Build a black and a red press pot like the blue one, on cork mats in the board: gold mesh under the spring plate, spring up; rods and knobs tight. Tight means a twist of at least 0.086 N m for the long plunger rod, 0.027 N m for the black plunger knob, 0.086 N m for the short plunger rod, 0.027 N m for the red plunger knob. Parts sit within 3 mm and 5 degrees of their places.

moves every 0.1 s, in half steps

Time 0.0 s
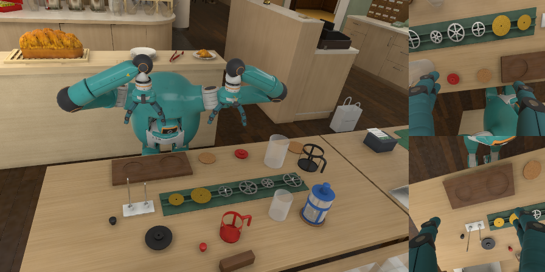C534 R450645480499600500599501510126t500425646i512574647m488574647e385622471 L535646491499600500401499489126t500575645i512426647m488426647e590623526

hold
R500494500 L500494500
R499480502e498478506 L499480502e499484502
R500464504498500499500e496460509 L499464504498500499500e500466506
R500450504e498450512 L499452504e499454508
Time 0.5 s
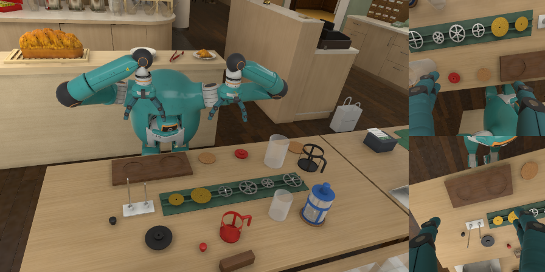C534 R450640480499600499599501510126t500425646i512574647m488574647e385618472 L535641491499600499401499489126t500575645i512426647m488426647e590620526

R499444502498500499500e501448513 L499444502498500499500e495450507
R500446500e501452513 L500446500e495452507
R499454502e499454515 L499454502e497456507
R499454502e498452516 L499452502e498454512
R501460503497500501500e498458516 L499460502497500501500e496460509
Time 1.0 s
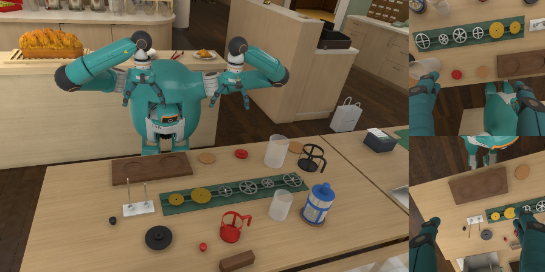C534 R450625481500600498599501510126t500425646i512574647m488574647e384604476 L535626492500600498401499489126t500575645i512426647m488426647e589606529

R501460503e499458519 L499460502e496460511
R500462500500500500500e496460522 L500462500500500500500e494460510
R499470497e496468522 L499468497e493464508
R500482494503500499500e495474524 L500482494504500501500e493470512
R501498492504500500500e495486518 L501496492504500500500e495480509
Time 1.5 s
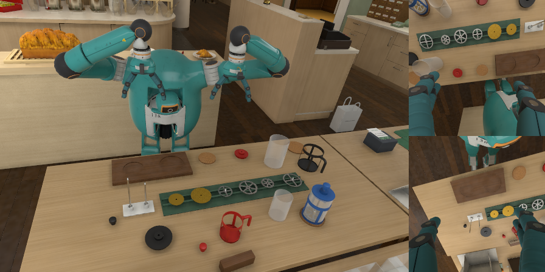C534 R450617480500600499599500510126t500425646i512574647m488574647e384594482 L535618492499600499401499489126t500575645i512426647m488426647e587596532

R501508492 L500506494
hold
hold
L501494503
hold
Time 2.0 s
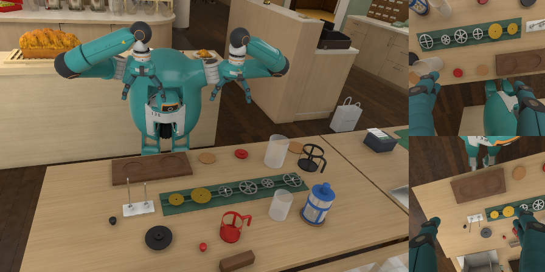C534 R450618480500600500599500510126t500425646i512574647m488574647e384594483 L535619491500600500401500489126t500575645i512426647m488426647e587595532

E490512
E471535
E451560
E442571
E452559
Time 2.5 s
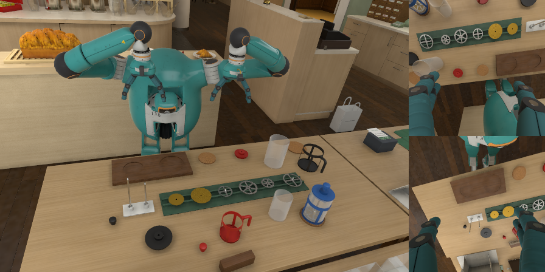C534 R450618480500600500599500510126t500425646i512574647m488574647e384594483 L535619491500600500401500489126t500575645i512426647m488426647e587596532

hold
hold
hold
hold
hold
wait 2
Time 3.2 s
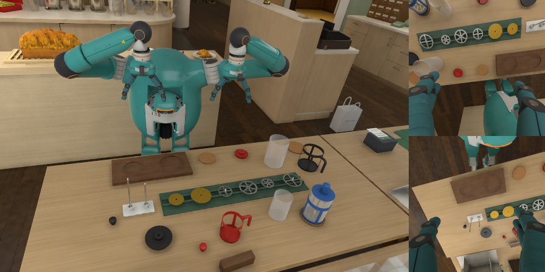C534 R450618480500600500599500510126t500425646i512574647m488574647e384594483 L535619491500600500401500489126t500575645i512426647m488426647e587595532

L485500486500492500500t500492500i500509500m500509500e489492487
L469500471502482502500t500488500i500512500m500512500e478482476
L453502453502472500500t500489500i500511500m500511500e465468466
L442506440500466500500t500491499i500511499m500511499e454458461
L433514433500460500500t500493500i500511500m500511500e444456456
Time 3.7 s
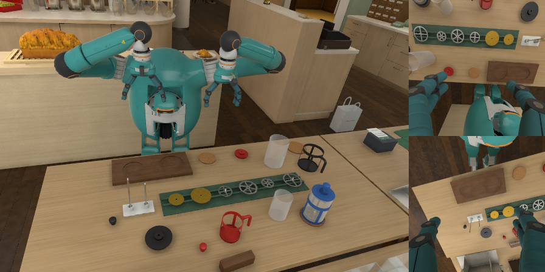C534 R450618480499600500599501510126t500425646i512574647m488574647e383594483 L524620479499600501406500467102t500561646i512442647m488442647e579589524

L429516430498456500500t500494500i500511500m500511500e439468449
L431526431498456500500t500494500i500512500m500512500
L433536431500456502500t500493500i500505500m500505500
L435546433500456502500t500492500i500505500m500505500
L438552435500456500500t500492500i500503500m500503500
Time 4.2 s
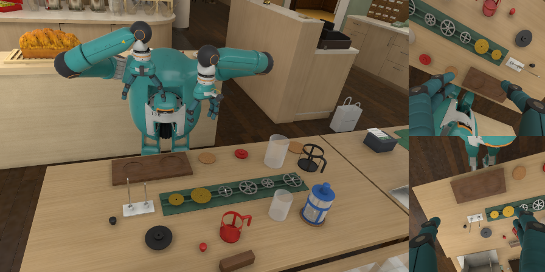C534 R450618480499600500599501510126t500425646i512574647m488574647e384594483 L508628462499600501425500434082t500552646i512453647m488453647e562587509

L442562442500458500500t500501500
L447570446500456500500t500491500i500511499m500511499
L455578453500456500500t500497500i500501500m500501500
L458584459500456500500t500499500i500499500m500499500
L463590464498456500500t500500499
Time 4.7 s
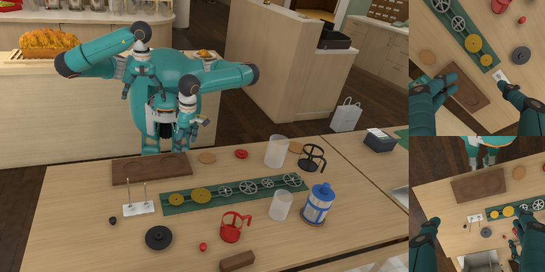C534 R450618480499600500599501510126t500425646i512574647m488574647e384594483 L493651447499600502462502408072t500546646i512457647m488457647e548595498

L469592471498456500500
L476596475500458500500t500499500
L482600480500456500500
L486600484500456500500
L487598489500458500500
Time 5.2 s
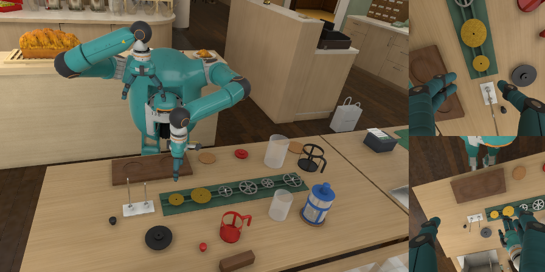C534 R450618480499600500599501510126t500425646i512574647m488574647e384594483 L488675441499600502498502400072t500545646i512456646m488456646e541608492

L491594493500460500500
L494586495500464500500
L498570498500472500500
L498552500500480500500
L500528500500490500500
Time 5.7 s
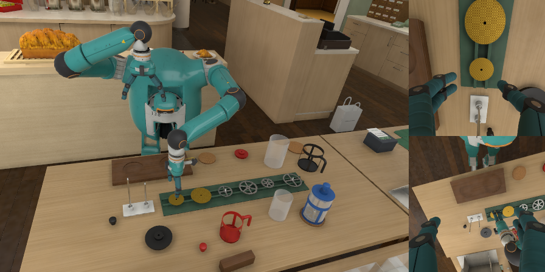C534 R450618480500600500599501510126t500425646i512574647m488574647e384594483 L487697440499600502529502404072t500545646i512456646m488456646e538619490

hold
L500500500500500500500
hold
L500502498
L505508494
L509520491
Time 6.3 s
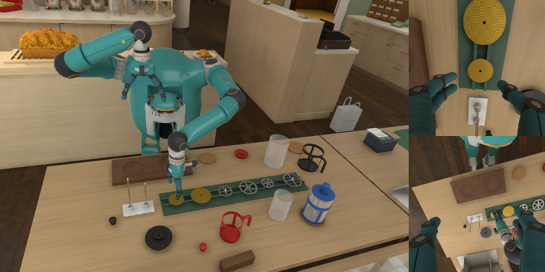C534 R450618480500600500599500510126t500425646i512574647m488574647e383594483 L487699440499600502529502404072t500545646i512456646m488456646e538620490

L509536491
L505546492
L502548496
L500544498498500498500
L498532500
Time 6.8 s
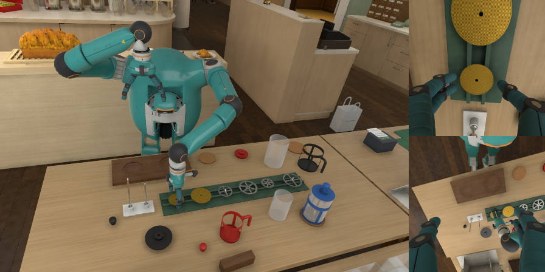C534 R450618480500600500599501510126t500425646i512574647m488574647e383594483 L489711438500600502529502404072t500545646i512456646m488456646e535627490

L500520500
L500508500
hold
hold
L500500500t500492500i500508500m500508500
Lt500488500i500512500m500512500
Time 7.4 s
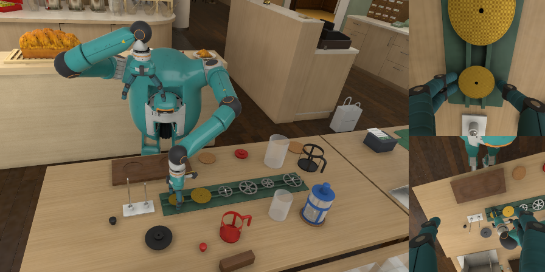C534 R450618480500600500599500510126t500425646i512574647m488574647e384594483 L489712438500600502529502404069t500544646i512458647m488458647e535629490

Lt500493500i500506500m500506500
Lt500499500i500501500m500501500
hold
hold
Lt500498500i500502500m500501500
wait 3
L502484500
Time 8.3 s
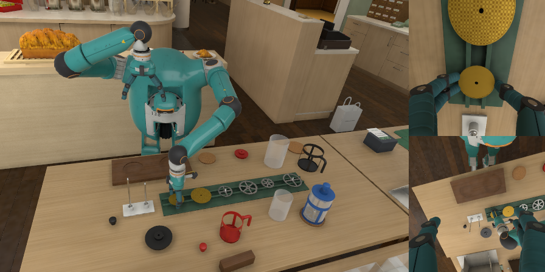C534 R450618480500600500599500510126t500425646i512574647m488574647e383594483 L489712438500600502529502404058t500538646i512463647m488463647e535629490

L506468503
L527458507
L553456515
L574462522
L586474523
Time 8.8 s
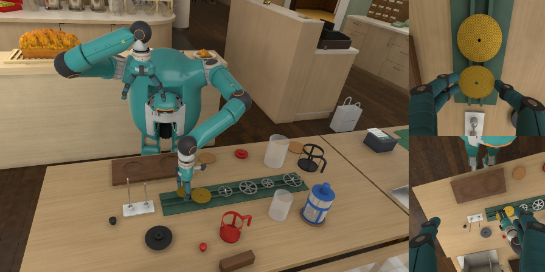C534 R450618480500600500599500510126t500425646i512574647m488574647e383594483 L499702441500600501529501404058t500538646i512463647m488463647e547621493

L594486526
L594492528502500502500
L594496528
L592500526
L586508523
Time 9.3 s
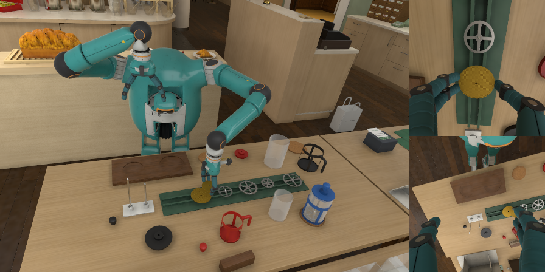C534 R450618480500600500599500510126t500425646i512574647m488574647e383594483 L524700449499600502529502404058t500538646i512463647m488463647e568618504

L574516522
R500500500 L551524515
L525526507
L508518501500498500500
hold
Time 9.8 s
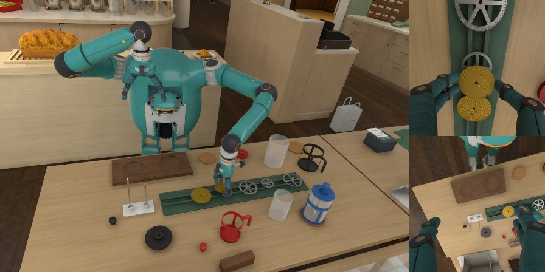C534 R450618480500600500599500510126t500425646i512574647m488574647e384594483 L536705453499600502529502404058t500538646i512463647m488463647e574620509

hold
hold
L510500505
L519502508500500498500
L523506508
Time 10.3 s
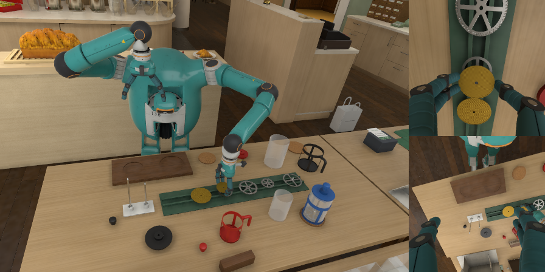C534 R450618480500600500599500510126t500425646i512574647m488574647e384594483 L539706454500600502530502405058t500538646i512463647m488463647e575620510

L519510506
L512506503
L504502502
L500506502
L500512500
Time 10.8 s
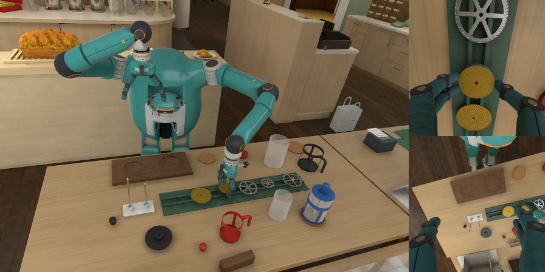C534 R450618480500600500599500510126t500425646i512574647m488574647e384594483 L541708455500600502530502405058t500538646i512463647m488463647e577620511

L500516500
L500516500
L500514500
L500510498
hold
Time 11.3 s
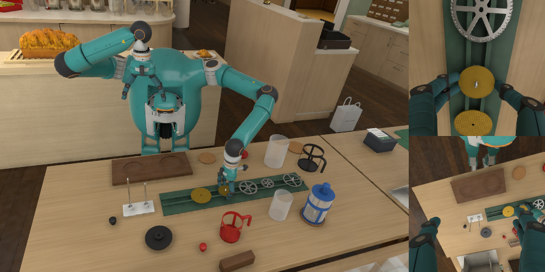C534 R450618480500600500599500510126t500425646i512574647m488574647e384594483 L541711454500600502530502405058t500538646i512463647m488463647e576622511

L500502500
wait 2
Lt500499500i500501500
Lt500499500i500500501m500501500
Lt500502500i500498500m500498500
Lt500503500i500497500m500497500
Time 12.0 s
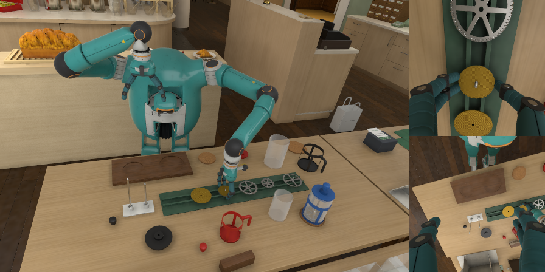C534 R450618480500600500599500510126t500425646i512574647m488574647e384594483 L541711454500600502530502405059t500539646i512462647m488463647e576622511

Lt500505500i500496500m500495500
Lt500505500i500495500m500494500
hold
hold
L500492500t500499500i500501500m500501500
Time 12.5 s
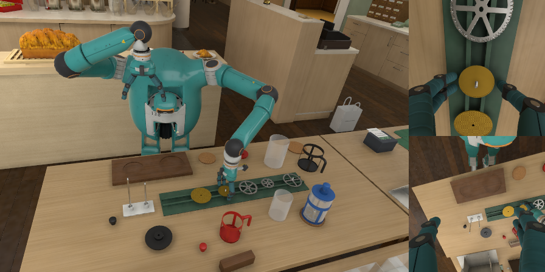C534 R450618480500600500599500510126t500425646i512574647m488574647e384594483 L541711454500600502530502405070t500544646i512457647m488457647e576622511

L500478500m500501500
L512462503e509472511
L535448512
L560450520
L582464528498500500500
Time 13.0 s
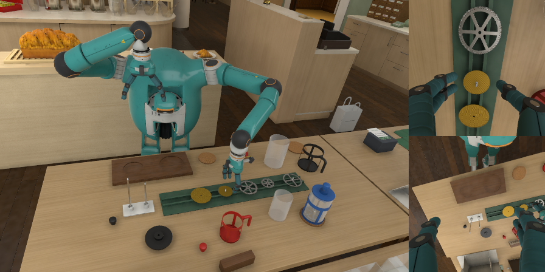C534 R450618480500600500599500510126t500425646i512574647m488574647e383594483 L548701457500600502530502405069t500543646i512458647m488457647e581616516

L591478532
L597486532
L597492530498502500500
L599496530
L595500532
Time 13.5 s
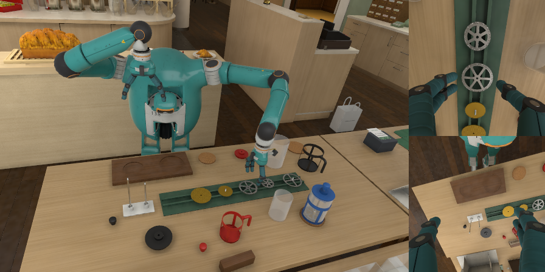C534 R450618480500600500599500510126t500425646i512574647m488574647e383594483 L571697465500600500529500404069t500543646i512458647m488457647e592612533

L591506530498500500500
L572516522e511496527
L543524512
L518520504
L506512503
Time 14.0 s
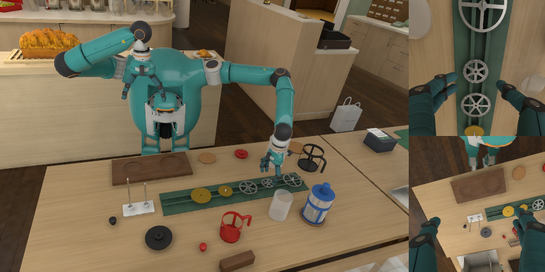C534 R450618480500600500599500510126t500425646i512574647m488574647e383594483 L590701471500600499529499404069t500543646i512458647m488457647e594612539

hold
hold
hold
L502512502
L504526504500500498500
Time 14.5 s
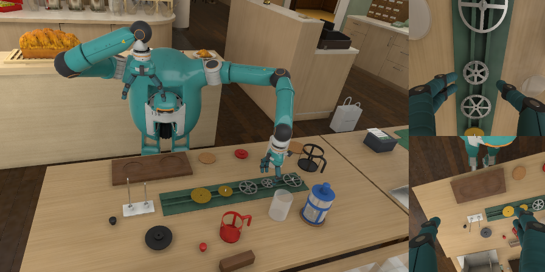C534 R450618480500600500599500510126t500425646i512574647m488574647e383594483 L591702472500600499529499404069t500543646i512458647m488457647e595613539

L502538504
L500542500502498498500
L500534500
L500520500500500500500
L502508500
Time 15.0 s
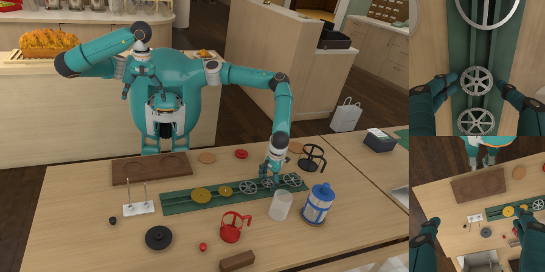C534 R450618480500600500599500510126t500425646i512574647m488574647e383594483 L591711472502600501529500404069t500543646i512458647m488457647e594617537

hold
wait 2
R500500500
L500498500
hold
hold
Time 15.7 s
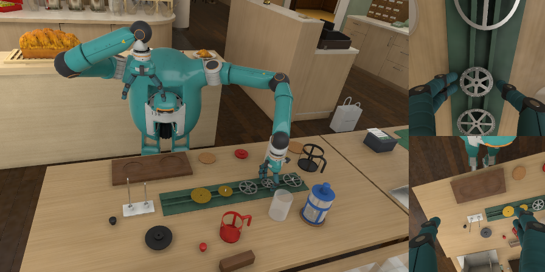C534 R450618480500600500599500510126t500425646i512574647m488574647e383594483 L591711472502600500529500404069t500543646i512458647m488457647e594617537

Lt500496500i500504500m500504500
Lt500489500i500512500m500512500
Lt500489500m500512500
Lt500497499i500502499m500502500
Lt500499499i500501499m500500499
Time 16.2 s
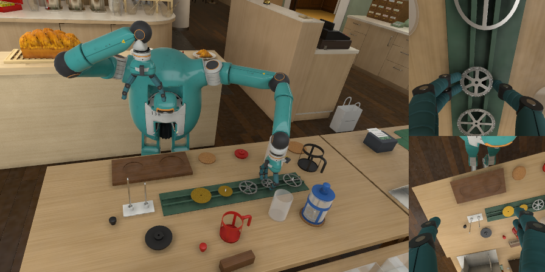C534 R450618480500600500599500510126t500425646i512574647m488574647e383594483 L591711472502600500529500404055t500537646i512465647m488465647e594617537

Lt500498499m500499500
Lt500497500i500503500m500502500
hold
hold
hold
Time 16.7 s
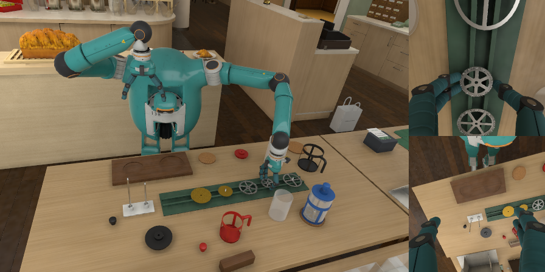C534 R450618480500600500599500510126t500425646i512574647m488574647e383594483 L591711472502600500529500404054t500536646i512465647m488465647e594617537

L498482500
L492464497
L467454489
L436454479
L415464471
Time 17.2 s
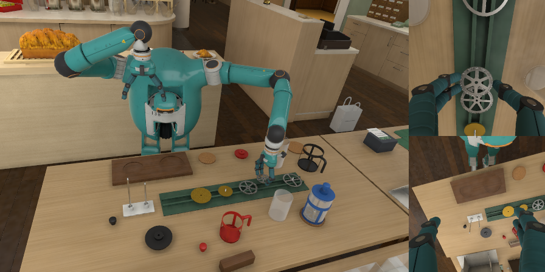C534 R450618480499600500599501510126t500425646i512574647m488574647e384594483 L581701469501600500529499404054t500536646i512465647m488465647e593613536

L407476468
L401486468e473496449
L401492468
L401496468
L401498466
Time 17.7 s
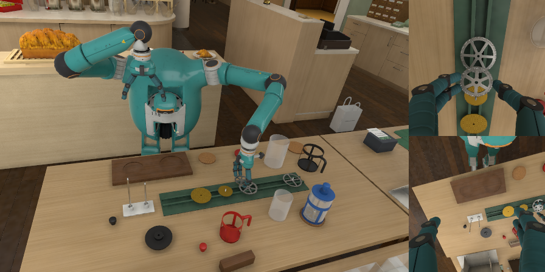C534 R450618480499600500599501510126t500425646i512574647m488574647e384594483 L554699459501600500529500404054t500536646i512465647m488465647e586613523

L405506470
L412514473
L442522480
L471528489
L490520497
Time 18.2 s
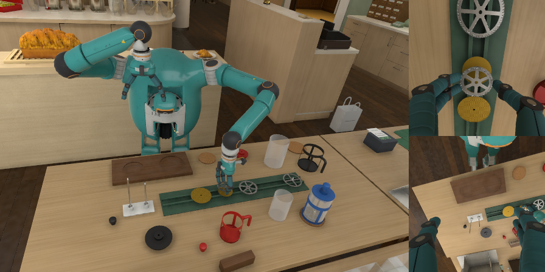C534 R450618480499600500599501510126t500425646i512574647m488574647e384594483 L538704454501600500529500404054t500536646i512465647m488465647e576618511

hold
hold
hold
L508502503
L516504504500500502500
L516508504
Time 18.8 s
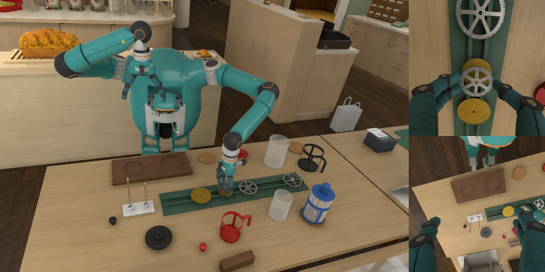C534 R450618480500600500599500510126t500425646i512574647m488574647e384594483 L539705454501600500529500404054t500536646i512465647m488465647e577619512

L510510503
L506508503
L502504500
L500506500
L500510500
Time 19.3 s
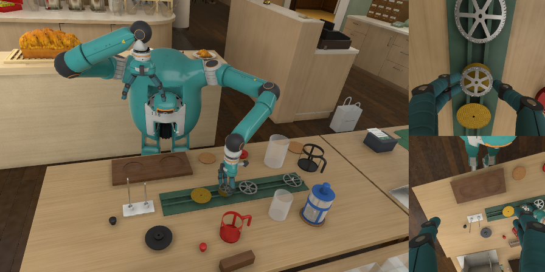C534 R450618480500600500599500510126t500425646i512574647m488574647e384594483 L541707454500600500529500404054t500536646i512465647m488465647e578620512

L500512500
L500512500e496500496
L500514500
L498510500
L500506500
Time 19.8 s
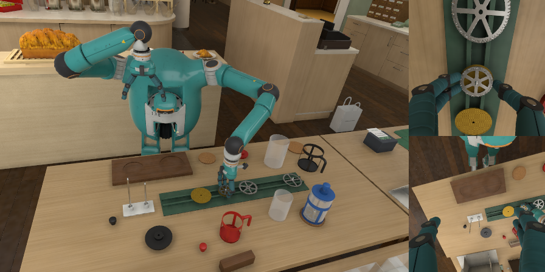C534 R450618480500600500599500510126t500425646i512574647m488574647e384594483 L541710454500600500529500404054t500536646i512465647m488465647e577621511

L500502500
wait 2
Lt500499500i500501500m500501500
Lt500499500i500501500m500500501
Lt500502500i500498500m500498500
Lt500503500i500497500m500497500
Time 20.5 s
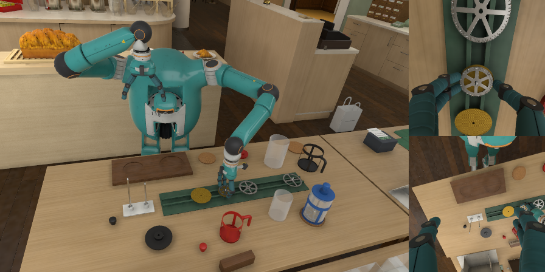C534 R450618480500600500599500510126t500425646i512574647m488574647e384594483 L541710454500600500529500404055t500537646i512464647m488465647e577621511

Lt500504500i500496500m500496500
Lt500505500i500494500m500494500
hold
Li500497500
hold
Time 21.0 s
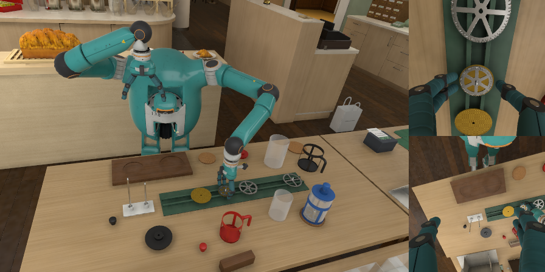C534 R450618480500600500599500510126t500425646i512574647m488574647e384594483 L541710454500600500529500404067t500543646i512458647m488458647e577621511

hold
L500492500t500509500i500492500m500492500
L500480500t500514500i500486500m500486500
L488464497
L471454491502500500500
L445458484
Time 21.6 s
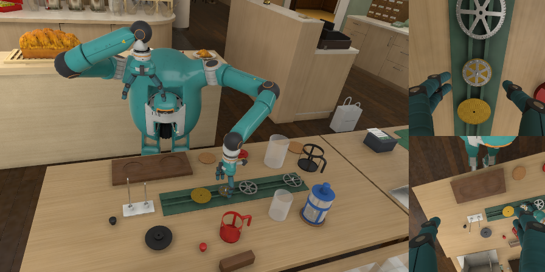C534 R450618480499600500599501510126t500425646i512574647m488574647e384594483 L538703454500600500530500404093t500556646i512445647m488445647e576618511

L422470478502500500500
L412486475504500498500
L414496475
L432508481
L459518488
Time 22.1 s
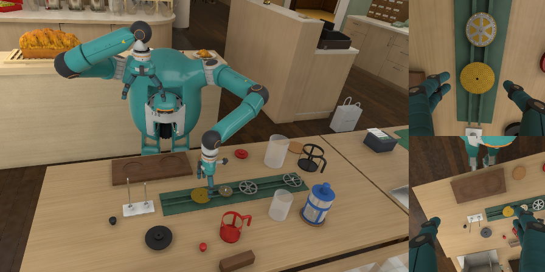C534 R450618480499600500599501510126t500425646i512574647m488574647e384594483 L516700447501600502529502404095t500556646i512445647m488445647e562619500

L484520494
hold
L500502500500500500500
hold
hold
L500514500
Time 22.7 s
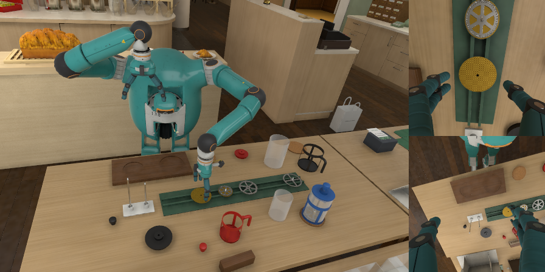C534 R450618480500600500599500510126t500425646i512574647m488574647e384594483 L514702447501600502530502404095t500556646i512445647m488445647e560620499

L498528498500500502500
L498538498
L500538500
L500532500e492512497
L500520500
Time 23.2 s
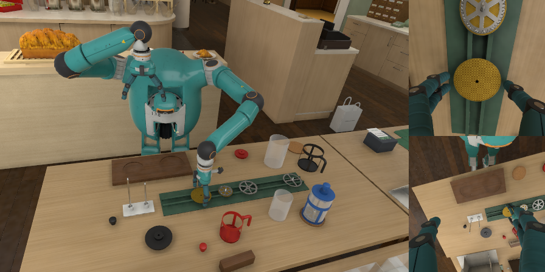C534 R450618480500600500599501510126t500425646i512574647m488574647e384594483 L514711446500600503529502404095t500556646i512445647m488445647e559625498

L498508500
hold
hold
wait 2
L502500500
L504500498
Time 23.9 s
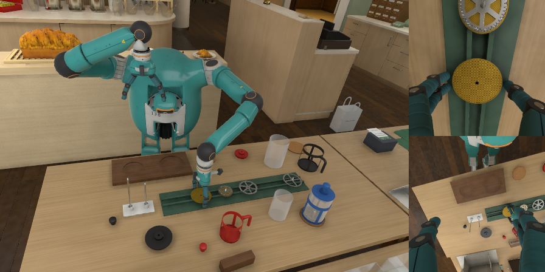C534 R450618480500600500599500510126t500425646i512574647m488574647e384594483 L514712446500600502529502404095t500556646i512445647m488445647e558626498

hold
L500498500
Lt500494500i500503500m500503500
Lt500493500i500511500m500511500
Lt500495500
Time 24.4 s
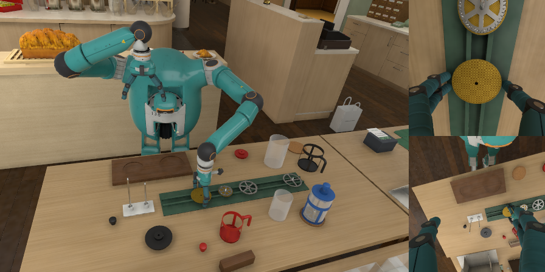C534 R450618480500600500599500510126t500425646i512574647m488574647e384594483 L515712446500600502529502404087t500552646i512448647m488448647e558625498

Lt500501500i500499500m500499500
Lt500501500i500496500m500496500
Lt500498500i500498500m500497500
hold
hold
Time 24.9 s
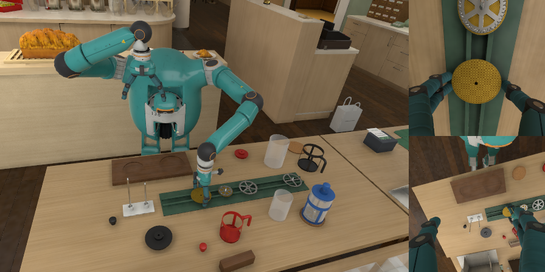C534 R450618480500600500599500510126t500425646i512574647m488574647e384594483 L515712446500600502529502404085t500551646i512449647m488449647e558625498

Lt500495500i500504500m500504500
hold
Lt500501500i500499500
Lt500500499i500500499m500499500
Lt500499500
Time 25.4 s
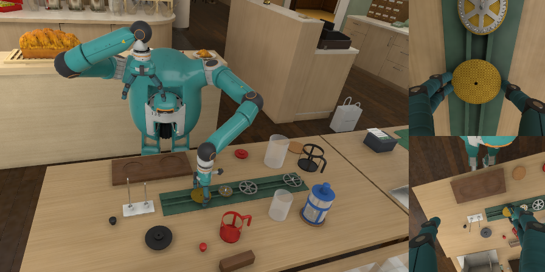C534 R450618480500600500599500510126t500425646i512574647m488574647e384594483 L515712446500600502529502404083t500551646i512450647m488450647e558625498

L500498500i500501500
L504482500m500501499
L512464503m500501500
L539456512
L570456521
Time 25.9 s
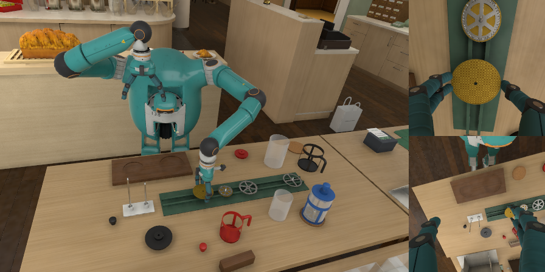C534 R450618480500600500599500510126t500425646i512574647m488574647e384594483 L518706447500600502529502404083t500550646i512450647m488450647e562621500

L590466527
L600478528
L603488531
L603492531
L603496531e548484557
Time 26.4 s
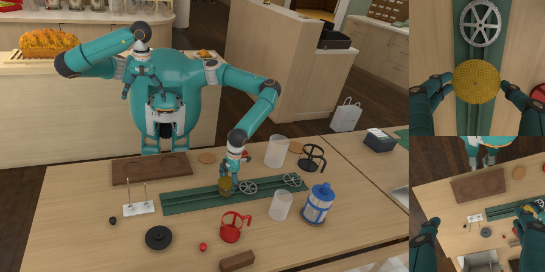C534 R450618480500600500599500510126t500425646i512574647m488574647e384594483 L545700456500600502529502404083t500550646i512450647m488450647e580616515

L603498531e544484557
L603500531e540490556
L605504531e535494554
L606498527
L603500531500498500500
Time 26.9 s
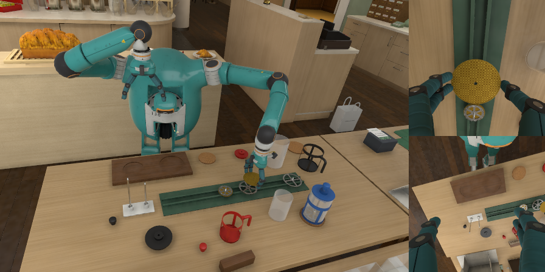C534 R450618480500600500599500510126t500425646i512574647m488574647e384594483 L574700465500600503529502404083t500550646i512450647m488450647e590613530

L603502531
L606502529
L606502529
L604504529
L598508528498500500500
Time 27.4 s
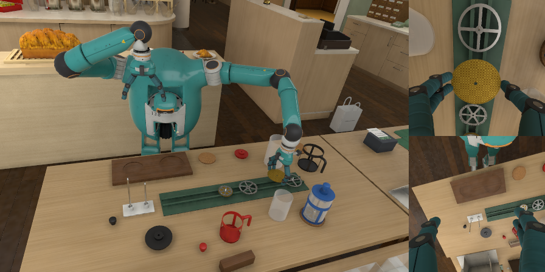C534 R450618480500600500599500510126t500425646i512574647m488574647e384594483 L603700474500600503530503405083t500550646i512450647m488450647e595614540

L592514528
L564522519
L535528510
L514518503
hold
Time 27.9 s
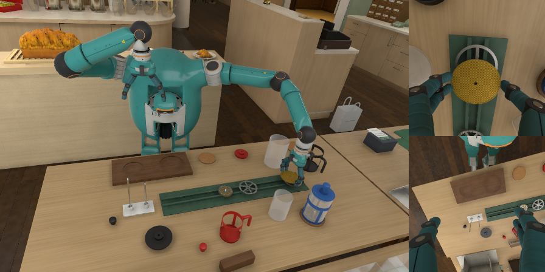C534 R450618480500600500599500510126t500425646i512574647m488574647e384594483 L618705478500600502530502405083t500550646i512450647m488450647e596617542

hold
L510500503
L521502506
L525506509502500500500
L521508508e497500490
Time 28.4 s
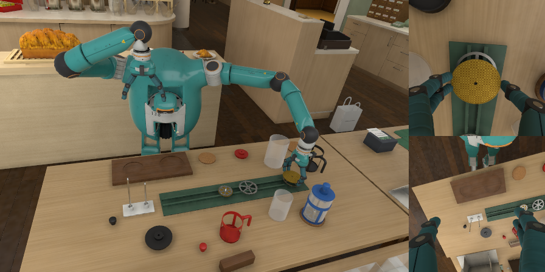C534 R450618480500600500599500510126t500425646i512574647m488574647e384594483 L621705480500600503530503405083t500550646i512450647m488450647e596618542

L512504505502500498500e499500494
L504500500e500502498
L502508502e500504498
L500512500
L498514498
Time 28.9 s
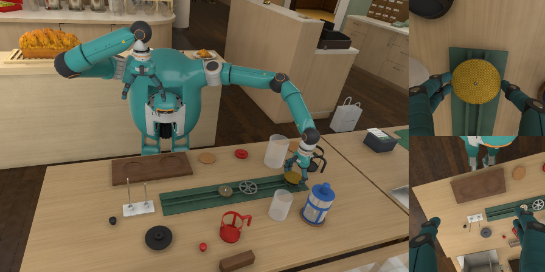C534 R450618480500600500599500510126t500425646i512574647m488574647e384594483 L623707481501600504530503405083t500550646i512450647m488450647e596618540

L500514498
L500514500
L500512500
hold
L500502500
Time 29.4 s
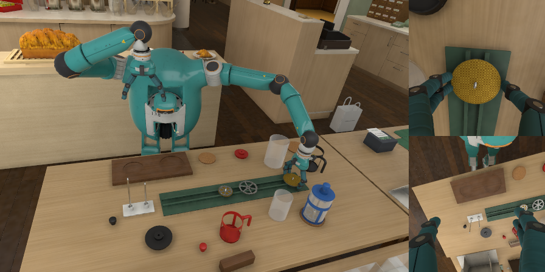C534 R450618480500600500599500510126t500425646i512574647m488574647e384594483 L623710480501600504530503405083t500550646i512450647m488450647e595620539

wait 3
Lt500499500i500500501m500500501
Lt500502500i500498500m500498500
Lt500503500i500497500m500497500
Lt500505500i500496500m500496500
Lt500505500i500496500
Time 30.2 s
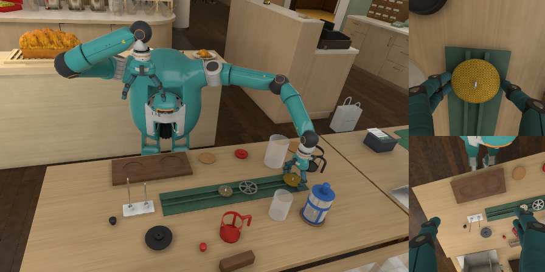C534 R450618480500600500599500510126t500425646i512574647m488574647e384594483 L623711480501600504530503405088t500552646i512447647m488447647e595620539

Lt500504500
Lt500503500
Lm500499499
hold
L500490500t500497500
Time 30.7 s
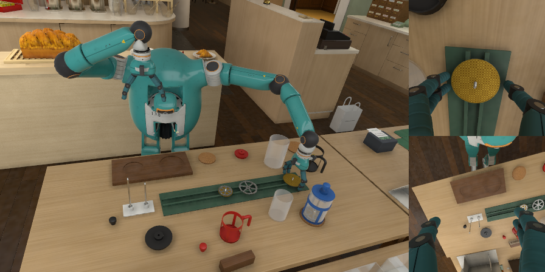C534 R450618480500600500599500510126t500425646i512574647m488574647e384594483 L623710480501600504530503405095t500557646i512444647m488445647e595620539

L500474500m500499500
L484458496t500498500m500501500
L455448487498500500500
L428452478
L410464475
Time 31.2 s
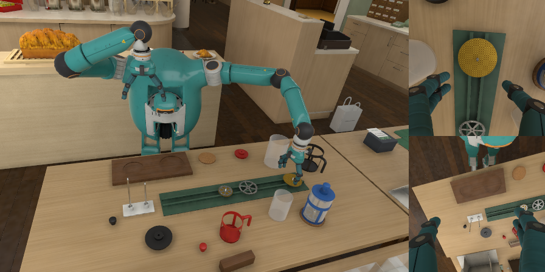C534 R450618480500600500599501510126t500425646i512574647m488574647e384594483 L611699477501600502530502405092t500554646i512444647m488445647e596614543

L399478469
L395486467498500500500
L395492469e487490472
L393494469
L397500469
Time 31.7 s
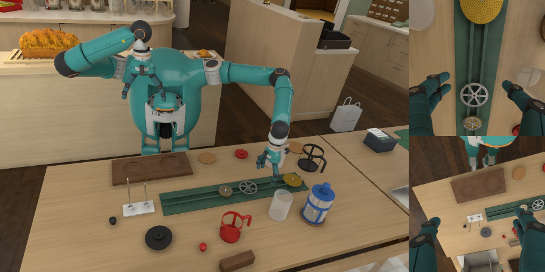C534 R450618480500600500599501510126t500425646i512574647m488574647e384593483 L583696467501600501530500405092t500554646i512444647m488445647e593611536

L400510472500502500500
L422516476
L449524485498500502500
L477522494
hold
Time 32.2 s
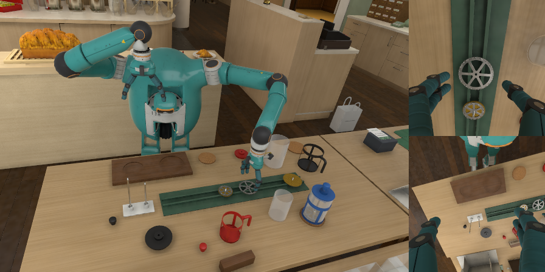C534 R450618480499600500599501510126t500425646i512574647m488574647e384594483 L567701463501600500530500405092t500554646i512444647m488445647e589614528

L500502500
hold
hold
L500514502
L498530502
L498540502500500498500
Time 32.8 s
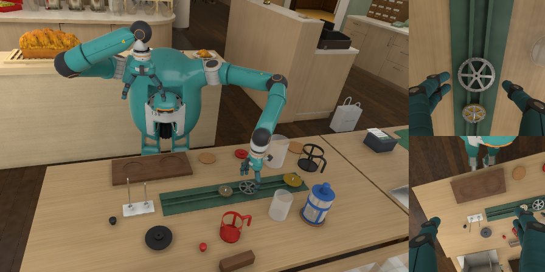C534 R450618480500600500599500510126t500425646i512574647m488574647e383594483 L567704463501600500530500405092t500554646i512444647m488445647e589616527

L500542500
L500534500
L500520500
L500508500
hold
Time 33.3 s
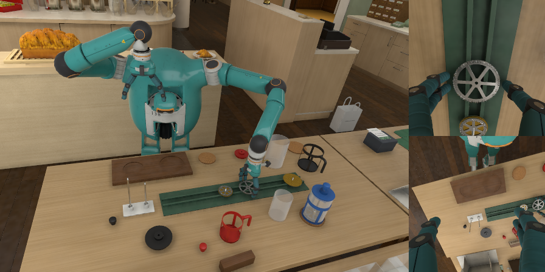C534 R450618480500600500599500510126t500425646i512574647m488574647e383594483 L567712463502600500530500404092t500554646i512444647m488445647e588620525

L500500500
hold
Lt500499500i500502500m500503500
Lt500490500i500511500m500512500
Lm500512500
Lt500491500i500511500m500505500
Lt500506500i500499500m500499500
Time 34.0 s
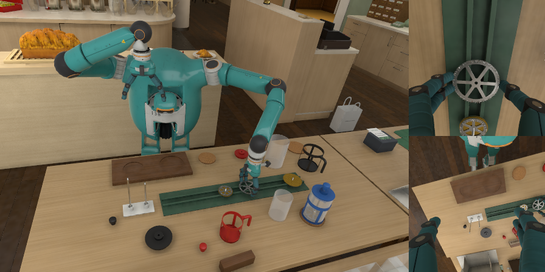C534 R450618480500600500599500510126t500425646i512574647m488574647e383594483 L567712463502600500530499404078t500548646i512453647m488453647e588620525

Lt500504500i500500499m500502500
Li500499500
Lt500498500i500503500m500504500
Li500503500m500504500
Lt500493500i500505500
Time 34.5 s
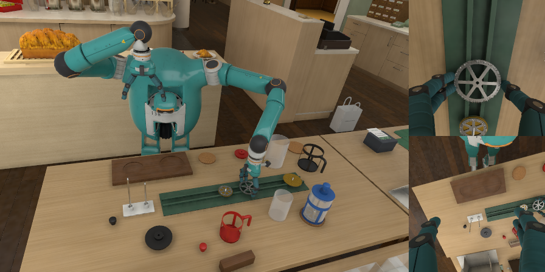C534 R450618480500600500599500510126t500425646i512574647m488574647e383594483 L567712463502600500530499404079t500551646i512454647m488456647e588620525

Lt500497500i500501500m500501500
Lt500497500m500502500
Li500501500
L500498500
L502484500
L508466503
L533456509
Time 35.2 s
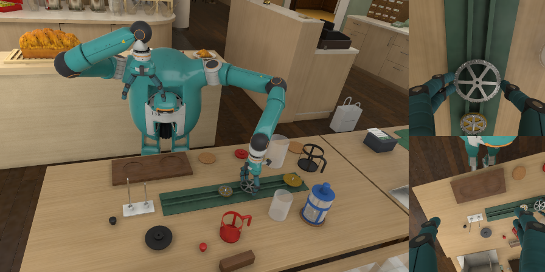C534 R450618480500600500599500510126t500425646i512574647m488574647e383594483 L568709463502600500530499404078t500550646i512454647m488455647e589618527

L560454518e518470536
L582464525e522472544
L592478528
L598486528
L600490528500500502500
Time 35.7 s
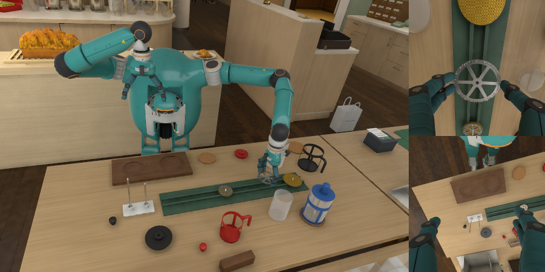C534 R450618480500600500599500510126t500425646i512574647m488574647e384594483 L590700470502600500530499404078t500550646i512454647m488455647e594612538

L599498530
L597502530
L592508528
L586514525
L557524516
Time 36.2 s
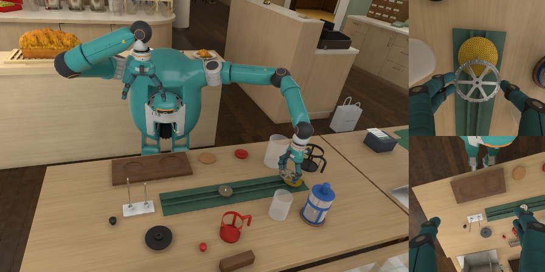C534 R450618480500600500599500510126t500425646i512574647m488574647e384594483 L616701478501600500530500404078t500550646i512454647m488455647e597614544

L527528509
L510518503
hold
hold
hold
L506500503
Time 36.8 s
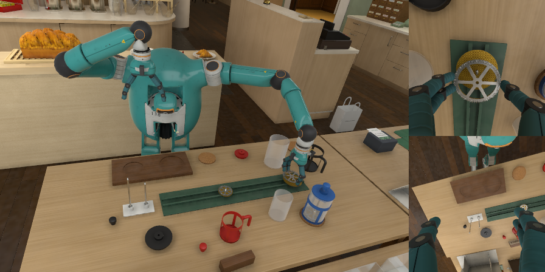C534 R450618480500600500599500510126t500425646i512574647m488574647e384594483 L619704480501600500530500404078t500550646i512454647m488455647e597616544

L512502505498500500500
L514506505
L512508505498500498500
hold
L502502502
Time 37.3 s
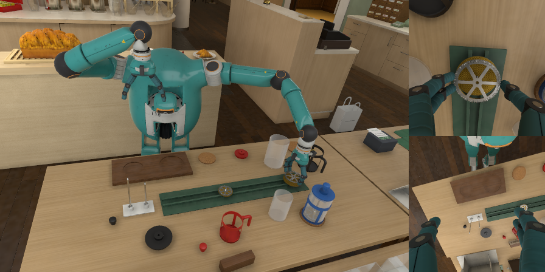C534 R450618480500600500599500510126t500425646i512574647m488574647e384594483 L622706481502600499529499404078t500550646i512454647m488455647e597616545

L500506500
L500512500
L500514500
L500512500
L500512500
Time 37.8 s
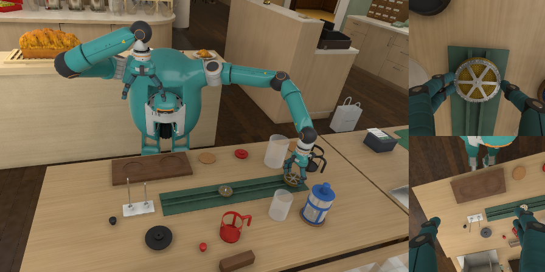C534 R450618480500600500599500510126t500425646i512574647m488574647e384594483 L622708481502600499529499404078t500550646i512454647m488455647e597618544

L500510500
L500506500
hold
hold
L500502500t500499500i500501500m500501500
Lt500499500i500500501m500500501
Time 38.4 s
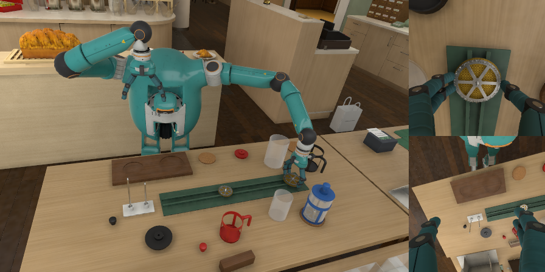C534 R450618480500600500599500510126t500425646i512574647m488574647e384594483 L622710481502600499529499404078t500550646i512454647m488455647e597618543

Lt500502500i500498500m500498500
Lt500503500i500497500m500497500
Lt500505500i500496500m500496500
Lt500506500i500494500m500493500
Lt500503500
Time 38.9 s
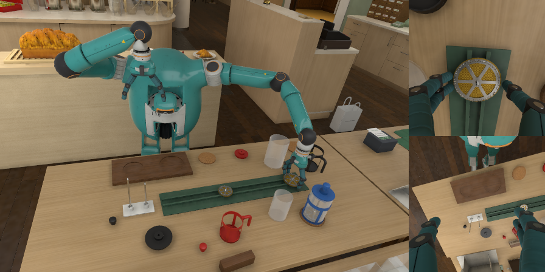C534 R450618480500600500599500510126t500425646i512574647m488574647e384594483 L622710481502600499529499404090t500555646i512448647m488449647e597618543

hold
Lt500499500
hold
L500490500t500507500i500492500m500492500
L500474500t500516500i500484500m500484500
L500450500t500514500m500485500e501472508
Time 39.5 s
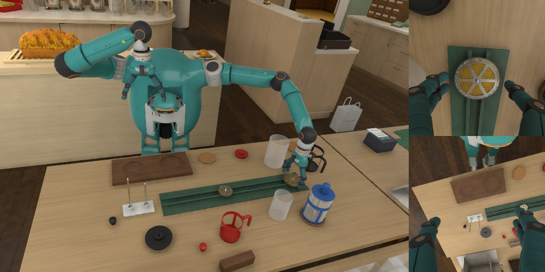C534 R450618480500600500599500510126t500425646i512574647m488574647e384594483 L622707481502600499529499404105t500562646i512439647m488439647e597617544

L500426500i500491499
L500406500502500500500t500503499
L502396500
L502392502502500502500
L502392504
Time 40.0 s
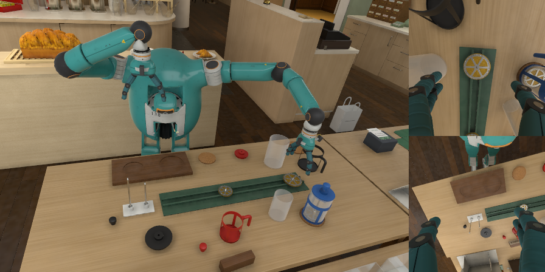C534 R450618480500600500599501510126t500425646i512574647m488574647e384594483 L622682481501600500530499405123t500571645i512430646m488430647e597607549

L496404516
L488428535502500500500
L482456558
L476482580
L476496580
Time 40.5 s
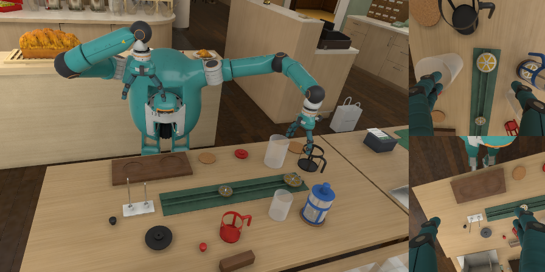C534 R450618480500600500599500510126t500425646i512574647m488574647e384594483 L618666493501600500530500405123t500571645i512430646m488430647e598600564

L482502562502500502500
L488502535
L495502514
hold
L500500500
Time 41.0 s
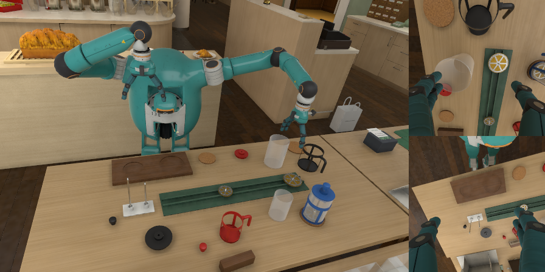C534 R450618480500600500599500510126t500425646i512574647m488574647e384594483 L615666502500600501530501405123t500571645i512430646m488430647e597598573

hold
B499502502
B497507508
B494515517
B491522525
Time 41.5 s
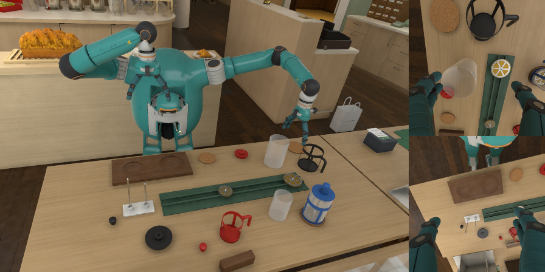C534 R455618481500600500599500513126t500425646i512574647m488574647e389594483 L619665507501600501532501405123t500571645i512430646m488430647e600598578

B488528531
B487531535
B486531536
B487529534
B489525530
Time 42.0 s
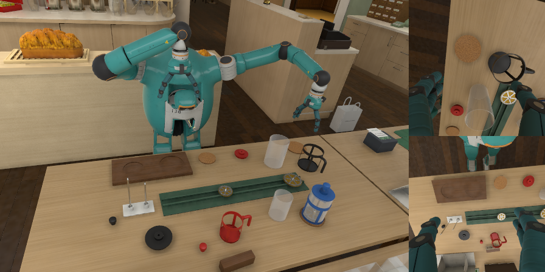C534 R485618492499600500596501526126t500425646i512574647m488574647e416594483 L644666541500600501545501411123t500571645i512430646m488430647e613598605

B491520524
B494514516
hold
hold
hold
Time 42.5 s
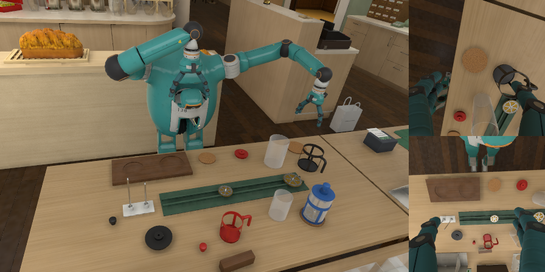C534 R492618495499600500595501530126t500425646i512574647m488574647e427594485 L649666550500600501549501413123t500571645i512430646m488430647e617598616

hold
hold
hold
hold
hold
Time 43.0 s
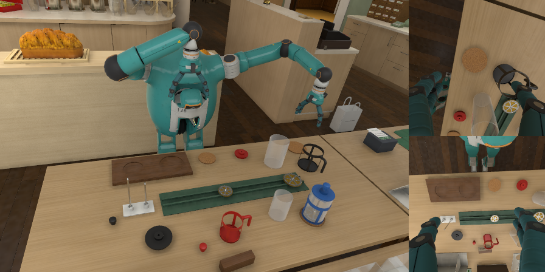C534 R492618495500600500595500530126t500425646i512574647m488574647e426594484 L649666550500600501549501413123t500571645i512430646m488430647e617598616

L500514500
L499534502
L499558502
L500578500
L499592502
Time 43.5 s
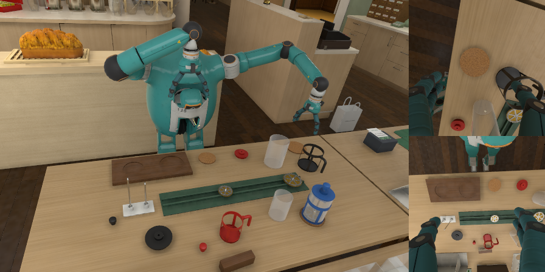C534 R492618495500600500595500530126t500425646i512574647m488574647e426594485 L649678551500600501548501413123t500571645i512430646m488430647e618600614

L498594499
L500590500
L500584500
L500564500
L500542500
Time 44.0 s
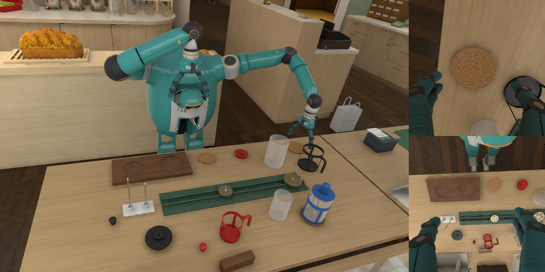C534 R492618495500600500595500530126t500425646i512574647m488574647e426594484 L649702551500600502548501412123t500571645i512430646m488430647e621605608

L500520500
hold
hold
L497514510
L496528518502498501500
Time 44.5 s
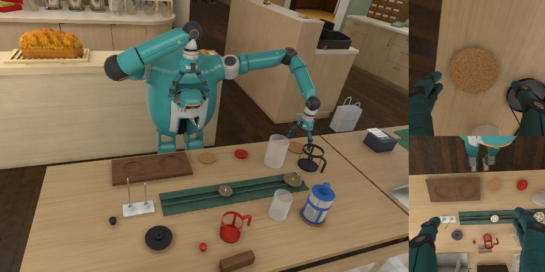C534 R492618495500600500595500530126t500425646i512574647m488574647e426594485 L649705552501600502548501412123t500571645i512430646m488430647e621606607

L497542516
L498550506
L500542500
L500526500
L500512500
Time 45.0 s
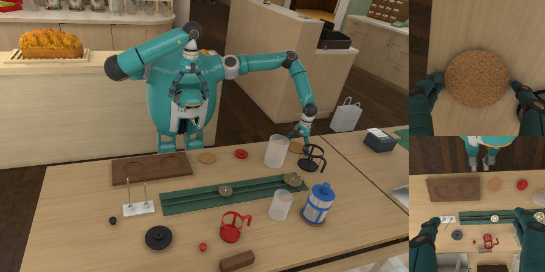C534 R492618495500600500595500530126t500425646i512574647m488574647e426594485 L649714553501600502549501413124t500571645i512430646m488430647e622610604

hold
hold
hold
Lt500489501i500509500m500508500
Lt500486501i500513501m500511500
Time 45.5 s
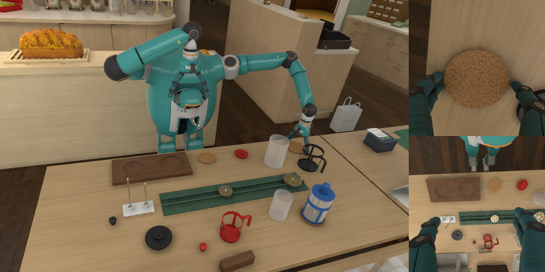C534 R492618495500600500595500530126t500425646i512574647m488574647e426594484 L649714553501600501549500413122t500571645i512432646m488431647e622610604

Li500512500m500511500
Lt500497501i500501500m500500501
Lt500495502i500502501m500501501
Lt500493502i500503501m500502501
hold
Lt500492501i500506501m500505501
Lt500492501
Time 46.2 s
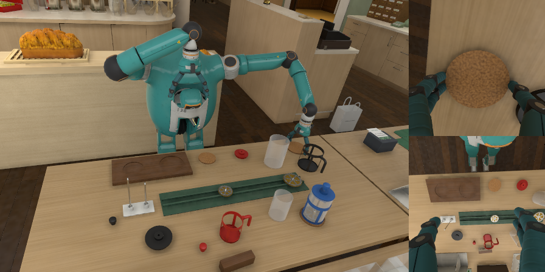C534 R492618495500600500595500530126t500425646i512574647m488574647e426594484 L649714553501600501549501413109t500564645i512439647m488437647e622610604

hold
hold
R487500496e480490504 L499488504
R468500488e455480511 L499464502
R441498479e424472522 L501428498
R420498473e403466534 L501402498500498500500
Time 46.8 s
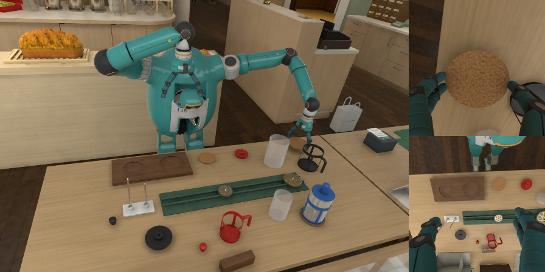C534 R483618492500600500595500530126t500425646i512574647m488574647e417590487 L649703553501600502549501413108t500563645i512439647m488439647e621607607

R409502469500500500500e396468543 L497394495502496501500
R406504466e401474548 L493396483502496501500
R406500464e411494543 L485404462
R406498466e423510537 L476414442500498500500
R406502466499500502500e431520533 L463436425502496501500
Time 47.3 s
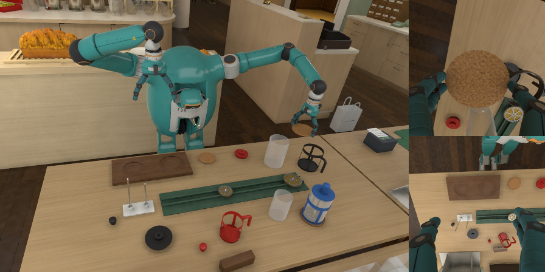C534 R457618483500600500595500530126t500425646i512574647m488574647e391587499 L645678543500600502552501415108t500563645i512439647m488439647e619601611

R406500464e436516536 L454452414502496501500
R406500464 L446466412500496500500
R404500465 L442476412500496500500e508504429
R408500467 L435484414
R415500469 L430488417500496500500
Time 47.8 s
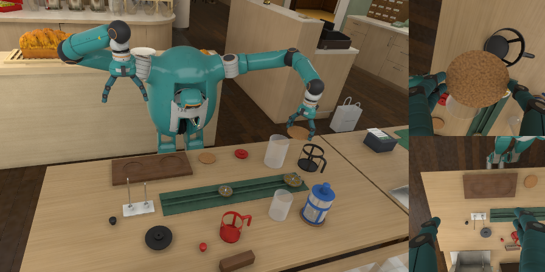C534 R434618474500600500595500530126t500425646i512574647m488574647e375591509 L631670521500600502555502416108t500563645i512439647m488439647e621603593

R436502476 L424498422
R459500485 L422498423500496500500
R480500491499500502500 L418498428
L414500433500496500500e480502423
L410500438
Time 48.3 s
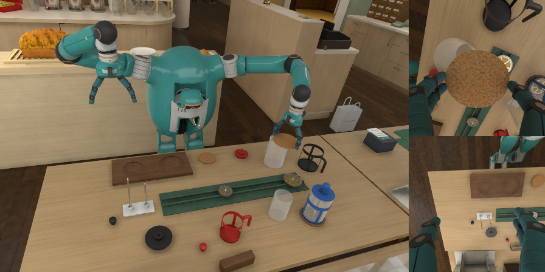C534 R423618470500600500595500530126t500425646i512574647m488574647e371592513 L606670499500600503558502419108t500563645i512439647m488439647e618605572

L407500441500496500500
L404498447
L402500452500496500500
L400500458
L397500461499496502500i500507501m500504500
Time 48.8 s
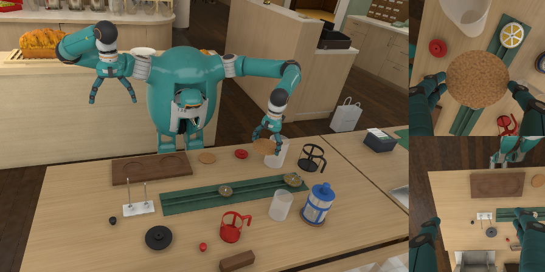C534 R424618470500600500595500530126t500425646i512574647m488574647e371592513 L579669485500600503561502421108t500563645i512439647m488439647e609607553

L397500467e456496440
L396500471500496500500
L394500477
L392500483500496500500
L392500489
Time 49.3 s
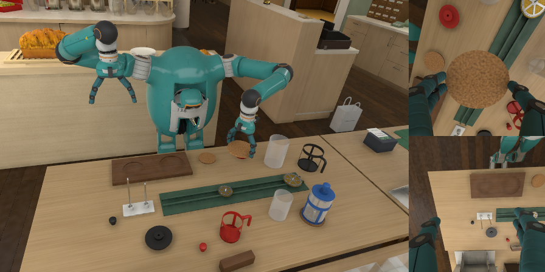C534 R424618470500600500595500530126t500425646i512574647m488574647e371592513 L550670478500600503564502423107t500564645i512439647m488439647e596606537

L389498494500496500500
L391498499500496500500
L392500504499496502500
L392500510499496502500
L392500516
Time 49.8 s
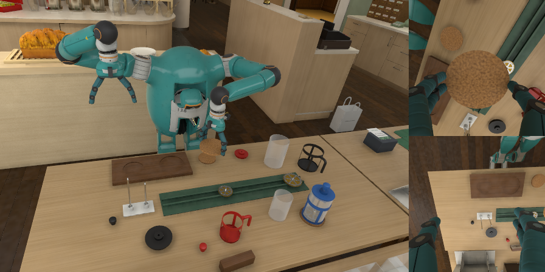C534 R424618470500600500595500530126t500425646i512574647m488574647e371592513 L523669478500600502566502425107t500564645i512439647m488439647e578606525

L393500521500498500500
L394504525500496500500
L396510530500496500500
L399516535500496500500
L404524539500496500500
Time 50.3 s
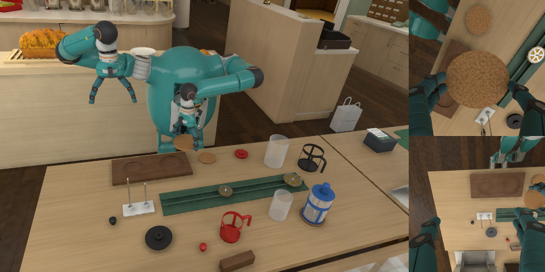C534 R424618470500600500595500530126t500425646i512574647m488574647e371592513 L491672486500600502569502428107t500564645i512439647m488439647e559606518

L410536541
L423560539499496502500
L442578532
L467592519502496501500
L487596508
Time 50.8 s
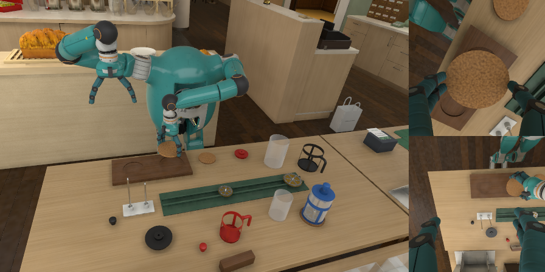C534 R424618470500600500595500530126t500425646i512574647m488574647e371592513 L475689494500600503571502430107t500564645i512439647m488439647e544615515

L497578501499498502500
L500552500
L500526500
hold
L500500500500498500500
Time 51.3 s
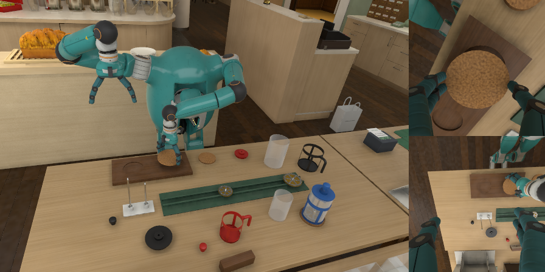C534 R424618470500600500595500530126t500425646i512574647m488574647e371592513 L475701494499600502572502430107t500564645i512439647m488439647e543622515

hold
hold
L506502500
L510508501499500497500
L510518501499500496500
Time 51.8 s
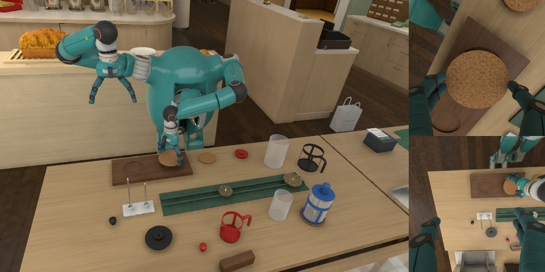C534 R424618470500600500595500530126t500425646i512574647m488574647e371592513 L476702494500600502572501431107t500564645i512439647m488439647e543622515

L508526501499500496500
L504524501
L502518501499500497500
hold
L500504500
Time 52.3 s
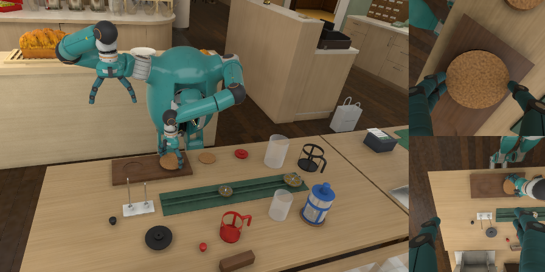C534 R424618470500600500595500530126t500425646i512574647m488574647e371592513 L477707494503600501572499431107t500564645i512439647m488439647e542625515

L500504500
L500508500
L500510500
L500510500t500495501i500505501m500503501
L500508500t500498500i500502500m500501500
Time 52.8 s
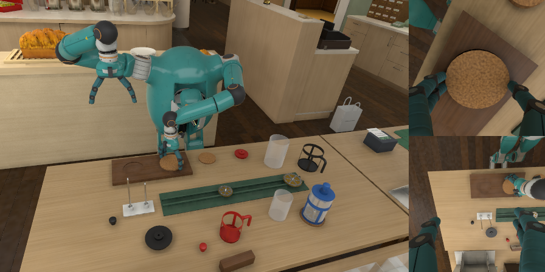C534 R424618470500600500595500530126t500425646i512574647m488574647e371592513 L477710494503600501572499431108t500564645i512439647m488439647e542626515

Lt500501500i500499500m500499500
Lt500502500i500498500m500498500
Lt500503500i500496500m500496500
Lt500504500i500496500m500495500
Lt500505500i500494500m500492500
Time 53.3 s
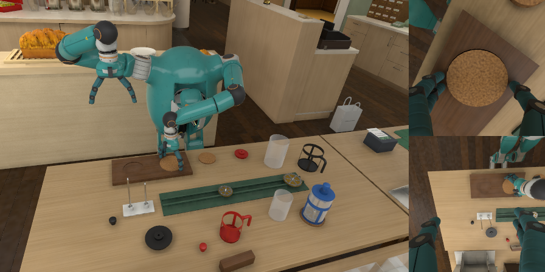C534 R424618470500600500595500530126t500425646i512574647m488574647e371592513 L477710494503600501572499431117t500568645i512434647m488434647e542626515

hold
Li500497500m500497500
hold
L500498500m500501500
L500494500
L500492500
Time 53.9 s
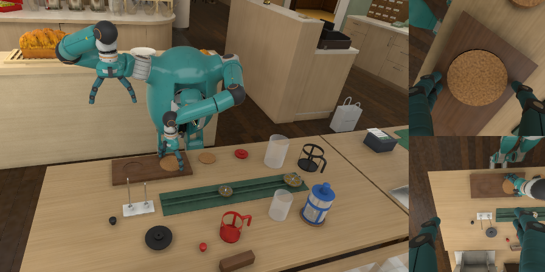C534 R424618470500600500595500530126t500425646i512574647m488574647e371592513 L477709494503600501572499431124t500571645i512430646m488430647e542626515

L500494500
hold
hold
hold
L501480498500504500500t500498500i500501500
L504458499500508500500t500495502i500504501m500503501
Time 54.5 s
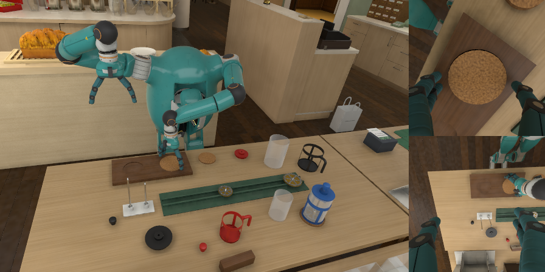C534 R424618470500600500595500530126t500425646i512574647m488574647e371592513 L477707494503600501572499430123t500571645i512430646m488430647e542624515

L516436501500516500500t500496500i500504500m500503500e521452500
L532422504502526501500t500498501i500502501m500501501
L553418504502530501500t500496501i500503501m500503501
L571424508500530500500t500501500i500501500m500500499
L585438510500532500500t500497500i500504500m500503500
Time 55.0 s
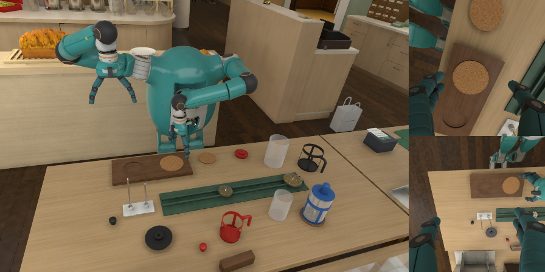C534 R424618470500600500595500530126t500425646i512574647m488574647e371592513 L488687495503600501554499416114t500566647i512435647m488433648e555611517

L593448511502532501500t500496501i500505501m500504501
L600458509503530499500t500501500i500499500m500499500
L602464509503530499500t500503499i500497499m500499499
L603472512502532501500
L606476510500532500500
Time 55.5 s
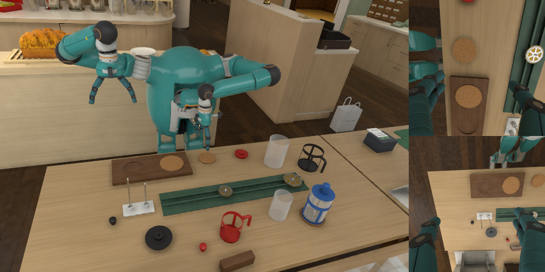C534 R424618470500600500595500530126t500425646i512574647m488574647e371592513 L515676498502600501527500404115t500567646i512435647m488434647e581604527

L606480510500532500500
L606484510503532499500e576490564
L606486510503530499500e569490566
L606488510502530501500e568494572
L608494511502532501500
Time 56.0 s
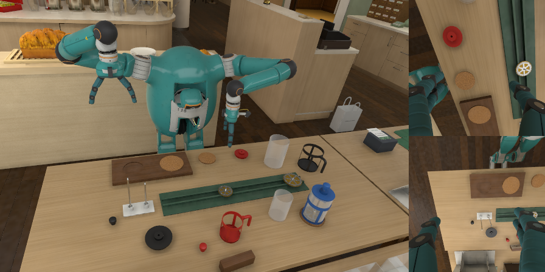C534 R424618470500600500595500530126t500425646i512574647m488574647e371592513 L545671502502600501498501400116t500567646i512434647m488434647e602603545

L606492508500532500500
L606494510500532500500
L606494510500532500500
L606496508500532500500
L606500508500532500500e526496565
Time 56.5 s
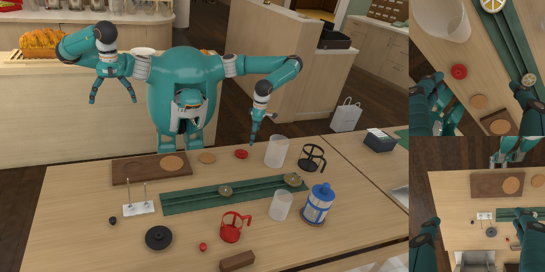C534 R424618470500600500595500530126t500425646i512574647m488574647e371592513 L571670505502600501471501404116t500567646i512434647m488434647e615604565

L608500509500532500500
L606498510500530500500
L606500510500530500500
L606500508500532500500
L608500509500532500500
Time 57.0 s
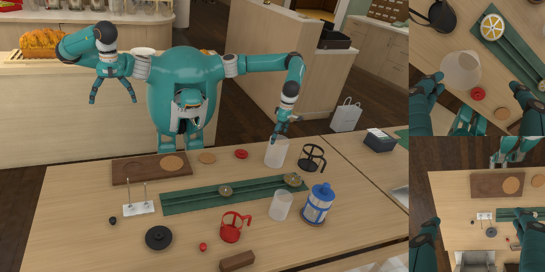C534 R424618470500600500595500530126t500425646i512574647m488574647e371592513 L604670508502600501442501419116t500567646i512434647m488434647e619604580

L606500508500532500500
L608502509500532500500
L608504509500532500500
L608506509498532499500e501502503
L604512510498532499500
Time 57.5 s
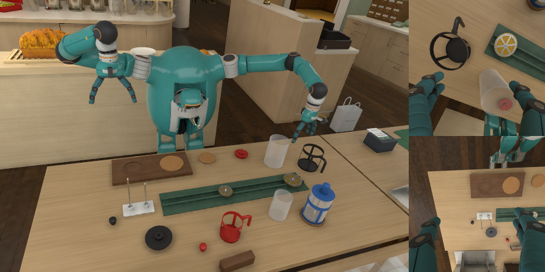C534 R424618470500600500595500530126t500425646i512574647m488574647e371592513 L634670512501600501420501439116t500567646i512434647m488434647e621606584

L600522509501532498500
L590534507501530498500
R500500500 L560538504498522499500
L529536501498512499500
L508522501501506498500
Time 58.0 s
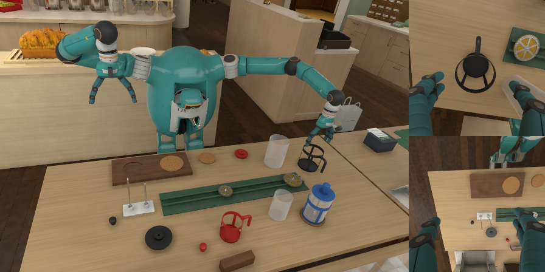C534 R424618470500600500595500530126t500425646i512574647m488574647e371592513 L654679514501600501409501459116t500567646i512434647m488434647e621611580

hold
hold
hold
L498516506500502500500
L495532509498504499500
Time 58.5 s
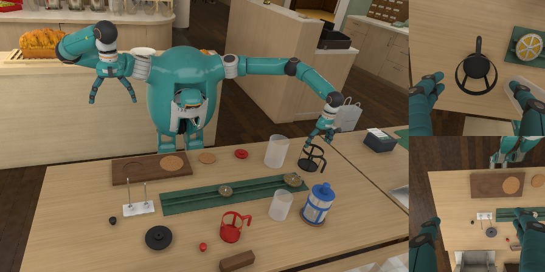C534 R423618470500600500595500530126t500425646i512574647m488574647e371592513 L654681514502600501408502460116t500567646i512434647m488434647e621611580

L495544509
L499550504500502500500
L500542500
L500526500
L498512499
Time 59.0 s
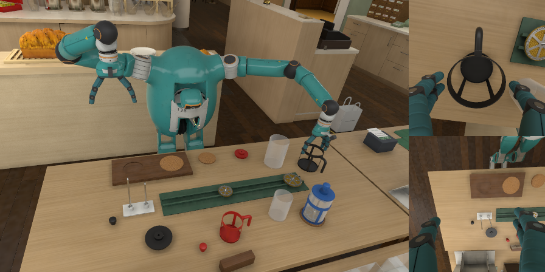C534 R424618470500600500595500530126t500425646i512574647m488574647e371592513 L653691515502600501408502462116t500567646i512434647m488434647e622615580

hold
L500500500
hold
Lt500495500i500504500m500504500
Lt500487500i500512500m500512500
L501498503i500512500m500512500
Lt500500501i500501500m500501500
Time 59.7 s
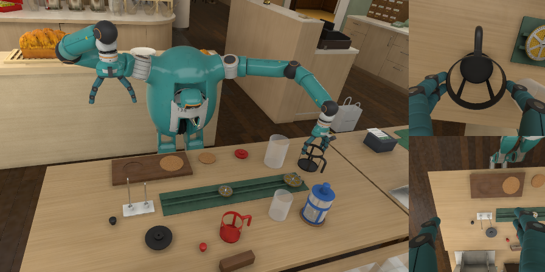C534 R424618470500600500595500530126t500425646i512574647m488574647e371592513 L653692516502600501408502462097t500557646i512443647m488443647e622615581

Lt500499501i500501501m500501501
Lt500494501i500503501m500503501
Lt500491500i500507501m500506501
Lt500492500i500507500m500506500
Lt500493500i500507500m500507500
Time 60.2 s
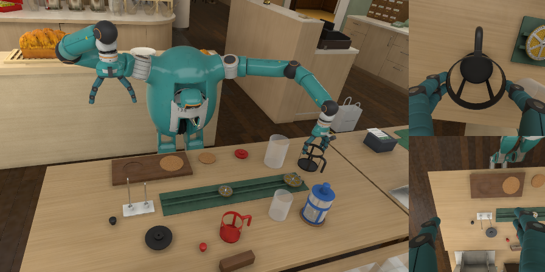C534 R424618470500600500595500530126t500425646i512574647m488574647e371592513 L653692516502600501408502462095t500556646i512444647m488444647e622615581

L500496500t500492500i500507500
L500482500500502500500t500491500i500507500m500507500
L500460500500506500500
L500432500500512500500
L500408500500516500500
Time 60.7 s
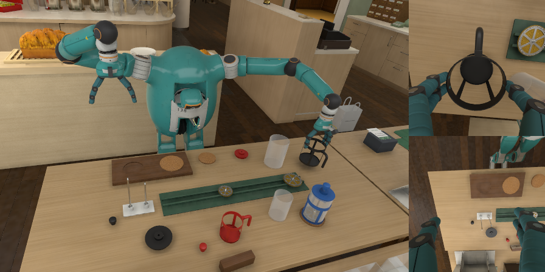C534 R424618470500600500595500530126t500425646i512574647m488574647e371592513 L653680516502600500405502468095t500556646i512445647m488444646e621612582

L502396501500520500500
L502392501500520500500
L496394501500520500500e492460498
L484398499500522500500e492464498
L457414497501520498500e494470505
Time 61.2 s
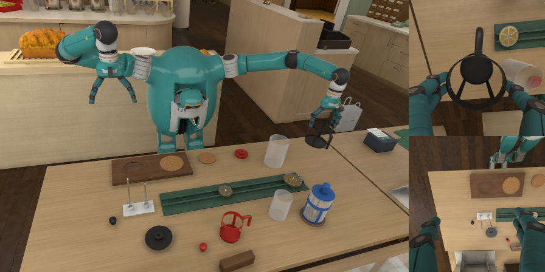C534 R424618470500600500595500530126t500425646i512574647m488574647e371592513 L650652515502600500401502487095t500556646i512445646m488444646e620603583

L428440494503520499500
L408468494502520501500
L398490491502520501500
L394498490502520501500
L392500491500520500500
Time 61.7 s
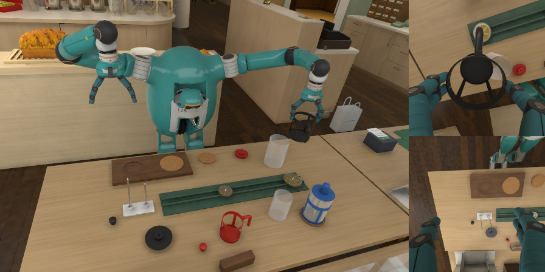C534 R424618470500600500595500530126t500425646i512574647m488574647e371592513 L624646512503600501400503506095t500556646i512445646m488444646e619599585

L394500492499520502500
L394500492501520503500
L392500489501520503500
L394500490502520501500e491492463
L394500490500520500500e487488460
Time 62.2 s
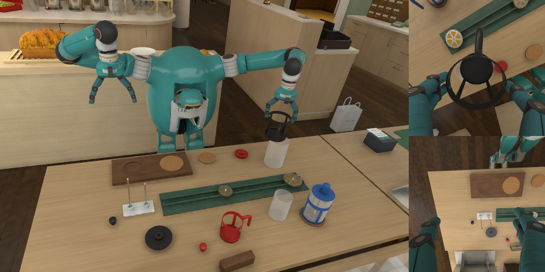C534 R424618470500600500595500530126t500425646i512574647m488574647e371592513 L595646509503600500403502525095t500556646i512445646m488444646e618598579

L394498490499520502500e485488455
L394500490501520503500
L394500490502520501500
L394498490500520500500
L394500490500520500500
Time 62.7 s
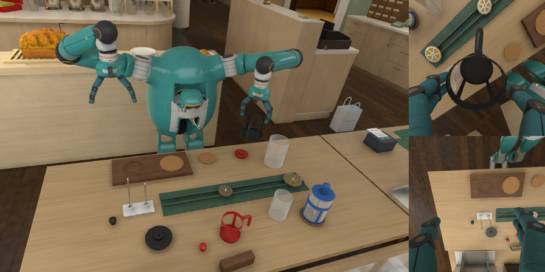C534 R424618470500600500595500530126t500425646i512574647m488574647e371593513 L568646506502600500409502541095t500556646i512445646m488444646e612596564

L394500490499522502500
L394500490499522502500e453492431
L394500490502520501500e446488431
L394500490502520501500e438488430
L394502490499520502500e435494433
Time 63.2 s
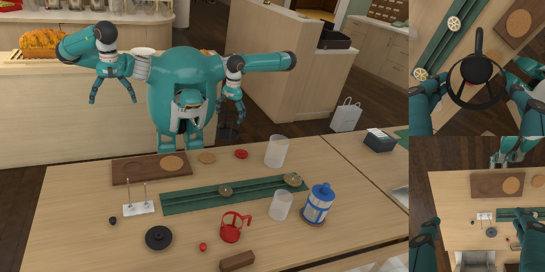C534 R424618470500600500595500530126t500425646i512574647m488574647e371593513 L539646503502600501419501558095t500556646i512445646m488444646e598594544

L392498489499520502500e428492437
L394498490500520500500
L394500490500520500500
L394500490499520502500
L394500490499520502500
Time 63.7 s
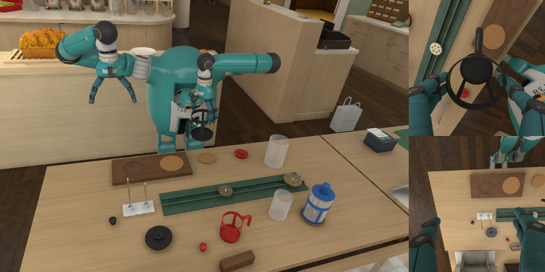C534 R423618470500600500595500530126t500425646i512574647m488574647e371592513 L509646500502600500431501573095t500556646i512445646m488444646e576592528

L392500489500522500500
L395504488500522500500
L407522489499518502500
L425544493499518502500e433518481
L456572494499518502500
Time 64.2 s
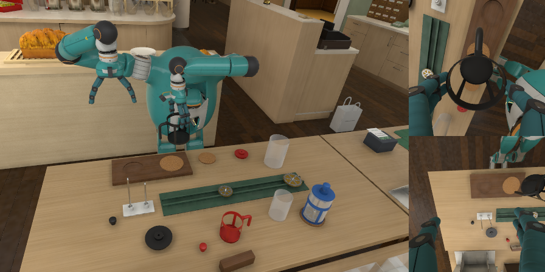C534 R423618470500600500595500530126t500425646i512574647m488574647e371592513 L483651497503600501446501584095t500556646i512445646m488444646e552595520

L482592496499520502500
L498600499499520502500
L500596500499518502500
L499576502499514502500
L499550502500508500500
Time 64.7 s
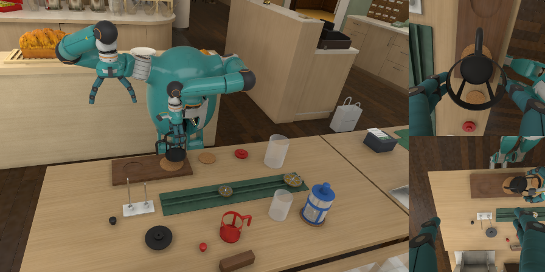C534 R424618470500600500595500530126t500425646i512574647m488574647e371592513 L481677496502600500462501593095t500556646i512445646m488444646e550609516

L500524500
hold
L500500500499500502500
hold
hold
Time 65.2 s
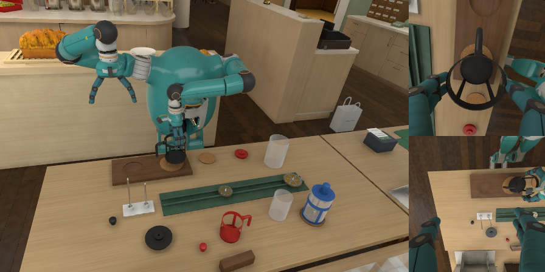C534 R424618470500600500595500530126t500425646i512574647m488574647e371592513 L480679496502600500463501593095t500556646i512445646m488444646e550611516

L495500496
L488502492502502501500
L483508488501502503500
L481514488
L488518492499502502500
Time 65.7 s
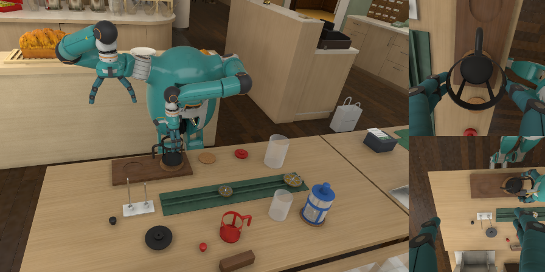C534 R424618470500600500595500530126t500425646i512574647m488574647e371592513 L477681494501600501464500593095t500556646i512445646m488444646e547612516

L494516498
L498508499
L500504500
L500506500
L500512500
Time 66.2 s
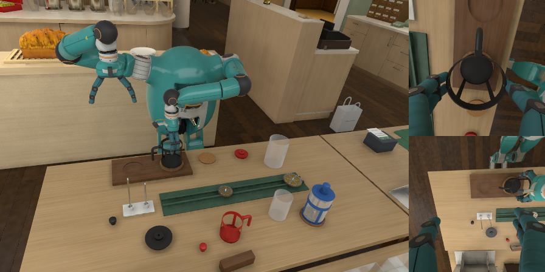C534 R424618470500600500595500530126t500425646i512574647m488574647e371592513 L477684494500600500464500593095t500556646i512445646m488444646e546614515

L500514500
L500514500
L500508500
hold
hold
L500498500
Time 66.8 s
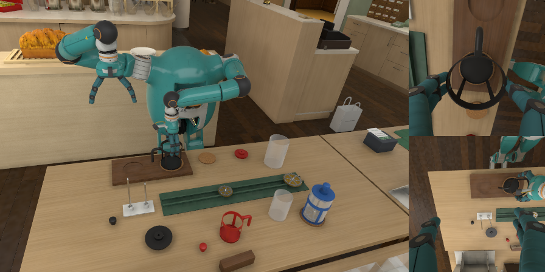C534 R424618470500600500595500530126t500425646i512574647m488574647e371592513 L477686494500600500464500593095t500557646i512445646m488444646e546616515

L500496500
L503496503
L505498506
L503502505
L501504503
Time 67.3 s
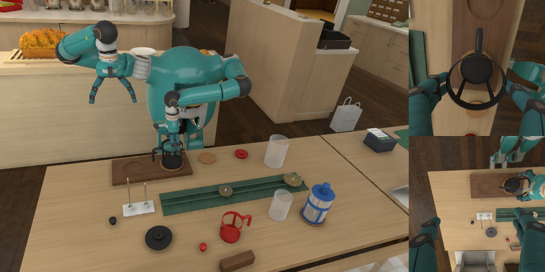C534 R424618470500600500595500530126t500425646i512574647m488574647e371592513 L477686495500600500464500593095t500557646i512445646m488444646e547615515

hold
Lt500493501i500505501m500505501
Lt500498500i500502500m500502500
Lt500501500i500499500m500499500
Lt500502500i500498500m500498500
Lt500503500i500496500m500496500
Lt500504500i500495500m500495500
Lt500508500i500491500m500492500
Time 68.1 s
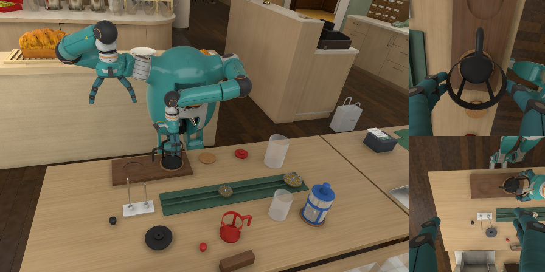C534 R424618470500600500595500530126t500425646i512574647m488574647e371592513 L477686495500600500464500593104t500561646i512440647m488439647e547616515

Li500493500
hold
hold
hold
hold
L500498500
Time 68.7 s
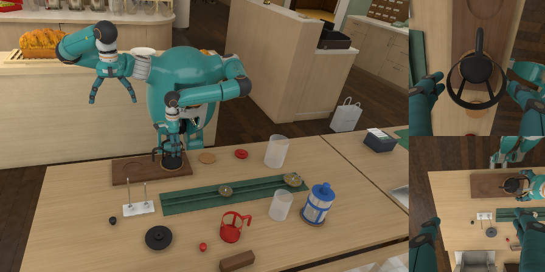C534 R424618470500600500595500530126t500425646i512574647m488574647e371592513 L477686495500600500464500593116t500567646i512434646m488434647e547616515

L500486500
L503468499t500497500i500503500m500503500
L512448502t500495501i500503501m500503501
L526436504t500498500i500503500m500502500
L556442509t500498501i500502501m500502501
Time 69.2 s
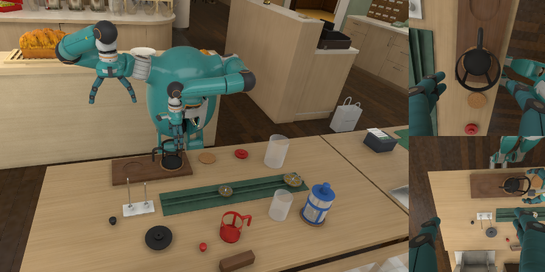C534 R423618470500600500595500530126t500425646i512574647m488574647e371592513 L481674495500600500464500593110t500564646i512437647m488437647e550610516

L584454512t500500499i500501500m500501500
L600468515t500498500i500502500m500502500e592474527
L604480516t500495501i500505501m500505501
L604488516t500501500i500499500m500499500
L602492515
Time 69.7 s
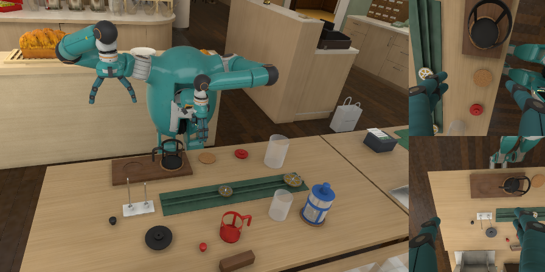C534 R424618470500600500595500530126t500425646i512574647m488574647e371592513 L509668500500600500464500593105t500562646i512439648m488439648e575604524

L605494514501500498500i500497499m500497499
L604498516
L604498516
L604498516e573494567
L604500516e568494572
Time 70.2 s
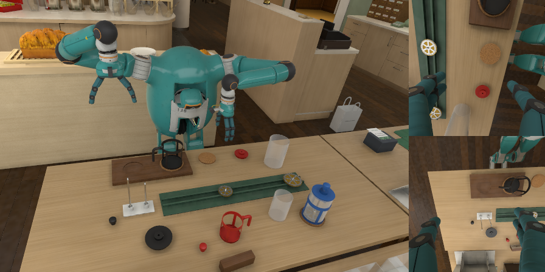C534 R424618470500600500595500530126t500425646i512574647m488574647e371592513 L538667504500600500464500593110t500564646i512437647m488437647e599604541

L604500516e561498574
L605500514501500498500e556500576
L602500515e547500576
L605500514e542498578
L605500514
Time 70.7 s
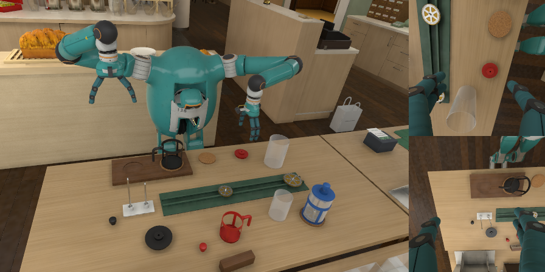C534 R424618470500600500595500530126t500425646i512574647m488574647e371592513 L563667508501600500464500593110t500564646i512437647m488437647e614604562

L604500516
L602498515
L605500514
L603502514
L598502514
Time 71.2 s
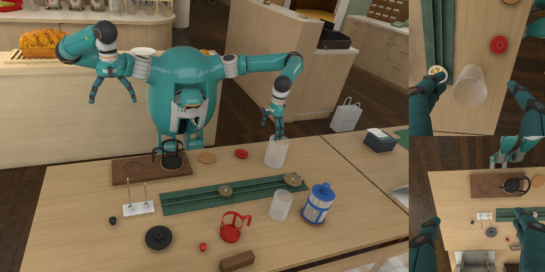C534 R424618470500600500595500530126t500425646i512574647m488574647e371592513 L595667514501600501464500593110t500564646i512437647m488437647e620604581

L591506512
L565512508e502494526
L538516506
L515510500
L504504501
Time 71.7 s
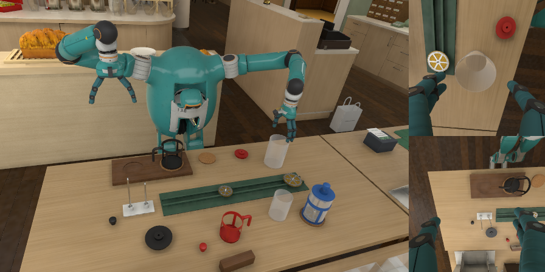C534 R423618470500600500595500530126t500425646i512574647m488574647e371593513 L608670516502600501464500593110t500564646i512437647m488437647e621604587

hold
hold
L499510497498500499500
L497524495
L497536495
L497544497497500501500
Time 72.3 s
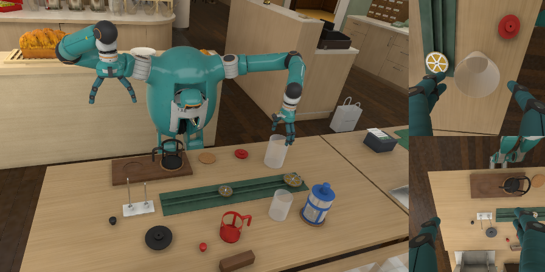C534 R424618470500600500595500530126t500425646i512574647m488574647e371592513 L607675515502600500464501593110t500564646i512437647m488437647e621605587

L498546499
L500540500
L500530500
L500518500
L500508500
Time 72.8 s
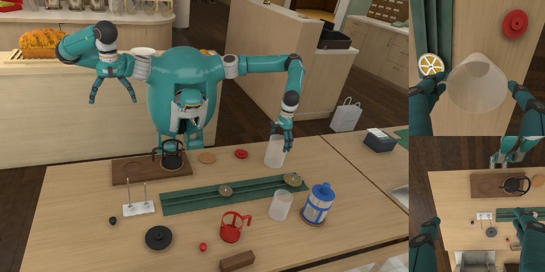C534 R424618470500600500595500530126t500425646i512574647m488574647e371592513 L607684515502600499464501593110t500564646i512437647m488437647e621608586

hold
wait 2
Lt500491500i500508500m500508500
L501498498502500501500t500487500i500512500m500512500
Li500512500m500512500
Lt500499500i500501500m500501500
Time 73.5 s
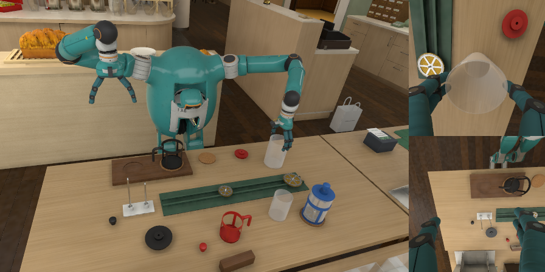C534 R424618470500600500595500530126t500425646i512574647m488574647e371592513 L607684515501600500464500593091t500555646i512447647m488446647e621608585

Lt500498501i500500501m500500501
Lt500494501i500501501m500502501
Li500503501
Lt500491500i500507500m500507500
L500498500
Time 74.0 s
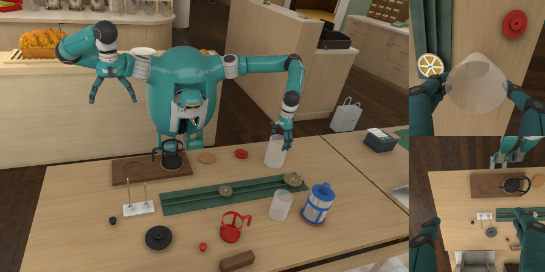C534 R424618470500600500595500530126t500425646i512574647m488574647e371592513 L607684515501600500464500593090t500554646i512448647m488447647e621608585

L500484500t500491500m500507500
L496462499
L486434498
L471416497
L452412493m500507500
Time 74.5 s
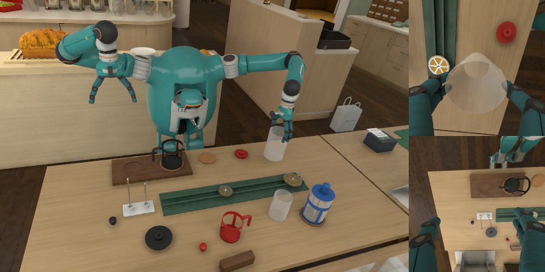C534 R424618470500600500595500530126t500425646i512574647m488574647e371592513 L603669514501600500464501593089t500554646i512447647m488447647e621605586

L435422492
L421434490e488476465
L411444489
L407454488501500498500
L404462486
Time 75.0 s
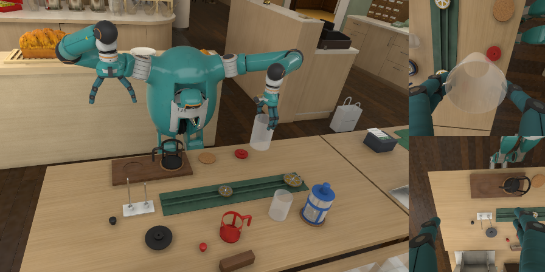C534 R424618470500600500595500530126t500425646i512574647m488574647e371592513 L579653511502600500464501593089t500554646i512447647m488447647e617599576

L401468488
L399472487e467482431
L399478487e460480429
L398480485e454482427
L395482486e450484427
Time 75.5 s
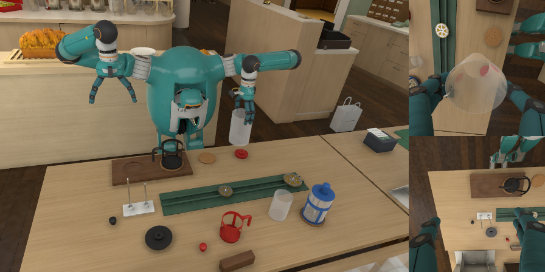C534 R424618470500600500595500530126t500425646i512574647m488574647e371592513 L551646506502600500464501593089t500554646i512447647m488447647e608595556

L397488486e443486428
L397488486e438484432
L395488486e429484433
L395492486e423486438
L396494484e420490441
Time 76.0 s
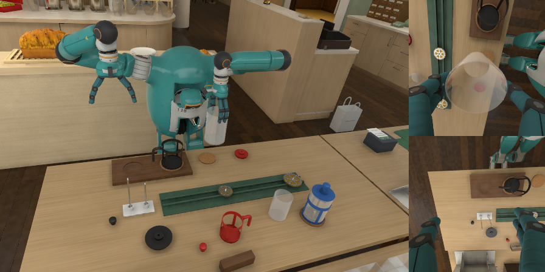C534 R424618470500600500595500530126t500425646i512574647m488574647e371592513 L522644502501600500464501593089t500554646i512447647m488447647e589591538

L398494485500502500500e416488448
L395496486e412490453
L393494485e408490460
L395498486e406496464
L402502486e410498472
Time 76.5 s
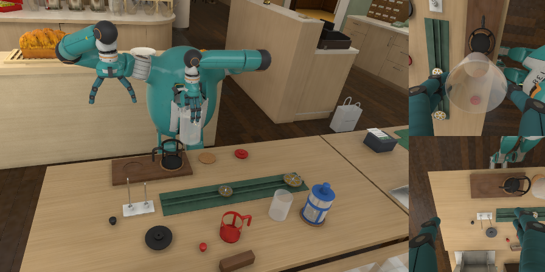C534 R423618470500600500595500530126t500425646i512574647m488574647e371592513 L494644498502600500465500594089t500554646i512447647m488447647e564589525

L412508487e418500480
L438514491
L468520496
L490516499
hold
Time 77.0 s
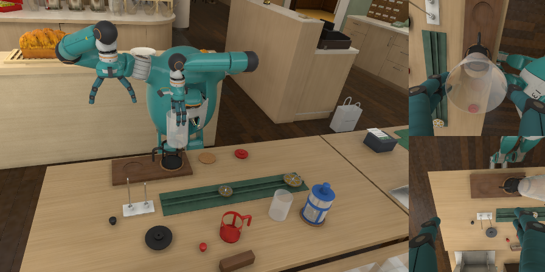C534 R424618470500600500595500530126t500425646i512574647m488574647e371592513 L482648496502600500465501594089t500554646i512448647m488447647e551590521

hold
hold
L486500498
L474502496
L472508495
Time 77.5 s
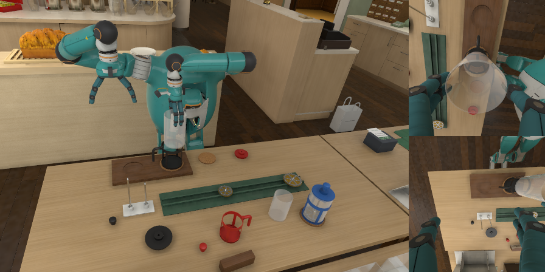C534 R424618470500600500595500530126t500425646i512574647m488574647e371592513 L479648495501600500465501594089t500554646i512448647m488447647e548591521

L478512495
L490510499502500501500
hold
L500506500
L500514500
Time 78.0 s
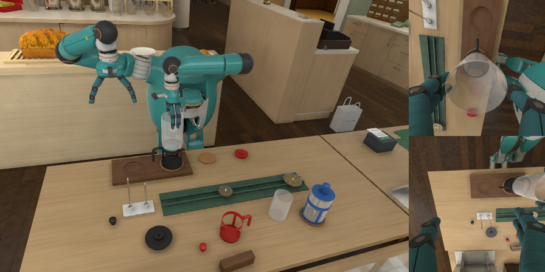C534 R424618470500600500595500530126t500425646i512574647m488574647e371592513 L476651495501600501465500594089t500554646i512448647m488447647e545592520

L500524500
L500532500
L500546500
L500558500
L499564502
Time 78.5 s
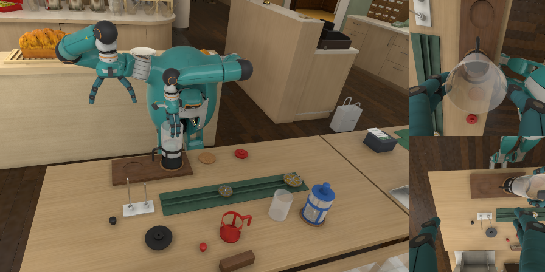C534 R424618470500600500595500530126t500425646i512574647m488574647e371592513 L477662495501600501465500594089t500554646i512447647m488447647e546598518

L499564502
L500554500
L500542500
L500530500
L499518502
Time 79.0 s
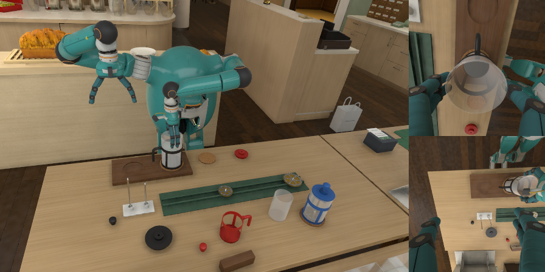C534 R424618470500600500595500530126t500425646i512574647m488574647e371592513 L477676495501600501465500594089t500554646i512448647m488447647e545606517

L500508500
hold
L500500500
hold
L500502500t500494500i500504500m500505500
Lt500498500i500502500m500502500
Lt500501500i500499500m500499500
Lt500502500i500498500m500498500
Lt500503500i500496500m500496500
Lt500504500i500495500m500495500
Lt500508500i500492500m500492500
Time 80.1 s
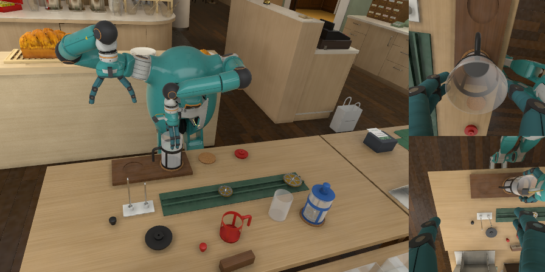C534 R424618470500600500595500530126t500425646i512574647m488574647e371592513 L476677495501600500465500594095t500557646i512445647m488444647e545607516

hold
hold
Li500498500
hold
hold
L500496500
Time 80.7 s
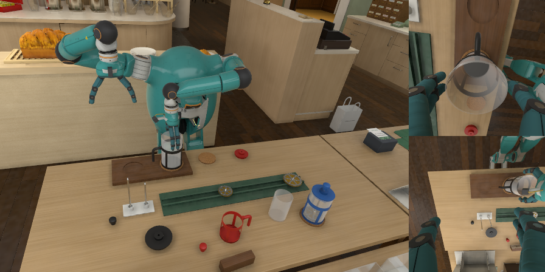C534 R424618470500600500595500530126t500425646i512574647m488574647e371592513 L476677495501600500465500594110t500564646i512437647m488437647e545607517

L500484500
L500470500t500495500i500503500m500504500
L504458501i500504500m500505500
L513452506i500504500
L539466516i500501500m500501500e541470511
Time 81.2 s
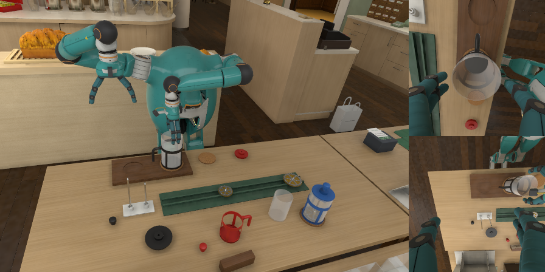C534 R423618470500600500595500530126t500425646i512574647m488574647e371592513 L478669495501600500465500594102t500560646i512441647m488441647e547602518

L564486529t500495501i500503501m500503501
L585502537498498499500t500502500i500501500m500501500
L592512540t500498500i500503500m500504500
L592522540500500500500t500501499i500500499m500499499
L587532538t500497500i500501500m500501500
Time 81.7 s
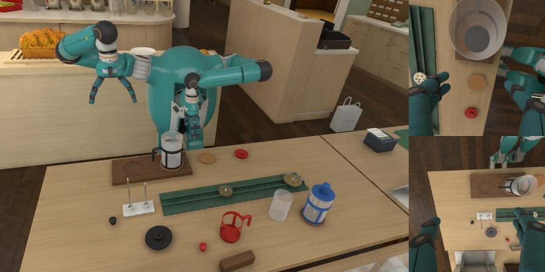C534 R424618470500600500595500530126t500425646i512574647m488574647e371592513 L499670505501600499465501593097t500558646i512443647m488444647e570600523

L580548538500500500500t500501500i500499500m500498500
L573560534t500501500i500499500e568524530
L562572528500500500500e555532524
L548582521e541542515
L531590514500500500500
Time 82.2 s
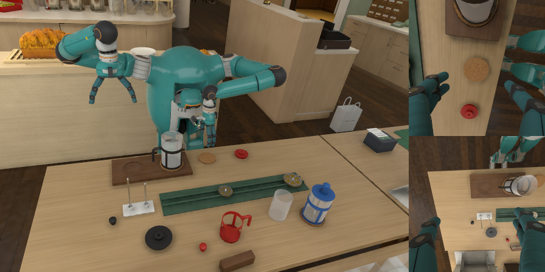C534 R424618470500600500595500530126t500425646i512574647m488574647e371592513 L518687514501600499465502594099t500559646i512442647m488443647e587608530

L518586508497500501500
L509568505
L504546501
L500522500
L498506499
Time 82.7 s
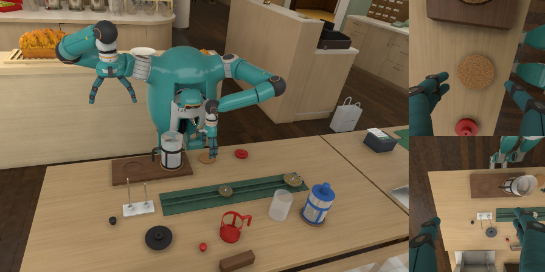C534 R424618470500600500595500530126t500425646i512574647m488574647e371592513 L521703515500600498465502594099t500559646i512442647m488443647e589619530

hold
L500500500
L500502500
L501516496
L500532494
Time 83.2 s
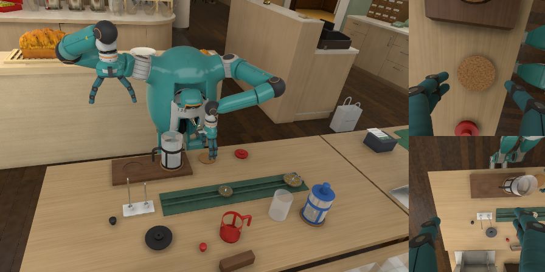C534 R424618470500600500595500530126t500425646i512574647m488574647e371592513 L521706514501600498465503594099t500559646i512442647m488443647e588620529

L499544496501500498500
L499548497
L500540500
L500524500
hold
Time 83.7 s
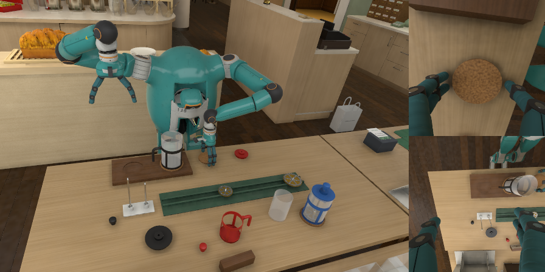C534 R424618470500600500595500530126t500425646i512574647m488574647e371592513 L521715514501600498465502594099t500559646i512442647m488443647e587627528

hold
L500506500
Lt500501500
Lt500495500i500503500m500504500
Lt500488500i500511500m500511500
Lm500512500
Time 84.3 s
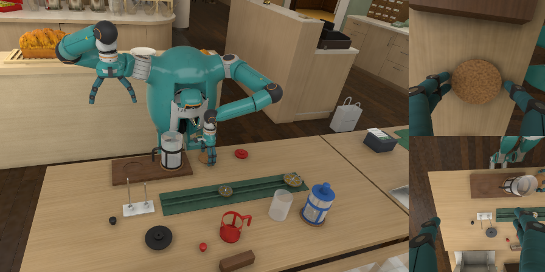C534 R424618470500600500595500530126t500425646i512574647m488574647e371592513 L521715514501600498465502594096t500557645i512444647m488445647e587627529

Lt500488500i500511500m500511500
Lt500498501i500501500m500501500
Lt500495501i500502500m500502500
Lt500494501m500503501
Lt500492500i500504500m500506500
Lt500491500i500505500m500507500
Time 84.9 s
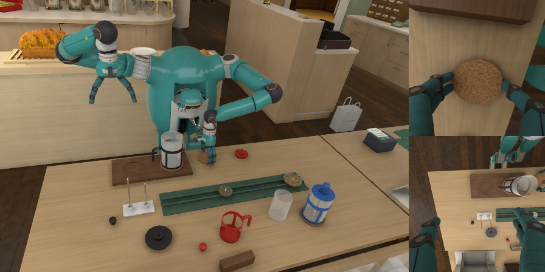C534 R423618471500600500595500530126t500425646i512574647m488574647e371592513 L520715514501600498465502594084t500552645i512451646m488451647e587627528

Lm500508500
Li500505500
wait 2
L502488501
L502468501
L498440499498500499500e504454501
L497420501e503440503
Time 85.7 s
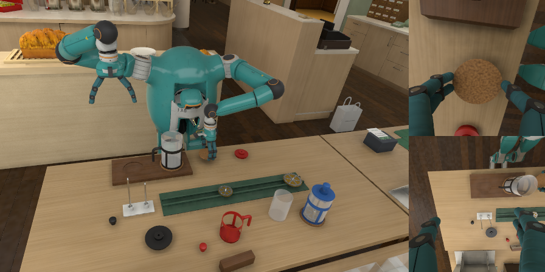C534 R424618470500600500595500530126t500425646i512574647m488574647e371592513 L520706514501600497465503594083t500552645i512452646m488451646e587622529

L493410502e502436507
L489404501
L483404501
L477408501500500500500
L467408498
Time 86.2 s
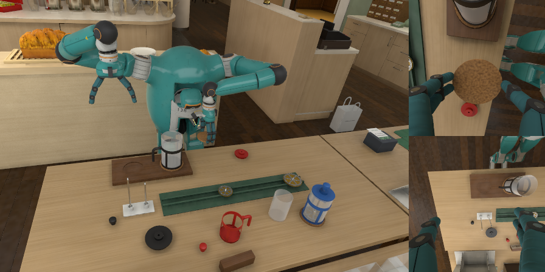C534 R424618470500600500595500530126t500425646i512574647m488574647e371592513 L516679514501600496465504593083t500552645i512452646m488451646e586605530

L457414497501500498500
L443422495501500498500
L431434493e437454480
L423452492
L423468492
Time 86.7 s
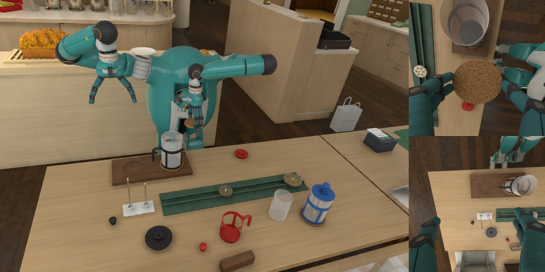C534 R423618470500600500595500530126t500425646i512574647m488574647e371592513 L498661512502600497465504593083t500552645i512452646m488451646e571593526

L437484495498500499500
L455494496
L478500497
L494500498
hold
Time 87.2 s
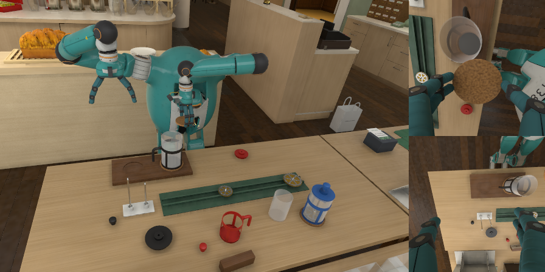C534 R424618470500600500595500530126t500425646i512574647m488574647e371592513 L490660511502600496465504593083t500552645i512452646m488451646e561592523

hold
B501499499
B505496491
B513490476
B523482459
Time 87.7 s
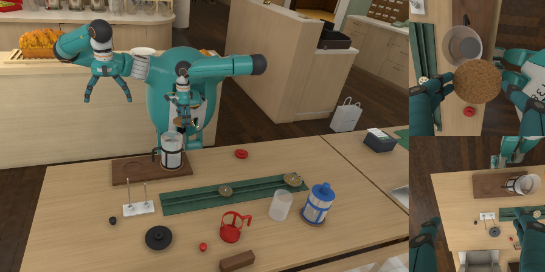C534 R417617470499600499597501526126t500425646i512574647m488574647e368592514 L485660508501600495469505595083t500552645i512452646m488451646e558592518

B531475445
B535470436
B537469433
B535470435
B532473441
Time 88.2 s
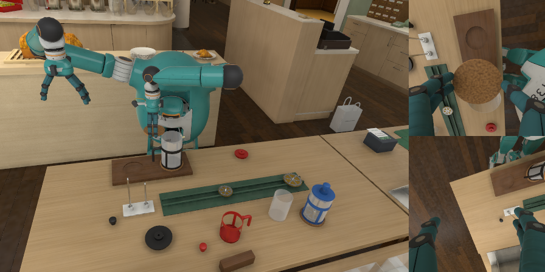C534 R379618466500600500600500502126t500425646i512574647m488574647e343592521 L454660486500600496493504600083t500552645i512452646m488451646e529592480

B526478452
B518485467
B508493484
hold
hold
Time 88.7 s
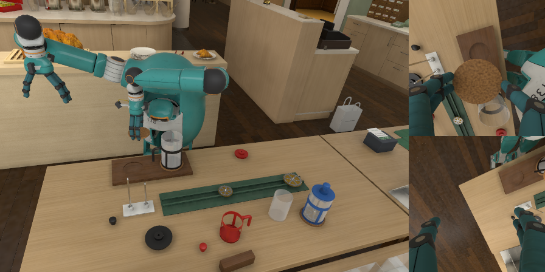C534 R366618468500600500600500493126t500425646i512574647m488574647e332592526 L442660482500600496501504600083t500552645i512452646m488451646e513592466

hold
hold
hold
hold
hold
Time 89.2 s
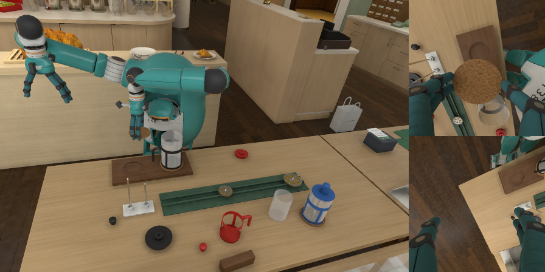C534 R366618467500600500600500494126t500425646i512574647m488574647e333592526 L442660482500600496501504600083t500552645i512452646m488451646e514592466

hold
hold
L500518500
L500538500
L498564500
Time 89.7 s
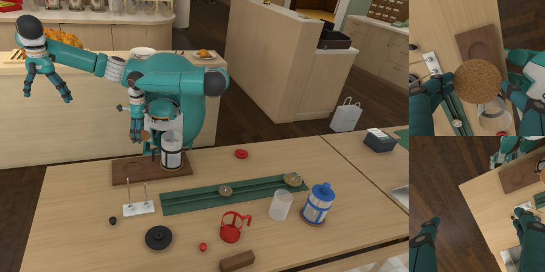C534 R366618467500600500600500494126t500425646i512574647m488574647e333592526 L442664482500600496501504600083t500552645i512452646m488451646e513594465

L498586498502500500500
L498600500
L500602500
L500600500
L500590500502500502500e488552495
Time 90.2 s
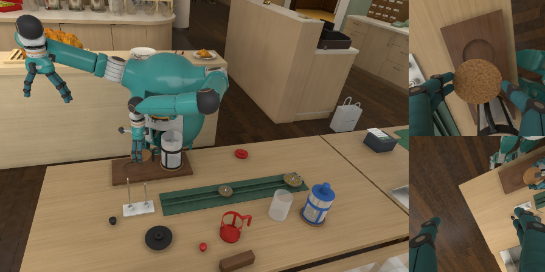C534 R366618467500600500600500494126t500425646i512574647m488574647e333592526 L442693482501600497501503600083t500552645i512452646m488451646e509610462

L500572502
L500548500
L500524500
hold
L500500500
hold
L498500500
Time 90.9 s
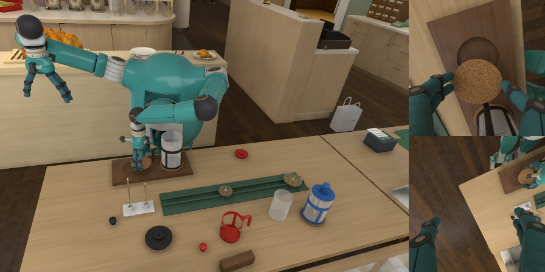C534 R366618468500600500600500494126t500425646i512574647m488574647e333592526 L442702482500600497502503600083t500552645i512452646m488451646e508617462

L488500499
L474502500
L460510501
L456520499502500500500
L468526500
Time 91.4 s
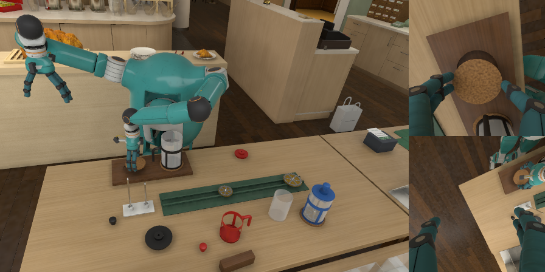C534 R366618468500600500600500494126t500425646i512574647m488574647e333592526 L435704481500600498502502600083t500552645i512452646m488451646e501620463

L484526499502500500500
L496516500
L500506500
L500506500
L500510500
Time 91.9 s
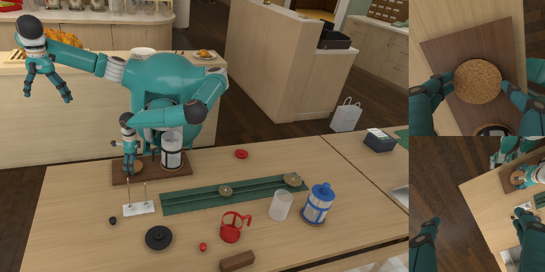C534 R366618468500600500600500494126t500425646i512574647m488574647e333592526 L433708481501600499502501600083t500552645i512452646m488451646e499623464

L500512500
L500512500t500494500m500506500
Lt500498500i500501500m500502500
Lt500501500i500499500m500499500
Lt500502500i500497500m500497500
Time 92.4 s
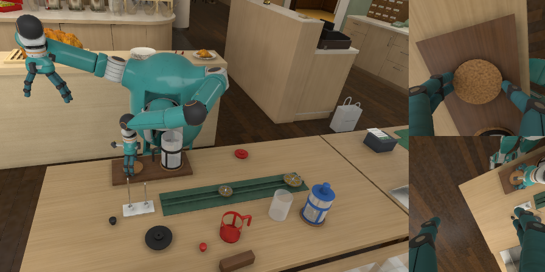C534 R366618468500600500600500494126t500425646i512574647m488574647e333592526 L433710481500600498501502600084t500553645i512452646m488451646e499624464

Lt500503500i500496500m500496500
Lt500504500i500495500m500495500
Lt500506500i500489500m500490500
L500504498i500488500m500489500
Li500489500m500491500
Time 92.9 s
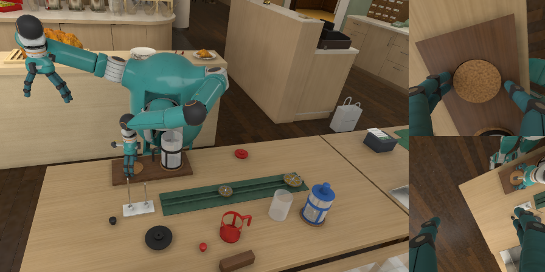C534 R366618468500600500600500494126t500425646i512574647m488574647e333593526 L433710481500600498502502600099t500559645i512444646m488443646e499624464

Lt500501500i500493500m500494500
Lm500497500
Li500499500
Li500504500m500500501
L500498500t500498500i500501500
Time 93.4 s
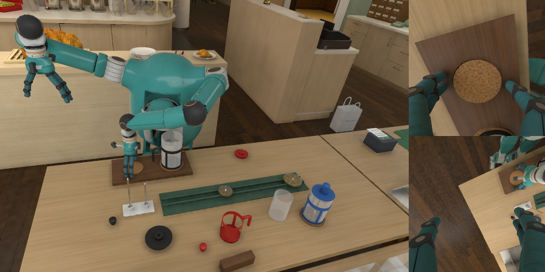C534 R366618468500600500600500494126t500425646i512574647m488574647e333592526 L433710481501600499502501600104t500560645i512439646m488438647e499624464

L500494500t500494501i500504501m500504501
Lt500492501i500505501m500507500
Lt500493501i500505501m500506500
Lt500503500i500501500m500500499
Lt500504500i500501500m500499500
L500496500t500502499i500503499m500502499
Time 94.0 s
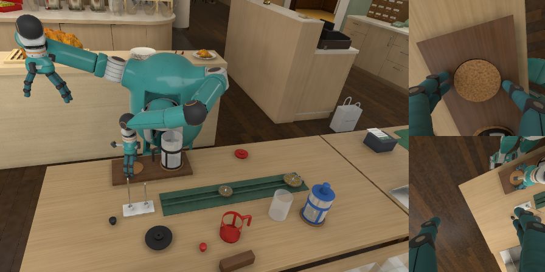C534 R366618468500600500600500494126t500425646i512574647m488574647e333592526 L433709481501600499502501600095t500555646i512443647m488443647e499623464

L500480500i500501500m500502500
L502460500500498500500t500495500i500504500m500506500
L502432498500496498500t500499500i500501500m500501500
L504408498500494498500t500496500i500504500m500503500
L519402487500494500500t500502500i500499500m500499500
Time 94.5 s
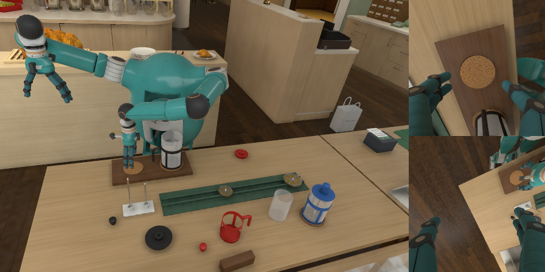C534 R366618467500600500600500494126t500425646i512574647m488574647e333592526 L433695481501600499499501600089t500553646i512447647m488447647e501615463

L540410473500492500500t500502500i500499500
L561430456500492500500
L576448445500492500500e588464496
L584468438500492500500e594476500
L586482436500494500500e594488504
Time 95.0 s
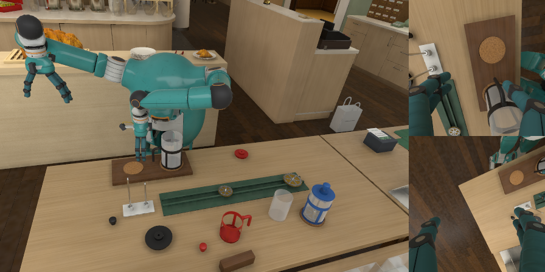C534 R366618467500600500600500494126t500425646i512574647m488574647e333592526 L450677469500600498491502600092t500555646i512446647m488446647e522603462

L588492436500494498500e591496508
L590496436500492498500e587500512
L588498436500492500500e583502517
L588500434500492500500e580504521
L588500434500492500500e572504523
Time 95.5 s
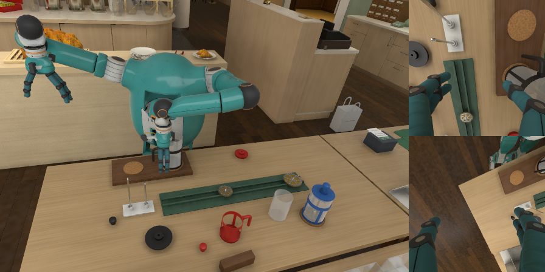C534 R366618467500600500600500494126t500425646i512574647m488574647e333592526 L475676451500600498484502599092t500555646i512446647m488446647e546603466

L588500434500492500500e564504524
L590500434500492500500e560506524
L588498434500494500500e552504525
L588500436500492500500
L588500436498492500500
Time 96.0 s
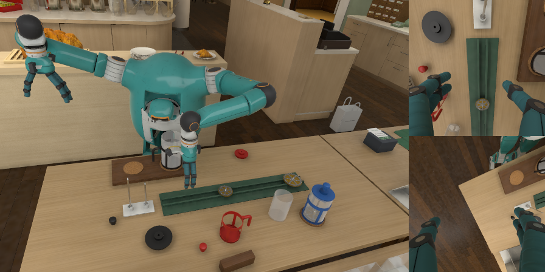C534 R366618468500600500600500494126t500425646i512574647m488574647e333592526 L500676434500600499477501597092t500555646i512446647m488446647e562605473

L588502434498492500500
L588500432498492500500
L588500434500492498500
L588500434500494498500
L588502434498494500500
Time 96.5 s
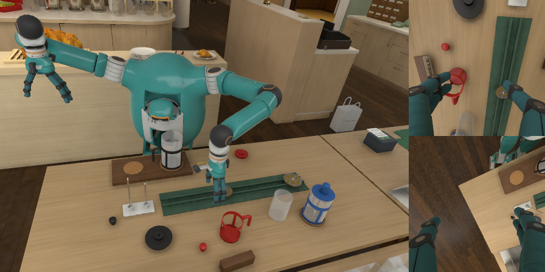C534 R366618467500600500600500494126t500425646i512574647m488574647e333592526 L525676416500600499471501596092t500555646i512446647m488446647e568608476

L586506434498492500500e498508496
L573520445498492500500
L553534458498494500500
L529542478500496500500
L509540491
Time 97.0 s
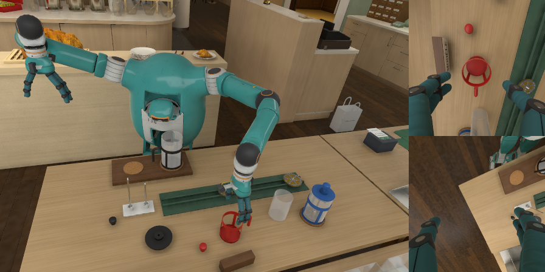C534 R366618467500600500600500494126t500425646i512574647m488574647e333593526 L542681404500600499465501594092t500555646i512446647m488446647e567613474

L500526498
L498508500498498498500
hold
hold
L500516502
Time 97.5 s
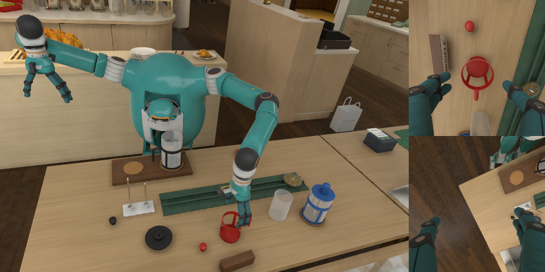C534 R366618468500600500600500494126t500425646i512574647m488574647e333593526 L542686404501600498464502593092t500555646i512446647m488446647e566615474

L502532504
L502544504
L500546502
L498538500
L500524500
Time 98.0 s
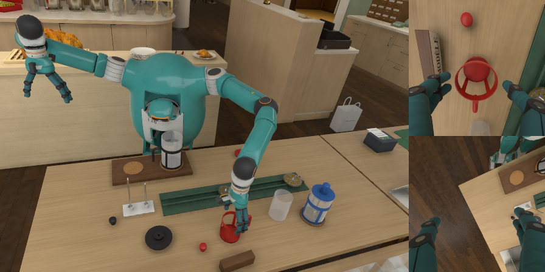C534 R366618467500600500600500494126t500425646i512574647m488574647e333593526 L543695404501600498464502593092t500555646i512446647m488446647e566619473

L500510500
hold
hold
L500500500502498498500t500495500i500504500m500504500
Lt500487500i500511500m500512500
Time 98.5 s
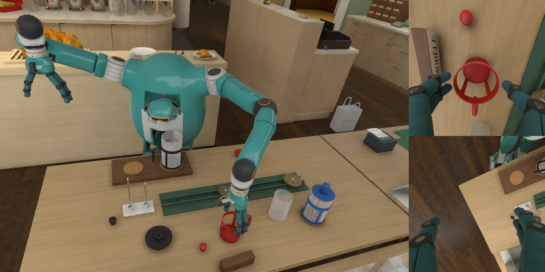C534 R366618468500600500600500494126t500425646i512574647m488574647e333593526 L542697404502600499463502593088t500553646i512448647m488448647e566620473

Li500511500
Lt500502500i500500499m500501500
Lt500501500i500501500m500501500
Lt500496500i500503500m500503500
Lt500491499i500507500m500507499
Lt500499500i500503500m500503500
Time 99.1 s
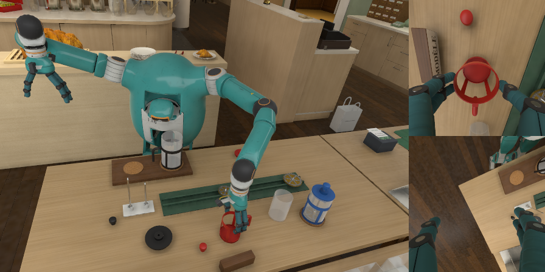C534 R366618467500600500600500494126t500425646i512574647m488574647e333593526 L543697404502600499463502593072t500545646i512455647m488456647e566620473

L500498500500498500500
L500482500500492500500t500496500i500504500m500504500
L494464504500484500500t500491500i500506500m500506500
L477444518500466500500
L456434531500450500500t500490499i500507500m500507500
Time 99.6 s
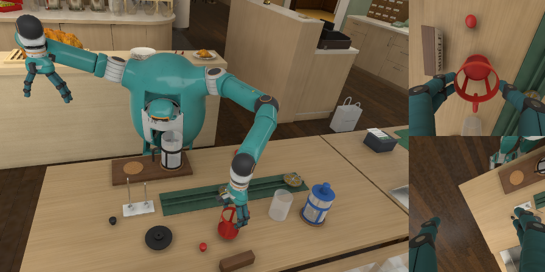C534 R366618467500600500600500494126t500425646i512574647m488574647e333593526 L540690406502600499450502587071t500545646i512457647m488457647e567616474

L437440544500440500500m500508500
L423454553502434500500e498460506
L418468558502432500500i500508499e492464503
L414476560500432500500
L414484562500434500500
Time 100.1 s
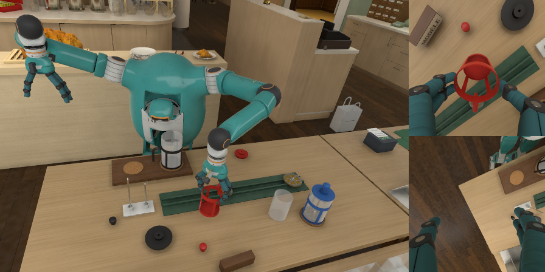C534 R366618467500600500600500494126t500425646i512574647m488574647e333592526 L519678420502600498410502543071t500545646i512457646m488457647e566606475

L414490562500434500500
L414492560500432500500
L412494560500432502500
L414496560500432502500
L414498560502432500500e449482479
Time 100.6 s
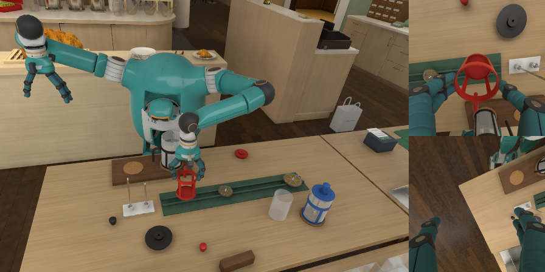C534 R366618467500600500600500494126t500425646i512574647m488574647e333592526 L495676436502600498402501481071t500545646i512457646m488457647e558602471

L414500560502434500500e441480480
L412500560500434500500
L412500562498432500500
L414502562500432500500
L414500560500432500500
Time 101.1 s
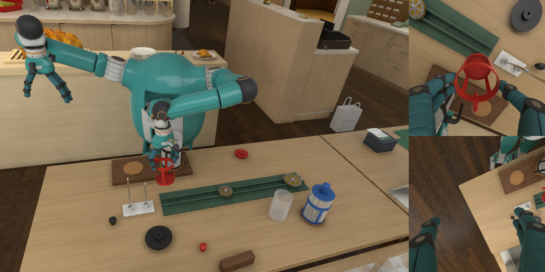C534 R366618467500600500600500494126t500425646i512574647m488574647e333592526 L471676452502600499431501427071t500545646i512457646m488457647e540598466

L412500560500432500500
L412500560498434500500
L414502560498434502500
L414506560498432502500e408486506
L414510560500432500500e403488512
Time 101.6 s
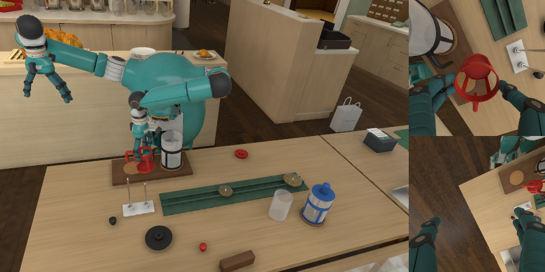C534 R366618467500600500600500494126t500425646i512574647m488574647e333592526 L448677467501600499481499402071t500545646i512457646m488457647e515594465

L418520556500434500500
L425526551498438500500
L450534535498454502500
L477534516500472502500
L492520505
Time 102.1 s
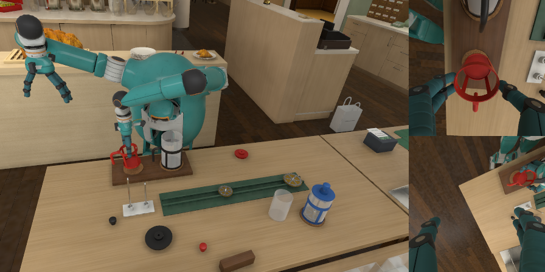C534 R366618468500600500600500494126t500425646i512574647m488574647e333592526 L430683479502600499532498405071t500545646i512457646m488457647e496596469

L498506500500496500500
L500500500
hold
L502500500500502502500
L506504504
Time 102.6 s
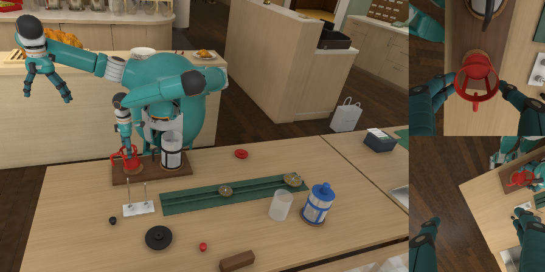C534 R366618468500600500600500494126t500425646i512574647m488574647e333592526 L429685480501600499536499407071t500545646i512457646m488457647e495596469

L513508509
L511514509498502502500
L506518506
L502512502
L500506500
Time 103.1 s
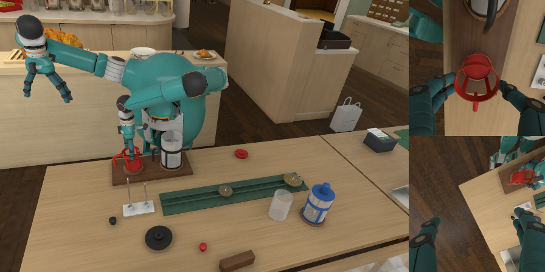C534 R366618467500600500600500494126t500425646i512574647m488574647e333592526 L431689481500600498535498406071t500545646i512457646m488457647e496597468

L500508500
L500512500
L500514500
L500514500
L500510500
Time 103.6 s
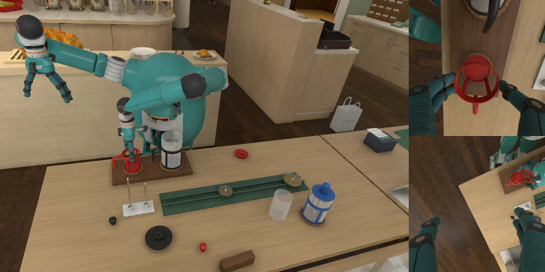C534 R366618468500600500600500494126t500425646i512574647m488574647e333592526 L431691481500600498534498406071t500545645i512457646m488457647e496599468

hold
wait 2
L500500500
L504500500
L508500499
L506502500
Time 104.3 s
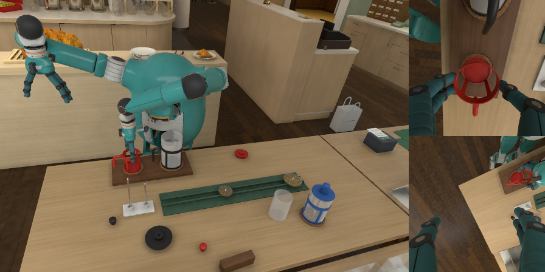C534 R366618467500600500600500494126t500425646i512574647m488574647e333592526 L432692481500600498534498406071t500545645i512457646m488457647e496599468

L502504500
hold
Lt500493499i500505500m500505499
Lt500498500i500502500m500502500
Lt500501500i500499500m500499500
Lt500502500i500498500m500498500
Lt500503500i500497500m500496500
Lt500504500i500496500m500495500
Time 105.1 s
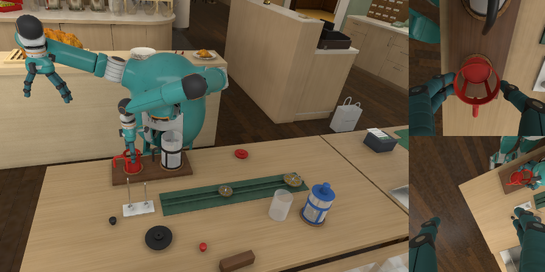C534 R366618467500600500600500494126t500425646i512574647m488574647e333592526 L433692481500600498534498406075t500547645i512456646m488456647e496599468

Lt500508500i500491500m500491500
Lt500506500
hold
hold
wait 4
L500498500
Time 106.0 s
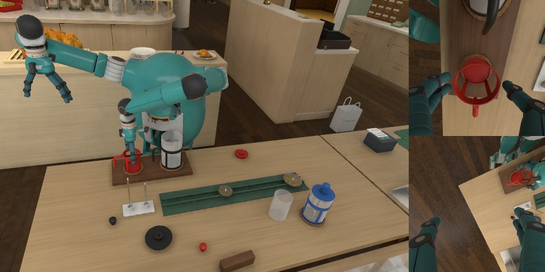C534 R366618467500600500600500494126t500425646i512574647m488574647e333592526 L432692481500600498534498406091t500555645i512447646m488447647e496599468

L500484500
L502466498t500497500i500502500m500502500
L510444497
L520428493t500498500
L541424487
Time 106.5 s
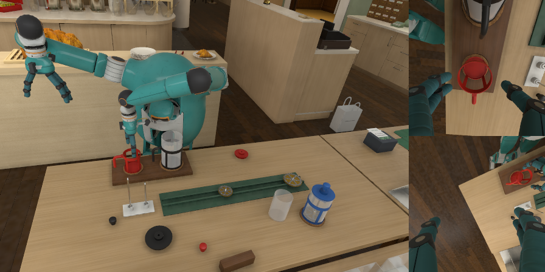C534 R366618468500600500600500494126t500425646i512574647m488574647e333592526 L434681480500600498535498406087t500552645i512448646m488448647e501592468

L567432478m500501500
L584446472
L592460470
L596470468
L596478468
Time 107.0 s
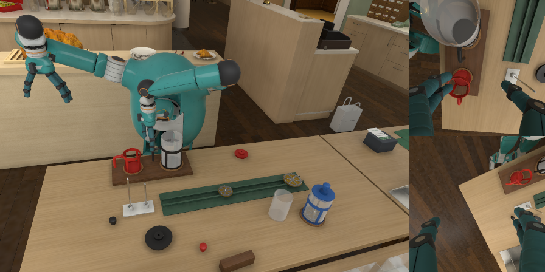C534 R366618467500600500600500494126t500425646i512574647m488574647e333592526 L457667473499600498535498406087t500552645i512448646m488449647e527584469

L598484467e600492521
L600488467e598496528
L600488467e598504532
L598494467e595508536
L598494465
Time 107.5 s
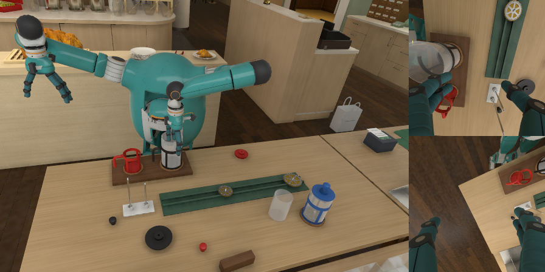C534 R366618467500600500600500494126t500425646i512574647m488574647e333593526 L485663465500600499535499406087t500552645i512448646m488449647e555585477

L600496465
L600500467
L598500467500502500500
L598498465
L598500465e556512552
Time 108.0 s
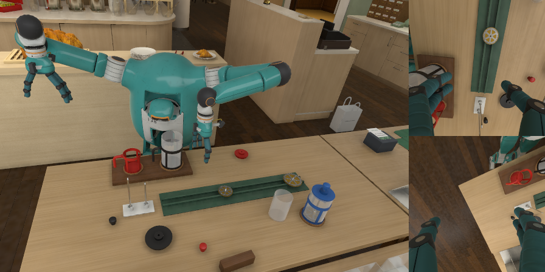C534 R366618467500600500600500494126t500425646i512574647m488574647e333592526 L512663456500600499534499406087t500552645i512448646m488449647e577590491

L598500465e547510551
L600500465e541512547
L600502465
L598502465
L600500465
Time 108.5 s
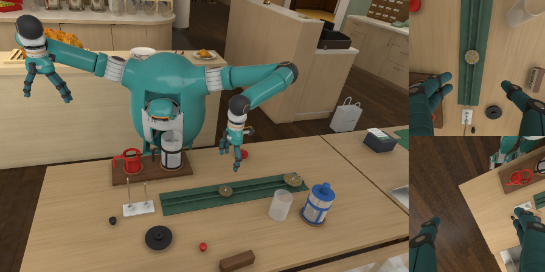C534 R366618467500600500600500494126t500425646i512574647m488574647e333592526 L540663447500600499534499406087t500552645i512448646m488449647e588593503

L600500465
L598504465498500500500
L598506465
L598510465
L600514465e504508500
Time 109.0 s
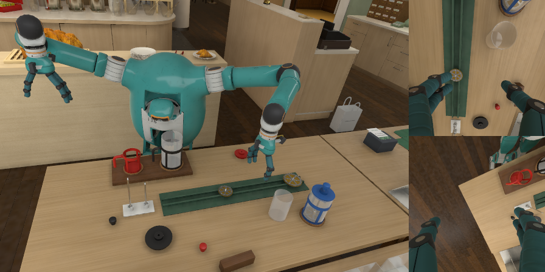C534 R366618468500600500600500494126t500425646i512574647m488574647e333592526 L565664439500600499534499406087t500552645i512448646m488449647e592597508

L598520465e499506490
L594528466e495510484
L584542468
L570552473
L541552485
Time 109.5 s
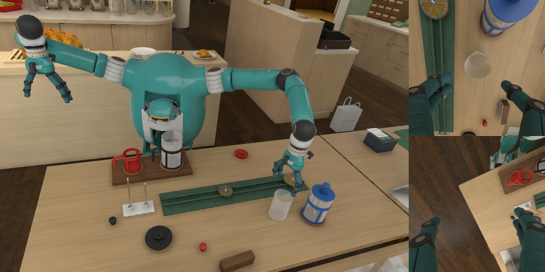C534 R366618467500600500600500494126t500425646i512574647m488574647e333592526 L592674430500600499534499406087t500552645i512448646m488449647e591601503

L518544495
L504524498
hold
hold
hold
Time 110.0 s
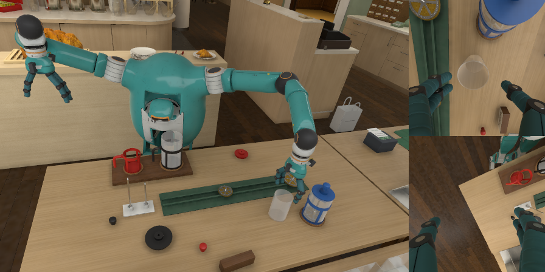C534 R366618468500600500600500494126t500425646i512574647m488574647e333592526 L595680429501600499534498406087t500552645i512448646m488449647e590603502

L497514508
L495532512502500500500
L497548510
L496552502
L498544500
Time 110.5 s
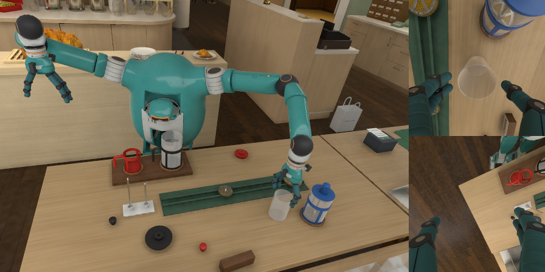C534 R366618468500600500600500494126t500425646i512574647m488574647e333593526 L594687431501600500534499406087t500552645i512448646m488449647e591606501

L500528500
L500512500
hold
hold
Lt500496500i500505500m500504500
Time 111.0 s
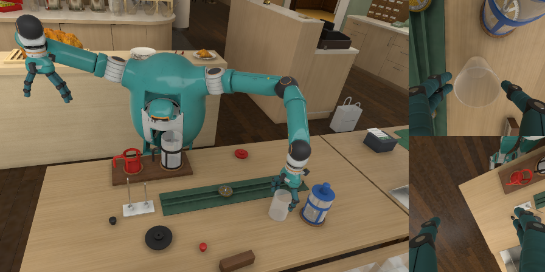C534 R366618468500600500600500494126t500425646i512574647m488574647e333592526 L594693431501600499534499406087t500552645i512448646m488449647e591607500

L502500500500498502500t500488500i500513500m500512500
Li500513500m500512500
L500500500500500500500i500506500m500505500
Lt500507500
Lt500503500i500502500m500501500
Lt500499500i500505500m500505500
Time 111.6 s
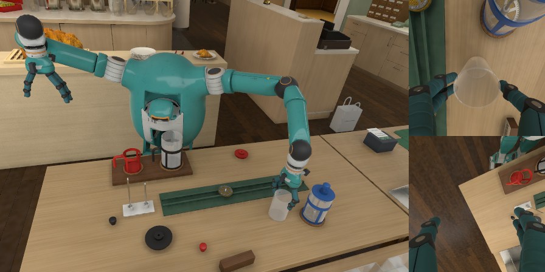C534 R366618467500600500600500494126t500425646i512574647m488574647e333592526 L594693431501600500534499406072t500547646i512459646m488458647e591607500

Lt500491500i500509500m500509500
Lt500492500
L500496500t500491499i500509499m500508499
L500482500i500509499m500508499
L498462500t500491499
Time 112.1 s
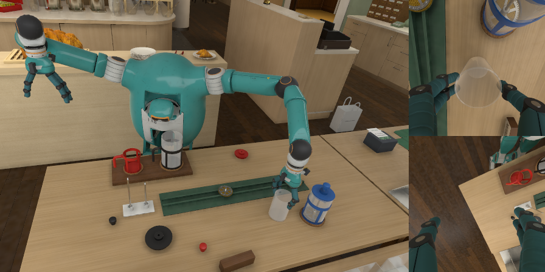C534 R366618467500600500600500494126t500425646i512574647m488574647e333593526 L594691431501600500534499406065t500545645i512462646m488462647e591607501

L486434505
L471416510
L451416515e504466524
L433426522e501468520
L420438525
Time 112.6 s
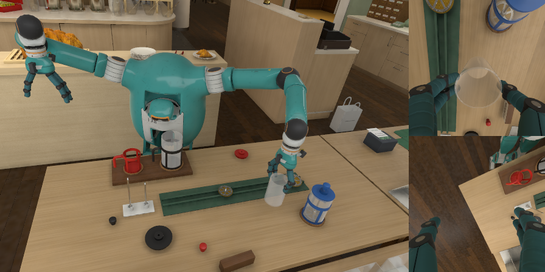C534 R366618468500600500600500494126t500425646i512574647m488574647e333592526 L585674433501600499534499406065t500545645i512462646m488462647e592599507

L414448528
L408460530502500500500
L406464528
L404472530
L402476531502500500500
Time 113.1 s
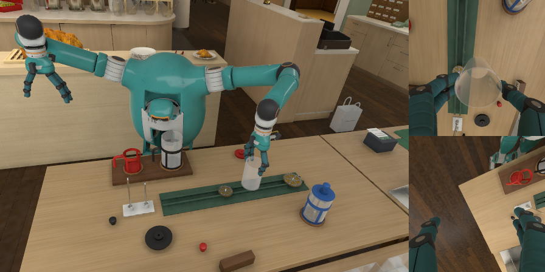C534 R366618467500600500600500494126t500425646i512574647m488574647e333592526 L558661441501600499535499406065t500545645i512462646m488462647e591595508

L402480531e482480473
L400482531e478478471
L400486531500500500500e472480466
L400490531e467480462
L402490531
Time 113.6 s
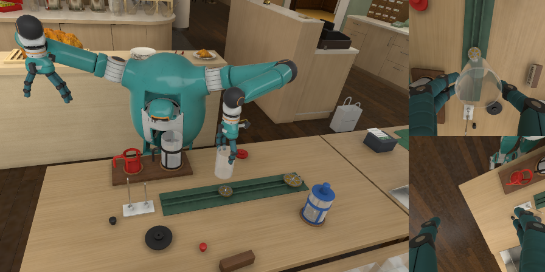C534 R366618467500600500600500494126t500425646i512574647m488574647e333593526 L530657449501600499535499406065t500545645i512462646m488462647e584590499

L400490531
L400494531
L400496531
L400496531e433476452
L400498531e425474455
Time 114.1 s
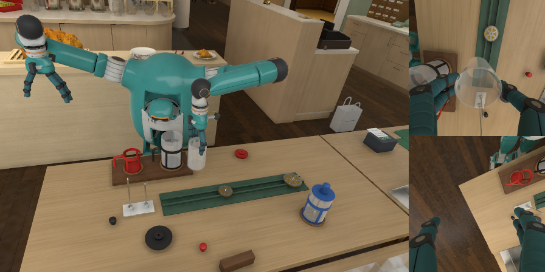C534 R366618467500600500600500494126t500425646i512574647m488574647e333593526 L502655457501600499535499406065t500545645i512462646m488462647e569584486

L402498531500500500500
L400496531500500500500
L400500529
L400500529
L400500531
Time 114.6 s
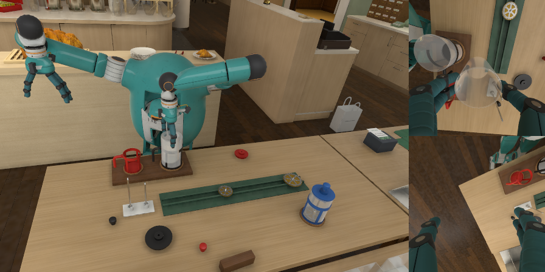C534 R366618467500600500600500494126t500425646i512574647m488574647e333593526 L474655465501600499535499406065t500545645i512462646m488462647e545580475

L400498531e403488482
L400498531e399488491
L398500531
L400500529
L402506529
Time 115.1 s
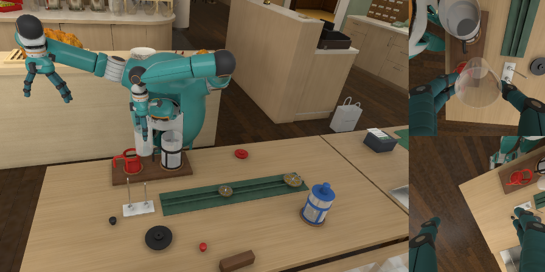C534 R366618468500600500600500494126t500425646i512574647m488574647e333592526 L449655473501600499534499406065t500545645i512462646m488462647e517578472

L404512528
L412520526
L441526518
L471528510
L492518503
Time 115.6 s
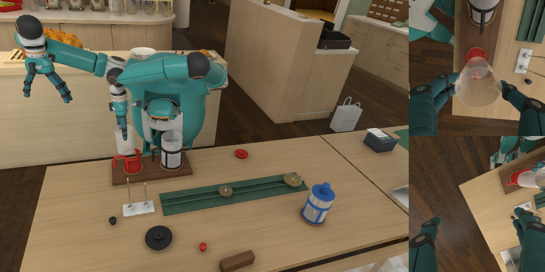C534 R366618468500600500600500494126t500425646i512574647m488574647e333592526 L427660479501600499534499406065t500545645i512462646m488462647e497582474

L500506500
hold
hold
L506498502
L514500505
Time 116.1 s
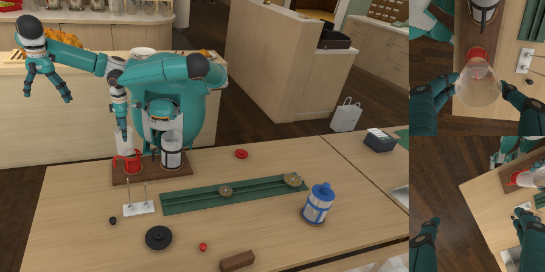C534 R366618467500600500600500494126t500425646i512574647m488574647e333592526 L427662479500600499534499406065t500545645i512462646m488462647e498583474

L523504511
L525508512
L519510509
L508512505
L504508502
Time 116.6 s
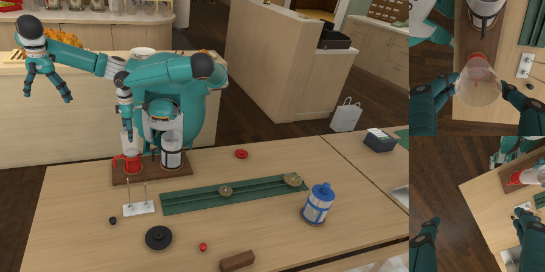C534 R366618467500600500600500494126t500425646i512574647m488574647e333592526 L432664481500600499534499406065t500545645i512462646m488462647e501582473

L500504500
L500508500
L500516500
L500528500
L500538502
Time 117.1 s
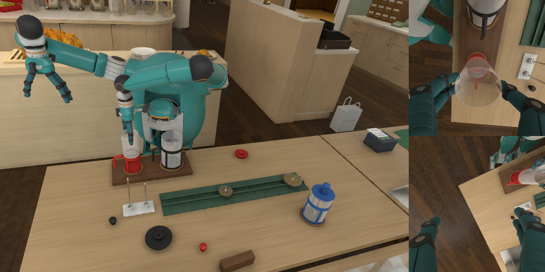C534 R366618467500600500600500494126t500425646i512574647m488574647e333592526 L432668481500600499534499406065t500545645i512462646m488462647e500584472

L500552502
L500562500500500502500
L500560500
L500548500
L500532500
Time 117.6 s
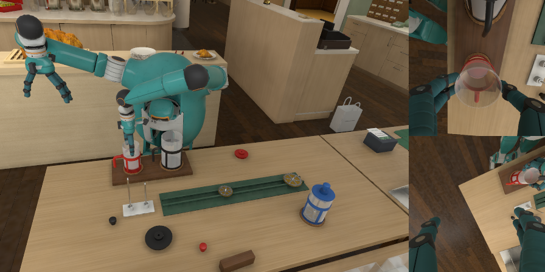C534 R366618467500600500600500494126t500425646i512574647m488574647e333592526 L432683482500600499534499406065t500545645i512462646m488462647e497592470

L500520500
L500510500
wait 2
Lt500495500i500504500m500503500
Lt500499500i500500501m500500501
Lt500502500i500498500m500498500
Lt500503500i500497500m500497500
Lt500504500i500496500m500496500
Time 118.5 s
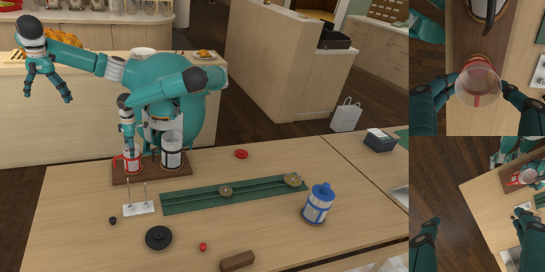C534 R366618467500600500600500494126t500425646i512574647m488574647e333592526 L432686482500600499534499406069t500547645i512460647m488460647e496593470

Lt500507500i500490500m500490500
Li500490500m500490500
Lt500503500
hold
Lt500499500
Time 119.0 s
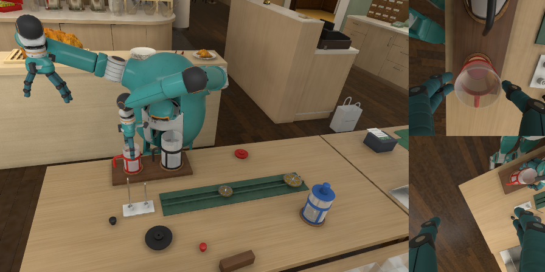C534 R366618467500600500600500494126t500425646i512574647m488574647e333592526 L432686482500600499534499406086t500553645i512450647m488450647e496593470

L500492500
L500478500
L502460496t500490500i500508500m500507500
L505444490t500487500i500511500m500511500
L514440471i500512500m500511500
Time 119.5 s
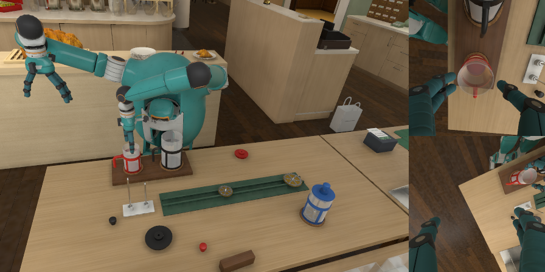C534 R366618468500600500600500494126t500425646i512574647m488574647e333592526 L433676480500600499534499406068t500542645i512457647m488457647e499589470

L528448444t500494500i500512500m500511500
L539464423t500497500i500512500m500512500
L544476411t500490500i500512500m500512500
L548486407t500489500i500512500m500513500
L546492407t500488500i500513500m500513500
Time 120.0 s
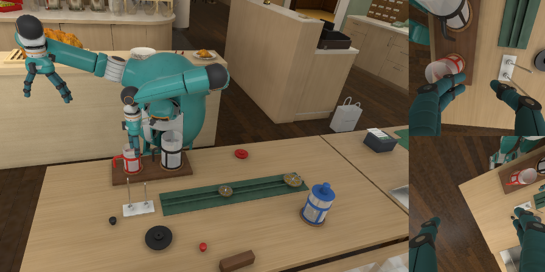C534 R366618467500600500600500494126t500425646i512574647m488574647e333592526 L445669458500600500534500406040t500531646i512474647m488474647e514588468

L546496407500500500500t500488500i500506500m500506500
L546498407t500489500i500506500m500506500e534514492
L546502409t500495500i500504500m500504500e524516492
L544510413500500500500i500502499m500503499e520522493
L534516432t500496498i500505498m500506498
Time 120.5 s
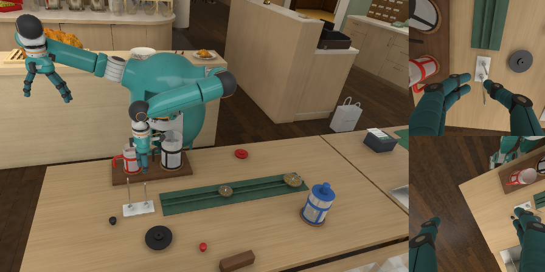C534 R366618468500600500600500494126t500425646i512574647m488574647e333592526 L458669433500600500534500406021t500520646i512482646m488482647e522593465

L519528461t500498500i500501500m500501500
L509524481
hold
hold
hold
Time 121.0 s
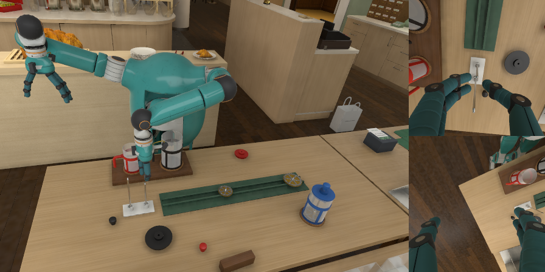C534 R366618468500600500600500494126t500425646i512574647m488574647e333592526 L460673430500600500534500406019t500518646i512483647m488483647e523597464

hold
L500514498
L500528498498500502500
L500540500
L500546500
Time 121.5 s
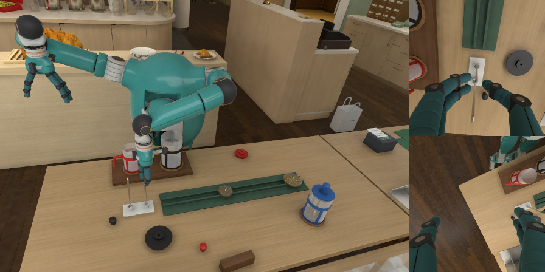C534 R366618467500600500600500494126t500425646i512574647m488574647e333592526 L460678429499600499534499406019t500518646i512483647m488483647e523599463

L500544500
L500534500
L500518500
hold
hold
hold
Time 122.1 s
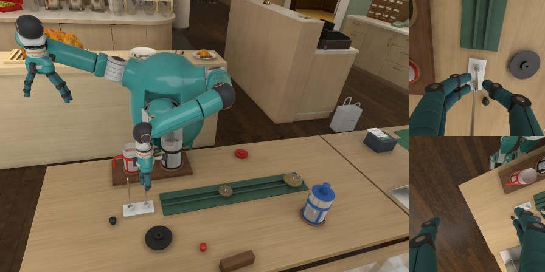C534 R366618468500600500600500494126t500425646i512574647m488574647e333592526 L460686429500600499534499406019t500518646i512483647m488483647e522603462

L500506500
L502512502
L502512502
L500508500
hold
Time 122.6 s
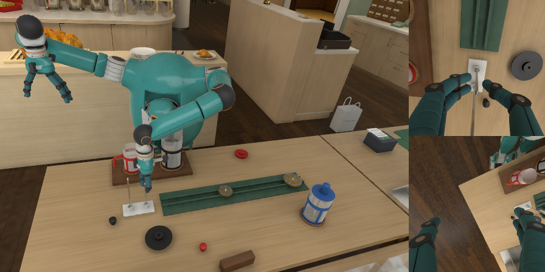C534 R366618467500600500600500494126t500425646i512574647m488574647e333592526 L460688429499600499534499406019t500518646i512483647m488483647e522604462

L500502500
Lt500496500i500505500m500505500
Lt500495500m500506500
Lt500495500i500506500m500506500
Lt500495500i500506500m500506500
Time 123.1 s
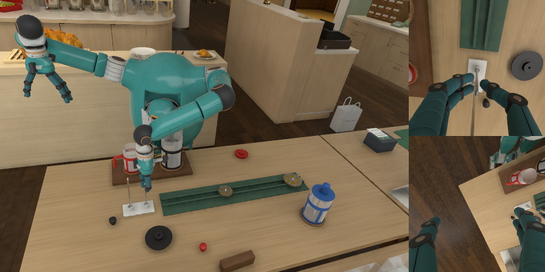C534 R366618467500600500600500494126t500425646i512574647m488574647e333592526 L460688429499600499534499406008t500514646i512488647m488488647e522605462

Lt500495500i500506500m500506500
Lt500495500i500506500m500506500
Lt500495500i500506500m500505500
Lt500499499i500501499m500502499
Lt500496498i500502498m500505497
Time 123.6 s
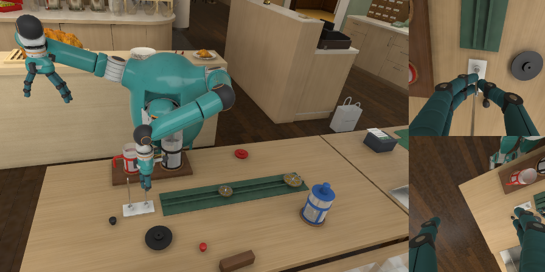C534 R366618467500600500600500494126t500425646i512574647m488574647e333592526 L460688429499600499534499406000t500509646i512495646m488492648e522605462

Lt500494497i500503498m500507497
Lm500506497
Li500503499
Lm500507497
hold
L500494500
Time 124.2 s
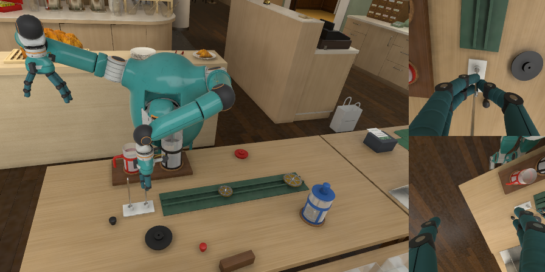C534 R366618467500600500600500494126t500425646i512574647m488574647e333592526 L460688429499600499534499406000t500508645i512497645m488493647e522605462

L500488500500498500500
L504478500500496500500
L510470503500492500500
L522462507500486500500
L537458510500478500500
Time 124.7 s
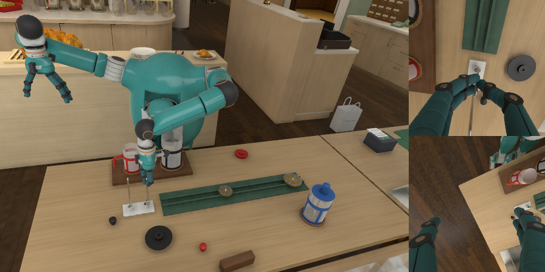C534 R366618467500600500600500494126t500425646i512574647m488574647e333592526 L461683430499600499539499408000t500508645i512497645m488493647e525600463

L555460516502470500500
L570464521502464500500
L584472524500458500500
L594480528500454498500
L600490529502454498500
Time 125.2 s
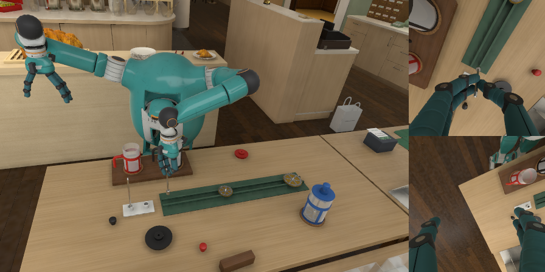C534 R366618467500600500600500494126t500425646i512574647m488574647e333592526 L482673436499600499570499428000t500508645i512497645m488493647e545591470

L600494529502454500500e585478544
L600496529502454500500e581480549
L600496529502454500500
L600500529502452500500
L600500529500452498500
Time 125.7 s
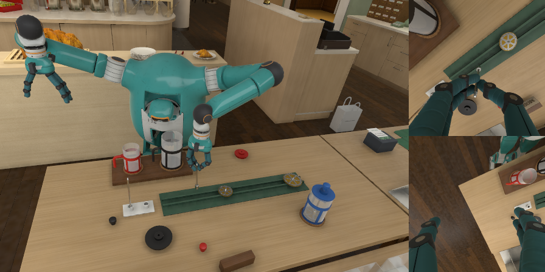C534 R366618467500600500600500494126t500425646i512574647m488574647e333593526 L510672445499600499594501466000t500508645i512497645m488493647e568588484

L598504530500454498500
L594506528502456500500
L584512524502460500500
L570516521502466498500
L555516516500472498500e528506536
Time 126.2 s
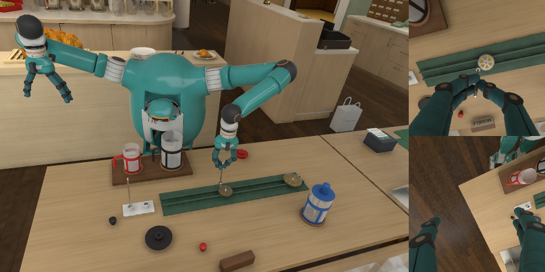C534 R366618468500600500600500494126t500425646i512574647m488574647e333593526 L534675452499600500600501504000t500508645i512497645m488493647e585591500

L539516511500480500500
L522512507500488500500
L512512503502492498500
hold
L500502498500500500500
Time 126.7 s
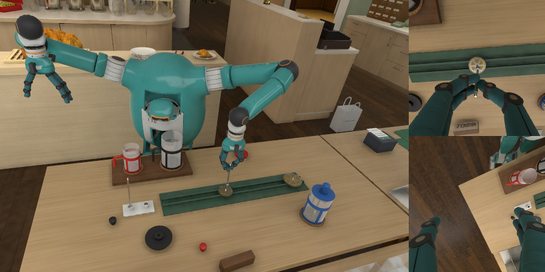C534 R366618467500600500600500494126t500425646i512574647m488574647e333592526 L540678454500600500599500516000t500508645i512497645m488493647e588592504

hold
hold
hold
hold
L498502502
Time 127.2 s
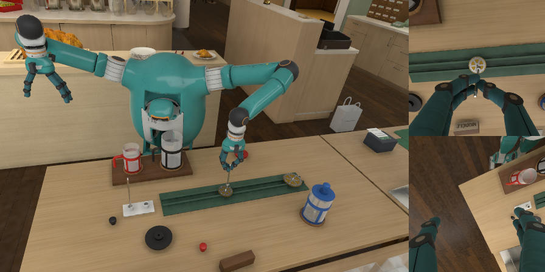C534 R366618467500600500600500494126t500425646i512574647m488574647e333592526 L540678454500600500599500516000t500508645i512497645m488493647e588592504

hold
L498502502
L498504502
hold
L500504500
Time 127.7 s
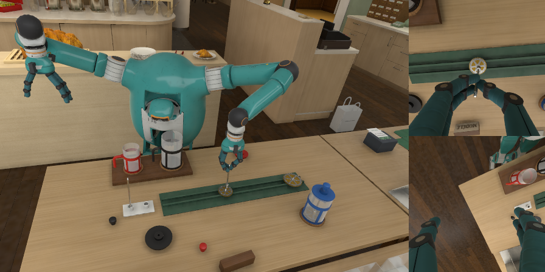C534 R366618467500600500600500494126t500425646i512574647m488574647e333592526 L539679455500600500599500516000t500508645i512497645m488493647e588592504

L500504500
hold
L498502502
hold
hold
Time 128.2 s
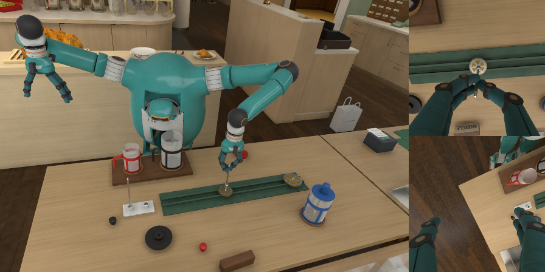C534 R366618467500600500600500494126t500425646i512574647m488574647e333592526 L539680455500600500599500516000t500508645i512497645m488493647e588592504

hold
hold
L500502498
hold
hold
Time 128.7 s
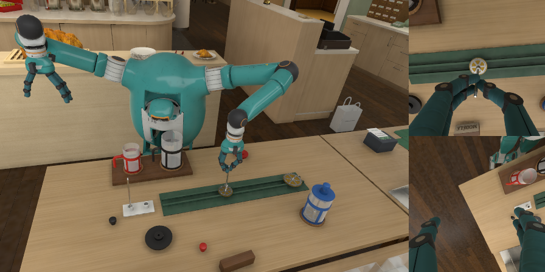C534 R366618467500600500600500494126t500425646i512574647m488574647e333592526 L539680455500600500599500516000t500508645i512497645m488493647e587592503

hold
L500500498
L500502498
L500504500
L500506500
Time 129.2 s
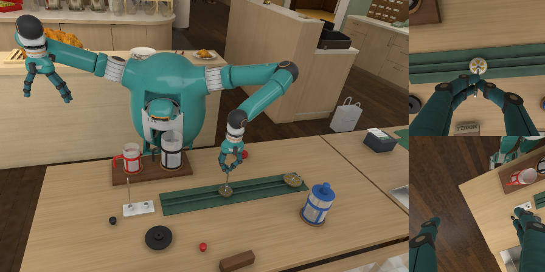C534 R366618467500600500600500494126t500425646i512574647m488574647e333592526 L539680454500600500599500516000t500508645i512497645m488493647e587593503

L500506500
L500504500
L500504500
hold
hold
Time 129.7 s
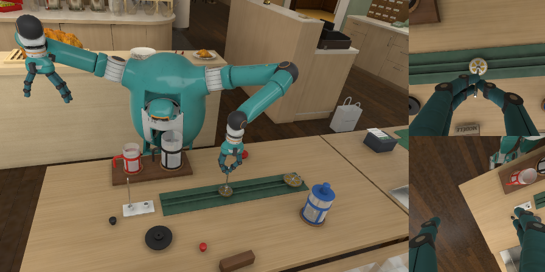C534 R366618467500600500600500494126t500425646i512574647m488574647e333592526 L539682454500600500599500516000t500508645i512497645m488493647e587593502

hold
L502500502t500493497i500503499m500508497
L502504504
L504504506
L504504506m500509496
L504504506t500496498i500501500m500507497
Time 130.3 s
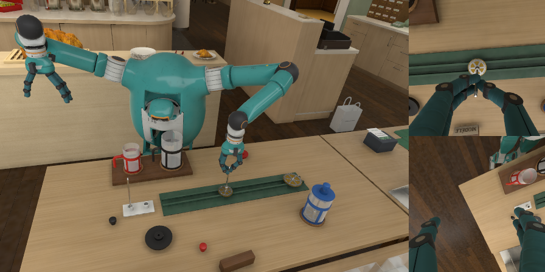C534 R366618467500600500600500494126t500425646i512574647m488574647e333592526 L540683455500600500599500516000t500508645i512498645m488493647e588593503

L504506506500508500500t500498499i500499500m500505498
L504506502500550500500
L506504498498594500500i500499500
L506502496498612500500t500496499e502500500
L504500496500616500500t500496498i500501500m500506498
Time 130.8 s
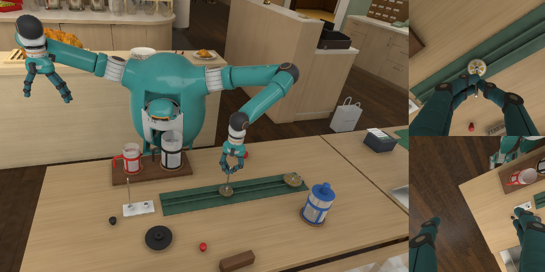C534 R366618467500600500600500494126t500425646i512574647m488574647e333592526 L541684456500600499591500459000t500508645i512497645m488494647e589594504

L502500494500618500500t500495498
L504500494498610500500t500494497i500502499m500507497
L502500496498568500500t500493497i500503499e500496500
L500500498500526500500m500508497
L500500500t500494498i500502499m500507497
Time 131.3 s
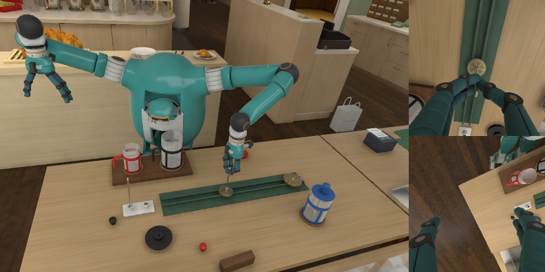C534 R366618468500600500600500494126t500425646i512574647m488574647e333592526 L542684454500600499539499408000t500508645i512498645m488494647e589594504

Lt500497499i500499500m500505498
Lt500498499m500504498
hold
L500500498500526500500t500497499
L500500496498572498500
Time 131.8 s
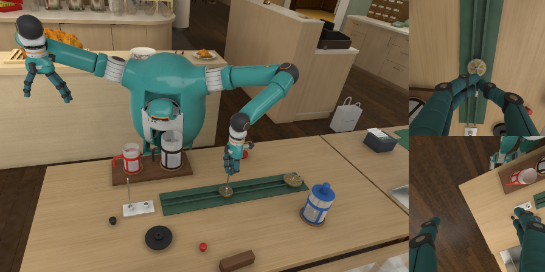C534 R366618467500600500600500494126t500425646i512574647m488574647e333592526 L542684454500600499525499403000t500508645i512497645m488494647e589595504

L500500494498604498500
L498500496500614500500e498500494
L498500496500616500500t500496498i500501500m500505498
L496500496500616500500t500495498i500502500m500506498
L496500496500616500500t500494497i500502499m500507497
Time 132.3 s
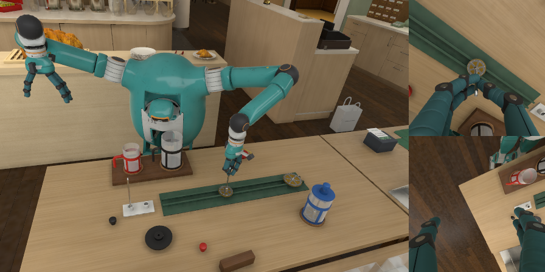C534 R366618467500600500600500494126t500425646i512574647m488574647e333593526 L541684453500600499427500432000t500508645i512497645m488494647e589596503

L496500496500614500500t500493497i500503499e496496494
L496500498498614500500m500508497
L494500500498616500500
L494502502500616500500
L496500502500616500500e498502496
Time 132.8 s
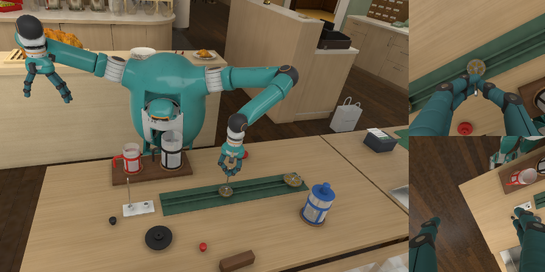C534 R366618467500600500600500494126t500425646i512574647m488574647e333592526 L540684453500600499405500533000t500507645i512498645m488494647e588596502

L496500502500614500500
L496500504498616500500
L498500506498616500500e502502504
L498502506500616500500
L498502504500614500500
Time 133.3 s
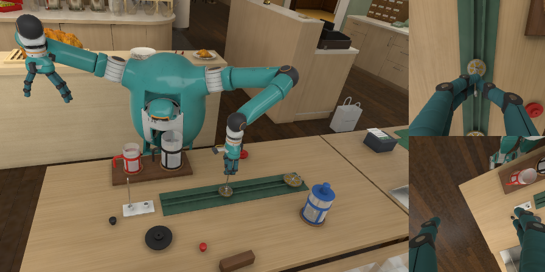C534 R366618468500600500600500494126t500425646i512574647m488574647e333592526 L539684454500600499485501599000t500507645i512498645m488494647e589597502

L500502504500614500500e502502502
L502500504500594500500
L502500502500556500500
L500500502500528500500t500494498i500501499m500507497
L500500500500518500500t500497499i500499500m500505498
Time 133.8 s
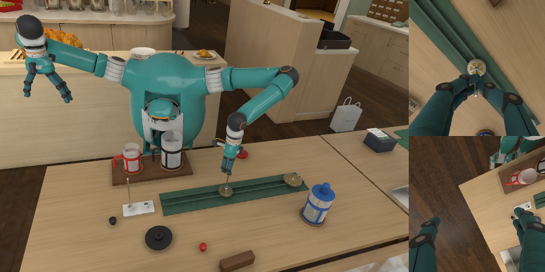C534 R366618467500600500600500494126t500425646i512574647m488574647e333593526 L539684455500600499544501590000t500507645i512498645m488494647e589597503

L500502500500516500500t500498499m500504498
L502502500500516500500
L502500502500518500500
L500500502500518500500
L500500500500518500500
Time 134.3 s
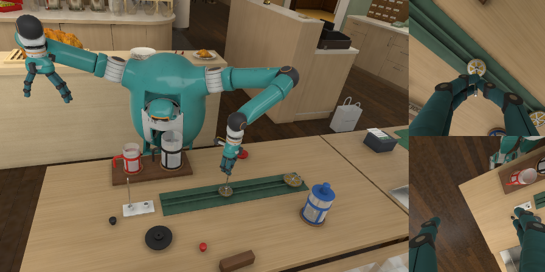C534 R366618467500600500600500494126t500425646i512574647m488574647e333593526 L540684455500600499557501582000t500508645i512497645m488494647e589598503

L500500500500518500500
L500500500500518500500
L498502500500518500500
Re500498500 L500502500500518500500e512532503
L502500500498512500500e517538509
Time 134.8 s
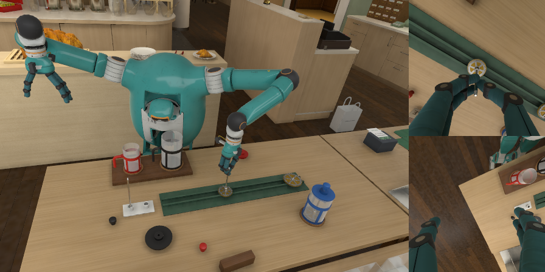C534 R366618467500600500600500494126t500425646i512574647m488574647e333592526 L539684455500600499570501571000t500508645i512497645m488494647e590600503

Lt500496498
L500498500t500497499
hold
Lm500501500
hold
hold
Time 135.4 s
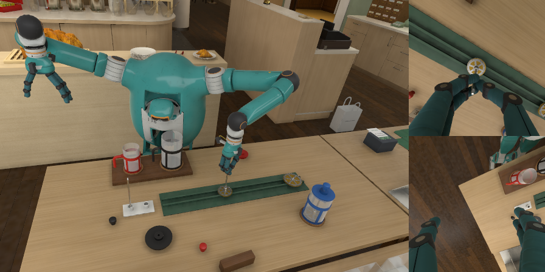C534 R366618467500600500600500494126t500425646i512574647m488574647e333592526 L540684455500600498572501570000t500506645i512496645m488497646e592603504

Lt500503500i500496501m500496501
Lt500509501i500490501m500490501
Lt500512501i500487501m500487501
hold
Lm500493500
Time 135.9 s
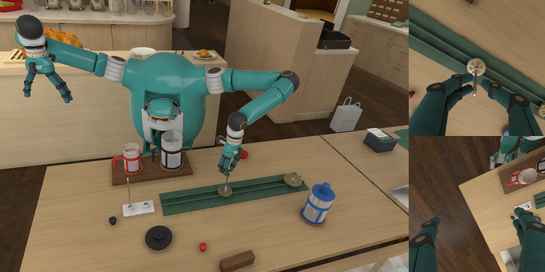C534 R366618467500600500600500494126t500425646i512574647m488574647e333592526 L540684455500600498572501570014t500517646i512485646m488486647e592603504

Lm500497500
hold
hold
L498494500e506520502
L498486500e510528505
L502488500e508522505
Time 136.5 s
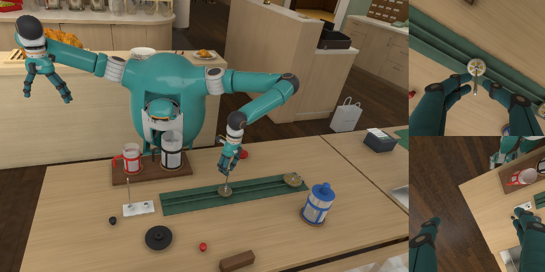C534 R366618467500600500600500494126t500425646i512574647m488574647e333592526 L539683455500600498572501570019t500519646i512483647m488483647e593606505

L502488498e504512504
hold
hold
L494498502
L490496505
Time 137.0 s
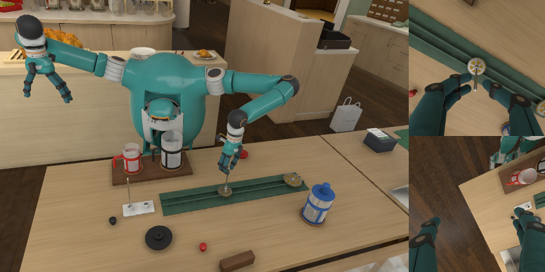C534 R366618467500600500600500494126t500425646i512574647m488574647e333592526 L539681455500600498571501570019t500519646i512483647m488483647e593608505

L492496503
hold
hold
hold
L500506500
L498512500
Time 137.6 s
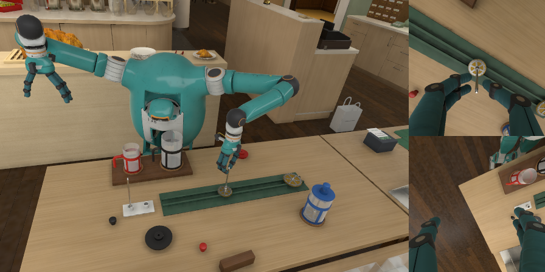C534 R366618467500600500600500494126t500425646i512574647m488574647e333592526 L538681456500600498572501570019t500519646i512483647m488483647e593608504

L500514500
L500512500
hold
hold
Lt500495500i500504500m500504500
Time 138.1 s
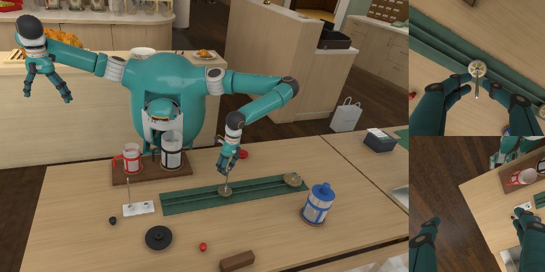C534 R366618467500600500600500494126t500425646i512574647m488574647e333592526 L538683456500600498572501570019t500519646i512483647m488483647e593609504

Lt500494500i500505500m500505500
Li500505500m500505500
Lt500494500i500505500m500505500
Lt500494500i500505500m500505500
Lt500494500i500505500m500505500
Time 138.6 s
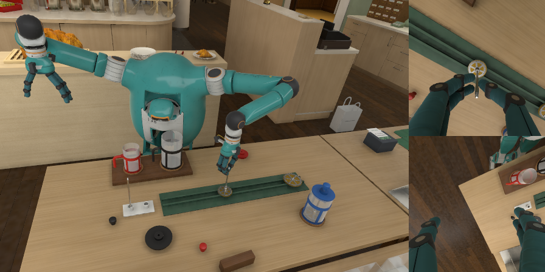C534 R366618467500600500600500494126t500425646i512574647m488574647e333592526 L538683456500600498572501570004t500510646i512490647m488489647e593609504

Lt500495500i500505500m500506500
Lt500499500i500501500m500501500
Lt500496498i500502499m500503498
Lt500494497i500502498m500505497
hold
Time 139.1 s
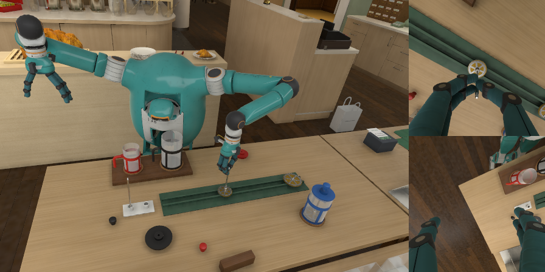C534 R366618467500600500600500494126t500425646i512574647m488574647e333592526 L538683456500600498572501570000t500506645i512494645m488492647e593609504

Lt500494498i500503499m500506498
Lt500495498
Lt500497499i500501500m500504499
Lt500498499
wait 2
Lt500499499i500499500m500502499
Lt500505500i500495501m500498500
Lt500511500i500490501m500492500
Lt500512501i500489501m500491500
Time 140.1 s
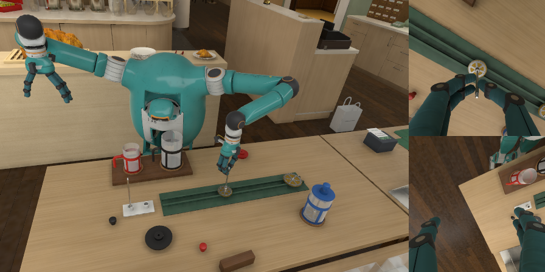C534 R366618467500600500600500494126t500425646i512574647m488574647e333592526 L538683456500600498572501570007t500512645i512489646m488488647e593609504

hold
hold
Lt500502500
hold
L500496500
L500490500
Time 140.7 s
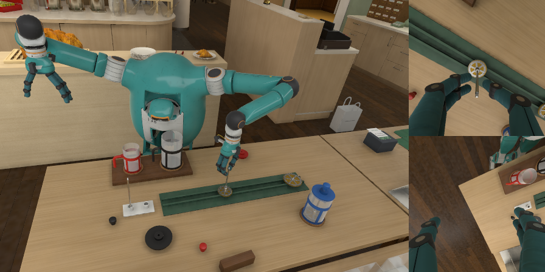C534 R366618467500600500600500494126t500425646i512574647m488574647e333592526 L538683456500600498572501570019t500519646i512483647m488483647e593609504

L500488500
L502488502
L502492500
L500496500
L498500500
hold
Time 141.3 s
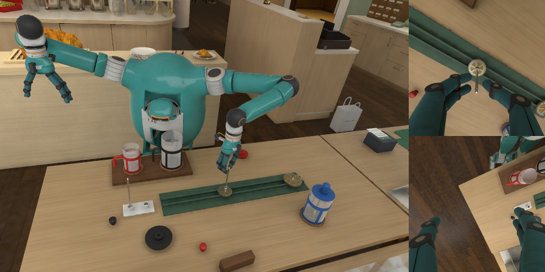C534 R366618467500600500600500494126t500425646i512574647m488574647e333592526 L538681456500600498572501570019t500519646i512483647m488483647e593608505

hold
L500506500
L502512498
L502514498
L500510500
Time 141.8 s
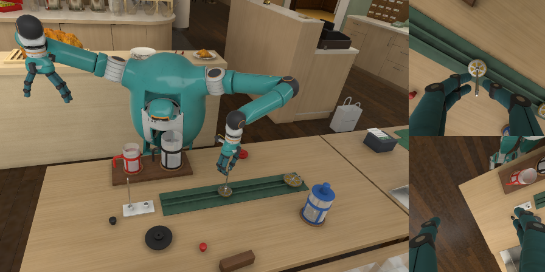C534 R366618467500600500600500494126t500425646i512574647m488574647e333592526 L538683456500600498572501570019t500519646i512483647m488483647e593609504

L500506500
hold
hold
Lt500495500i500505500m500505500
Lt500494500m500506500
Lt500494500i500505500m500506500
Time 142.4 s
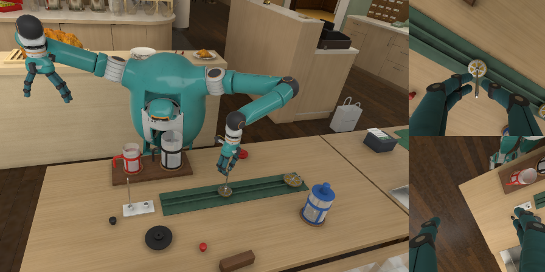C534 R366618467500600500600500494126t500425646i512574647m488574647e333592526 L538683456500600498572501570013t500515646i512486647m488486647e593609504

Lt500494500i500506500m500506500
Lt500494500i500506500m500506500
Lt500494500i500506500m500506500
Lt500495500i500506500m500505500
Lt500497498i500502499m500503498
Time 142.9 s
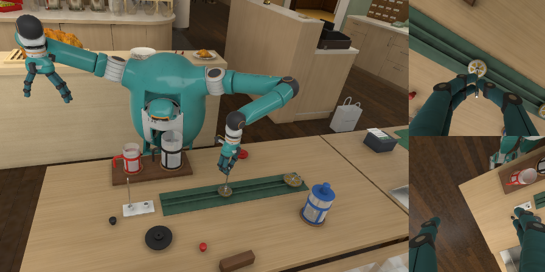C534 R366618467500600500600500494126t500425646i512574647m488574647e333592526 L538683456500600498572501570000t500508646i512493647m488492648e593609504

Lt500495497i500503498m500506497
Lt500495496
Lt500493497i500503498m500508497
hold
hold
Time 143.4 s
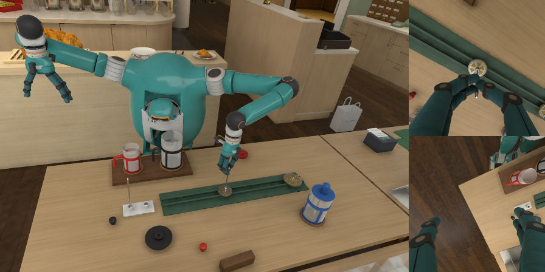C534 R366618467500600500600500494126t500425646i512574647m488574647e333592526 L538683456500600498572501570000t500507645i512496645m488492647e593609504

L500496500
L500494500i500502500
L500490500500494500500
L500488500502488500500
L500484498502482500500
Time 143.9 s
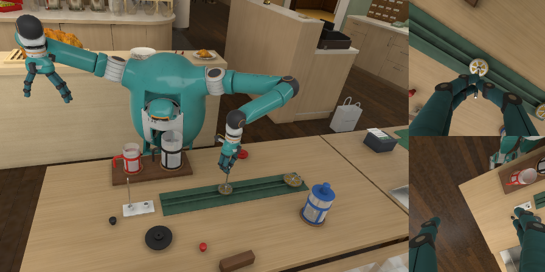C534 R366618467500600500600500494126t500425646i512574647m488574647e333592526 L538682456500600499568501573000t500507645i512497645m488492647e593608504

L498482498500478500500
L498480500500476500500
L500482500500476500500
L500486498500474500500
L500490498500474500500
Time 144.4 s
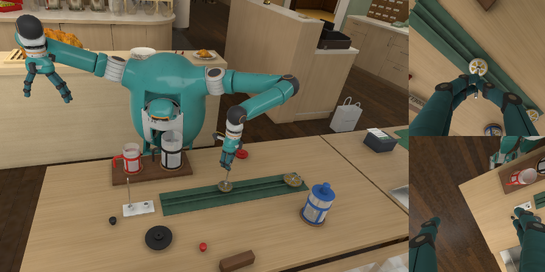C534 R366618467500600500600500494126t500425646i512574647m488574647e333592526 L538677455500600499553501585000t500507645i512497645m488492647e593607504

L498494498500484500500
L500498500500494500500
L500500500
hold
hold
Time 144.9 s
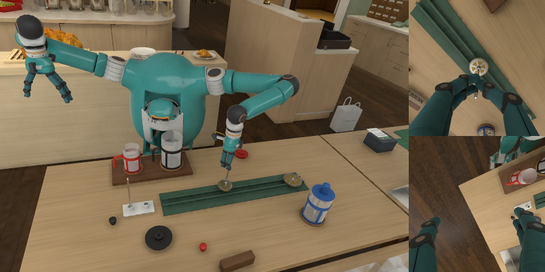C534 R366618467500600500600500494126t500425646i512574647m488574647e333592526 L538676455500600499543501590000t500507645i512497645m488492647e593607504

hold
hold
hold
hold
hold
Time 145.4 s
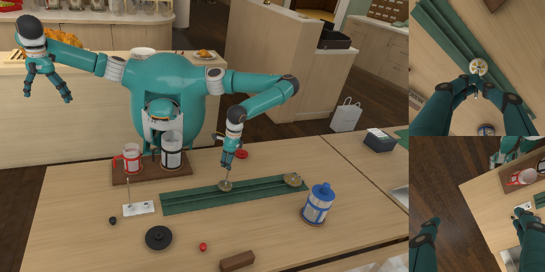C534 R366618467500600500600500494126t500425646i512574647m488574647e333592526 L538676455500600499544501590000t500507645i512497645m488492647e593607504

hold
L500498500
hold
hold
hold
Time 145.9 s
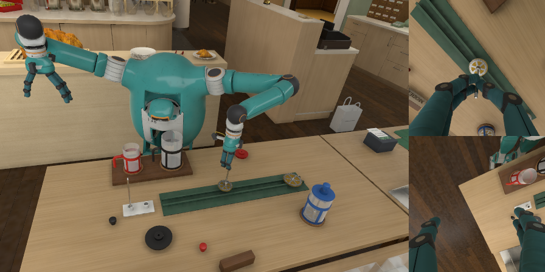C534 R366618467500600500600500494126t500425646i512574647m488574647e333592526 L538676455500600499544501590000t500507645i512497645m488492647e593607504

hold
Lt500495498m500509496
hold
hold
hold
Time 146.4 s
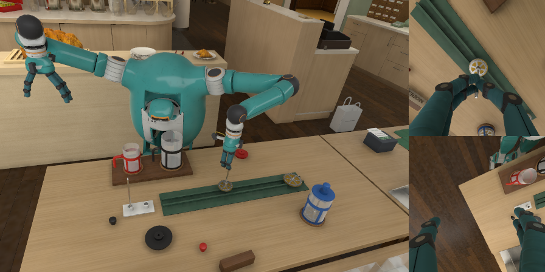C534 R366618467500600500600500494126t500425646i512574647m488574647e333592526 L538676455500600499544501590000t500507645i512497645m488493647e593607504

hold
hold
hold
L500498500
L500496500
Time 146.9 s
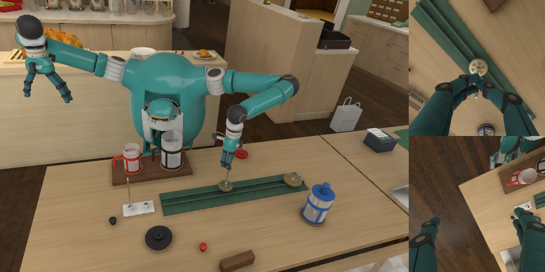C534 R366618467500600500600500494126t500425646i512574647m488574647e333592526 L538676455500600499544501590000t500507645i512497645m488493647e593607504

L498490500
L496484500502500500500
L492476503
L488468503502500500500
L480458503504500500500
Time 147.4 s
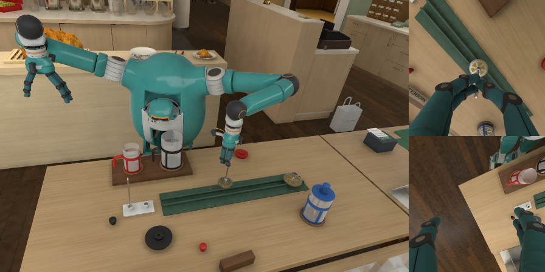C534 R366618467500600500600500494126t500425646i512574647m488574647e333592526 L536671455500600500544500590000t500507645i512497645m488493647e592606504

L472450504
L462444507504500502500e483480479
L451440509506500502500
L439438512508500499500
L431442513508500499500
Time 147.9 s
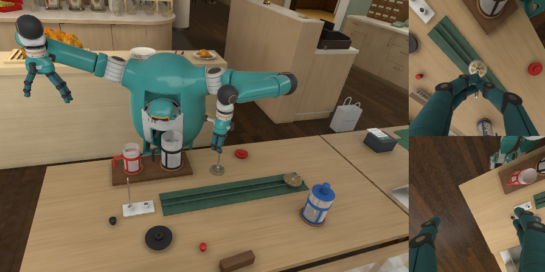C534 R366618468500600500600500494126t500425646i512574647m488574647e333592526 L524656457499600505543496590000t500507645i512497645m488493647e586601496

L421446513506500502500
L413452516506500502500
L407458518508500501500e434480442
L403466518508500501500e428478445
L399474519506500502500e422482447
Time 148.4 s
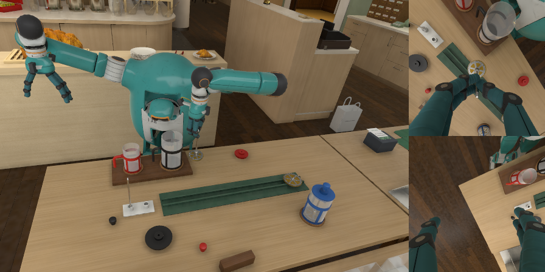C534 R366618467500600500600500494126t500425646i512574647m488574647e333592526 L500643462498599511543491590000t500507645i512497645m488493647e570596481

L397480519506500504500e419486451
L395482519506500504500e413486456
L395488519508500501500e409490460
L395492519508500501500e408492466
L395496519506500504500e408494474
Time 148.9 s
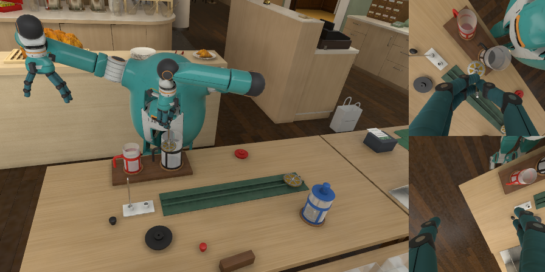C534 R366618467500600500600500494126t500425646i512574647m488574647e333592526 L471639467496598518544485589000t500507645i512497645m488493647e545593469

L401504519506500504500e410500478
L405506518506500504500e415502484
L413514516506500502500e419510487
L423516515504500502500e427508495
L435520512504500502500
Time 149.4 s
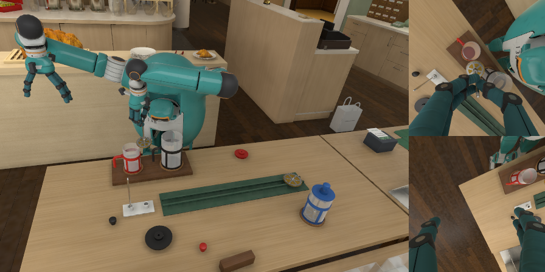C534 R366618467500600500600500494126t500425646i512574647m488574647e333592526 L446642471495597523544481588000t500507645i512497645m488493647e522594465

L447520510504500504500
L460520507
L472518504502500502500
L482514503
L488510503
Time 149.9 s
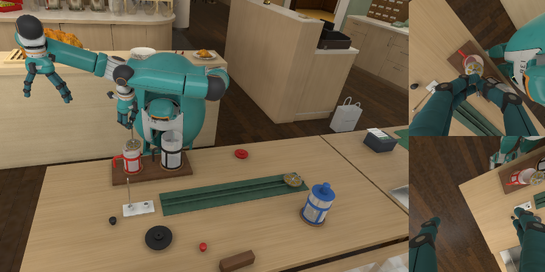C534 R366618467500600500600500494126t500425646i512574647m488574647e333592526 L435647473494596526544479587000t500507645i512497645m488493647e513598464

L494506502
L498504500
hold
hold
hold
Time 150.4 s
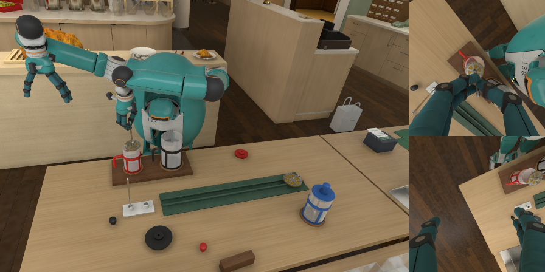C534 R366618467500600500600500494126t500425646i512574647m488574647e333592526 L435648473494596526544479587000t500507646i512497645m488493647e512598464

hold
hold
hold
hold
hold
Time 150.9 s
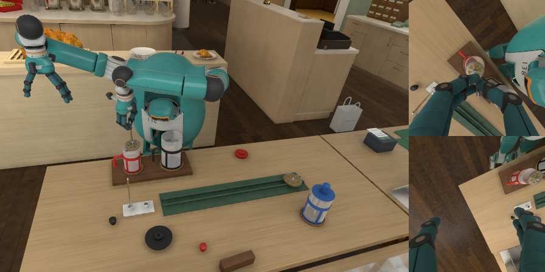C534 R366618467500600500600500494126t500425646i512574647m488574647e333592526 L435648473494596526545480587000t500507645i512497645m488493647e512598464

hold
hold
L500500500
L500500502
L498502502
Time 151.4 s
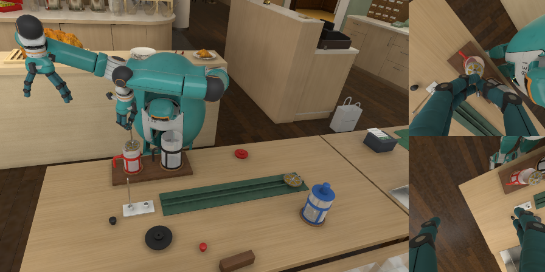C534 R366618467500600500600500494126t500425646i512574647m488574647e333592526 L435648473494596526545480587000t500507646i512497645m488493647e512598464

L498502504
L496504506
L494504506
L493504509502500500500
L493504511
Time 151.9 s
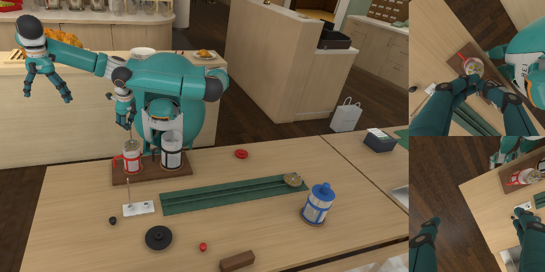C534 R366618467500600500600500494126t500425646i512574647m488574647e333592526 L433649475494596526544479587000t500507646i512497645m488493647e511599464

L493506511
L493506511
L495506508
L495504508
L496504506
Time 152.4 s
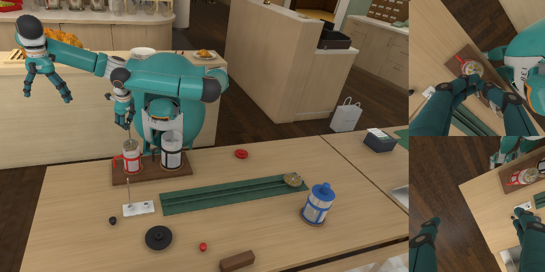C534 R366618467500600500600500494126t500425646i512574647m488574647e333592526 L432651478494596527544479587000t500507646i512497645m488493647e509599464

L496502504
hold
L498500502
L500504502
L500508500
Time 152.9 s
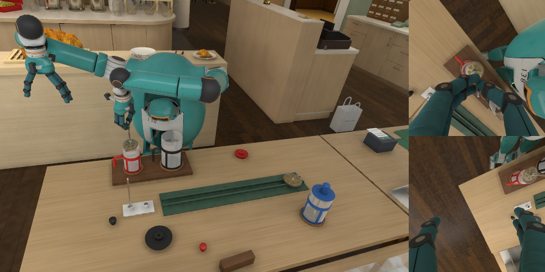C534 R366618467500600500600500494126t500425646i512574647m488574647e333592526 L431652478494596527545479587000t500507646i512497645m488493647e509600464

L502506494
L501502490
L503500488
L503500488
L503500490
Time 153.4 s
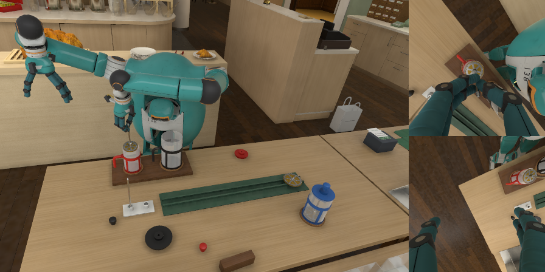C534 R366618467500600500600500494126t500425646i512574647m488574647e333592526 L432653476494596527545479587000t500507646i512497645m488493647e509601464

L502500494
hold
hold
L500502502
L500504502
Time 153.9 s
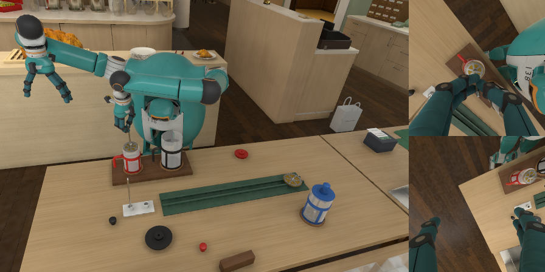C534 R366618467500600500600500494126t500425646i512574647m488574647e333592526 L432653475494596527544479587000t500507646i512497645m488493647e509601464

hold
hold
hold
L500506500
L500512500
L500516500498500500500
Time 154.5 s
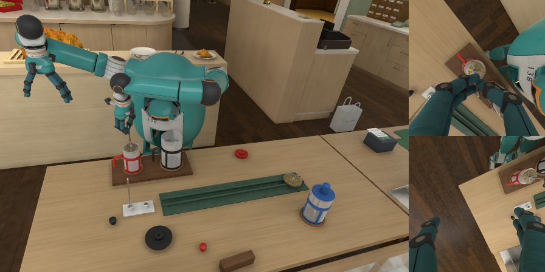C534 R366618467500600500600500494126t500425646i512574647m488574647e333592526 L432655475494596527544479587000t500507646i512497645m488493647e509602464

L498518502496500500500
L497530510490500499500e494494500
L497540518482500495500
L497548520478502495500
L495550520476502496500
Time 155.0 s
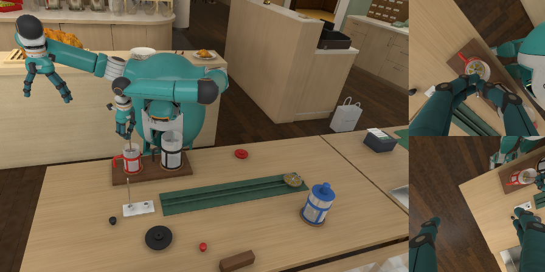C534 R366618468500600500600500494126t500425646i512574647m488574647e333592526 L431666479497599512545490589000t500507645i512497645m488493647e507601464

L495556520476500496500
L495554520478500495500
L499548512486502497500
L498540504
L500530500
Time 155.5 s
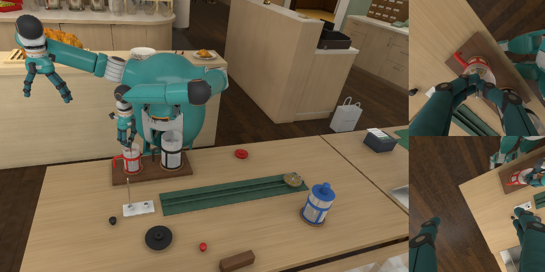C534 R366618467500600500600500494126t500425646i512574647m488574647e333592526 L430679482500600499546501589000t500507645i512497645m488493647e501603465

L500520500
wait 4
L500502500t500497499i500501500m500504499
Lt500501500i500501500m500501500
Lt500502500i500498500m500499500
Lt500503500i500497500m500497500
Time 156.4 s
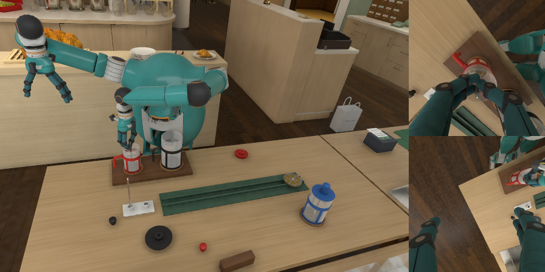C534 R366618468500600500600500494126t500425646i512574647m488574647e333592526 L430681482500600499546501589000t500509646i512497646m488492647e500604465

Lt500504500i500495500m500496500
Lt500508500i500490501m500492500
Li500491501
Li500492501
hold
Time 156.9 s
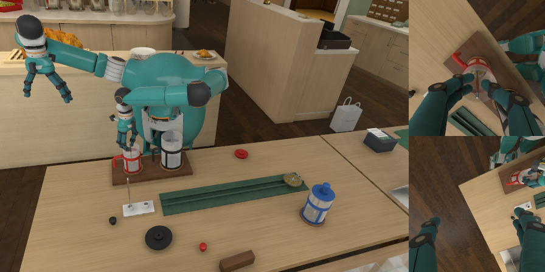C534 R366618468500600500600500494126t500425646i512574647m488574647e333592526 L430681482500600499546501589015t500517646i512486646m488484647e500605465

hold
L500492500i500497500
L500476500
L500458498t500501500i500496500m500499499
L502440494500498500500i500498500
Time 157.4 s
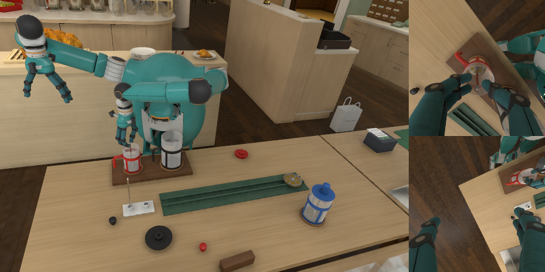C534 R366618467500600500600500494126t500425646i512574647m488574647e333592526 L430674482499600499545501589017t500518646i512483646m488483647e501602465

L506434474500496500500t500501500
L512442443500494500500m500499500
L517458417500494500500e530484498
L518470405500494500500e528492498
L519482400500492500500e522504497
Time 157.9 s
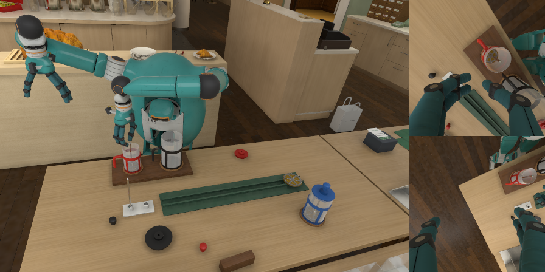C534 R366618467500600500600500494126t500425646i512574647m488574647e333592526 L434662465499600499541501591019t500518646i512482646m488483646e508597465

L521490396500492500500e516510495
L521496394500492500500
L519498395500494500500
L517500401500494500500
L518508405498494500500
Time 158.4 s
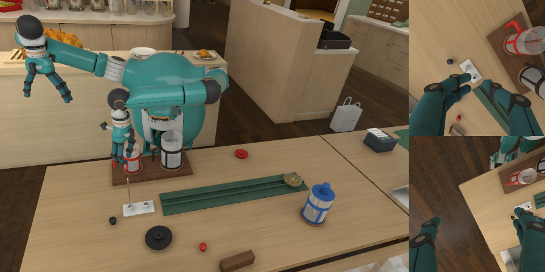C534 R366618467500600500600500494126t500425646i512574647m488574647e333592526 L441661434500600500534500594019t500518646i512482646m488483646e509601464

L515514423498494500500
L509522453
L503522480498498500500
L502512494
hold
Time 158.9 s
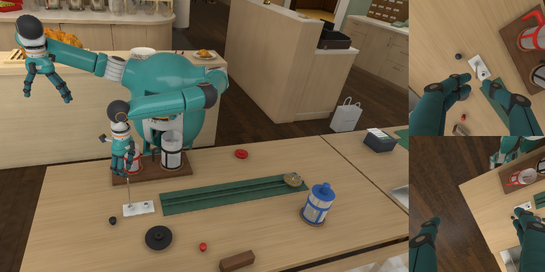C534 R366618467500600500600500494126t500425646i512574647m488574647e333592526 L443665425500600500532501595019t500518646i512482646m488483646e507605464

hold
hold
L498512500
L498526500
L498540500
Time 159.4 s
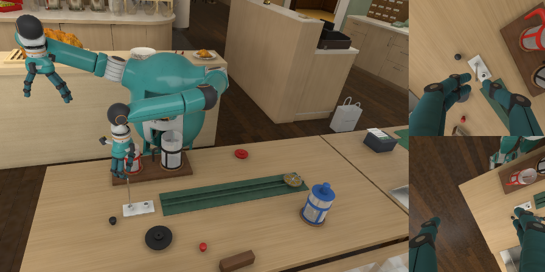C534 R366618467500600500600500494126t500425646i512574647m488574647e333592526 L443668425500600499532501595019t500518646i512482646m488483646e507606463

L500546500498500502500
L500542500
L500530500500500500500
L498516500
hold
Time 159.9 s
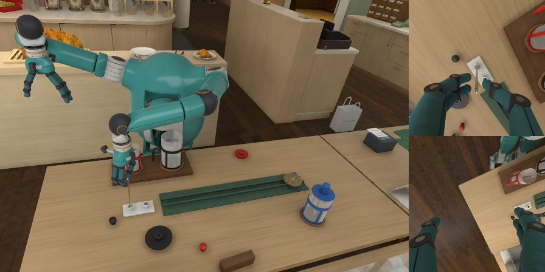C534 R366618467500600500600500494126t500425646i512574647m488574647e333592526 L442677425499600499532501595019t500518646i512482646m488483646e507611462

hold
hold
L502506500
L504512500
L502514500
L500510500
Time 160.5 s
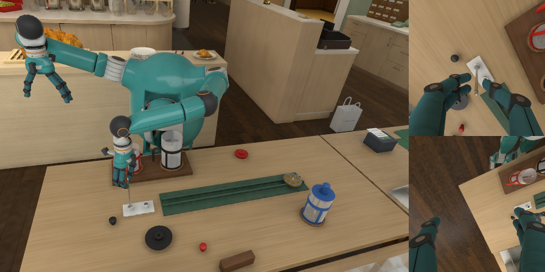C534 R366618467500600500600500494126t500425646i512574647m488574647e333592526 L443679425499600499532501595019t500518646i512482646m488483646e508612462

L500506500
hold
hold
Lt500495500i500505500m500504500
hold
Lt500495500m500504500
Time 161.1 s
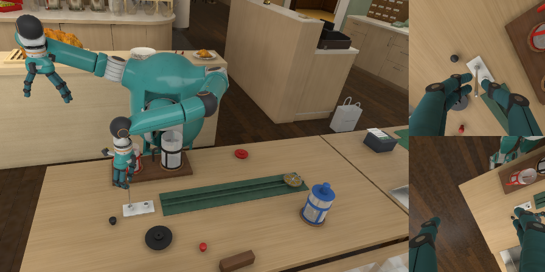C534 R366618467500600500600500494126t500425646i512574647m488574647e333592526 L443680425499600499532501595013t500515646i512485647m488485646e507613462

Lt500495500i500505500m500505500
Lt500495500i500505500
Lt500495500i500505500m500505500
Lt500495500i500505500m500505500
Lt500496500i500505500m500505500
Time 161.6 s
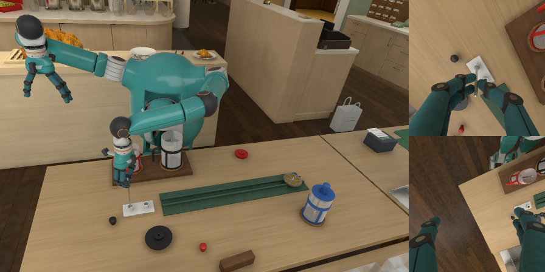C534 R366618467500600500600500494126t500425646i512574647m488574647e333592526 L443680425499600499532501595001t500509646i512491647m488490647e507613462

Lt500498499i500501499m500501499
Lt500496497i500502498m500503498
Lt500494496i500502498m500505497
hold
Lt500495498
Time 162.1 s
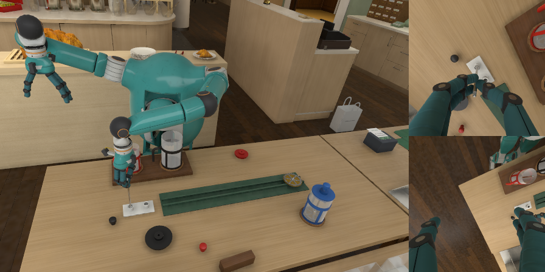C534 R366618467500600500600500494126t500425646i512574647m488574647e333592526 L443680425499600499532501595000t500506644i512495645m488491646e507613462

hold
Lm500506498
Lt500498499m500503499
Lt500500499i500500501m500501500
Lt500502500i500498500m500498500
Lt500503500i500497500m500497500
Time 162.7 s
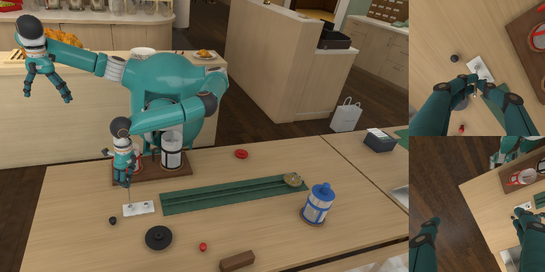C534 R366618467500600500600500494126t500425646i512574647m488574647e333592526 L443680425499600499532501595000t500508645i512495645m488490647e507613462

Lt500504500i500495500m500496500
Lt500509500i500491501m500492500
Li500492501m500495500
Lt500506501i500493501m500496500
Lt500503501
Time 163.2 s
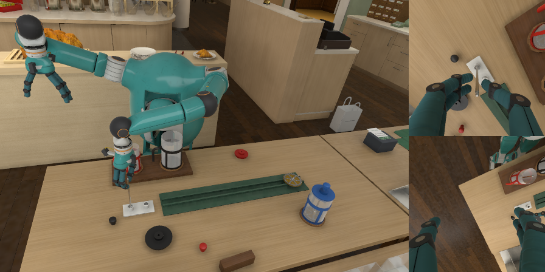C534 R366618467500600500600500494126t500425646i512574647m488574647e333592526 L443680425499600499532501595016t500517645i512485646m488483647e507613462

hold
L500496500t500501500
L500490500i500499500
L500486500
L500488500
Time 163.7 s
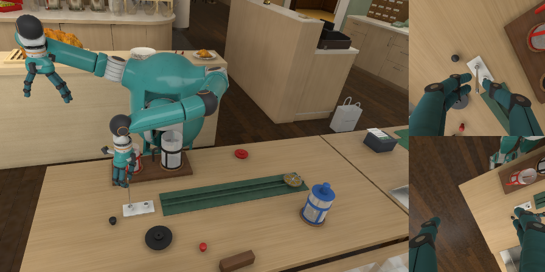C534 R366618467500600500600500494126t500425646i512574647m488574647e333592526 L443678425499600499532502595018t500518645i512483646m488482647e508612462

L500492500
hold
hold
hold
L498508502
L498514502
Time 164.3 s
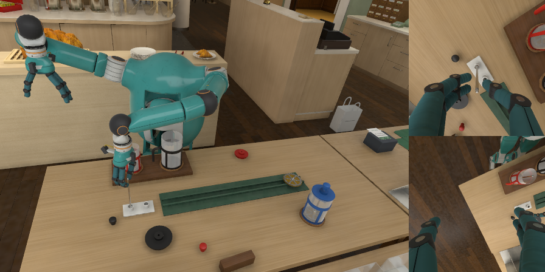C534 R366618467500600500600500494126t500425646i512574647m488574647e333592526 L443678425499600499532501595019t500518645i512483646m488482647e507612462

L498514502
L500510500
hold
hold
Lt500496500i500504500m500504500
Lt500495500m500505500
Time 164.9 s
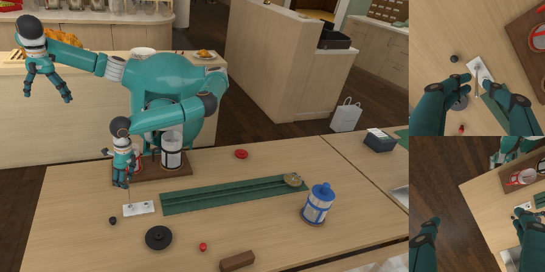C534 R366618467500600500600500494126t500425646i512574647m488574647e333592526 L443680426500600499532501595017t500518645i512483646m488483647e507613462

Lt500495500i500504500m500505500
Lt500495500i500504500m500505500
Lt500495500i500504500m500505500
Lt500495500i500504500m500505500
Lt500495500i500505500m500505500
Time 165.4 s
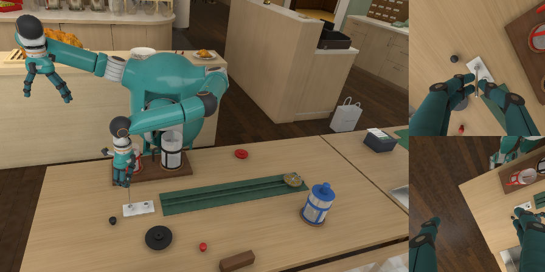C534 R366618467500600500600500494126t500425646i512574647m488574647e333592526 L443680425499600499532501595004t500510645i512489646m488490647e507613462

Lt500495500i500505500m500505500
Lt500500499i500505500m500501500
Lt500498499i500500499m500503499
Lt500495497i500501498m500506497
Lt500492497i500502498m500507497
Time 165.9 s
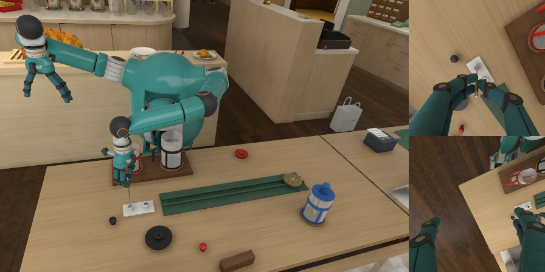C534 R366618467500600500600500494126t500425646i512574647m488574647e333592526 L443680425499600499532501595000t500508645i512494645m488492647e507613462

hold
hold
Lt500495498
hold
hold
L500494500
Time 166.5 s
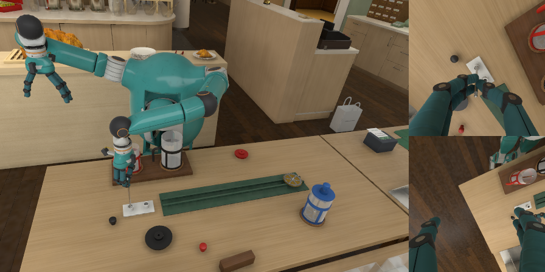C534 R366618467500600500600500494126t500425646i512574647m488574647e333592526 L443680425499600499532501595000t500507645i512495645m488492647e507613462

L500488500500498500500
L502478500500492500500
L504472500500484500500
L512464499500472500500
L520460497500460500500
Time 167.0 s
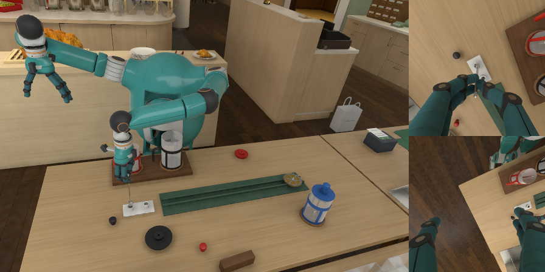C534 R366618467500600500600500494126t500425646i512574647m488574647e333592526 L444673425499600498520502598000t500507645i512495645m488492647e509609462

L530460494500446500500
L538462495502432500500e534466502
L548468493502424500500e542466503
L555476490502420500500
L561480488500416500500
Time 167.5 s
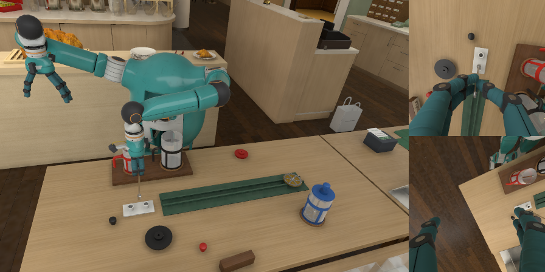C534 R366618467500600500600500494126t500425646i512574647m488574647e333592526 L455664424499600499457501590000t500507645i512495645m488492647e519601463

L563486490500416500500
L561488490502418500500
L561490490502418500500
L563494488500416500500
L563496490500416500500
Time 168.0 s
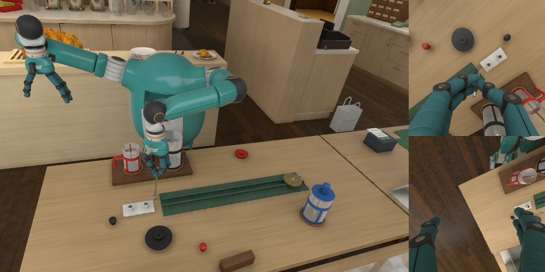C534 R366618467500600500600500494126t500425646i512574647m488574647e333592526 L472661421499600498406500533000t500507645i512495645m488492647e533597465

L563496490502416500500e545484515
L563496490502416500500e543482517
L563496488500418500500
L563500488500418500500
L563500488500418500500
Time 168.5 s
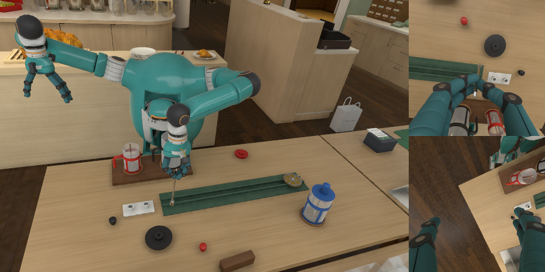C534 R366618467500600500600500494126t500425646i512574647m488574647e333592526 L488660418499600498407499464000t500507645i512495645m488492647e545594469

L563500490500416500500
L561500490502416502500
L563500488502416502500
L565500488500416500500e529488518
L563500490500418500500e527486518
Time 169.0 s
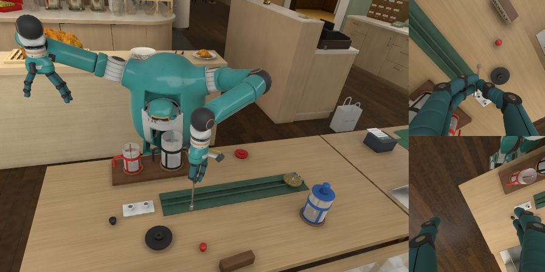C534 R366618467500600500600500494126t500425646i512574647m488574647e333592526 L508661415499600498468498405000t500507645i512495645m488492647e555592473

L561498490500418500500m500508497
L563500488502416500500
L563498488502416500500
L563500490500418500500
L563500490500418500500
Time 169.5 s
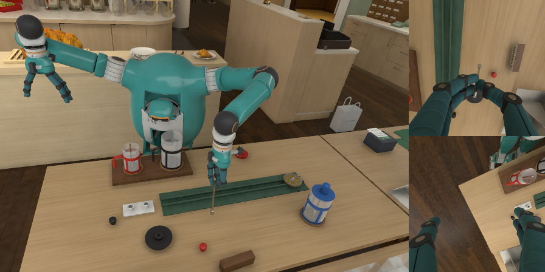C534 R366618467500600500600500494126t500425646i512574647m488574647e333592526 L525661412500600498544498410000t500507645i512495645m488492647e561591477

L563500488500416502500
L561500488500418502500
L563500488502418500500e511496511
L563500488502416500500e507494510
L561498488500416500500
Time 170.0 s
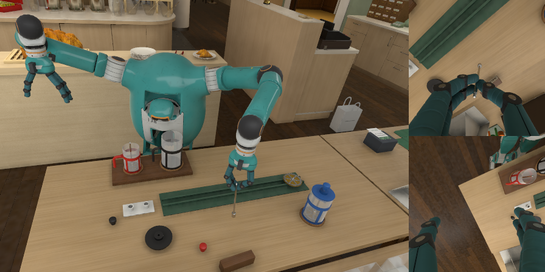C534 R366618467500600500600500494126t500425646i512574647m488574647e333592526 L543660410500600498595500468000t500507645i512495645m488492647e566590480

L563500490500418500500
L565500490502418502500
L563502488502418502500
L559502488500420500500
L555504490500426500500
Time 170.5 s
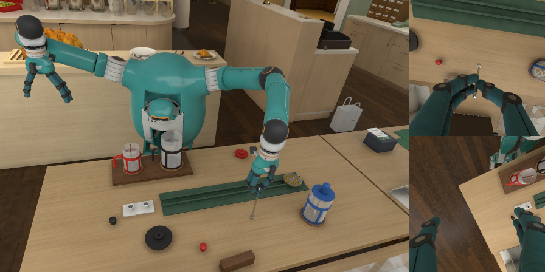C534 R366618467500600500600500494126t500425646i512574647m488574647e333592526 L560661407499600498590501544000t500507645i512495645m488492647e568592481

L549506491500434500500
L540506491502446500500
L530504494500460500500
L518504497500474500500
L510502499500484500500
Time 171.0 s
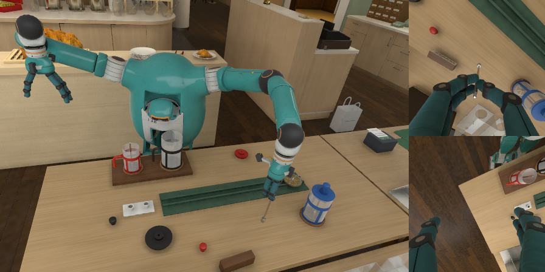C534 R366618467500600500600500494126t500425646i512574647m488574647e333592526 L570662405500600498562502578000t500507645i512495645m488492647e568595480

L504502500
L502500500
hold
hold
B498501504
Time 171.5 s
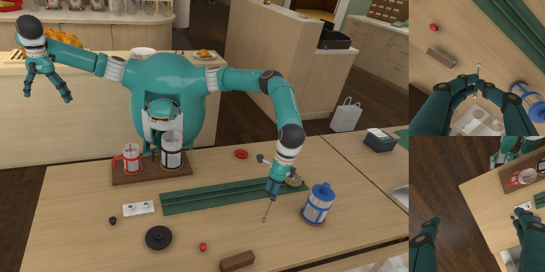C534 R366618467500600500600500494126t500425646i512574647m488574647e333592526 L571662405500600498559502581000t500507645i512495645m488492647e568595480

B492502516
B485503532
B477505547
B471506558
B468506565
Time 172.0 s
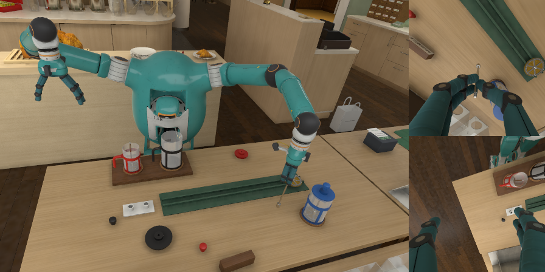C534 R378618464500600500600500505126t500425646i512574647m488574647e340592518 L589662425500600498550501587000t500507645i512495645m488492647e579595504

L500498502500500502500 B467506567
B469506565
B473505557
L498500498 B478504546
Lt500496498m500508496 B485503531
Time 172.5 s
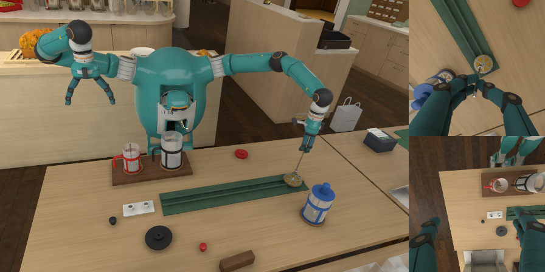C534 R407618464500600500596501529126t500425646i512574647m488574647e355592507 L621662478499600498526502596000t500507645i512495645m488492647e591595547

B493502514
hold
hold
hold
hold
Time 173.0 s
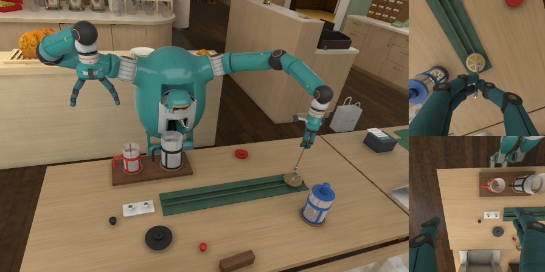C534 R410618464500600500595500532126t500425646i512574647m488574647e357592506 L623662483500600498524502597000t500507645i512496645m488492647e592595552

hold
hold
hold
L501504498
L501508498
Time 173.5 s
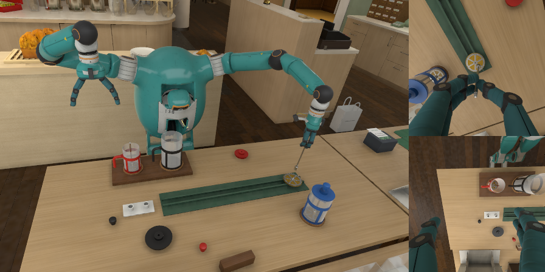C534 R410618464500600500595500532126t500425646i512574647m488574647e357592506 L623662483500600498524502597000t500507645i512496645m488493647e592595552

L503516499
L503520499
L503522499
L501522496
L501518498
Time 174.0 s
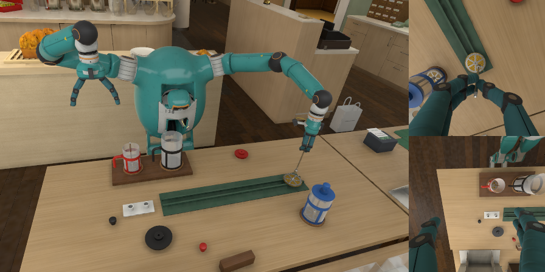C534 R410618464500600500595500532126t500425646i512574647m488574647e357592506 L623668483500600498524502597000t500507645i512496645m488493647e592598551

L500512500
L500506500
hold
hold
hold
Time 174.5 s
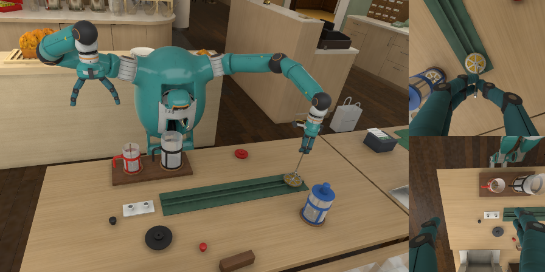C534 R410618464500600500595500532126t500425646i512574647m488574647e357592506 L623670483500600498524502597000t500507645i512496645m488493647e592598550

hold
L499500497
L499502496
L497502495
L497502495
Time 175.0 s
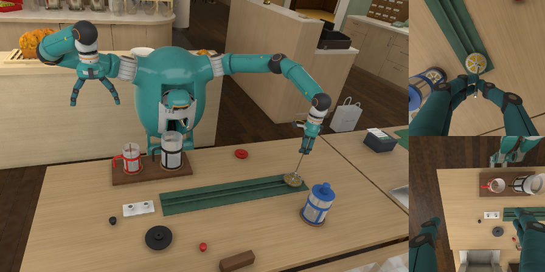C534 R410618464500600500595500532126t500425646i512574647m488574647e357592506 L623670482500600498524502597000t500507645i512496645m488493647e592599550

L497502495
L498504493
L498504493
L497504495
L497502495
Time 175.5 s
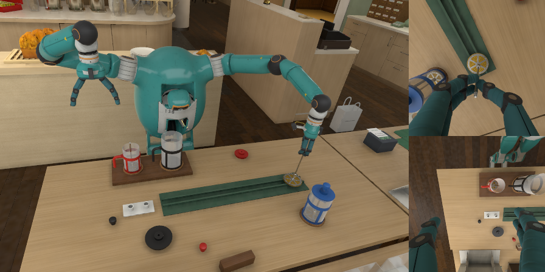C534 R410618464500600500595500532126t500425646i512574647m488574647e357592506 L623671481500600498524502597000t500507645i512496645m488493647e591600548

hold
L499500497
hold
L498500499
hold
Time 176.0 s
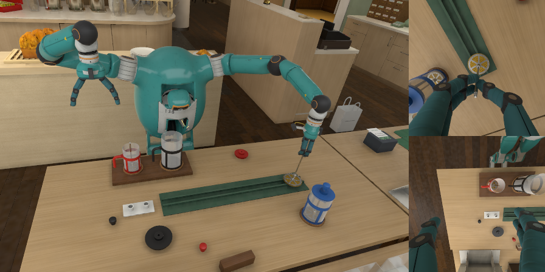C534 R410618464500600500595500532126t500425646i512574647m488574647e357592506 L622671480500600498524502597000t500507645i512496645m488493647e591600547

L500500500
hold
hold
hold
L500502500
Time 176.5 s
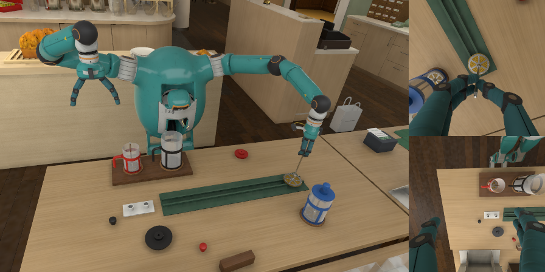C534 R410618464500600500595500532126t500425646i512574647m488574647e357592506 L622671480500600498524502597000t500507645i512496645m488493647e591600547

hold
hold
hold
L502500501
L502502501
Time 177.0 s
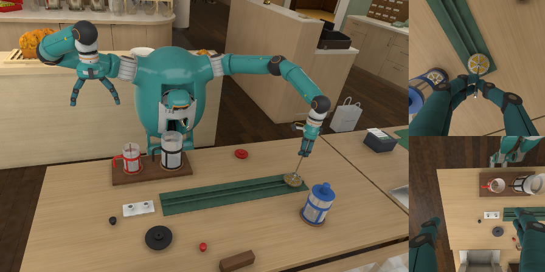C534 R410618464500600500595500532126t500425646i512574647m488574647e357592506 L622671480500600498524502597000t500507645i512496645m488493647e591600547

L500506500
L498506499
L498504499
L500506500
L502508501
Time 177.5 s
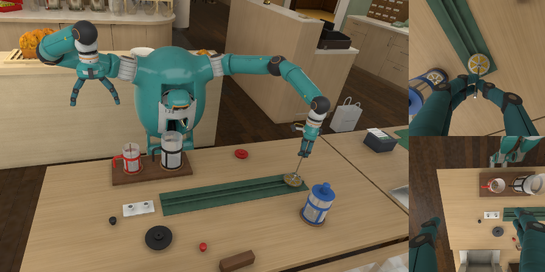C534 R410618464500600500595500532126t500425646i512574647m488574647e357592506 L622672480500600498524502597000t500507645i512496645m488493646e591601547

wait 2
L500504500
L500502500
L500498500
L501496503
L502494501500498500500
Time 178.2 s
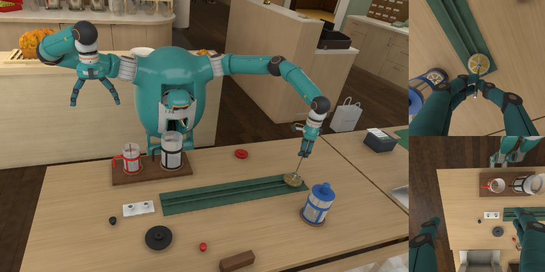C534 R410618464500600500595500532126t500425646i512574647m488574647e357592506 L622672480500600498524502597000t500507645i512496645m488493646e591601547

L500492500
hold
L500496500
hold
hold
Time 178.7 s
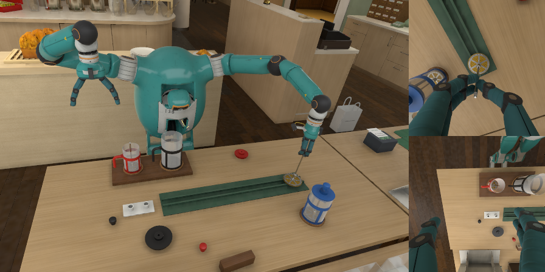C534 R410618464500600500595500532126t500425646i512574647m488574647e357592506 L622671480500600498523502597000t500507645i512496645m488492646e591600547

hold
L499502502
L497504501
hold
L500502500
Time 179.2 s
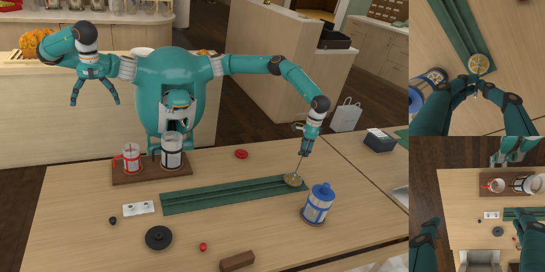C534 R410618464500600500595500532126t500425646i512574647m488574647e357592506 L622671480500600498523502597000t500507645i512496645m488492646e591600548

L499502502
hold
L500502500
L500504500
L500506500
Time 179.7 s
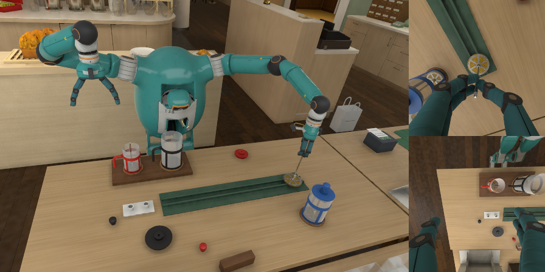C534 R410618464500600500595500532126t500425646i512574647m488574647e357592506 L622672480500600498523502597000t500507645i512496645m488492646e591600548

L500506500
hold
L500506500
hold
L500506500
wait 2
L499504502
L499502502
L502500501
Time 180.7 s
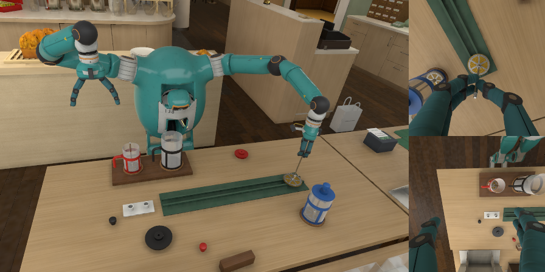C534 R410618464500600500595500532126t500425646i512574647m488574647e357592506 L622672480500600498523502597000t500507645i512496645m488493646e591600548

L500496500
L500494500
L500492500
hold
hold
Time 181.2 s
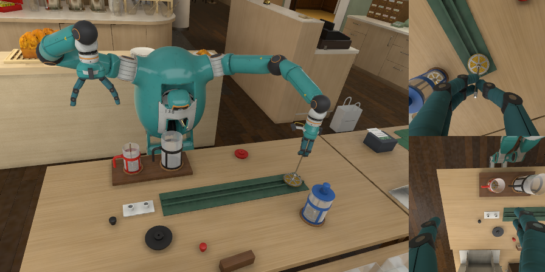C534 R410618464500600500595500532126t500425646i512574647m488574647e357592506 L622671480500600498523502597000t500507645i512496645m488492646e591600548

L500500500
hold
hold
hold
hold
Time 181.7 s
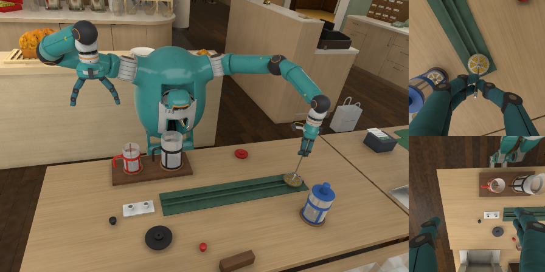C534 R410618464500600500595500532126t500425646i512574647m488574647e357592506 L622671480500600498523502597000t500507645i512496645m488492646e591600548

L500502500
hold
hold
hold
L500502500
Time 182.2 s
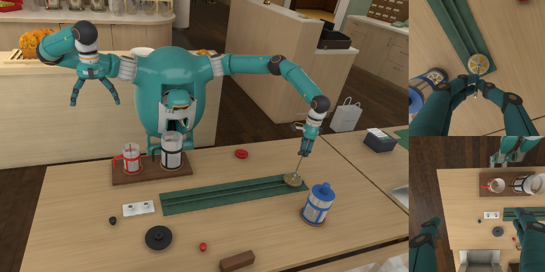C534 R410618464500600500595500532126t500425646i512574647m488574647e357592506 L622671480500600498523502597000t500507645i512496645m488492646e591600548

L500506500
L500506500
L500504500
L500504500
L500504500
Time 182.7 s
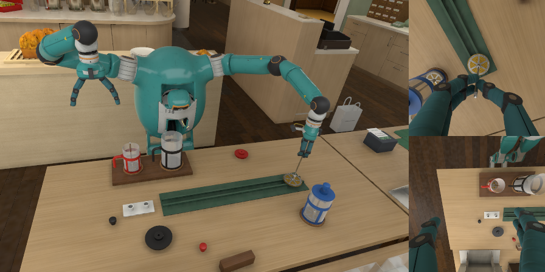C534 R410618464500600500595500532126t500425646i512574647m488574647e357592506 L622673480500600498523502597000t500507645i512496645m488492646e591601548

hold
hold
L499502504t500495498i500501500m500509496
L498506506t500494498i500502500
L498506506
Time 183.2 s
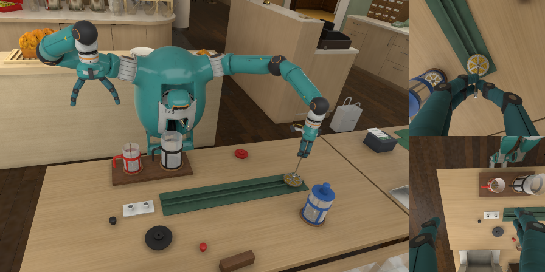C534 R410618464500600500595500532126t500425646i512574647m488574647e357592506 L622674481500600498523502597000t500507645i512496645m488493646e592601548

L497506508i500502499
L497504508
L498504506500508500500
L503504505500550500500
L504506506501594498500
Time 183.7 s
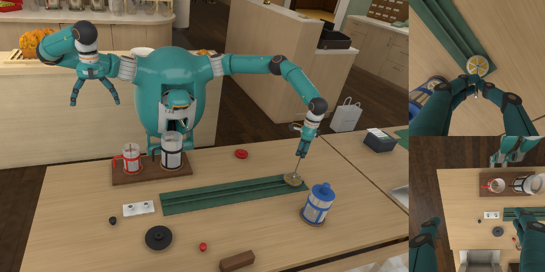C534 R410618464500600500595500532126t500425646i512574647m488574647e357592506 L622675482500600498547502588000t500507645i512497644m488493646e593601550

L507504504499614497500
L508504503498618499500
L510504501498616499500
L508504501499610497500e501506498
L506504500501570498500
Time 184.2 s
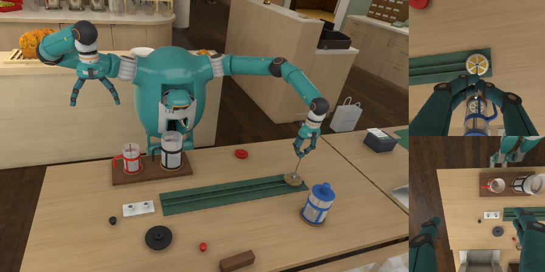C534 R410618464500600500595500532126t500425646i512574647m488574647e357592506 L623675483500600499600500505000t500506645i512496644m488493646e594603551

L502504501500524500500
hold
hold
L505502497501546498500
L508502496499594497500
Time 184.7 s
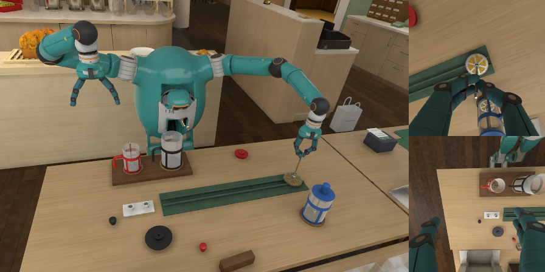C534 R410618464500600500595500532126t500425646i512574647m488574647e357592506 L624675483500600499597500477000t500506645i512496644m488493646e594604551

L508504494499612497500
L508504494499614497500
L504504493499614497500
L503504492501614498500
L501504490501614498500
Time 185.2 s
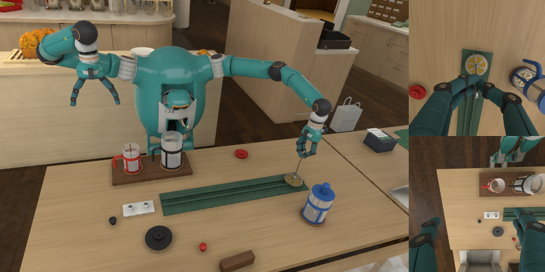C534 R410618464500600500595500532126t500425646i512574647m488574647e357592506 L625675481501600499526499404000t500506645i512497644m488493646e594608549

L499502489499614497500e495504490
L497504491499614497500
L494504492499614497500
L494502494498614499500
L494502494498614499500
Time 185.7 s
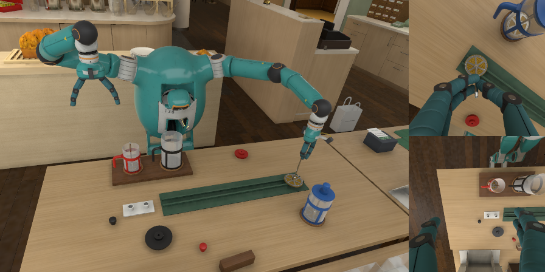C534 R410618464500600500595500532126t500425646i512574647m488574647e357592506 L624675479501600498428500431000t500506645i512497644m488493646e593609547

L493504496499614497500
L490502499499614497500
L491502501499614497500
L491504501499614497500e504498506
L492502504499614497500e506496506
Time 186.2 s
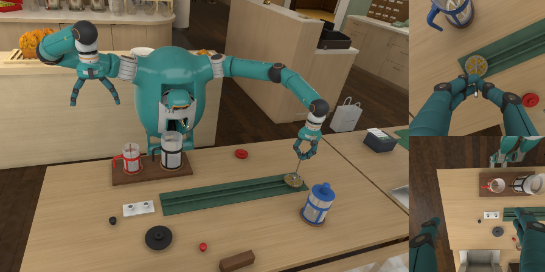C534 R410618464500600500595500532126t500425646i512574647m488574647e357592506 L622675479501600498405502530000t500506645i512497644m488493646e594610549

L492502504500614500500
L496504507500614500500t500493497m500508497
L497502508499606497500
L498502506499566497500
L499502502500524500500
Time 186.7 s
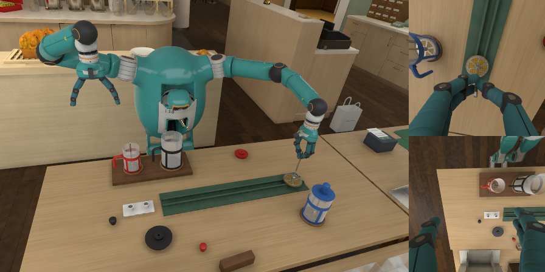C534 R410618464500600500595500532126t500425646i512574647m488574647e357592506 L621675480501600498457503590000t500506645i512496644m488492646e596610551

hold
hold
hold
L499498502
L500492500500492500500
L503488499500486500500
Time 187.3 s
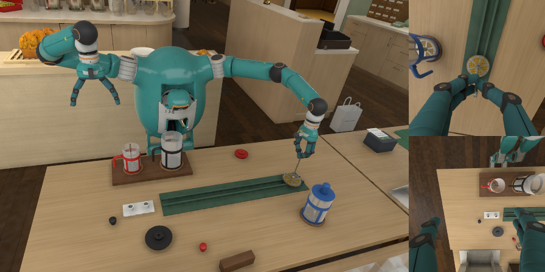C534 R410618464500600500595500532126t500425646i512574647m488574647e357592506 L621674480501600498455502589000t500506645i512496644m488492647e596610551

L503482499500480500500
L500480500500478500500
L500480500500476500500
L501482498502474501500
L501486498501474503500
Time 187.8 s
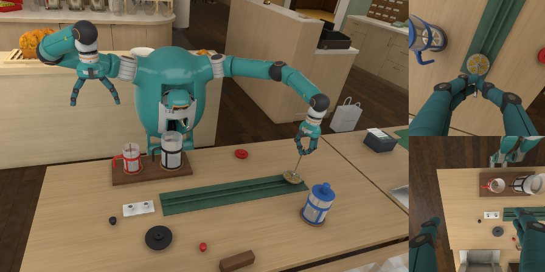C534 R410618464500600500595500532126t500425646i512574647m488574647e357592506 L621669480500600498437502577000t500506645i512496644m488492647e595608551

L501488498500474500500
L500494500500484500500
L500498500500494500500
hold
hold
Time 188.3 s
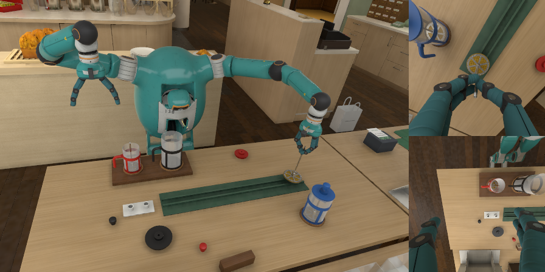C534 R410618464500600500595500532126t500425646i512574647m488574647e357592506 L621668480501600498429502570000t500506645i512496644m488492647e595608550

hold
hold
hold
hold
hold
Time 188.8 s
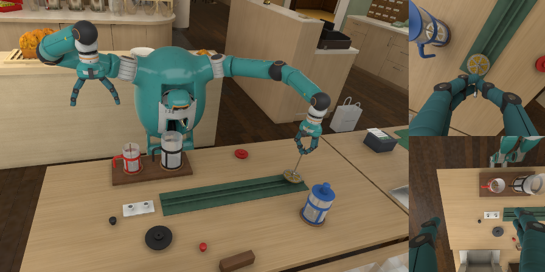C534 R410618464500600500595500532126t500425646i512574647m488574647e357592506 L621668480501600498429502570000t500506645i512496644m488492647e595608550

hold
hold
hold
hold
hold
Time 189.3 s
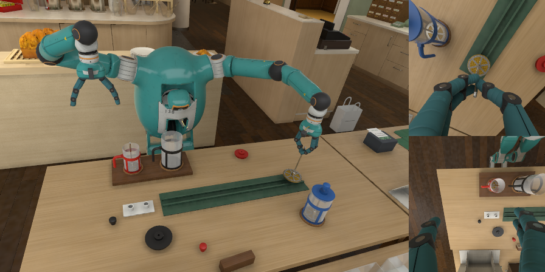C534 R410618464500600500595500532126t500425646i512574647m488574647e357592506 L621668480501600498429502570000t500506645i512496644m488492647e595608550

hold
hold
hold
hold
hold
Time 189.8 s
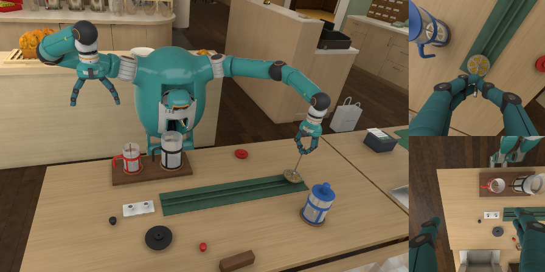C534 R410618464500600500595500532126t500425646i512574647m488574647e357592506 L621669480501600498429502570000t500506645i512496644m488492647e595608550

hold
hold
hold
hold
hold
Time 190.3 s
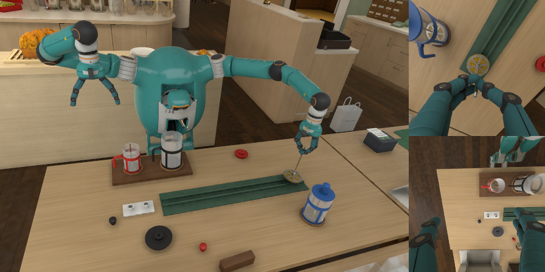C534 R410618464500600500595500532126t500425646i512574647m488574647e357592506 L621669480501600498429502570000t500506645i512496644m488492647e595608550

hold
hold
hold
hold
hold
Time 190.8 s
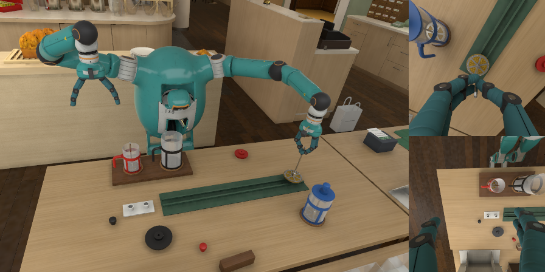C534 R410618464500600500595500532126t500425646i512574647m488574647e357592506 L621669480501600498429502570000t500506645i512496644m488492647e595608550

hold
hold
hold
L500498500
L498494499
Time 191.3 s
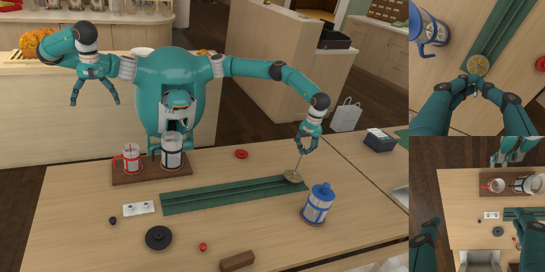C534 R410618464500600500595500532126t500425646i512574647m488574647e357592506 L621668480501600498429502570000t500506645i512496644m488492647e595608550

L497490501
L495484503
L491476501499500502500
L485468501501500503500
L478458503501500503500e496474505
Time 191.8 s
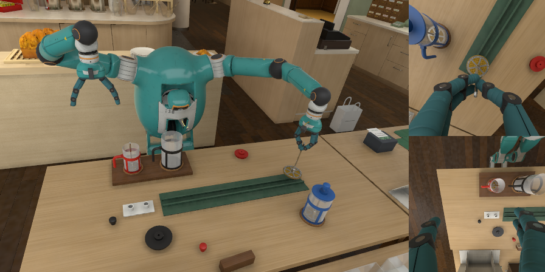C534 R410618464500600500595500532126t500425646i512574647m488574647e357592506 L619663480500600498429501570000t500506645i512496644m488492647e595605551

L467452504e497468509
L456446506501500504500
L445442507
L434442510503500505500
L423442510503502505500
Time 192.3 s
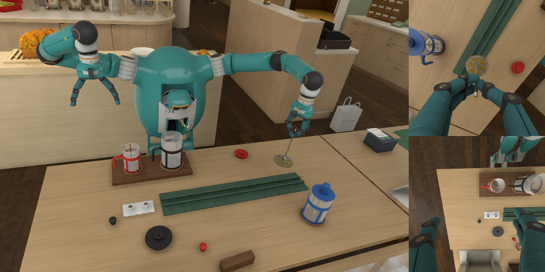C534 R410618464500600500595500532126t500425646i512574647m488574647e357592506 L604647481496600499429498571000t500506645i512496644m488492647e594597555

L416448512501502504500
L410452512500500506500
L401460513502500507500
L399468513503500505500e491478501
L397472512503500505500e488476498
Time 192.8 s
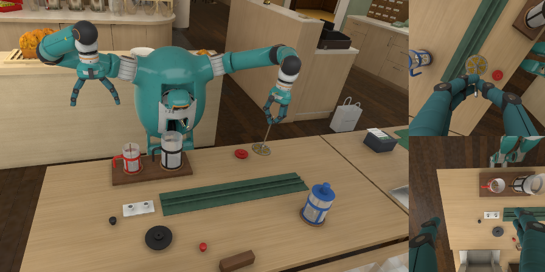C534 R410618464500600500595500532126t500425646i512574647m488574647e357592506 L580637484492600499430495571000t500506645i512496644m488492647e593591557

L394476513502500507500e487480494
L394480515502500507500e486482491
L392484515502500507500
L392486513
L392490513500500506500
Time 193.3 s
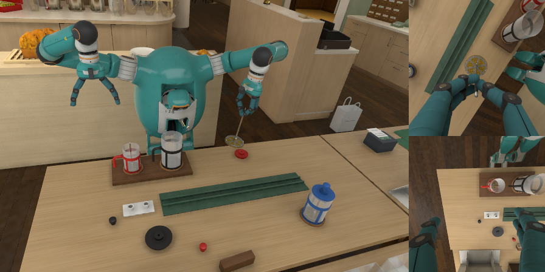C534 R410618464500600500595500532126t500425646i512574647m488574647e357592506 L548632487486599500430491571000t500506645i512496644m488492647e589586554

L392492513500500506500
L392492513502500507500e468480470
L392494515502500507500e464478469
L394496513e463484467
L396498514501500504500e459488463
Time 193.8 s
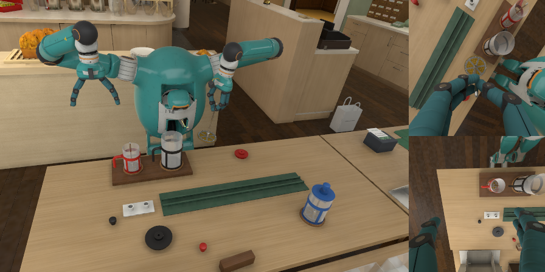C534 R410618464500600500595500532126t500425646i512574647m488574647e357592506 L518630490482598500430487571000t500506645i512496644m488492647e580581545

L399498513500500506500e458486467
L408502512502500507500e458490467
L415500510e456490468
L425500509501500504500e460490474
L437502506e466492480
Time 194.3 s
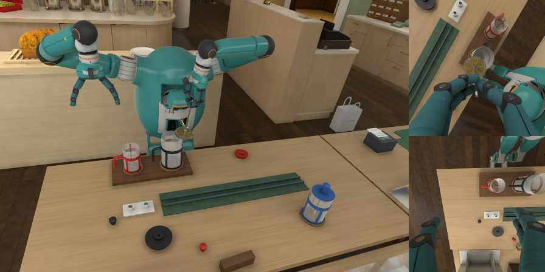C534 R410618464500600500595500532126t500425646i512574647m488574647e357592506 L496630493478597501431483571000t500506645i512496644m488492647e568578537

L452502505501500504500
L463498504
L476504503
L485502501499500502500
L491500501
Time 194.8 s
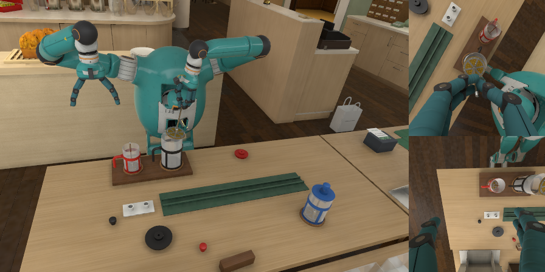C534 R410618464500600500595500532126t500425646i512574647m488574647e357592506 L486631494475597501431482571000t500506645i512496644m488492647e563577533

hold
hold
hold
hold
L500500500
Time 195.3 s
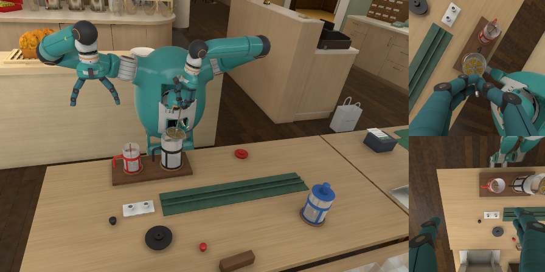C534 R410618464500600500595500532126t500425646i512574647m488574647e357592506 L486631494475597501432482571000t500506645i512496644m488492647e562577533

L498500499
L496500499
L494502498
L492504499
L492504499
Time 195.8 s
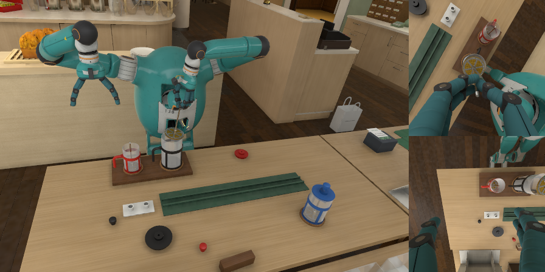C534 R410618464500600500595500532126t500425646i512574647m488574647e357592506 L484632494475597501432482571000t500506645i512496644m488492647e561577532

L490504499
L488504498
L487504500
L489504501
L492502499
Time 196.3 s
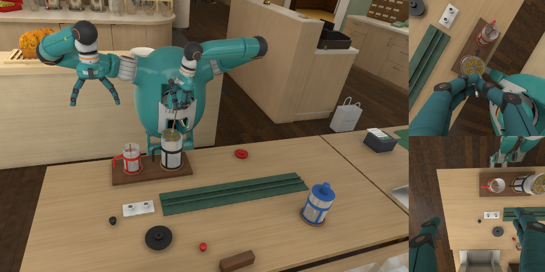C534 R410618464500600500595500532126t500425646i512574647m488574647e357592506 L481633493475597501432482571000t500506645i512496644m488492647e559578531

L494502498
hold
L497502501
L497504501
L500506500
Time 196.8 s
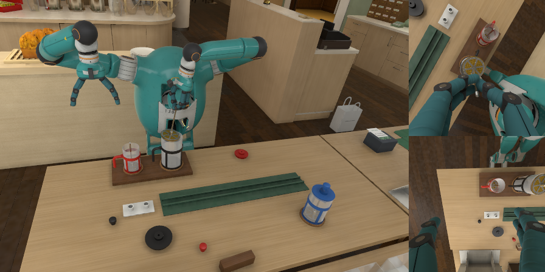C534 R410618464500600500595500532126t500425646i512574647m488574647e357592506 L480634493475597501432482571000t500506645i512496644m488492647e558578530

L506506500
L511502499
L513500498
L513498498
L509500499
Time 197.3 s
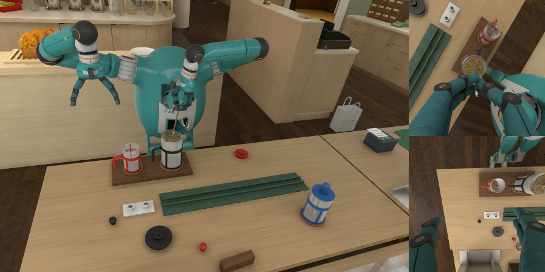C534 R410618464500600500595500532126t500425646i512574647m488574647e357592506 L483635493475597501431482571000t500506645i512496644m488492647e560579531

L504500499
hold
L500500500
L500504500
L499506502
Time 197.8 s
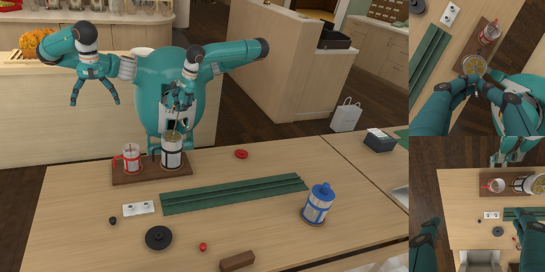C534 R410618464500600500595500532126t500425646i512574647m488574647e357592506 L483636493475597501432482571000t500506645i512496644m488492647e561579531

hold
L500500500
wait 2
L500506500
L500514500
L498518499
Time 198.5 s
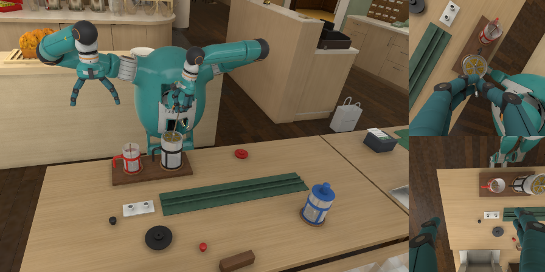C534 R410618464500600500595500532126t500425646i512574647m488574647e357592506 L483637493476597501432482571000t500506645i512496644m488492647e561580531

L496522501499500497500e491500495
L489532503499500491500e477492492
L484544503499500485500e465496484
L480552502497502482500
L480554502497502482500
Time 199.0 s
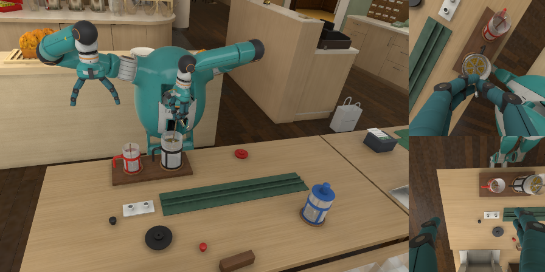C534 R410618464500600500595500532126t500425646i512574647m488574647e357592506 L480648493485599500431489571000t500506645i512496644m488492647e554580527

L480556502497500482500
L480556502497500482500
L485556501496500486500
L489556503497500491500
L493552502499500496500
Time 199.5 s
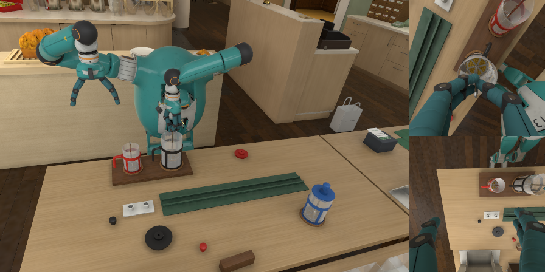C534 R410618464500600500595500532126t500425646i512574647m488574647e357592506 L476664494499600498430501572000t500506645i512496644m488492647e542584521

L497546501e487516489
L500532500500500500500
L500520500
hold
L500502500
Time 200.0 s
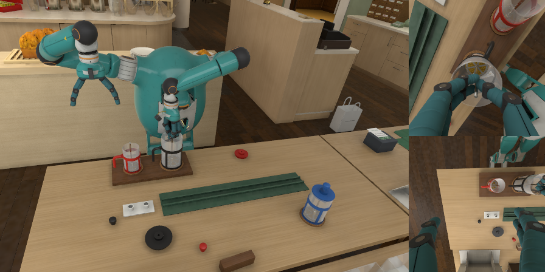C534 R410618464500600500595500532126t500425646i512574647m488574647e357592506 L476672494500600498430501572000t500506645i512496644m488492647e541587519

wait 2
Lt500497499i500501500m500505498
Lt500501500i500501500m500501500
Lt500502500i500498500m500498500
Lt500503500i500497500m500497500
Lt500503500i500495500m500496500
Lt500509500i500491501m500492500
Lm500494500
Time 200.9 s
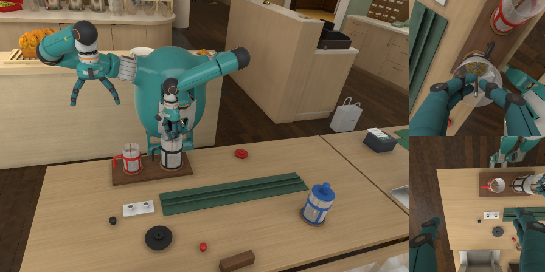C534 R410618464500600500595500532126t500425646i512574647m488574647e357592506 L476672494500600498430501572008t500514646i512490645m488486647e541587519

Li500493502m500496500
Lt500502500m500499500
Li500497501
L500492500
L500478500
L502466501t500508500i500492500m500492500
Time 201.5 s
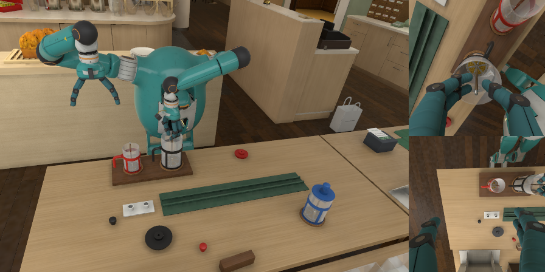C534 R410618464500600500595500532126t500425646i512574647m488574647e357592506 L476670494500600498430501572016t500517646i512484647m488484647e541586520

L504458501t500516500i500483500m500484500
L519466506t500523500i500476500m500477500
L546482515t500526500i500473500m500473500
L572498526t500522500i500478500m500477500e565486528
L587502529t500514499e577488536
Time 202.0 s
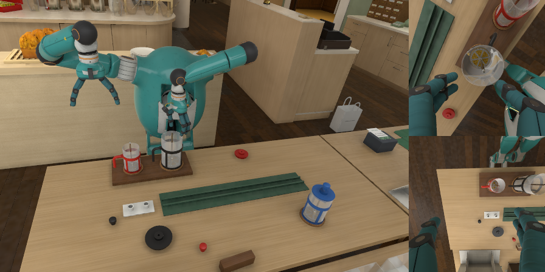C534 R410618464500600500595500532126t500425646i512574647m488574647e357592506 L485663497500600498430501572075t500547646i512455647m488455648e551582525

L595502531m500493499e585496543
L596506534m500498499e585498549
L596508534
L599510533i500499500
L599510533
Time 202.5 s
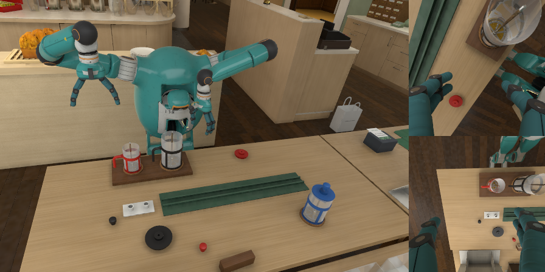C534 R410618464500600500595500532126t500425646i512574647m488574647e357592506 L511665506499600498430501572087t500553645i512449647m488448647e574582539

L596514534e570512569
L594518533e566514575
L593520531e563520578
L593528531e558526578
L593534531e553528581
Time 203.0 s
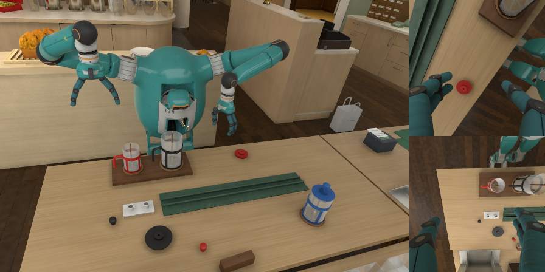C534 R410618464500600500595500532126t500425646i512574647m488574647e357592506 L538670516500600499430501572088t500553645i512448647m488448647e593587560

L589536530e545528580
L585544530e535528573
L580556526500500500500e526528561
L570568523
L558576517
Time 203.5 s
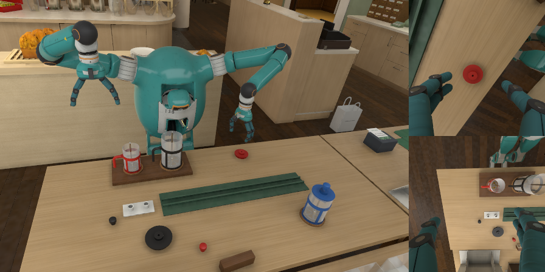C534 R410618464500600500595500532126t500425646i512574647m488574647e357592506 L561684524500600499430501572088t500553645i512448647m488448647e602595578

L540582513
L525576508
L509558503498500499500
L502534501
L500514500
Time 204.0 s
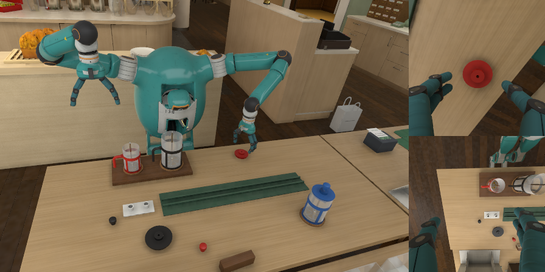C534 R410618464500600500595500532126t500425646i512574647m488574647e357592506 L567702526500600499431501572088t500553645i512448647m488448647e604603577

hold
hold
L499514502
L499530504
L499542504
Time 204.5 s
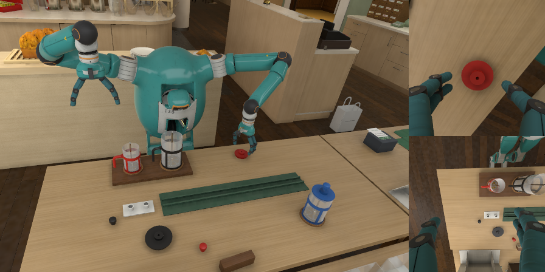C534 R410618464500600500595500532126t500425646i512574647m488574647e357592506 L567704527500600498431501572088t500553645i512448647m488448647e604604576

L499546502501500498500e497516472
L499536502
L500522500
hold
L500504500
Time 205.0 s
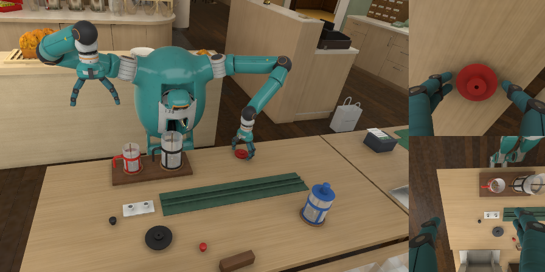C534 R410618464500600500595500532126t500425646i512574647m488574647e357592506 L567714527501600499431502572088t500553645i512448647m488448647e604608571

L500500500
hold
Lt500495500i500503499m500504500
Lt500487500i500511499m500512500
Li500511500m500512500
Lt500501500i500501500m500501500
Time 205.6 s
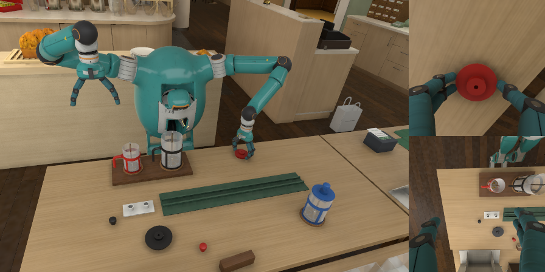C534 R410618464500600500595500532126t500425646i512574647m488574647e357592506 L567714527501600499431502572069t500543645i512457646m488457647e604608571

Lt500499500i500502500m500502500
Lt500494500i500506500m500505500
Lt500487499i500511499m500510499
Lt500486499i500511499m500511499
Lt500486498i500512499m500512499
L500496500t500486498
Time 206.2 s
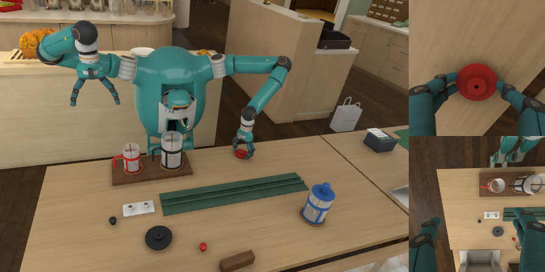C534 R410618464500600500595500532126t500425646i512574647m488574647e357592506 L567714527501600499431502572066t500542646i512459646m488459646e604608571

L499480502
L497460501t500488498i500511499m500510499
L496434499i500510499
L494414498t500489499m500509499
L488402498
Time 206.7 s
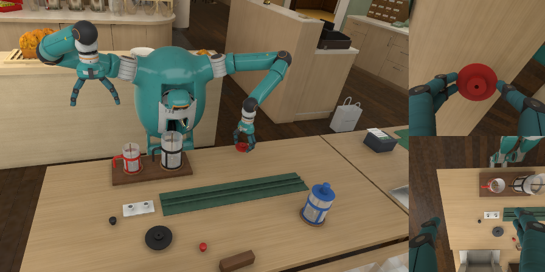C534 R410618464500600500595500532126t500425646i512574647m488574647e357592506 L566700527501600498430502572066t500542645i512459646m488460646e604602578

L480400497i500509499
L470400494t500489499e490462511
L461404491e487460496
L449410487e484462480
L439416486
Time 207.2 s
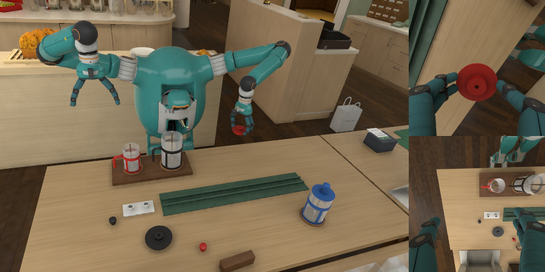C534 R410618464500600500595500532126t500425646i512574647m488574647e357592506 L556673525501600498430502572066t500542645i512459646m488460646e601591580

L429428485503500499500
L422438482
L413448477
L408458478e447456425
L404468479e439456425
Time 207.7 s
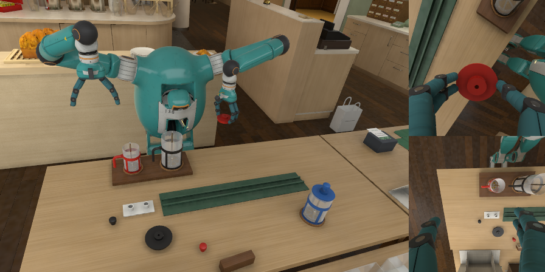C534 R410618464500600500595500532126t500425646i512574647m488574647e357592506 L534656519501600499430502572066t500542645i512459646m488460646e591581563

L402476478e433466423
L404484477e434474427
L412490479e433480436
L428496482e443486449
L449496487
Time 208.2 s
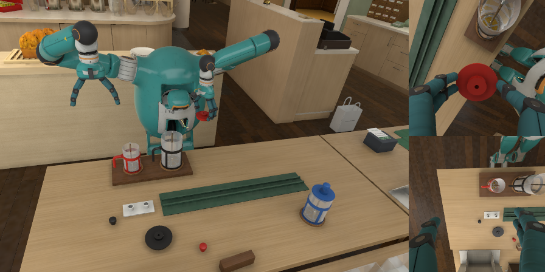C534 R410618464500600500595500532126t500425646i512574647m488574647e357592506 L509652513501600499430501572066t500542645i512459646m488460646e573573545

L474500496
hold
hold
hold
B500500499
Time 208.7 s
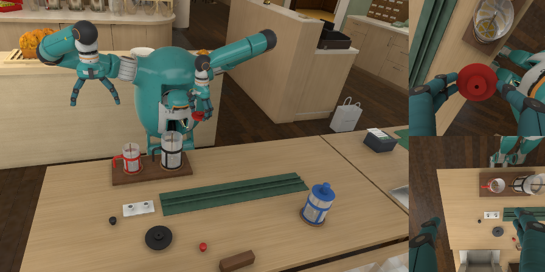C534 R410618464500600500595500532126t500425646i512574647m488574647e357592506 L506652512500600499430501572066t500542645i512459646m488460646e570573543

B502500494
B504500484
B506499472
B509499460
B512499450
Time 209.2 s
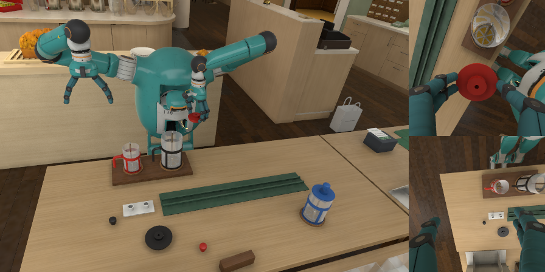C534 R403618466500600500597500526126t500425646i512574647m488574647e352592512 L502652508500600499435501576066t500542645i512459646m488460646e567573532

B513498442
B515498434
B516498429
B517498425
B517498423
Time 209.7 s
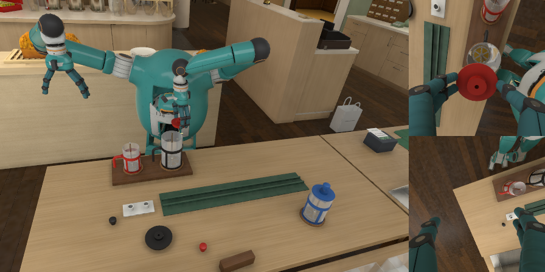C534 R375618479500600500600500499126t500425646i512574647m488574647e339592535 L482652493500600499458501591066t500542645i512459646m488460646e553573501

B518498422
B517497425
B516497428
B515498433
B514499441
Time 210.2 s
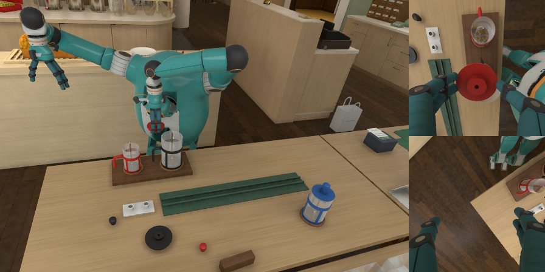C534 R353618497500600500596500474126t500425646i512574647m488574647e332592564 L459652484500600499482501598066t500542645i512459646m488460646e527573471

B512499450
B509499459
B506499469
B504500481
B502500492
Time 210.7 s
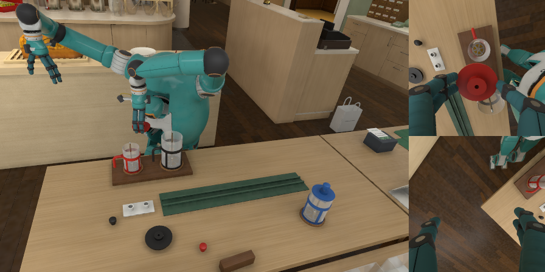C534 R341618512500600500591500458126t500425646i512574647m488574647e332592579 L444652481500600499498501600066t500542645i512459646m488460646e512573459

hold
hold
hold
hold
hold
hold
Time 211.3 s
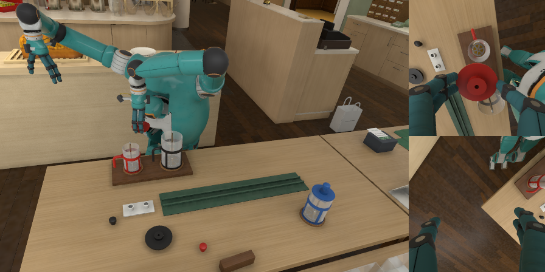C534 R341618512500600500591500458126t500425646i512574647m488574647e332592579 L444652481499600499499501600066t500542645i512459646m488460646e512573459

L500514500
L501530502
L499550503500502500500
L500562500
L500556500500502500500
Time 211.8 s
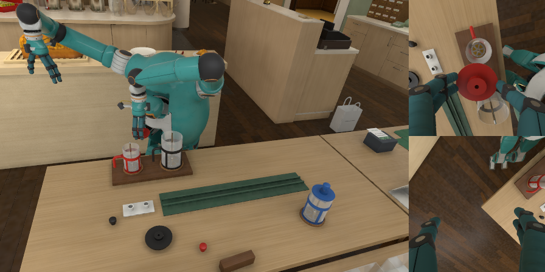C534 R341618512500600500591500458126t500425646i512574647m488574647e332592579 L444662481500600499500501600066t500542645i512459646m488460646e508577456

L500538500e486514493
L500518500e493502499
hold
hold
hold
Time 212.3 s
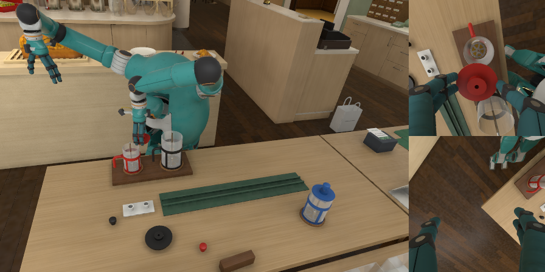C534 R341618512500600500591500458126t500425646i512574647m488574647e331593579 L444667481500600499500501600066t500542645i512459646m488460646e506579455

L487500501
L472500502
L456502501
L447504500
L454506502
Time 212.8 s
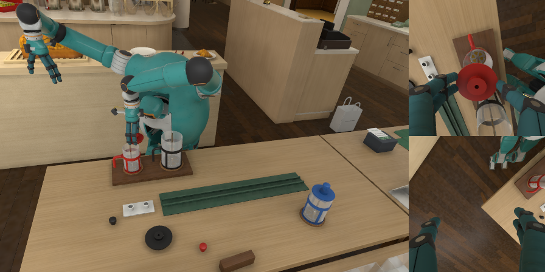C534 R341618512500600500591500458126t500425646i512574647m488574647e331592579 L435668481500600499500501600066t500542645i512459646m488460646e498580456

L468508502
L485508501499500503500
L496508500
L500508500
L501508502
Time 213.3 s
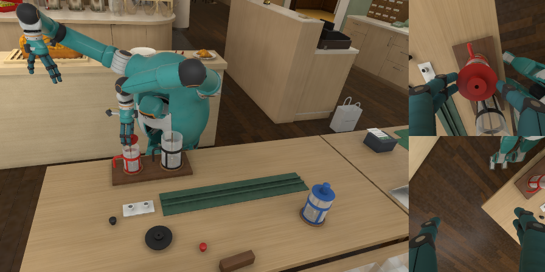C534 R341618512500600500591500458126t500425646i512574647m488574647e331592579 L431670482499600498500502600066t500542645i512459646m488460646e494582456

hold
hold
hold
L501502497
L501504497
L499506498
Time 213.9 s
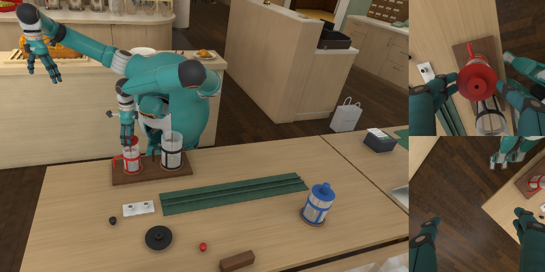C534 R341618512500600500591500458126t500425646i512574647m488574647e331592579 L431671481499600498500502600066t500542645i512459646m488460646e494583455

L500508500
L500510500
L500514500e495498503
L500516500e492502502
L500518500
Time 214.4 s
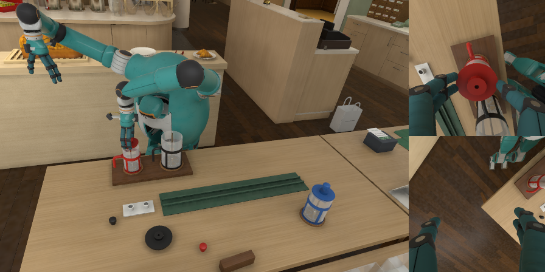C534 R341618512500600500591500458126t500425646i512574647m488574647e332592579 L431675481499600498500502600066t500542645i512459646m488460646e493583455

L503522501
L503522501
L503520501
L500516500t500491500i500507500m500506500
L500510500t500497500i500502500m500502500
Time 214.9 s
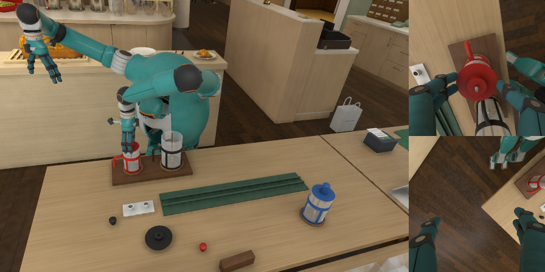C534 R341618512500600500591500458126t500425646i512574647m488574647e331593579 L432680482499600498500502600066t500543646i512459646m488459646e491586454

Lt500501500i500499500m500499500
L500500500t500502500i500498500m500498500
Lt500503500i500497500m500497500
Lt500504500i500496500m500496500
Lt500509500i500491500m500490500
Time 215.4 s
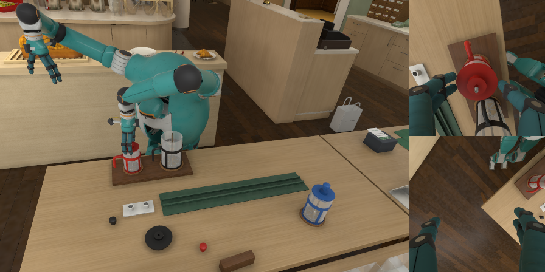C534 R341618512500600500591500458126t500425646i512574647m488574647e331593579 L432680482499600498500502600074t500547646i512455646m488456647e491587454

Lt500507500
Lm500494500
hold
hold
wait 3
L500482500
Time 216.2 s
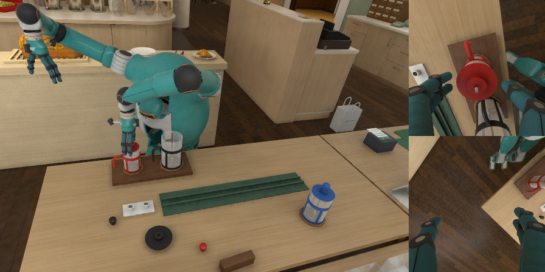C534 R341618512500600500591500458126t500425646i512574647m488574647e331593579 L432680482499600498500502600087t500553646i512449646m488448647e491587454

L501466497t500494500i500505500m500504500
L506456493500496500500t500487500i500512500m500512500
L516458482500490500500i500512500
L535468457500482500500i500512500m500512500e556482498
L555484434500472500500t500496500i500512500m500512500e576492493
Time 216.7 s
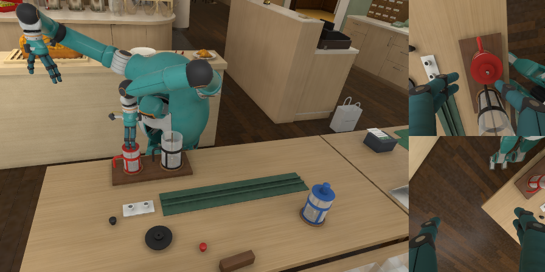C534 R341618512500600500591500458126t500425646i512574647m488574647e331592579 L437670475499600498490502599062t500541646i512462647m488461647e500582454

L567494422500468500500t500497500i500512500m500512500e589500491
L570500419500466500500t500490500i500505500m500505500e590506493
L571500416500466500500t500489500i500505500m500505500e585512498
L571500416500466500500t500498500e581510504
L569498417500466500500t500495499i500508499m500508499
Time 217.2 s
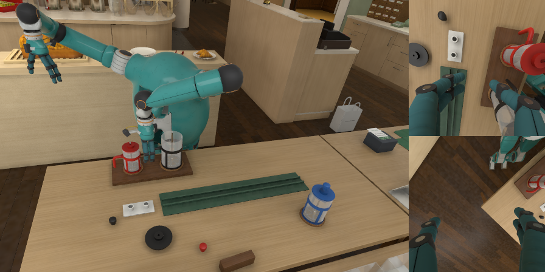C534 R341618512500600500591500458126t500425646i512574647m488574647e332592579 L457669452499600498459501591043t500532646i512472647m488471647e525583453

L569502417500466500500i500501500m500502500
L570502414500466500500t500491498i500503499m500504499
L570504414500466500500t500499500i500498500m500498500
L569506417499466498500t500501501e545510512
L569510417499466498500
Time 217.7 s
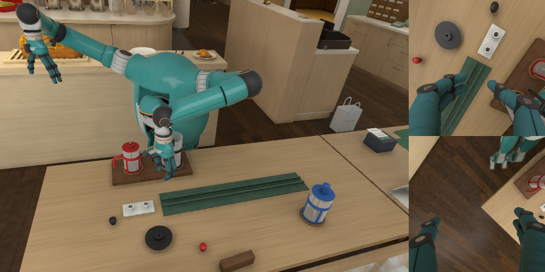C534 R341618512500600500591500458126t500425646i512574647m488574647e332592579 L475671431499600499434501575037t500527645i512474646m488473646e541588456

L566510416498466501500
L567514418498466501500
L567518418500466500500
L569524417500466500500
L566530420500466500500e498518492
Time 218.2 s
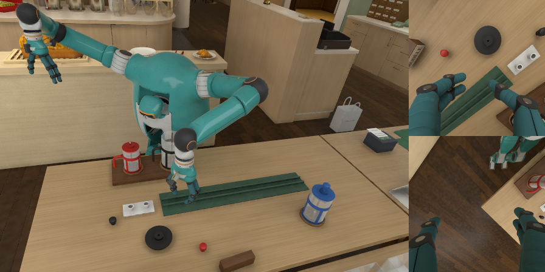C534 R341618512500600500591500458126t500425646i512574647m488574647e332592579 L497676407499600499412500547039t500529646i512473646m488473646e548594456

L565534421498466501500
L561546423498466501500
L560560430500466500500
L548572442499468498500
L535580457499470498500
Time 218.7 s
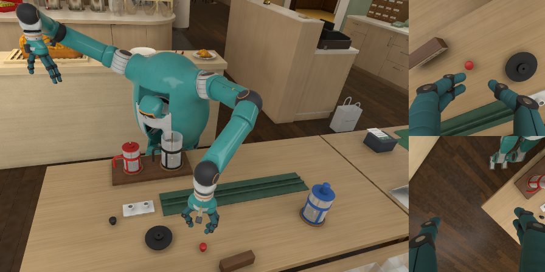C534 R341618512500600500591500458126t500425646i512574647m488574647e332592579 L512689390500600499402500520039t500529646i512473646m488472646e544603451

L518570476498476501500
L507550490498484501500
L501524497
L500508500
hold
hold
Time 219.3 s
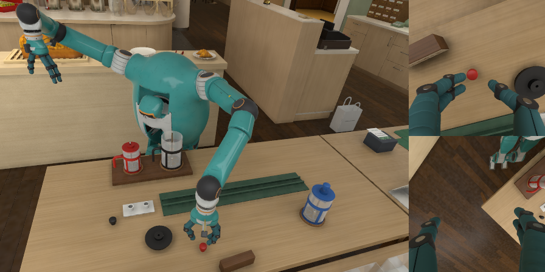C534 R341618512500600500591500458126t500425646i512574647m488574647e332592579 L514701386500600498400500508039t500529646i512473646m488472646e541610449

L507512501
L513526500
L511540499
L504544498e488520493
L500538500
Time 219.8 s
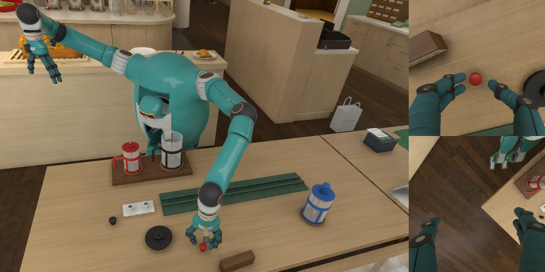C534 R341618512500600500591500458126t500425646i512574647m488574647e332592579 L517708386500600499400500508039t500529646i512473646m488472646e540614448

L500522500
L500510500
hold
hold
hold
L500500500501498502500t500491500i500507501m500508501
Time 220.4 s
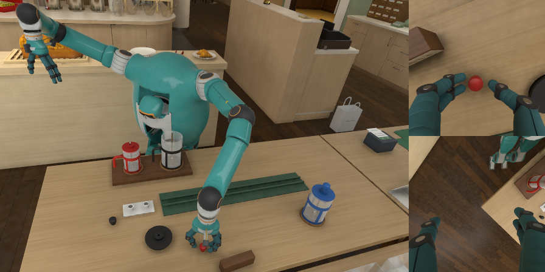C534 R341618512500600500591500458126t500425646i512574647m488574647e332592579 L517711386500600498400500508039t500529646i512473646m488472646e540616448

Lt500488500i500511501m500511501
L501500502t500487500i500512500m500512500
Lt500498499i500502499m500502499
Lt500494498i500504498m500505498
Lt500489495i500508497m500508497
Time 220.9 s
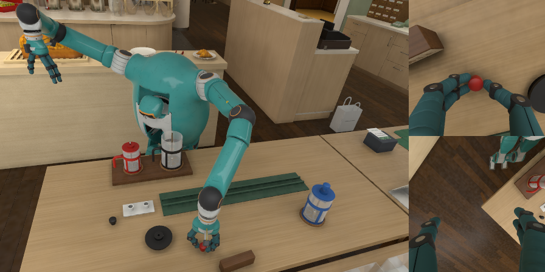C534 R341618512500600500591500458126t500425646i512574647m488574647e332592579 L517711386499600499400499507021t500519646i512481647m488481647e540616448

Lt500487495i500510497m500510497
hold
L500496500m500510497
L500480500500496500500
L499460503500488500500i500509497
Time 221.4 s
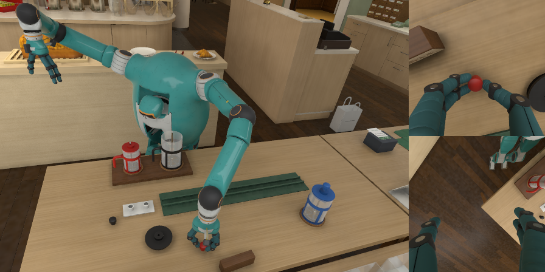C534 R341618512500600500591500458126t500425646i512574647m488574647e332592579 L516710386499600499400499506017t500517645i512483646m488483646e540615448

L492434511500474500500
L483416519500462500500
L471412531502456499500
L460418543502454499500
L449426555502454499500e508440521
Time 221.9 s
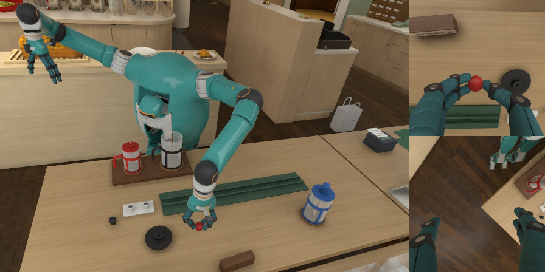C534 R341618512500600500591500458126t500425646i512574647m488574647e332592579 L510689393499600498404499472017t500517645i512483646m488483646e545601453

L444436564502452499500
L439446568502450499500
L434454571503450501500
L430462573503452501500
L431468574502452499500
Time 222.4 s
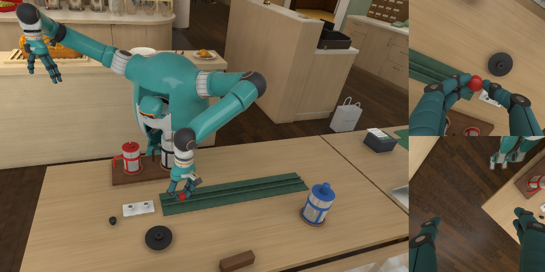C534 R341618512500600500591500458126t500425646i512574647m488574647e331592579 L492675411499600498426498432017t500517645i512483646m488483646e545588457

L431472574502452499500e469462506
L427476576502450499500e463458506
L428480578502450499500
L428484578503450501500
L427486576501452502500
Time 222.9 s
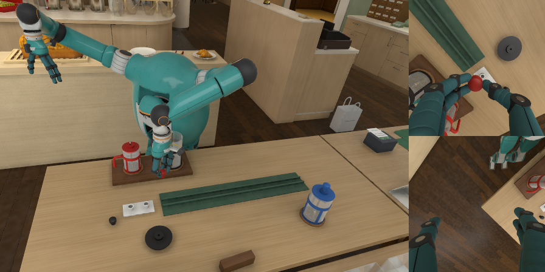C534 R341618512500600500591500458126t500425646i512574647m488574647e332592579 L472669432499600499464498407017t500517645i512483646m488483646e535579458

L427486576500452500500
L428488578500450500500e427462510
L428492578502450499500e425462513
L427494576502452499500e419466516
L427494576501452502500e418468523
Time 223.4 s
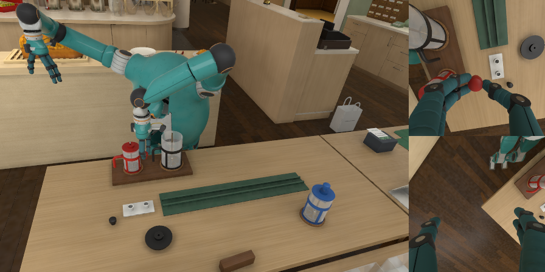C534 R341618512500600500591500458126t500425646i512574647m488574647e332592579 L451666453500600499508499400017t500517645i512483646m488483646e515569462

L427496576501450502500
L427498576500452500500
L432498572500454500500
L439498564501460502500
L454502548501468502500
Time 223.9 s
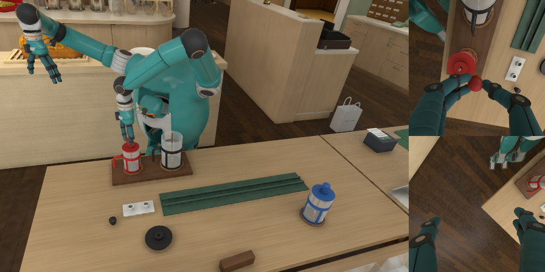C534 R341618512500600500591500458126t500425646i512574647m488574647e332592579 L432664473500600499549499413017t500517645i512483646m488483646e493562471

L469506532500478500500
L485506516500490500500
L495502504501498502500
L500500500
hold
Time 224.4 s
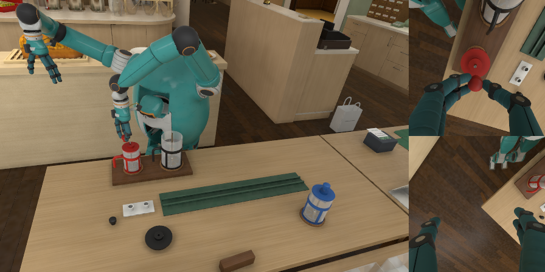C534 R341618512500600500591500458126t500425646i512574647m488574647e332592579 L428665477499600499558499418017t500517645i512483646m488483646e487562474

L501500502
L511502508
L518504514
L520510515
L517514512498500501500
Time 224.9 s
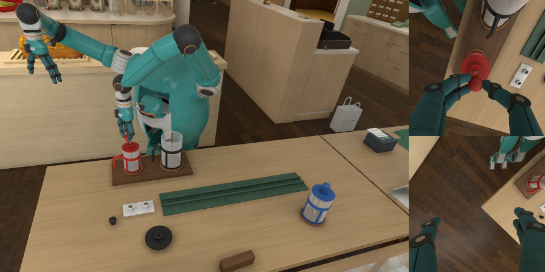C534 R341618512500600500591500458126t500425646i512574647m488574647e332592579 L430667480499600499558500418017t500517645i512483646m488483646e488561475

L510512507
hold
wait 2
L498500501
hold
L498504501
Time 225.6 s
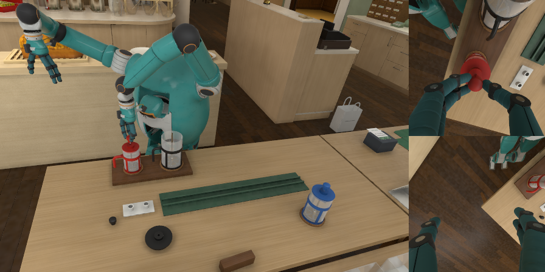C534 R341618512500600500591500458126t500425646i512574647m488574647e332592579 L431668481499600498558499418017t500517645i512483646m488483646e488560475

L499510498
L499512498
L500510500
L500506500
hold
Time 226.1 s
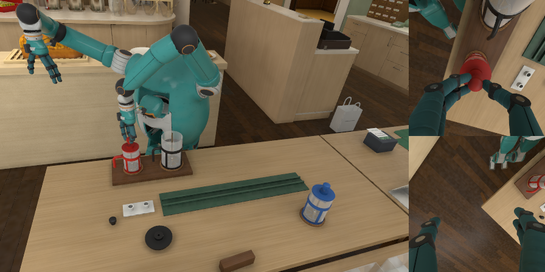C534 R341618512500600500591500458126t500425646i512574647m488574647e332592579 L431670481499600498558499418017t500517645i512483646m488483646e486561475

hold
L500502500500548500500t500482492i500514495m500514494
L498504501500596500500t500479490i500516494m500517493
L498504501500614500500i500517494
L498502501500618500500t500479490
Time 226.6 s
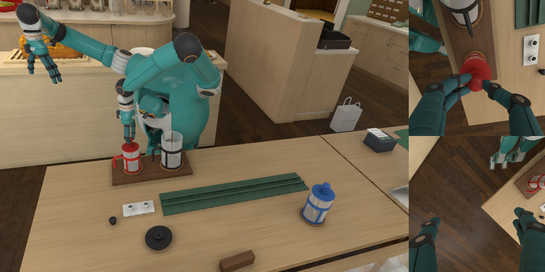C534 R341618512500600500591500458126t500425646i512574647m488574647e332592579 L431671481498600498494498400016t500516644i512483646m488483646e489566469

L499502503500618500500e516534464
L499502503500618500500
L501502502500618500500e512534470
L501502502500616500500
L502502504500618500500
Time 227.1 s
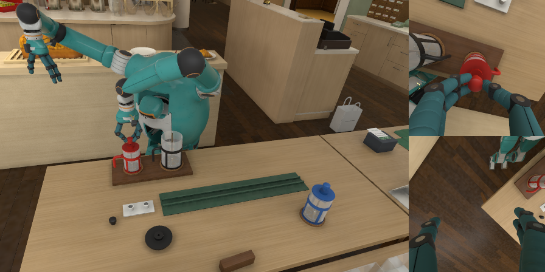C534 R341618512500600500591500458126t500425646i512574647m488574647e332592579 L431671481498600500409498460016t500516644i512483646m488483646e493575460

L502500504500618500500e508530479
L501500502500618500500
L501502502500616500500e504526485
L501502502500616500500
L501500502500618500500
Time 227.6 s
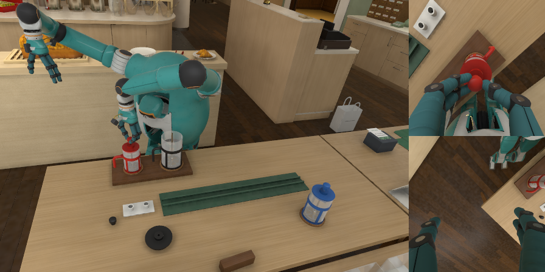C534 R341618512500600500591500458126t500425646i512574647m488574647e332592579 L431671482499600500422499563016t500516644i512483646m488483646e495583455

L503500501500618500500e504526485
L502500499500616500500
L502500499500616500500e504520489
L502500499500616500500
L502500499500616500500
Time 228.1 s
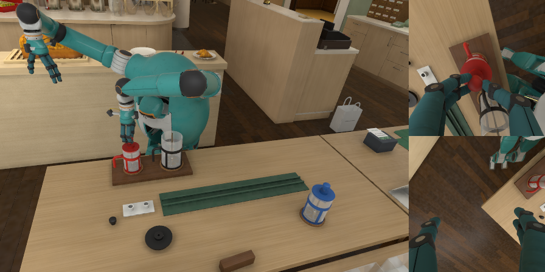C534 R341618512500600500591500458126t500425646i512574647m488574647e332592579 L432671482500600500510500600016t500516644i512483646m488483646e495589452

L502502499500616500500e503520492
L502500499500616500500
L502500499500616500500
L502502499500616500500e501518493
L499500498500616500500
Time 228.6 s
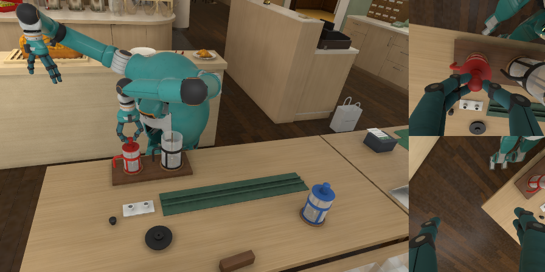C534 R341618512500600500591500458126t500425646i512574647m488574647e332592579 L432671482499600499596501527016t500516644i512483646m488483646e497595449

L499500498499616498500
L499500498499608498500t500484493i500513495m500513495e500514496
L499500498500568500500t500494498i500504499m500504499
Lt500501500i500499500m500499500
L500500500500504500500t500502500i500498500m500498500
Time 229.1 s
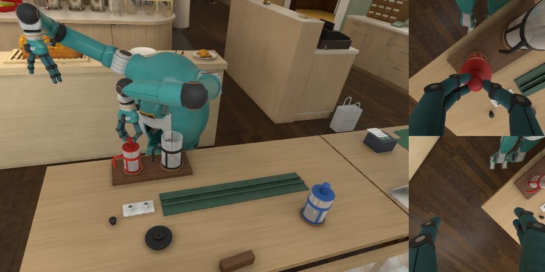C534 R341618512500600500591500458126t500425646i512574647m488574647e332592579 L432671481499600499593500464020t500518645i512481646m488481646e497598448

Lt500503500i500497500m500497500
Lt500504500i500496500m500496500
Lt500506500i500494500m500494500
Li500496500m500496500
hold
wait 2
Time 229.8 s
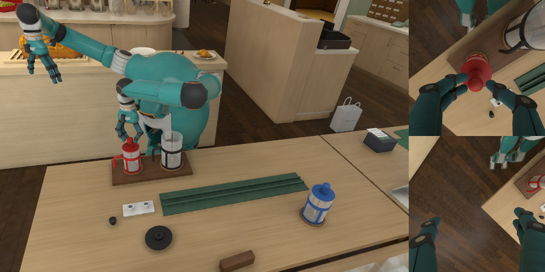C534 R341618512500600500591500458126t500425646i512574647m488574647e332592579 L432671481499600498593500464033t500525645i512476646m488476646e497598448

Lt500501501
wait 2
L501496502501450502500
L502492504501402502500e503480505
L501492502501384502500e502474508
L499498503503382501500e499478507
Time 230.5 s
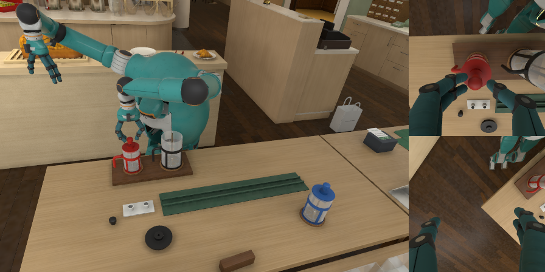C534 R341618512500600500591500458126t500425646i512574647m488574647e332592579 L432670482499600499595502532033t500526646i512476646m488476646e497595449

L499500503503382501500
L499500503500382500500
L498500501500382500500e494478511
L498502501500384500500
L498500501500384500500
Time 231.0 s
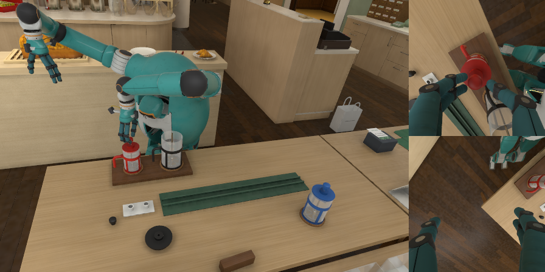C534 R341618512500600500591500458126t500425646i512574647m488574647e332592579 L432670482499600499514501599033t500526646i512476646m488476646e496589452

L498502501500382500500e494476511
L497500499501382502500
L497500499501382502500
L499500498500382500500e495474513
L499498498500382500500
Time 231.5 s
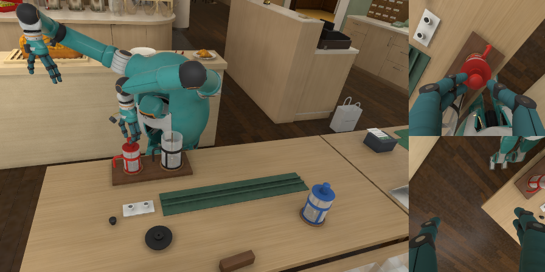C534 R341618512500600500591500458126t500425646i512574647m488574647e332592579 L431670482499600499417500556033t500526646i512476646m488476646e495583455

L499500498500382500500e493470519
L499500498500382500500
L499500498500382500500
L501502497500382500500
L501500497500382500500e495468522
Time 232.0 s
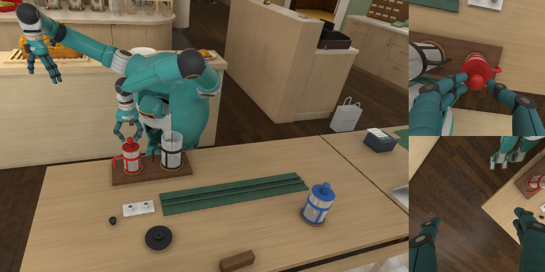C534 R341618512500600500591500458126t500425646i512574647m488574647e332592579 L431670482499600499408499461033t500526646i512476646m488476646e493576460

L502500499500382500500
L502500499500384500500
L504502498500382500500e492464530
L504500498500382500500
L503500501500382500500
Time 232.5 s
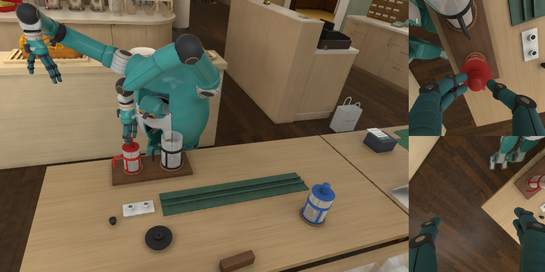C534 R341618512500600500591500458126t500425646i512574647m488574647e332592579 L432670481499600499494499400033t500526646i512476646m488476646e490567468

L503500501500382500500
L503500501500384500500
L503500501500382500500
L503500501500390500500t500495500i500504500m500504500
L501500502500432500500t500487500i500512500m500512500
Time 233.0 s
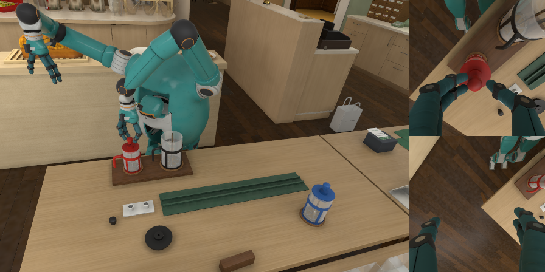C534 R341618512500600500591500458126t500425646i512574647m488574647e332592579 L432670481499600499589501453029t500523646i512477647m488477646e485558479

hold
L502500499500498500500t500494498i500504499m500504499
Lt500489494i500506497m500508496
L500502500t500481490i500512494m500515493
L498500501500508500500t500481490i500513494m500516493
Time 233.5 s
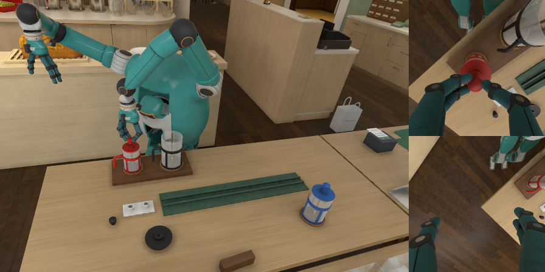C534 R341618512500600500591500458126t500425646i512574647m488574647e332592579 L432670482499600499590501456016t500516645i512484646m488482646e485558480

L499502498500550500500t500487494i500508497m500512496
L499504498500594500500t500488495i500507497m500511496
L499502498500614500500t500487494i500508497m500512495
L497502499500616500500t500485493i500510496m500514495
L498502501500618500500t500482492i500512496m500516494
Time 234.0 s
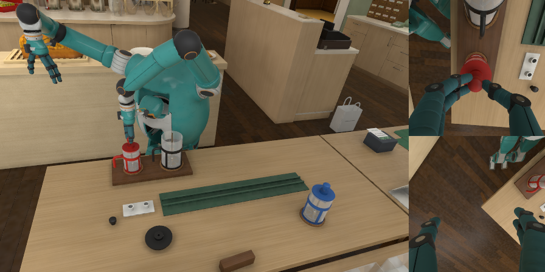C534 R341618512500600500591500458126t500425646i512574647m488574647e332592579 L432670481499600499532500405016t500516644i512484645m488482646e489564471

L498500501500618500500t500481491i500512495
L498500501500618500500t500480491i500514495m500518493e509530472
L496500502500618500500
L496500502500618500500
L498500501500616500500
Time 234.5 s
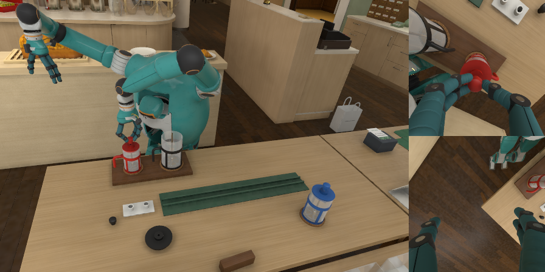C534 R341618512500600500591500458126t500425646i512574647m488574647e331592579 L431670482499600500422499438015t500516644i512485645m488482646e492573462

L499500503498616501500e508528479
L499500503498618501500
L501500502500618500500e505528482
L501500502500618500500
L502500504500618500500e504526485
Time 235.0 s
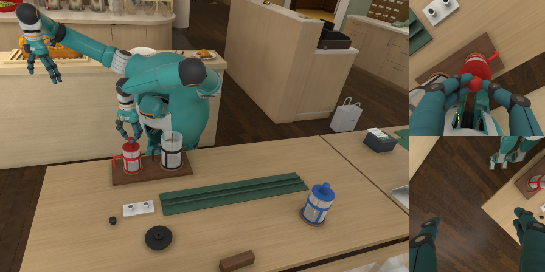C534 R341618512500600500591500458126t500425646i512574647m488574647e332592579 L431670482499600499409499541015t500516644i512485645m488482646e494581456

L502500504500618500500
L501500502500618500500e505524487
L503500501500618500500
L503500501500616500500e506520489
L503500501500616500500
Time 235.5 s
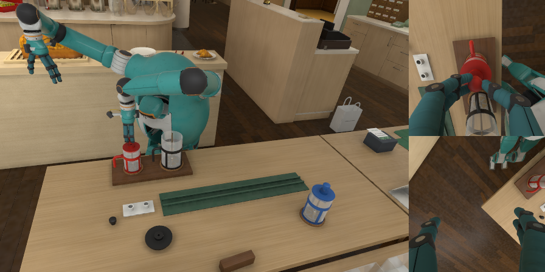C534 R341618512500600500591500458126t500425646i512574647m488574647e331592579 L432671483499600499486500599015t500516644i512485645m488482646e496588452

L502498499500618500500
L504500498500618500500e506518493
L504500498498618501500
L502498499498618501500
L502500499499616498500e503520492
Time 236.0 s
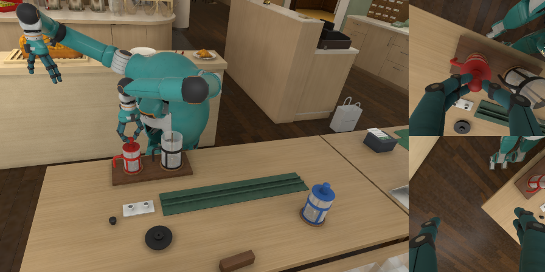C534 R341618512500600500591500458126t500425646i512574647m488574647e332592579 L433671482498600499588502548015t500516644i512485645m488482646e497594450

L501500497499618498500
L499500498500618500500e502514495
L499500498500610500500t500485494i500510496m500514495
L499498498500568500500t500495498i500504499m500505499
Lt500501500i500499500m500499500
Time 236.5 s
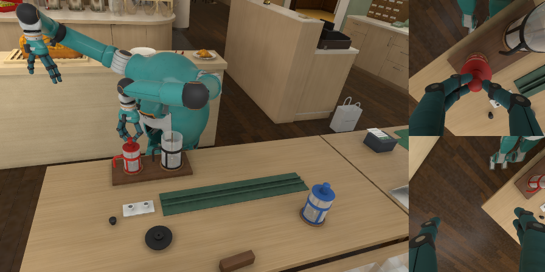C534 R341618512500600500591500458126t500425646i512574647m488574647e332592579 L433671482498600500594501465017t500517645i512484646m488481646e498598448

L500500500499504498500t500502500i500498500m500498500
Lt500503500i500497500m500497500
Lt500504500i500496500m500496500
Lt500506500i500494500m500495500
Lm500497500
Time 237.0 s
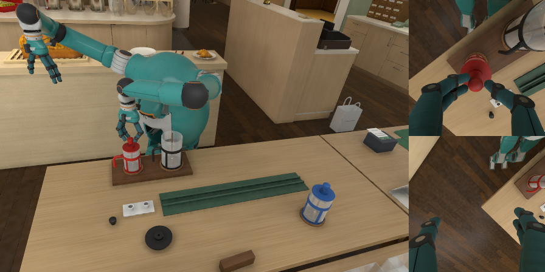C534 R341618512500600500591500458126t500425646i512574647m488574647e332592579 L433671482499600499593500464028t500523645i512479646m488476646e498598448

hold
Li500498501
Lt500501501
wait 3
L501498502501450502500
L501496502501402502500
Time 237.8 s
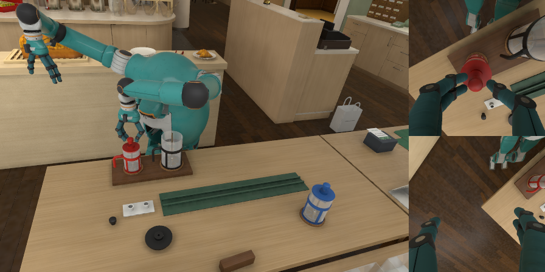C534 R341618512500600500591500458126t500425646i512574647m488574647e332592579 L433670482499600499598501478033t500526646i512476647m488476646e498598448

L501496502501384502500e500474509
L500498504502382499500
L499500503502382499500
L499500503500382500500
L498500501500384500500e496476511
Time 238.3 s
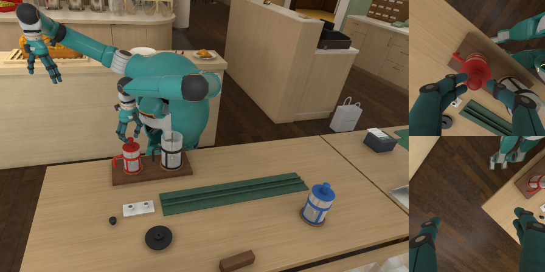C534 R341618512500600500591500458126t500425646i512574647m488574647e332592579 L433670483499600499555501584033t500526646i512476647m488476646e497592450

L498500501501382502500
L498500501501382502500
L498502501502382499500e493478510
L497500499502382499500
L497500499500382500500
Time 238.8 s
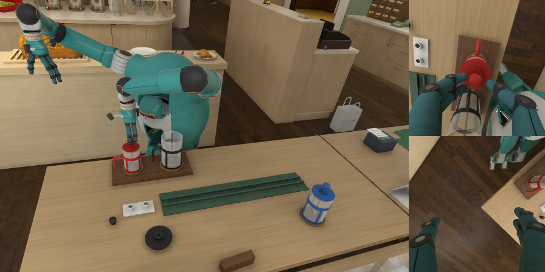C534 R341618512500600500591500458126t500425646i512574647m488574647e331593579 L432670483499600500449500586033t500526646i512476647m488476646e496586453

L499498498500382500500e496472515
L499500498500382500500
L499500498500382500500
L499500498500382500500e495472518
L499500498501382502500
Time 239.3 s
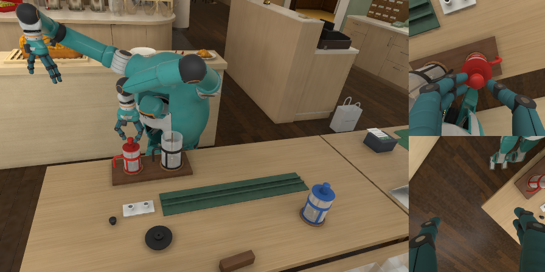C534 R341618512500600500591500458126t500425646i512574647m488574647e332592579 L432670482498600499400498493033t500526646i512476647m488476646e494579457

L501500497501382502500e495468522
L503502496502382499500
L501500497502382499500
L502500499500384500500
L503500501500382500500e485466534
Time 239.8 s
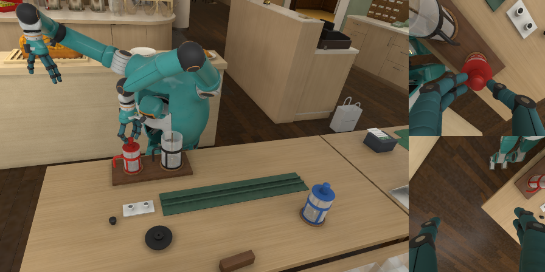C534 R341618512500600500591500458126t500425646i512574647m488574647e331592579 L432670482498600499461499408033t500526646i512476647m488476646e493571463

L503500501502382499500
L502500499502382499500
L504504498500382500500
L502500499500384500500
L503498501500382500500e475466551
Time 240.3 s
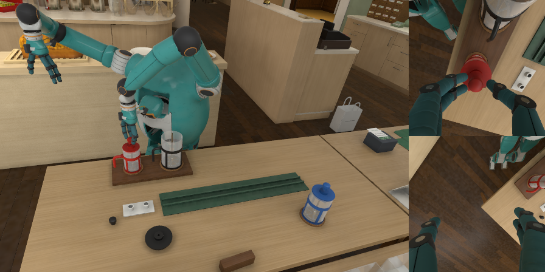C534 R341618512500600500591500458126t500425646i512574647m488574647e332592579 L433670481498600500565501424033t500526646i512476647m488476646e489562473

L504500503500390500500t500495500i500504500m500504500
L501500502500432500500t500488500i500512500m500511500
L500500500500476500500m500511500
Lt500496499i500503499m500502500
Lt500491495i500505497m500507497
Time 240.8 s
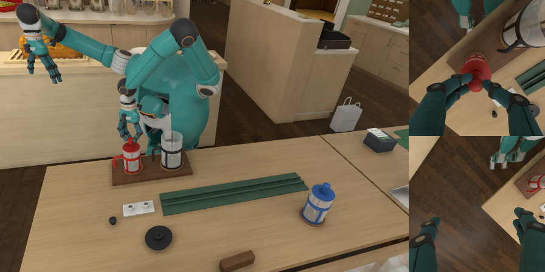C534 R341618512500600500591500458126t500425646i512574647m488574647e332592579 L433670482498600499591501457019t500518646i512484647m488480647e485557481

Lt500483491i500510495m500513494
L500500500500510500500t500486493i500509496m500513495
L500502500500550500500
L499504498500594500500m500513495
L499502498500614500500t500486494i500508497m500514495
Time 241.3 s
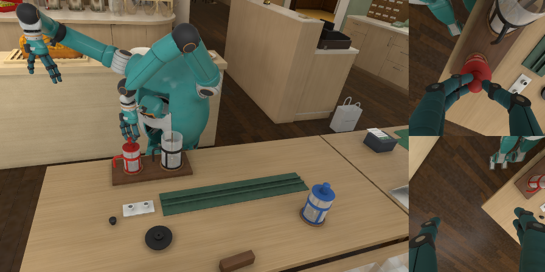C534 R341618512500600500591500458126t500425646i512574647m488574647e332592579 L433670482498600499561501421016t500516644i512486645m488481646e487560476

L497502499500616500500t500484493i500510496m500515494
L497500499499618498500t500481492i500511496m500517494
L496500500499618498500t500480491i500512495m500518493
L496500502500618500500i500513496m500519493
L498500501500618500500e511532471
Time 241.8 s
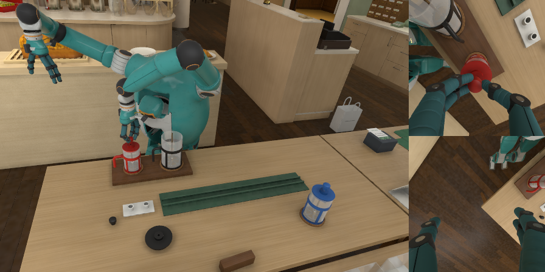C534 R341618512500600500591500458126t500425646i512574647m488574647e332592579 L432670482499600500456499410015t500516644i512486645m488481646e492570464

L498500501498618501500
L499500503498618501500
L499500503500616500500e508528479
L499500503500616500500
L499502503500618500500
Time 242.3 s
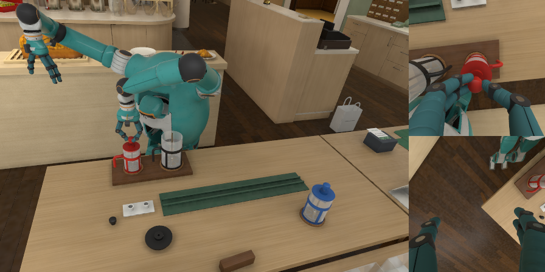C534 R341618512500600500591500458126t500425646i512574647m488574647e332592579 L432670482498600499400498498015t500516644i512486646m488482646e494578458

L501500502500618500500e506524484
L502500504500618500500
L502500504498618501500
L501500502500618500500e505524487
L503500501500616500500
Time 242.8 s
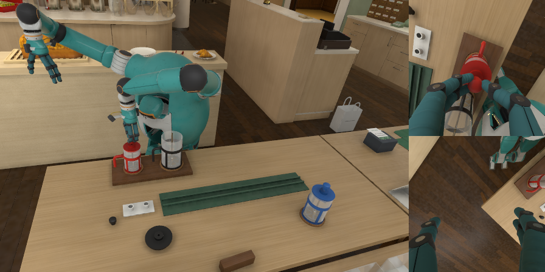C534 R341618512500600500591500458126t500425646i512574647m488574647e331592579 L432671483499600499454500589015t500516644i512486646m488481646e495585453

L503500501500616500500e507518490
L503500501500618500500
L503500501498618501500
L504502498498618501500e507520490
L501500497500618500500
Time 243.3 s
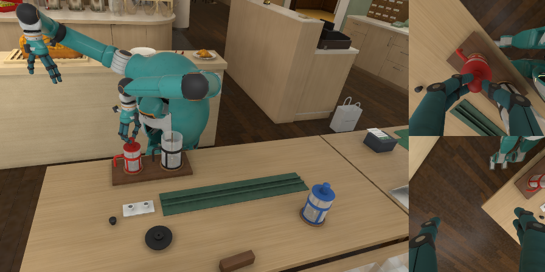C534 R341618512500600500591500458126t500425646i512574647m488574647e332592579 L433671483498600499559502581015t500516644i512486646m488481646e497591451

L502500499499618498500
L502500499499618498500i500512495m500520492e503518492
L501500497498618501500
L499500498498616501500
L499500498500608500500t500485494i500509496m500515494e500514496
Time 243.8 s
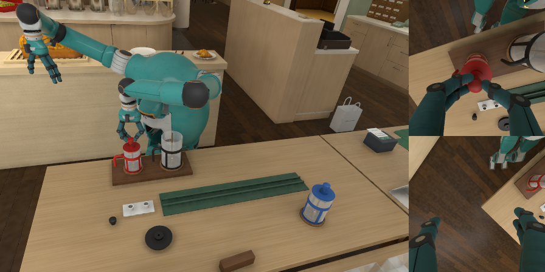C534 R341618512500600500591500458126t500425646i512574647m488574647e332592579 L433671482498600499599502485015t500516644i512486646m488482646e498597448

L499500498500568500500t500495498i500503499m500505498
L499498498500526500500t500501500i500499500m500499500
Lt500502500i500498500m500498500
L500500500t500503500i500497500m500497500
Lt500504500i500496500m500496500
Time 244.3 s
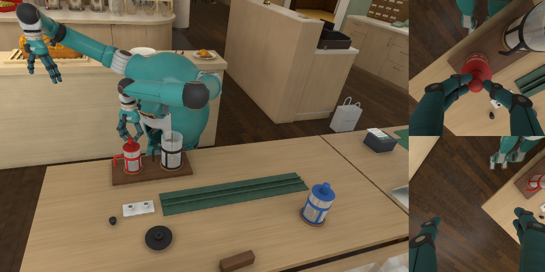C534 R341618512500600500591500458126t500425646i512574647m488574647e332592579 L433671482498600500593502464020t500519645i512484646m488479646e498598448

Lt500506500i500491500m500495500
Lm500498500
Lm500499500
Li500498501
Lt500501501
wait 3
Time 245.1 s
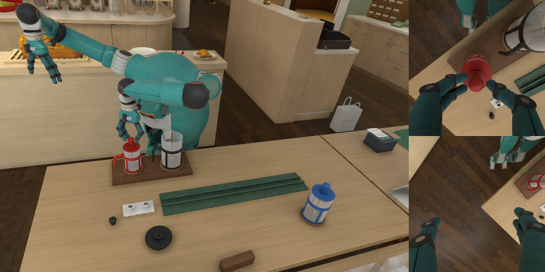C534 R341618512500600500591500458126t500425646i512574647m488574647e331592579 L433671482498600500593502464033t500526646i512475647m488475646e498598448

L500498500497450499500
L501496502497402499500
L500496504500384500500e495478509
L499498503503382501500
L498500501501384502500
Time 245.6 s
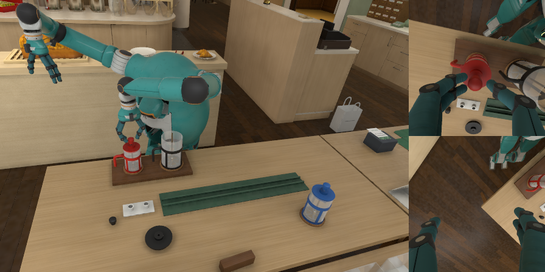C534 R341618512500600500591500458126t500425646i512574647m488574647e332592579 L433670483499600499585502552033t500526646i512475647m488475646e497594450

L498502501500382500500e495478509
L499500503500382500500
L499500503501382502500
L498500501501382502500e496476511
L497500499500382500500
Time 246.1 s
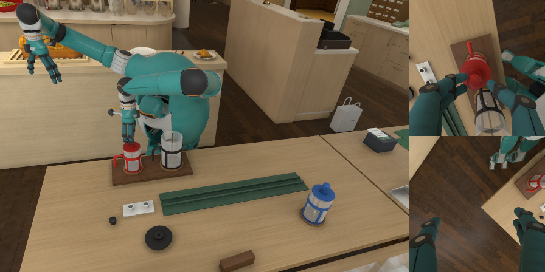C534 R341618512500600500591500458126t500425646i512574647m488574647e332592579 L432670483499600499491501600033t500526646i512475647m488475646e496588452

L497500499500384500500
L497500499501384502500e497476512
L499500498501382502500
L499500498500382500500
L499500498500382500500e493472519
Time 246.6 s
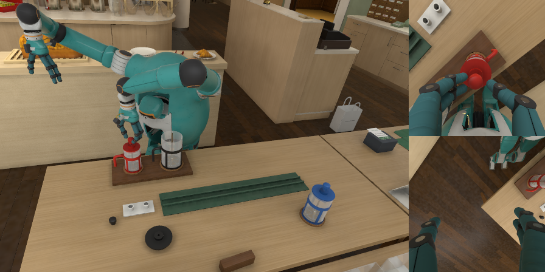C534 R341618512500600500591500458126t500425646i512574647m488574647e331593579 L432670482499600499407500536033t500526646i512475647m488475646e495582455

L499500498500382500500
L499500498498384501500
L501502497500382500500
L501500497501382502500e495468522
L501500497501382502500
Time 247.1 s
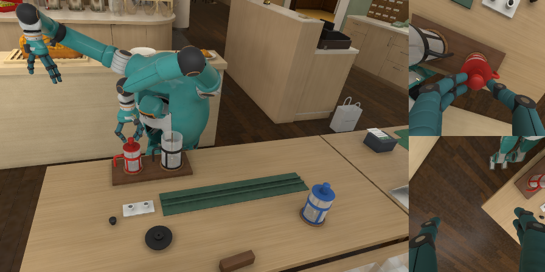C534 R341618512500600500591500458126t500425646i512574647m488574647e332592579 L432670482499600499426498433033t500526646i512475647m488475646e493574461

L504500498500382500500
L504498498500384500500
L503500501500384500500
L503502501500382500500e482464537
L503500501500382500500
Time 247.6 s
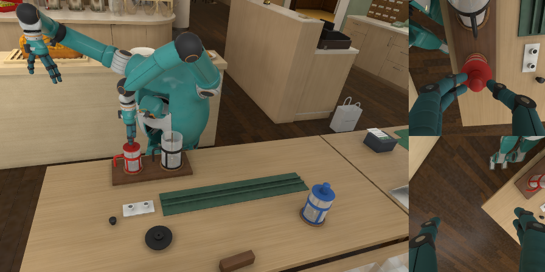C534 R341618512500600500591500458126t500425646i512574647m488574647e332592579 L433670482499600499526499404033t500526646i512476647m488475646e490566469

L503500501500382500500
L503502501500382500500
L502500499500390500500t500495500i500505500m500504500
L500500500500432500500t500488500i500512500m500512500
L500500500500474500500i500512500
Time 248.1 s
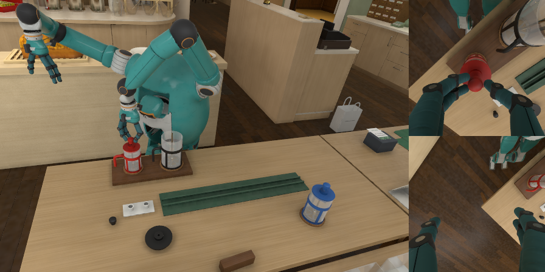C534 R341618512500600500591500458126t500425646i512574647m488574647e332592579 L433670482499600499590501457020t500519646i512482647m488481647e485558480

Lt500496498i500503499m500503499
Lt500490495i500506497m500508497
Lt500481491i500512494m500514494
L500500500500510500500t500478490i500515494m500517493
L500502500500550500500t500482492i500513495m500516494
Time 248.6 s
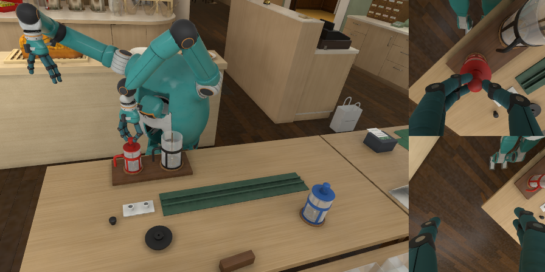C534 R341618512500600500591500458126t500425646i512574647m488574647e332592579 L433670482499600499587500451016t500516645i512485646m488482646e485558479

L500506500500594500500t500485494i500511496m500514495
L497506499500614500500t500484493m500515495
L497504499500618500500t500482492i500513495m500516494
L497504499500618500500t500480490i500515494m500518493
L497504499499618498500t500479490i500516494m500519493
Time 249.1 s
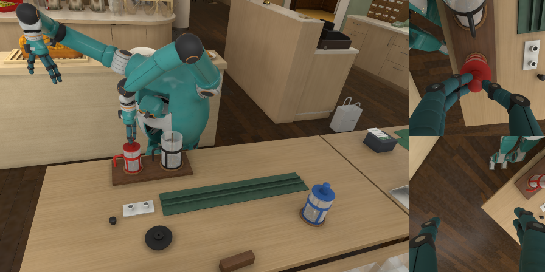C534 R341618512500600500591500458126t500425646i512574647m488574647e332592579 L433671482498600499511499401016t500516645i512485646m488482646e490566468

L496504502499620498500
L496502502500620500500i500515494e507532472
L498502501500618500500
L499504503499618498500
L499502503499618498500e501532479
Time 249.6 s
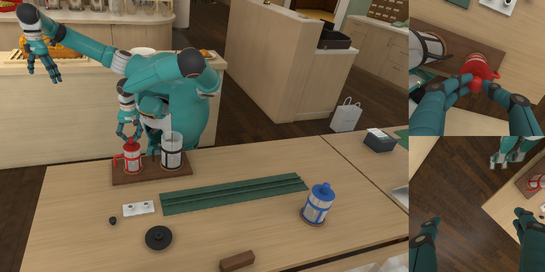C534 R341618512500600500591500458126t500425646i512574647m488574647e331593579 L432671482499600499410498456015t500516645i512485646m488482646e493575460

L499502503499618498500
L499502503500618500500e505528482
L501502502500618500500
L502502504500618500500e506526484
L502502504499618498500
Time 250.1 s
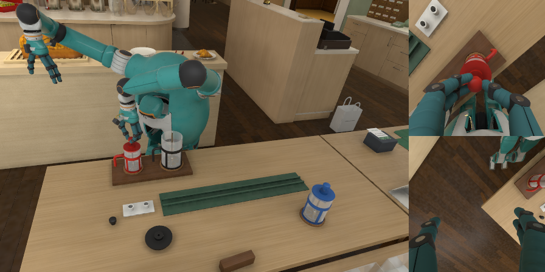C534 R341618512500600500591500458126t500425646i512574647m488574647e332592579 L432671483498600499420500560015t500516645i512485646m488482646e495583455

L503502501499618498500e503522488
L503502501500618500500
L503502501500618500500
L503500501499618498500e505518491
L503500501499618498500
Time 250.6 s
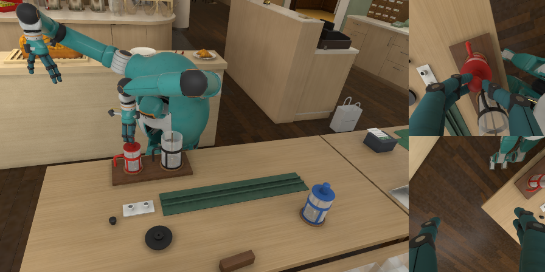C534 R341618512500600500591500458126t500425646i512574647m488574647e332592579 L433671483499600498519502598015t500516645i512485646m488482646e496589452

L502502499500618500500m500520492
L502502499500616500500e505520491
L503500496499618498500
L501500497499618498500
L499500498500618500500e503518492
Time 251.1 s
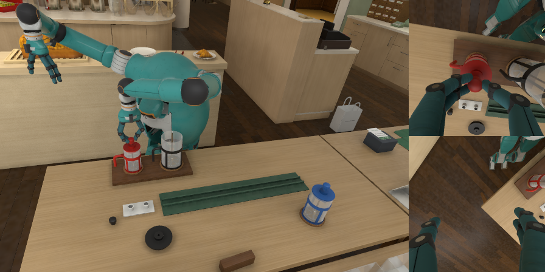C534 R341618512500600500591500458126t500425646i512574647m488574647e332592579 L433671482499600499593502538015t500516645i512485646m488482646e497595449

L499502498500618500500
L499500498499610498500t500484493i500511496m500515494
L499500498499568498500t500495498i500504499m500505498e500506500
L500502500500524500500t500501500i500499500m500499500
L500500500t500502500i500498500m500498500
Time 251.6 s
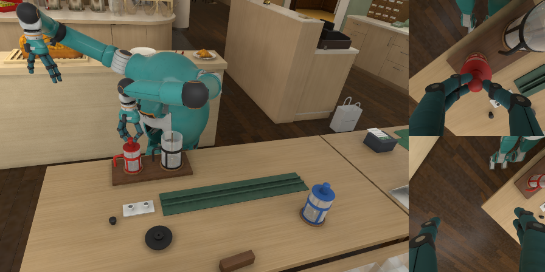C534 R341618512500600500591500458126t500425646i512574647m488574647e332592579 L433671482499600499594501465018t500518645i512484646m488481646e498597448

L500502500500500500500t500503500i500497500m500497500
Lt500504500i500496500m500496500
Lt500507500i500492500m500494500
Lt500505500i500494500m500497500
hold
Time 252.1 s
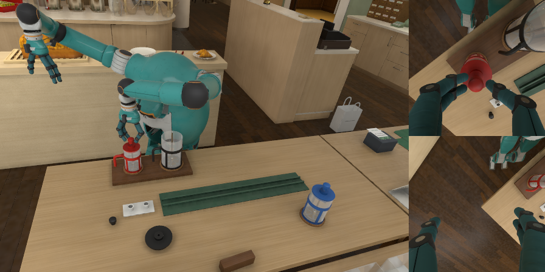C534 R341618512500600500591500458126t500425646i512574647m488574647e332592579 L433671482499600499594501465032t500525645i512476646m488475647e498598448

hold
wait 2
L500496500502452499500
L501492502503402501500
L501494502501384502500e501478506
L501500502502384499500
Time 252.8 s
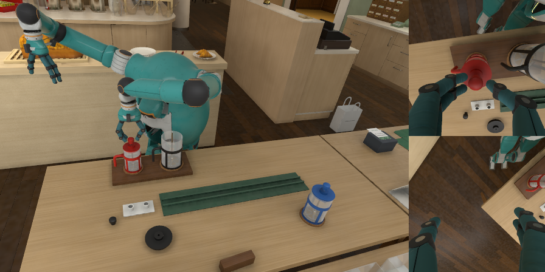C534 R341618512500600500591500458126t500425646i512574647m488574647e332592579 L433670482498600499598502521032t500525645i512476646m488475647e498595449

L499500503502382499500e495478509
L499500503500382500500
L499500503500382500500
L498502501500382500500e495478509
L497500499500384500500
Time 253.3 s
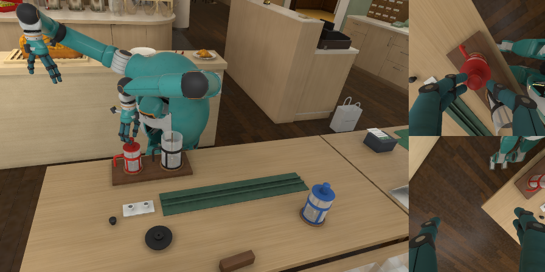C534 R341618512500600500591500458126t500425646i512574647m488574647e332592579 L433670483499600499524501597032t500525645i512476646m488475647e497589451

L498500501500382500500e496476511
L498500501500382500500
L497500499501382502500e496472515
L499500498500382500500
L499500498500382500500
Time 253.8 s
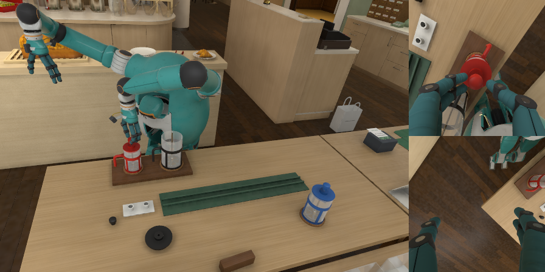C534 R341618512500600500591500458126t500425646i512574647m488574647e332592579 L432670483499600499432500573032t500525645i512476646m488475647e495582455

L499502498502382499500
L498500496500384500500e495472518
L500500496500384500500
L499500498500382500500e493466523
L502502499500382500500
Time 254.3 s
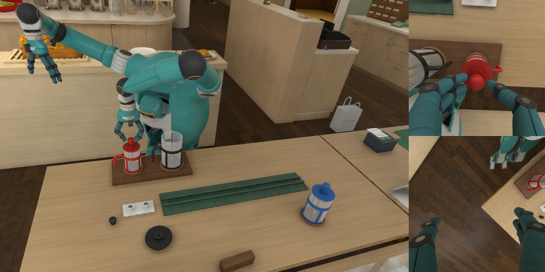C534 R341618512500600500591500458126t500425646i512574647m488574647e332592579 L432670482499600500404499472032t500525645i512476646m488475647e493576460

L502500499500382500500
L502498499500384500500
L504500498500382500500e487466533
L504500498500380500500
L503500501502382499500
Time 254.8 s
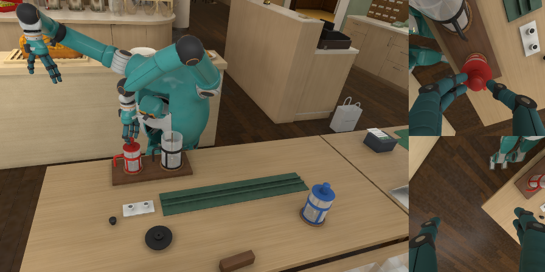C534 R341618512500600500591500458126t500425646i512574647m488574647e332592579 L432670482498600499482499402032t500525645i512476646m488475647e491566468

L503502501502382499500
L502502499499384498500
L503500501499382498500
L501500502500390500500t500497500i500503500m500504500
L501500502500432500500t500489500i500511500m500512500
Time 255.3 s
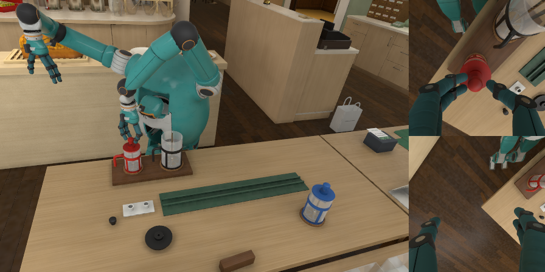C534 R341618512500600500591500458126t500425646i512574647m488574647e332592579 L433670482499600500585501448032t500525645i512476646m488476646e485558479

L502500499500476500500m500512500
Lt500498500i500501500m500502500
Lt500493497i500504498m500507497
Lt500485493i500509496m500513494
L500500500500508500500t500482492i500513495m500515494
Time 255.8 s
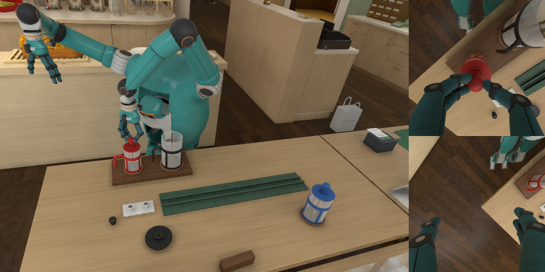C534 R341618512500600500591500458126t500425646i512574647m488574647e332592579 L433670482499600500590501457017t500517645i512484646m488482647e485558480

L498504501500550500500t500484493
L497506499500594500500t500486494i500510497m500514495
L498504496500614500500t500485494i500510497m500515495
L499504498500618500500t500483493i500512496m500516494
L497504499500618500500t500480491i500514495m500518493
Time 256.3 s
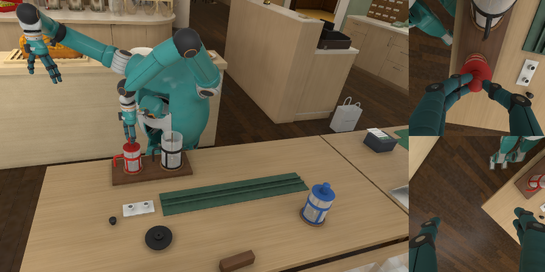C534 R341618512500600500591500458126t500425646i512574647m488574647e332592579 L433671481499600499533500405016t500517644i512485645m488482646e489564471

L496504500500620500500m500519493
L496504500500620500500e511534466
L498504501500618500500
L499502503500618500500
L499502503500618500500e508532474
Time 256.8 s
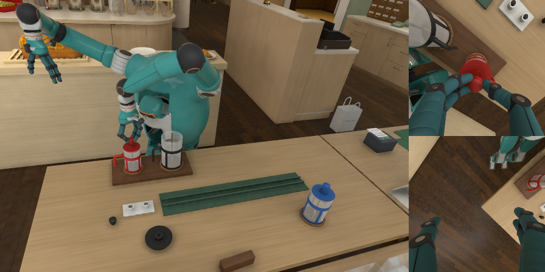C534 R341618512500600500591500458126t500425646i512574647m488574647e332592579 L432671482499600499430499429015t500517644i512485645m488483646e493573462

L499504503500620500500
L499502503500620500500e508528479
L499502503500620500500
L499502503500618500500
L501502502500616500500e506526484
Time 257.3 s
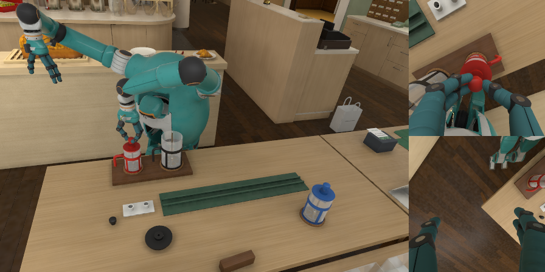C534 R341618512500600500591500458126t500425646i512574647m488574647e332592579 L432671482499600499405499531015t500517644i512485645m488483646e494581456

L501502502500618500500
L504502503500618500500e505524487
L503502501500618500500
L503502501500618500500e506522489
L503502501500618500500
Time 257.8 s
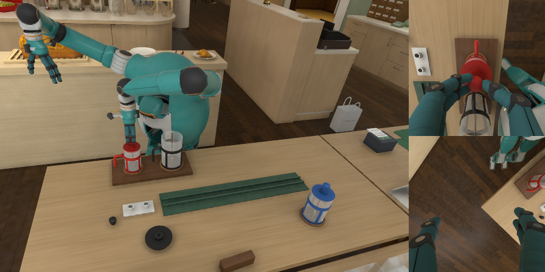C534 R341618512500600500591500458126t500425646i512574647m488574647e332592579 L432671483499600500486500599015t500517644i512485645m488483646e496588452

L504502498500618500500
L504502498500618500500e507520490
L502502499500618500500
L502500499500618500500
L501500497500618500500e503518492
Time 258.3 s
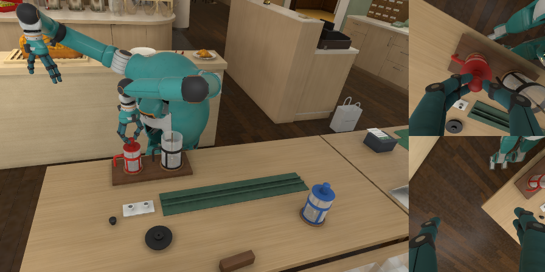C534 R341618512500600500591500458126t500425646i512574647m488574647e332592579 L433671482499600500582501557016t500517644i512485646m488483646e497594450

L500502496498618501500
L499502498498618501500
L499500498500608500500t500484494i500511496m500514495e503512496
L499502498500568500500t500495498i500504499m500505498
L500502500500526500500t500501500i500499500m500499500
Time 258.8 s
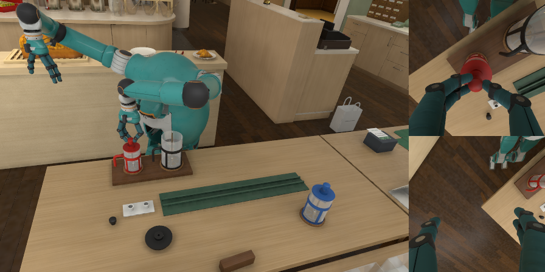C534 R341618512500600500591500458126t500425646i512574647m488574647e332592579 L433671482498600500594501467016t500517645i512485646m488482647e498597448

Lt500502500i500498500m500498500
Lt500503500i500497500m500497500
Lt500504500i500496500m500496500
L500500500t500506500i500493500m500494500
Li500494501m500496500
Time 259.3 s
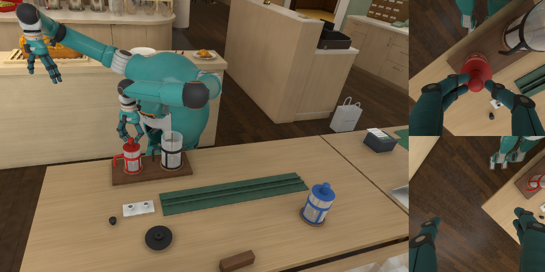C534 R341618512500600500591500458126t500425646i512574647m488574647e332592579 L433672482499600500593501464029t500523645i512479646m488477647e498598448

Lt500503501
hold
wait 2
L500496500500450500500
L500494500500402500500
L499496503500384500500
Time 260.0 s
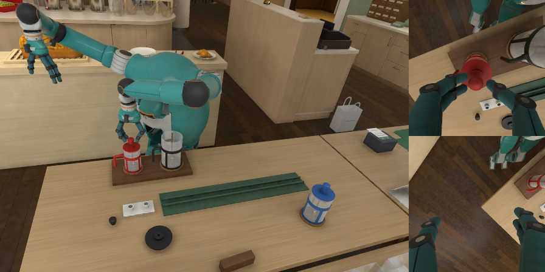C534 R341618512500600500591500458126t500425646i512574647m488574647e332592579 L433671482498600499600502500033t500525646i512476647m488475647e498596449

L499500503500382500500e493476510
L499500503500382500500
L499500503500382500500
L499500503502382499500e495478509
L498500501501382502500
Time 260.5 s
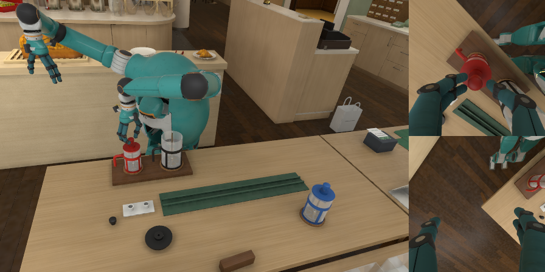C534 R341618512500600500591500458126t500425646i512574647m488574647e332592579 L433671483499600499544501590033t500525646i512476647m488475647e497590451

L497500499500384500500
L497500499500382500500e496478511
L497500499500382500500
L497498499501382502500e496472515
L499502498501382502500
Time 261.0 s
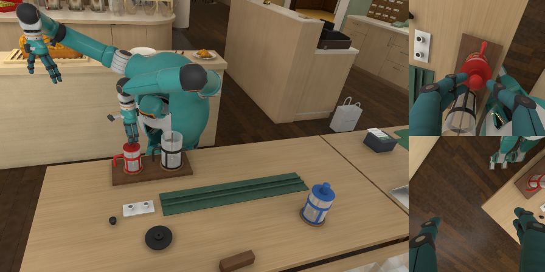C534 R341618512500600500591500458126t500425646i512574647m488574647e332592579 L432670482499600499440500580033t500525646i512476647m488475647e495584454

L499500498500382500500
L499500498500382500500
L499500498500382500500e493472519
L501500497500382500500
L501500497500382500500e495466522
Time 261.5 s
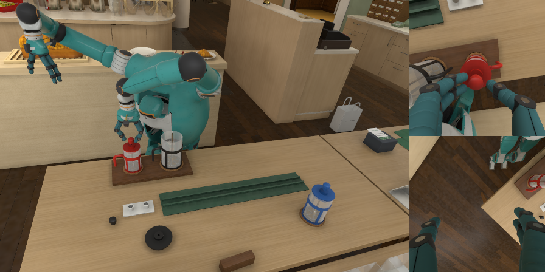C534 R341618512500600500591500458126t500425646i512574647m488574647e332592579 L432670482499600499402499482033t500525646i512476647m488475647e494577459

L502502499500382500500
L502500499500384500500
L502500499500384500500
L504500498500382500500e487466533
L504500498500382500500
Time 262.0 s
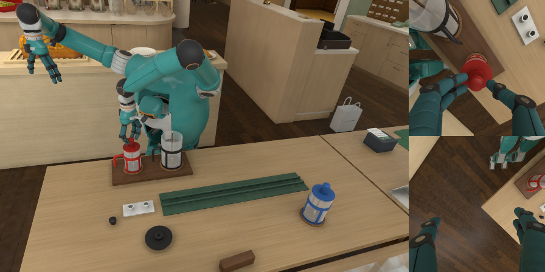C534 R341618512500600500591500458126t500425646i512574647m488574647e331592579 L432671481499600499472499404033t500525646i512476647m488475647e491569466

L502500499500382500500
L503502501500382500500
L503500501500382500500
L503500501500384500500
L501500502500390500500t500495500i500504500m500504500
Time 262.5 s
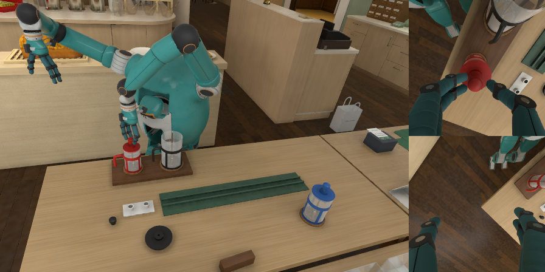C534 R341618512500600500591500458126t500425646i512574647m488574647e331592579 L433671481499600499565500424033t500525646i512476647m488475647e486560477

L500500500500432500500t500488500i500512500m500512500
L500500500500476500500m500512500
Lt500492497i500506498m500506498
Lt500485493i500511495m500511495
Lt500479489i500515493m500516493
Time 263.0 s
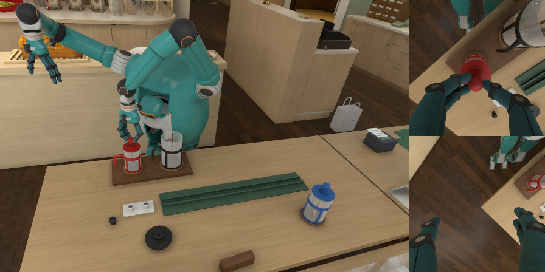C534 R341618512500600500591500458126t500425646i512574647m488574647e332592579 L433671482499600499590501457017t500517645i512483647m488482647e485558481

L500500500500508500500t500478489i500517493m500518493
L499504498500548500500t500475487i500519492m500520492
L499506498500590500500i500520491m500520491
L499504498500610500500t500474487i500521491m500522491
L497504499500614500500
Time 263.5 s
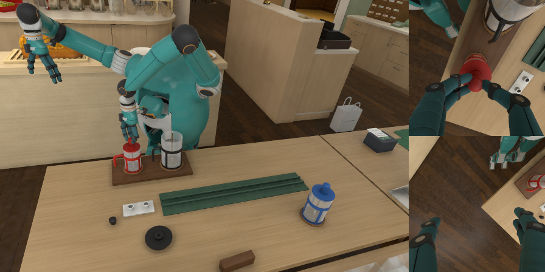C534 R341618512500600500591500458126t500425646i512574647m488574647e332592579 L433671481498600499554500416015t500516645i512484646m488483646e488562474

L497504499500616500500
L497504499500614500500
L498502501499614498500
L496502502499614498500e507530472
L496502502500614500500
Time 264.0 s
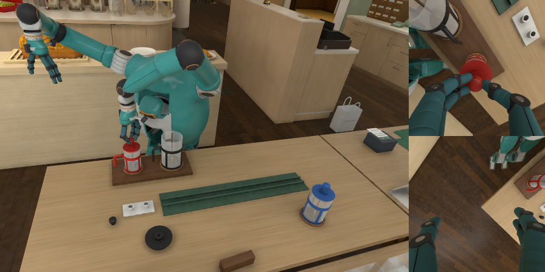C534 R341618512500600500591500458126t500425646i512574647m488574647e332592579 L432671481499600499453499412015t500516645i512484646m488483646e492571464

L498502501500616500500
L499502503500616500500e507530477
L499502503500614500500
L499502503500614500500e505526482
L501502502500614500500
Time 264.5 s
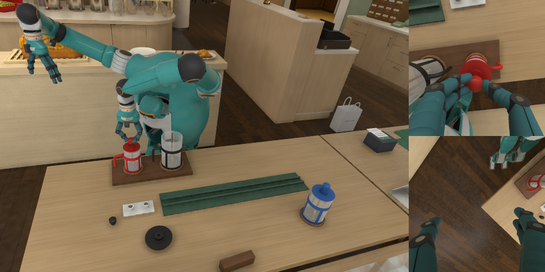C534 R341618512500600500591500458126t500425646i512574647m488574647e332592579 L432671482499600499400499500015t500516645i512484646m488483646e494579457

L502502504500614500500
L501502502500614500500e505522487
L503500501500612500500
L503500501500612500500
L501500502500614500500e505522487
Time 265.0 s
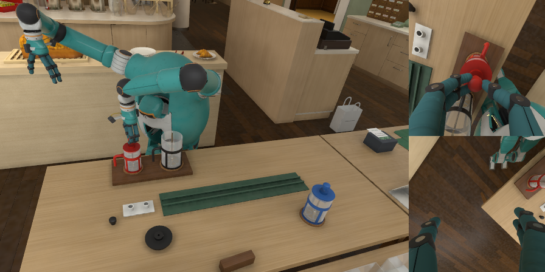C534 R341618512500600500591500458126t500425646i512574647m488574647e332592579 L432671482499600499451500587015t500516645i512484646m488483646e495586453

L502500499498614501500
L502500499498614501500
L503500501500610500500e506516493
L502504499500588500500
L500508500500566500500
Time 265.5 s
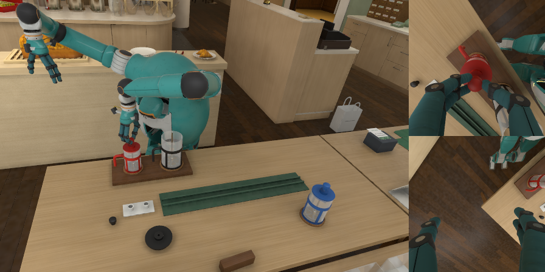C534 R341618512500600500591500458126t500425646i512574647m488574647e332592579 L433672482498600499547502588015t500516645i512484646m488483646e497591451

L500512500499554498500
L502514499499548498500
L502514499502530499500
L502512499502510499500
hold
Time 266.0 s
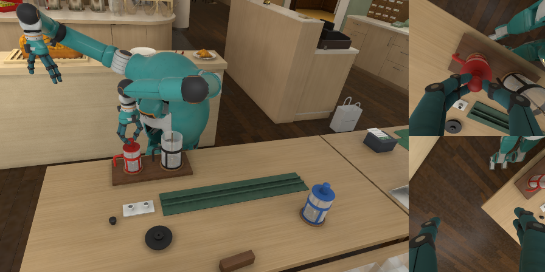C534 R341618512500600500591500458126t500425646i512574647m488574647e332592579 L433672482498600499574502567015t500516644i512484646m488483646e497594450

hold
L502512499499540498500e496508497
L504512498499582498500e500512496
L504512498500596500500e502516495
L501512497500596500500e501520493
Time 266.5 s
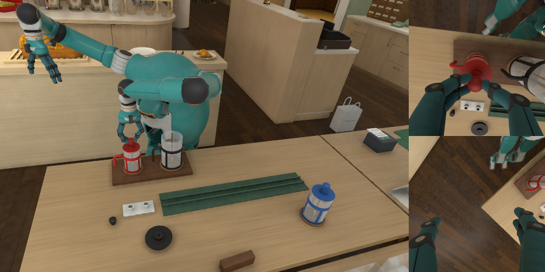C534 R341618512500600500591500458126t500425646i512574647m488574647e332592579 L433672482498600499597502526015t500516644i512484646m488483646e498595449

L501512497499598498500e499520494
L501512497499592498500
L502512499501558497500
hold
L500512500
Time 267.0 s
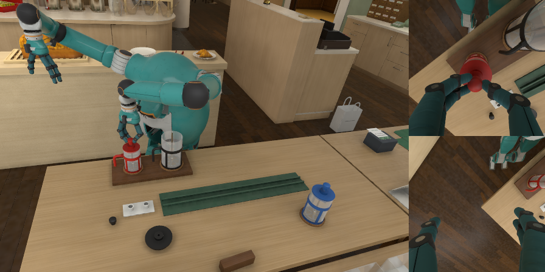C534 R341618512500600500591500458126t500425646i512574647m488574647e332592579 L433672482498600499593501464015t500516644i512484646m488483646e498598448

hold
hold
L500504500t500476488i500520492
L500496500t500482492i500515495m500516494
L500496500t500494498i500505499m500506499
Lt500501500i500499500m500499500
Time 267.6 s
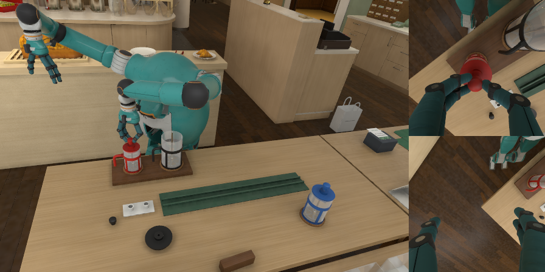C534 R341618512500600500591500458126t500425646i512574647m488574647e332592579 L433671481499600500593501465016t500516645i512484646m488483646e498598448

Lt500502500i500498500m500498500
Lt500502499i500497499m500497499
Lt500503499i500496499m500496499
Lt500506500i500494500m500494500
L500500500m500496501
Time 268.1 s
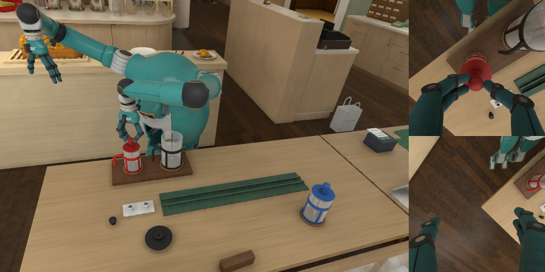C534 R341618512500600500591500458126t500425646i512574647m488574647e332592579 L433671482499600499594501465026t500521644i512479646m488478646e498597448

Lt500504501
hold
hold
hold
L500500500500452500500
L501498502501404502500e501480506
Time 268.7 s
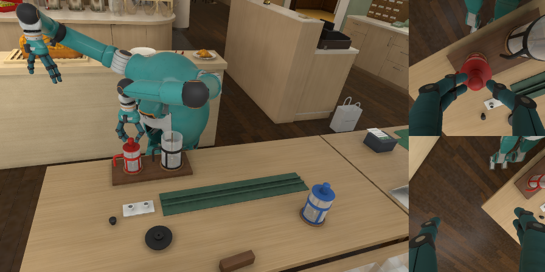C534 R341618512500600500591500458126t500425646i512574647m488574647e332592579 L433671482499600499599501489032t500525645i512476646m488475647e498597448

L500498504501388502500
L499498503500384500500
L499500503500384500500e495480509
L499500503501384502500
L499502503503384501500e496476511
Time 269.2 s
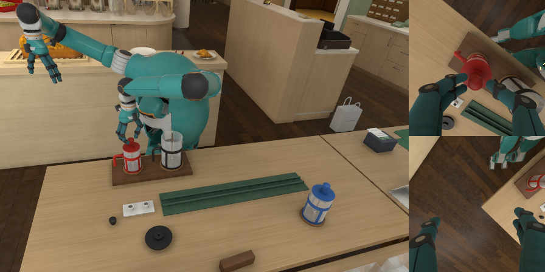C534 R341618512500600500591500458126t500425646i512574647m488574647e332592579 L433671482498600499556502583032t500525645i512476646m488475647e497591451

L498502501502384499500
L497500499500386500500
L497500499500384500500
L498500501501384502500e496480511
L497500499501384502500
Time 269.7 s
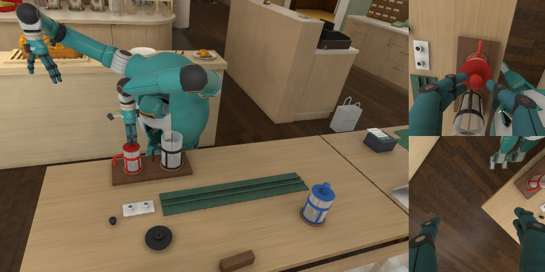C534 R341618512500600500591500458126t500425646i512574647m488574647e332592579 L432671482498600499454500589032t500525645i512476646m488475647e496586453

L499500498503384501500e494474516
L499502498502384499500
L499500498500384500500
L499500498500392500500t500496500i500504500m500505499
L499500498500432500500t500488500i500511500m500513499e494484511
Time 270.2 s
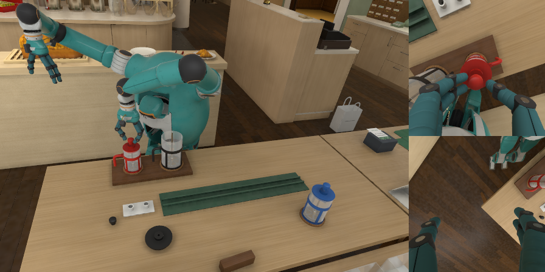C534 R341618512500600500591500458126t500425646i512574647m488574647e332592579 L432671482498600499400498507029t500523645i512477646m488477647e494579457

L500500500500476500500i500511500m500512500
L500500500t500497499i500502499m500503499
Lt500490495i500508497m500507497
Lt500480489i500515493m500515493
L500500500500508500500t500475487i500519492m500519492
L501504502500544500500i500519492m500519492
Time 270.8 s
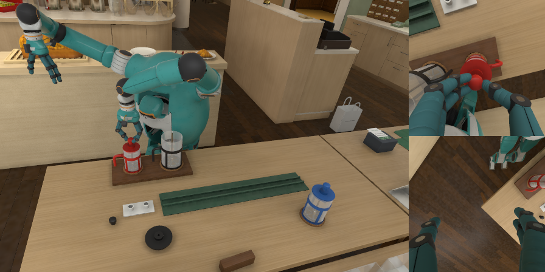C534 R341618512500600500591500458126t500425646i512574647m488574647e332592579 L432671482498600499400498504015t500516644i512483646m488484646e494578458

L501506502500584500500t500475488i500520492m500520492e503520488
L501506502500602500500
L501504502500604500500
L503504501500604500500e505522487
L502504499500606500500
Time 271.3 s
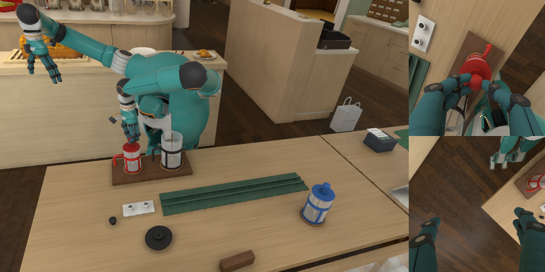C534 R341618512500600500591500458126t500425646i512574647m488574647e332592579 L432671482498600499440499580015t500516644i512483646m488484646e495584454

L503504501498606501500
L503504501498606501500e504522489
L502504499500606500500
L502504499499602498500e502522490
L502508499500586500500
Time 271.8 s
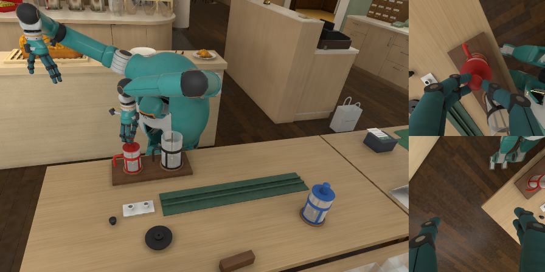C534 R341618512500600500591500458126t500425646i512574647m488574647e332592579 L432671482498600499533502594015t500516644i512483646m488484646e496590451

L502510499500566500500
L502514499500556500500e498512496
L502516499499550498500
L503516501499530498500
hold
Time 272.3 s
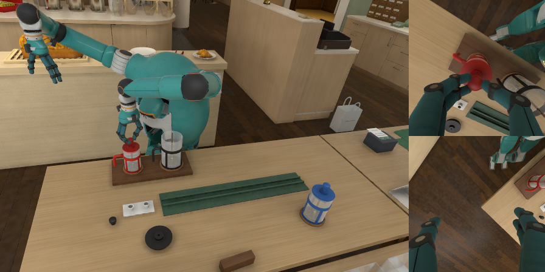C534 R341618512500600500591500458126t500425646i512574647m488574647e332592579 L432672482498600499573503568015t500515644i512483646m488484646e497592450

L502516499502502499500
hold
hold
L503516501499540498500
L504516500499580498500
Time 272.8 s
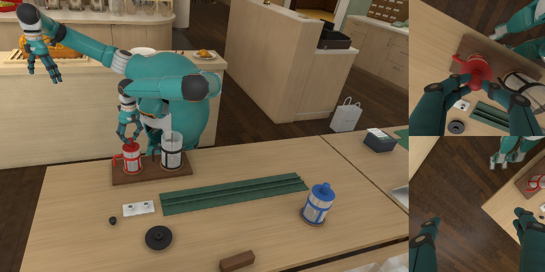C534 R341618512500600500591500458126t500425646i512574647m488574647e332592579 L432672482497600499576503564015t500515644i512483646m488484646e497593450

L504516498499596498500e501520493
L504516498499598498500e499518494
L504516498499598498500e499520494
L504516498500592496500e498524492
L502516499501558497500e496514497
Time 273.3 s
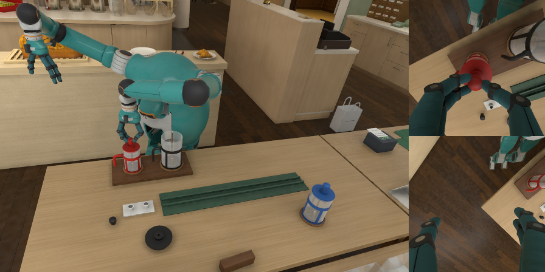C534 R341618512500600500591500458126t500425646i512574647m488574647e332592579 L433672482498600499596502474015t500515644i512483646m488484646e498596449

L503516501501522497500e496510497
L503516501499504498500
hold
hold
L502506499
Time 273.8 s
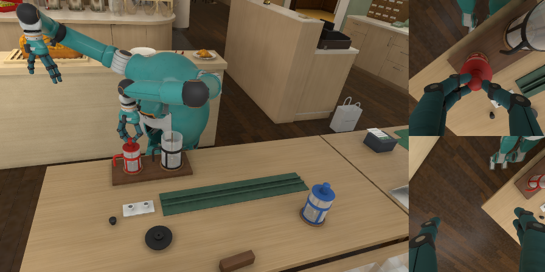C534 R341618512500600500591500458126t500425646i512574647m488574647e332592579 L433672482497600499593502465015t500515644i512483646m488484646e498597448

L502498499t500482492i500515495m500514495
Lt500494498i500505499m500505499
Lt500501500i500499500m500499500
Lt500502500i500498500m500498500
Lt500503500i500497500m500497500
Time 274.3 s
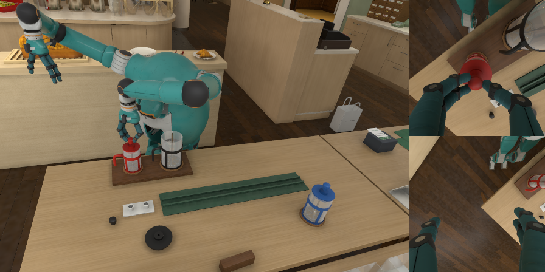C534 R341618512500600500591500458126t500425646i512574647m488574647e332592579 L433671482498600499594501465019t500518645i512481646m488482646e498596449

Lt500503500i500496500m500496500
L500500500t500506500i500494500m500494500
Li500496500
Lt500504500
Lt500502500
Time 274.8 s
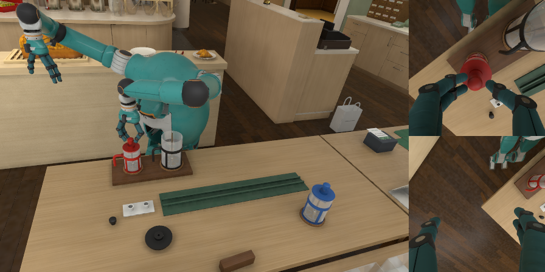C534 R341618512500600500591500458126t500425646i512574647m488574647e332592579 L433671482498600499594501465031t500524645i512476646m488476646e498596449

Lt500501501
Lt500501501
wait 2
L499500503502452499500
L499498503502404499500e496482506
L499498503502386499500
L499498503500384500500
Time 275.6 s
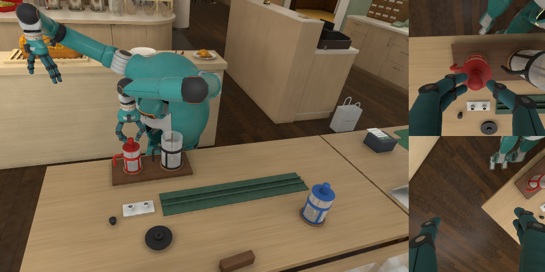C534 R341618512500600500591500458126t500425646i512574647m488574647e331592579 L433671482499600500598501521033t500526646i512476646m488476646e497594450

L499500503500384500500e496478511
L499502503502384499500
L498500501500384500500
L498502501500384500500e495478509
L498500501501386502500
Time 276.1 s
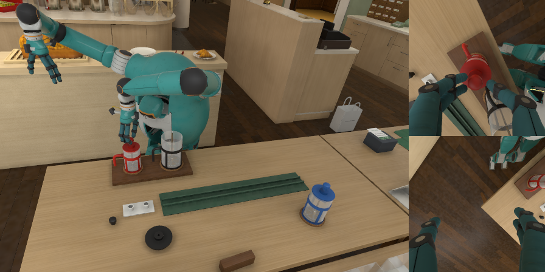C534 R341618512500600500591500458126t500425646i512574647m488574647e332592579 L432671483499600499517501599033t500526646i512476646m488476646e496588452

L498500501500386500500e496476511
L497500499500384500500
L497500499500384500500e493476514
L499500498500384500500
L499500498500384500500e493470519
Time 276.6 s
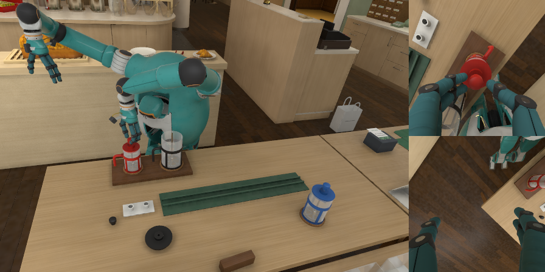C534 R341618512500600500591500458126t500425646i512574647m488574647e332592579 L432671482499600499420499561033t500526646i512476646m488476646e494582456

L499502498502384499500
L499500498500392500500t500496500i500503500m500503500
L499500498500434500500t500488500i500511500m500511500
L500500500500476500500t500488500m500511500
Lt500497499i500501500m500502500
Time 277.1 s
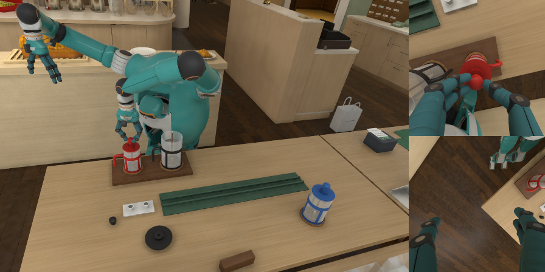C534 R341618512500600500591500458126t500425646i512574647m488574647e332592579 L431671482499600499400499502018t500518646i512482647m488483647e493577459

Lt500489495i500507497m500507497
Lt500479490i500515494m500515494
L500502500500508500500t500474486i500520491m500520491
L500504500500544500500i500520491e500508496
L501506502500584500500t500475487i500522491m500521491
L501506502500602500500
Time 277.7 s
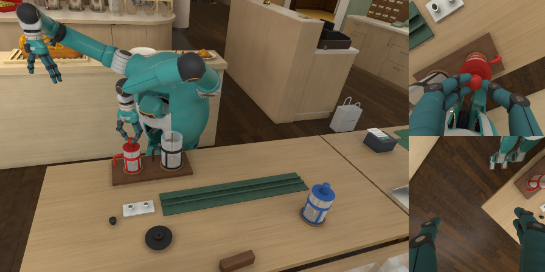C534 R341618512500600500591500458126t500425646i512574647m488574647e332592579 L431671482499600499406499534015t500515644i512483646m488483646e493579458

L503506501500606500500e504524485
L503504501500606500500
L503504501500606500500
L502504499500606500500e505524487
L502504499500606500500
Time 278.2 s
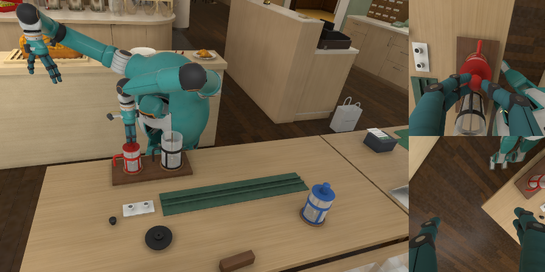C534 R341618512500600500591500458126t500425646i512574647m488574647e332592579 L432671483499600499476501597015t500515644i512483646m488484646e495585454

L502504499500606500500
L502504499500602500500e506522489
L502508499500584500500
L502512499502564499500
L501514497502554499500
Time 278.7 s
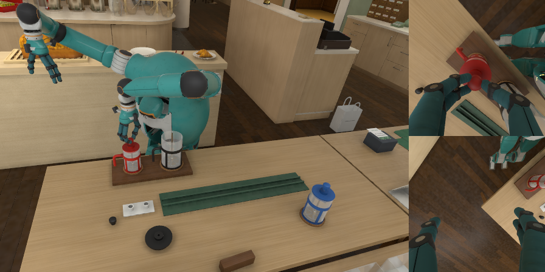C534 R341618512500600500591500458126t500425646i512574647m488574647e332592579 L432671483499600499552502586015t500515644i512483646m488484646e496590451

L501516497500550500500e498510496
L502518499500530500500e496508497
hold
L502516499501502497500
hold
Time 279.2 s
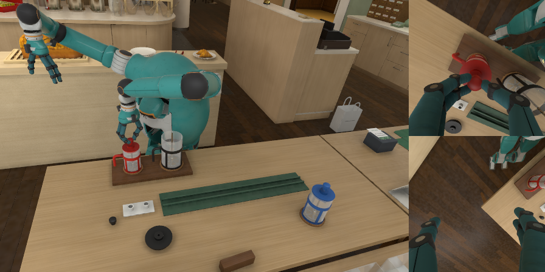C534 R341618512500600500591500458126t500425646i512574647m488574647e331592579 L432672482498600499574502567014t500515644i512483646m488484646e496591451

hold
L502516499500540500500
L504516498500580500500
L505516496501594497500e501522493
L503516496501598497500e499518494
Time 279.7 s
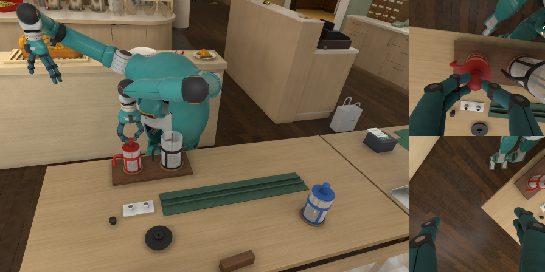C534 R341618512500600500591500458126t500425646i512574647m488574647e332592579 L433672482498600499597502526015t500515644i512483646m488484646e497594450

L501516497499598498500e499520494
L501516497499592498500e498522492
L502516499499556498500
L502516499501520497500
hold
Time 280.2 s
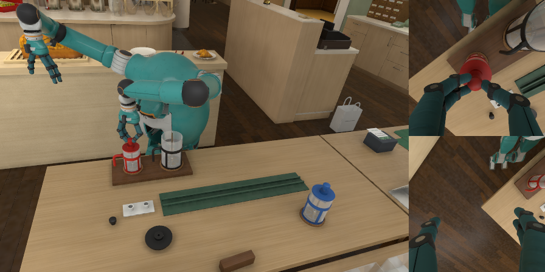C534 R341618512500600500591500458126t500425646i512574647m488574647e332592579 L433672482498600499593501465014t500515644i512483646m488484646e498596449

hold
L501508502
L501500502
L500498500
hold
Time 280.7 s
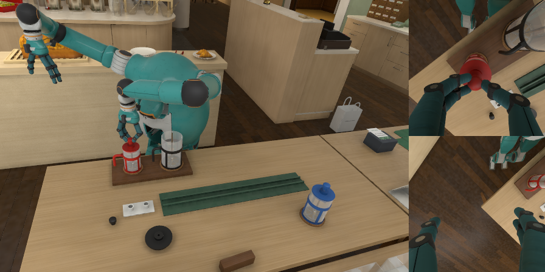C534 R341618512500600500591500458126t500425646i512574647m488574647e331592579 L433671482499600500593501464015t500515644i512483646m488484646e497596449

hold
hold
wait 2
L502502499
L504502498
hold
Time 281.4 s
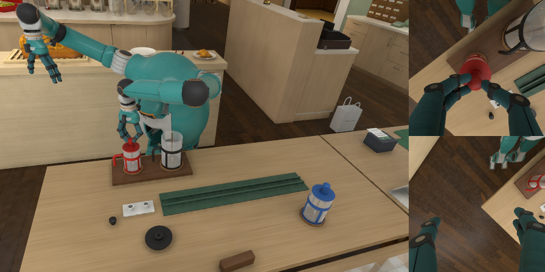C534 R341618512500600500591500458126t500425646i512574647m488574647e332592579 L433671482499600500594501465015t500515644i512483646m488484646e498596449

L504500498500500500500
L505500497
hold
L501502497
hold
L500500500
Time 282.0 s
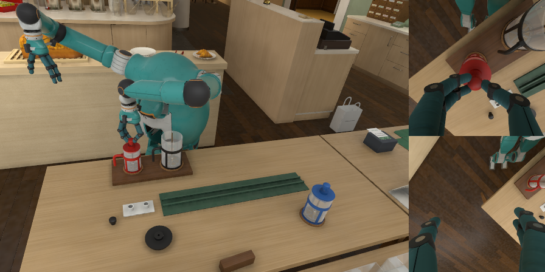C534 R341618512500600500591500458126t500425646i512574647m488574647e332592579 L434671481499600500594501465015t500515644i512483646m488484646e499596448

L498500501
L495502503
L495502503
hold
hold
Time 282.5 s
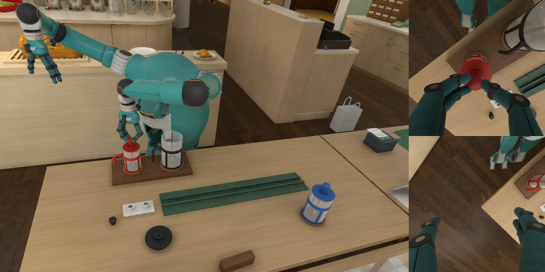C534 R341618512500600500591500458126t500425646i512574647m488574647e332592579 L433671481499600500594501465015t500515644i512483646m488484646e498596449

hold
L500498500i500520492m500519492
Lt500482492i500515495m500514495
Lt500494498i500505499m500505499
Lt500501500i500499500m500499500
Lt500502500i500498500m500498500
Lt500503500i500497500m500497500
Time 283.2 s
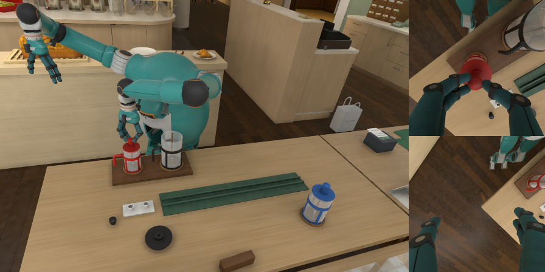C534 R341618512500600500591500458126t500425646i512574647m488574647e332592579 L433671481499600500594501465019t500517645i512481646m488482646e498596449

Lt500503500i500496500m500496500
Lt500507500i500494500m500494500
Li500496500m500496500
Li500498500
hold
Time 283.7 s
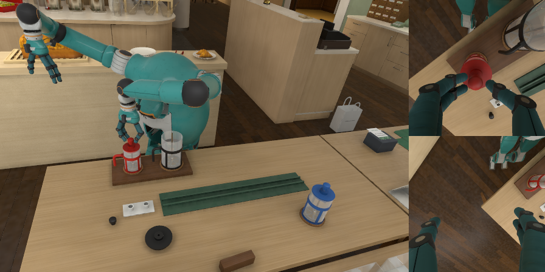C534 R341618512500600500591500458126t500425646i512574647m488574647e332592579 L433671481499600500594501465032t500525645i512476646m488476646e498596449

hold
hold
L499498503500452500500
L500496504500402500500e497478508
L500498504500386500500
L499500503501384502500
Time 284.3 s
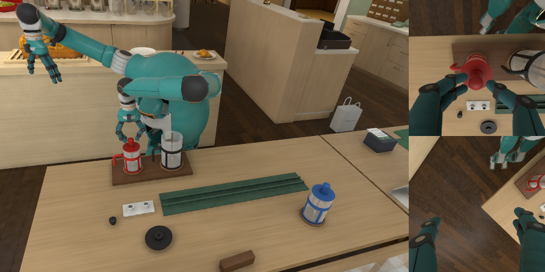C534 R341618512500600500591500458126t500425646i512574647m488574647e332592579 L433671482499600499595501531032t500525645i512476646m488476646e497593450

L501500502501384502500e498478510
L501500502500382500500
L498500501500384500500
L496500502502384499500e494476511
L498500501502384499500
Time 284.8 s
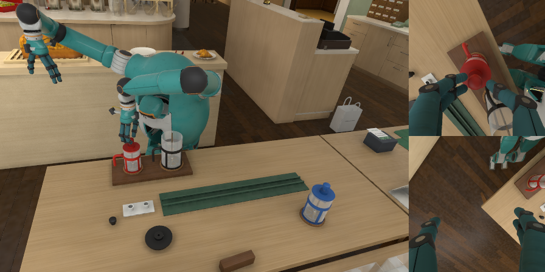C534 R341618512500600500591500458126t500425646i512574647m488574647e332592579 L432670483499600499516501599032t500525645i512476646m488476646e496587453

L497500499501384502500
L497502499501384502500e495476513
L499500498500384500500
L497500499500382500500
L497500499500384500500e493472519
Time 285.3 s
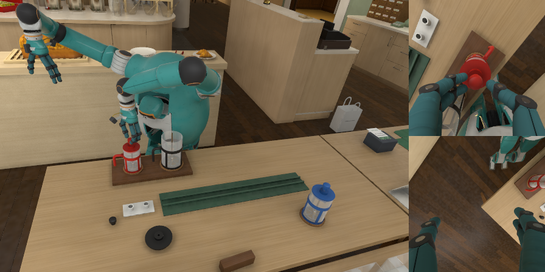C534 R341618512500600500591500458126t500425646i512574647m488574647e331593579 L432671482498600499419499559032t500525645i512476646m488476646e494581456

L499500498500384500500
L499498498500392500500t500497500i500504500m500504500
L502502499500432500500t500489500i500511500m500511500
L502500499500476500500i500511500m500511500
Lt500498500i500502500m500502500
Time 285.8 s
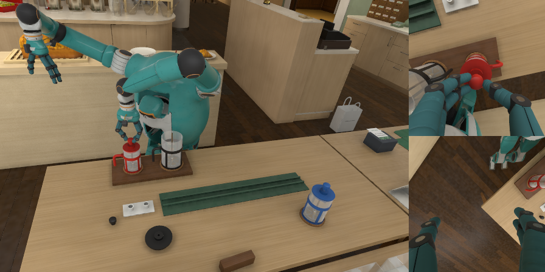C534 R341618512500600500591500458126t500425646i512574647m488574647e332592579 L432670482499600499400499500018t500518646i512483647m488484647e493576460

L500500500500500500500t500490496i500508497m500507497
Lt500480490i500516493m500514493
L498500501500508500500t500474486i500521490m500519491
L498504501500544500500t500476487m500519492e501508493
L501506502500584500500t500480491i500517493m500515494
L503504501500602500500t500482492i500516494m500514495e507528481
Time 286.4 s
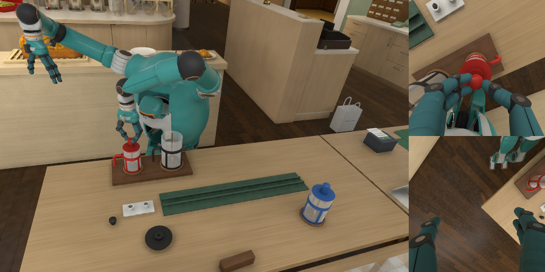C534 R341618512500600500591500458126t500425646i512574647m488574647e331593579 L431671482498600499403499523014t500516644i512484646m488485645e493578458

L503504501500606500500t500479490i500518493m500516494
L501504502500608500500t500477489i500520492m500518493e504526485
L501504502500608500500t500475487i500522491m500519492
L503504501500608500500e505522487
L504504500500606500500
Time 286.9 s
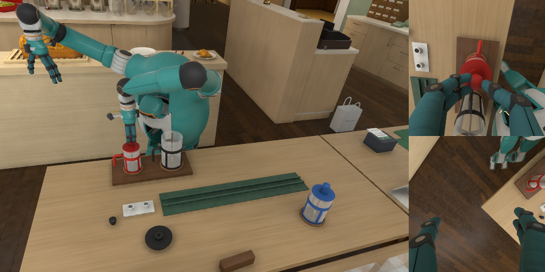C534 R341618512500600500591500458126t500425646i512574647m488574647e331592579 L432671483498600499476500597014t500516644i512484646m488485645e495584454

L502504499499606498500
L502504499499604498500e504522489
L502506499500586500500
L502510499500566500500
L503514501500556500500
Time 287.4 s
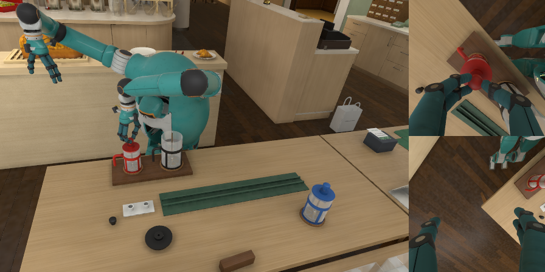C534 R341618512500600500591500458126t500425646i512574647m488574647e332592579 L432671482498600499556502583014t500516644i512483646m488485645e496589452

L502516499500550500500e497514495
L503516501501532497500
L503516501
hold
hold
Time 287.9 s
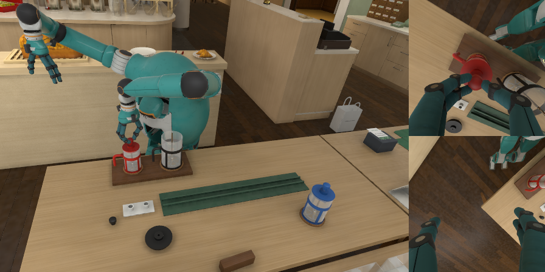C534 R341618512500600500591500458126t500425646i512574647m488574647e332592579 L432671482498600499574502567014t500516644i512483646m488485645e497590451

L504516500502530499500
L506516499499562498500
L506516499499572498500e499518494
L504516500501568497500e497514495
L504516500501544497500
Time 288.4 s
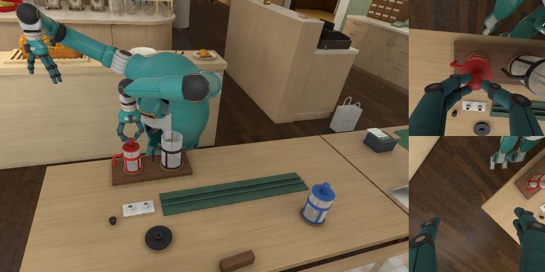C534 R341618512500600500591500458126t500425646i512574647m488574647e331592579 L433672482497600499597503526014t500515644i512483646m488485645e498592450

hold
hold
hold
L504516498499532498500
L504516498499562498500
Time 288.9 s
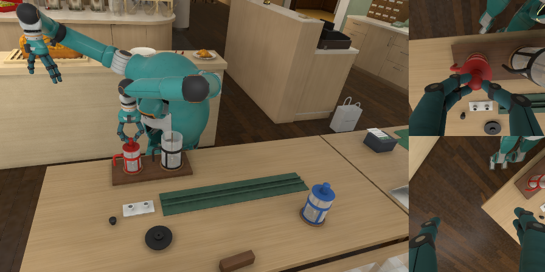C534 R341618512500600500591500458126t500425646i512574647m488574647e331593579 L433671482497600499599503510014t500515644i512483646m488485645e498593450

L504516498500572496500
L502516499500568496500e496516495
L502516499499544498500e497508499
hold
hold
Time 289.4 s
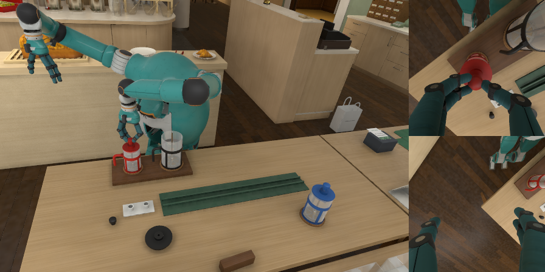C534 R341618512500600500591500458126t500425646i512574647m488574647e332592579 L433672482497600499594502465014t500516644i512483646m488485645e498595449

hold
L503508501
L500500500t500481491i500516494m500515494
L500498500t500493498i500506499m500505499
Lt500501500i500499500m500499500
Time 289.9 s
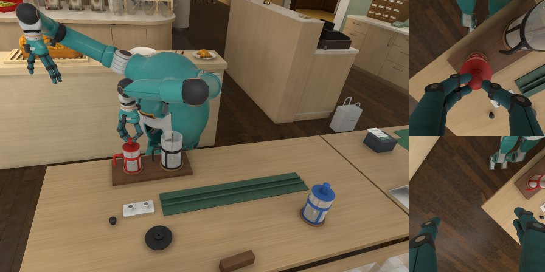C534 R341618512500600500591500458126t500425646i512574647m488574647e332592579 L433671482498600499594501465016t500517644i512483646m488484646e498595449

Lt500502500i500498500m500498500
Lt500503499i500497499m500497499
Lt500503500i500496500m500496500
Lt500506500i500495500m500494500
Lt500505501
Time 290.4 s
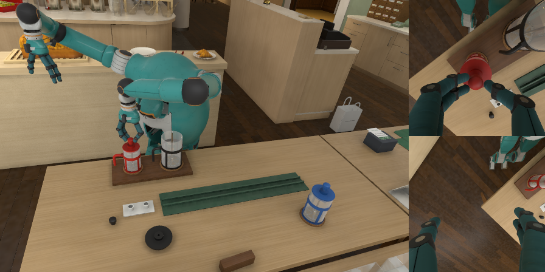C534 R341618512500600500591500458126t500425646i512574647m488574647e332592579 L433671482498600499594501465025t500521644i512478646m488480646e498595449

Lt500504501m500496501
hold
L500500500500494500500
L500496500502466499500
L501490502502440499500
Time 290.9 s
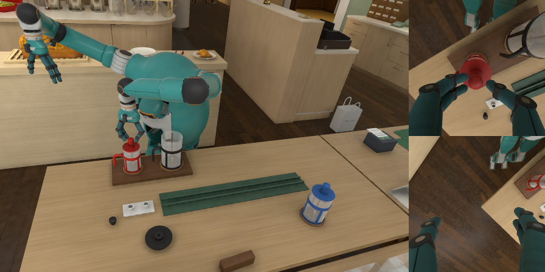C534 R341618512500600500591500458126t500425646i512574647m488574647e332592579 L433670482499600499598501482032t500525645i512476646m488476647e498594449

L500478500500454500500
L500470500500480500500m500501500
L500466500500482500500m500501500
L496464500500470500500m500501500e503470512
L483470497500450500500m500499500e493470514
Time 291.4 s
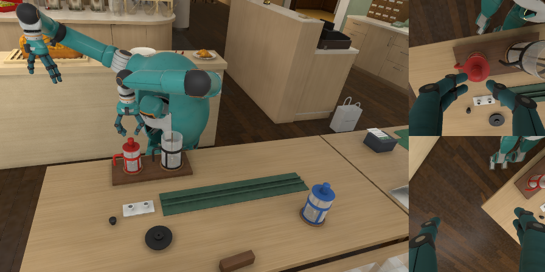C534 R341618512500600500591500458126t500425646i512574647m488574647e332592579 L432661482498600499599502512031t500525645i512476646m488477647e499589451

L473478495500432500500m500499500e483476515
L466490494502424499500e473484513
L462498494500422500500e467488513
L460506495500422500500e465490514
L460510495501422502500e466490516
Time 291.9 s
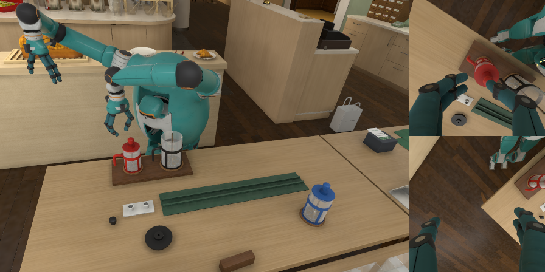C534 R341618512500600500591500458126t500425646i512574647m488574647e332592579 L423660480499600499572501570032t500525645i512476646m488476647e491584455

L464520495501422502500
L469526495500422500500
L476532496500422500500
L483536497501424502500
L492536497501434502500e484500508
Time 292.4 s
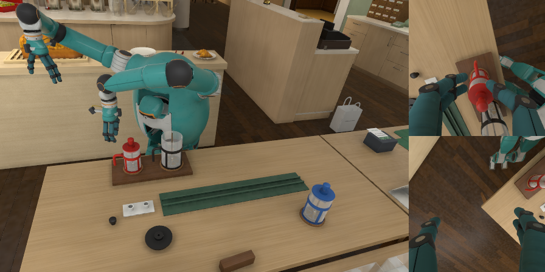C534 R341618512500600500591500458126t500425646i512574647m488574647e332592579 L415668479499600500500500600032t500525645i512476646m488476647e483585458

L497534499500448500500
L498534501498470501500
L500536500500490500500
L500522500
L500508500
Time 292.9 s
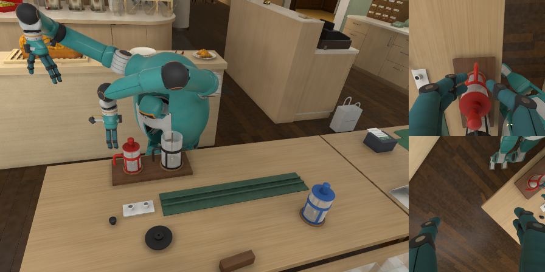C534 R341618512500600500591500458126t500425646i512574647m488574647e331592579 L415676479499600499482500598032t500525645i512476646m488476647e480587459

hold
hold
L505512497500498500500
L510524498
L508532498
L502536499
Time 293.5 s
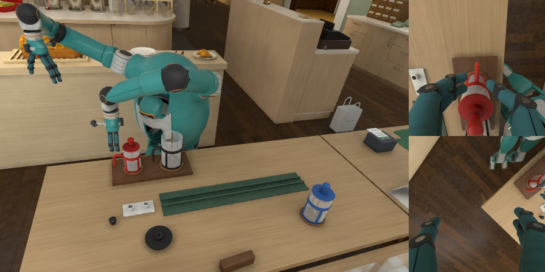C534 R341618512500600500591500458126t500425646i512574647m488574647e332592579 L417680478499600499481500598032t500525645i512476646m488476647e480589458

L500540500
L500540500498498501500
L500538500
L500532500
L500518500
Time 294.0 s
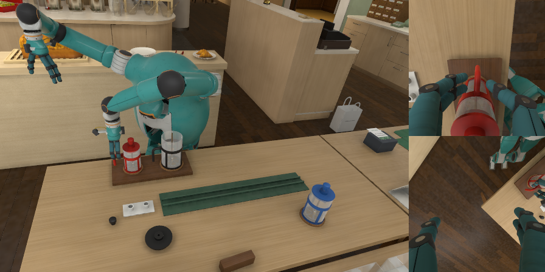C534 R341618512500600500591500458126t500425646i512574647m488574647e332592579 L417691478499600499480501598032t500525645i512476646m488476647e477594457

hold
hold
Lt500497500i500503500m500504500
Lt500496500i500504500m500505500
Lm500505500
Lt500496500i500504500m500505500
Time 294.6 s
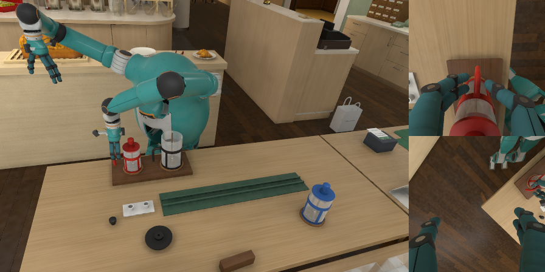C534 R341618512500600500591500458126t500425646i512574647m488574647e332592579 L417691478499600499480501598026t500522645i512479646m488479647e477595457

Lt500496500i500504500m500505500
Li500504500m500505500
Lt500496500i500504500m500505500
Lt500496500i500504500m500505500
Li500504501m500505500
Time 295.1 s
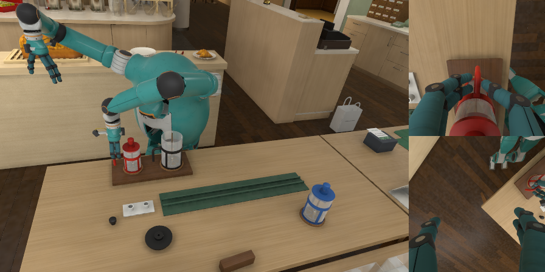C534 R341618512500600500591500458126t500425646i512574647m488574647e332592579 L417691478499600499480501598013t500516645i512485646m488487647e477595457

Lt500496501i500504501m500505500
Lt500501500i500505500m500501500
Lt500501500i500506499
Li500506500
Li500502500
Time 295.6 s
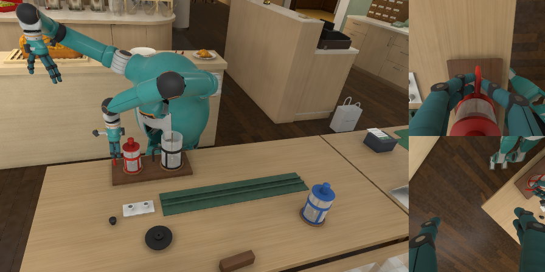C534 R341618512500600500591500458126t500425646i512574647m488574647e332592579 L417691478499600499480501598009t500516646i512491647m488488647e477595457

Lt500496499i500501499m500504499
Lt500492498i500503498m500506498
Lt500492497i500505497m500507497
Lt500492497
Lt500495498i500505498m500506498
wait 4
L501500497502496499500
L502500495502494499500
L502500495500492500500
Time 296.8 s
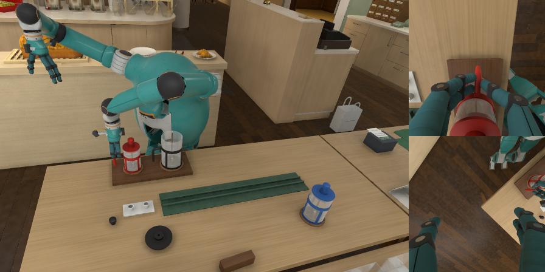C534 R341618512500600500591500458126t500425646i512574647m488574647e331592579 L417691478499600499478500598007t500514645i512491646m488490647e477595456

L502500495498490501500e502492504
L502500495500490500500
L502500495500492500500
hold
Lt500495498i500502499m500504498
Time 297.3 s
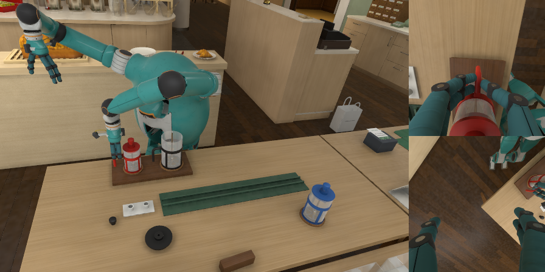C534 R341618512500600500591500458126t500425646i512574647m488574647e332592579 L417691476499600499471501596007t500515645i512492646m488490647e478594457

Lt500498500i500501500m500501500
Lt500501500i500499500m500499500
Lt500502500i500498500m500498500
Lt500503500i500496500m500496500
Lt500504500i500495500m500495500
Lt500509500i500489500m500490500
Lt500506500
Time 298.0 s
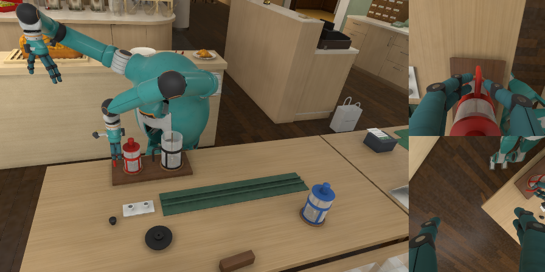C534 R341618512500600500591500458126t500425646i512574647m488574647e332592579 L417691476499600499471501596019t500520646i512485646m488484647e478594457

Lt500503500
hold
hold
hold
L500484500
L500466500
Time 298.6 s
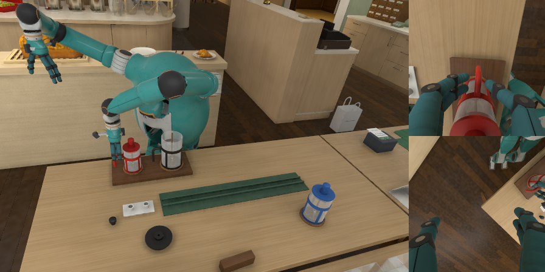C534 R341618512500600500591500458126t500425646i512574647m488574647e332592579 L417690476499600499471501596028t500523646i512479646m488478647e478593457

L500440500
L504424498t500504500i500495501m500496500
L511428486t500512500i500487501m500488500e534462502
L522444467t500520500i500479500m500480500e542472496
L540464444t500525500i500475500m500475500e559484485
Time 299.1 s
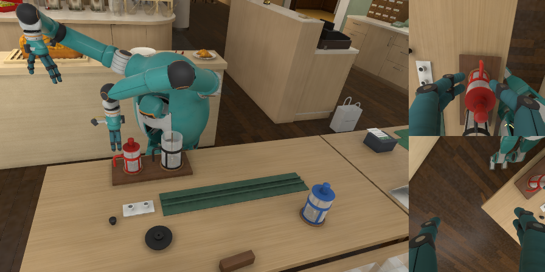C534 R341618512500600500591500458126t500425646i512574647m488574647e332592579 L419674474498600499471501596042t500530646i512471647m488471647e487585457

L552480423t500527499i500472499m500473499e572494479
L561494414t500525499i500476499m500476499e576506478
L562498411500500500500t500516499e575510480
L560500412t500508500e570512485
L561508414e564518485
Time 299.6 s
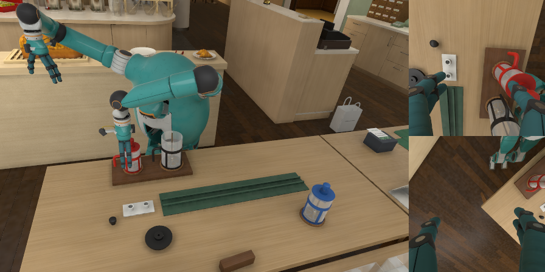C534 R341618512500600500591500458126t500425646i512574647m488574647e332592579 L434670453498600499471500596110t500565645i512438646m488438647e507586451

L560506412500500500500i500499500e560514492
L560510412t500499500
L559510413
L559516413
L559518413
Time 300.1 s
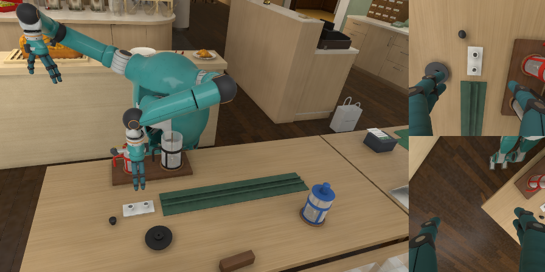C534 R341618512500600500591500458126t500425646i512574647m488574647e332592579 L453673427499600500471500596112t500565646i512436646m488436646e521592449

L559522413
L558530416499500503500
L555538419e514528493
L552548423
L546560430
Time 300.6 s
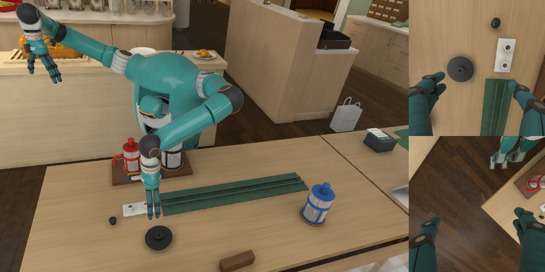C534 R341618512500600500591500458126t500425646i512574647m488574647e332592579 L468681406498600500471500596112t500565646i512436646m488436646e527600447

L538576445
L527580459
L513568476
L505548491498498501500
L501524497
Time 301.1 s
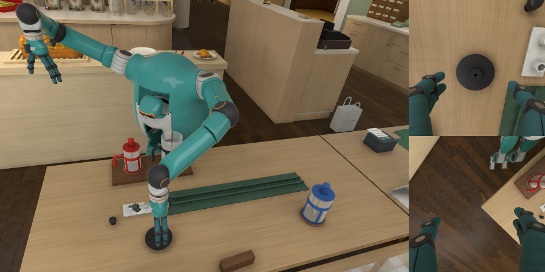C534 R341618512500600500591500458126t500425646i512574647m488574647e332592579 L477701395498600499471500596112t500565646i512436646m488436646e524613444

L500508500
hold
hold
L502516499499500498500
L501532497500500496500
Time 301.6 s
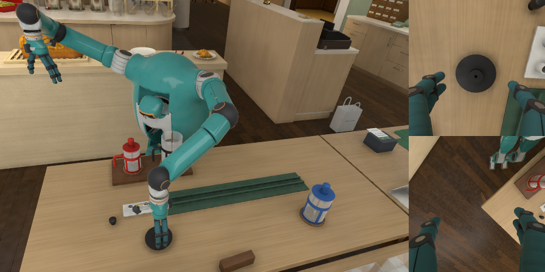C534 R341618512500600500591500458126t500425646i512574647m488574647e332592579 L477703394499600499471501596112t500565646i512436646m488436646e524614444

L500544500500500496500
L500546500498500496500
L500538500
L500524500
L500510500
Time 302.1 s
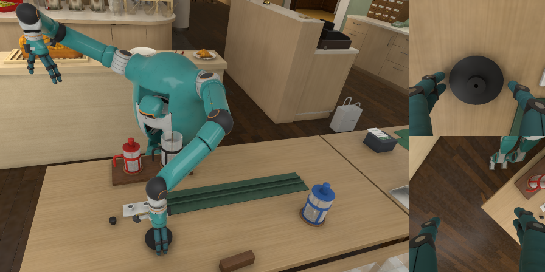C534 R341618512500600500591500458126t500425646i512574647m488574647e332592579 L477713394502600498471502596112t500565646i512436646m488436646e521620443

hold
hold
hold
L499500498t500492500i500509500m500509500
L499500498499500503500t500488500i500513500m500512500
Lm500511500
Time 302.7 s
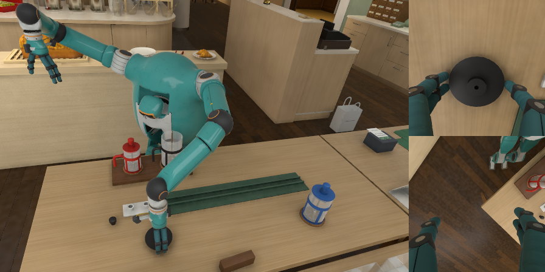C534 R341618512500600500591500458126t500425646i512574647m488574647e332592579 L477714394500600498471502596094t500557646i512445646m488445646e521620443

Lt500494500m500505500
Lt500503501i500502501
Lt500498501i500505501m500506501
Lt500491501i500509501m500510501
Lt500489501i500509501m500508501
L500498500t500485500i500512500m500511500
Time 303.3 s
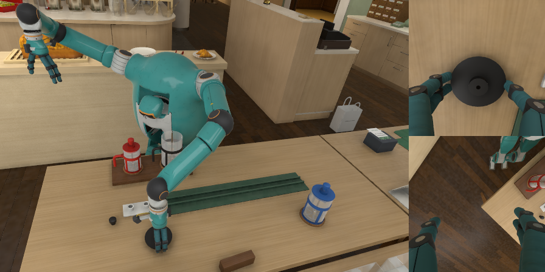C534 R341618512500600500591500458126t500425646i512574647m488574647e332592579 L477713394500600498471502596090t500556646i512449647m488449647e521620443

L500480500t500485500m500511500e498482501
L499458503m500512500e505466502
L498432505t500487500m500511500
L495416513t500488501i500511500m500510500
L490400520499500498500t500489501i500509500m500509500
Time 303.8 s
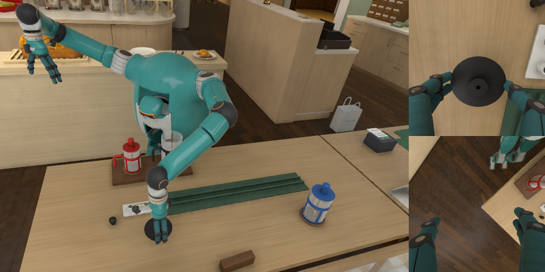C534 R341618512500600500591500458126t500425646i512574647m488574647e332592579 L476703395500600498470502596090t500556646i512450647m488449647e524611445

L485402534t500491501i500508500m500508500
L479406545i500507500m500506500
L474414552t500492500i500506500
L468422564t500493500m500505500e506446517
L465430572
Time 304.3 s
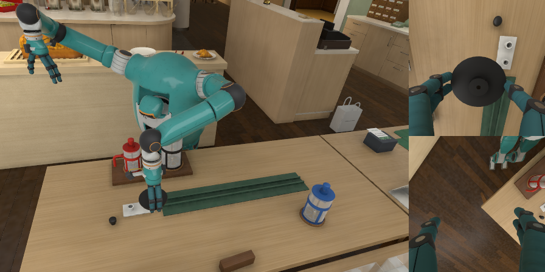C534 R341618512500600500591500458126t500425646i512574647m488574647e331592579 L469675408500600497470503595090t500557646i512450647m488449647e528595449

L461438578i500505500m500505500
L459444581t500493501
L458454584t500494501m500504500
L457460587
L456466589e471464514
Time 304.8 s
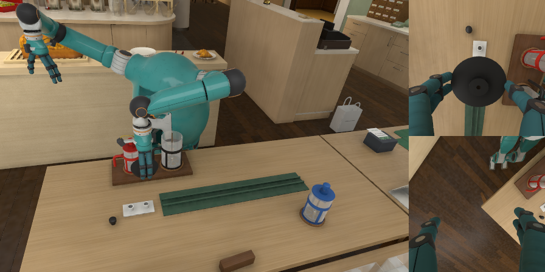C534 R341618512500600500591500458126t500425646i512574647m488574647e331592579 L457661431500600497470503595091t500557646i512450647m488449647e527585453

L452470591502500499500t500493501
L452474591
L453480593
L454480590
L453486593t500492500m500505500e444470517
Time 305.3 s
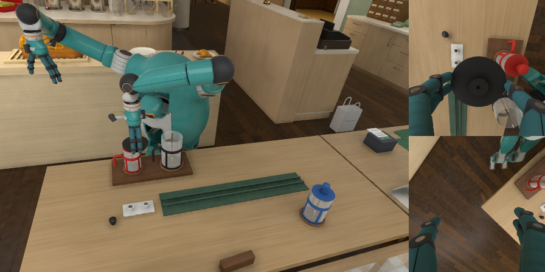C534 R341618512500600500591500458126t500425646i512574647m488574647e332592579 L444654456500600498470502595091t500557646i512450647m488449647e516577456

L452488595
L453490593499500498500t500493500
L453490593
L451494594
L454498586e435482531
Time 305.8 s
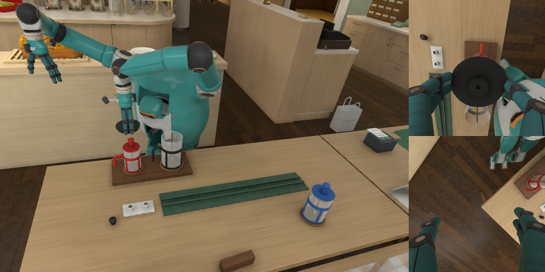C534 R341618512500600500591500458126t500425646i512574647m488574647e332592579 L430651482501600497470503595091t500557645i512449647m488449646e497570463

L461498576e442484532
L468498564t500494501i500505500m500504500e452488529
L475500549e460494523
L484498527
L495502509t500494501
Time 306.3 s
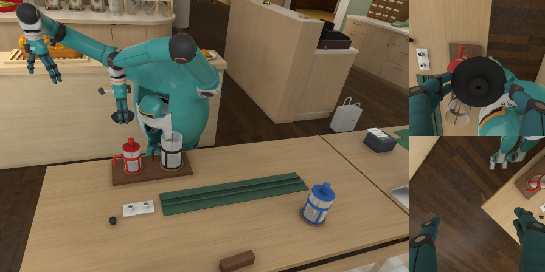C534 R341618512500600500591500458126t500425646i512574647m488574647e332592579 L421651497500600498470502595091t500557645i512450647m488449646e485567470

hold
hold
B500500501
B499500505
B498499514
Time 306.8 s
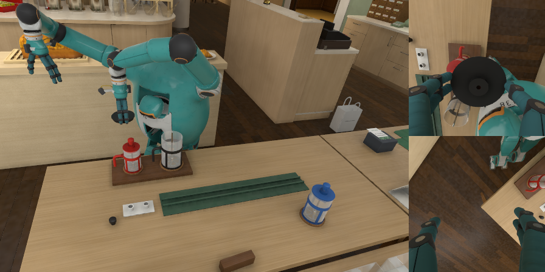C534 R341618512500600500591500458126t500425646i512574647m488574647e332592578 L422651497500600498470502595091t500557646i512450647m488449646e486567470

B496498524
B494498535
B492497544
B491497552
B491496559
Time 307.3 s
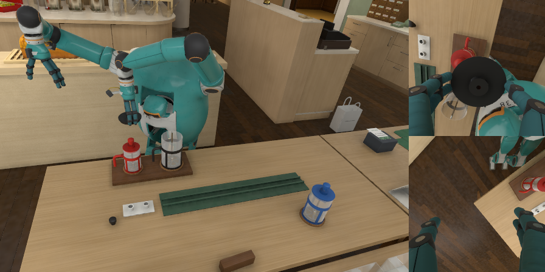C534 R349618499500600500596500471126t500425646i512574647m488574647e330592563 L431651495500600498457502590091t500557646i512450647m488449646e498567477

B490495566
B489495571
B488495576
B487495578
B487495579
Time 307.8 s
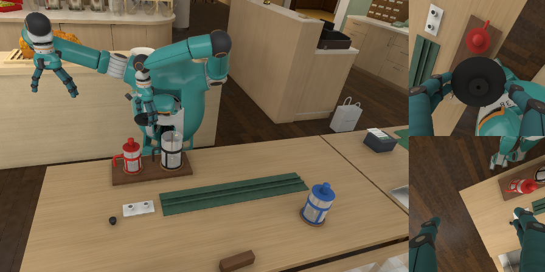C534 R370618476500600500600500499126t500425646i512574647m488574647e334592533 L449651495501600498434502575091t500557646i512450647m488449646e519567496

B487494579
B488494579
B488495576
B489495571
B489495567
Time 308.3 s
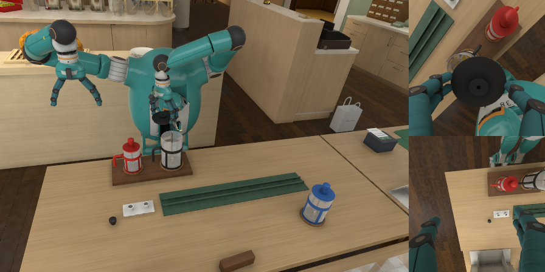C534 R397618460500600500596500527126t500425646i512574647m488574647e346592504 L468651501501600498415502553091t500557646i512450647m488449646e534567522

B490496561
B491497553
B493497545
B494498536
B496498527
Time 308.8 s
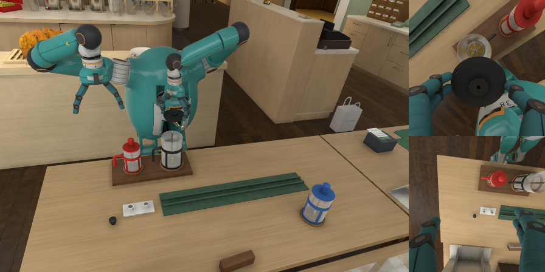C534 R417618453500600500589500545126t500425646i512574647m488574647e359592487 L479651507502600499406502535091t500557646i512450647m488449646e540567541

B498499516
B499500507
hold
hold
hold
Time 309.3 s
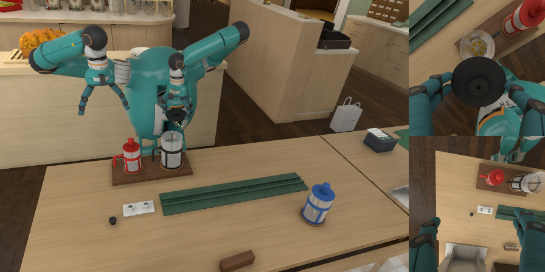C534 R421618453500600500588500548126t500425646i512574647m488574647e361592484 L480651509502600499405502532091t500557646i512450647m488449646e540567544

hold
L501514498
L504528497
L503534499
L500530500502498501500
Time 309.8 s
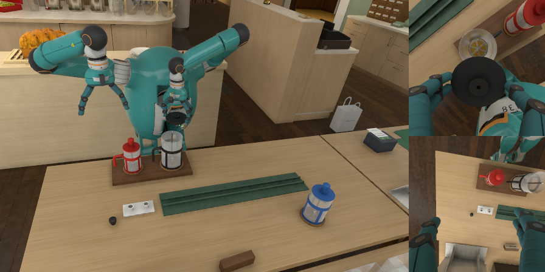C534 R421618453500600500588500548126t500425646i512574647m488574647e361592484 L481656508502600499405502532091t500557646i512450647m488449646e540569542

L500520500
hold
hold
hold
L496498486
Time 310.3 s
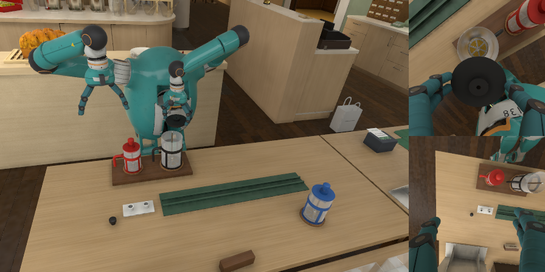C534 R421618453500600500588500548126t500425646i512574647m488574647e361592484 L481659508501600500405502532091t500557646i512450647m488449646e540571541

L492500468498500499500
L486502454497500501500
L484502446
L486504454497500501500
L490508467
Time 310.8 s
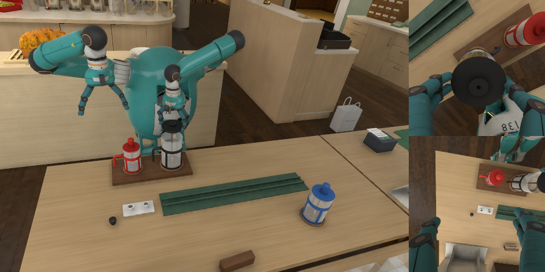C534 R421618453500600500588500548126t500425646i512574647m488574647e361592484 L478659496501600498405502532091t500557646i512450647m488449646e536575536

L496510482
L498510495
L500508500
L500506500
hold
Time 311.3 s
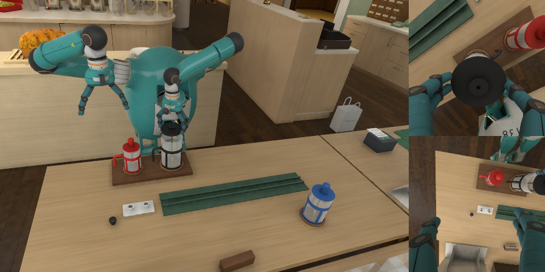C534 R421618453500600500588500548126t500425646i512574647m488574647e361592484 L477662495501600497405502532091t500557646i512450647m488449646e534577534

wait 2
L499502502
L499506502e496498500
L500508500e497498501
L500506500e498500499
L500510500e499504497
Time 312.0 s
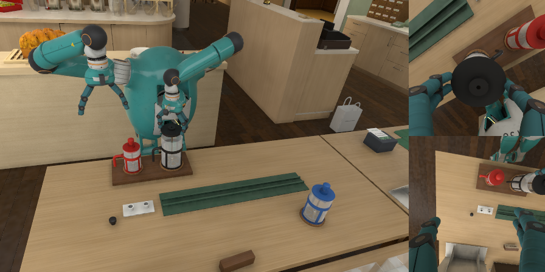C534 R421618453500600500588500548126t500425646i512574647m488574647e361592485 L477663495501600497405502532091t500557646i512450647m488449646e534576534

L500516500e500506496
L500516500
L500518500
L498518499
L498522499
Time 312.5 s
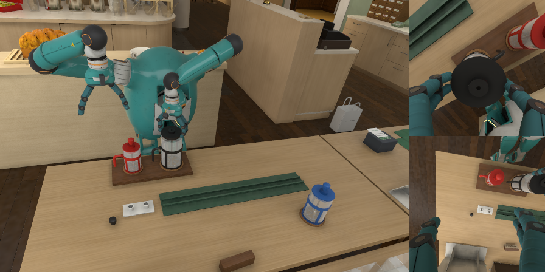C534 R421618453500600500588500548126t500425646i512574647m488574647e361592484 L477667495501600497405502532091t500557646i512450647m488449646e533578533

L500526500
L500522500t500496500i500503500
L500512500t500501500i500501500m500501500
Lt500503500i500499500m500498500
Lt500504500i500498500m500497500
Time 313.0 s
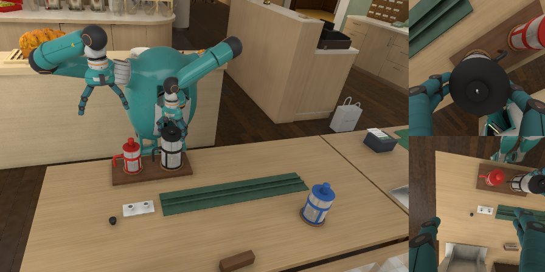C534 R421618453500600500588500548126t500425646i512574647m488574647e361592484 L477671495502600497405502532089t500556646i512450646m488449646e533580531

Lt500504500i500496500m500495500
Lt500505500i500495500m500495500
Lt500508500i500488500m500489500
Lt500505500i500490500
hold
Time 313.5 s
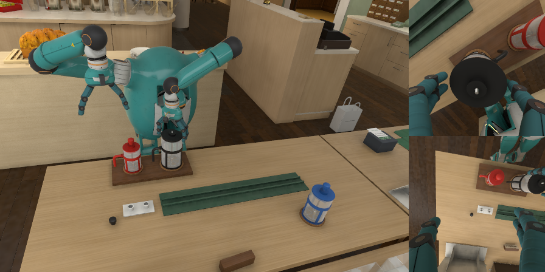C534 R421618453500600500588500548126t500425646i512574647m488574647e361592484 L477671495501600497405502532107t500564646i512440647m488440647e533580531

Lm500498500
hold
hold
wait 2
L500498500500500504500
L500498500499500506500
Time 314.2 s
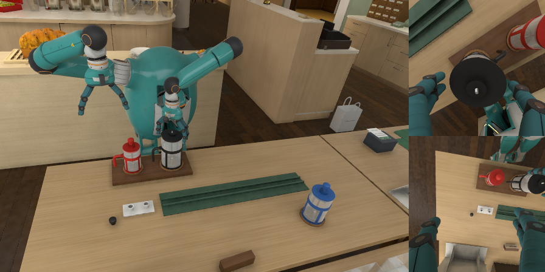C534 R421618453500600500588500548126t500425646i512574647m488574647e361592484 L477671495499600497405500532112t500565646i512436647m488436646e534580531

L501496503497500510500
L501494503497500514500
L499496502498500512500
L499498502500500509500
L500500500
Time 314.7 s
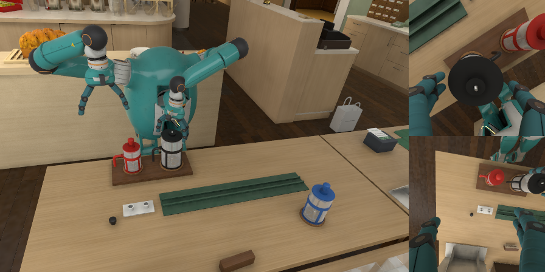C534 R421618453500600500588500548126t500425646i512574647m488574647e361592484 L477670495490599495406492532112t500565646i512436647m488436646e540581533

hold
hold
Lt500495500i500504500m500505500
Lt500487500i500512500m500513500
Li500512500
Lt500499500i500501500m500501500
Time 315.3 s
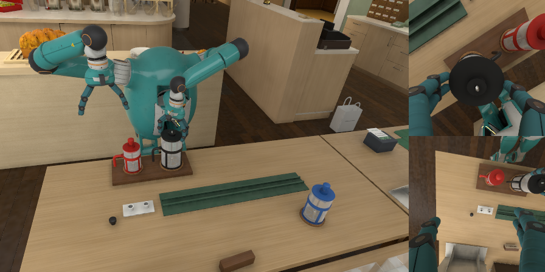C534 R421618453500600500588500548126t500425646i512574647m488574647e361592484 L477670495490599495406492532093t500555646i512445647m488445646e540582533

Lt500500501i500500501m500501501
Lt500494501i500504501m500506501
Lt500487501i500511501m500512501
Lt500488500
Lt500488499i500511500m500512500
hold
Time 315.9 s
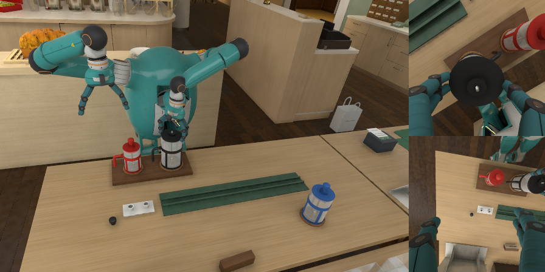C534 R421618453500600500588500548126t500425646i512574647m488574647e361592484 L477670495490599495406492532090t500554646i512447647m488446647e540582533

Lt500488500m500512500
Lt500487500
Li500509500
hold
L500498500
L500496500502500496500
L500494500502500492500
L498494499503500490500
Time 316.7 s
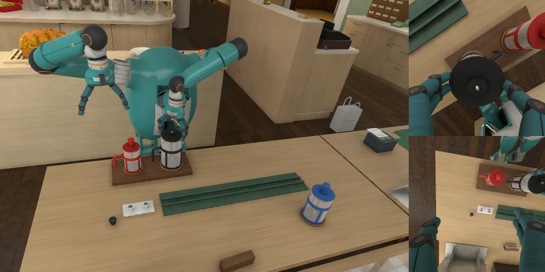C534 R421618453500600500588500548126t500425646i512574647m488574647e361592484 L477670495493600496405494532090t500554646i512448647m488447647e539581533

L498494499505500491500t500488500i500508500m500510500
L498494499505500491500
L501496498503500490500
L500498500
L500498500t500489501m500509501
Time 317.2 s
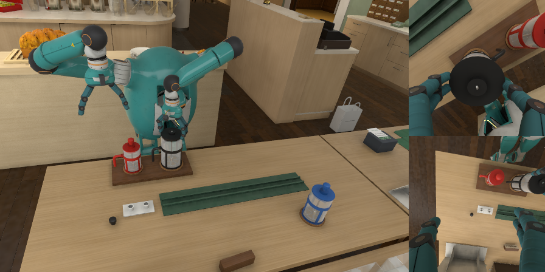C534 R421618453500600500588500548126t500425646i512574647m488574647e361592484 L477669495500600500405501532090t500554646i512448647m488447646e534580532

hold
L501502498i500507501
L500508500
L500510500
L500510500t500488500i500509500m500510500
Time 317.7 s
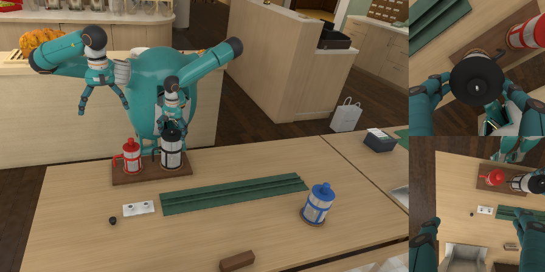C534 R421618453500600500588500548126t500425646i512574647m488574647e361592484 L477670495500600499405501532090t500554646i512447647m488447647e534581531

L500510500t500487500m500511500
L500510500t500489500i500508500m500509500
Lt500496500i500502500m500503500
Lt500501500i500499500m500499500
Lt500502500i500497500m500498500
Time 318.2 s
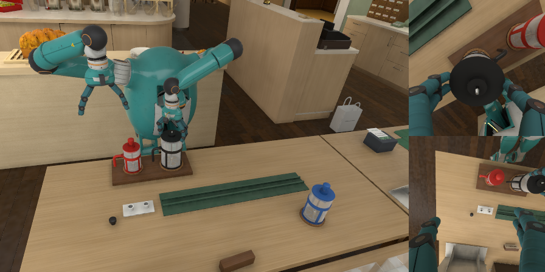C534 R421618453500600500588500548126t500425646i512574647m488574647e361592484 L477671495500600499405501532092t500555646i512447647m488446646e534582531

Lt500503500i500496500m500496500
Lt500504500i500495500m500495500
Lt500509500i500492500m500492500
hold
Li500495500
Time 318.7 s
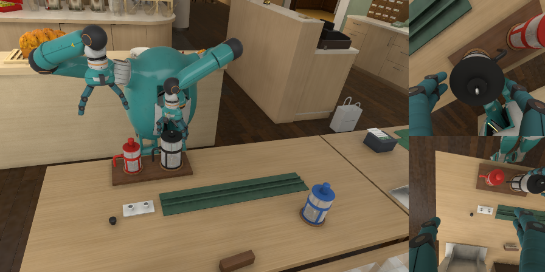C534 R421618453500600500588500548126t500425646i512574647m488574647e361592484 L477671495500600499405501532108t500564646i512438647m488438647e534582531

Lm500498500
hold
hold
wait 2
R505500482500498500500t500508500i500492500m500492500 L500486500
R510502460500496500500t500512500i500488500m500488500 L500468500e498478512
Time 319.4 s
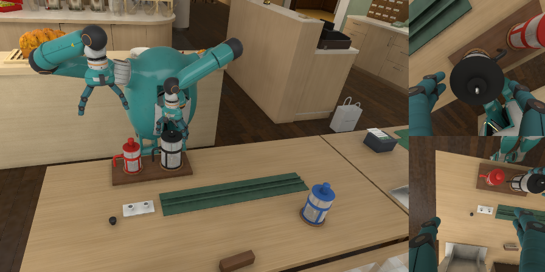C534 R421618451500600500587500549126t500427646i512572647m488572647e362592484 L477670495500600499405501532112t500566646i512436647m488436647e534581531

R519512433500494500500t500511500i500489500m500489500 L500446500
R523522412500492500500t500509499i500490499m500490499 L501432498
R525536404500492500500t500507500i500489500m500489500 L500442500
R524550406500492500500t500506500i500489500m500489500 L500456500
R522566414498490499500t500506500i500488500m500488500 L500476500
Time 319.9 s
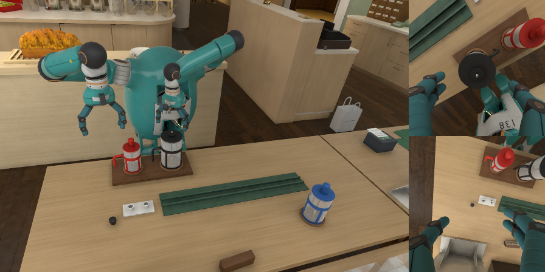C534 R427625429500600501584500554094t500442646i512553647m488553647e375596474 L477656495500600499405500532112t500566646i512436647m488436647e535574536

R518576425498490499500t500507500i500489500m500489500
R517588436497490501500t500507500i500489500m500489500e527528480
R515596447497492501500t500508500i500488500m500488500
R512600457498492499500t500508500i500488500m500488500 L500500500
R508604464498490499500t500509500i500488500m500488500
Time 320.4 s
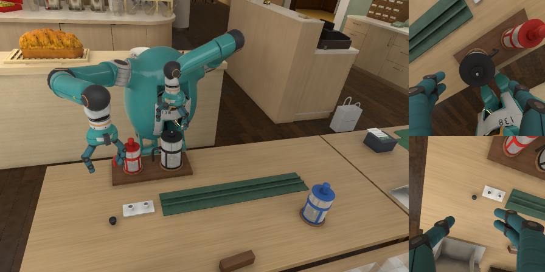C534 R431649413500600500579500561066t500453646i512536647m488536647e383605468 L477655495500600499405500531112t500566646i512436647m488436647e535574536

R506606472498490499500t500509500i500495500m500495500
R504608480500490500500t500510500i500495500m500495500
R504608484500492500500t500512500e508540493
R504608489498492499500t500502499i500497499m500497499
R504600493498492499500t500511498i500490498m500490498
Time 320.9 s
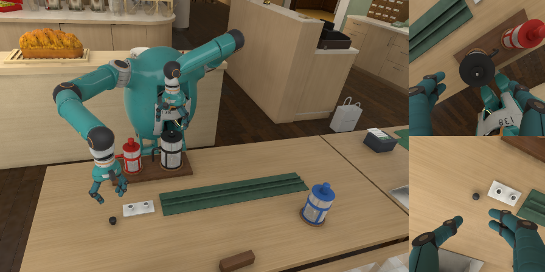C534 R432676407499600500574500568045t500466646i512529647m488529647e386617465 L477655495500600499405500531112t500566646i512436647m488436647e535574536

R502596496501492498500t500502500i500499500m500499500
R501578498501494498500t500510498i500494499m500494499
R500556500498496499500t500501501i500504501m500504501
R500528500
hold
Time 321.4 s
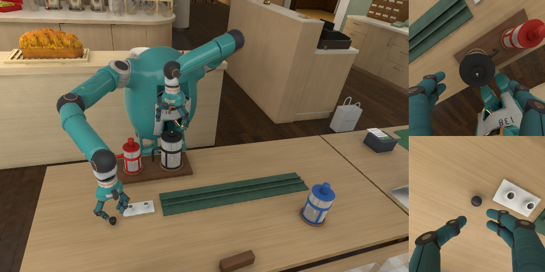C534 R432697406500600500570500572036t500473645i512526646m488526646e387626464 L477655495500600499405500531112t500566646i512436647m488436647e535574536

hold
hold
R490504506
R481512515
R479528514
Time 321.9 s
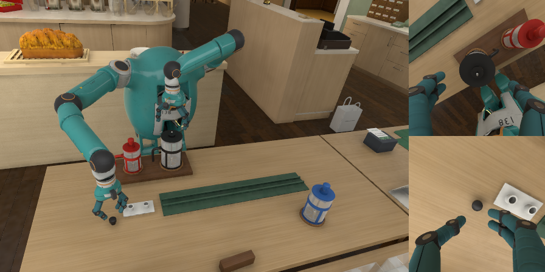C534 R430699408500600500570500572038t500472646i512527647m488527647e384626465 L477655495500600499405500531112t500566646i512436647m488436647e535574536

R485542510
R493548505e502514501
R498546504
R499534502
R499524502
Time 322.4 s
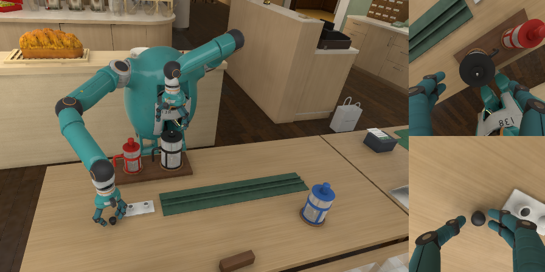C534 R428710409500600500570500572038t500472646i512527647m488527647e384630466 L477655495500600499405500531112t500566646i512436647m488436647e535574536

R501508498500500500500
hold
hold
Rt500505500i500496500m500496500
Rt500513500i500488500m500488500
R499498502t500513500i500488500m500488500
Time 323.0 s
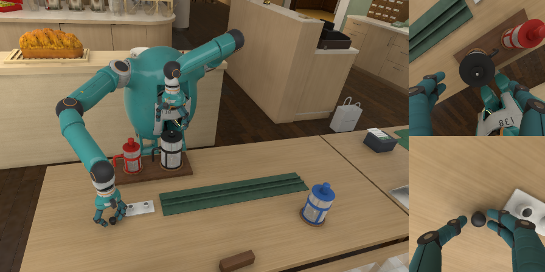C534 R428711409500600500570500572030t500476646i512524647m488524647e384631466 L477655495500600499405500532112t500566646i512436647m488436647e535574536

Rt500508500i500488500m500488500
Rt500504498i500497499m500497499
Rt500509496i500495497m500495497
Rt500514494i500493496m500492496
Ri500492496m500491496
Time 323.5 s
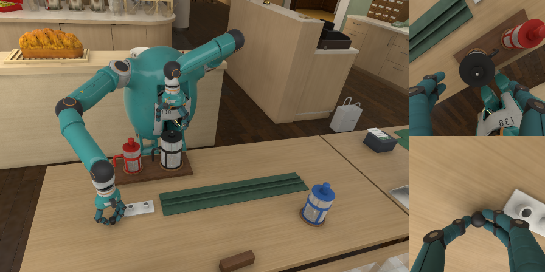C534 R428711409500600500569500572017t500483645i512517646m488518646e384631466 L477655495500600499405500531112t500566646i512436647m488436647e535574536

Rt500513495i500491497m500490497
hold
hold
hold
R500480500500494500500 L516500504
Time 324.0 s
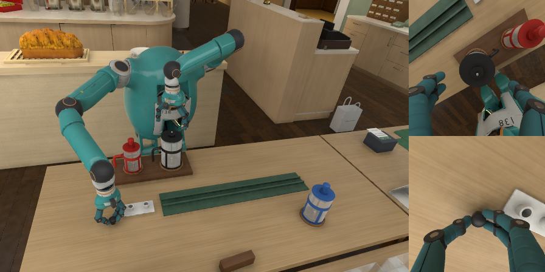C534 R428711409500600500570500572017t500484645i512517646m488518647e384631466 L477655495500600499405500531112t500566646i512436647m488436647e535574536

R502458501500484500500 L534500509
R504430505500468500500 L559498514
R507412513500454500500 L579500518
R511402522500446500500 L592500523e570498543
R517402532500442500500 L596498525e571498550
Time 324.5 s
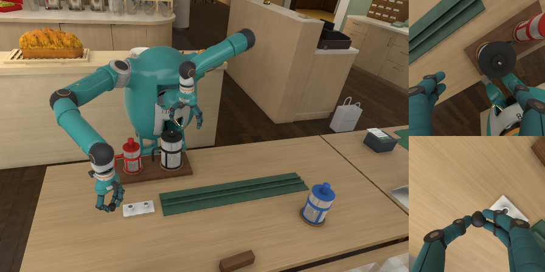C534 R430692412500600500542500591017t500484645i512517646m488518647e380622467 L494655499500600499405500531112t500566646i512436647m488436647e549574544

R522406544500440500500 L597498523e568498555
R527414556500440500500 L597500523
R533422566500440500500e488460509 L592498523
R536430572502442501500e492462510 L584498521
R538442580502442501500 L565500515
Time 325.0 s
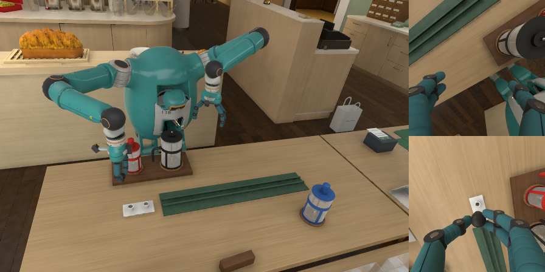C534 R438669428500600500487500599017t500484645i512517646m488518647e375611470 L519654506500600499405500531112t500566646i512436647m488436647e567575559

R541450584500440500500 L544500511
R542458587500442500500 L520500504
R543462587502442501500
R546470591502442501500
R547476594501442498500 L500500500
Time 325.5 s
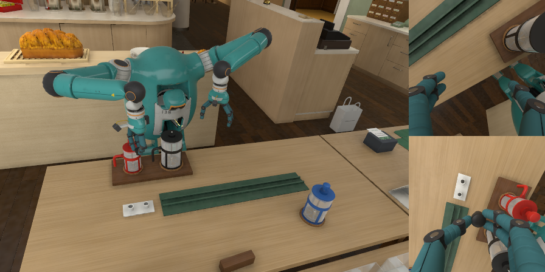C534 R450658452500600499436500577017t500484645i512517646m488518647e377607470 L525655507500600500405501531112t500566646i512436647m488436647e570576563

R547480594503442499500e531488489
R547482594502442501500
R547486594500442500500
R547488594501440498500
R546492596503442499500
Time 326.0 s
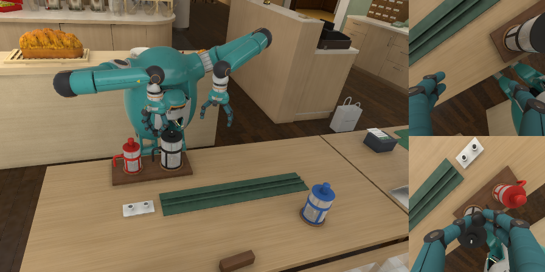C534 R463653478500600499405500531017t500484645i512517646m488518647e389605466 L525654507501600500405501531112t500566646i512436647m488436647e570576563

R547496594502442501500e576494487
R546500591500444500500
R542504582501450498500
R527516556503464499500
R512524527503478499500
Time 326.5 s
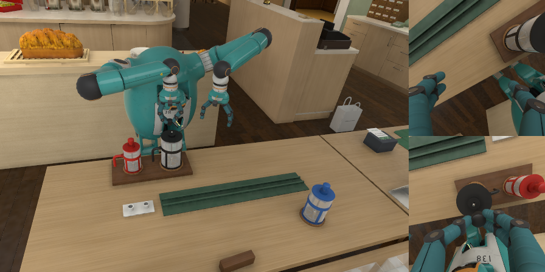C534 R474654500500600500401500484017t500484645i512517646m488518647e409605463 L526655507501600500405501531112t500566646i512436647m488436647e570576563

R504518509501490498500
hold
R500500500
hold
R501500498502500501500
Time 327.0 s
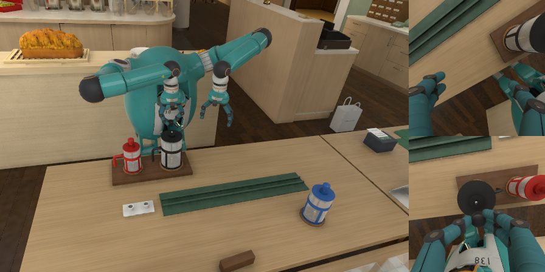C534 R475656501500600500402500479017t500484645i512517646m488518647e410607463 L525654507501600500405501531112t500566646i512436647m488436647e570576563

R505502487
R510504478501500503500m500489496
R510512478502500505500
R507518483
R505514491
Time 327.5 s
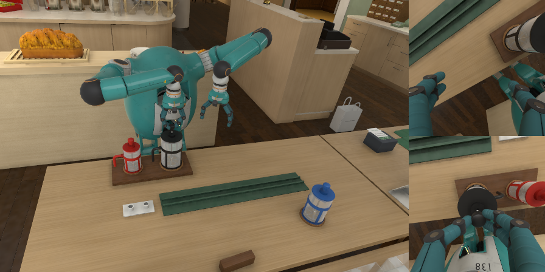C534 R476659496497600502402498479016t500484645i512517646m488518646e411609463 L525655507501600500405501531112t500566646i512436647m488436647e570576563

hold
hold
hold
R500504500
R500508500
R499512502
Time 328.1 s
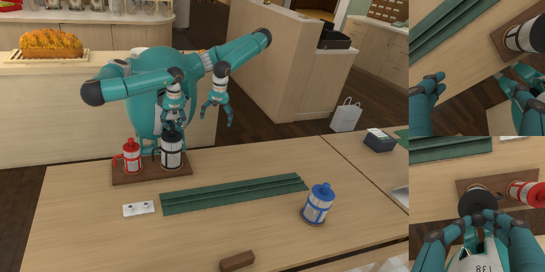C534 R477660496498600501402498479016t500484645i512517646m488518646e411610462 L525654507501600500405501531112t500566646i512436647m488436647e570576563

R499510502
R500506500
hold
hold
R501502498500548500500t500518492i500486495m500484494e496488500
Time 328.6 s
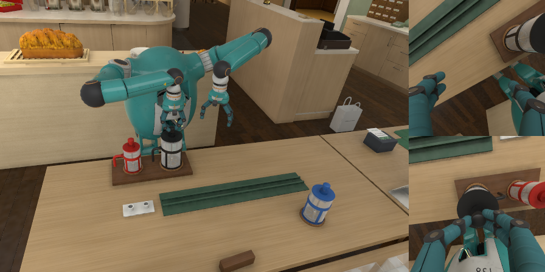C534 R476662497497600501402498479016t500484645i512517646m488517646e411611462 L525654507501600500405501531112t500566646i512436647m488436647e570576563

R501502498500596500500t500521490i500483494m500482493
R499502497500612500500t500522490
R499502497500614500500m500481493
R501502498500616500500e491480504
R498502499500616500500
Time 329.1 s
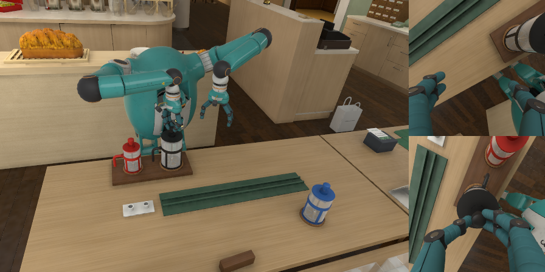C534 R477662496500600502437499578015t500484645i512517646m488517646e409606463 L525654507501600500405501531112t500566646i512436647m488436647e570576563

R498502499500614500500
R499502497500614500500
R500502500498614499500e497478505
R500502500498614499500
R500502500500616500500
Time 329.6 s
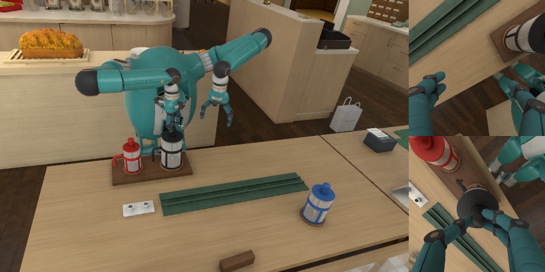C534 R476662496501600499539500592015t500484645i512517646m488517646e407601464 L525654507501600500405501531112t500566646i512436647m488436647e570576563

R498504499500616500500e500482504
R498504499500614500500
R498502499500614500500
R500504500500614500500e506480506
R500504500500616500500
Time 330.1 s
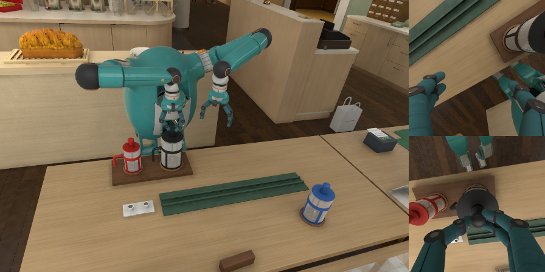C534 R476662496500600497600500509015t500484645i512517646m488517646e408596466 L525655507501600500405501531112t500566646i512436647m488436647e570576563

R499504502499614502500
R499504502499614502500
R500504500500616500500e509480509
R500504500500616500500
R500504500499614502500
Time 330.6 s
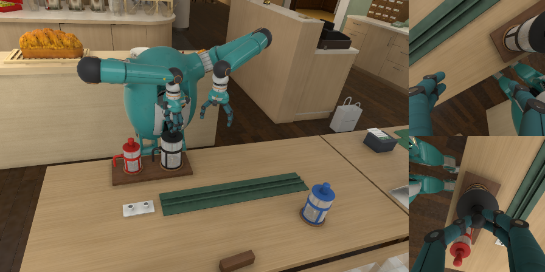C534 R476662496497600497555499416015t500484645i512517646m488517646e410591467 L525654507501600500405501531112t500566646i512436647m488436647e570576563

R502504501499614502500
R502504501500614500500e504478509
R500504500500614500500
R500504500500614500500
R500504500499610502500
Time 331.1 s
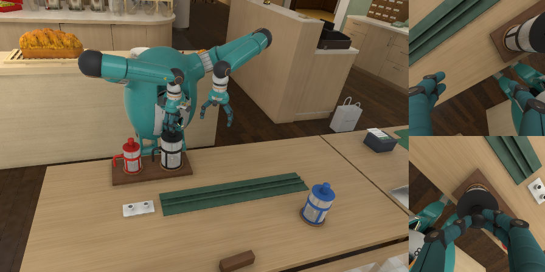C534 R476662496497600499453498412015t500484645i512517646m488517646e411586469 L525654507501600500405501531112t500566646i512436647m488436647e570576563

R500504500499582502500
R500504500500552500500e501486507
R500504500500538500500
R500504500500536500500
R499504502502536501500e508470518
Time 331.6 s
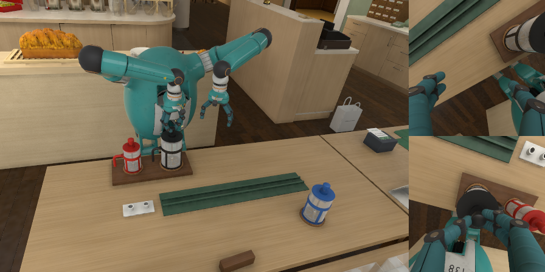C534 R477662496497600500417498444015t500484645i512517646m488517646e411583471 L525655507501600500405501531112t500566646i512436647m488436647e570576563

R500506504502534501500t500519491i500485495m500483493e521416553
R499506502502524501500t500509496i500493498m500492497e521422553
Rt500499500i500501500m500501500
R498504499500502500500t500498500i500502500m500502500
Rt500498500i500503500m500503500
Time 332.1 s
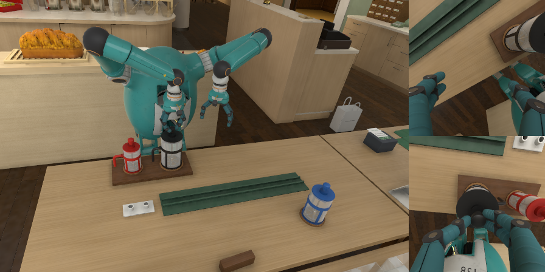C534 R477662496497600501410498457020t500482645i512519646m488519646e414570479 L525655507501600500405501531112t500566646i512436647m488436647e570576563

Rt500497500i500504500m500504500
R501502503t500493500i500507500m500506500
Rt500492500i500505500m500504500
R500500500t500495500i500503500
hold
hold
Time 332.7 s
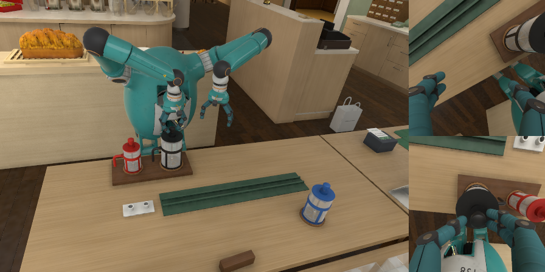C534 R477662496497600501410498456033t500474645i512525646m488524646e414570479 L525654507501600500405501531112t500566646i512436647m488436647e570576563

hold
R502496501499450497500e496502498
R502492501498402495500
R500494500498384495500
R497498501499382497500
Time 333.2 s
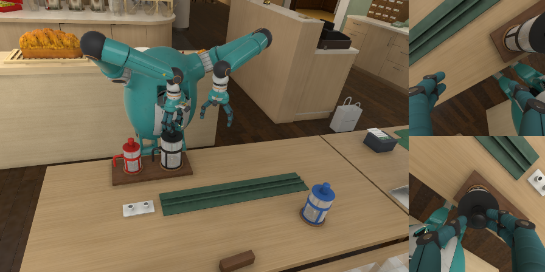C534 R477661496499600499449499414033t500474645i512525646m488524646e412573477 L525654507501600500405501531112t500566646i512436647m488436647e570576563

R497500501500382500500e493526483
R498500499502384501500
R498500499502384501500e493524485
R496502498500384500500
R497500496501382498500e491522488
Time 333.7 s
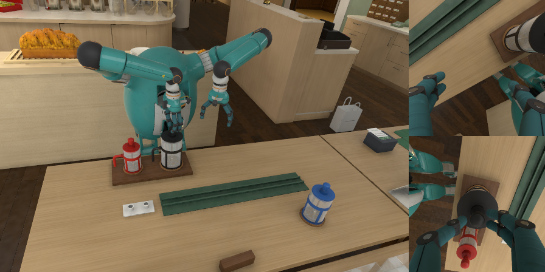C534 R476661496499600499563500422033t500474645i512525646m488524646e410580473 L525654507501600500405501531112t500566646i512436647m488436647e570576563

R499500497502382501500
R499500497500382500500
R501502498500382500500e497520489
R499500497500382500500
R501500498500382500500
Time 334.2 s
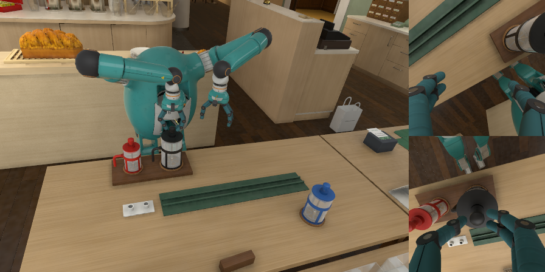C534 R476661495499600499598501522033t500474645i512525646m488524646e408586469 L525654507501600500405501531112t500566646i512436647m488436647e570576563

R501500498502382501500e499522490
R502500496502384501500
R501500498500382500500
R501502498500382500500e502518492
R503500499500382500500
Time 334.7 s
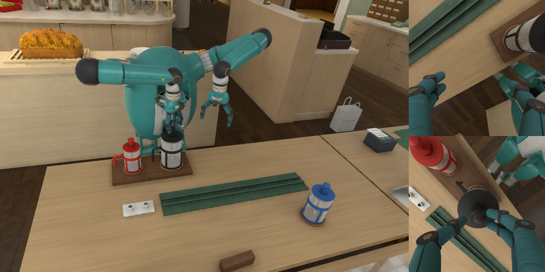C534 R476661495499600499525501597033t500474645i512525646m488524646e408592467 L525655507501600500405501531112t500566646i512436647m488436647e570576563

R503500499500382500500
R502498501500382500500e503516495
R502500501500384500500
R502500501500384500500
R502502501500384500500e503516495
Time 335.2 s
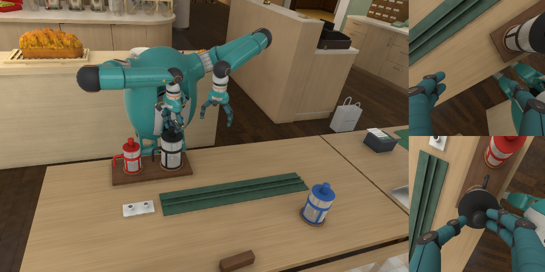C534 R477661495499600499424500566033t500474645i512525646m488524646e409598465 L525654507501600500405501531112t500566646i512436647m488436647e570576563

R502500501500382500500
R501500503500382500500
R501500503500382500500e502516496
R501500503500390500500t500504500i500497500m500496500
R500500500500432500500t500511500i500489500m500488500
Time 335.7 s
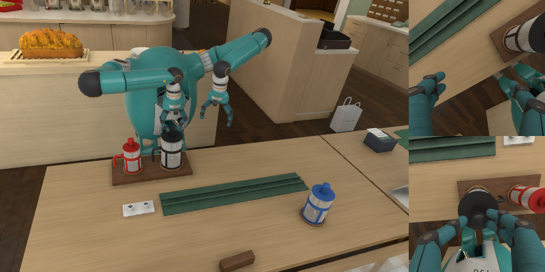C534 R477661496499600499403499474032t500475645i512524646m488524646e410602464 L525654507501600500405501531112t500566646i512436647m488436647e570576563

R500502500500474500500t500511500
R500500500500496500500t500502500i500499500m500500499
Rt500503498i500500499m500498498
Rt500511494i500495497m500490495
Rt500519490i500487494m500483493
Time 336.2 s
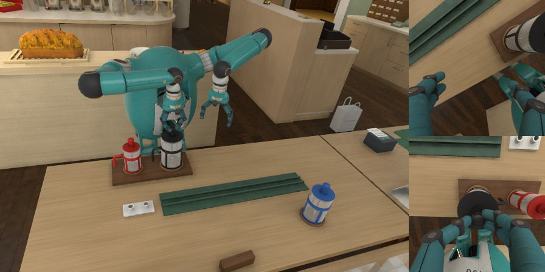C534 R477661496499600499407499464017t500483644i512516645m488519646e410603464 L525655507501600500405501531112t500566646i512436647m488436647e570576563

Rt500517492
R500500500500508500500t500513495i500492497m500485495
R500502500500548500500t500512496i500493498m500486496
R501502498500592500500e498484504
R501502498500614500500t500513495
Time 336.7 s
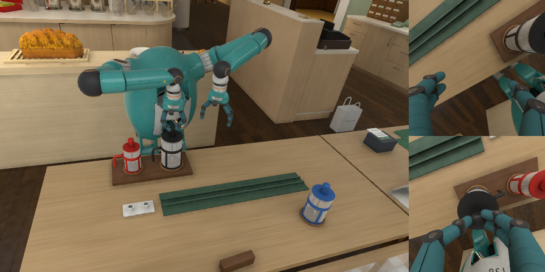C534 R477661496499600499400499498016t500484644i512515645m488518646e410601464 L525654507501600500405501531112t500566646i512436647m488436647e570576563

R499504497500618500500t500515493i500491497m500484494
R499504497500618500500t500518492i500489496m500482493e495482504
R499502497500618500500i500488496m500481493
R499502497500618500500
R498504499500616500500e496480507
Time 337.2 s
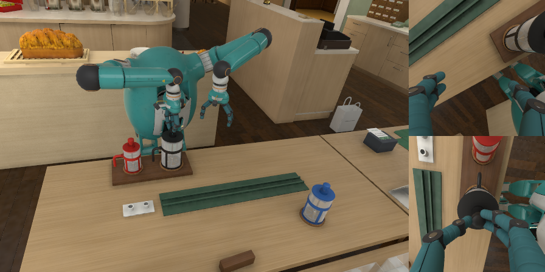C534 R477661495499600500464500593015t500484644i512514645m488518646e409597465 L525654507501600500405501531112t500566646i512436647m488436647e570576563

R498504499500618500500
R498504499497618501500
R498504499499616502500e502484505
R498504499500618500500
R498504499500618500500e498478508
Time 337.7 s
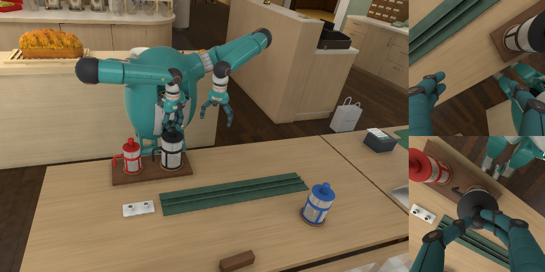C534 R476661495499600500567501574015t500484644i512514645m488518646e408591467 L525655507501600500405501531112t500566646i512436647m488436647e570576563

R500504500500618500500
R500504500499618502500
R499504502499618502500e501476510
R499504502500618500500
R500504500500618500500
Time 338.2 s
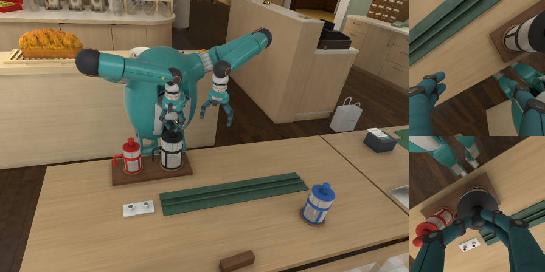C534 R476661496499600499596500473015t500484644i512514645m488518646e408585470 L525654507501600500405501531112t500566646i512436647m488436647e570576563

R500504500499618502500e508478511
R502504501499618502500
R502504501500618500500
R500504500500618500500e505480512
R500504500500618500500
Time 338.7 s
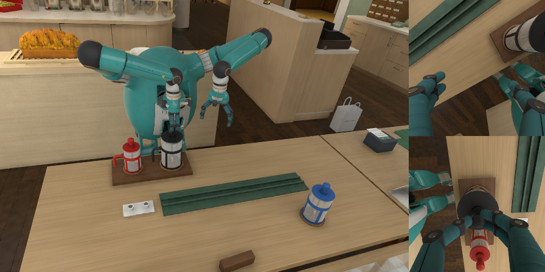C534 R477661496499600499518499402015t500484644i512514645m488518646e410579473 L525654507501600500405501531112t500566646i512436647m488436647e570576563

R502504501499616502500e512474516
R503504499499618502500
R501504498500616500500e511476517
R500504500500606500500
R500506500500592500500e507478515
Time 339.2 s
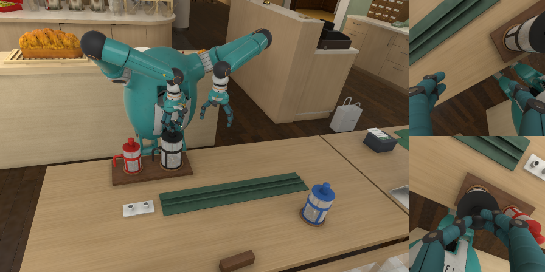C534 R477661495499600499424499435015t500484644i512514645m488518646e412573477 L525655507501600500405501531112t500566646i512436647m488436647e570576563

R500506500500574500500t500511496i500493497m500488496e513466526
R499506502502540501500t500502500i500499500m500498500
Rt500499500i500501500m500501500
Rt500498500i500502500m500502500
Rt500497500i500503500m500503500
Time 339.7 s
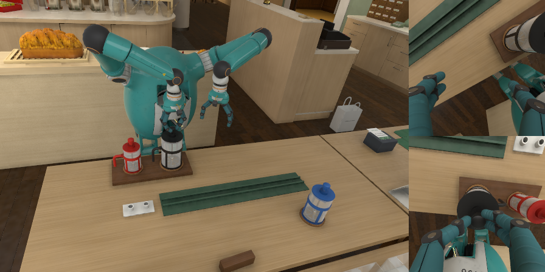C534 R477662495499600500410499457019t500482644i512516645m488520646e413568480 L525655507501600500405501531112t500566646i512436647m488436647e570576563

Rt500496500i500504500m500504500
R500500500i500504500
hold
Rt500498500i500503501
Rt500498500i500503501
Rt500497501i500503501
Ri500503501m500501500
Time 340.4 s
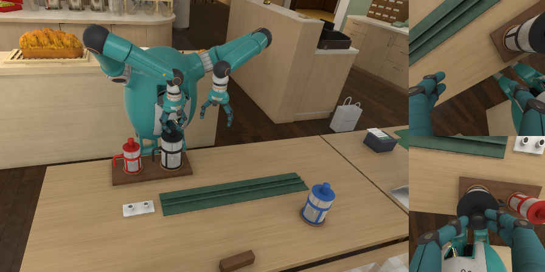C534 R477662495499600500410499456030t500476645i512522646m488524646e413568480 L525654507501600500405501531112t500566646i512436647m488436647e570576563

hold
hold
R499500502500450500500t500499500e500506496
R499498502500402500500
R499498502500384500500
R497498501500382500500e490526481
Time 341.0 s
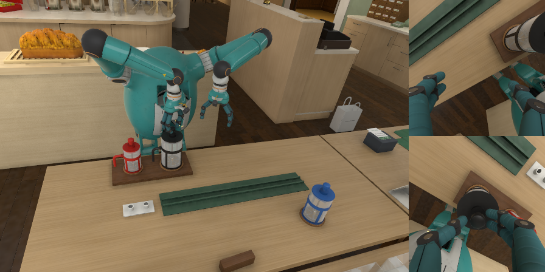C534 R477662496499600499440499420032t500474645i512524646m488525646e412572478 L525655507501600500405501531112t500566646i512436647m488436647e570576563

R497500501500384500500
R497500501500384500500
R498502499502382501500e493522485
R499500497502382501500
R498500499502382501500
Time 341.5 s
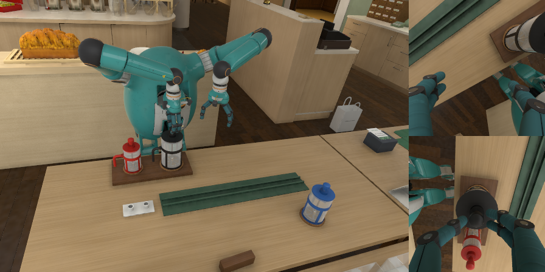C534 R476662496498600499554500416033t500474645i512524646m488525646e410579473 L525655507501600500405501531112t500566646i512436647m488436647e570576563

R498498499501382498500e491522488
R499500497501384498500
R499500497500384500500
R500500496501382503500e500522488
R500500496499382502500
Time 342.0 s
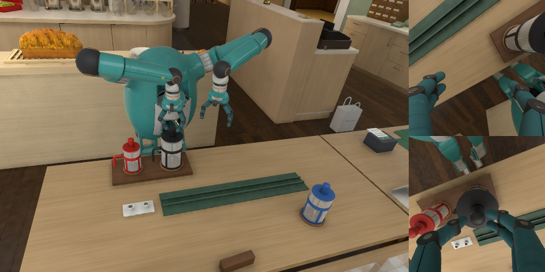C534 R476661495499600499600501500033t500474645i512524646m488525646e409585470 L525654507501600500405501531112t500566646i512436647m488436647e570576563

R501500498500382500500
R501500498502382501500e496518491
R501500498502382501500
R503500499500382500500
R503502499500382500500e504520493
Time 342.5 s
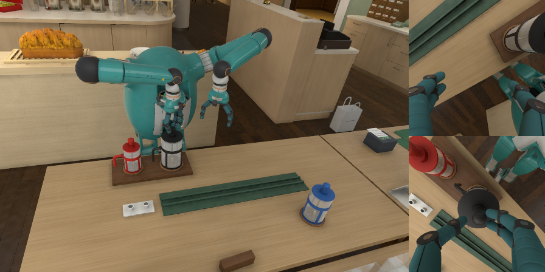C534 R476661495499600499535501594033t500474645i512524646m488525646e408591467 L525654507501600500405501531112t500566646i512436647m488436647e570576563

R503500499500382500500
R503500499500384500500
R502502501500382500500e505514496
R502500501500382500500
R502500501499382502500
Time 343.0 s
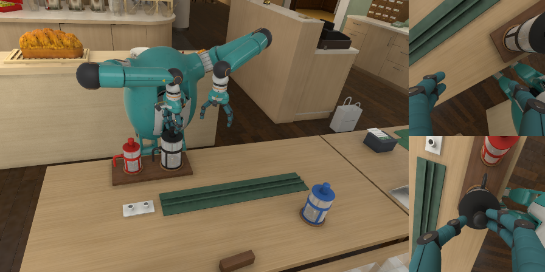C534 R477661495499600499432500573033t500474645i512524646m488525646e409596466 L525655507501600500405501531112t500566646i512436647m488436647e570576563

R501500503499384502500
R501500503502382501500e505516496
R501500503502382501500
R499500502500390500500t500504500i500496500m500497500
R500500500500432500500t500512500i500488500m500489500
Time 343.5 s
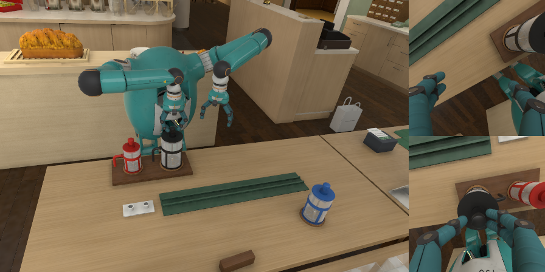C534 R477661495499600499404499474032t500475645i512523646m488524646e410601464 L525654507501600500405501531112t500566646i512436647m488436647e570576563

R500500500500476500500m500489500
Rt500502500i500499500m500499500
Rt500506497i500497498m500494498
Rt500515492i500491495m500487494
R500502500500508500500t500520490i500486494m500483493
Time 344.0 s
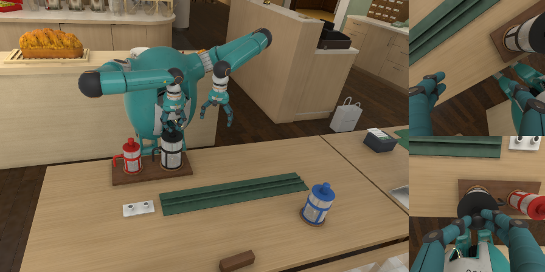C534 R477662495499600499407498464016t500483645i512514645m488519647e410602464 L525654507501600500405501531112t500566646i512436647m488436647e570576563

R500502500500550500500m500483493e498488504
R501504498500594500500t500515494i500492498m500485495
R499504497498614499500i500493498
R499504497498616499500t500516493i500492497m500483494e497480505
R499504497500618500500t500519492i500490496m500481493
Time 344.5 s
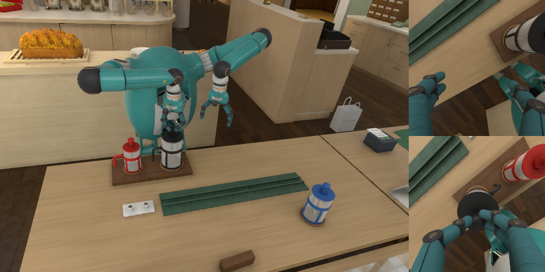C534 R477662495499600498405499531014t500484644i512512645m488519646e410598465 L525655507501600500405501531112t500566646i512436647m488436647e570576563

R499504497501618498500t500520491i500489496m500480493
R499504497498618499500e497482505
R499504497498618499500
R500504500500618500500e499480506
R498504499500618500500
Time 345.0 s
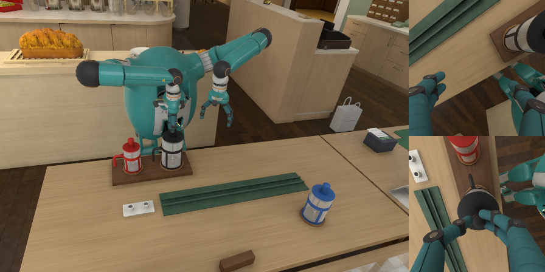C534 R477662495499600499497501600014t500485644i512512645m488519646e409593467 L525655507501600500405501531112t500566646i512436647m488436647e570576563

R499504497498618499500
R498504499498618499500e500480509
R497506501500616500500
R498506499500618500500
R500506500500618500500e504478509
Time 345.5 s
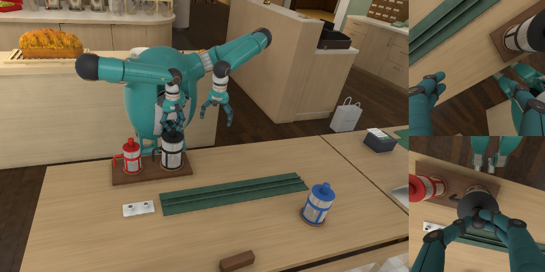C534 R476662495499600499588501548014t500485644i512512645m488519646e408588468 L525654507501600500405501531112t500566646i512436647m488436647e570576563

R500506500499618502500
R500506500499618502500
R500504500499618502500e505476512
R500506500500618500500
R500506500498618499500
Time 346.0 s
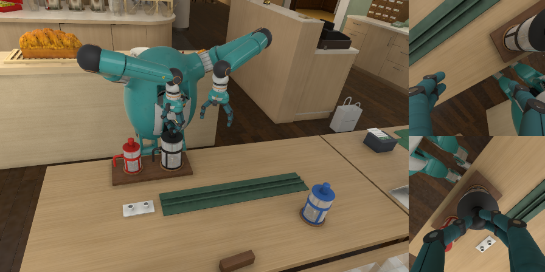C534 R476662495499600499582500443013t500484644i512512645m488519646e409582472 L525654507501600500405501531112t500566646i512436647m488436647e570576563

R500506500499618502500e509478512
R500506500500618500500
R501506498500618500500
R500506500500618500500e507474515
R500506500499618502500m500479492
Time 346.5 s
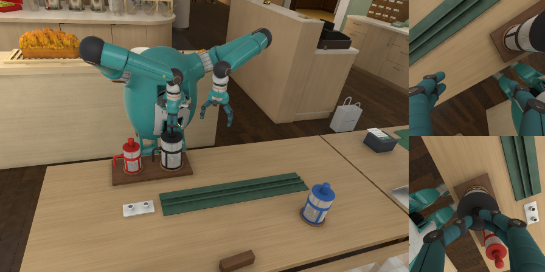C534 R477662495500600499485498401013t500484644i512512645m488519646e411575475 L525655507501600500405501531112t500566646i512436647m488436647e570576563

R498506499499616502500
R498506499500618500500e510474519
R500506500500608500500t500514494i500492497m500484494e513466526
R500506500500568500500t500505498i500497499m500494498
R499506502500524500500t500499500i500501500m500501500
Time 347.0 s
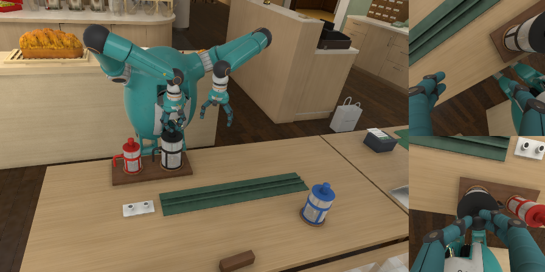C534 R477662495499600498411498454014t500484644i512512645m488519646e414568481 L525654507501600499405501531112t500566646i512436647m488436647e570576563

Rt500498500i500502500m500502500
Rt500497500i500503500m500503500
R500504500t500496500i500505500m500504500
Rt500494500i500510501m500505500
R500500500500500500500t500494501i500512502m500503500
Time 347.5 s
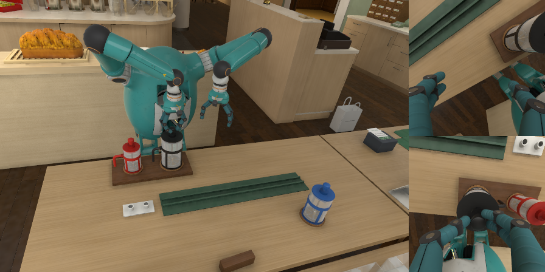C534 R477662495499600498410498456025t500479644i512517645m488524646e414568481 L525654507501600500405501531112t500566646i512436647m488436647e570576563

Rt500496501i500508502m500501500
R500500500i500503501m500499500
hold
hold
R499498502502450501500
R498496504503402499500e489522483
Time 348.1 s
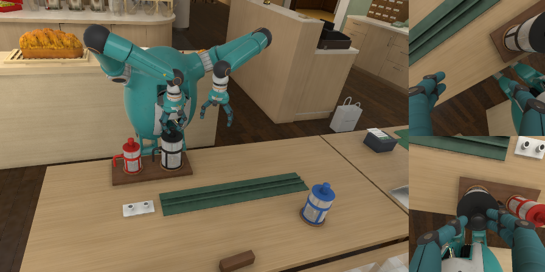C534 R477662495499600498412498452032t500475645i512525646m488525646e414569480 L525654507501600500405501531112t500566646i512436647m488436647e570576563

R496498503503384499500
R497498501501382498500
R498498499501384498500e489526483
R496500500500384500500
R498500499500382500500e494524485
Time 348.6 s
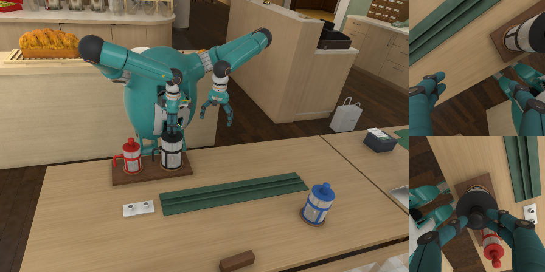C534 R476661495499600499512499401032t500475645i512525646m488524646e410576475 L525654507501600499405501531112t500566646i512436647m488436647e570576563

R498502499502382501500
R499500497502384501500e492520486
R499502497501382498500
R499500497501382498500
R499500497500384500500e497522489
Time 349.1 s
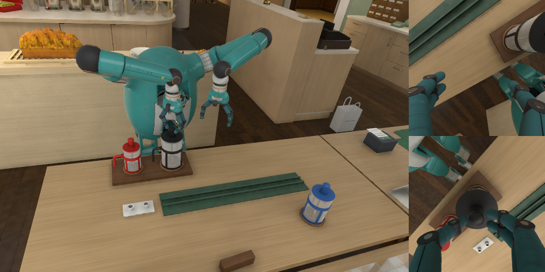C534 R476662495499600499590500457032t500475645i512525646m488524646e408583471 L525654507501600500405501531112t500566646i512436647m488436647e570576563

R499500497500384500500
R501500498500384500500e499520490
R501500498500382500500
R501500498500382500500e500520491
R501500498500382500500
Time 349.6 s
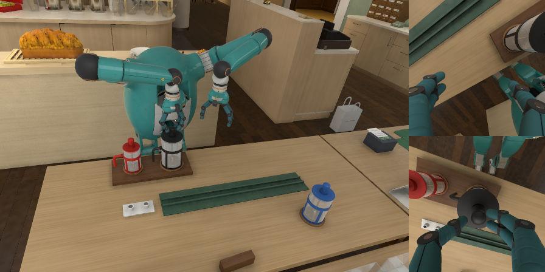C534 R476662495499600499572501570032t500475645i512525646m488524646e408589468 L525654507501600500405501531112t500566646i512436647m488436647e570576563

R504500497500382500500e502520492
R503502499500382500500
R503500499500382500500e501516494
R502500501502382501500
R502500501500382500500
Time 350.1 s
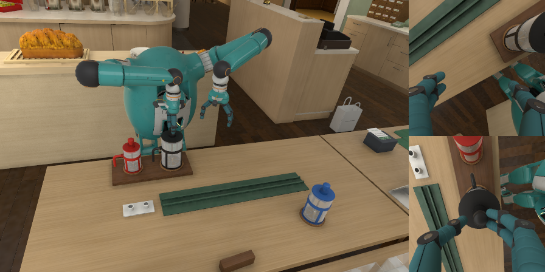C534 R477661494499600500470500595032t500475645i512525646m488524646e408594466 L525654507501600500405501531112t500566646i512436647m488436647e570576563

R502502501500384500500e503516495
R502500501500384500500
R502500501500382500500
R501502503500382500500e503518495
R501500503501382498500
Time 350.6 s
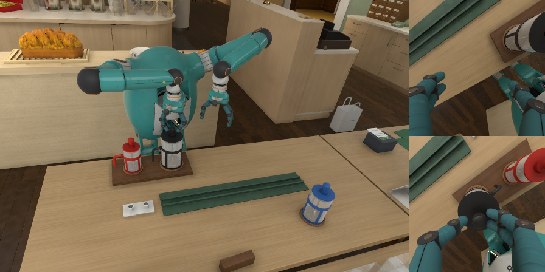C534 R477662495499600499404499526032t500475645i512525646m488524646e409600465 L525655507501600500405501531112t500566646i512436647m488436647e570576563

R499498502500390500500t500504500i500496500m500496500
R499500502500432500500t500511500i500488500m500489500
R500500500500476500500t500511500m500489500
Rt500502499i500498499m500498499
Rt500507496i500497497m500494497
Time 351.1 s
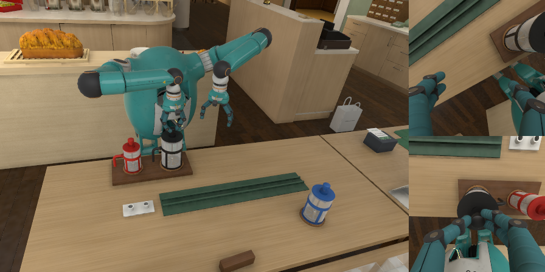C534 R477661495499600499407499463018t500482646i512515646m488519647e409602464 L525654507501600500405501531112t500566646i512436647m488436647e570576563

Rt500515492i500492495m500488494
R500502500500508500500t500520491i500488495m500484494e499492502
R500502500500550500500e499486502
R501504498500594500500t500517493i500491497m500483494
R501504498500614500500t500513495i500494499m500485496
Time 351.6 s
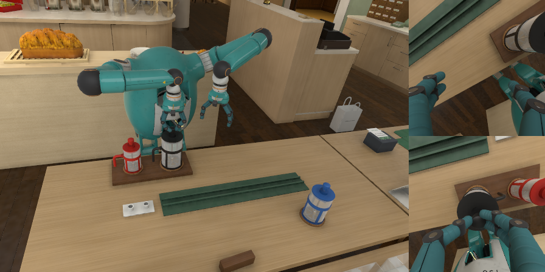C534 R477662495499600499400499499014t500484644i512513644m488519646e409600464 L525655507501600500405501531112t500566646i512436647m488436647e570576563

R499504497500616500500t500515494i500492498m500484495e496480507
R499504497500616500500t500518492i500490496m500482493
R499504497500618500500i500489496m500481493
R499506497500618500500e502486505
R499504497500618500500
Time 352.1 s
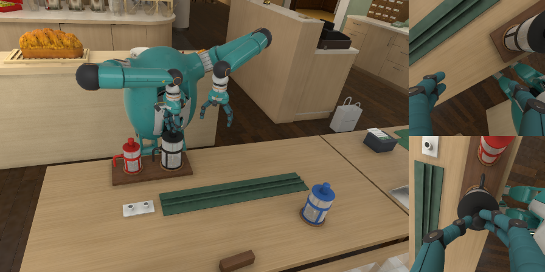C534 R477662494499600500445500583014t500484644i512512644m488519646e408596466 L525655507501600500405501531112t500566646i512436647m488436647e570576563

R498504499499618502500e499480506
R498506499499618502500
R498506499500618500500
R498506499500616500500e498480508
R498506499499618502500
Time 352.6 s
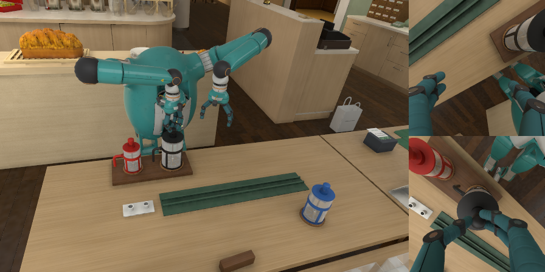C534 R476662495499600500558500581014t500484644i512512644m488519646e408590468 L525655507501600500405501531112t500566646i512436647m488436647e570576563

R500506500499620502500
R500506500499618502500e505482507
R498506499499618502500
R499506502500616500500e503478511
R499506502500618500500
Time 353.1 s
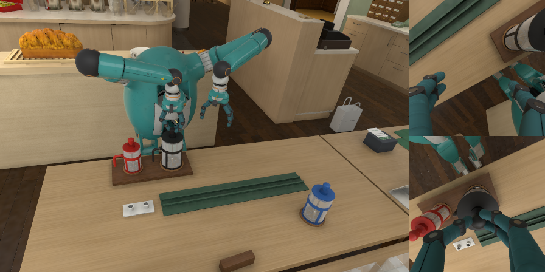C534 R476662495499600500599501484014t500484644i512512644m488519646e408585470 L525654507501600500405501531112t500566646i512436647m488436647e570576563

R500506500499618502500
R500506500501618503500e509478512
R500506500499618502500
R500506500499618502500
R500506500500618500500e507478513
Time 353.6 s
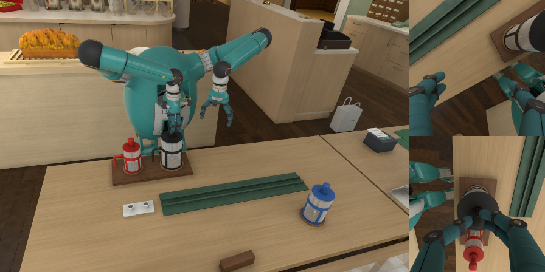C534 R477662495499600499529499404014t500484644i512512644m488519646e410579473 L525654507501600500405501531112t500566646i512436647m488436647e570576563

R501506498500618500500
R500506500501618503500e512476516
R500506500501618503500
R500506500499618502500e514470521
R500506500500608500500t500514494i500492497m500485495
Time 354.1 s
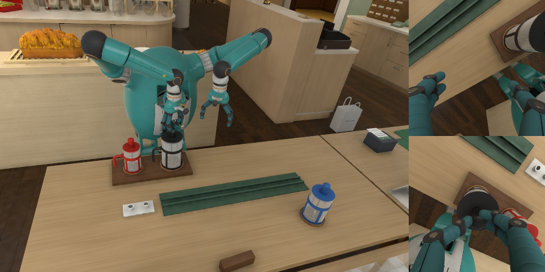C534 R477662495499600499436499424014t500484644i512512644m488519646e413571478 L525654507501600500405501531112t500566646i512436647m488436647e570576563

R500506500500568500500t500505498i500497499m500495498
R500506500500526500500t500499500i500501500m500501500
Rt500498500i500502500m500502500
R499506502t500497500i500503500m500503500
Rt500496500i500504500m500504500
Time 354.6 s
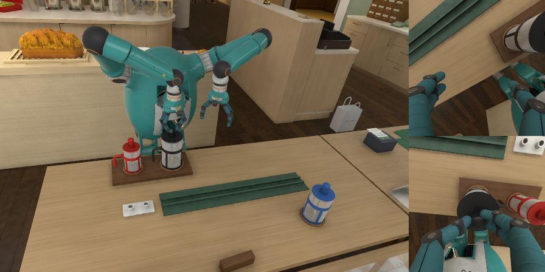C534 R477662495499600499410499457019t500482644i512514644m488522646e413569480 L525655507501600500405501531112t500566646i512436647m488436647e570576563

Rt500494501i500509502m500505501
Rt500494501i500511502m500503500
Rm500500501
Ri500503501m500499500
hold
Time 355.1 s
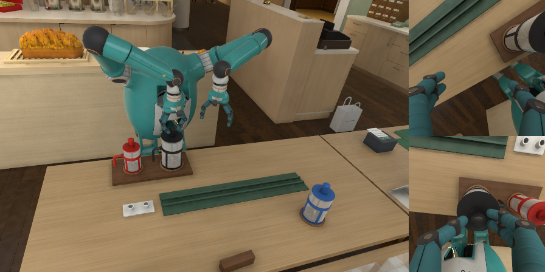C534 R477663495499600499410499456033t500475645i512525646m488525647e413569480 L525654507501600500405501531112t500566646i512436647m488436647e570576563

hold
R500498500500450500500e497506494
R498494499502402501500
R497496501502386501500
R498500499501384498500e490528481
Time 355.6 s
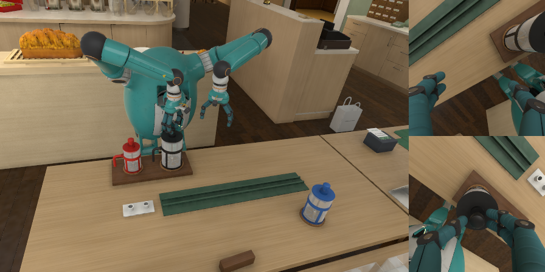C534 R477662495498600500449499414032t500475645i512524646m488525647e412573477 L525654507501600500405501531112t500566646i512436647m488436647e570576563

R498500499501382498500
R497500501501382498500e492522486
R497502501502382501500
R499500497500382500500
R499500497501382498500e493524487
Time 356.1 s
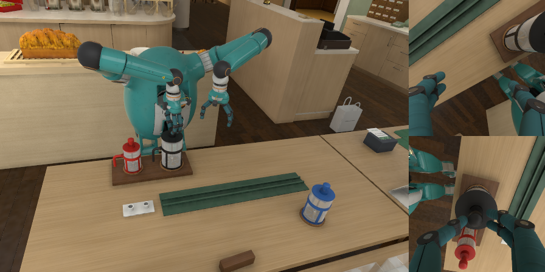C534 R476662495499600499563500422032t500475645i512524646m488525647e410580472 L525654507501600500405501531112t500566646i512436647m488436647e570576563

R496500498501382498500
R498500499500382500500
R499502497502384501500e499518490
R502500496502382501500
R502498496500382500500
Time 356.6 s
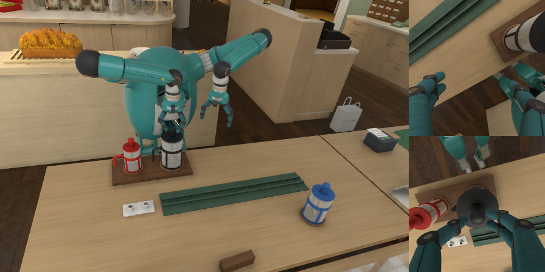C534 R476662494498600500598502521032t500475645i512524646m488525647e408586470 L525655507501600500405501531112t500566646i512436647m488436647e570576563

R501500498501382498500
R501502498501382498500e498520492
R501500498500382500500
R501500498500382500500
R503500499500382500500e504520493
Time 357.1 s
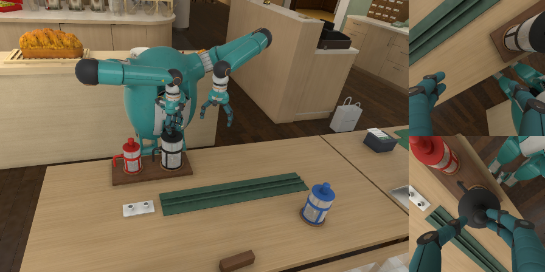C534 R476662494499600500524501597032t500475645i512524647m488525647e408592467 L525654507501600500405501531112t500566646i512436647m488436647e570576563

R503500499500384500500
R503500499500382500500e503516495
R503502499500384500500
R502500501500384500500
R501500503502382501500e503516495
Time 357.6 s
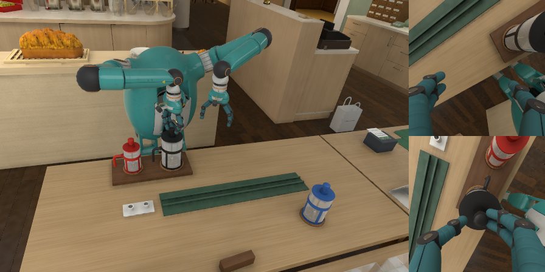C534 R477662494499600499424499565032t500475645i512524647m488525647e409598465 L525655507501600500405501531112t500566646i512436647m488436647e570576563

R502500501502382501500
R502500501500384500500
R501500503501382498500e500516496
R499500502501390498500t500503500i500496500m500496500
R499500502500432500500t500511500i500488500m500488500
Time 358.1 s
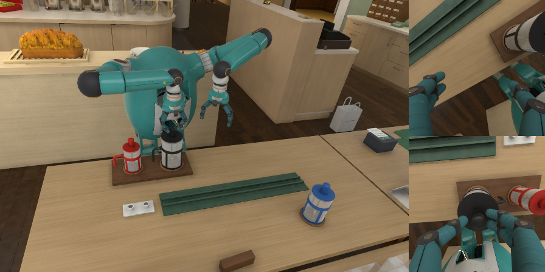C534 R477662495499600500405499468029t500476645i512523647m488523647e409602464 L525655507501600500405501531112t500566646i512436647m488436647e570576563

R500500500500476500500t500511500i500488500m500488500
Rt500501499i500499499m500499499
Rt500505497i500498498m500495497
Rt500514493i500493496m500488494
R500500500500508500500t500519491i500488494m500484493
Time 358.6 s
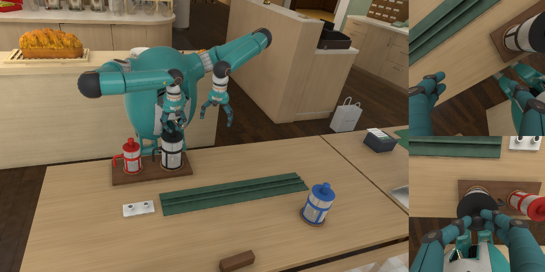C534 R477662495499600500407499464017t500483644i512514645m488519646e409603464 L525655507501600500405501531112t500566646i512436647m488436647e570576563

R500502500500550500500t500517492
R500504500500594500500t500519492i500490497m500480493e500484504
R499504497499614502500
R499504497499616502500t500518492
R499504497498618499500m500479492e497482505
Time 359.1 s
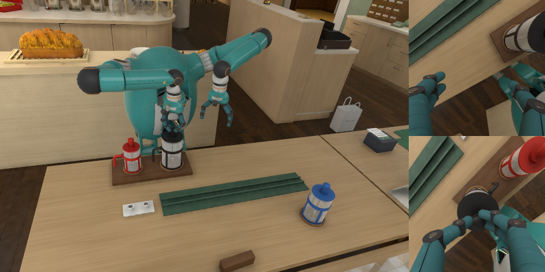C534 R477662494498600500409499541013t500485644i512511644m488519646e409599465 L525654507501600500405501531112t500566646i512436647m488436647e570576563

R499504497498618499500
R499504497500618500500
R499504497500618500500e499482506
R498504499500618500500
R498506499499618502500
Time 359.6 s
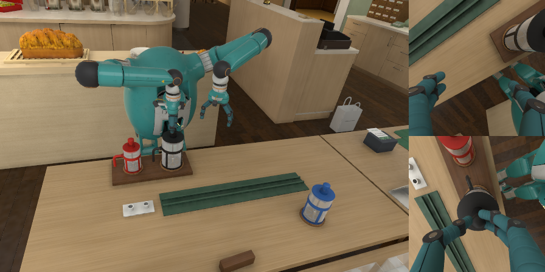C534 R476662494499600500508500600013t500485644i512511644m488519646e408594466 L525655507501600500405501531112t500566646i512436647m488436647e570576563

R498506499497618501500e501480507
R498506499497618501500
R498506499500616500500e500480509
R498506499500618500500
R500506500499618502500
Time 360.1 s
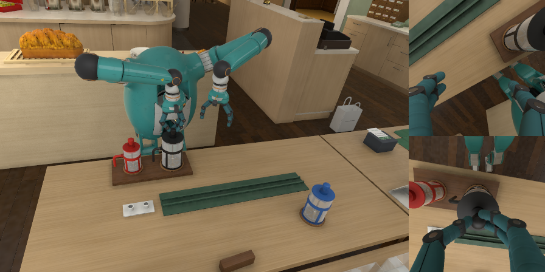C534 R476662494499600500593501538013t500485644i512511644m488519646e408589468 L525654507501600500405501531112t500566646i512436647m488436647e570576563

R499506502499618502500e507480508
R499506502499618502500
R498506499499618502500
R498506499499618502500e507476513
R500506500499618502500
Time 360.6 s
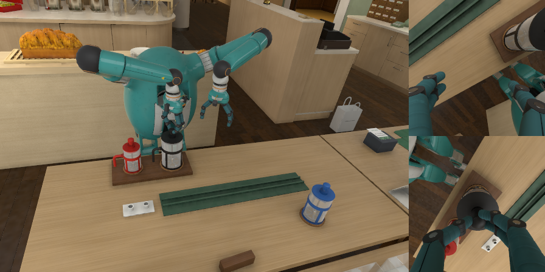C534 R476662495499600499575500434013t500484644i512511644m488519646e409583471 L525654507501600500405501531112t500566646i512436647m488436647e570576563

R500506500499616502500
R500508500500616500500e506482510
R500506500500618500500e508478514
R500506500501618503500
R500506500501618503500e511472517
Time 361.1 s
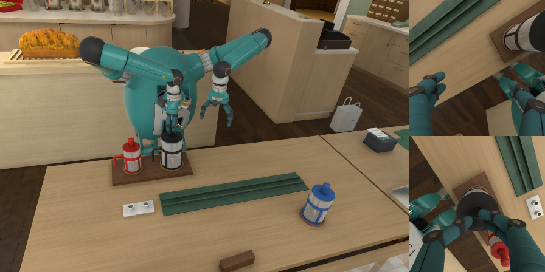C534 R477662495499600499475499403013t500484644i512511644m488519646e411577474 L525654507501600500405501531112t500566646i512436647m488436647e570576563

R500506500499618502500
R498506499499618502500
R498506499499608502500t500513495i500493497m500484495e512472520
R500506500500568500500t500504498i500498499m500494498
R499506502500524500500t500499500i500501500m500501500
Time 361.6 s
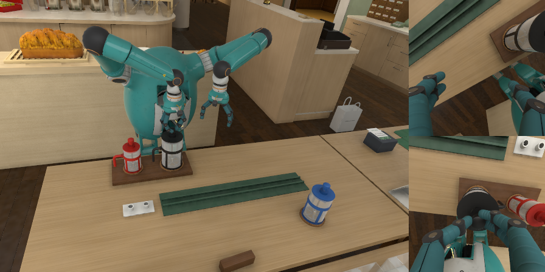C534 R477662494499600499410499456015t500483644i512511644m488519646e413569480 L525655507501600500405501531112t500566646i512436647m488436647e570576563

Rt500498500i500502500m500502500
Rt500497500i500503500m500503500
Rt500496500i500505501m500504500
Rt500494501i500511502m500505500
Ri500513502m500502500
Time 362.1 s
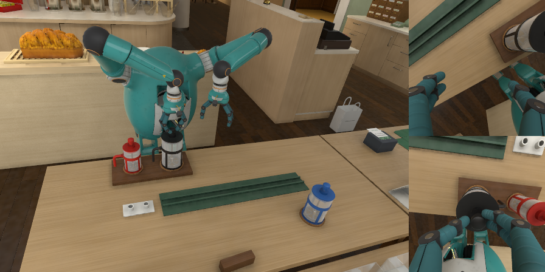C534 R477663494499600499410498456027t500478644i512519645m488525646e413570480 L525654507501600500405501531112t500566646i512436647m488436647e570576563

Rt500496501i500512502
Rt500498501i500504501
hold
hold
R501498503500452500500i500499500
R500494504501402498500e490520485
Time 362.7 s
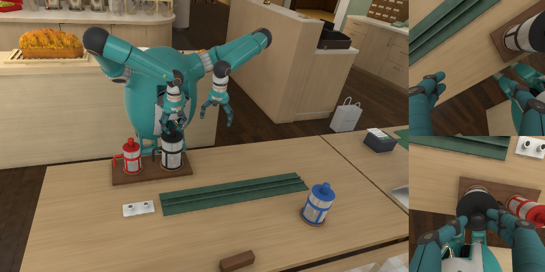C534 R477663495499600499417498444033t500475645i512525646m488525646e413571479 L525654507501600500405501531112t500566646i512436647m488436647e570576563

R498496504501384498500
R499498502501382498500
R497502501502382501500e493524483
R498500499500382500500
R498500499500384500500
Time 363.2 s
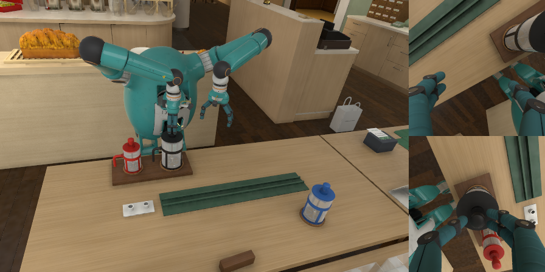C534 R477662495499600499513499401033t500475645i512525646m488525646e411577474 L525655507501600500405501531112t500566646i512436647m488436647e570576563

R498498499501382498500e492524486
R496500498501382498500
R497500496500382500500
R499500497500382500500e497522489
R501500498500384500500
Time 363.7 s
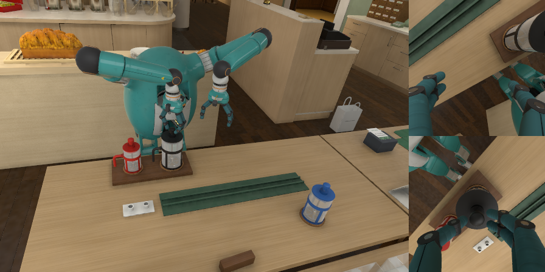C534 R476662495499600499594500467033t500475645i512525646m488525646e409584470 L525654507501600500405501531112t500566646i512436647m488436647e570576563

R501500498500382500500e498516492
R500502496502382501500
R502500496500382500500
R501500498500384500500e500520491
R501500498500382500500
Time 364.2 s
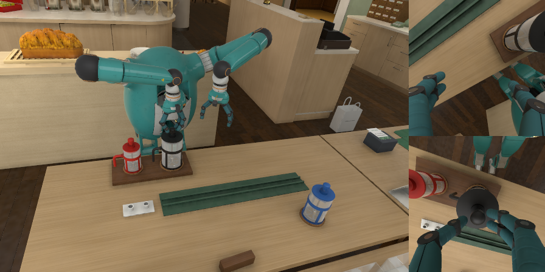C534 R476662494499600499572501570033t500475645i512525646m488525646e408590468 L525655507501600500405501531112t500566646i512436647m488436647e570576563

R503502499500382500500
R503500499500382500500e503516495
R503500499500384500500
R503500499500384500500
R502502501500382500500e504518493
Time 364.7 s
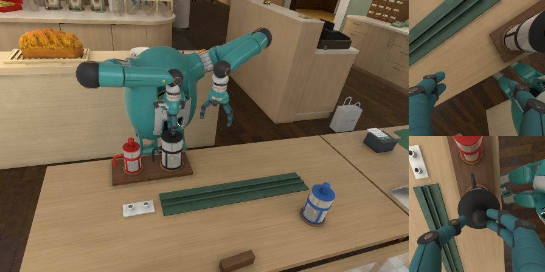C534 R477662494499600499481501598033t500475645i512525646m488525646e409595466 L525654507501600500405501531112t500566646i512436647m488436647e570576563

R502500501500382500500
R502500501500382500500
R501498503500382500500e502516496
R501500503500384500500
R501500503500384500500e502514496
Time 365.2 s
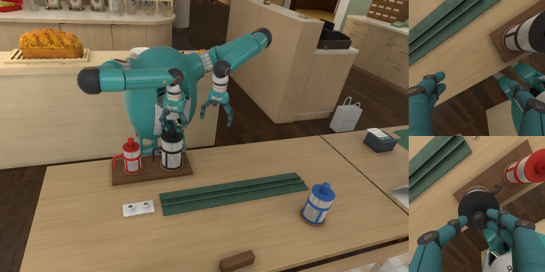C534 R477662495499600499401499515033t500475645i512525646m488525646e409600464 L525654507501600499405501531112t500566646i512436647m488436647e570576563

R499502502500392500500t500504500i500496500m500497500
R500500500500432500500t500512500i500489500m500489500
R500500500500476500500i500489500m500489500
Rt500502499i500499500m500499500
Rt500508496i500496498m500494497
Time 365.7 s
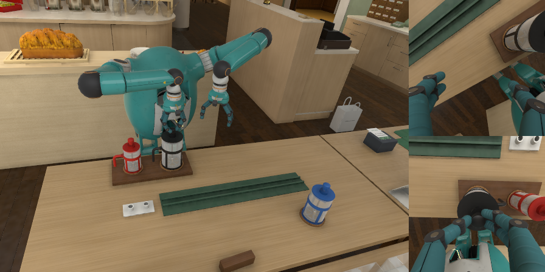C534 R477662495499600499407499464018t500482646i512516647m488520647e410602464 L525654507501600500405501531112t500566646i512436647m488436647e570576563

Rt500518490i500489494m500486493
R500500500500508500500t500524487i500483492m500480491
R500502500500546500500
R501504498500590500500t500518492i500488496m500482494e498484504
R501504498500610500500t500517493i500490497
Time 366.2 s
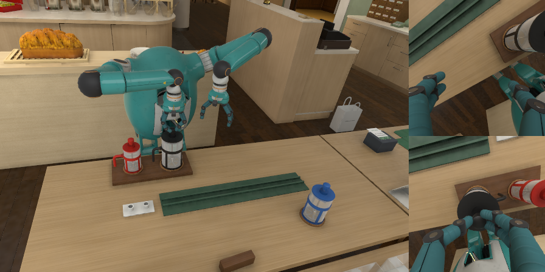C534 R477662495499600499400499498014t500485644i512514644m488519646e410601464 L525654507501600500405501531112t500566646i512436647m488436647e570576563

R499502497500612500500t500519491i500487496m500480493
R499502497500614500500t500522489i500485494m500478492e495484504
R499504497500614500500t500524488i500484493m500477491
R498504499500614500500e497482505
R498504499500612500500t500523488
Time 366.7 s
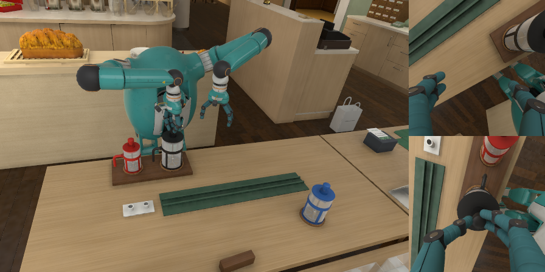C534 R477662494499600500441500581014t500485644i512513645m488519646e409596465 L525654507501600500405501531112t500566646i512436647m488436647e570576563

R500504500498612499500
R498504499498614499500e498480508
R498504499500614500500
R498504499500612500500
R500504500499614502500e503482506
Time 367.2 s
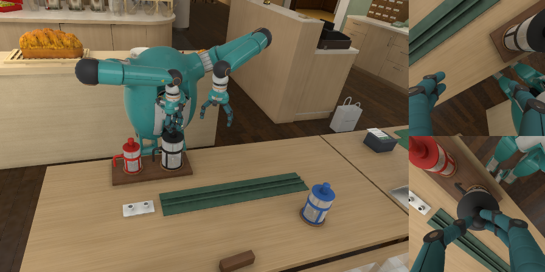C534 R476662494499600499551501586014t500485644i512513644m488519646e408592467 L525654507501600500405501531112t500566646i512436647m488436647e570576563

R499504502499614502500
R499504502500614500500e501476510
R497504501500614500500
R499504502499614502500
R499504502499614502500
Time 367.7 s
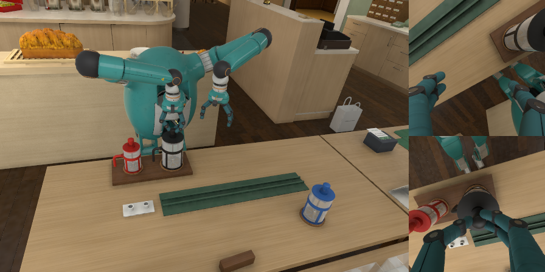C534 R476662495499600499600501497014t500485644i512513644m488519646e409586469 L525654507501600500405501531112t500566646i512436647m488436647e570576563

R500504500500614500500e503478511
R499504502502614501500
R499504502502614501500
R500504500499610502500e509478512
R500508500499588502500
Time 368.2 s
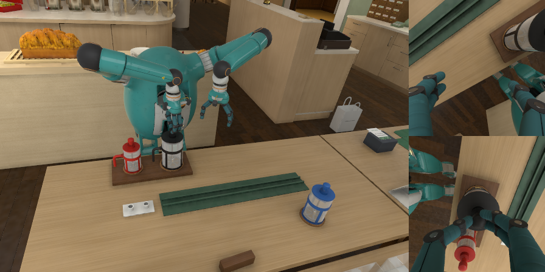C534 R477662495499600499546499411014t500485644i512513644m488519646e410580472 L525655507501600500405501531112t500566646i512436647m488436647e570576563

R500512500502566501500
R497514501502556501500
R497516501501550503500
R497516501501530503500
Rt500524488m500479492
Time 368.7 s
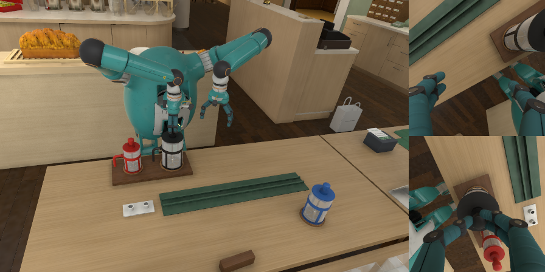C534 R477663495499600499499499400013t500485644i512513644m488519646e411578474 L525655507501600500405501531112t500566646i512436647m488436647e570576563

R495516502502502501500
hold
hold
R492516502502540501500e506494506
R490516501502582501500e507482513
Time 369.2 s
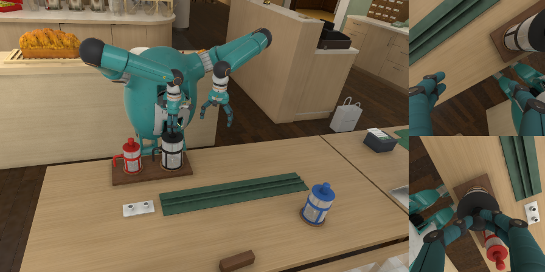C534 R477663495500600499487499401013t500485644i512513644m488519646e411577474 L525655507501600500405501531112t500566646i512436647m488436647e570576563

R492516502501598503500
R495516502501594503500
R495516502502582501500
R496516500502568501500
R496518503502560501500e516472520
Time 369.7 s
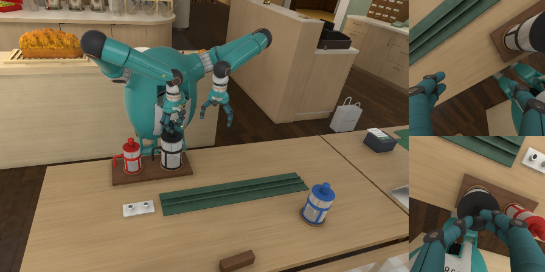C534 R477662495500600499423499436013t500486644i512513644m488519646e412572478 L525654507501600500405501531112t500566646i512436647m488436647e570576563

R496518503502542501500e521464528
Re516482516
R496518503502504501500
hold
hold
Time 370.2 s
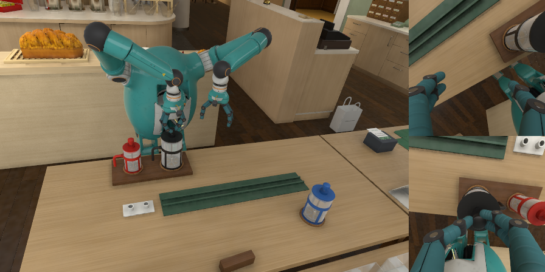C534 R477662495500600499410499456013t500486643i512513644m488519645e414567482 L525655507501600500405501531112t500566646i512436647m488436647e570576563

R498512504
R502506501t500521489i500486494m500480493
R502504501t500510496i500494498m500491498
Rt500499500i500501500m500500501
R499504502t500498500i500501500m500501500
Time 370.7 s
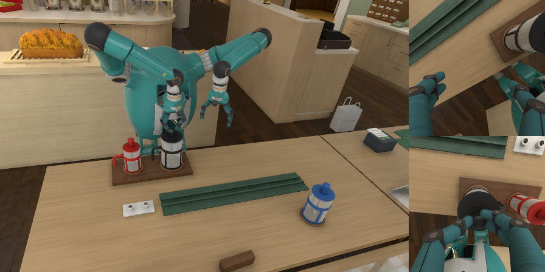C534 R477662495499600499410499456015t500485644i512514645m488520646e414567482 L525654507501600500405501531112t500566646i512436647m488436647e570576563

Rt500497500i500502500m500503500
Rt500497500i500503500m500504500
Rt500497500i500504500m500503500
hold
Ri500503500m500499500
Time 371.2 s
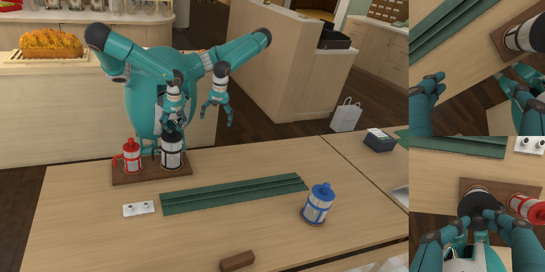C534 R477663495499600499410499456024t500480644i512518644m488524646e414567482 L525654507501600500405501531112t500566646i512436647m488436647e570576563

hold
Ri500501500m500498500
R500498500500472500500i500499500
R500492500500436500500t500498501i500502501m500500499
R500482500500440500500m500501500
R500476500t500497501
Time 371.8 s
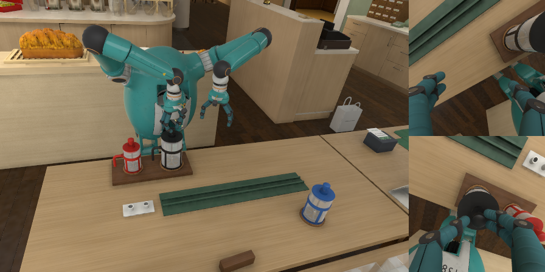C534 R477661495499600499429499430026t500479645i512521645m488523646e413569480 L525654507501600500405501531112t500566646i512436647m488436647e570576563

R499462497500494500500t500488501i500511501m500510501
R497446494t500484500i500516501m500514500
R485440482t500486500m500513500e460484515
R470442468m500508500e448490512
R459456455i500504500e441504504
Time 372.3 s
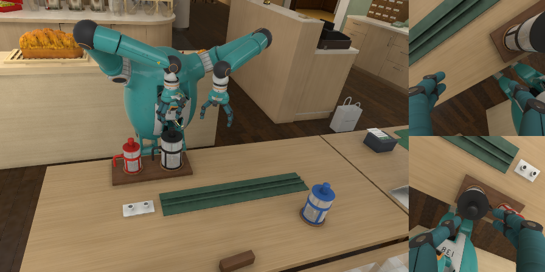C534 R474647491499600499431499428056t500463645i512536646m488537646e403566483 L526655507501600500405500531112t500566646i512436647m488436647e570576563

R454472447t500498500e442510502
R459494455
R473502467
R486504483
hold
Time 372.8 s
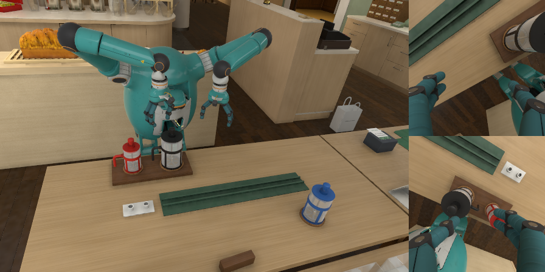C534 R464644481499600500431499428059t500461645i512537646m488538646e392569482 L525654507501600500405501531112t500566646i512436647m488436647e570576563

R500502500
hold
hold
hold
hold
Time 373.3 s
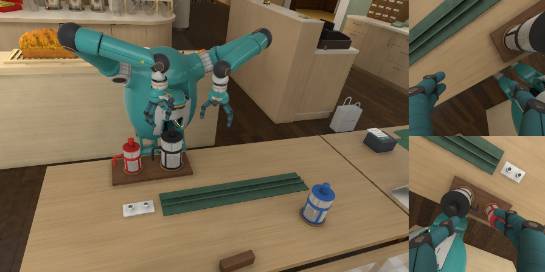C534 R464644481499600499431499428059t500461645i512537646m488538646e392569482 L525654507501600500405501531112t500566646i512436647m488436647e570576563

hold
hold
hold
hold
hold
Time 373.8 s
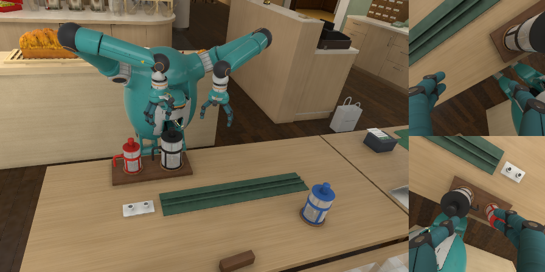C534 R464644481499600499431499428059t500461645i512537646m488538646e392569482 L525654507501600500405501531112t500566646i512436647m488436647e570576563

done
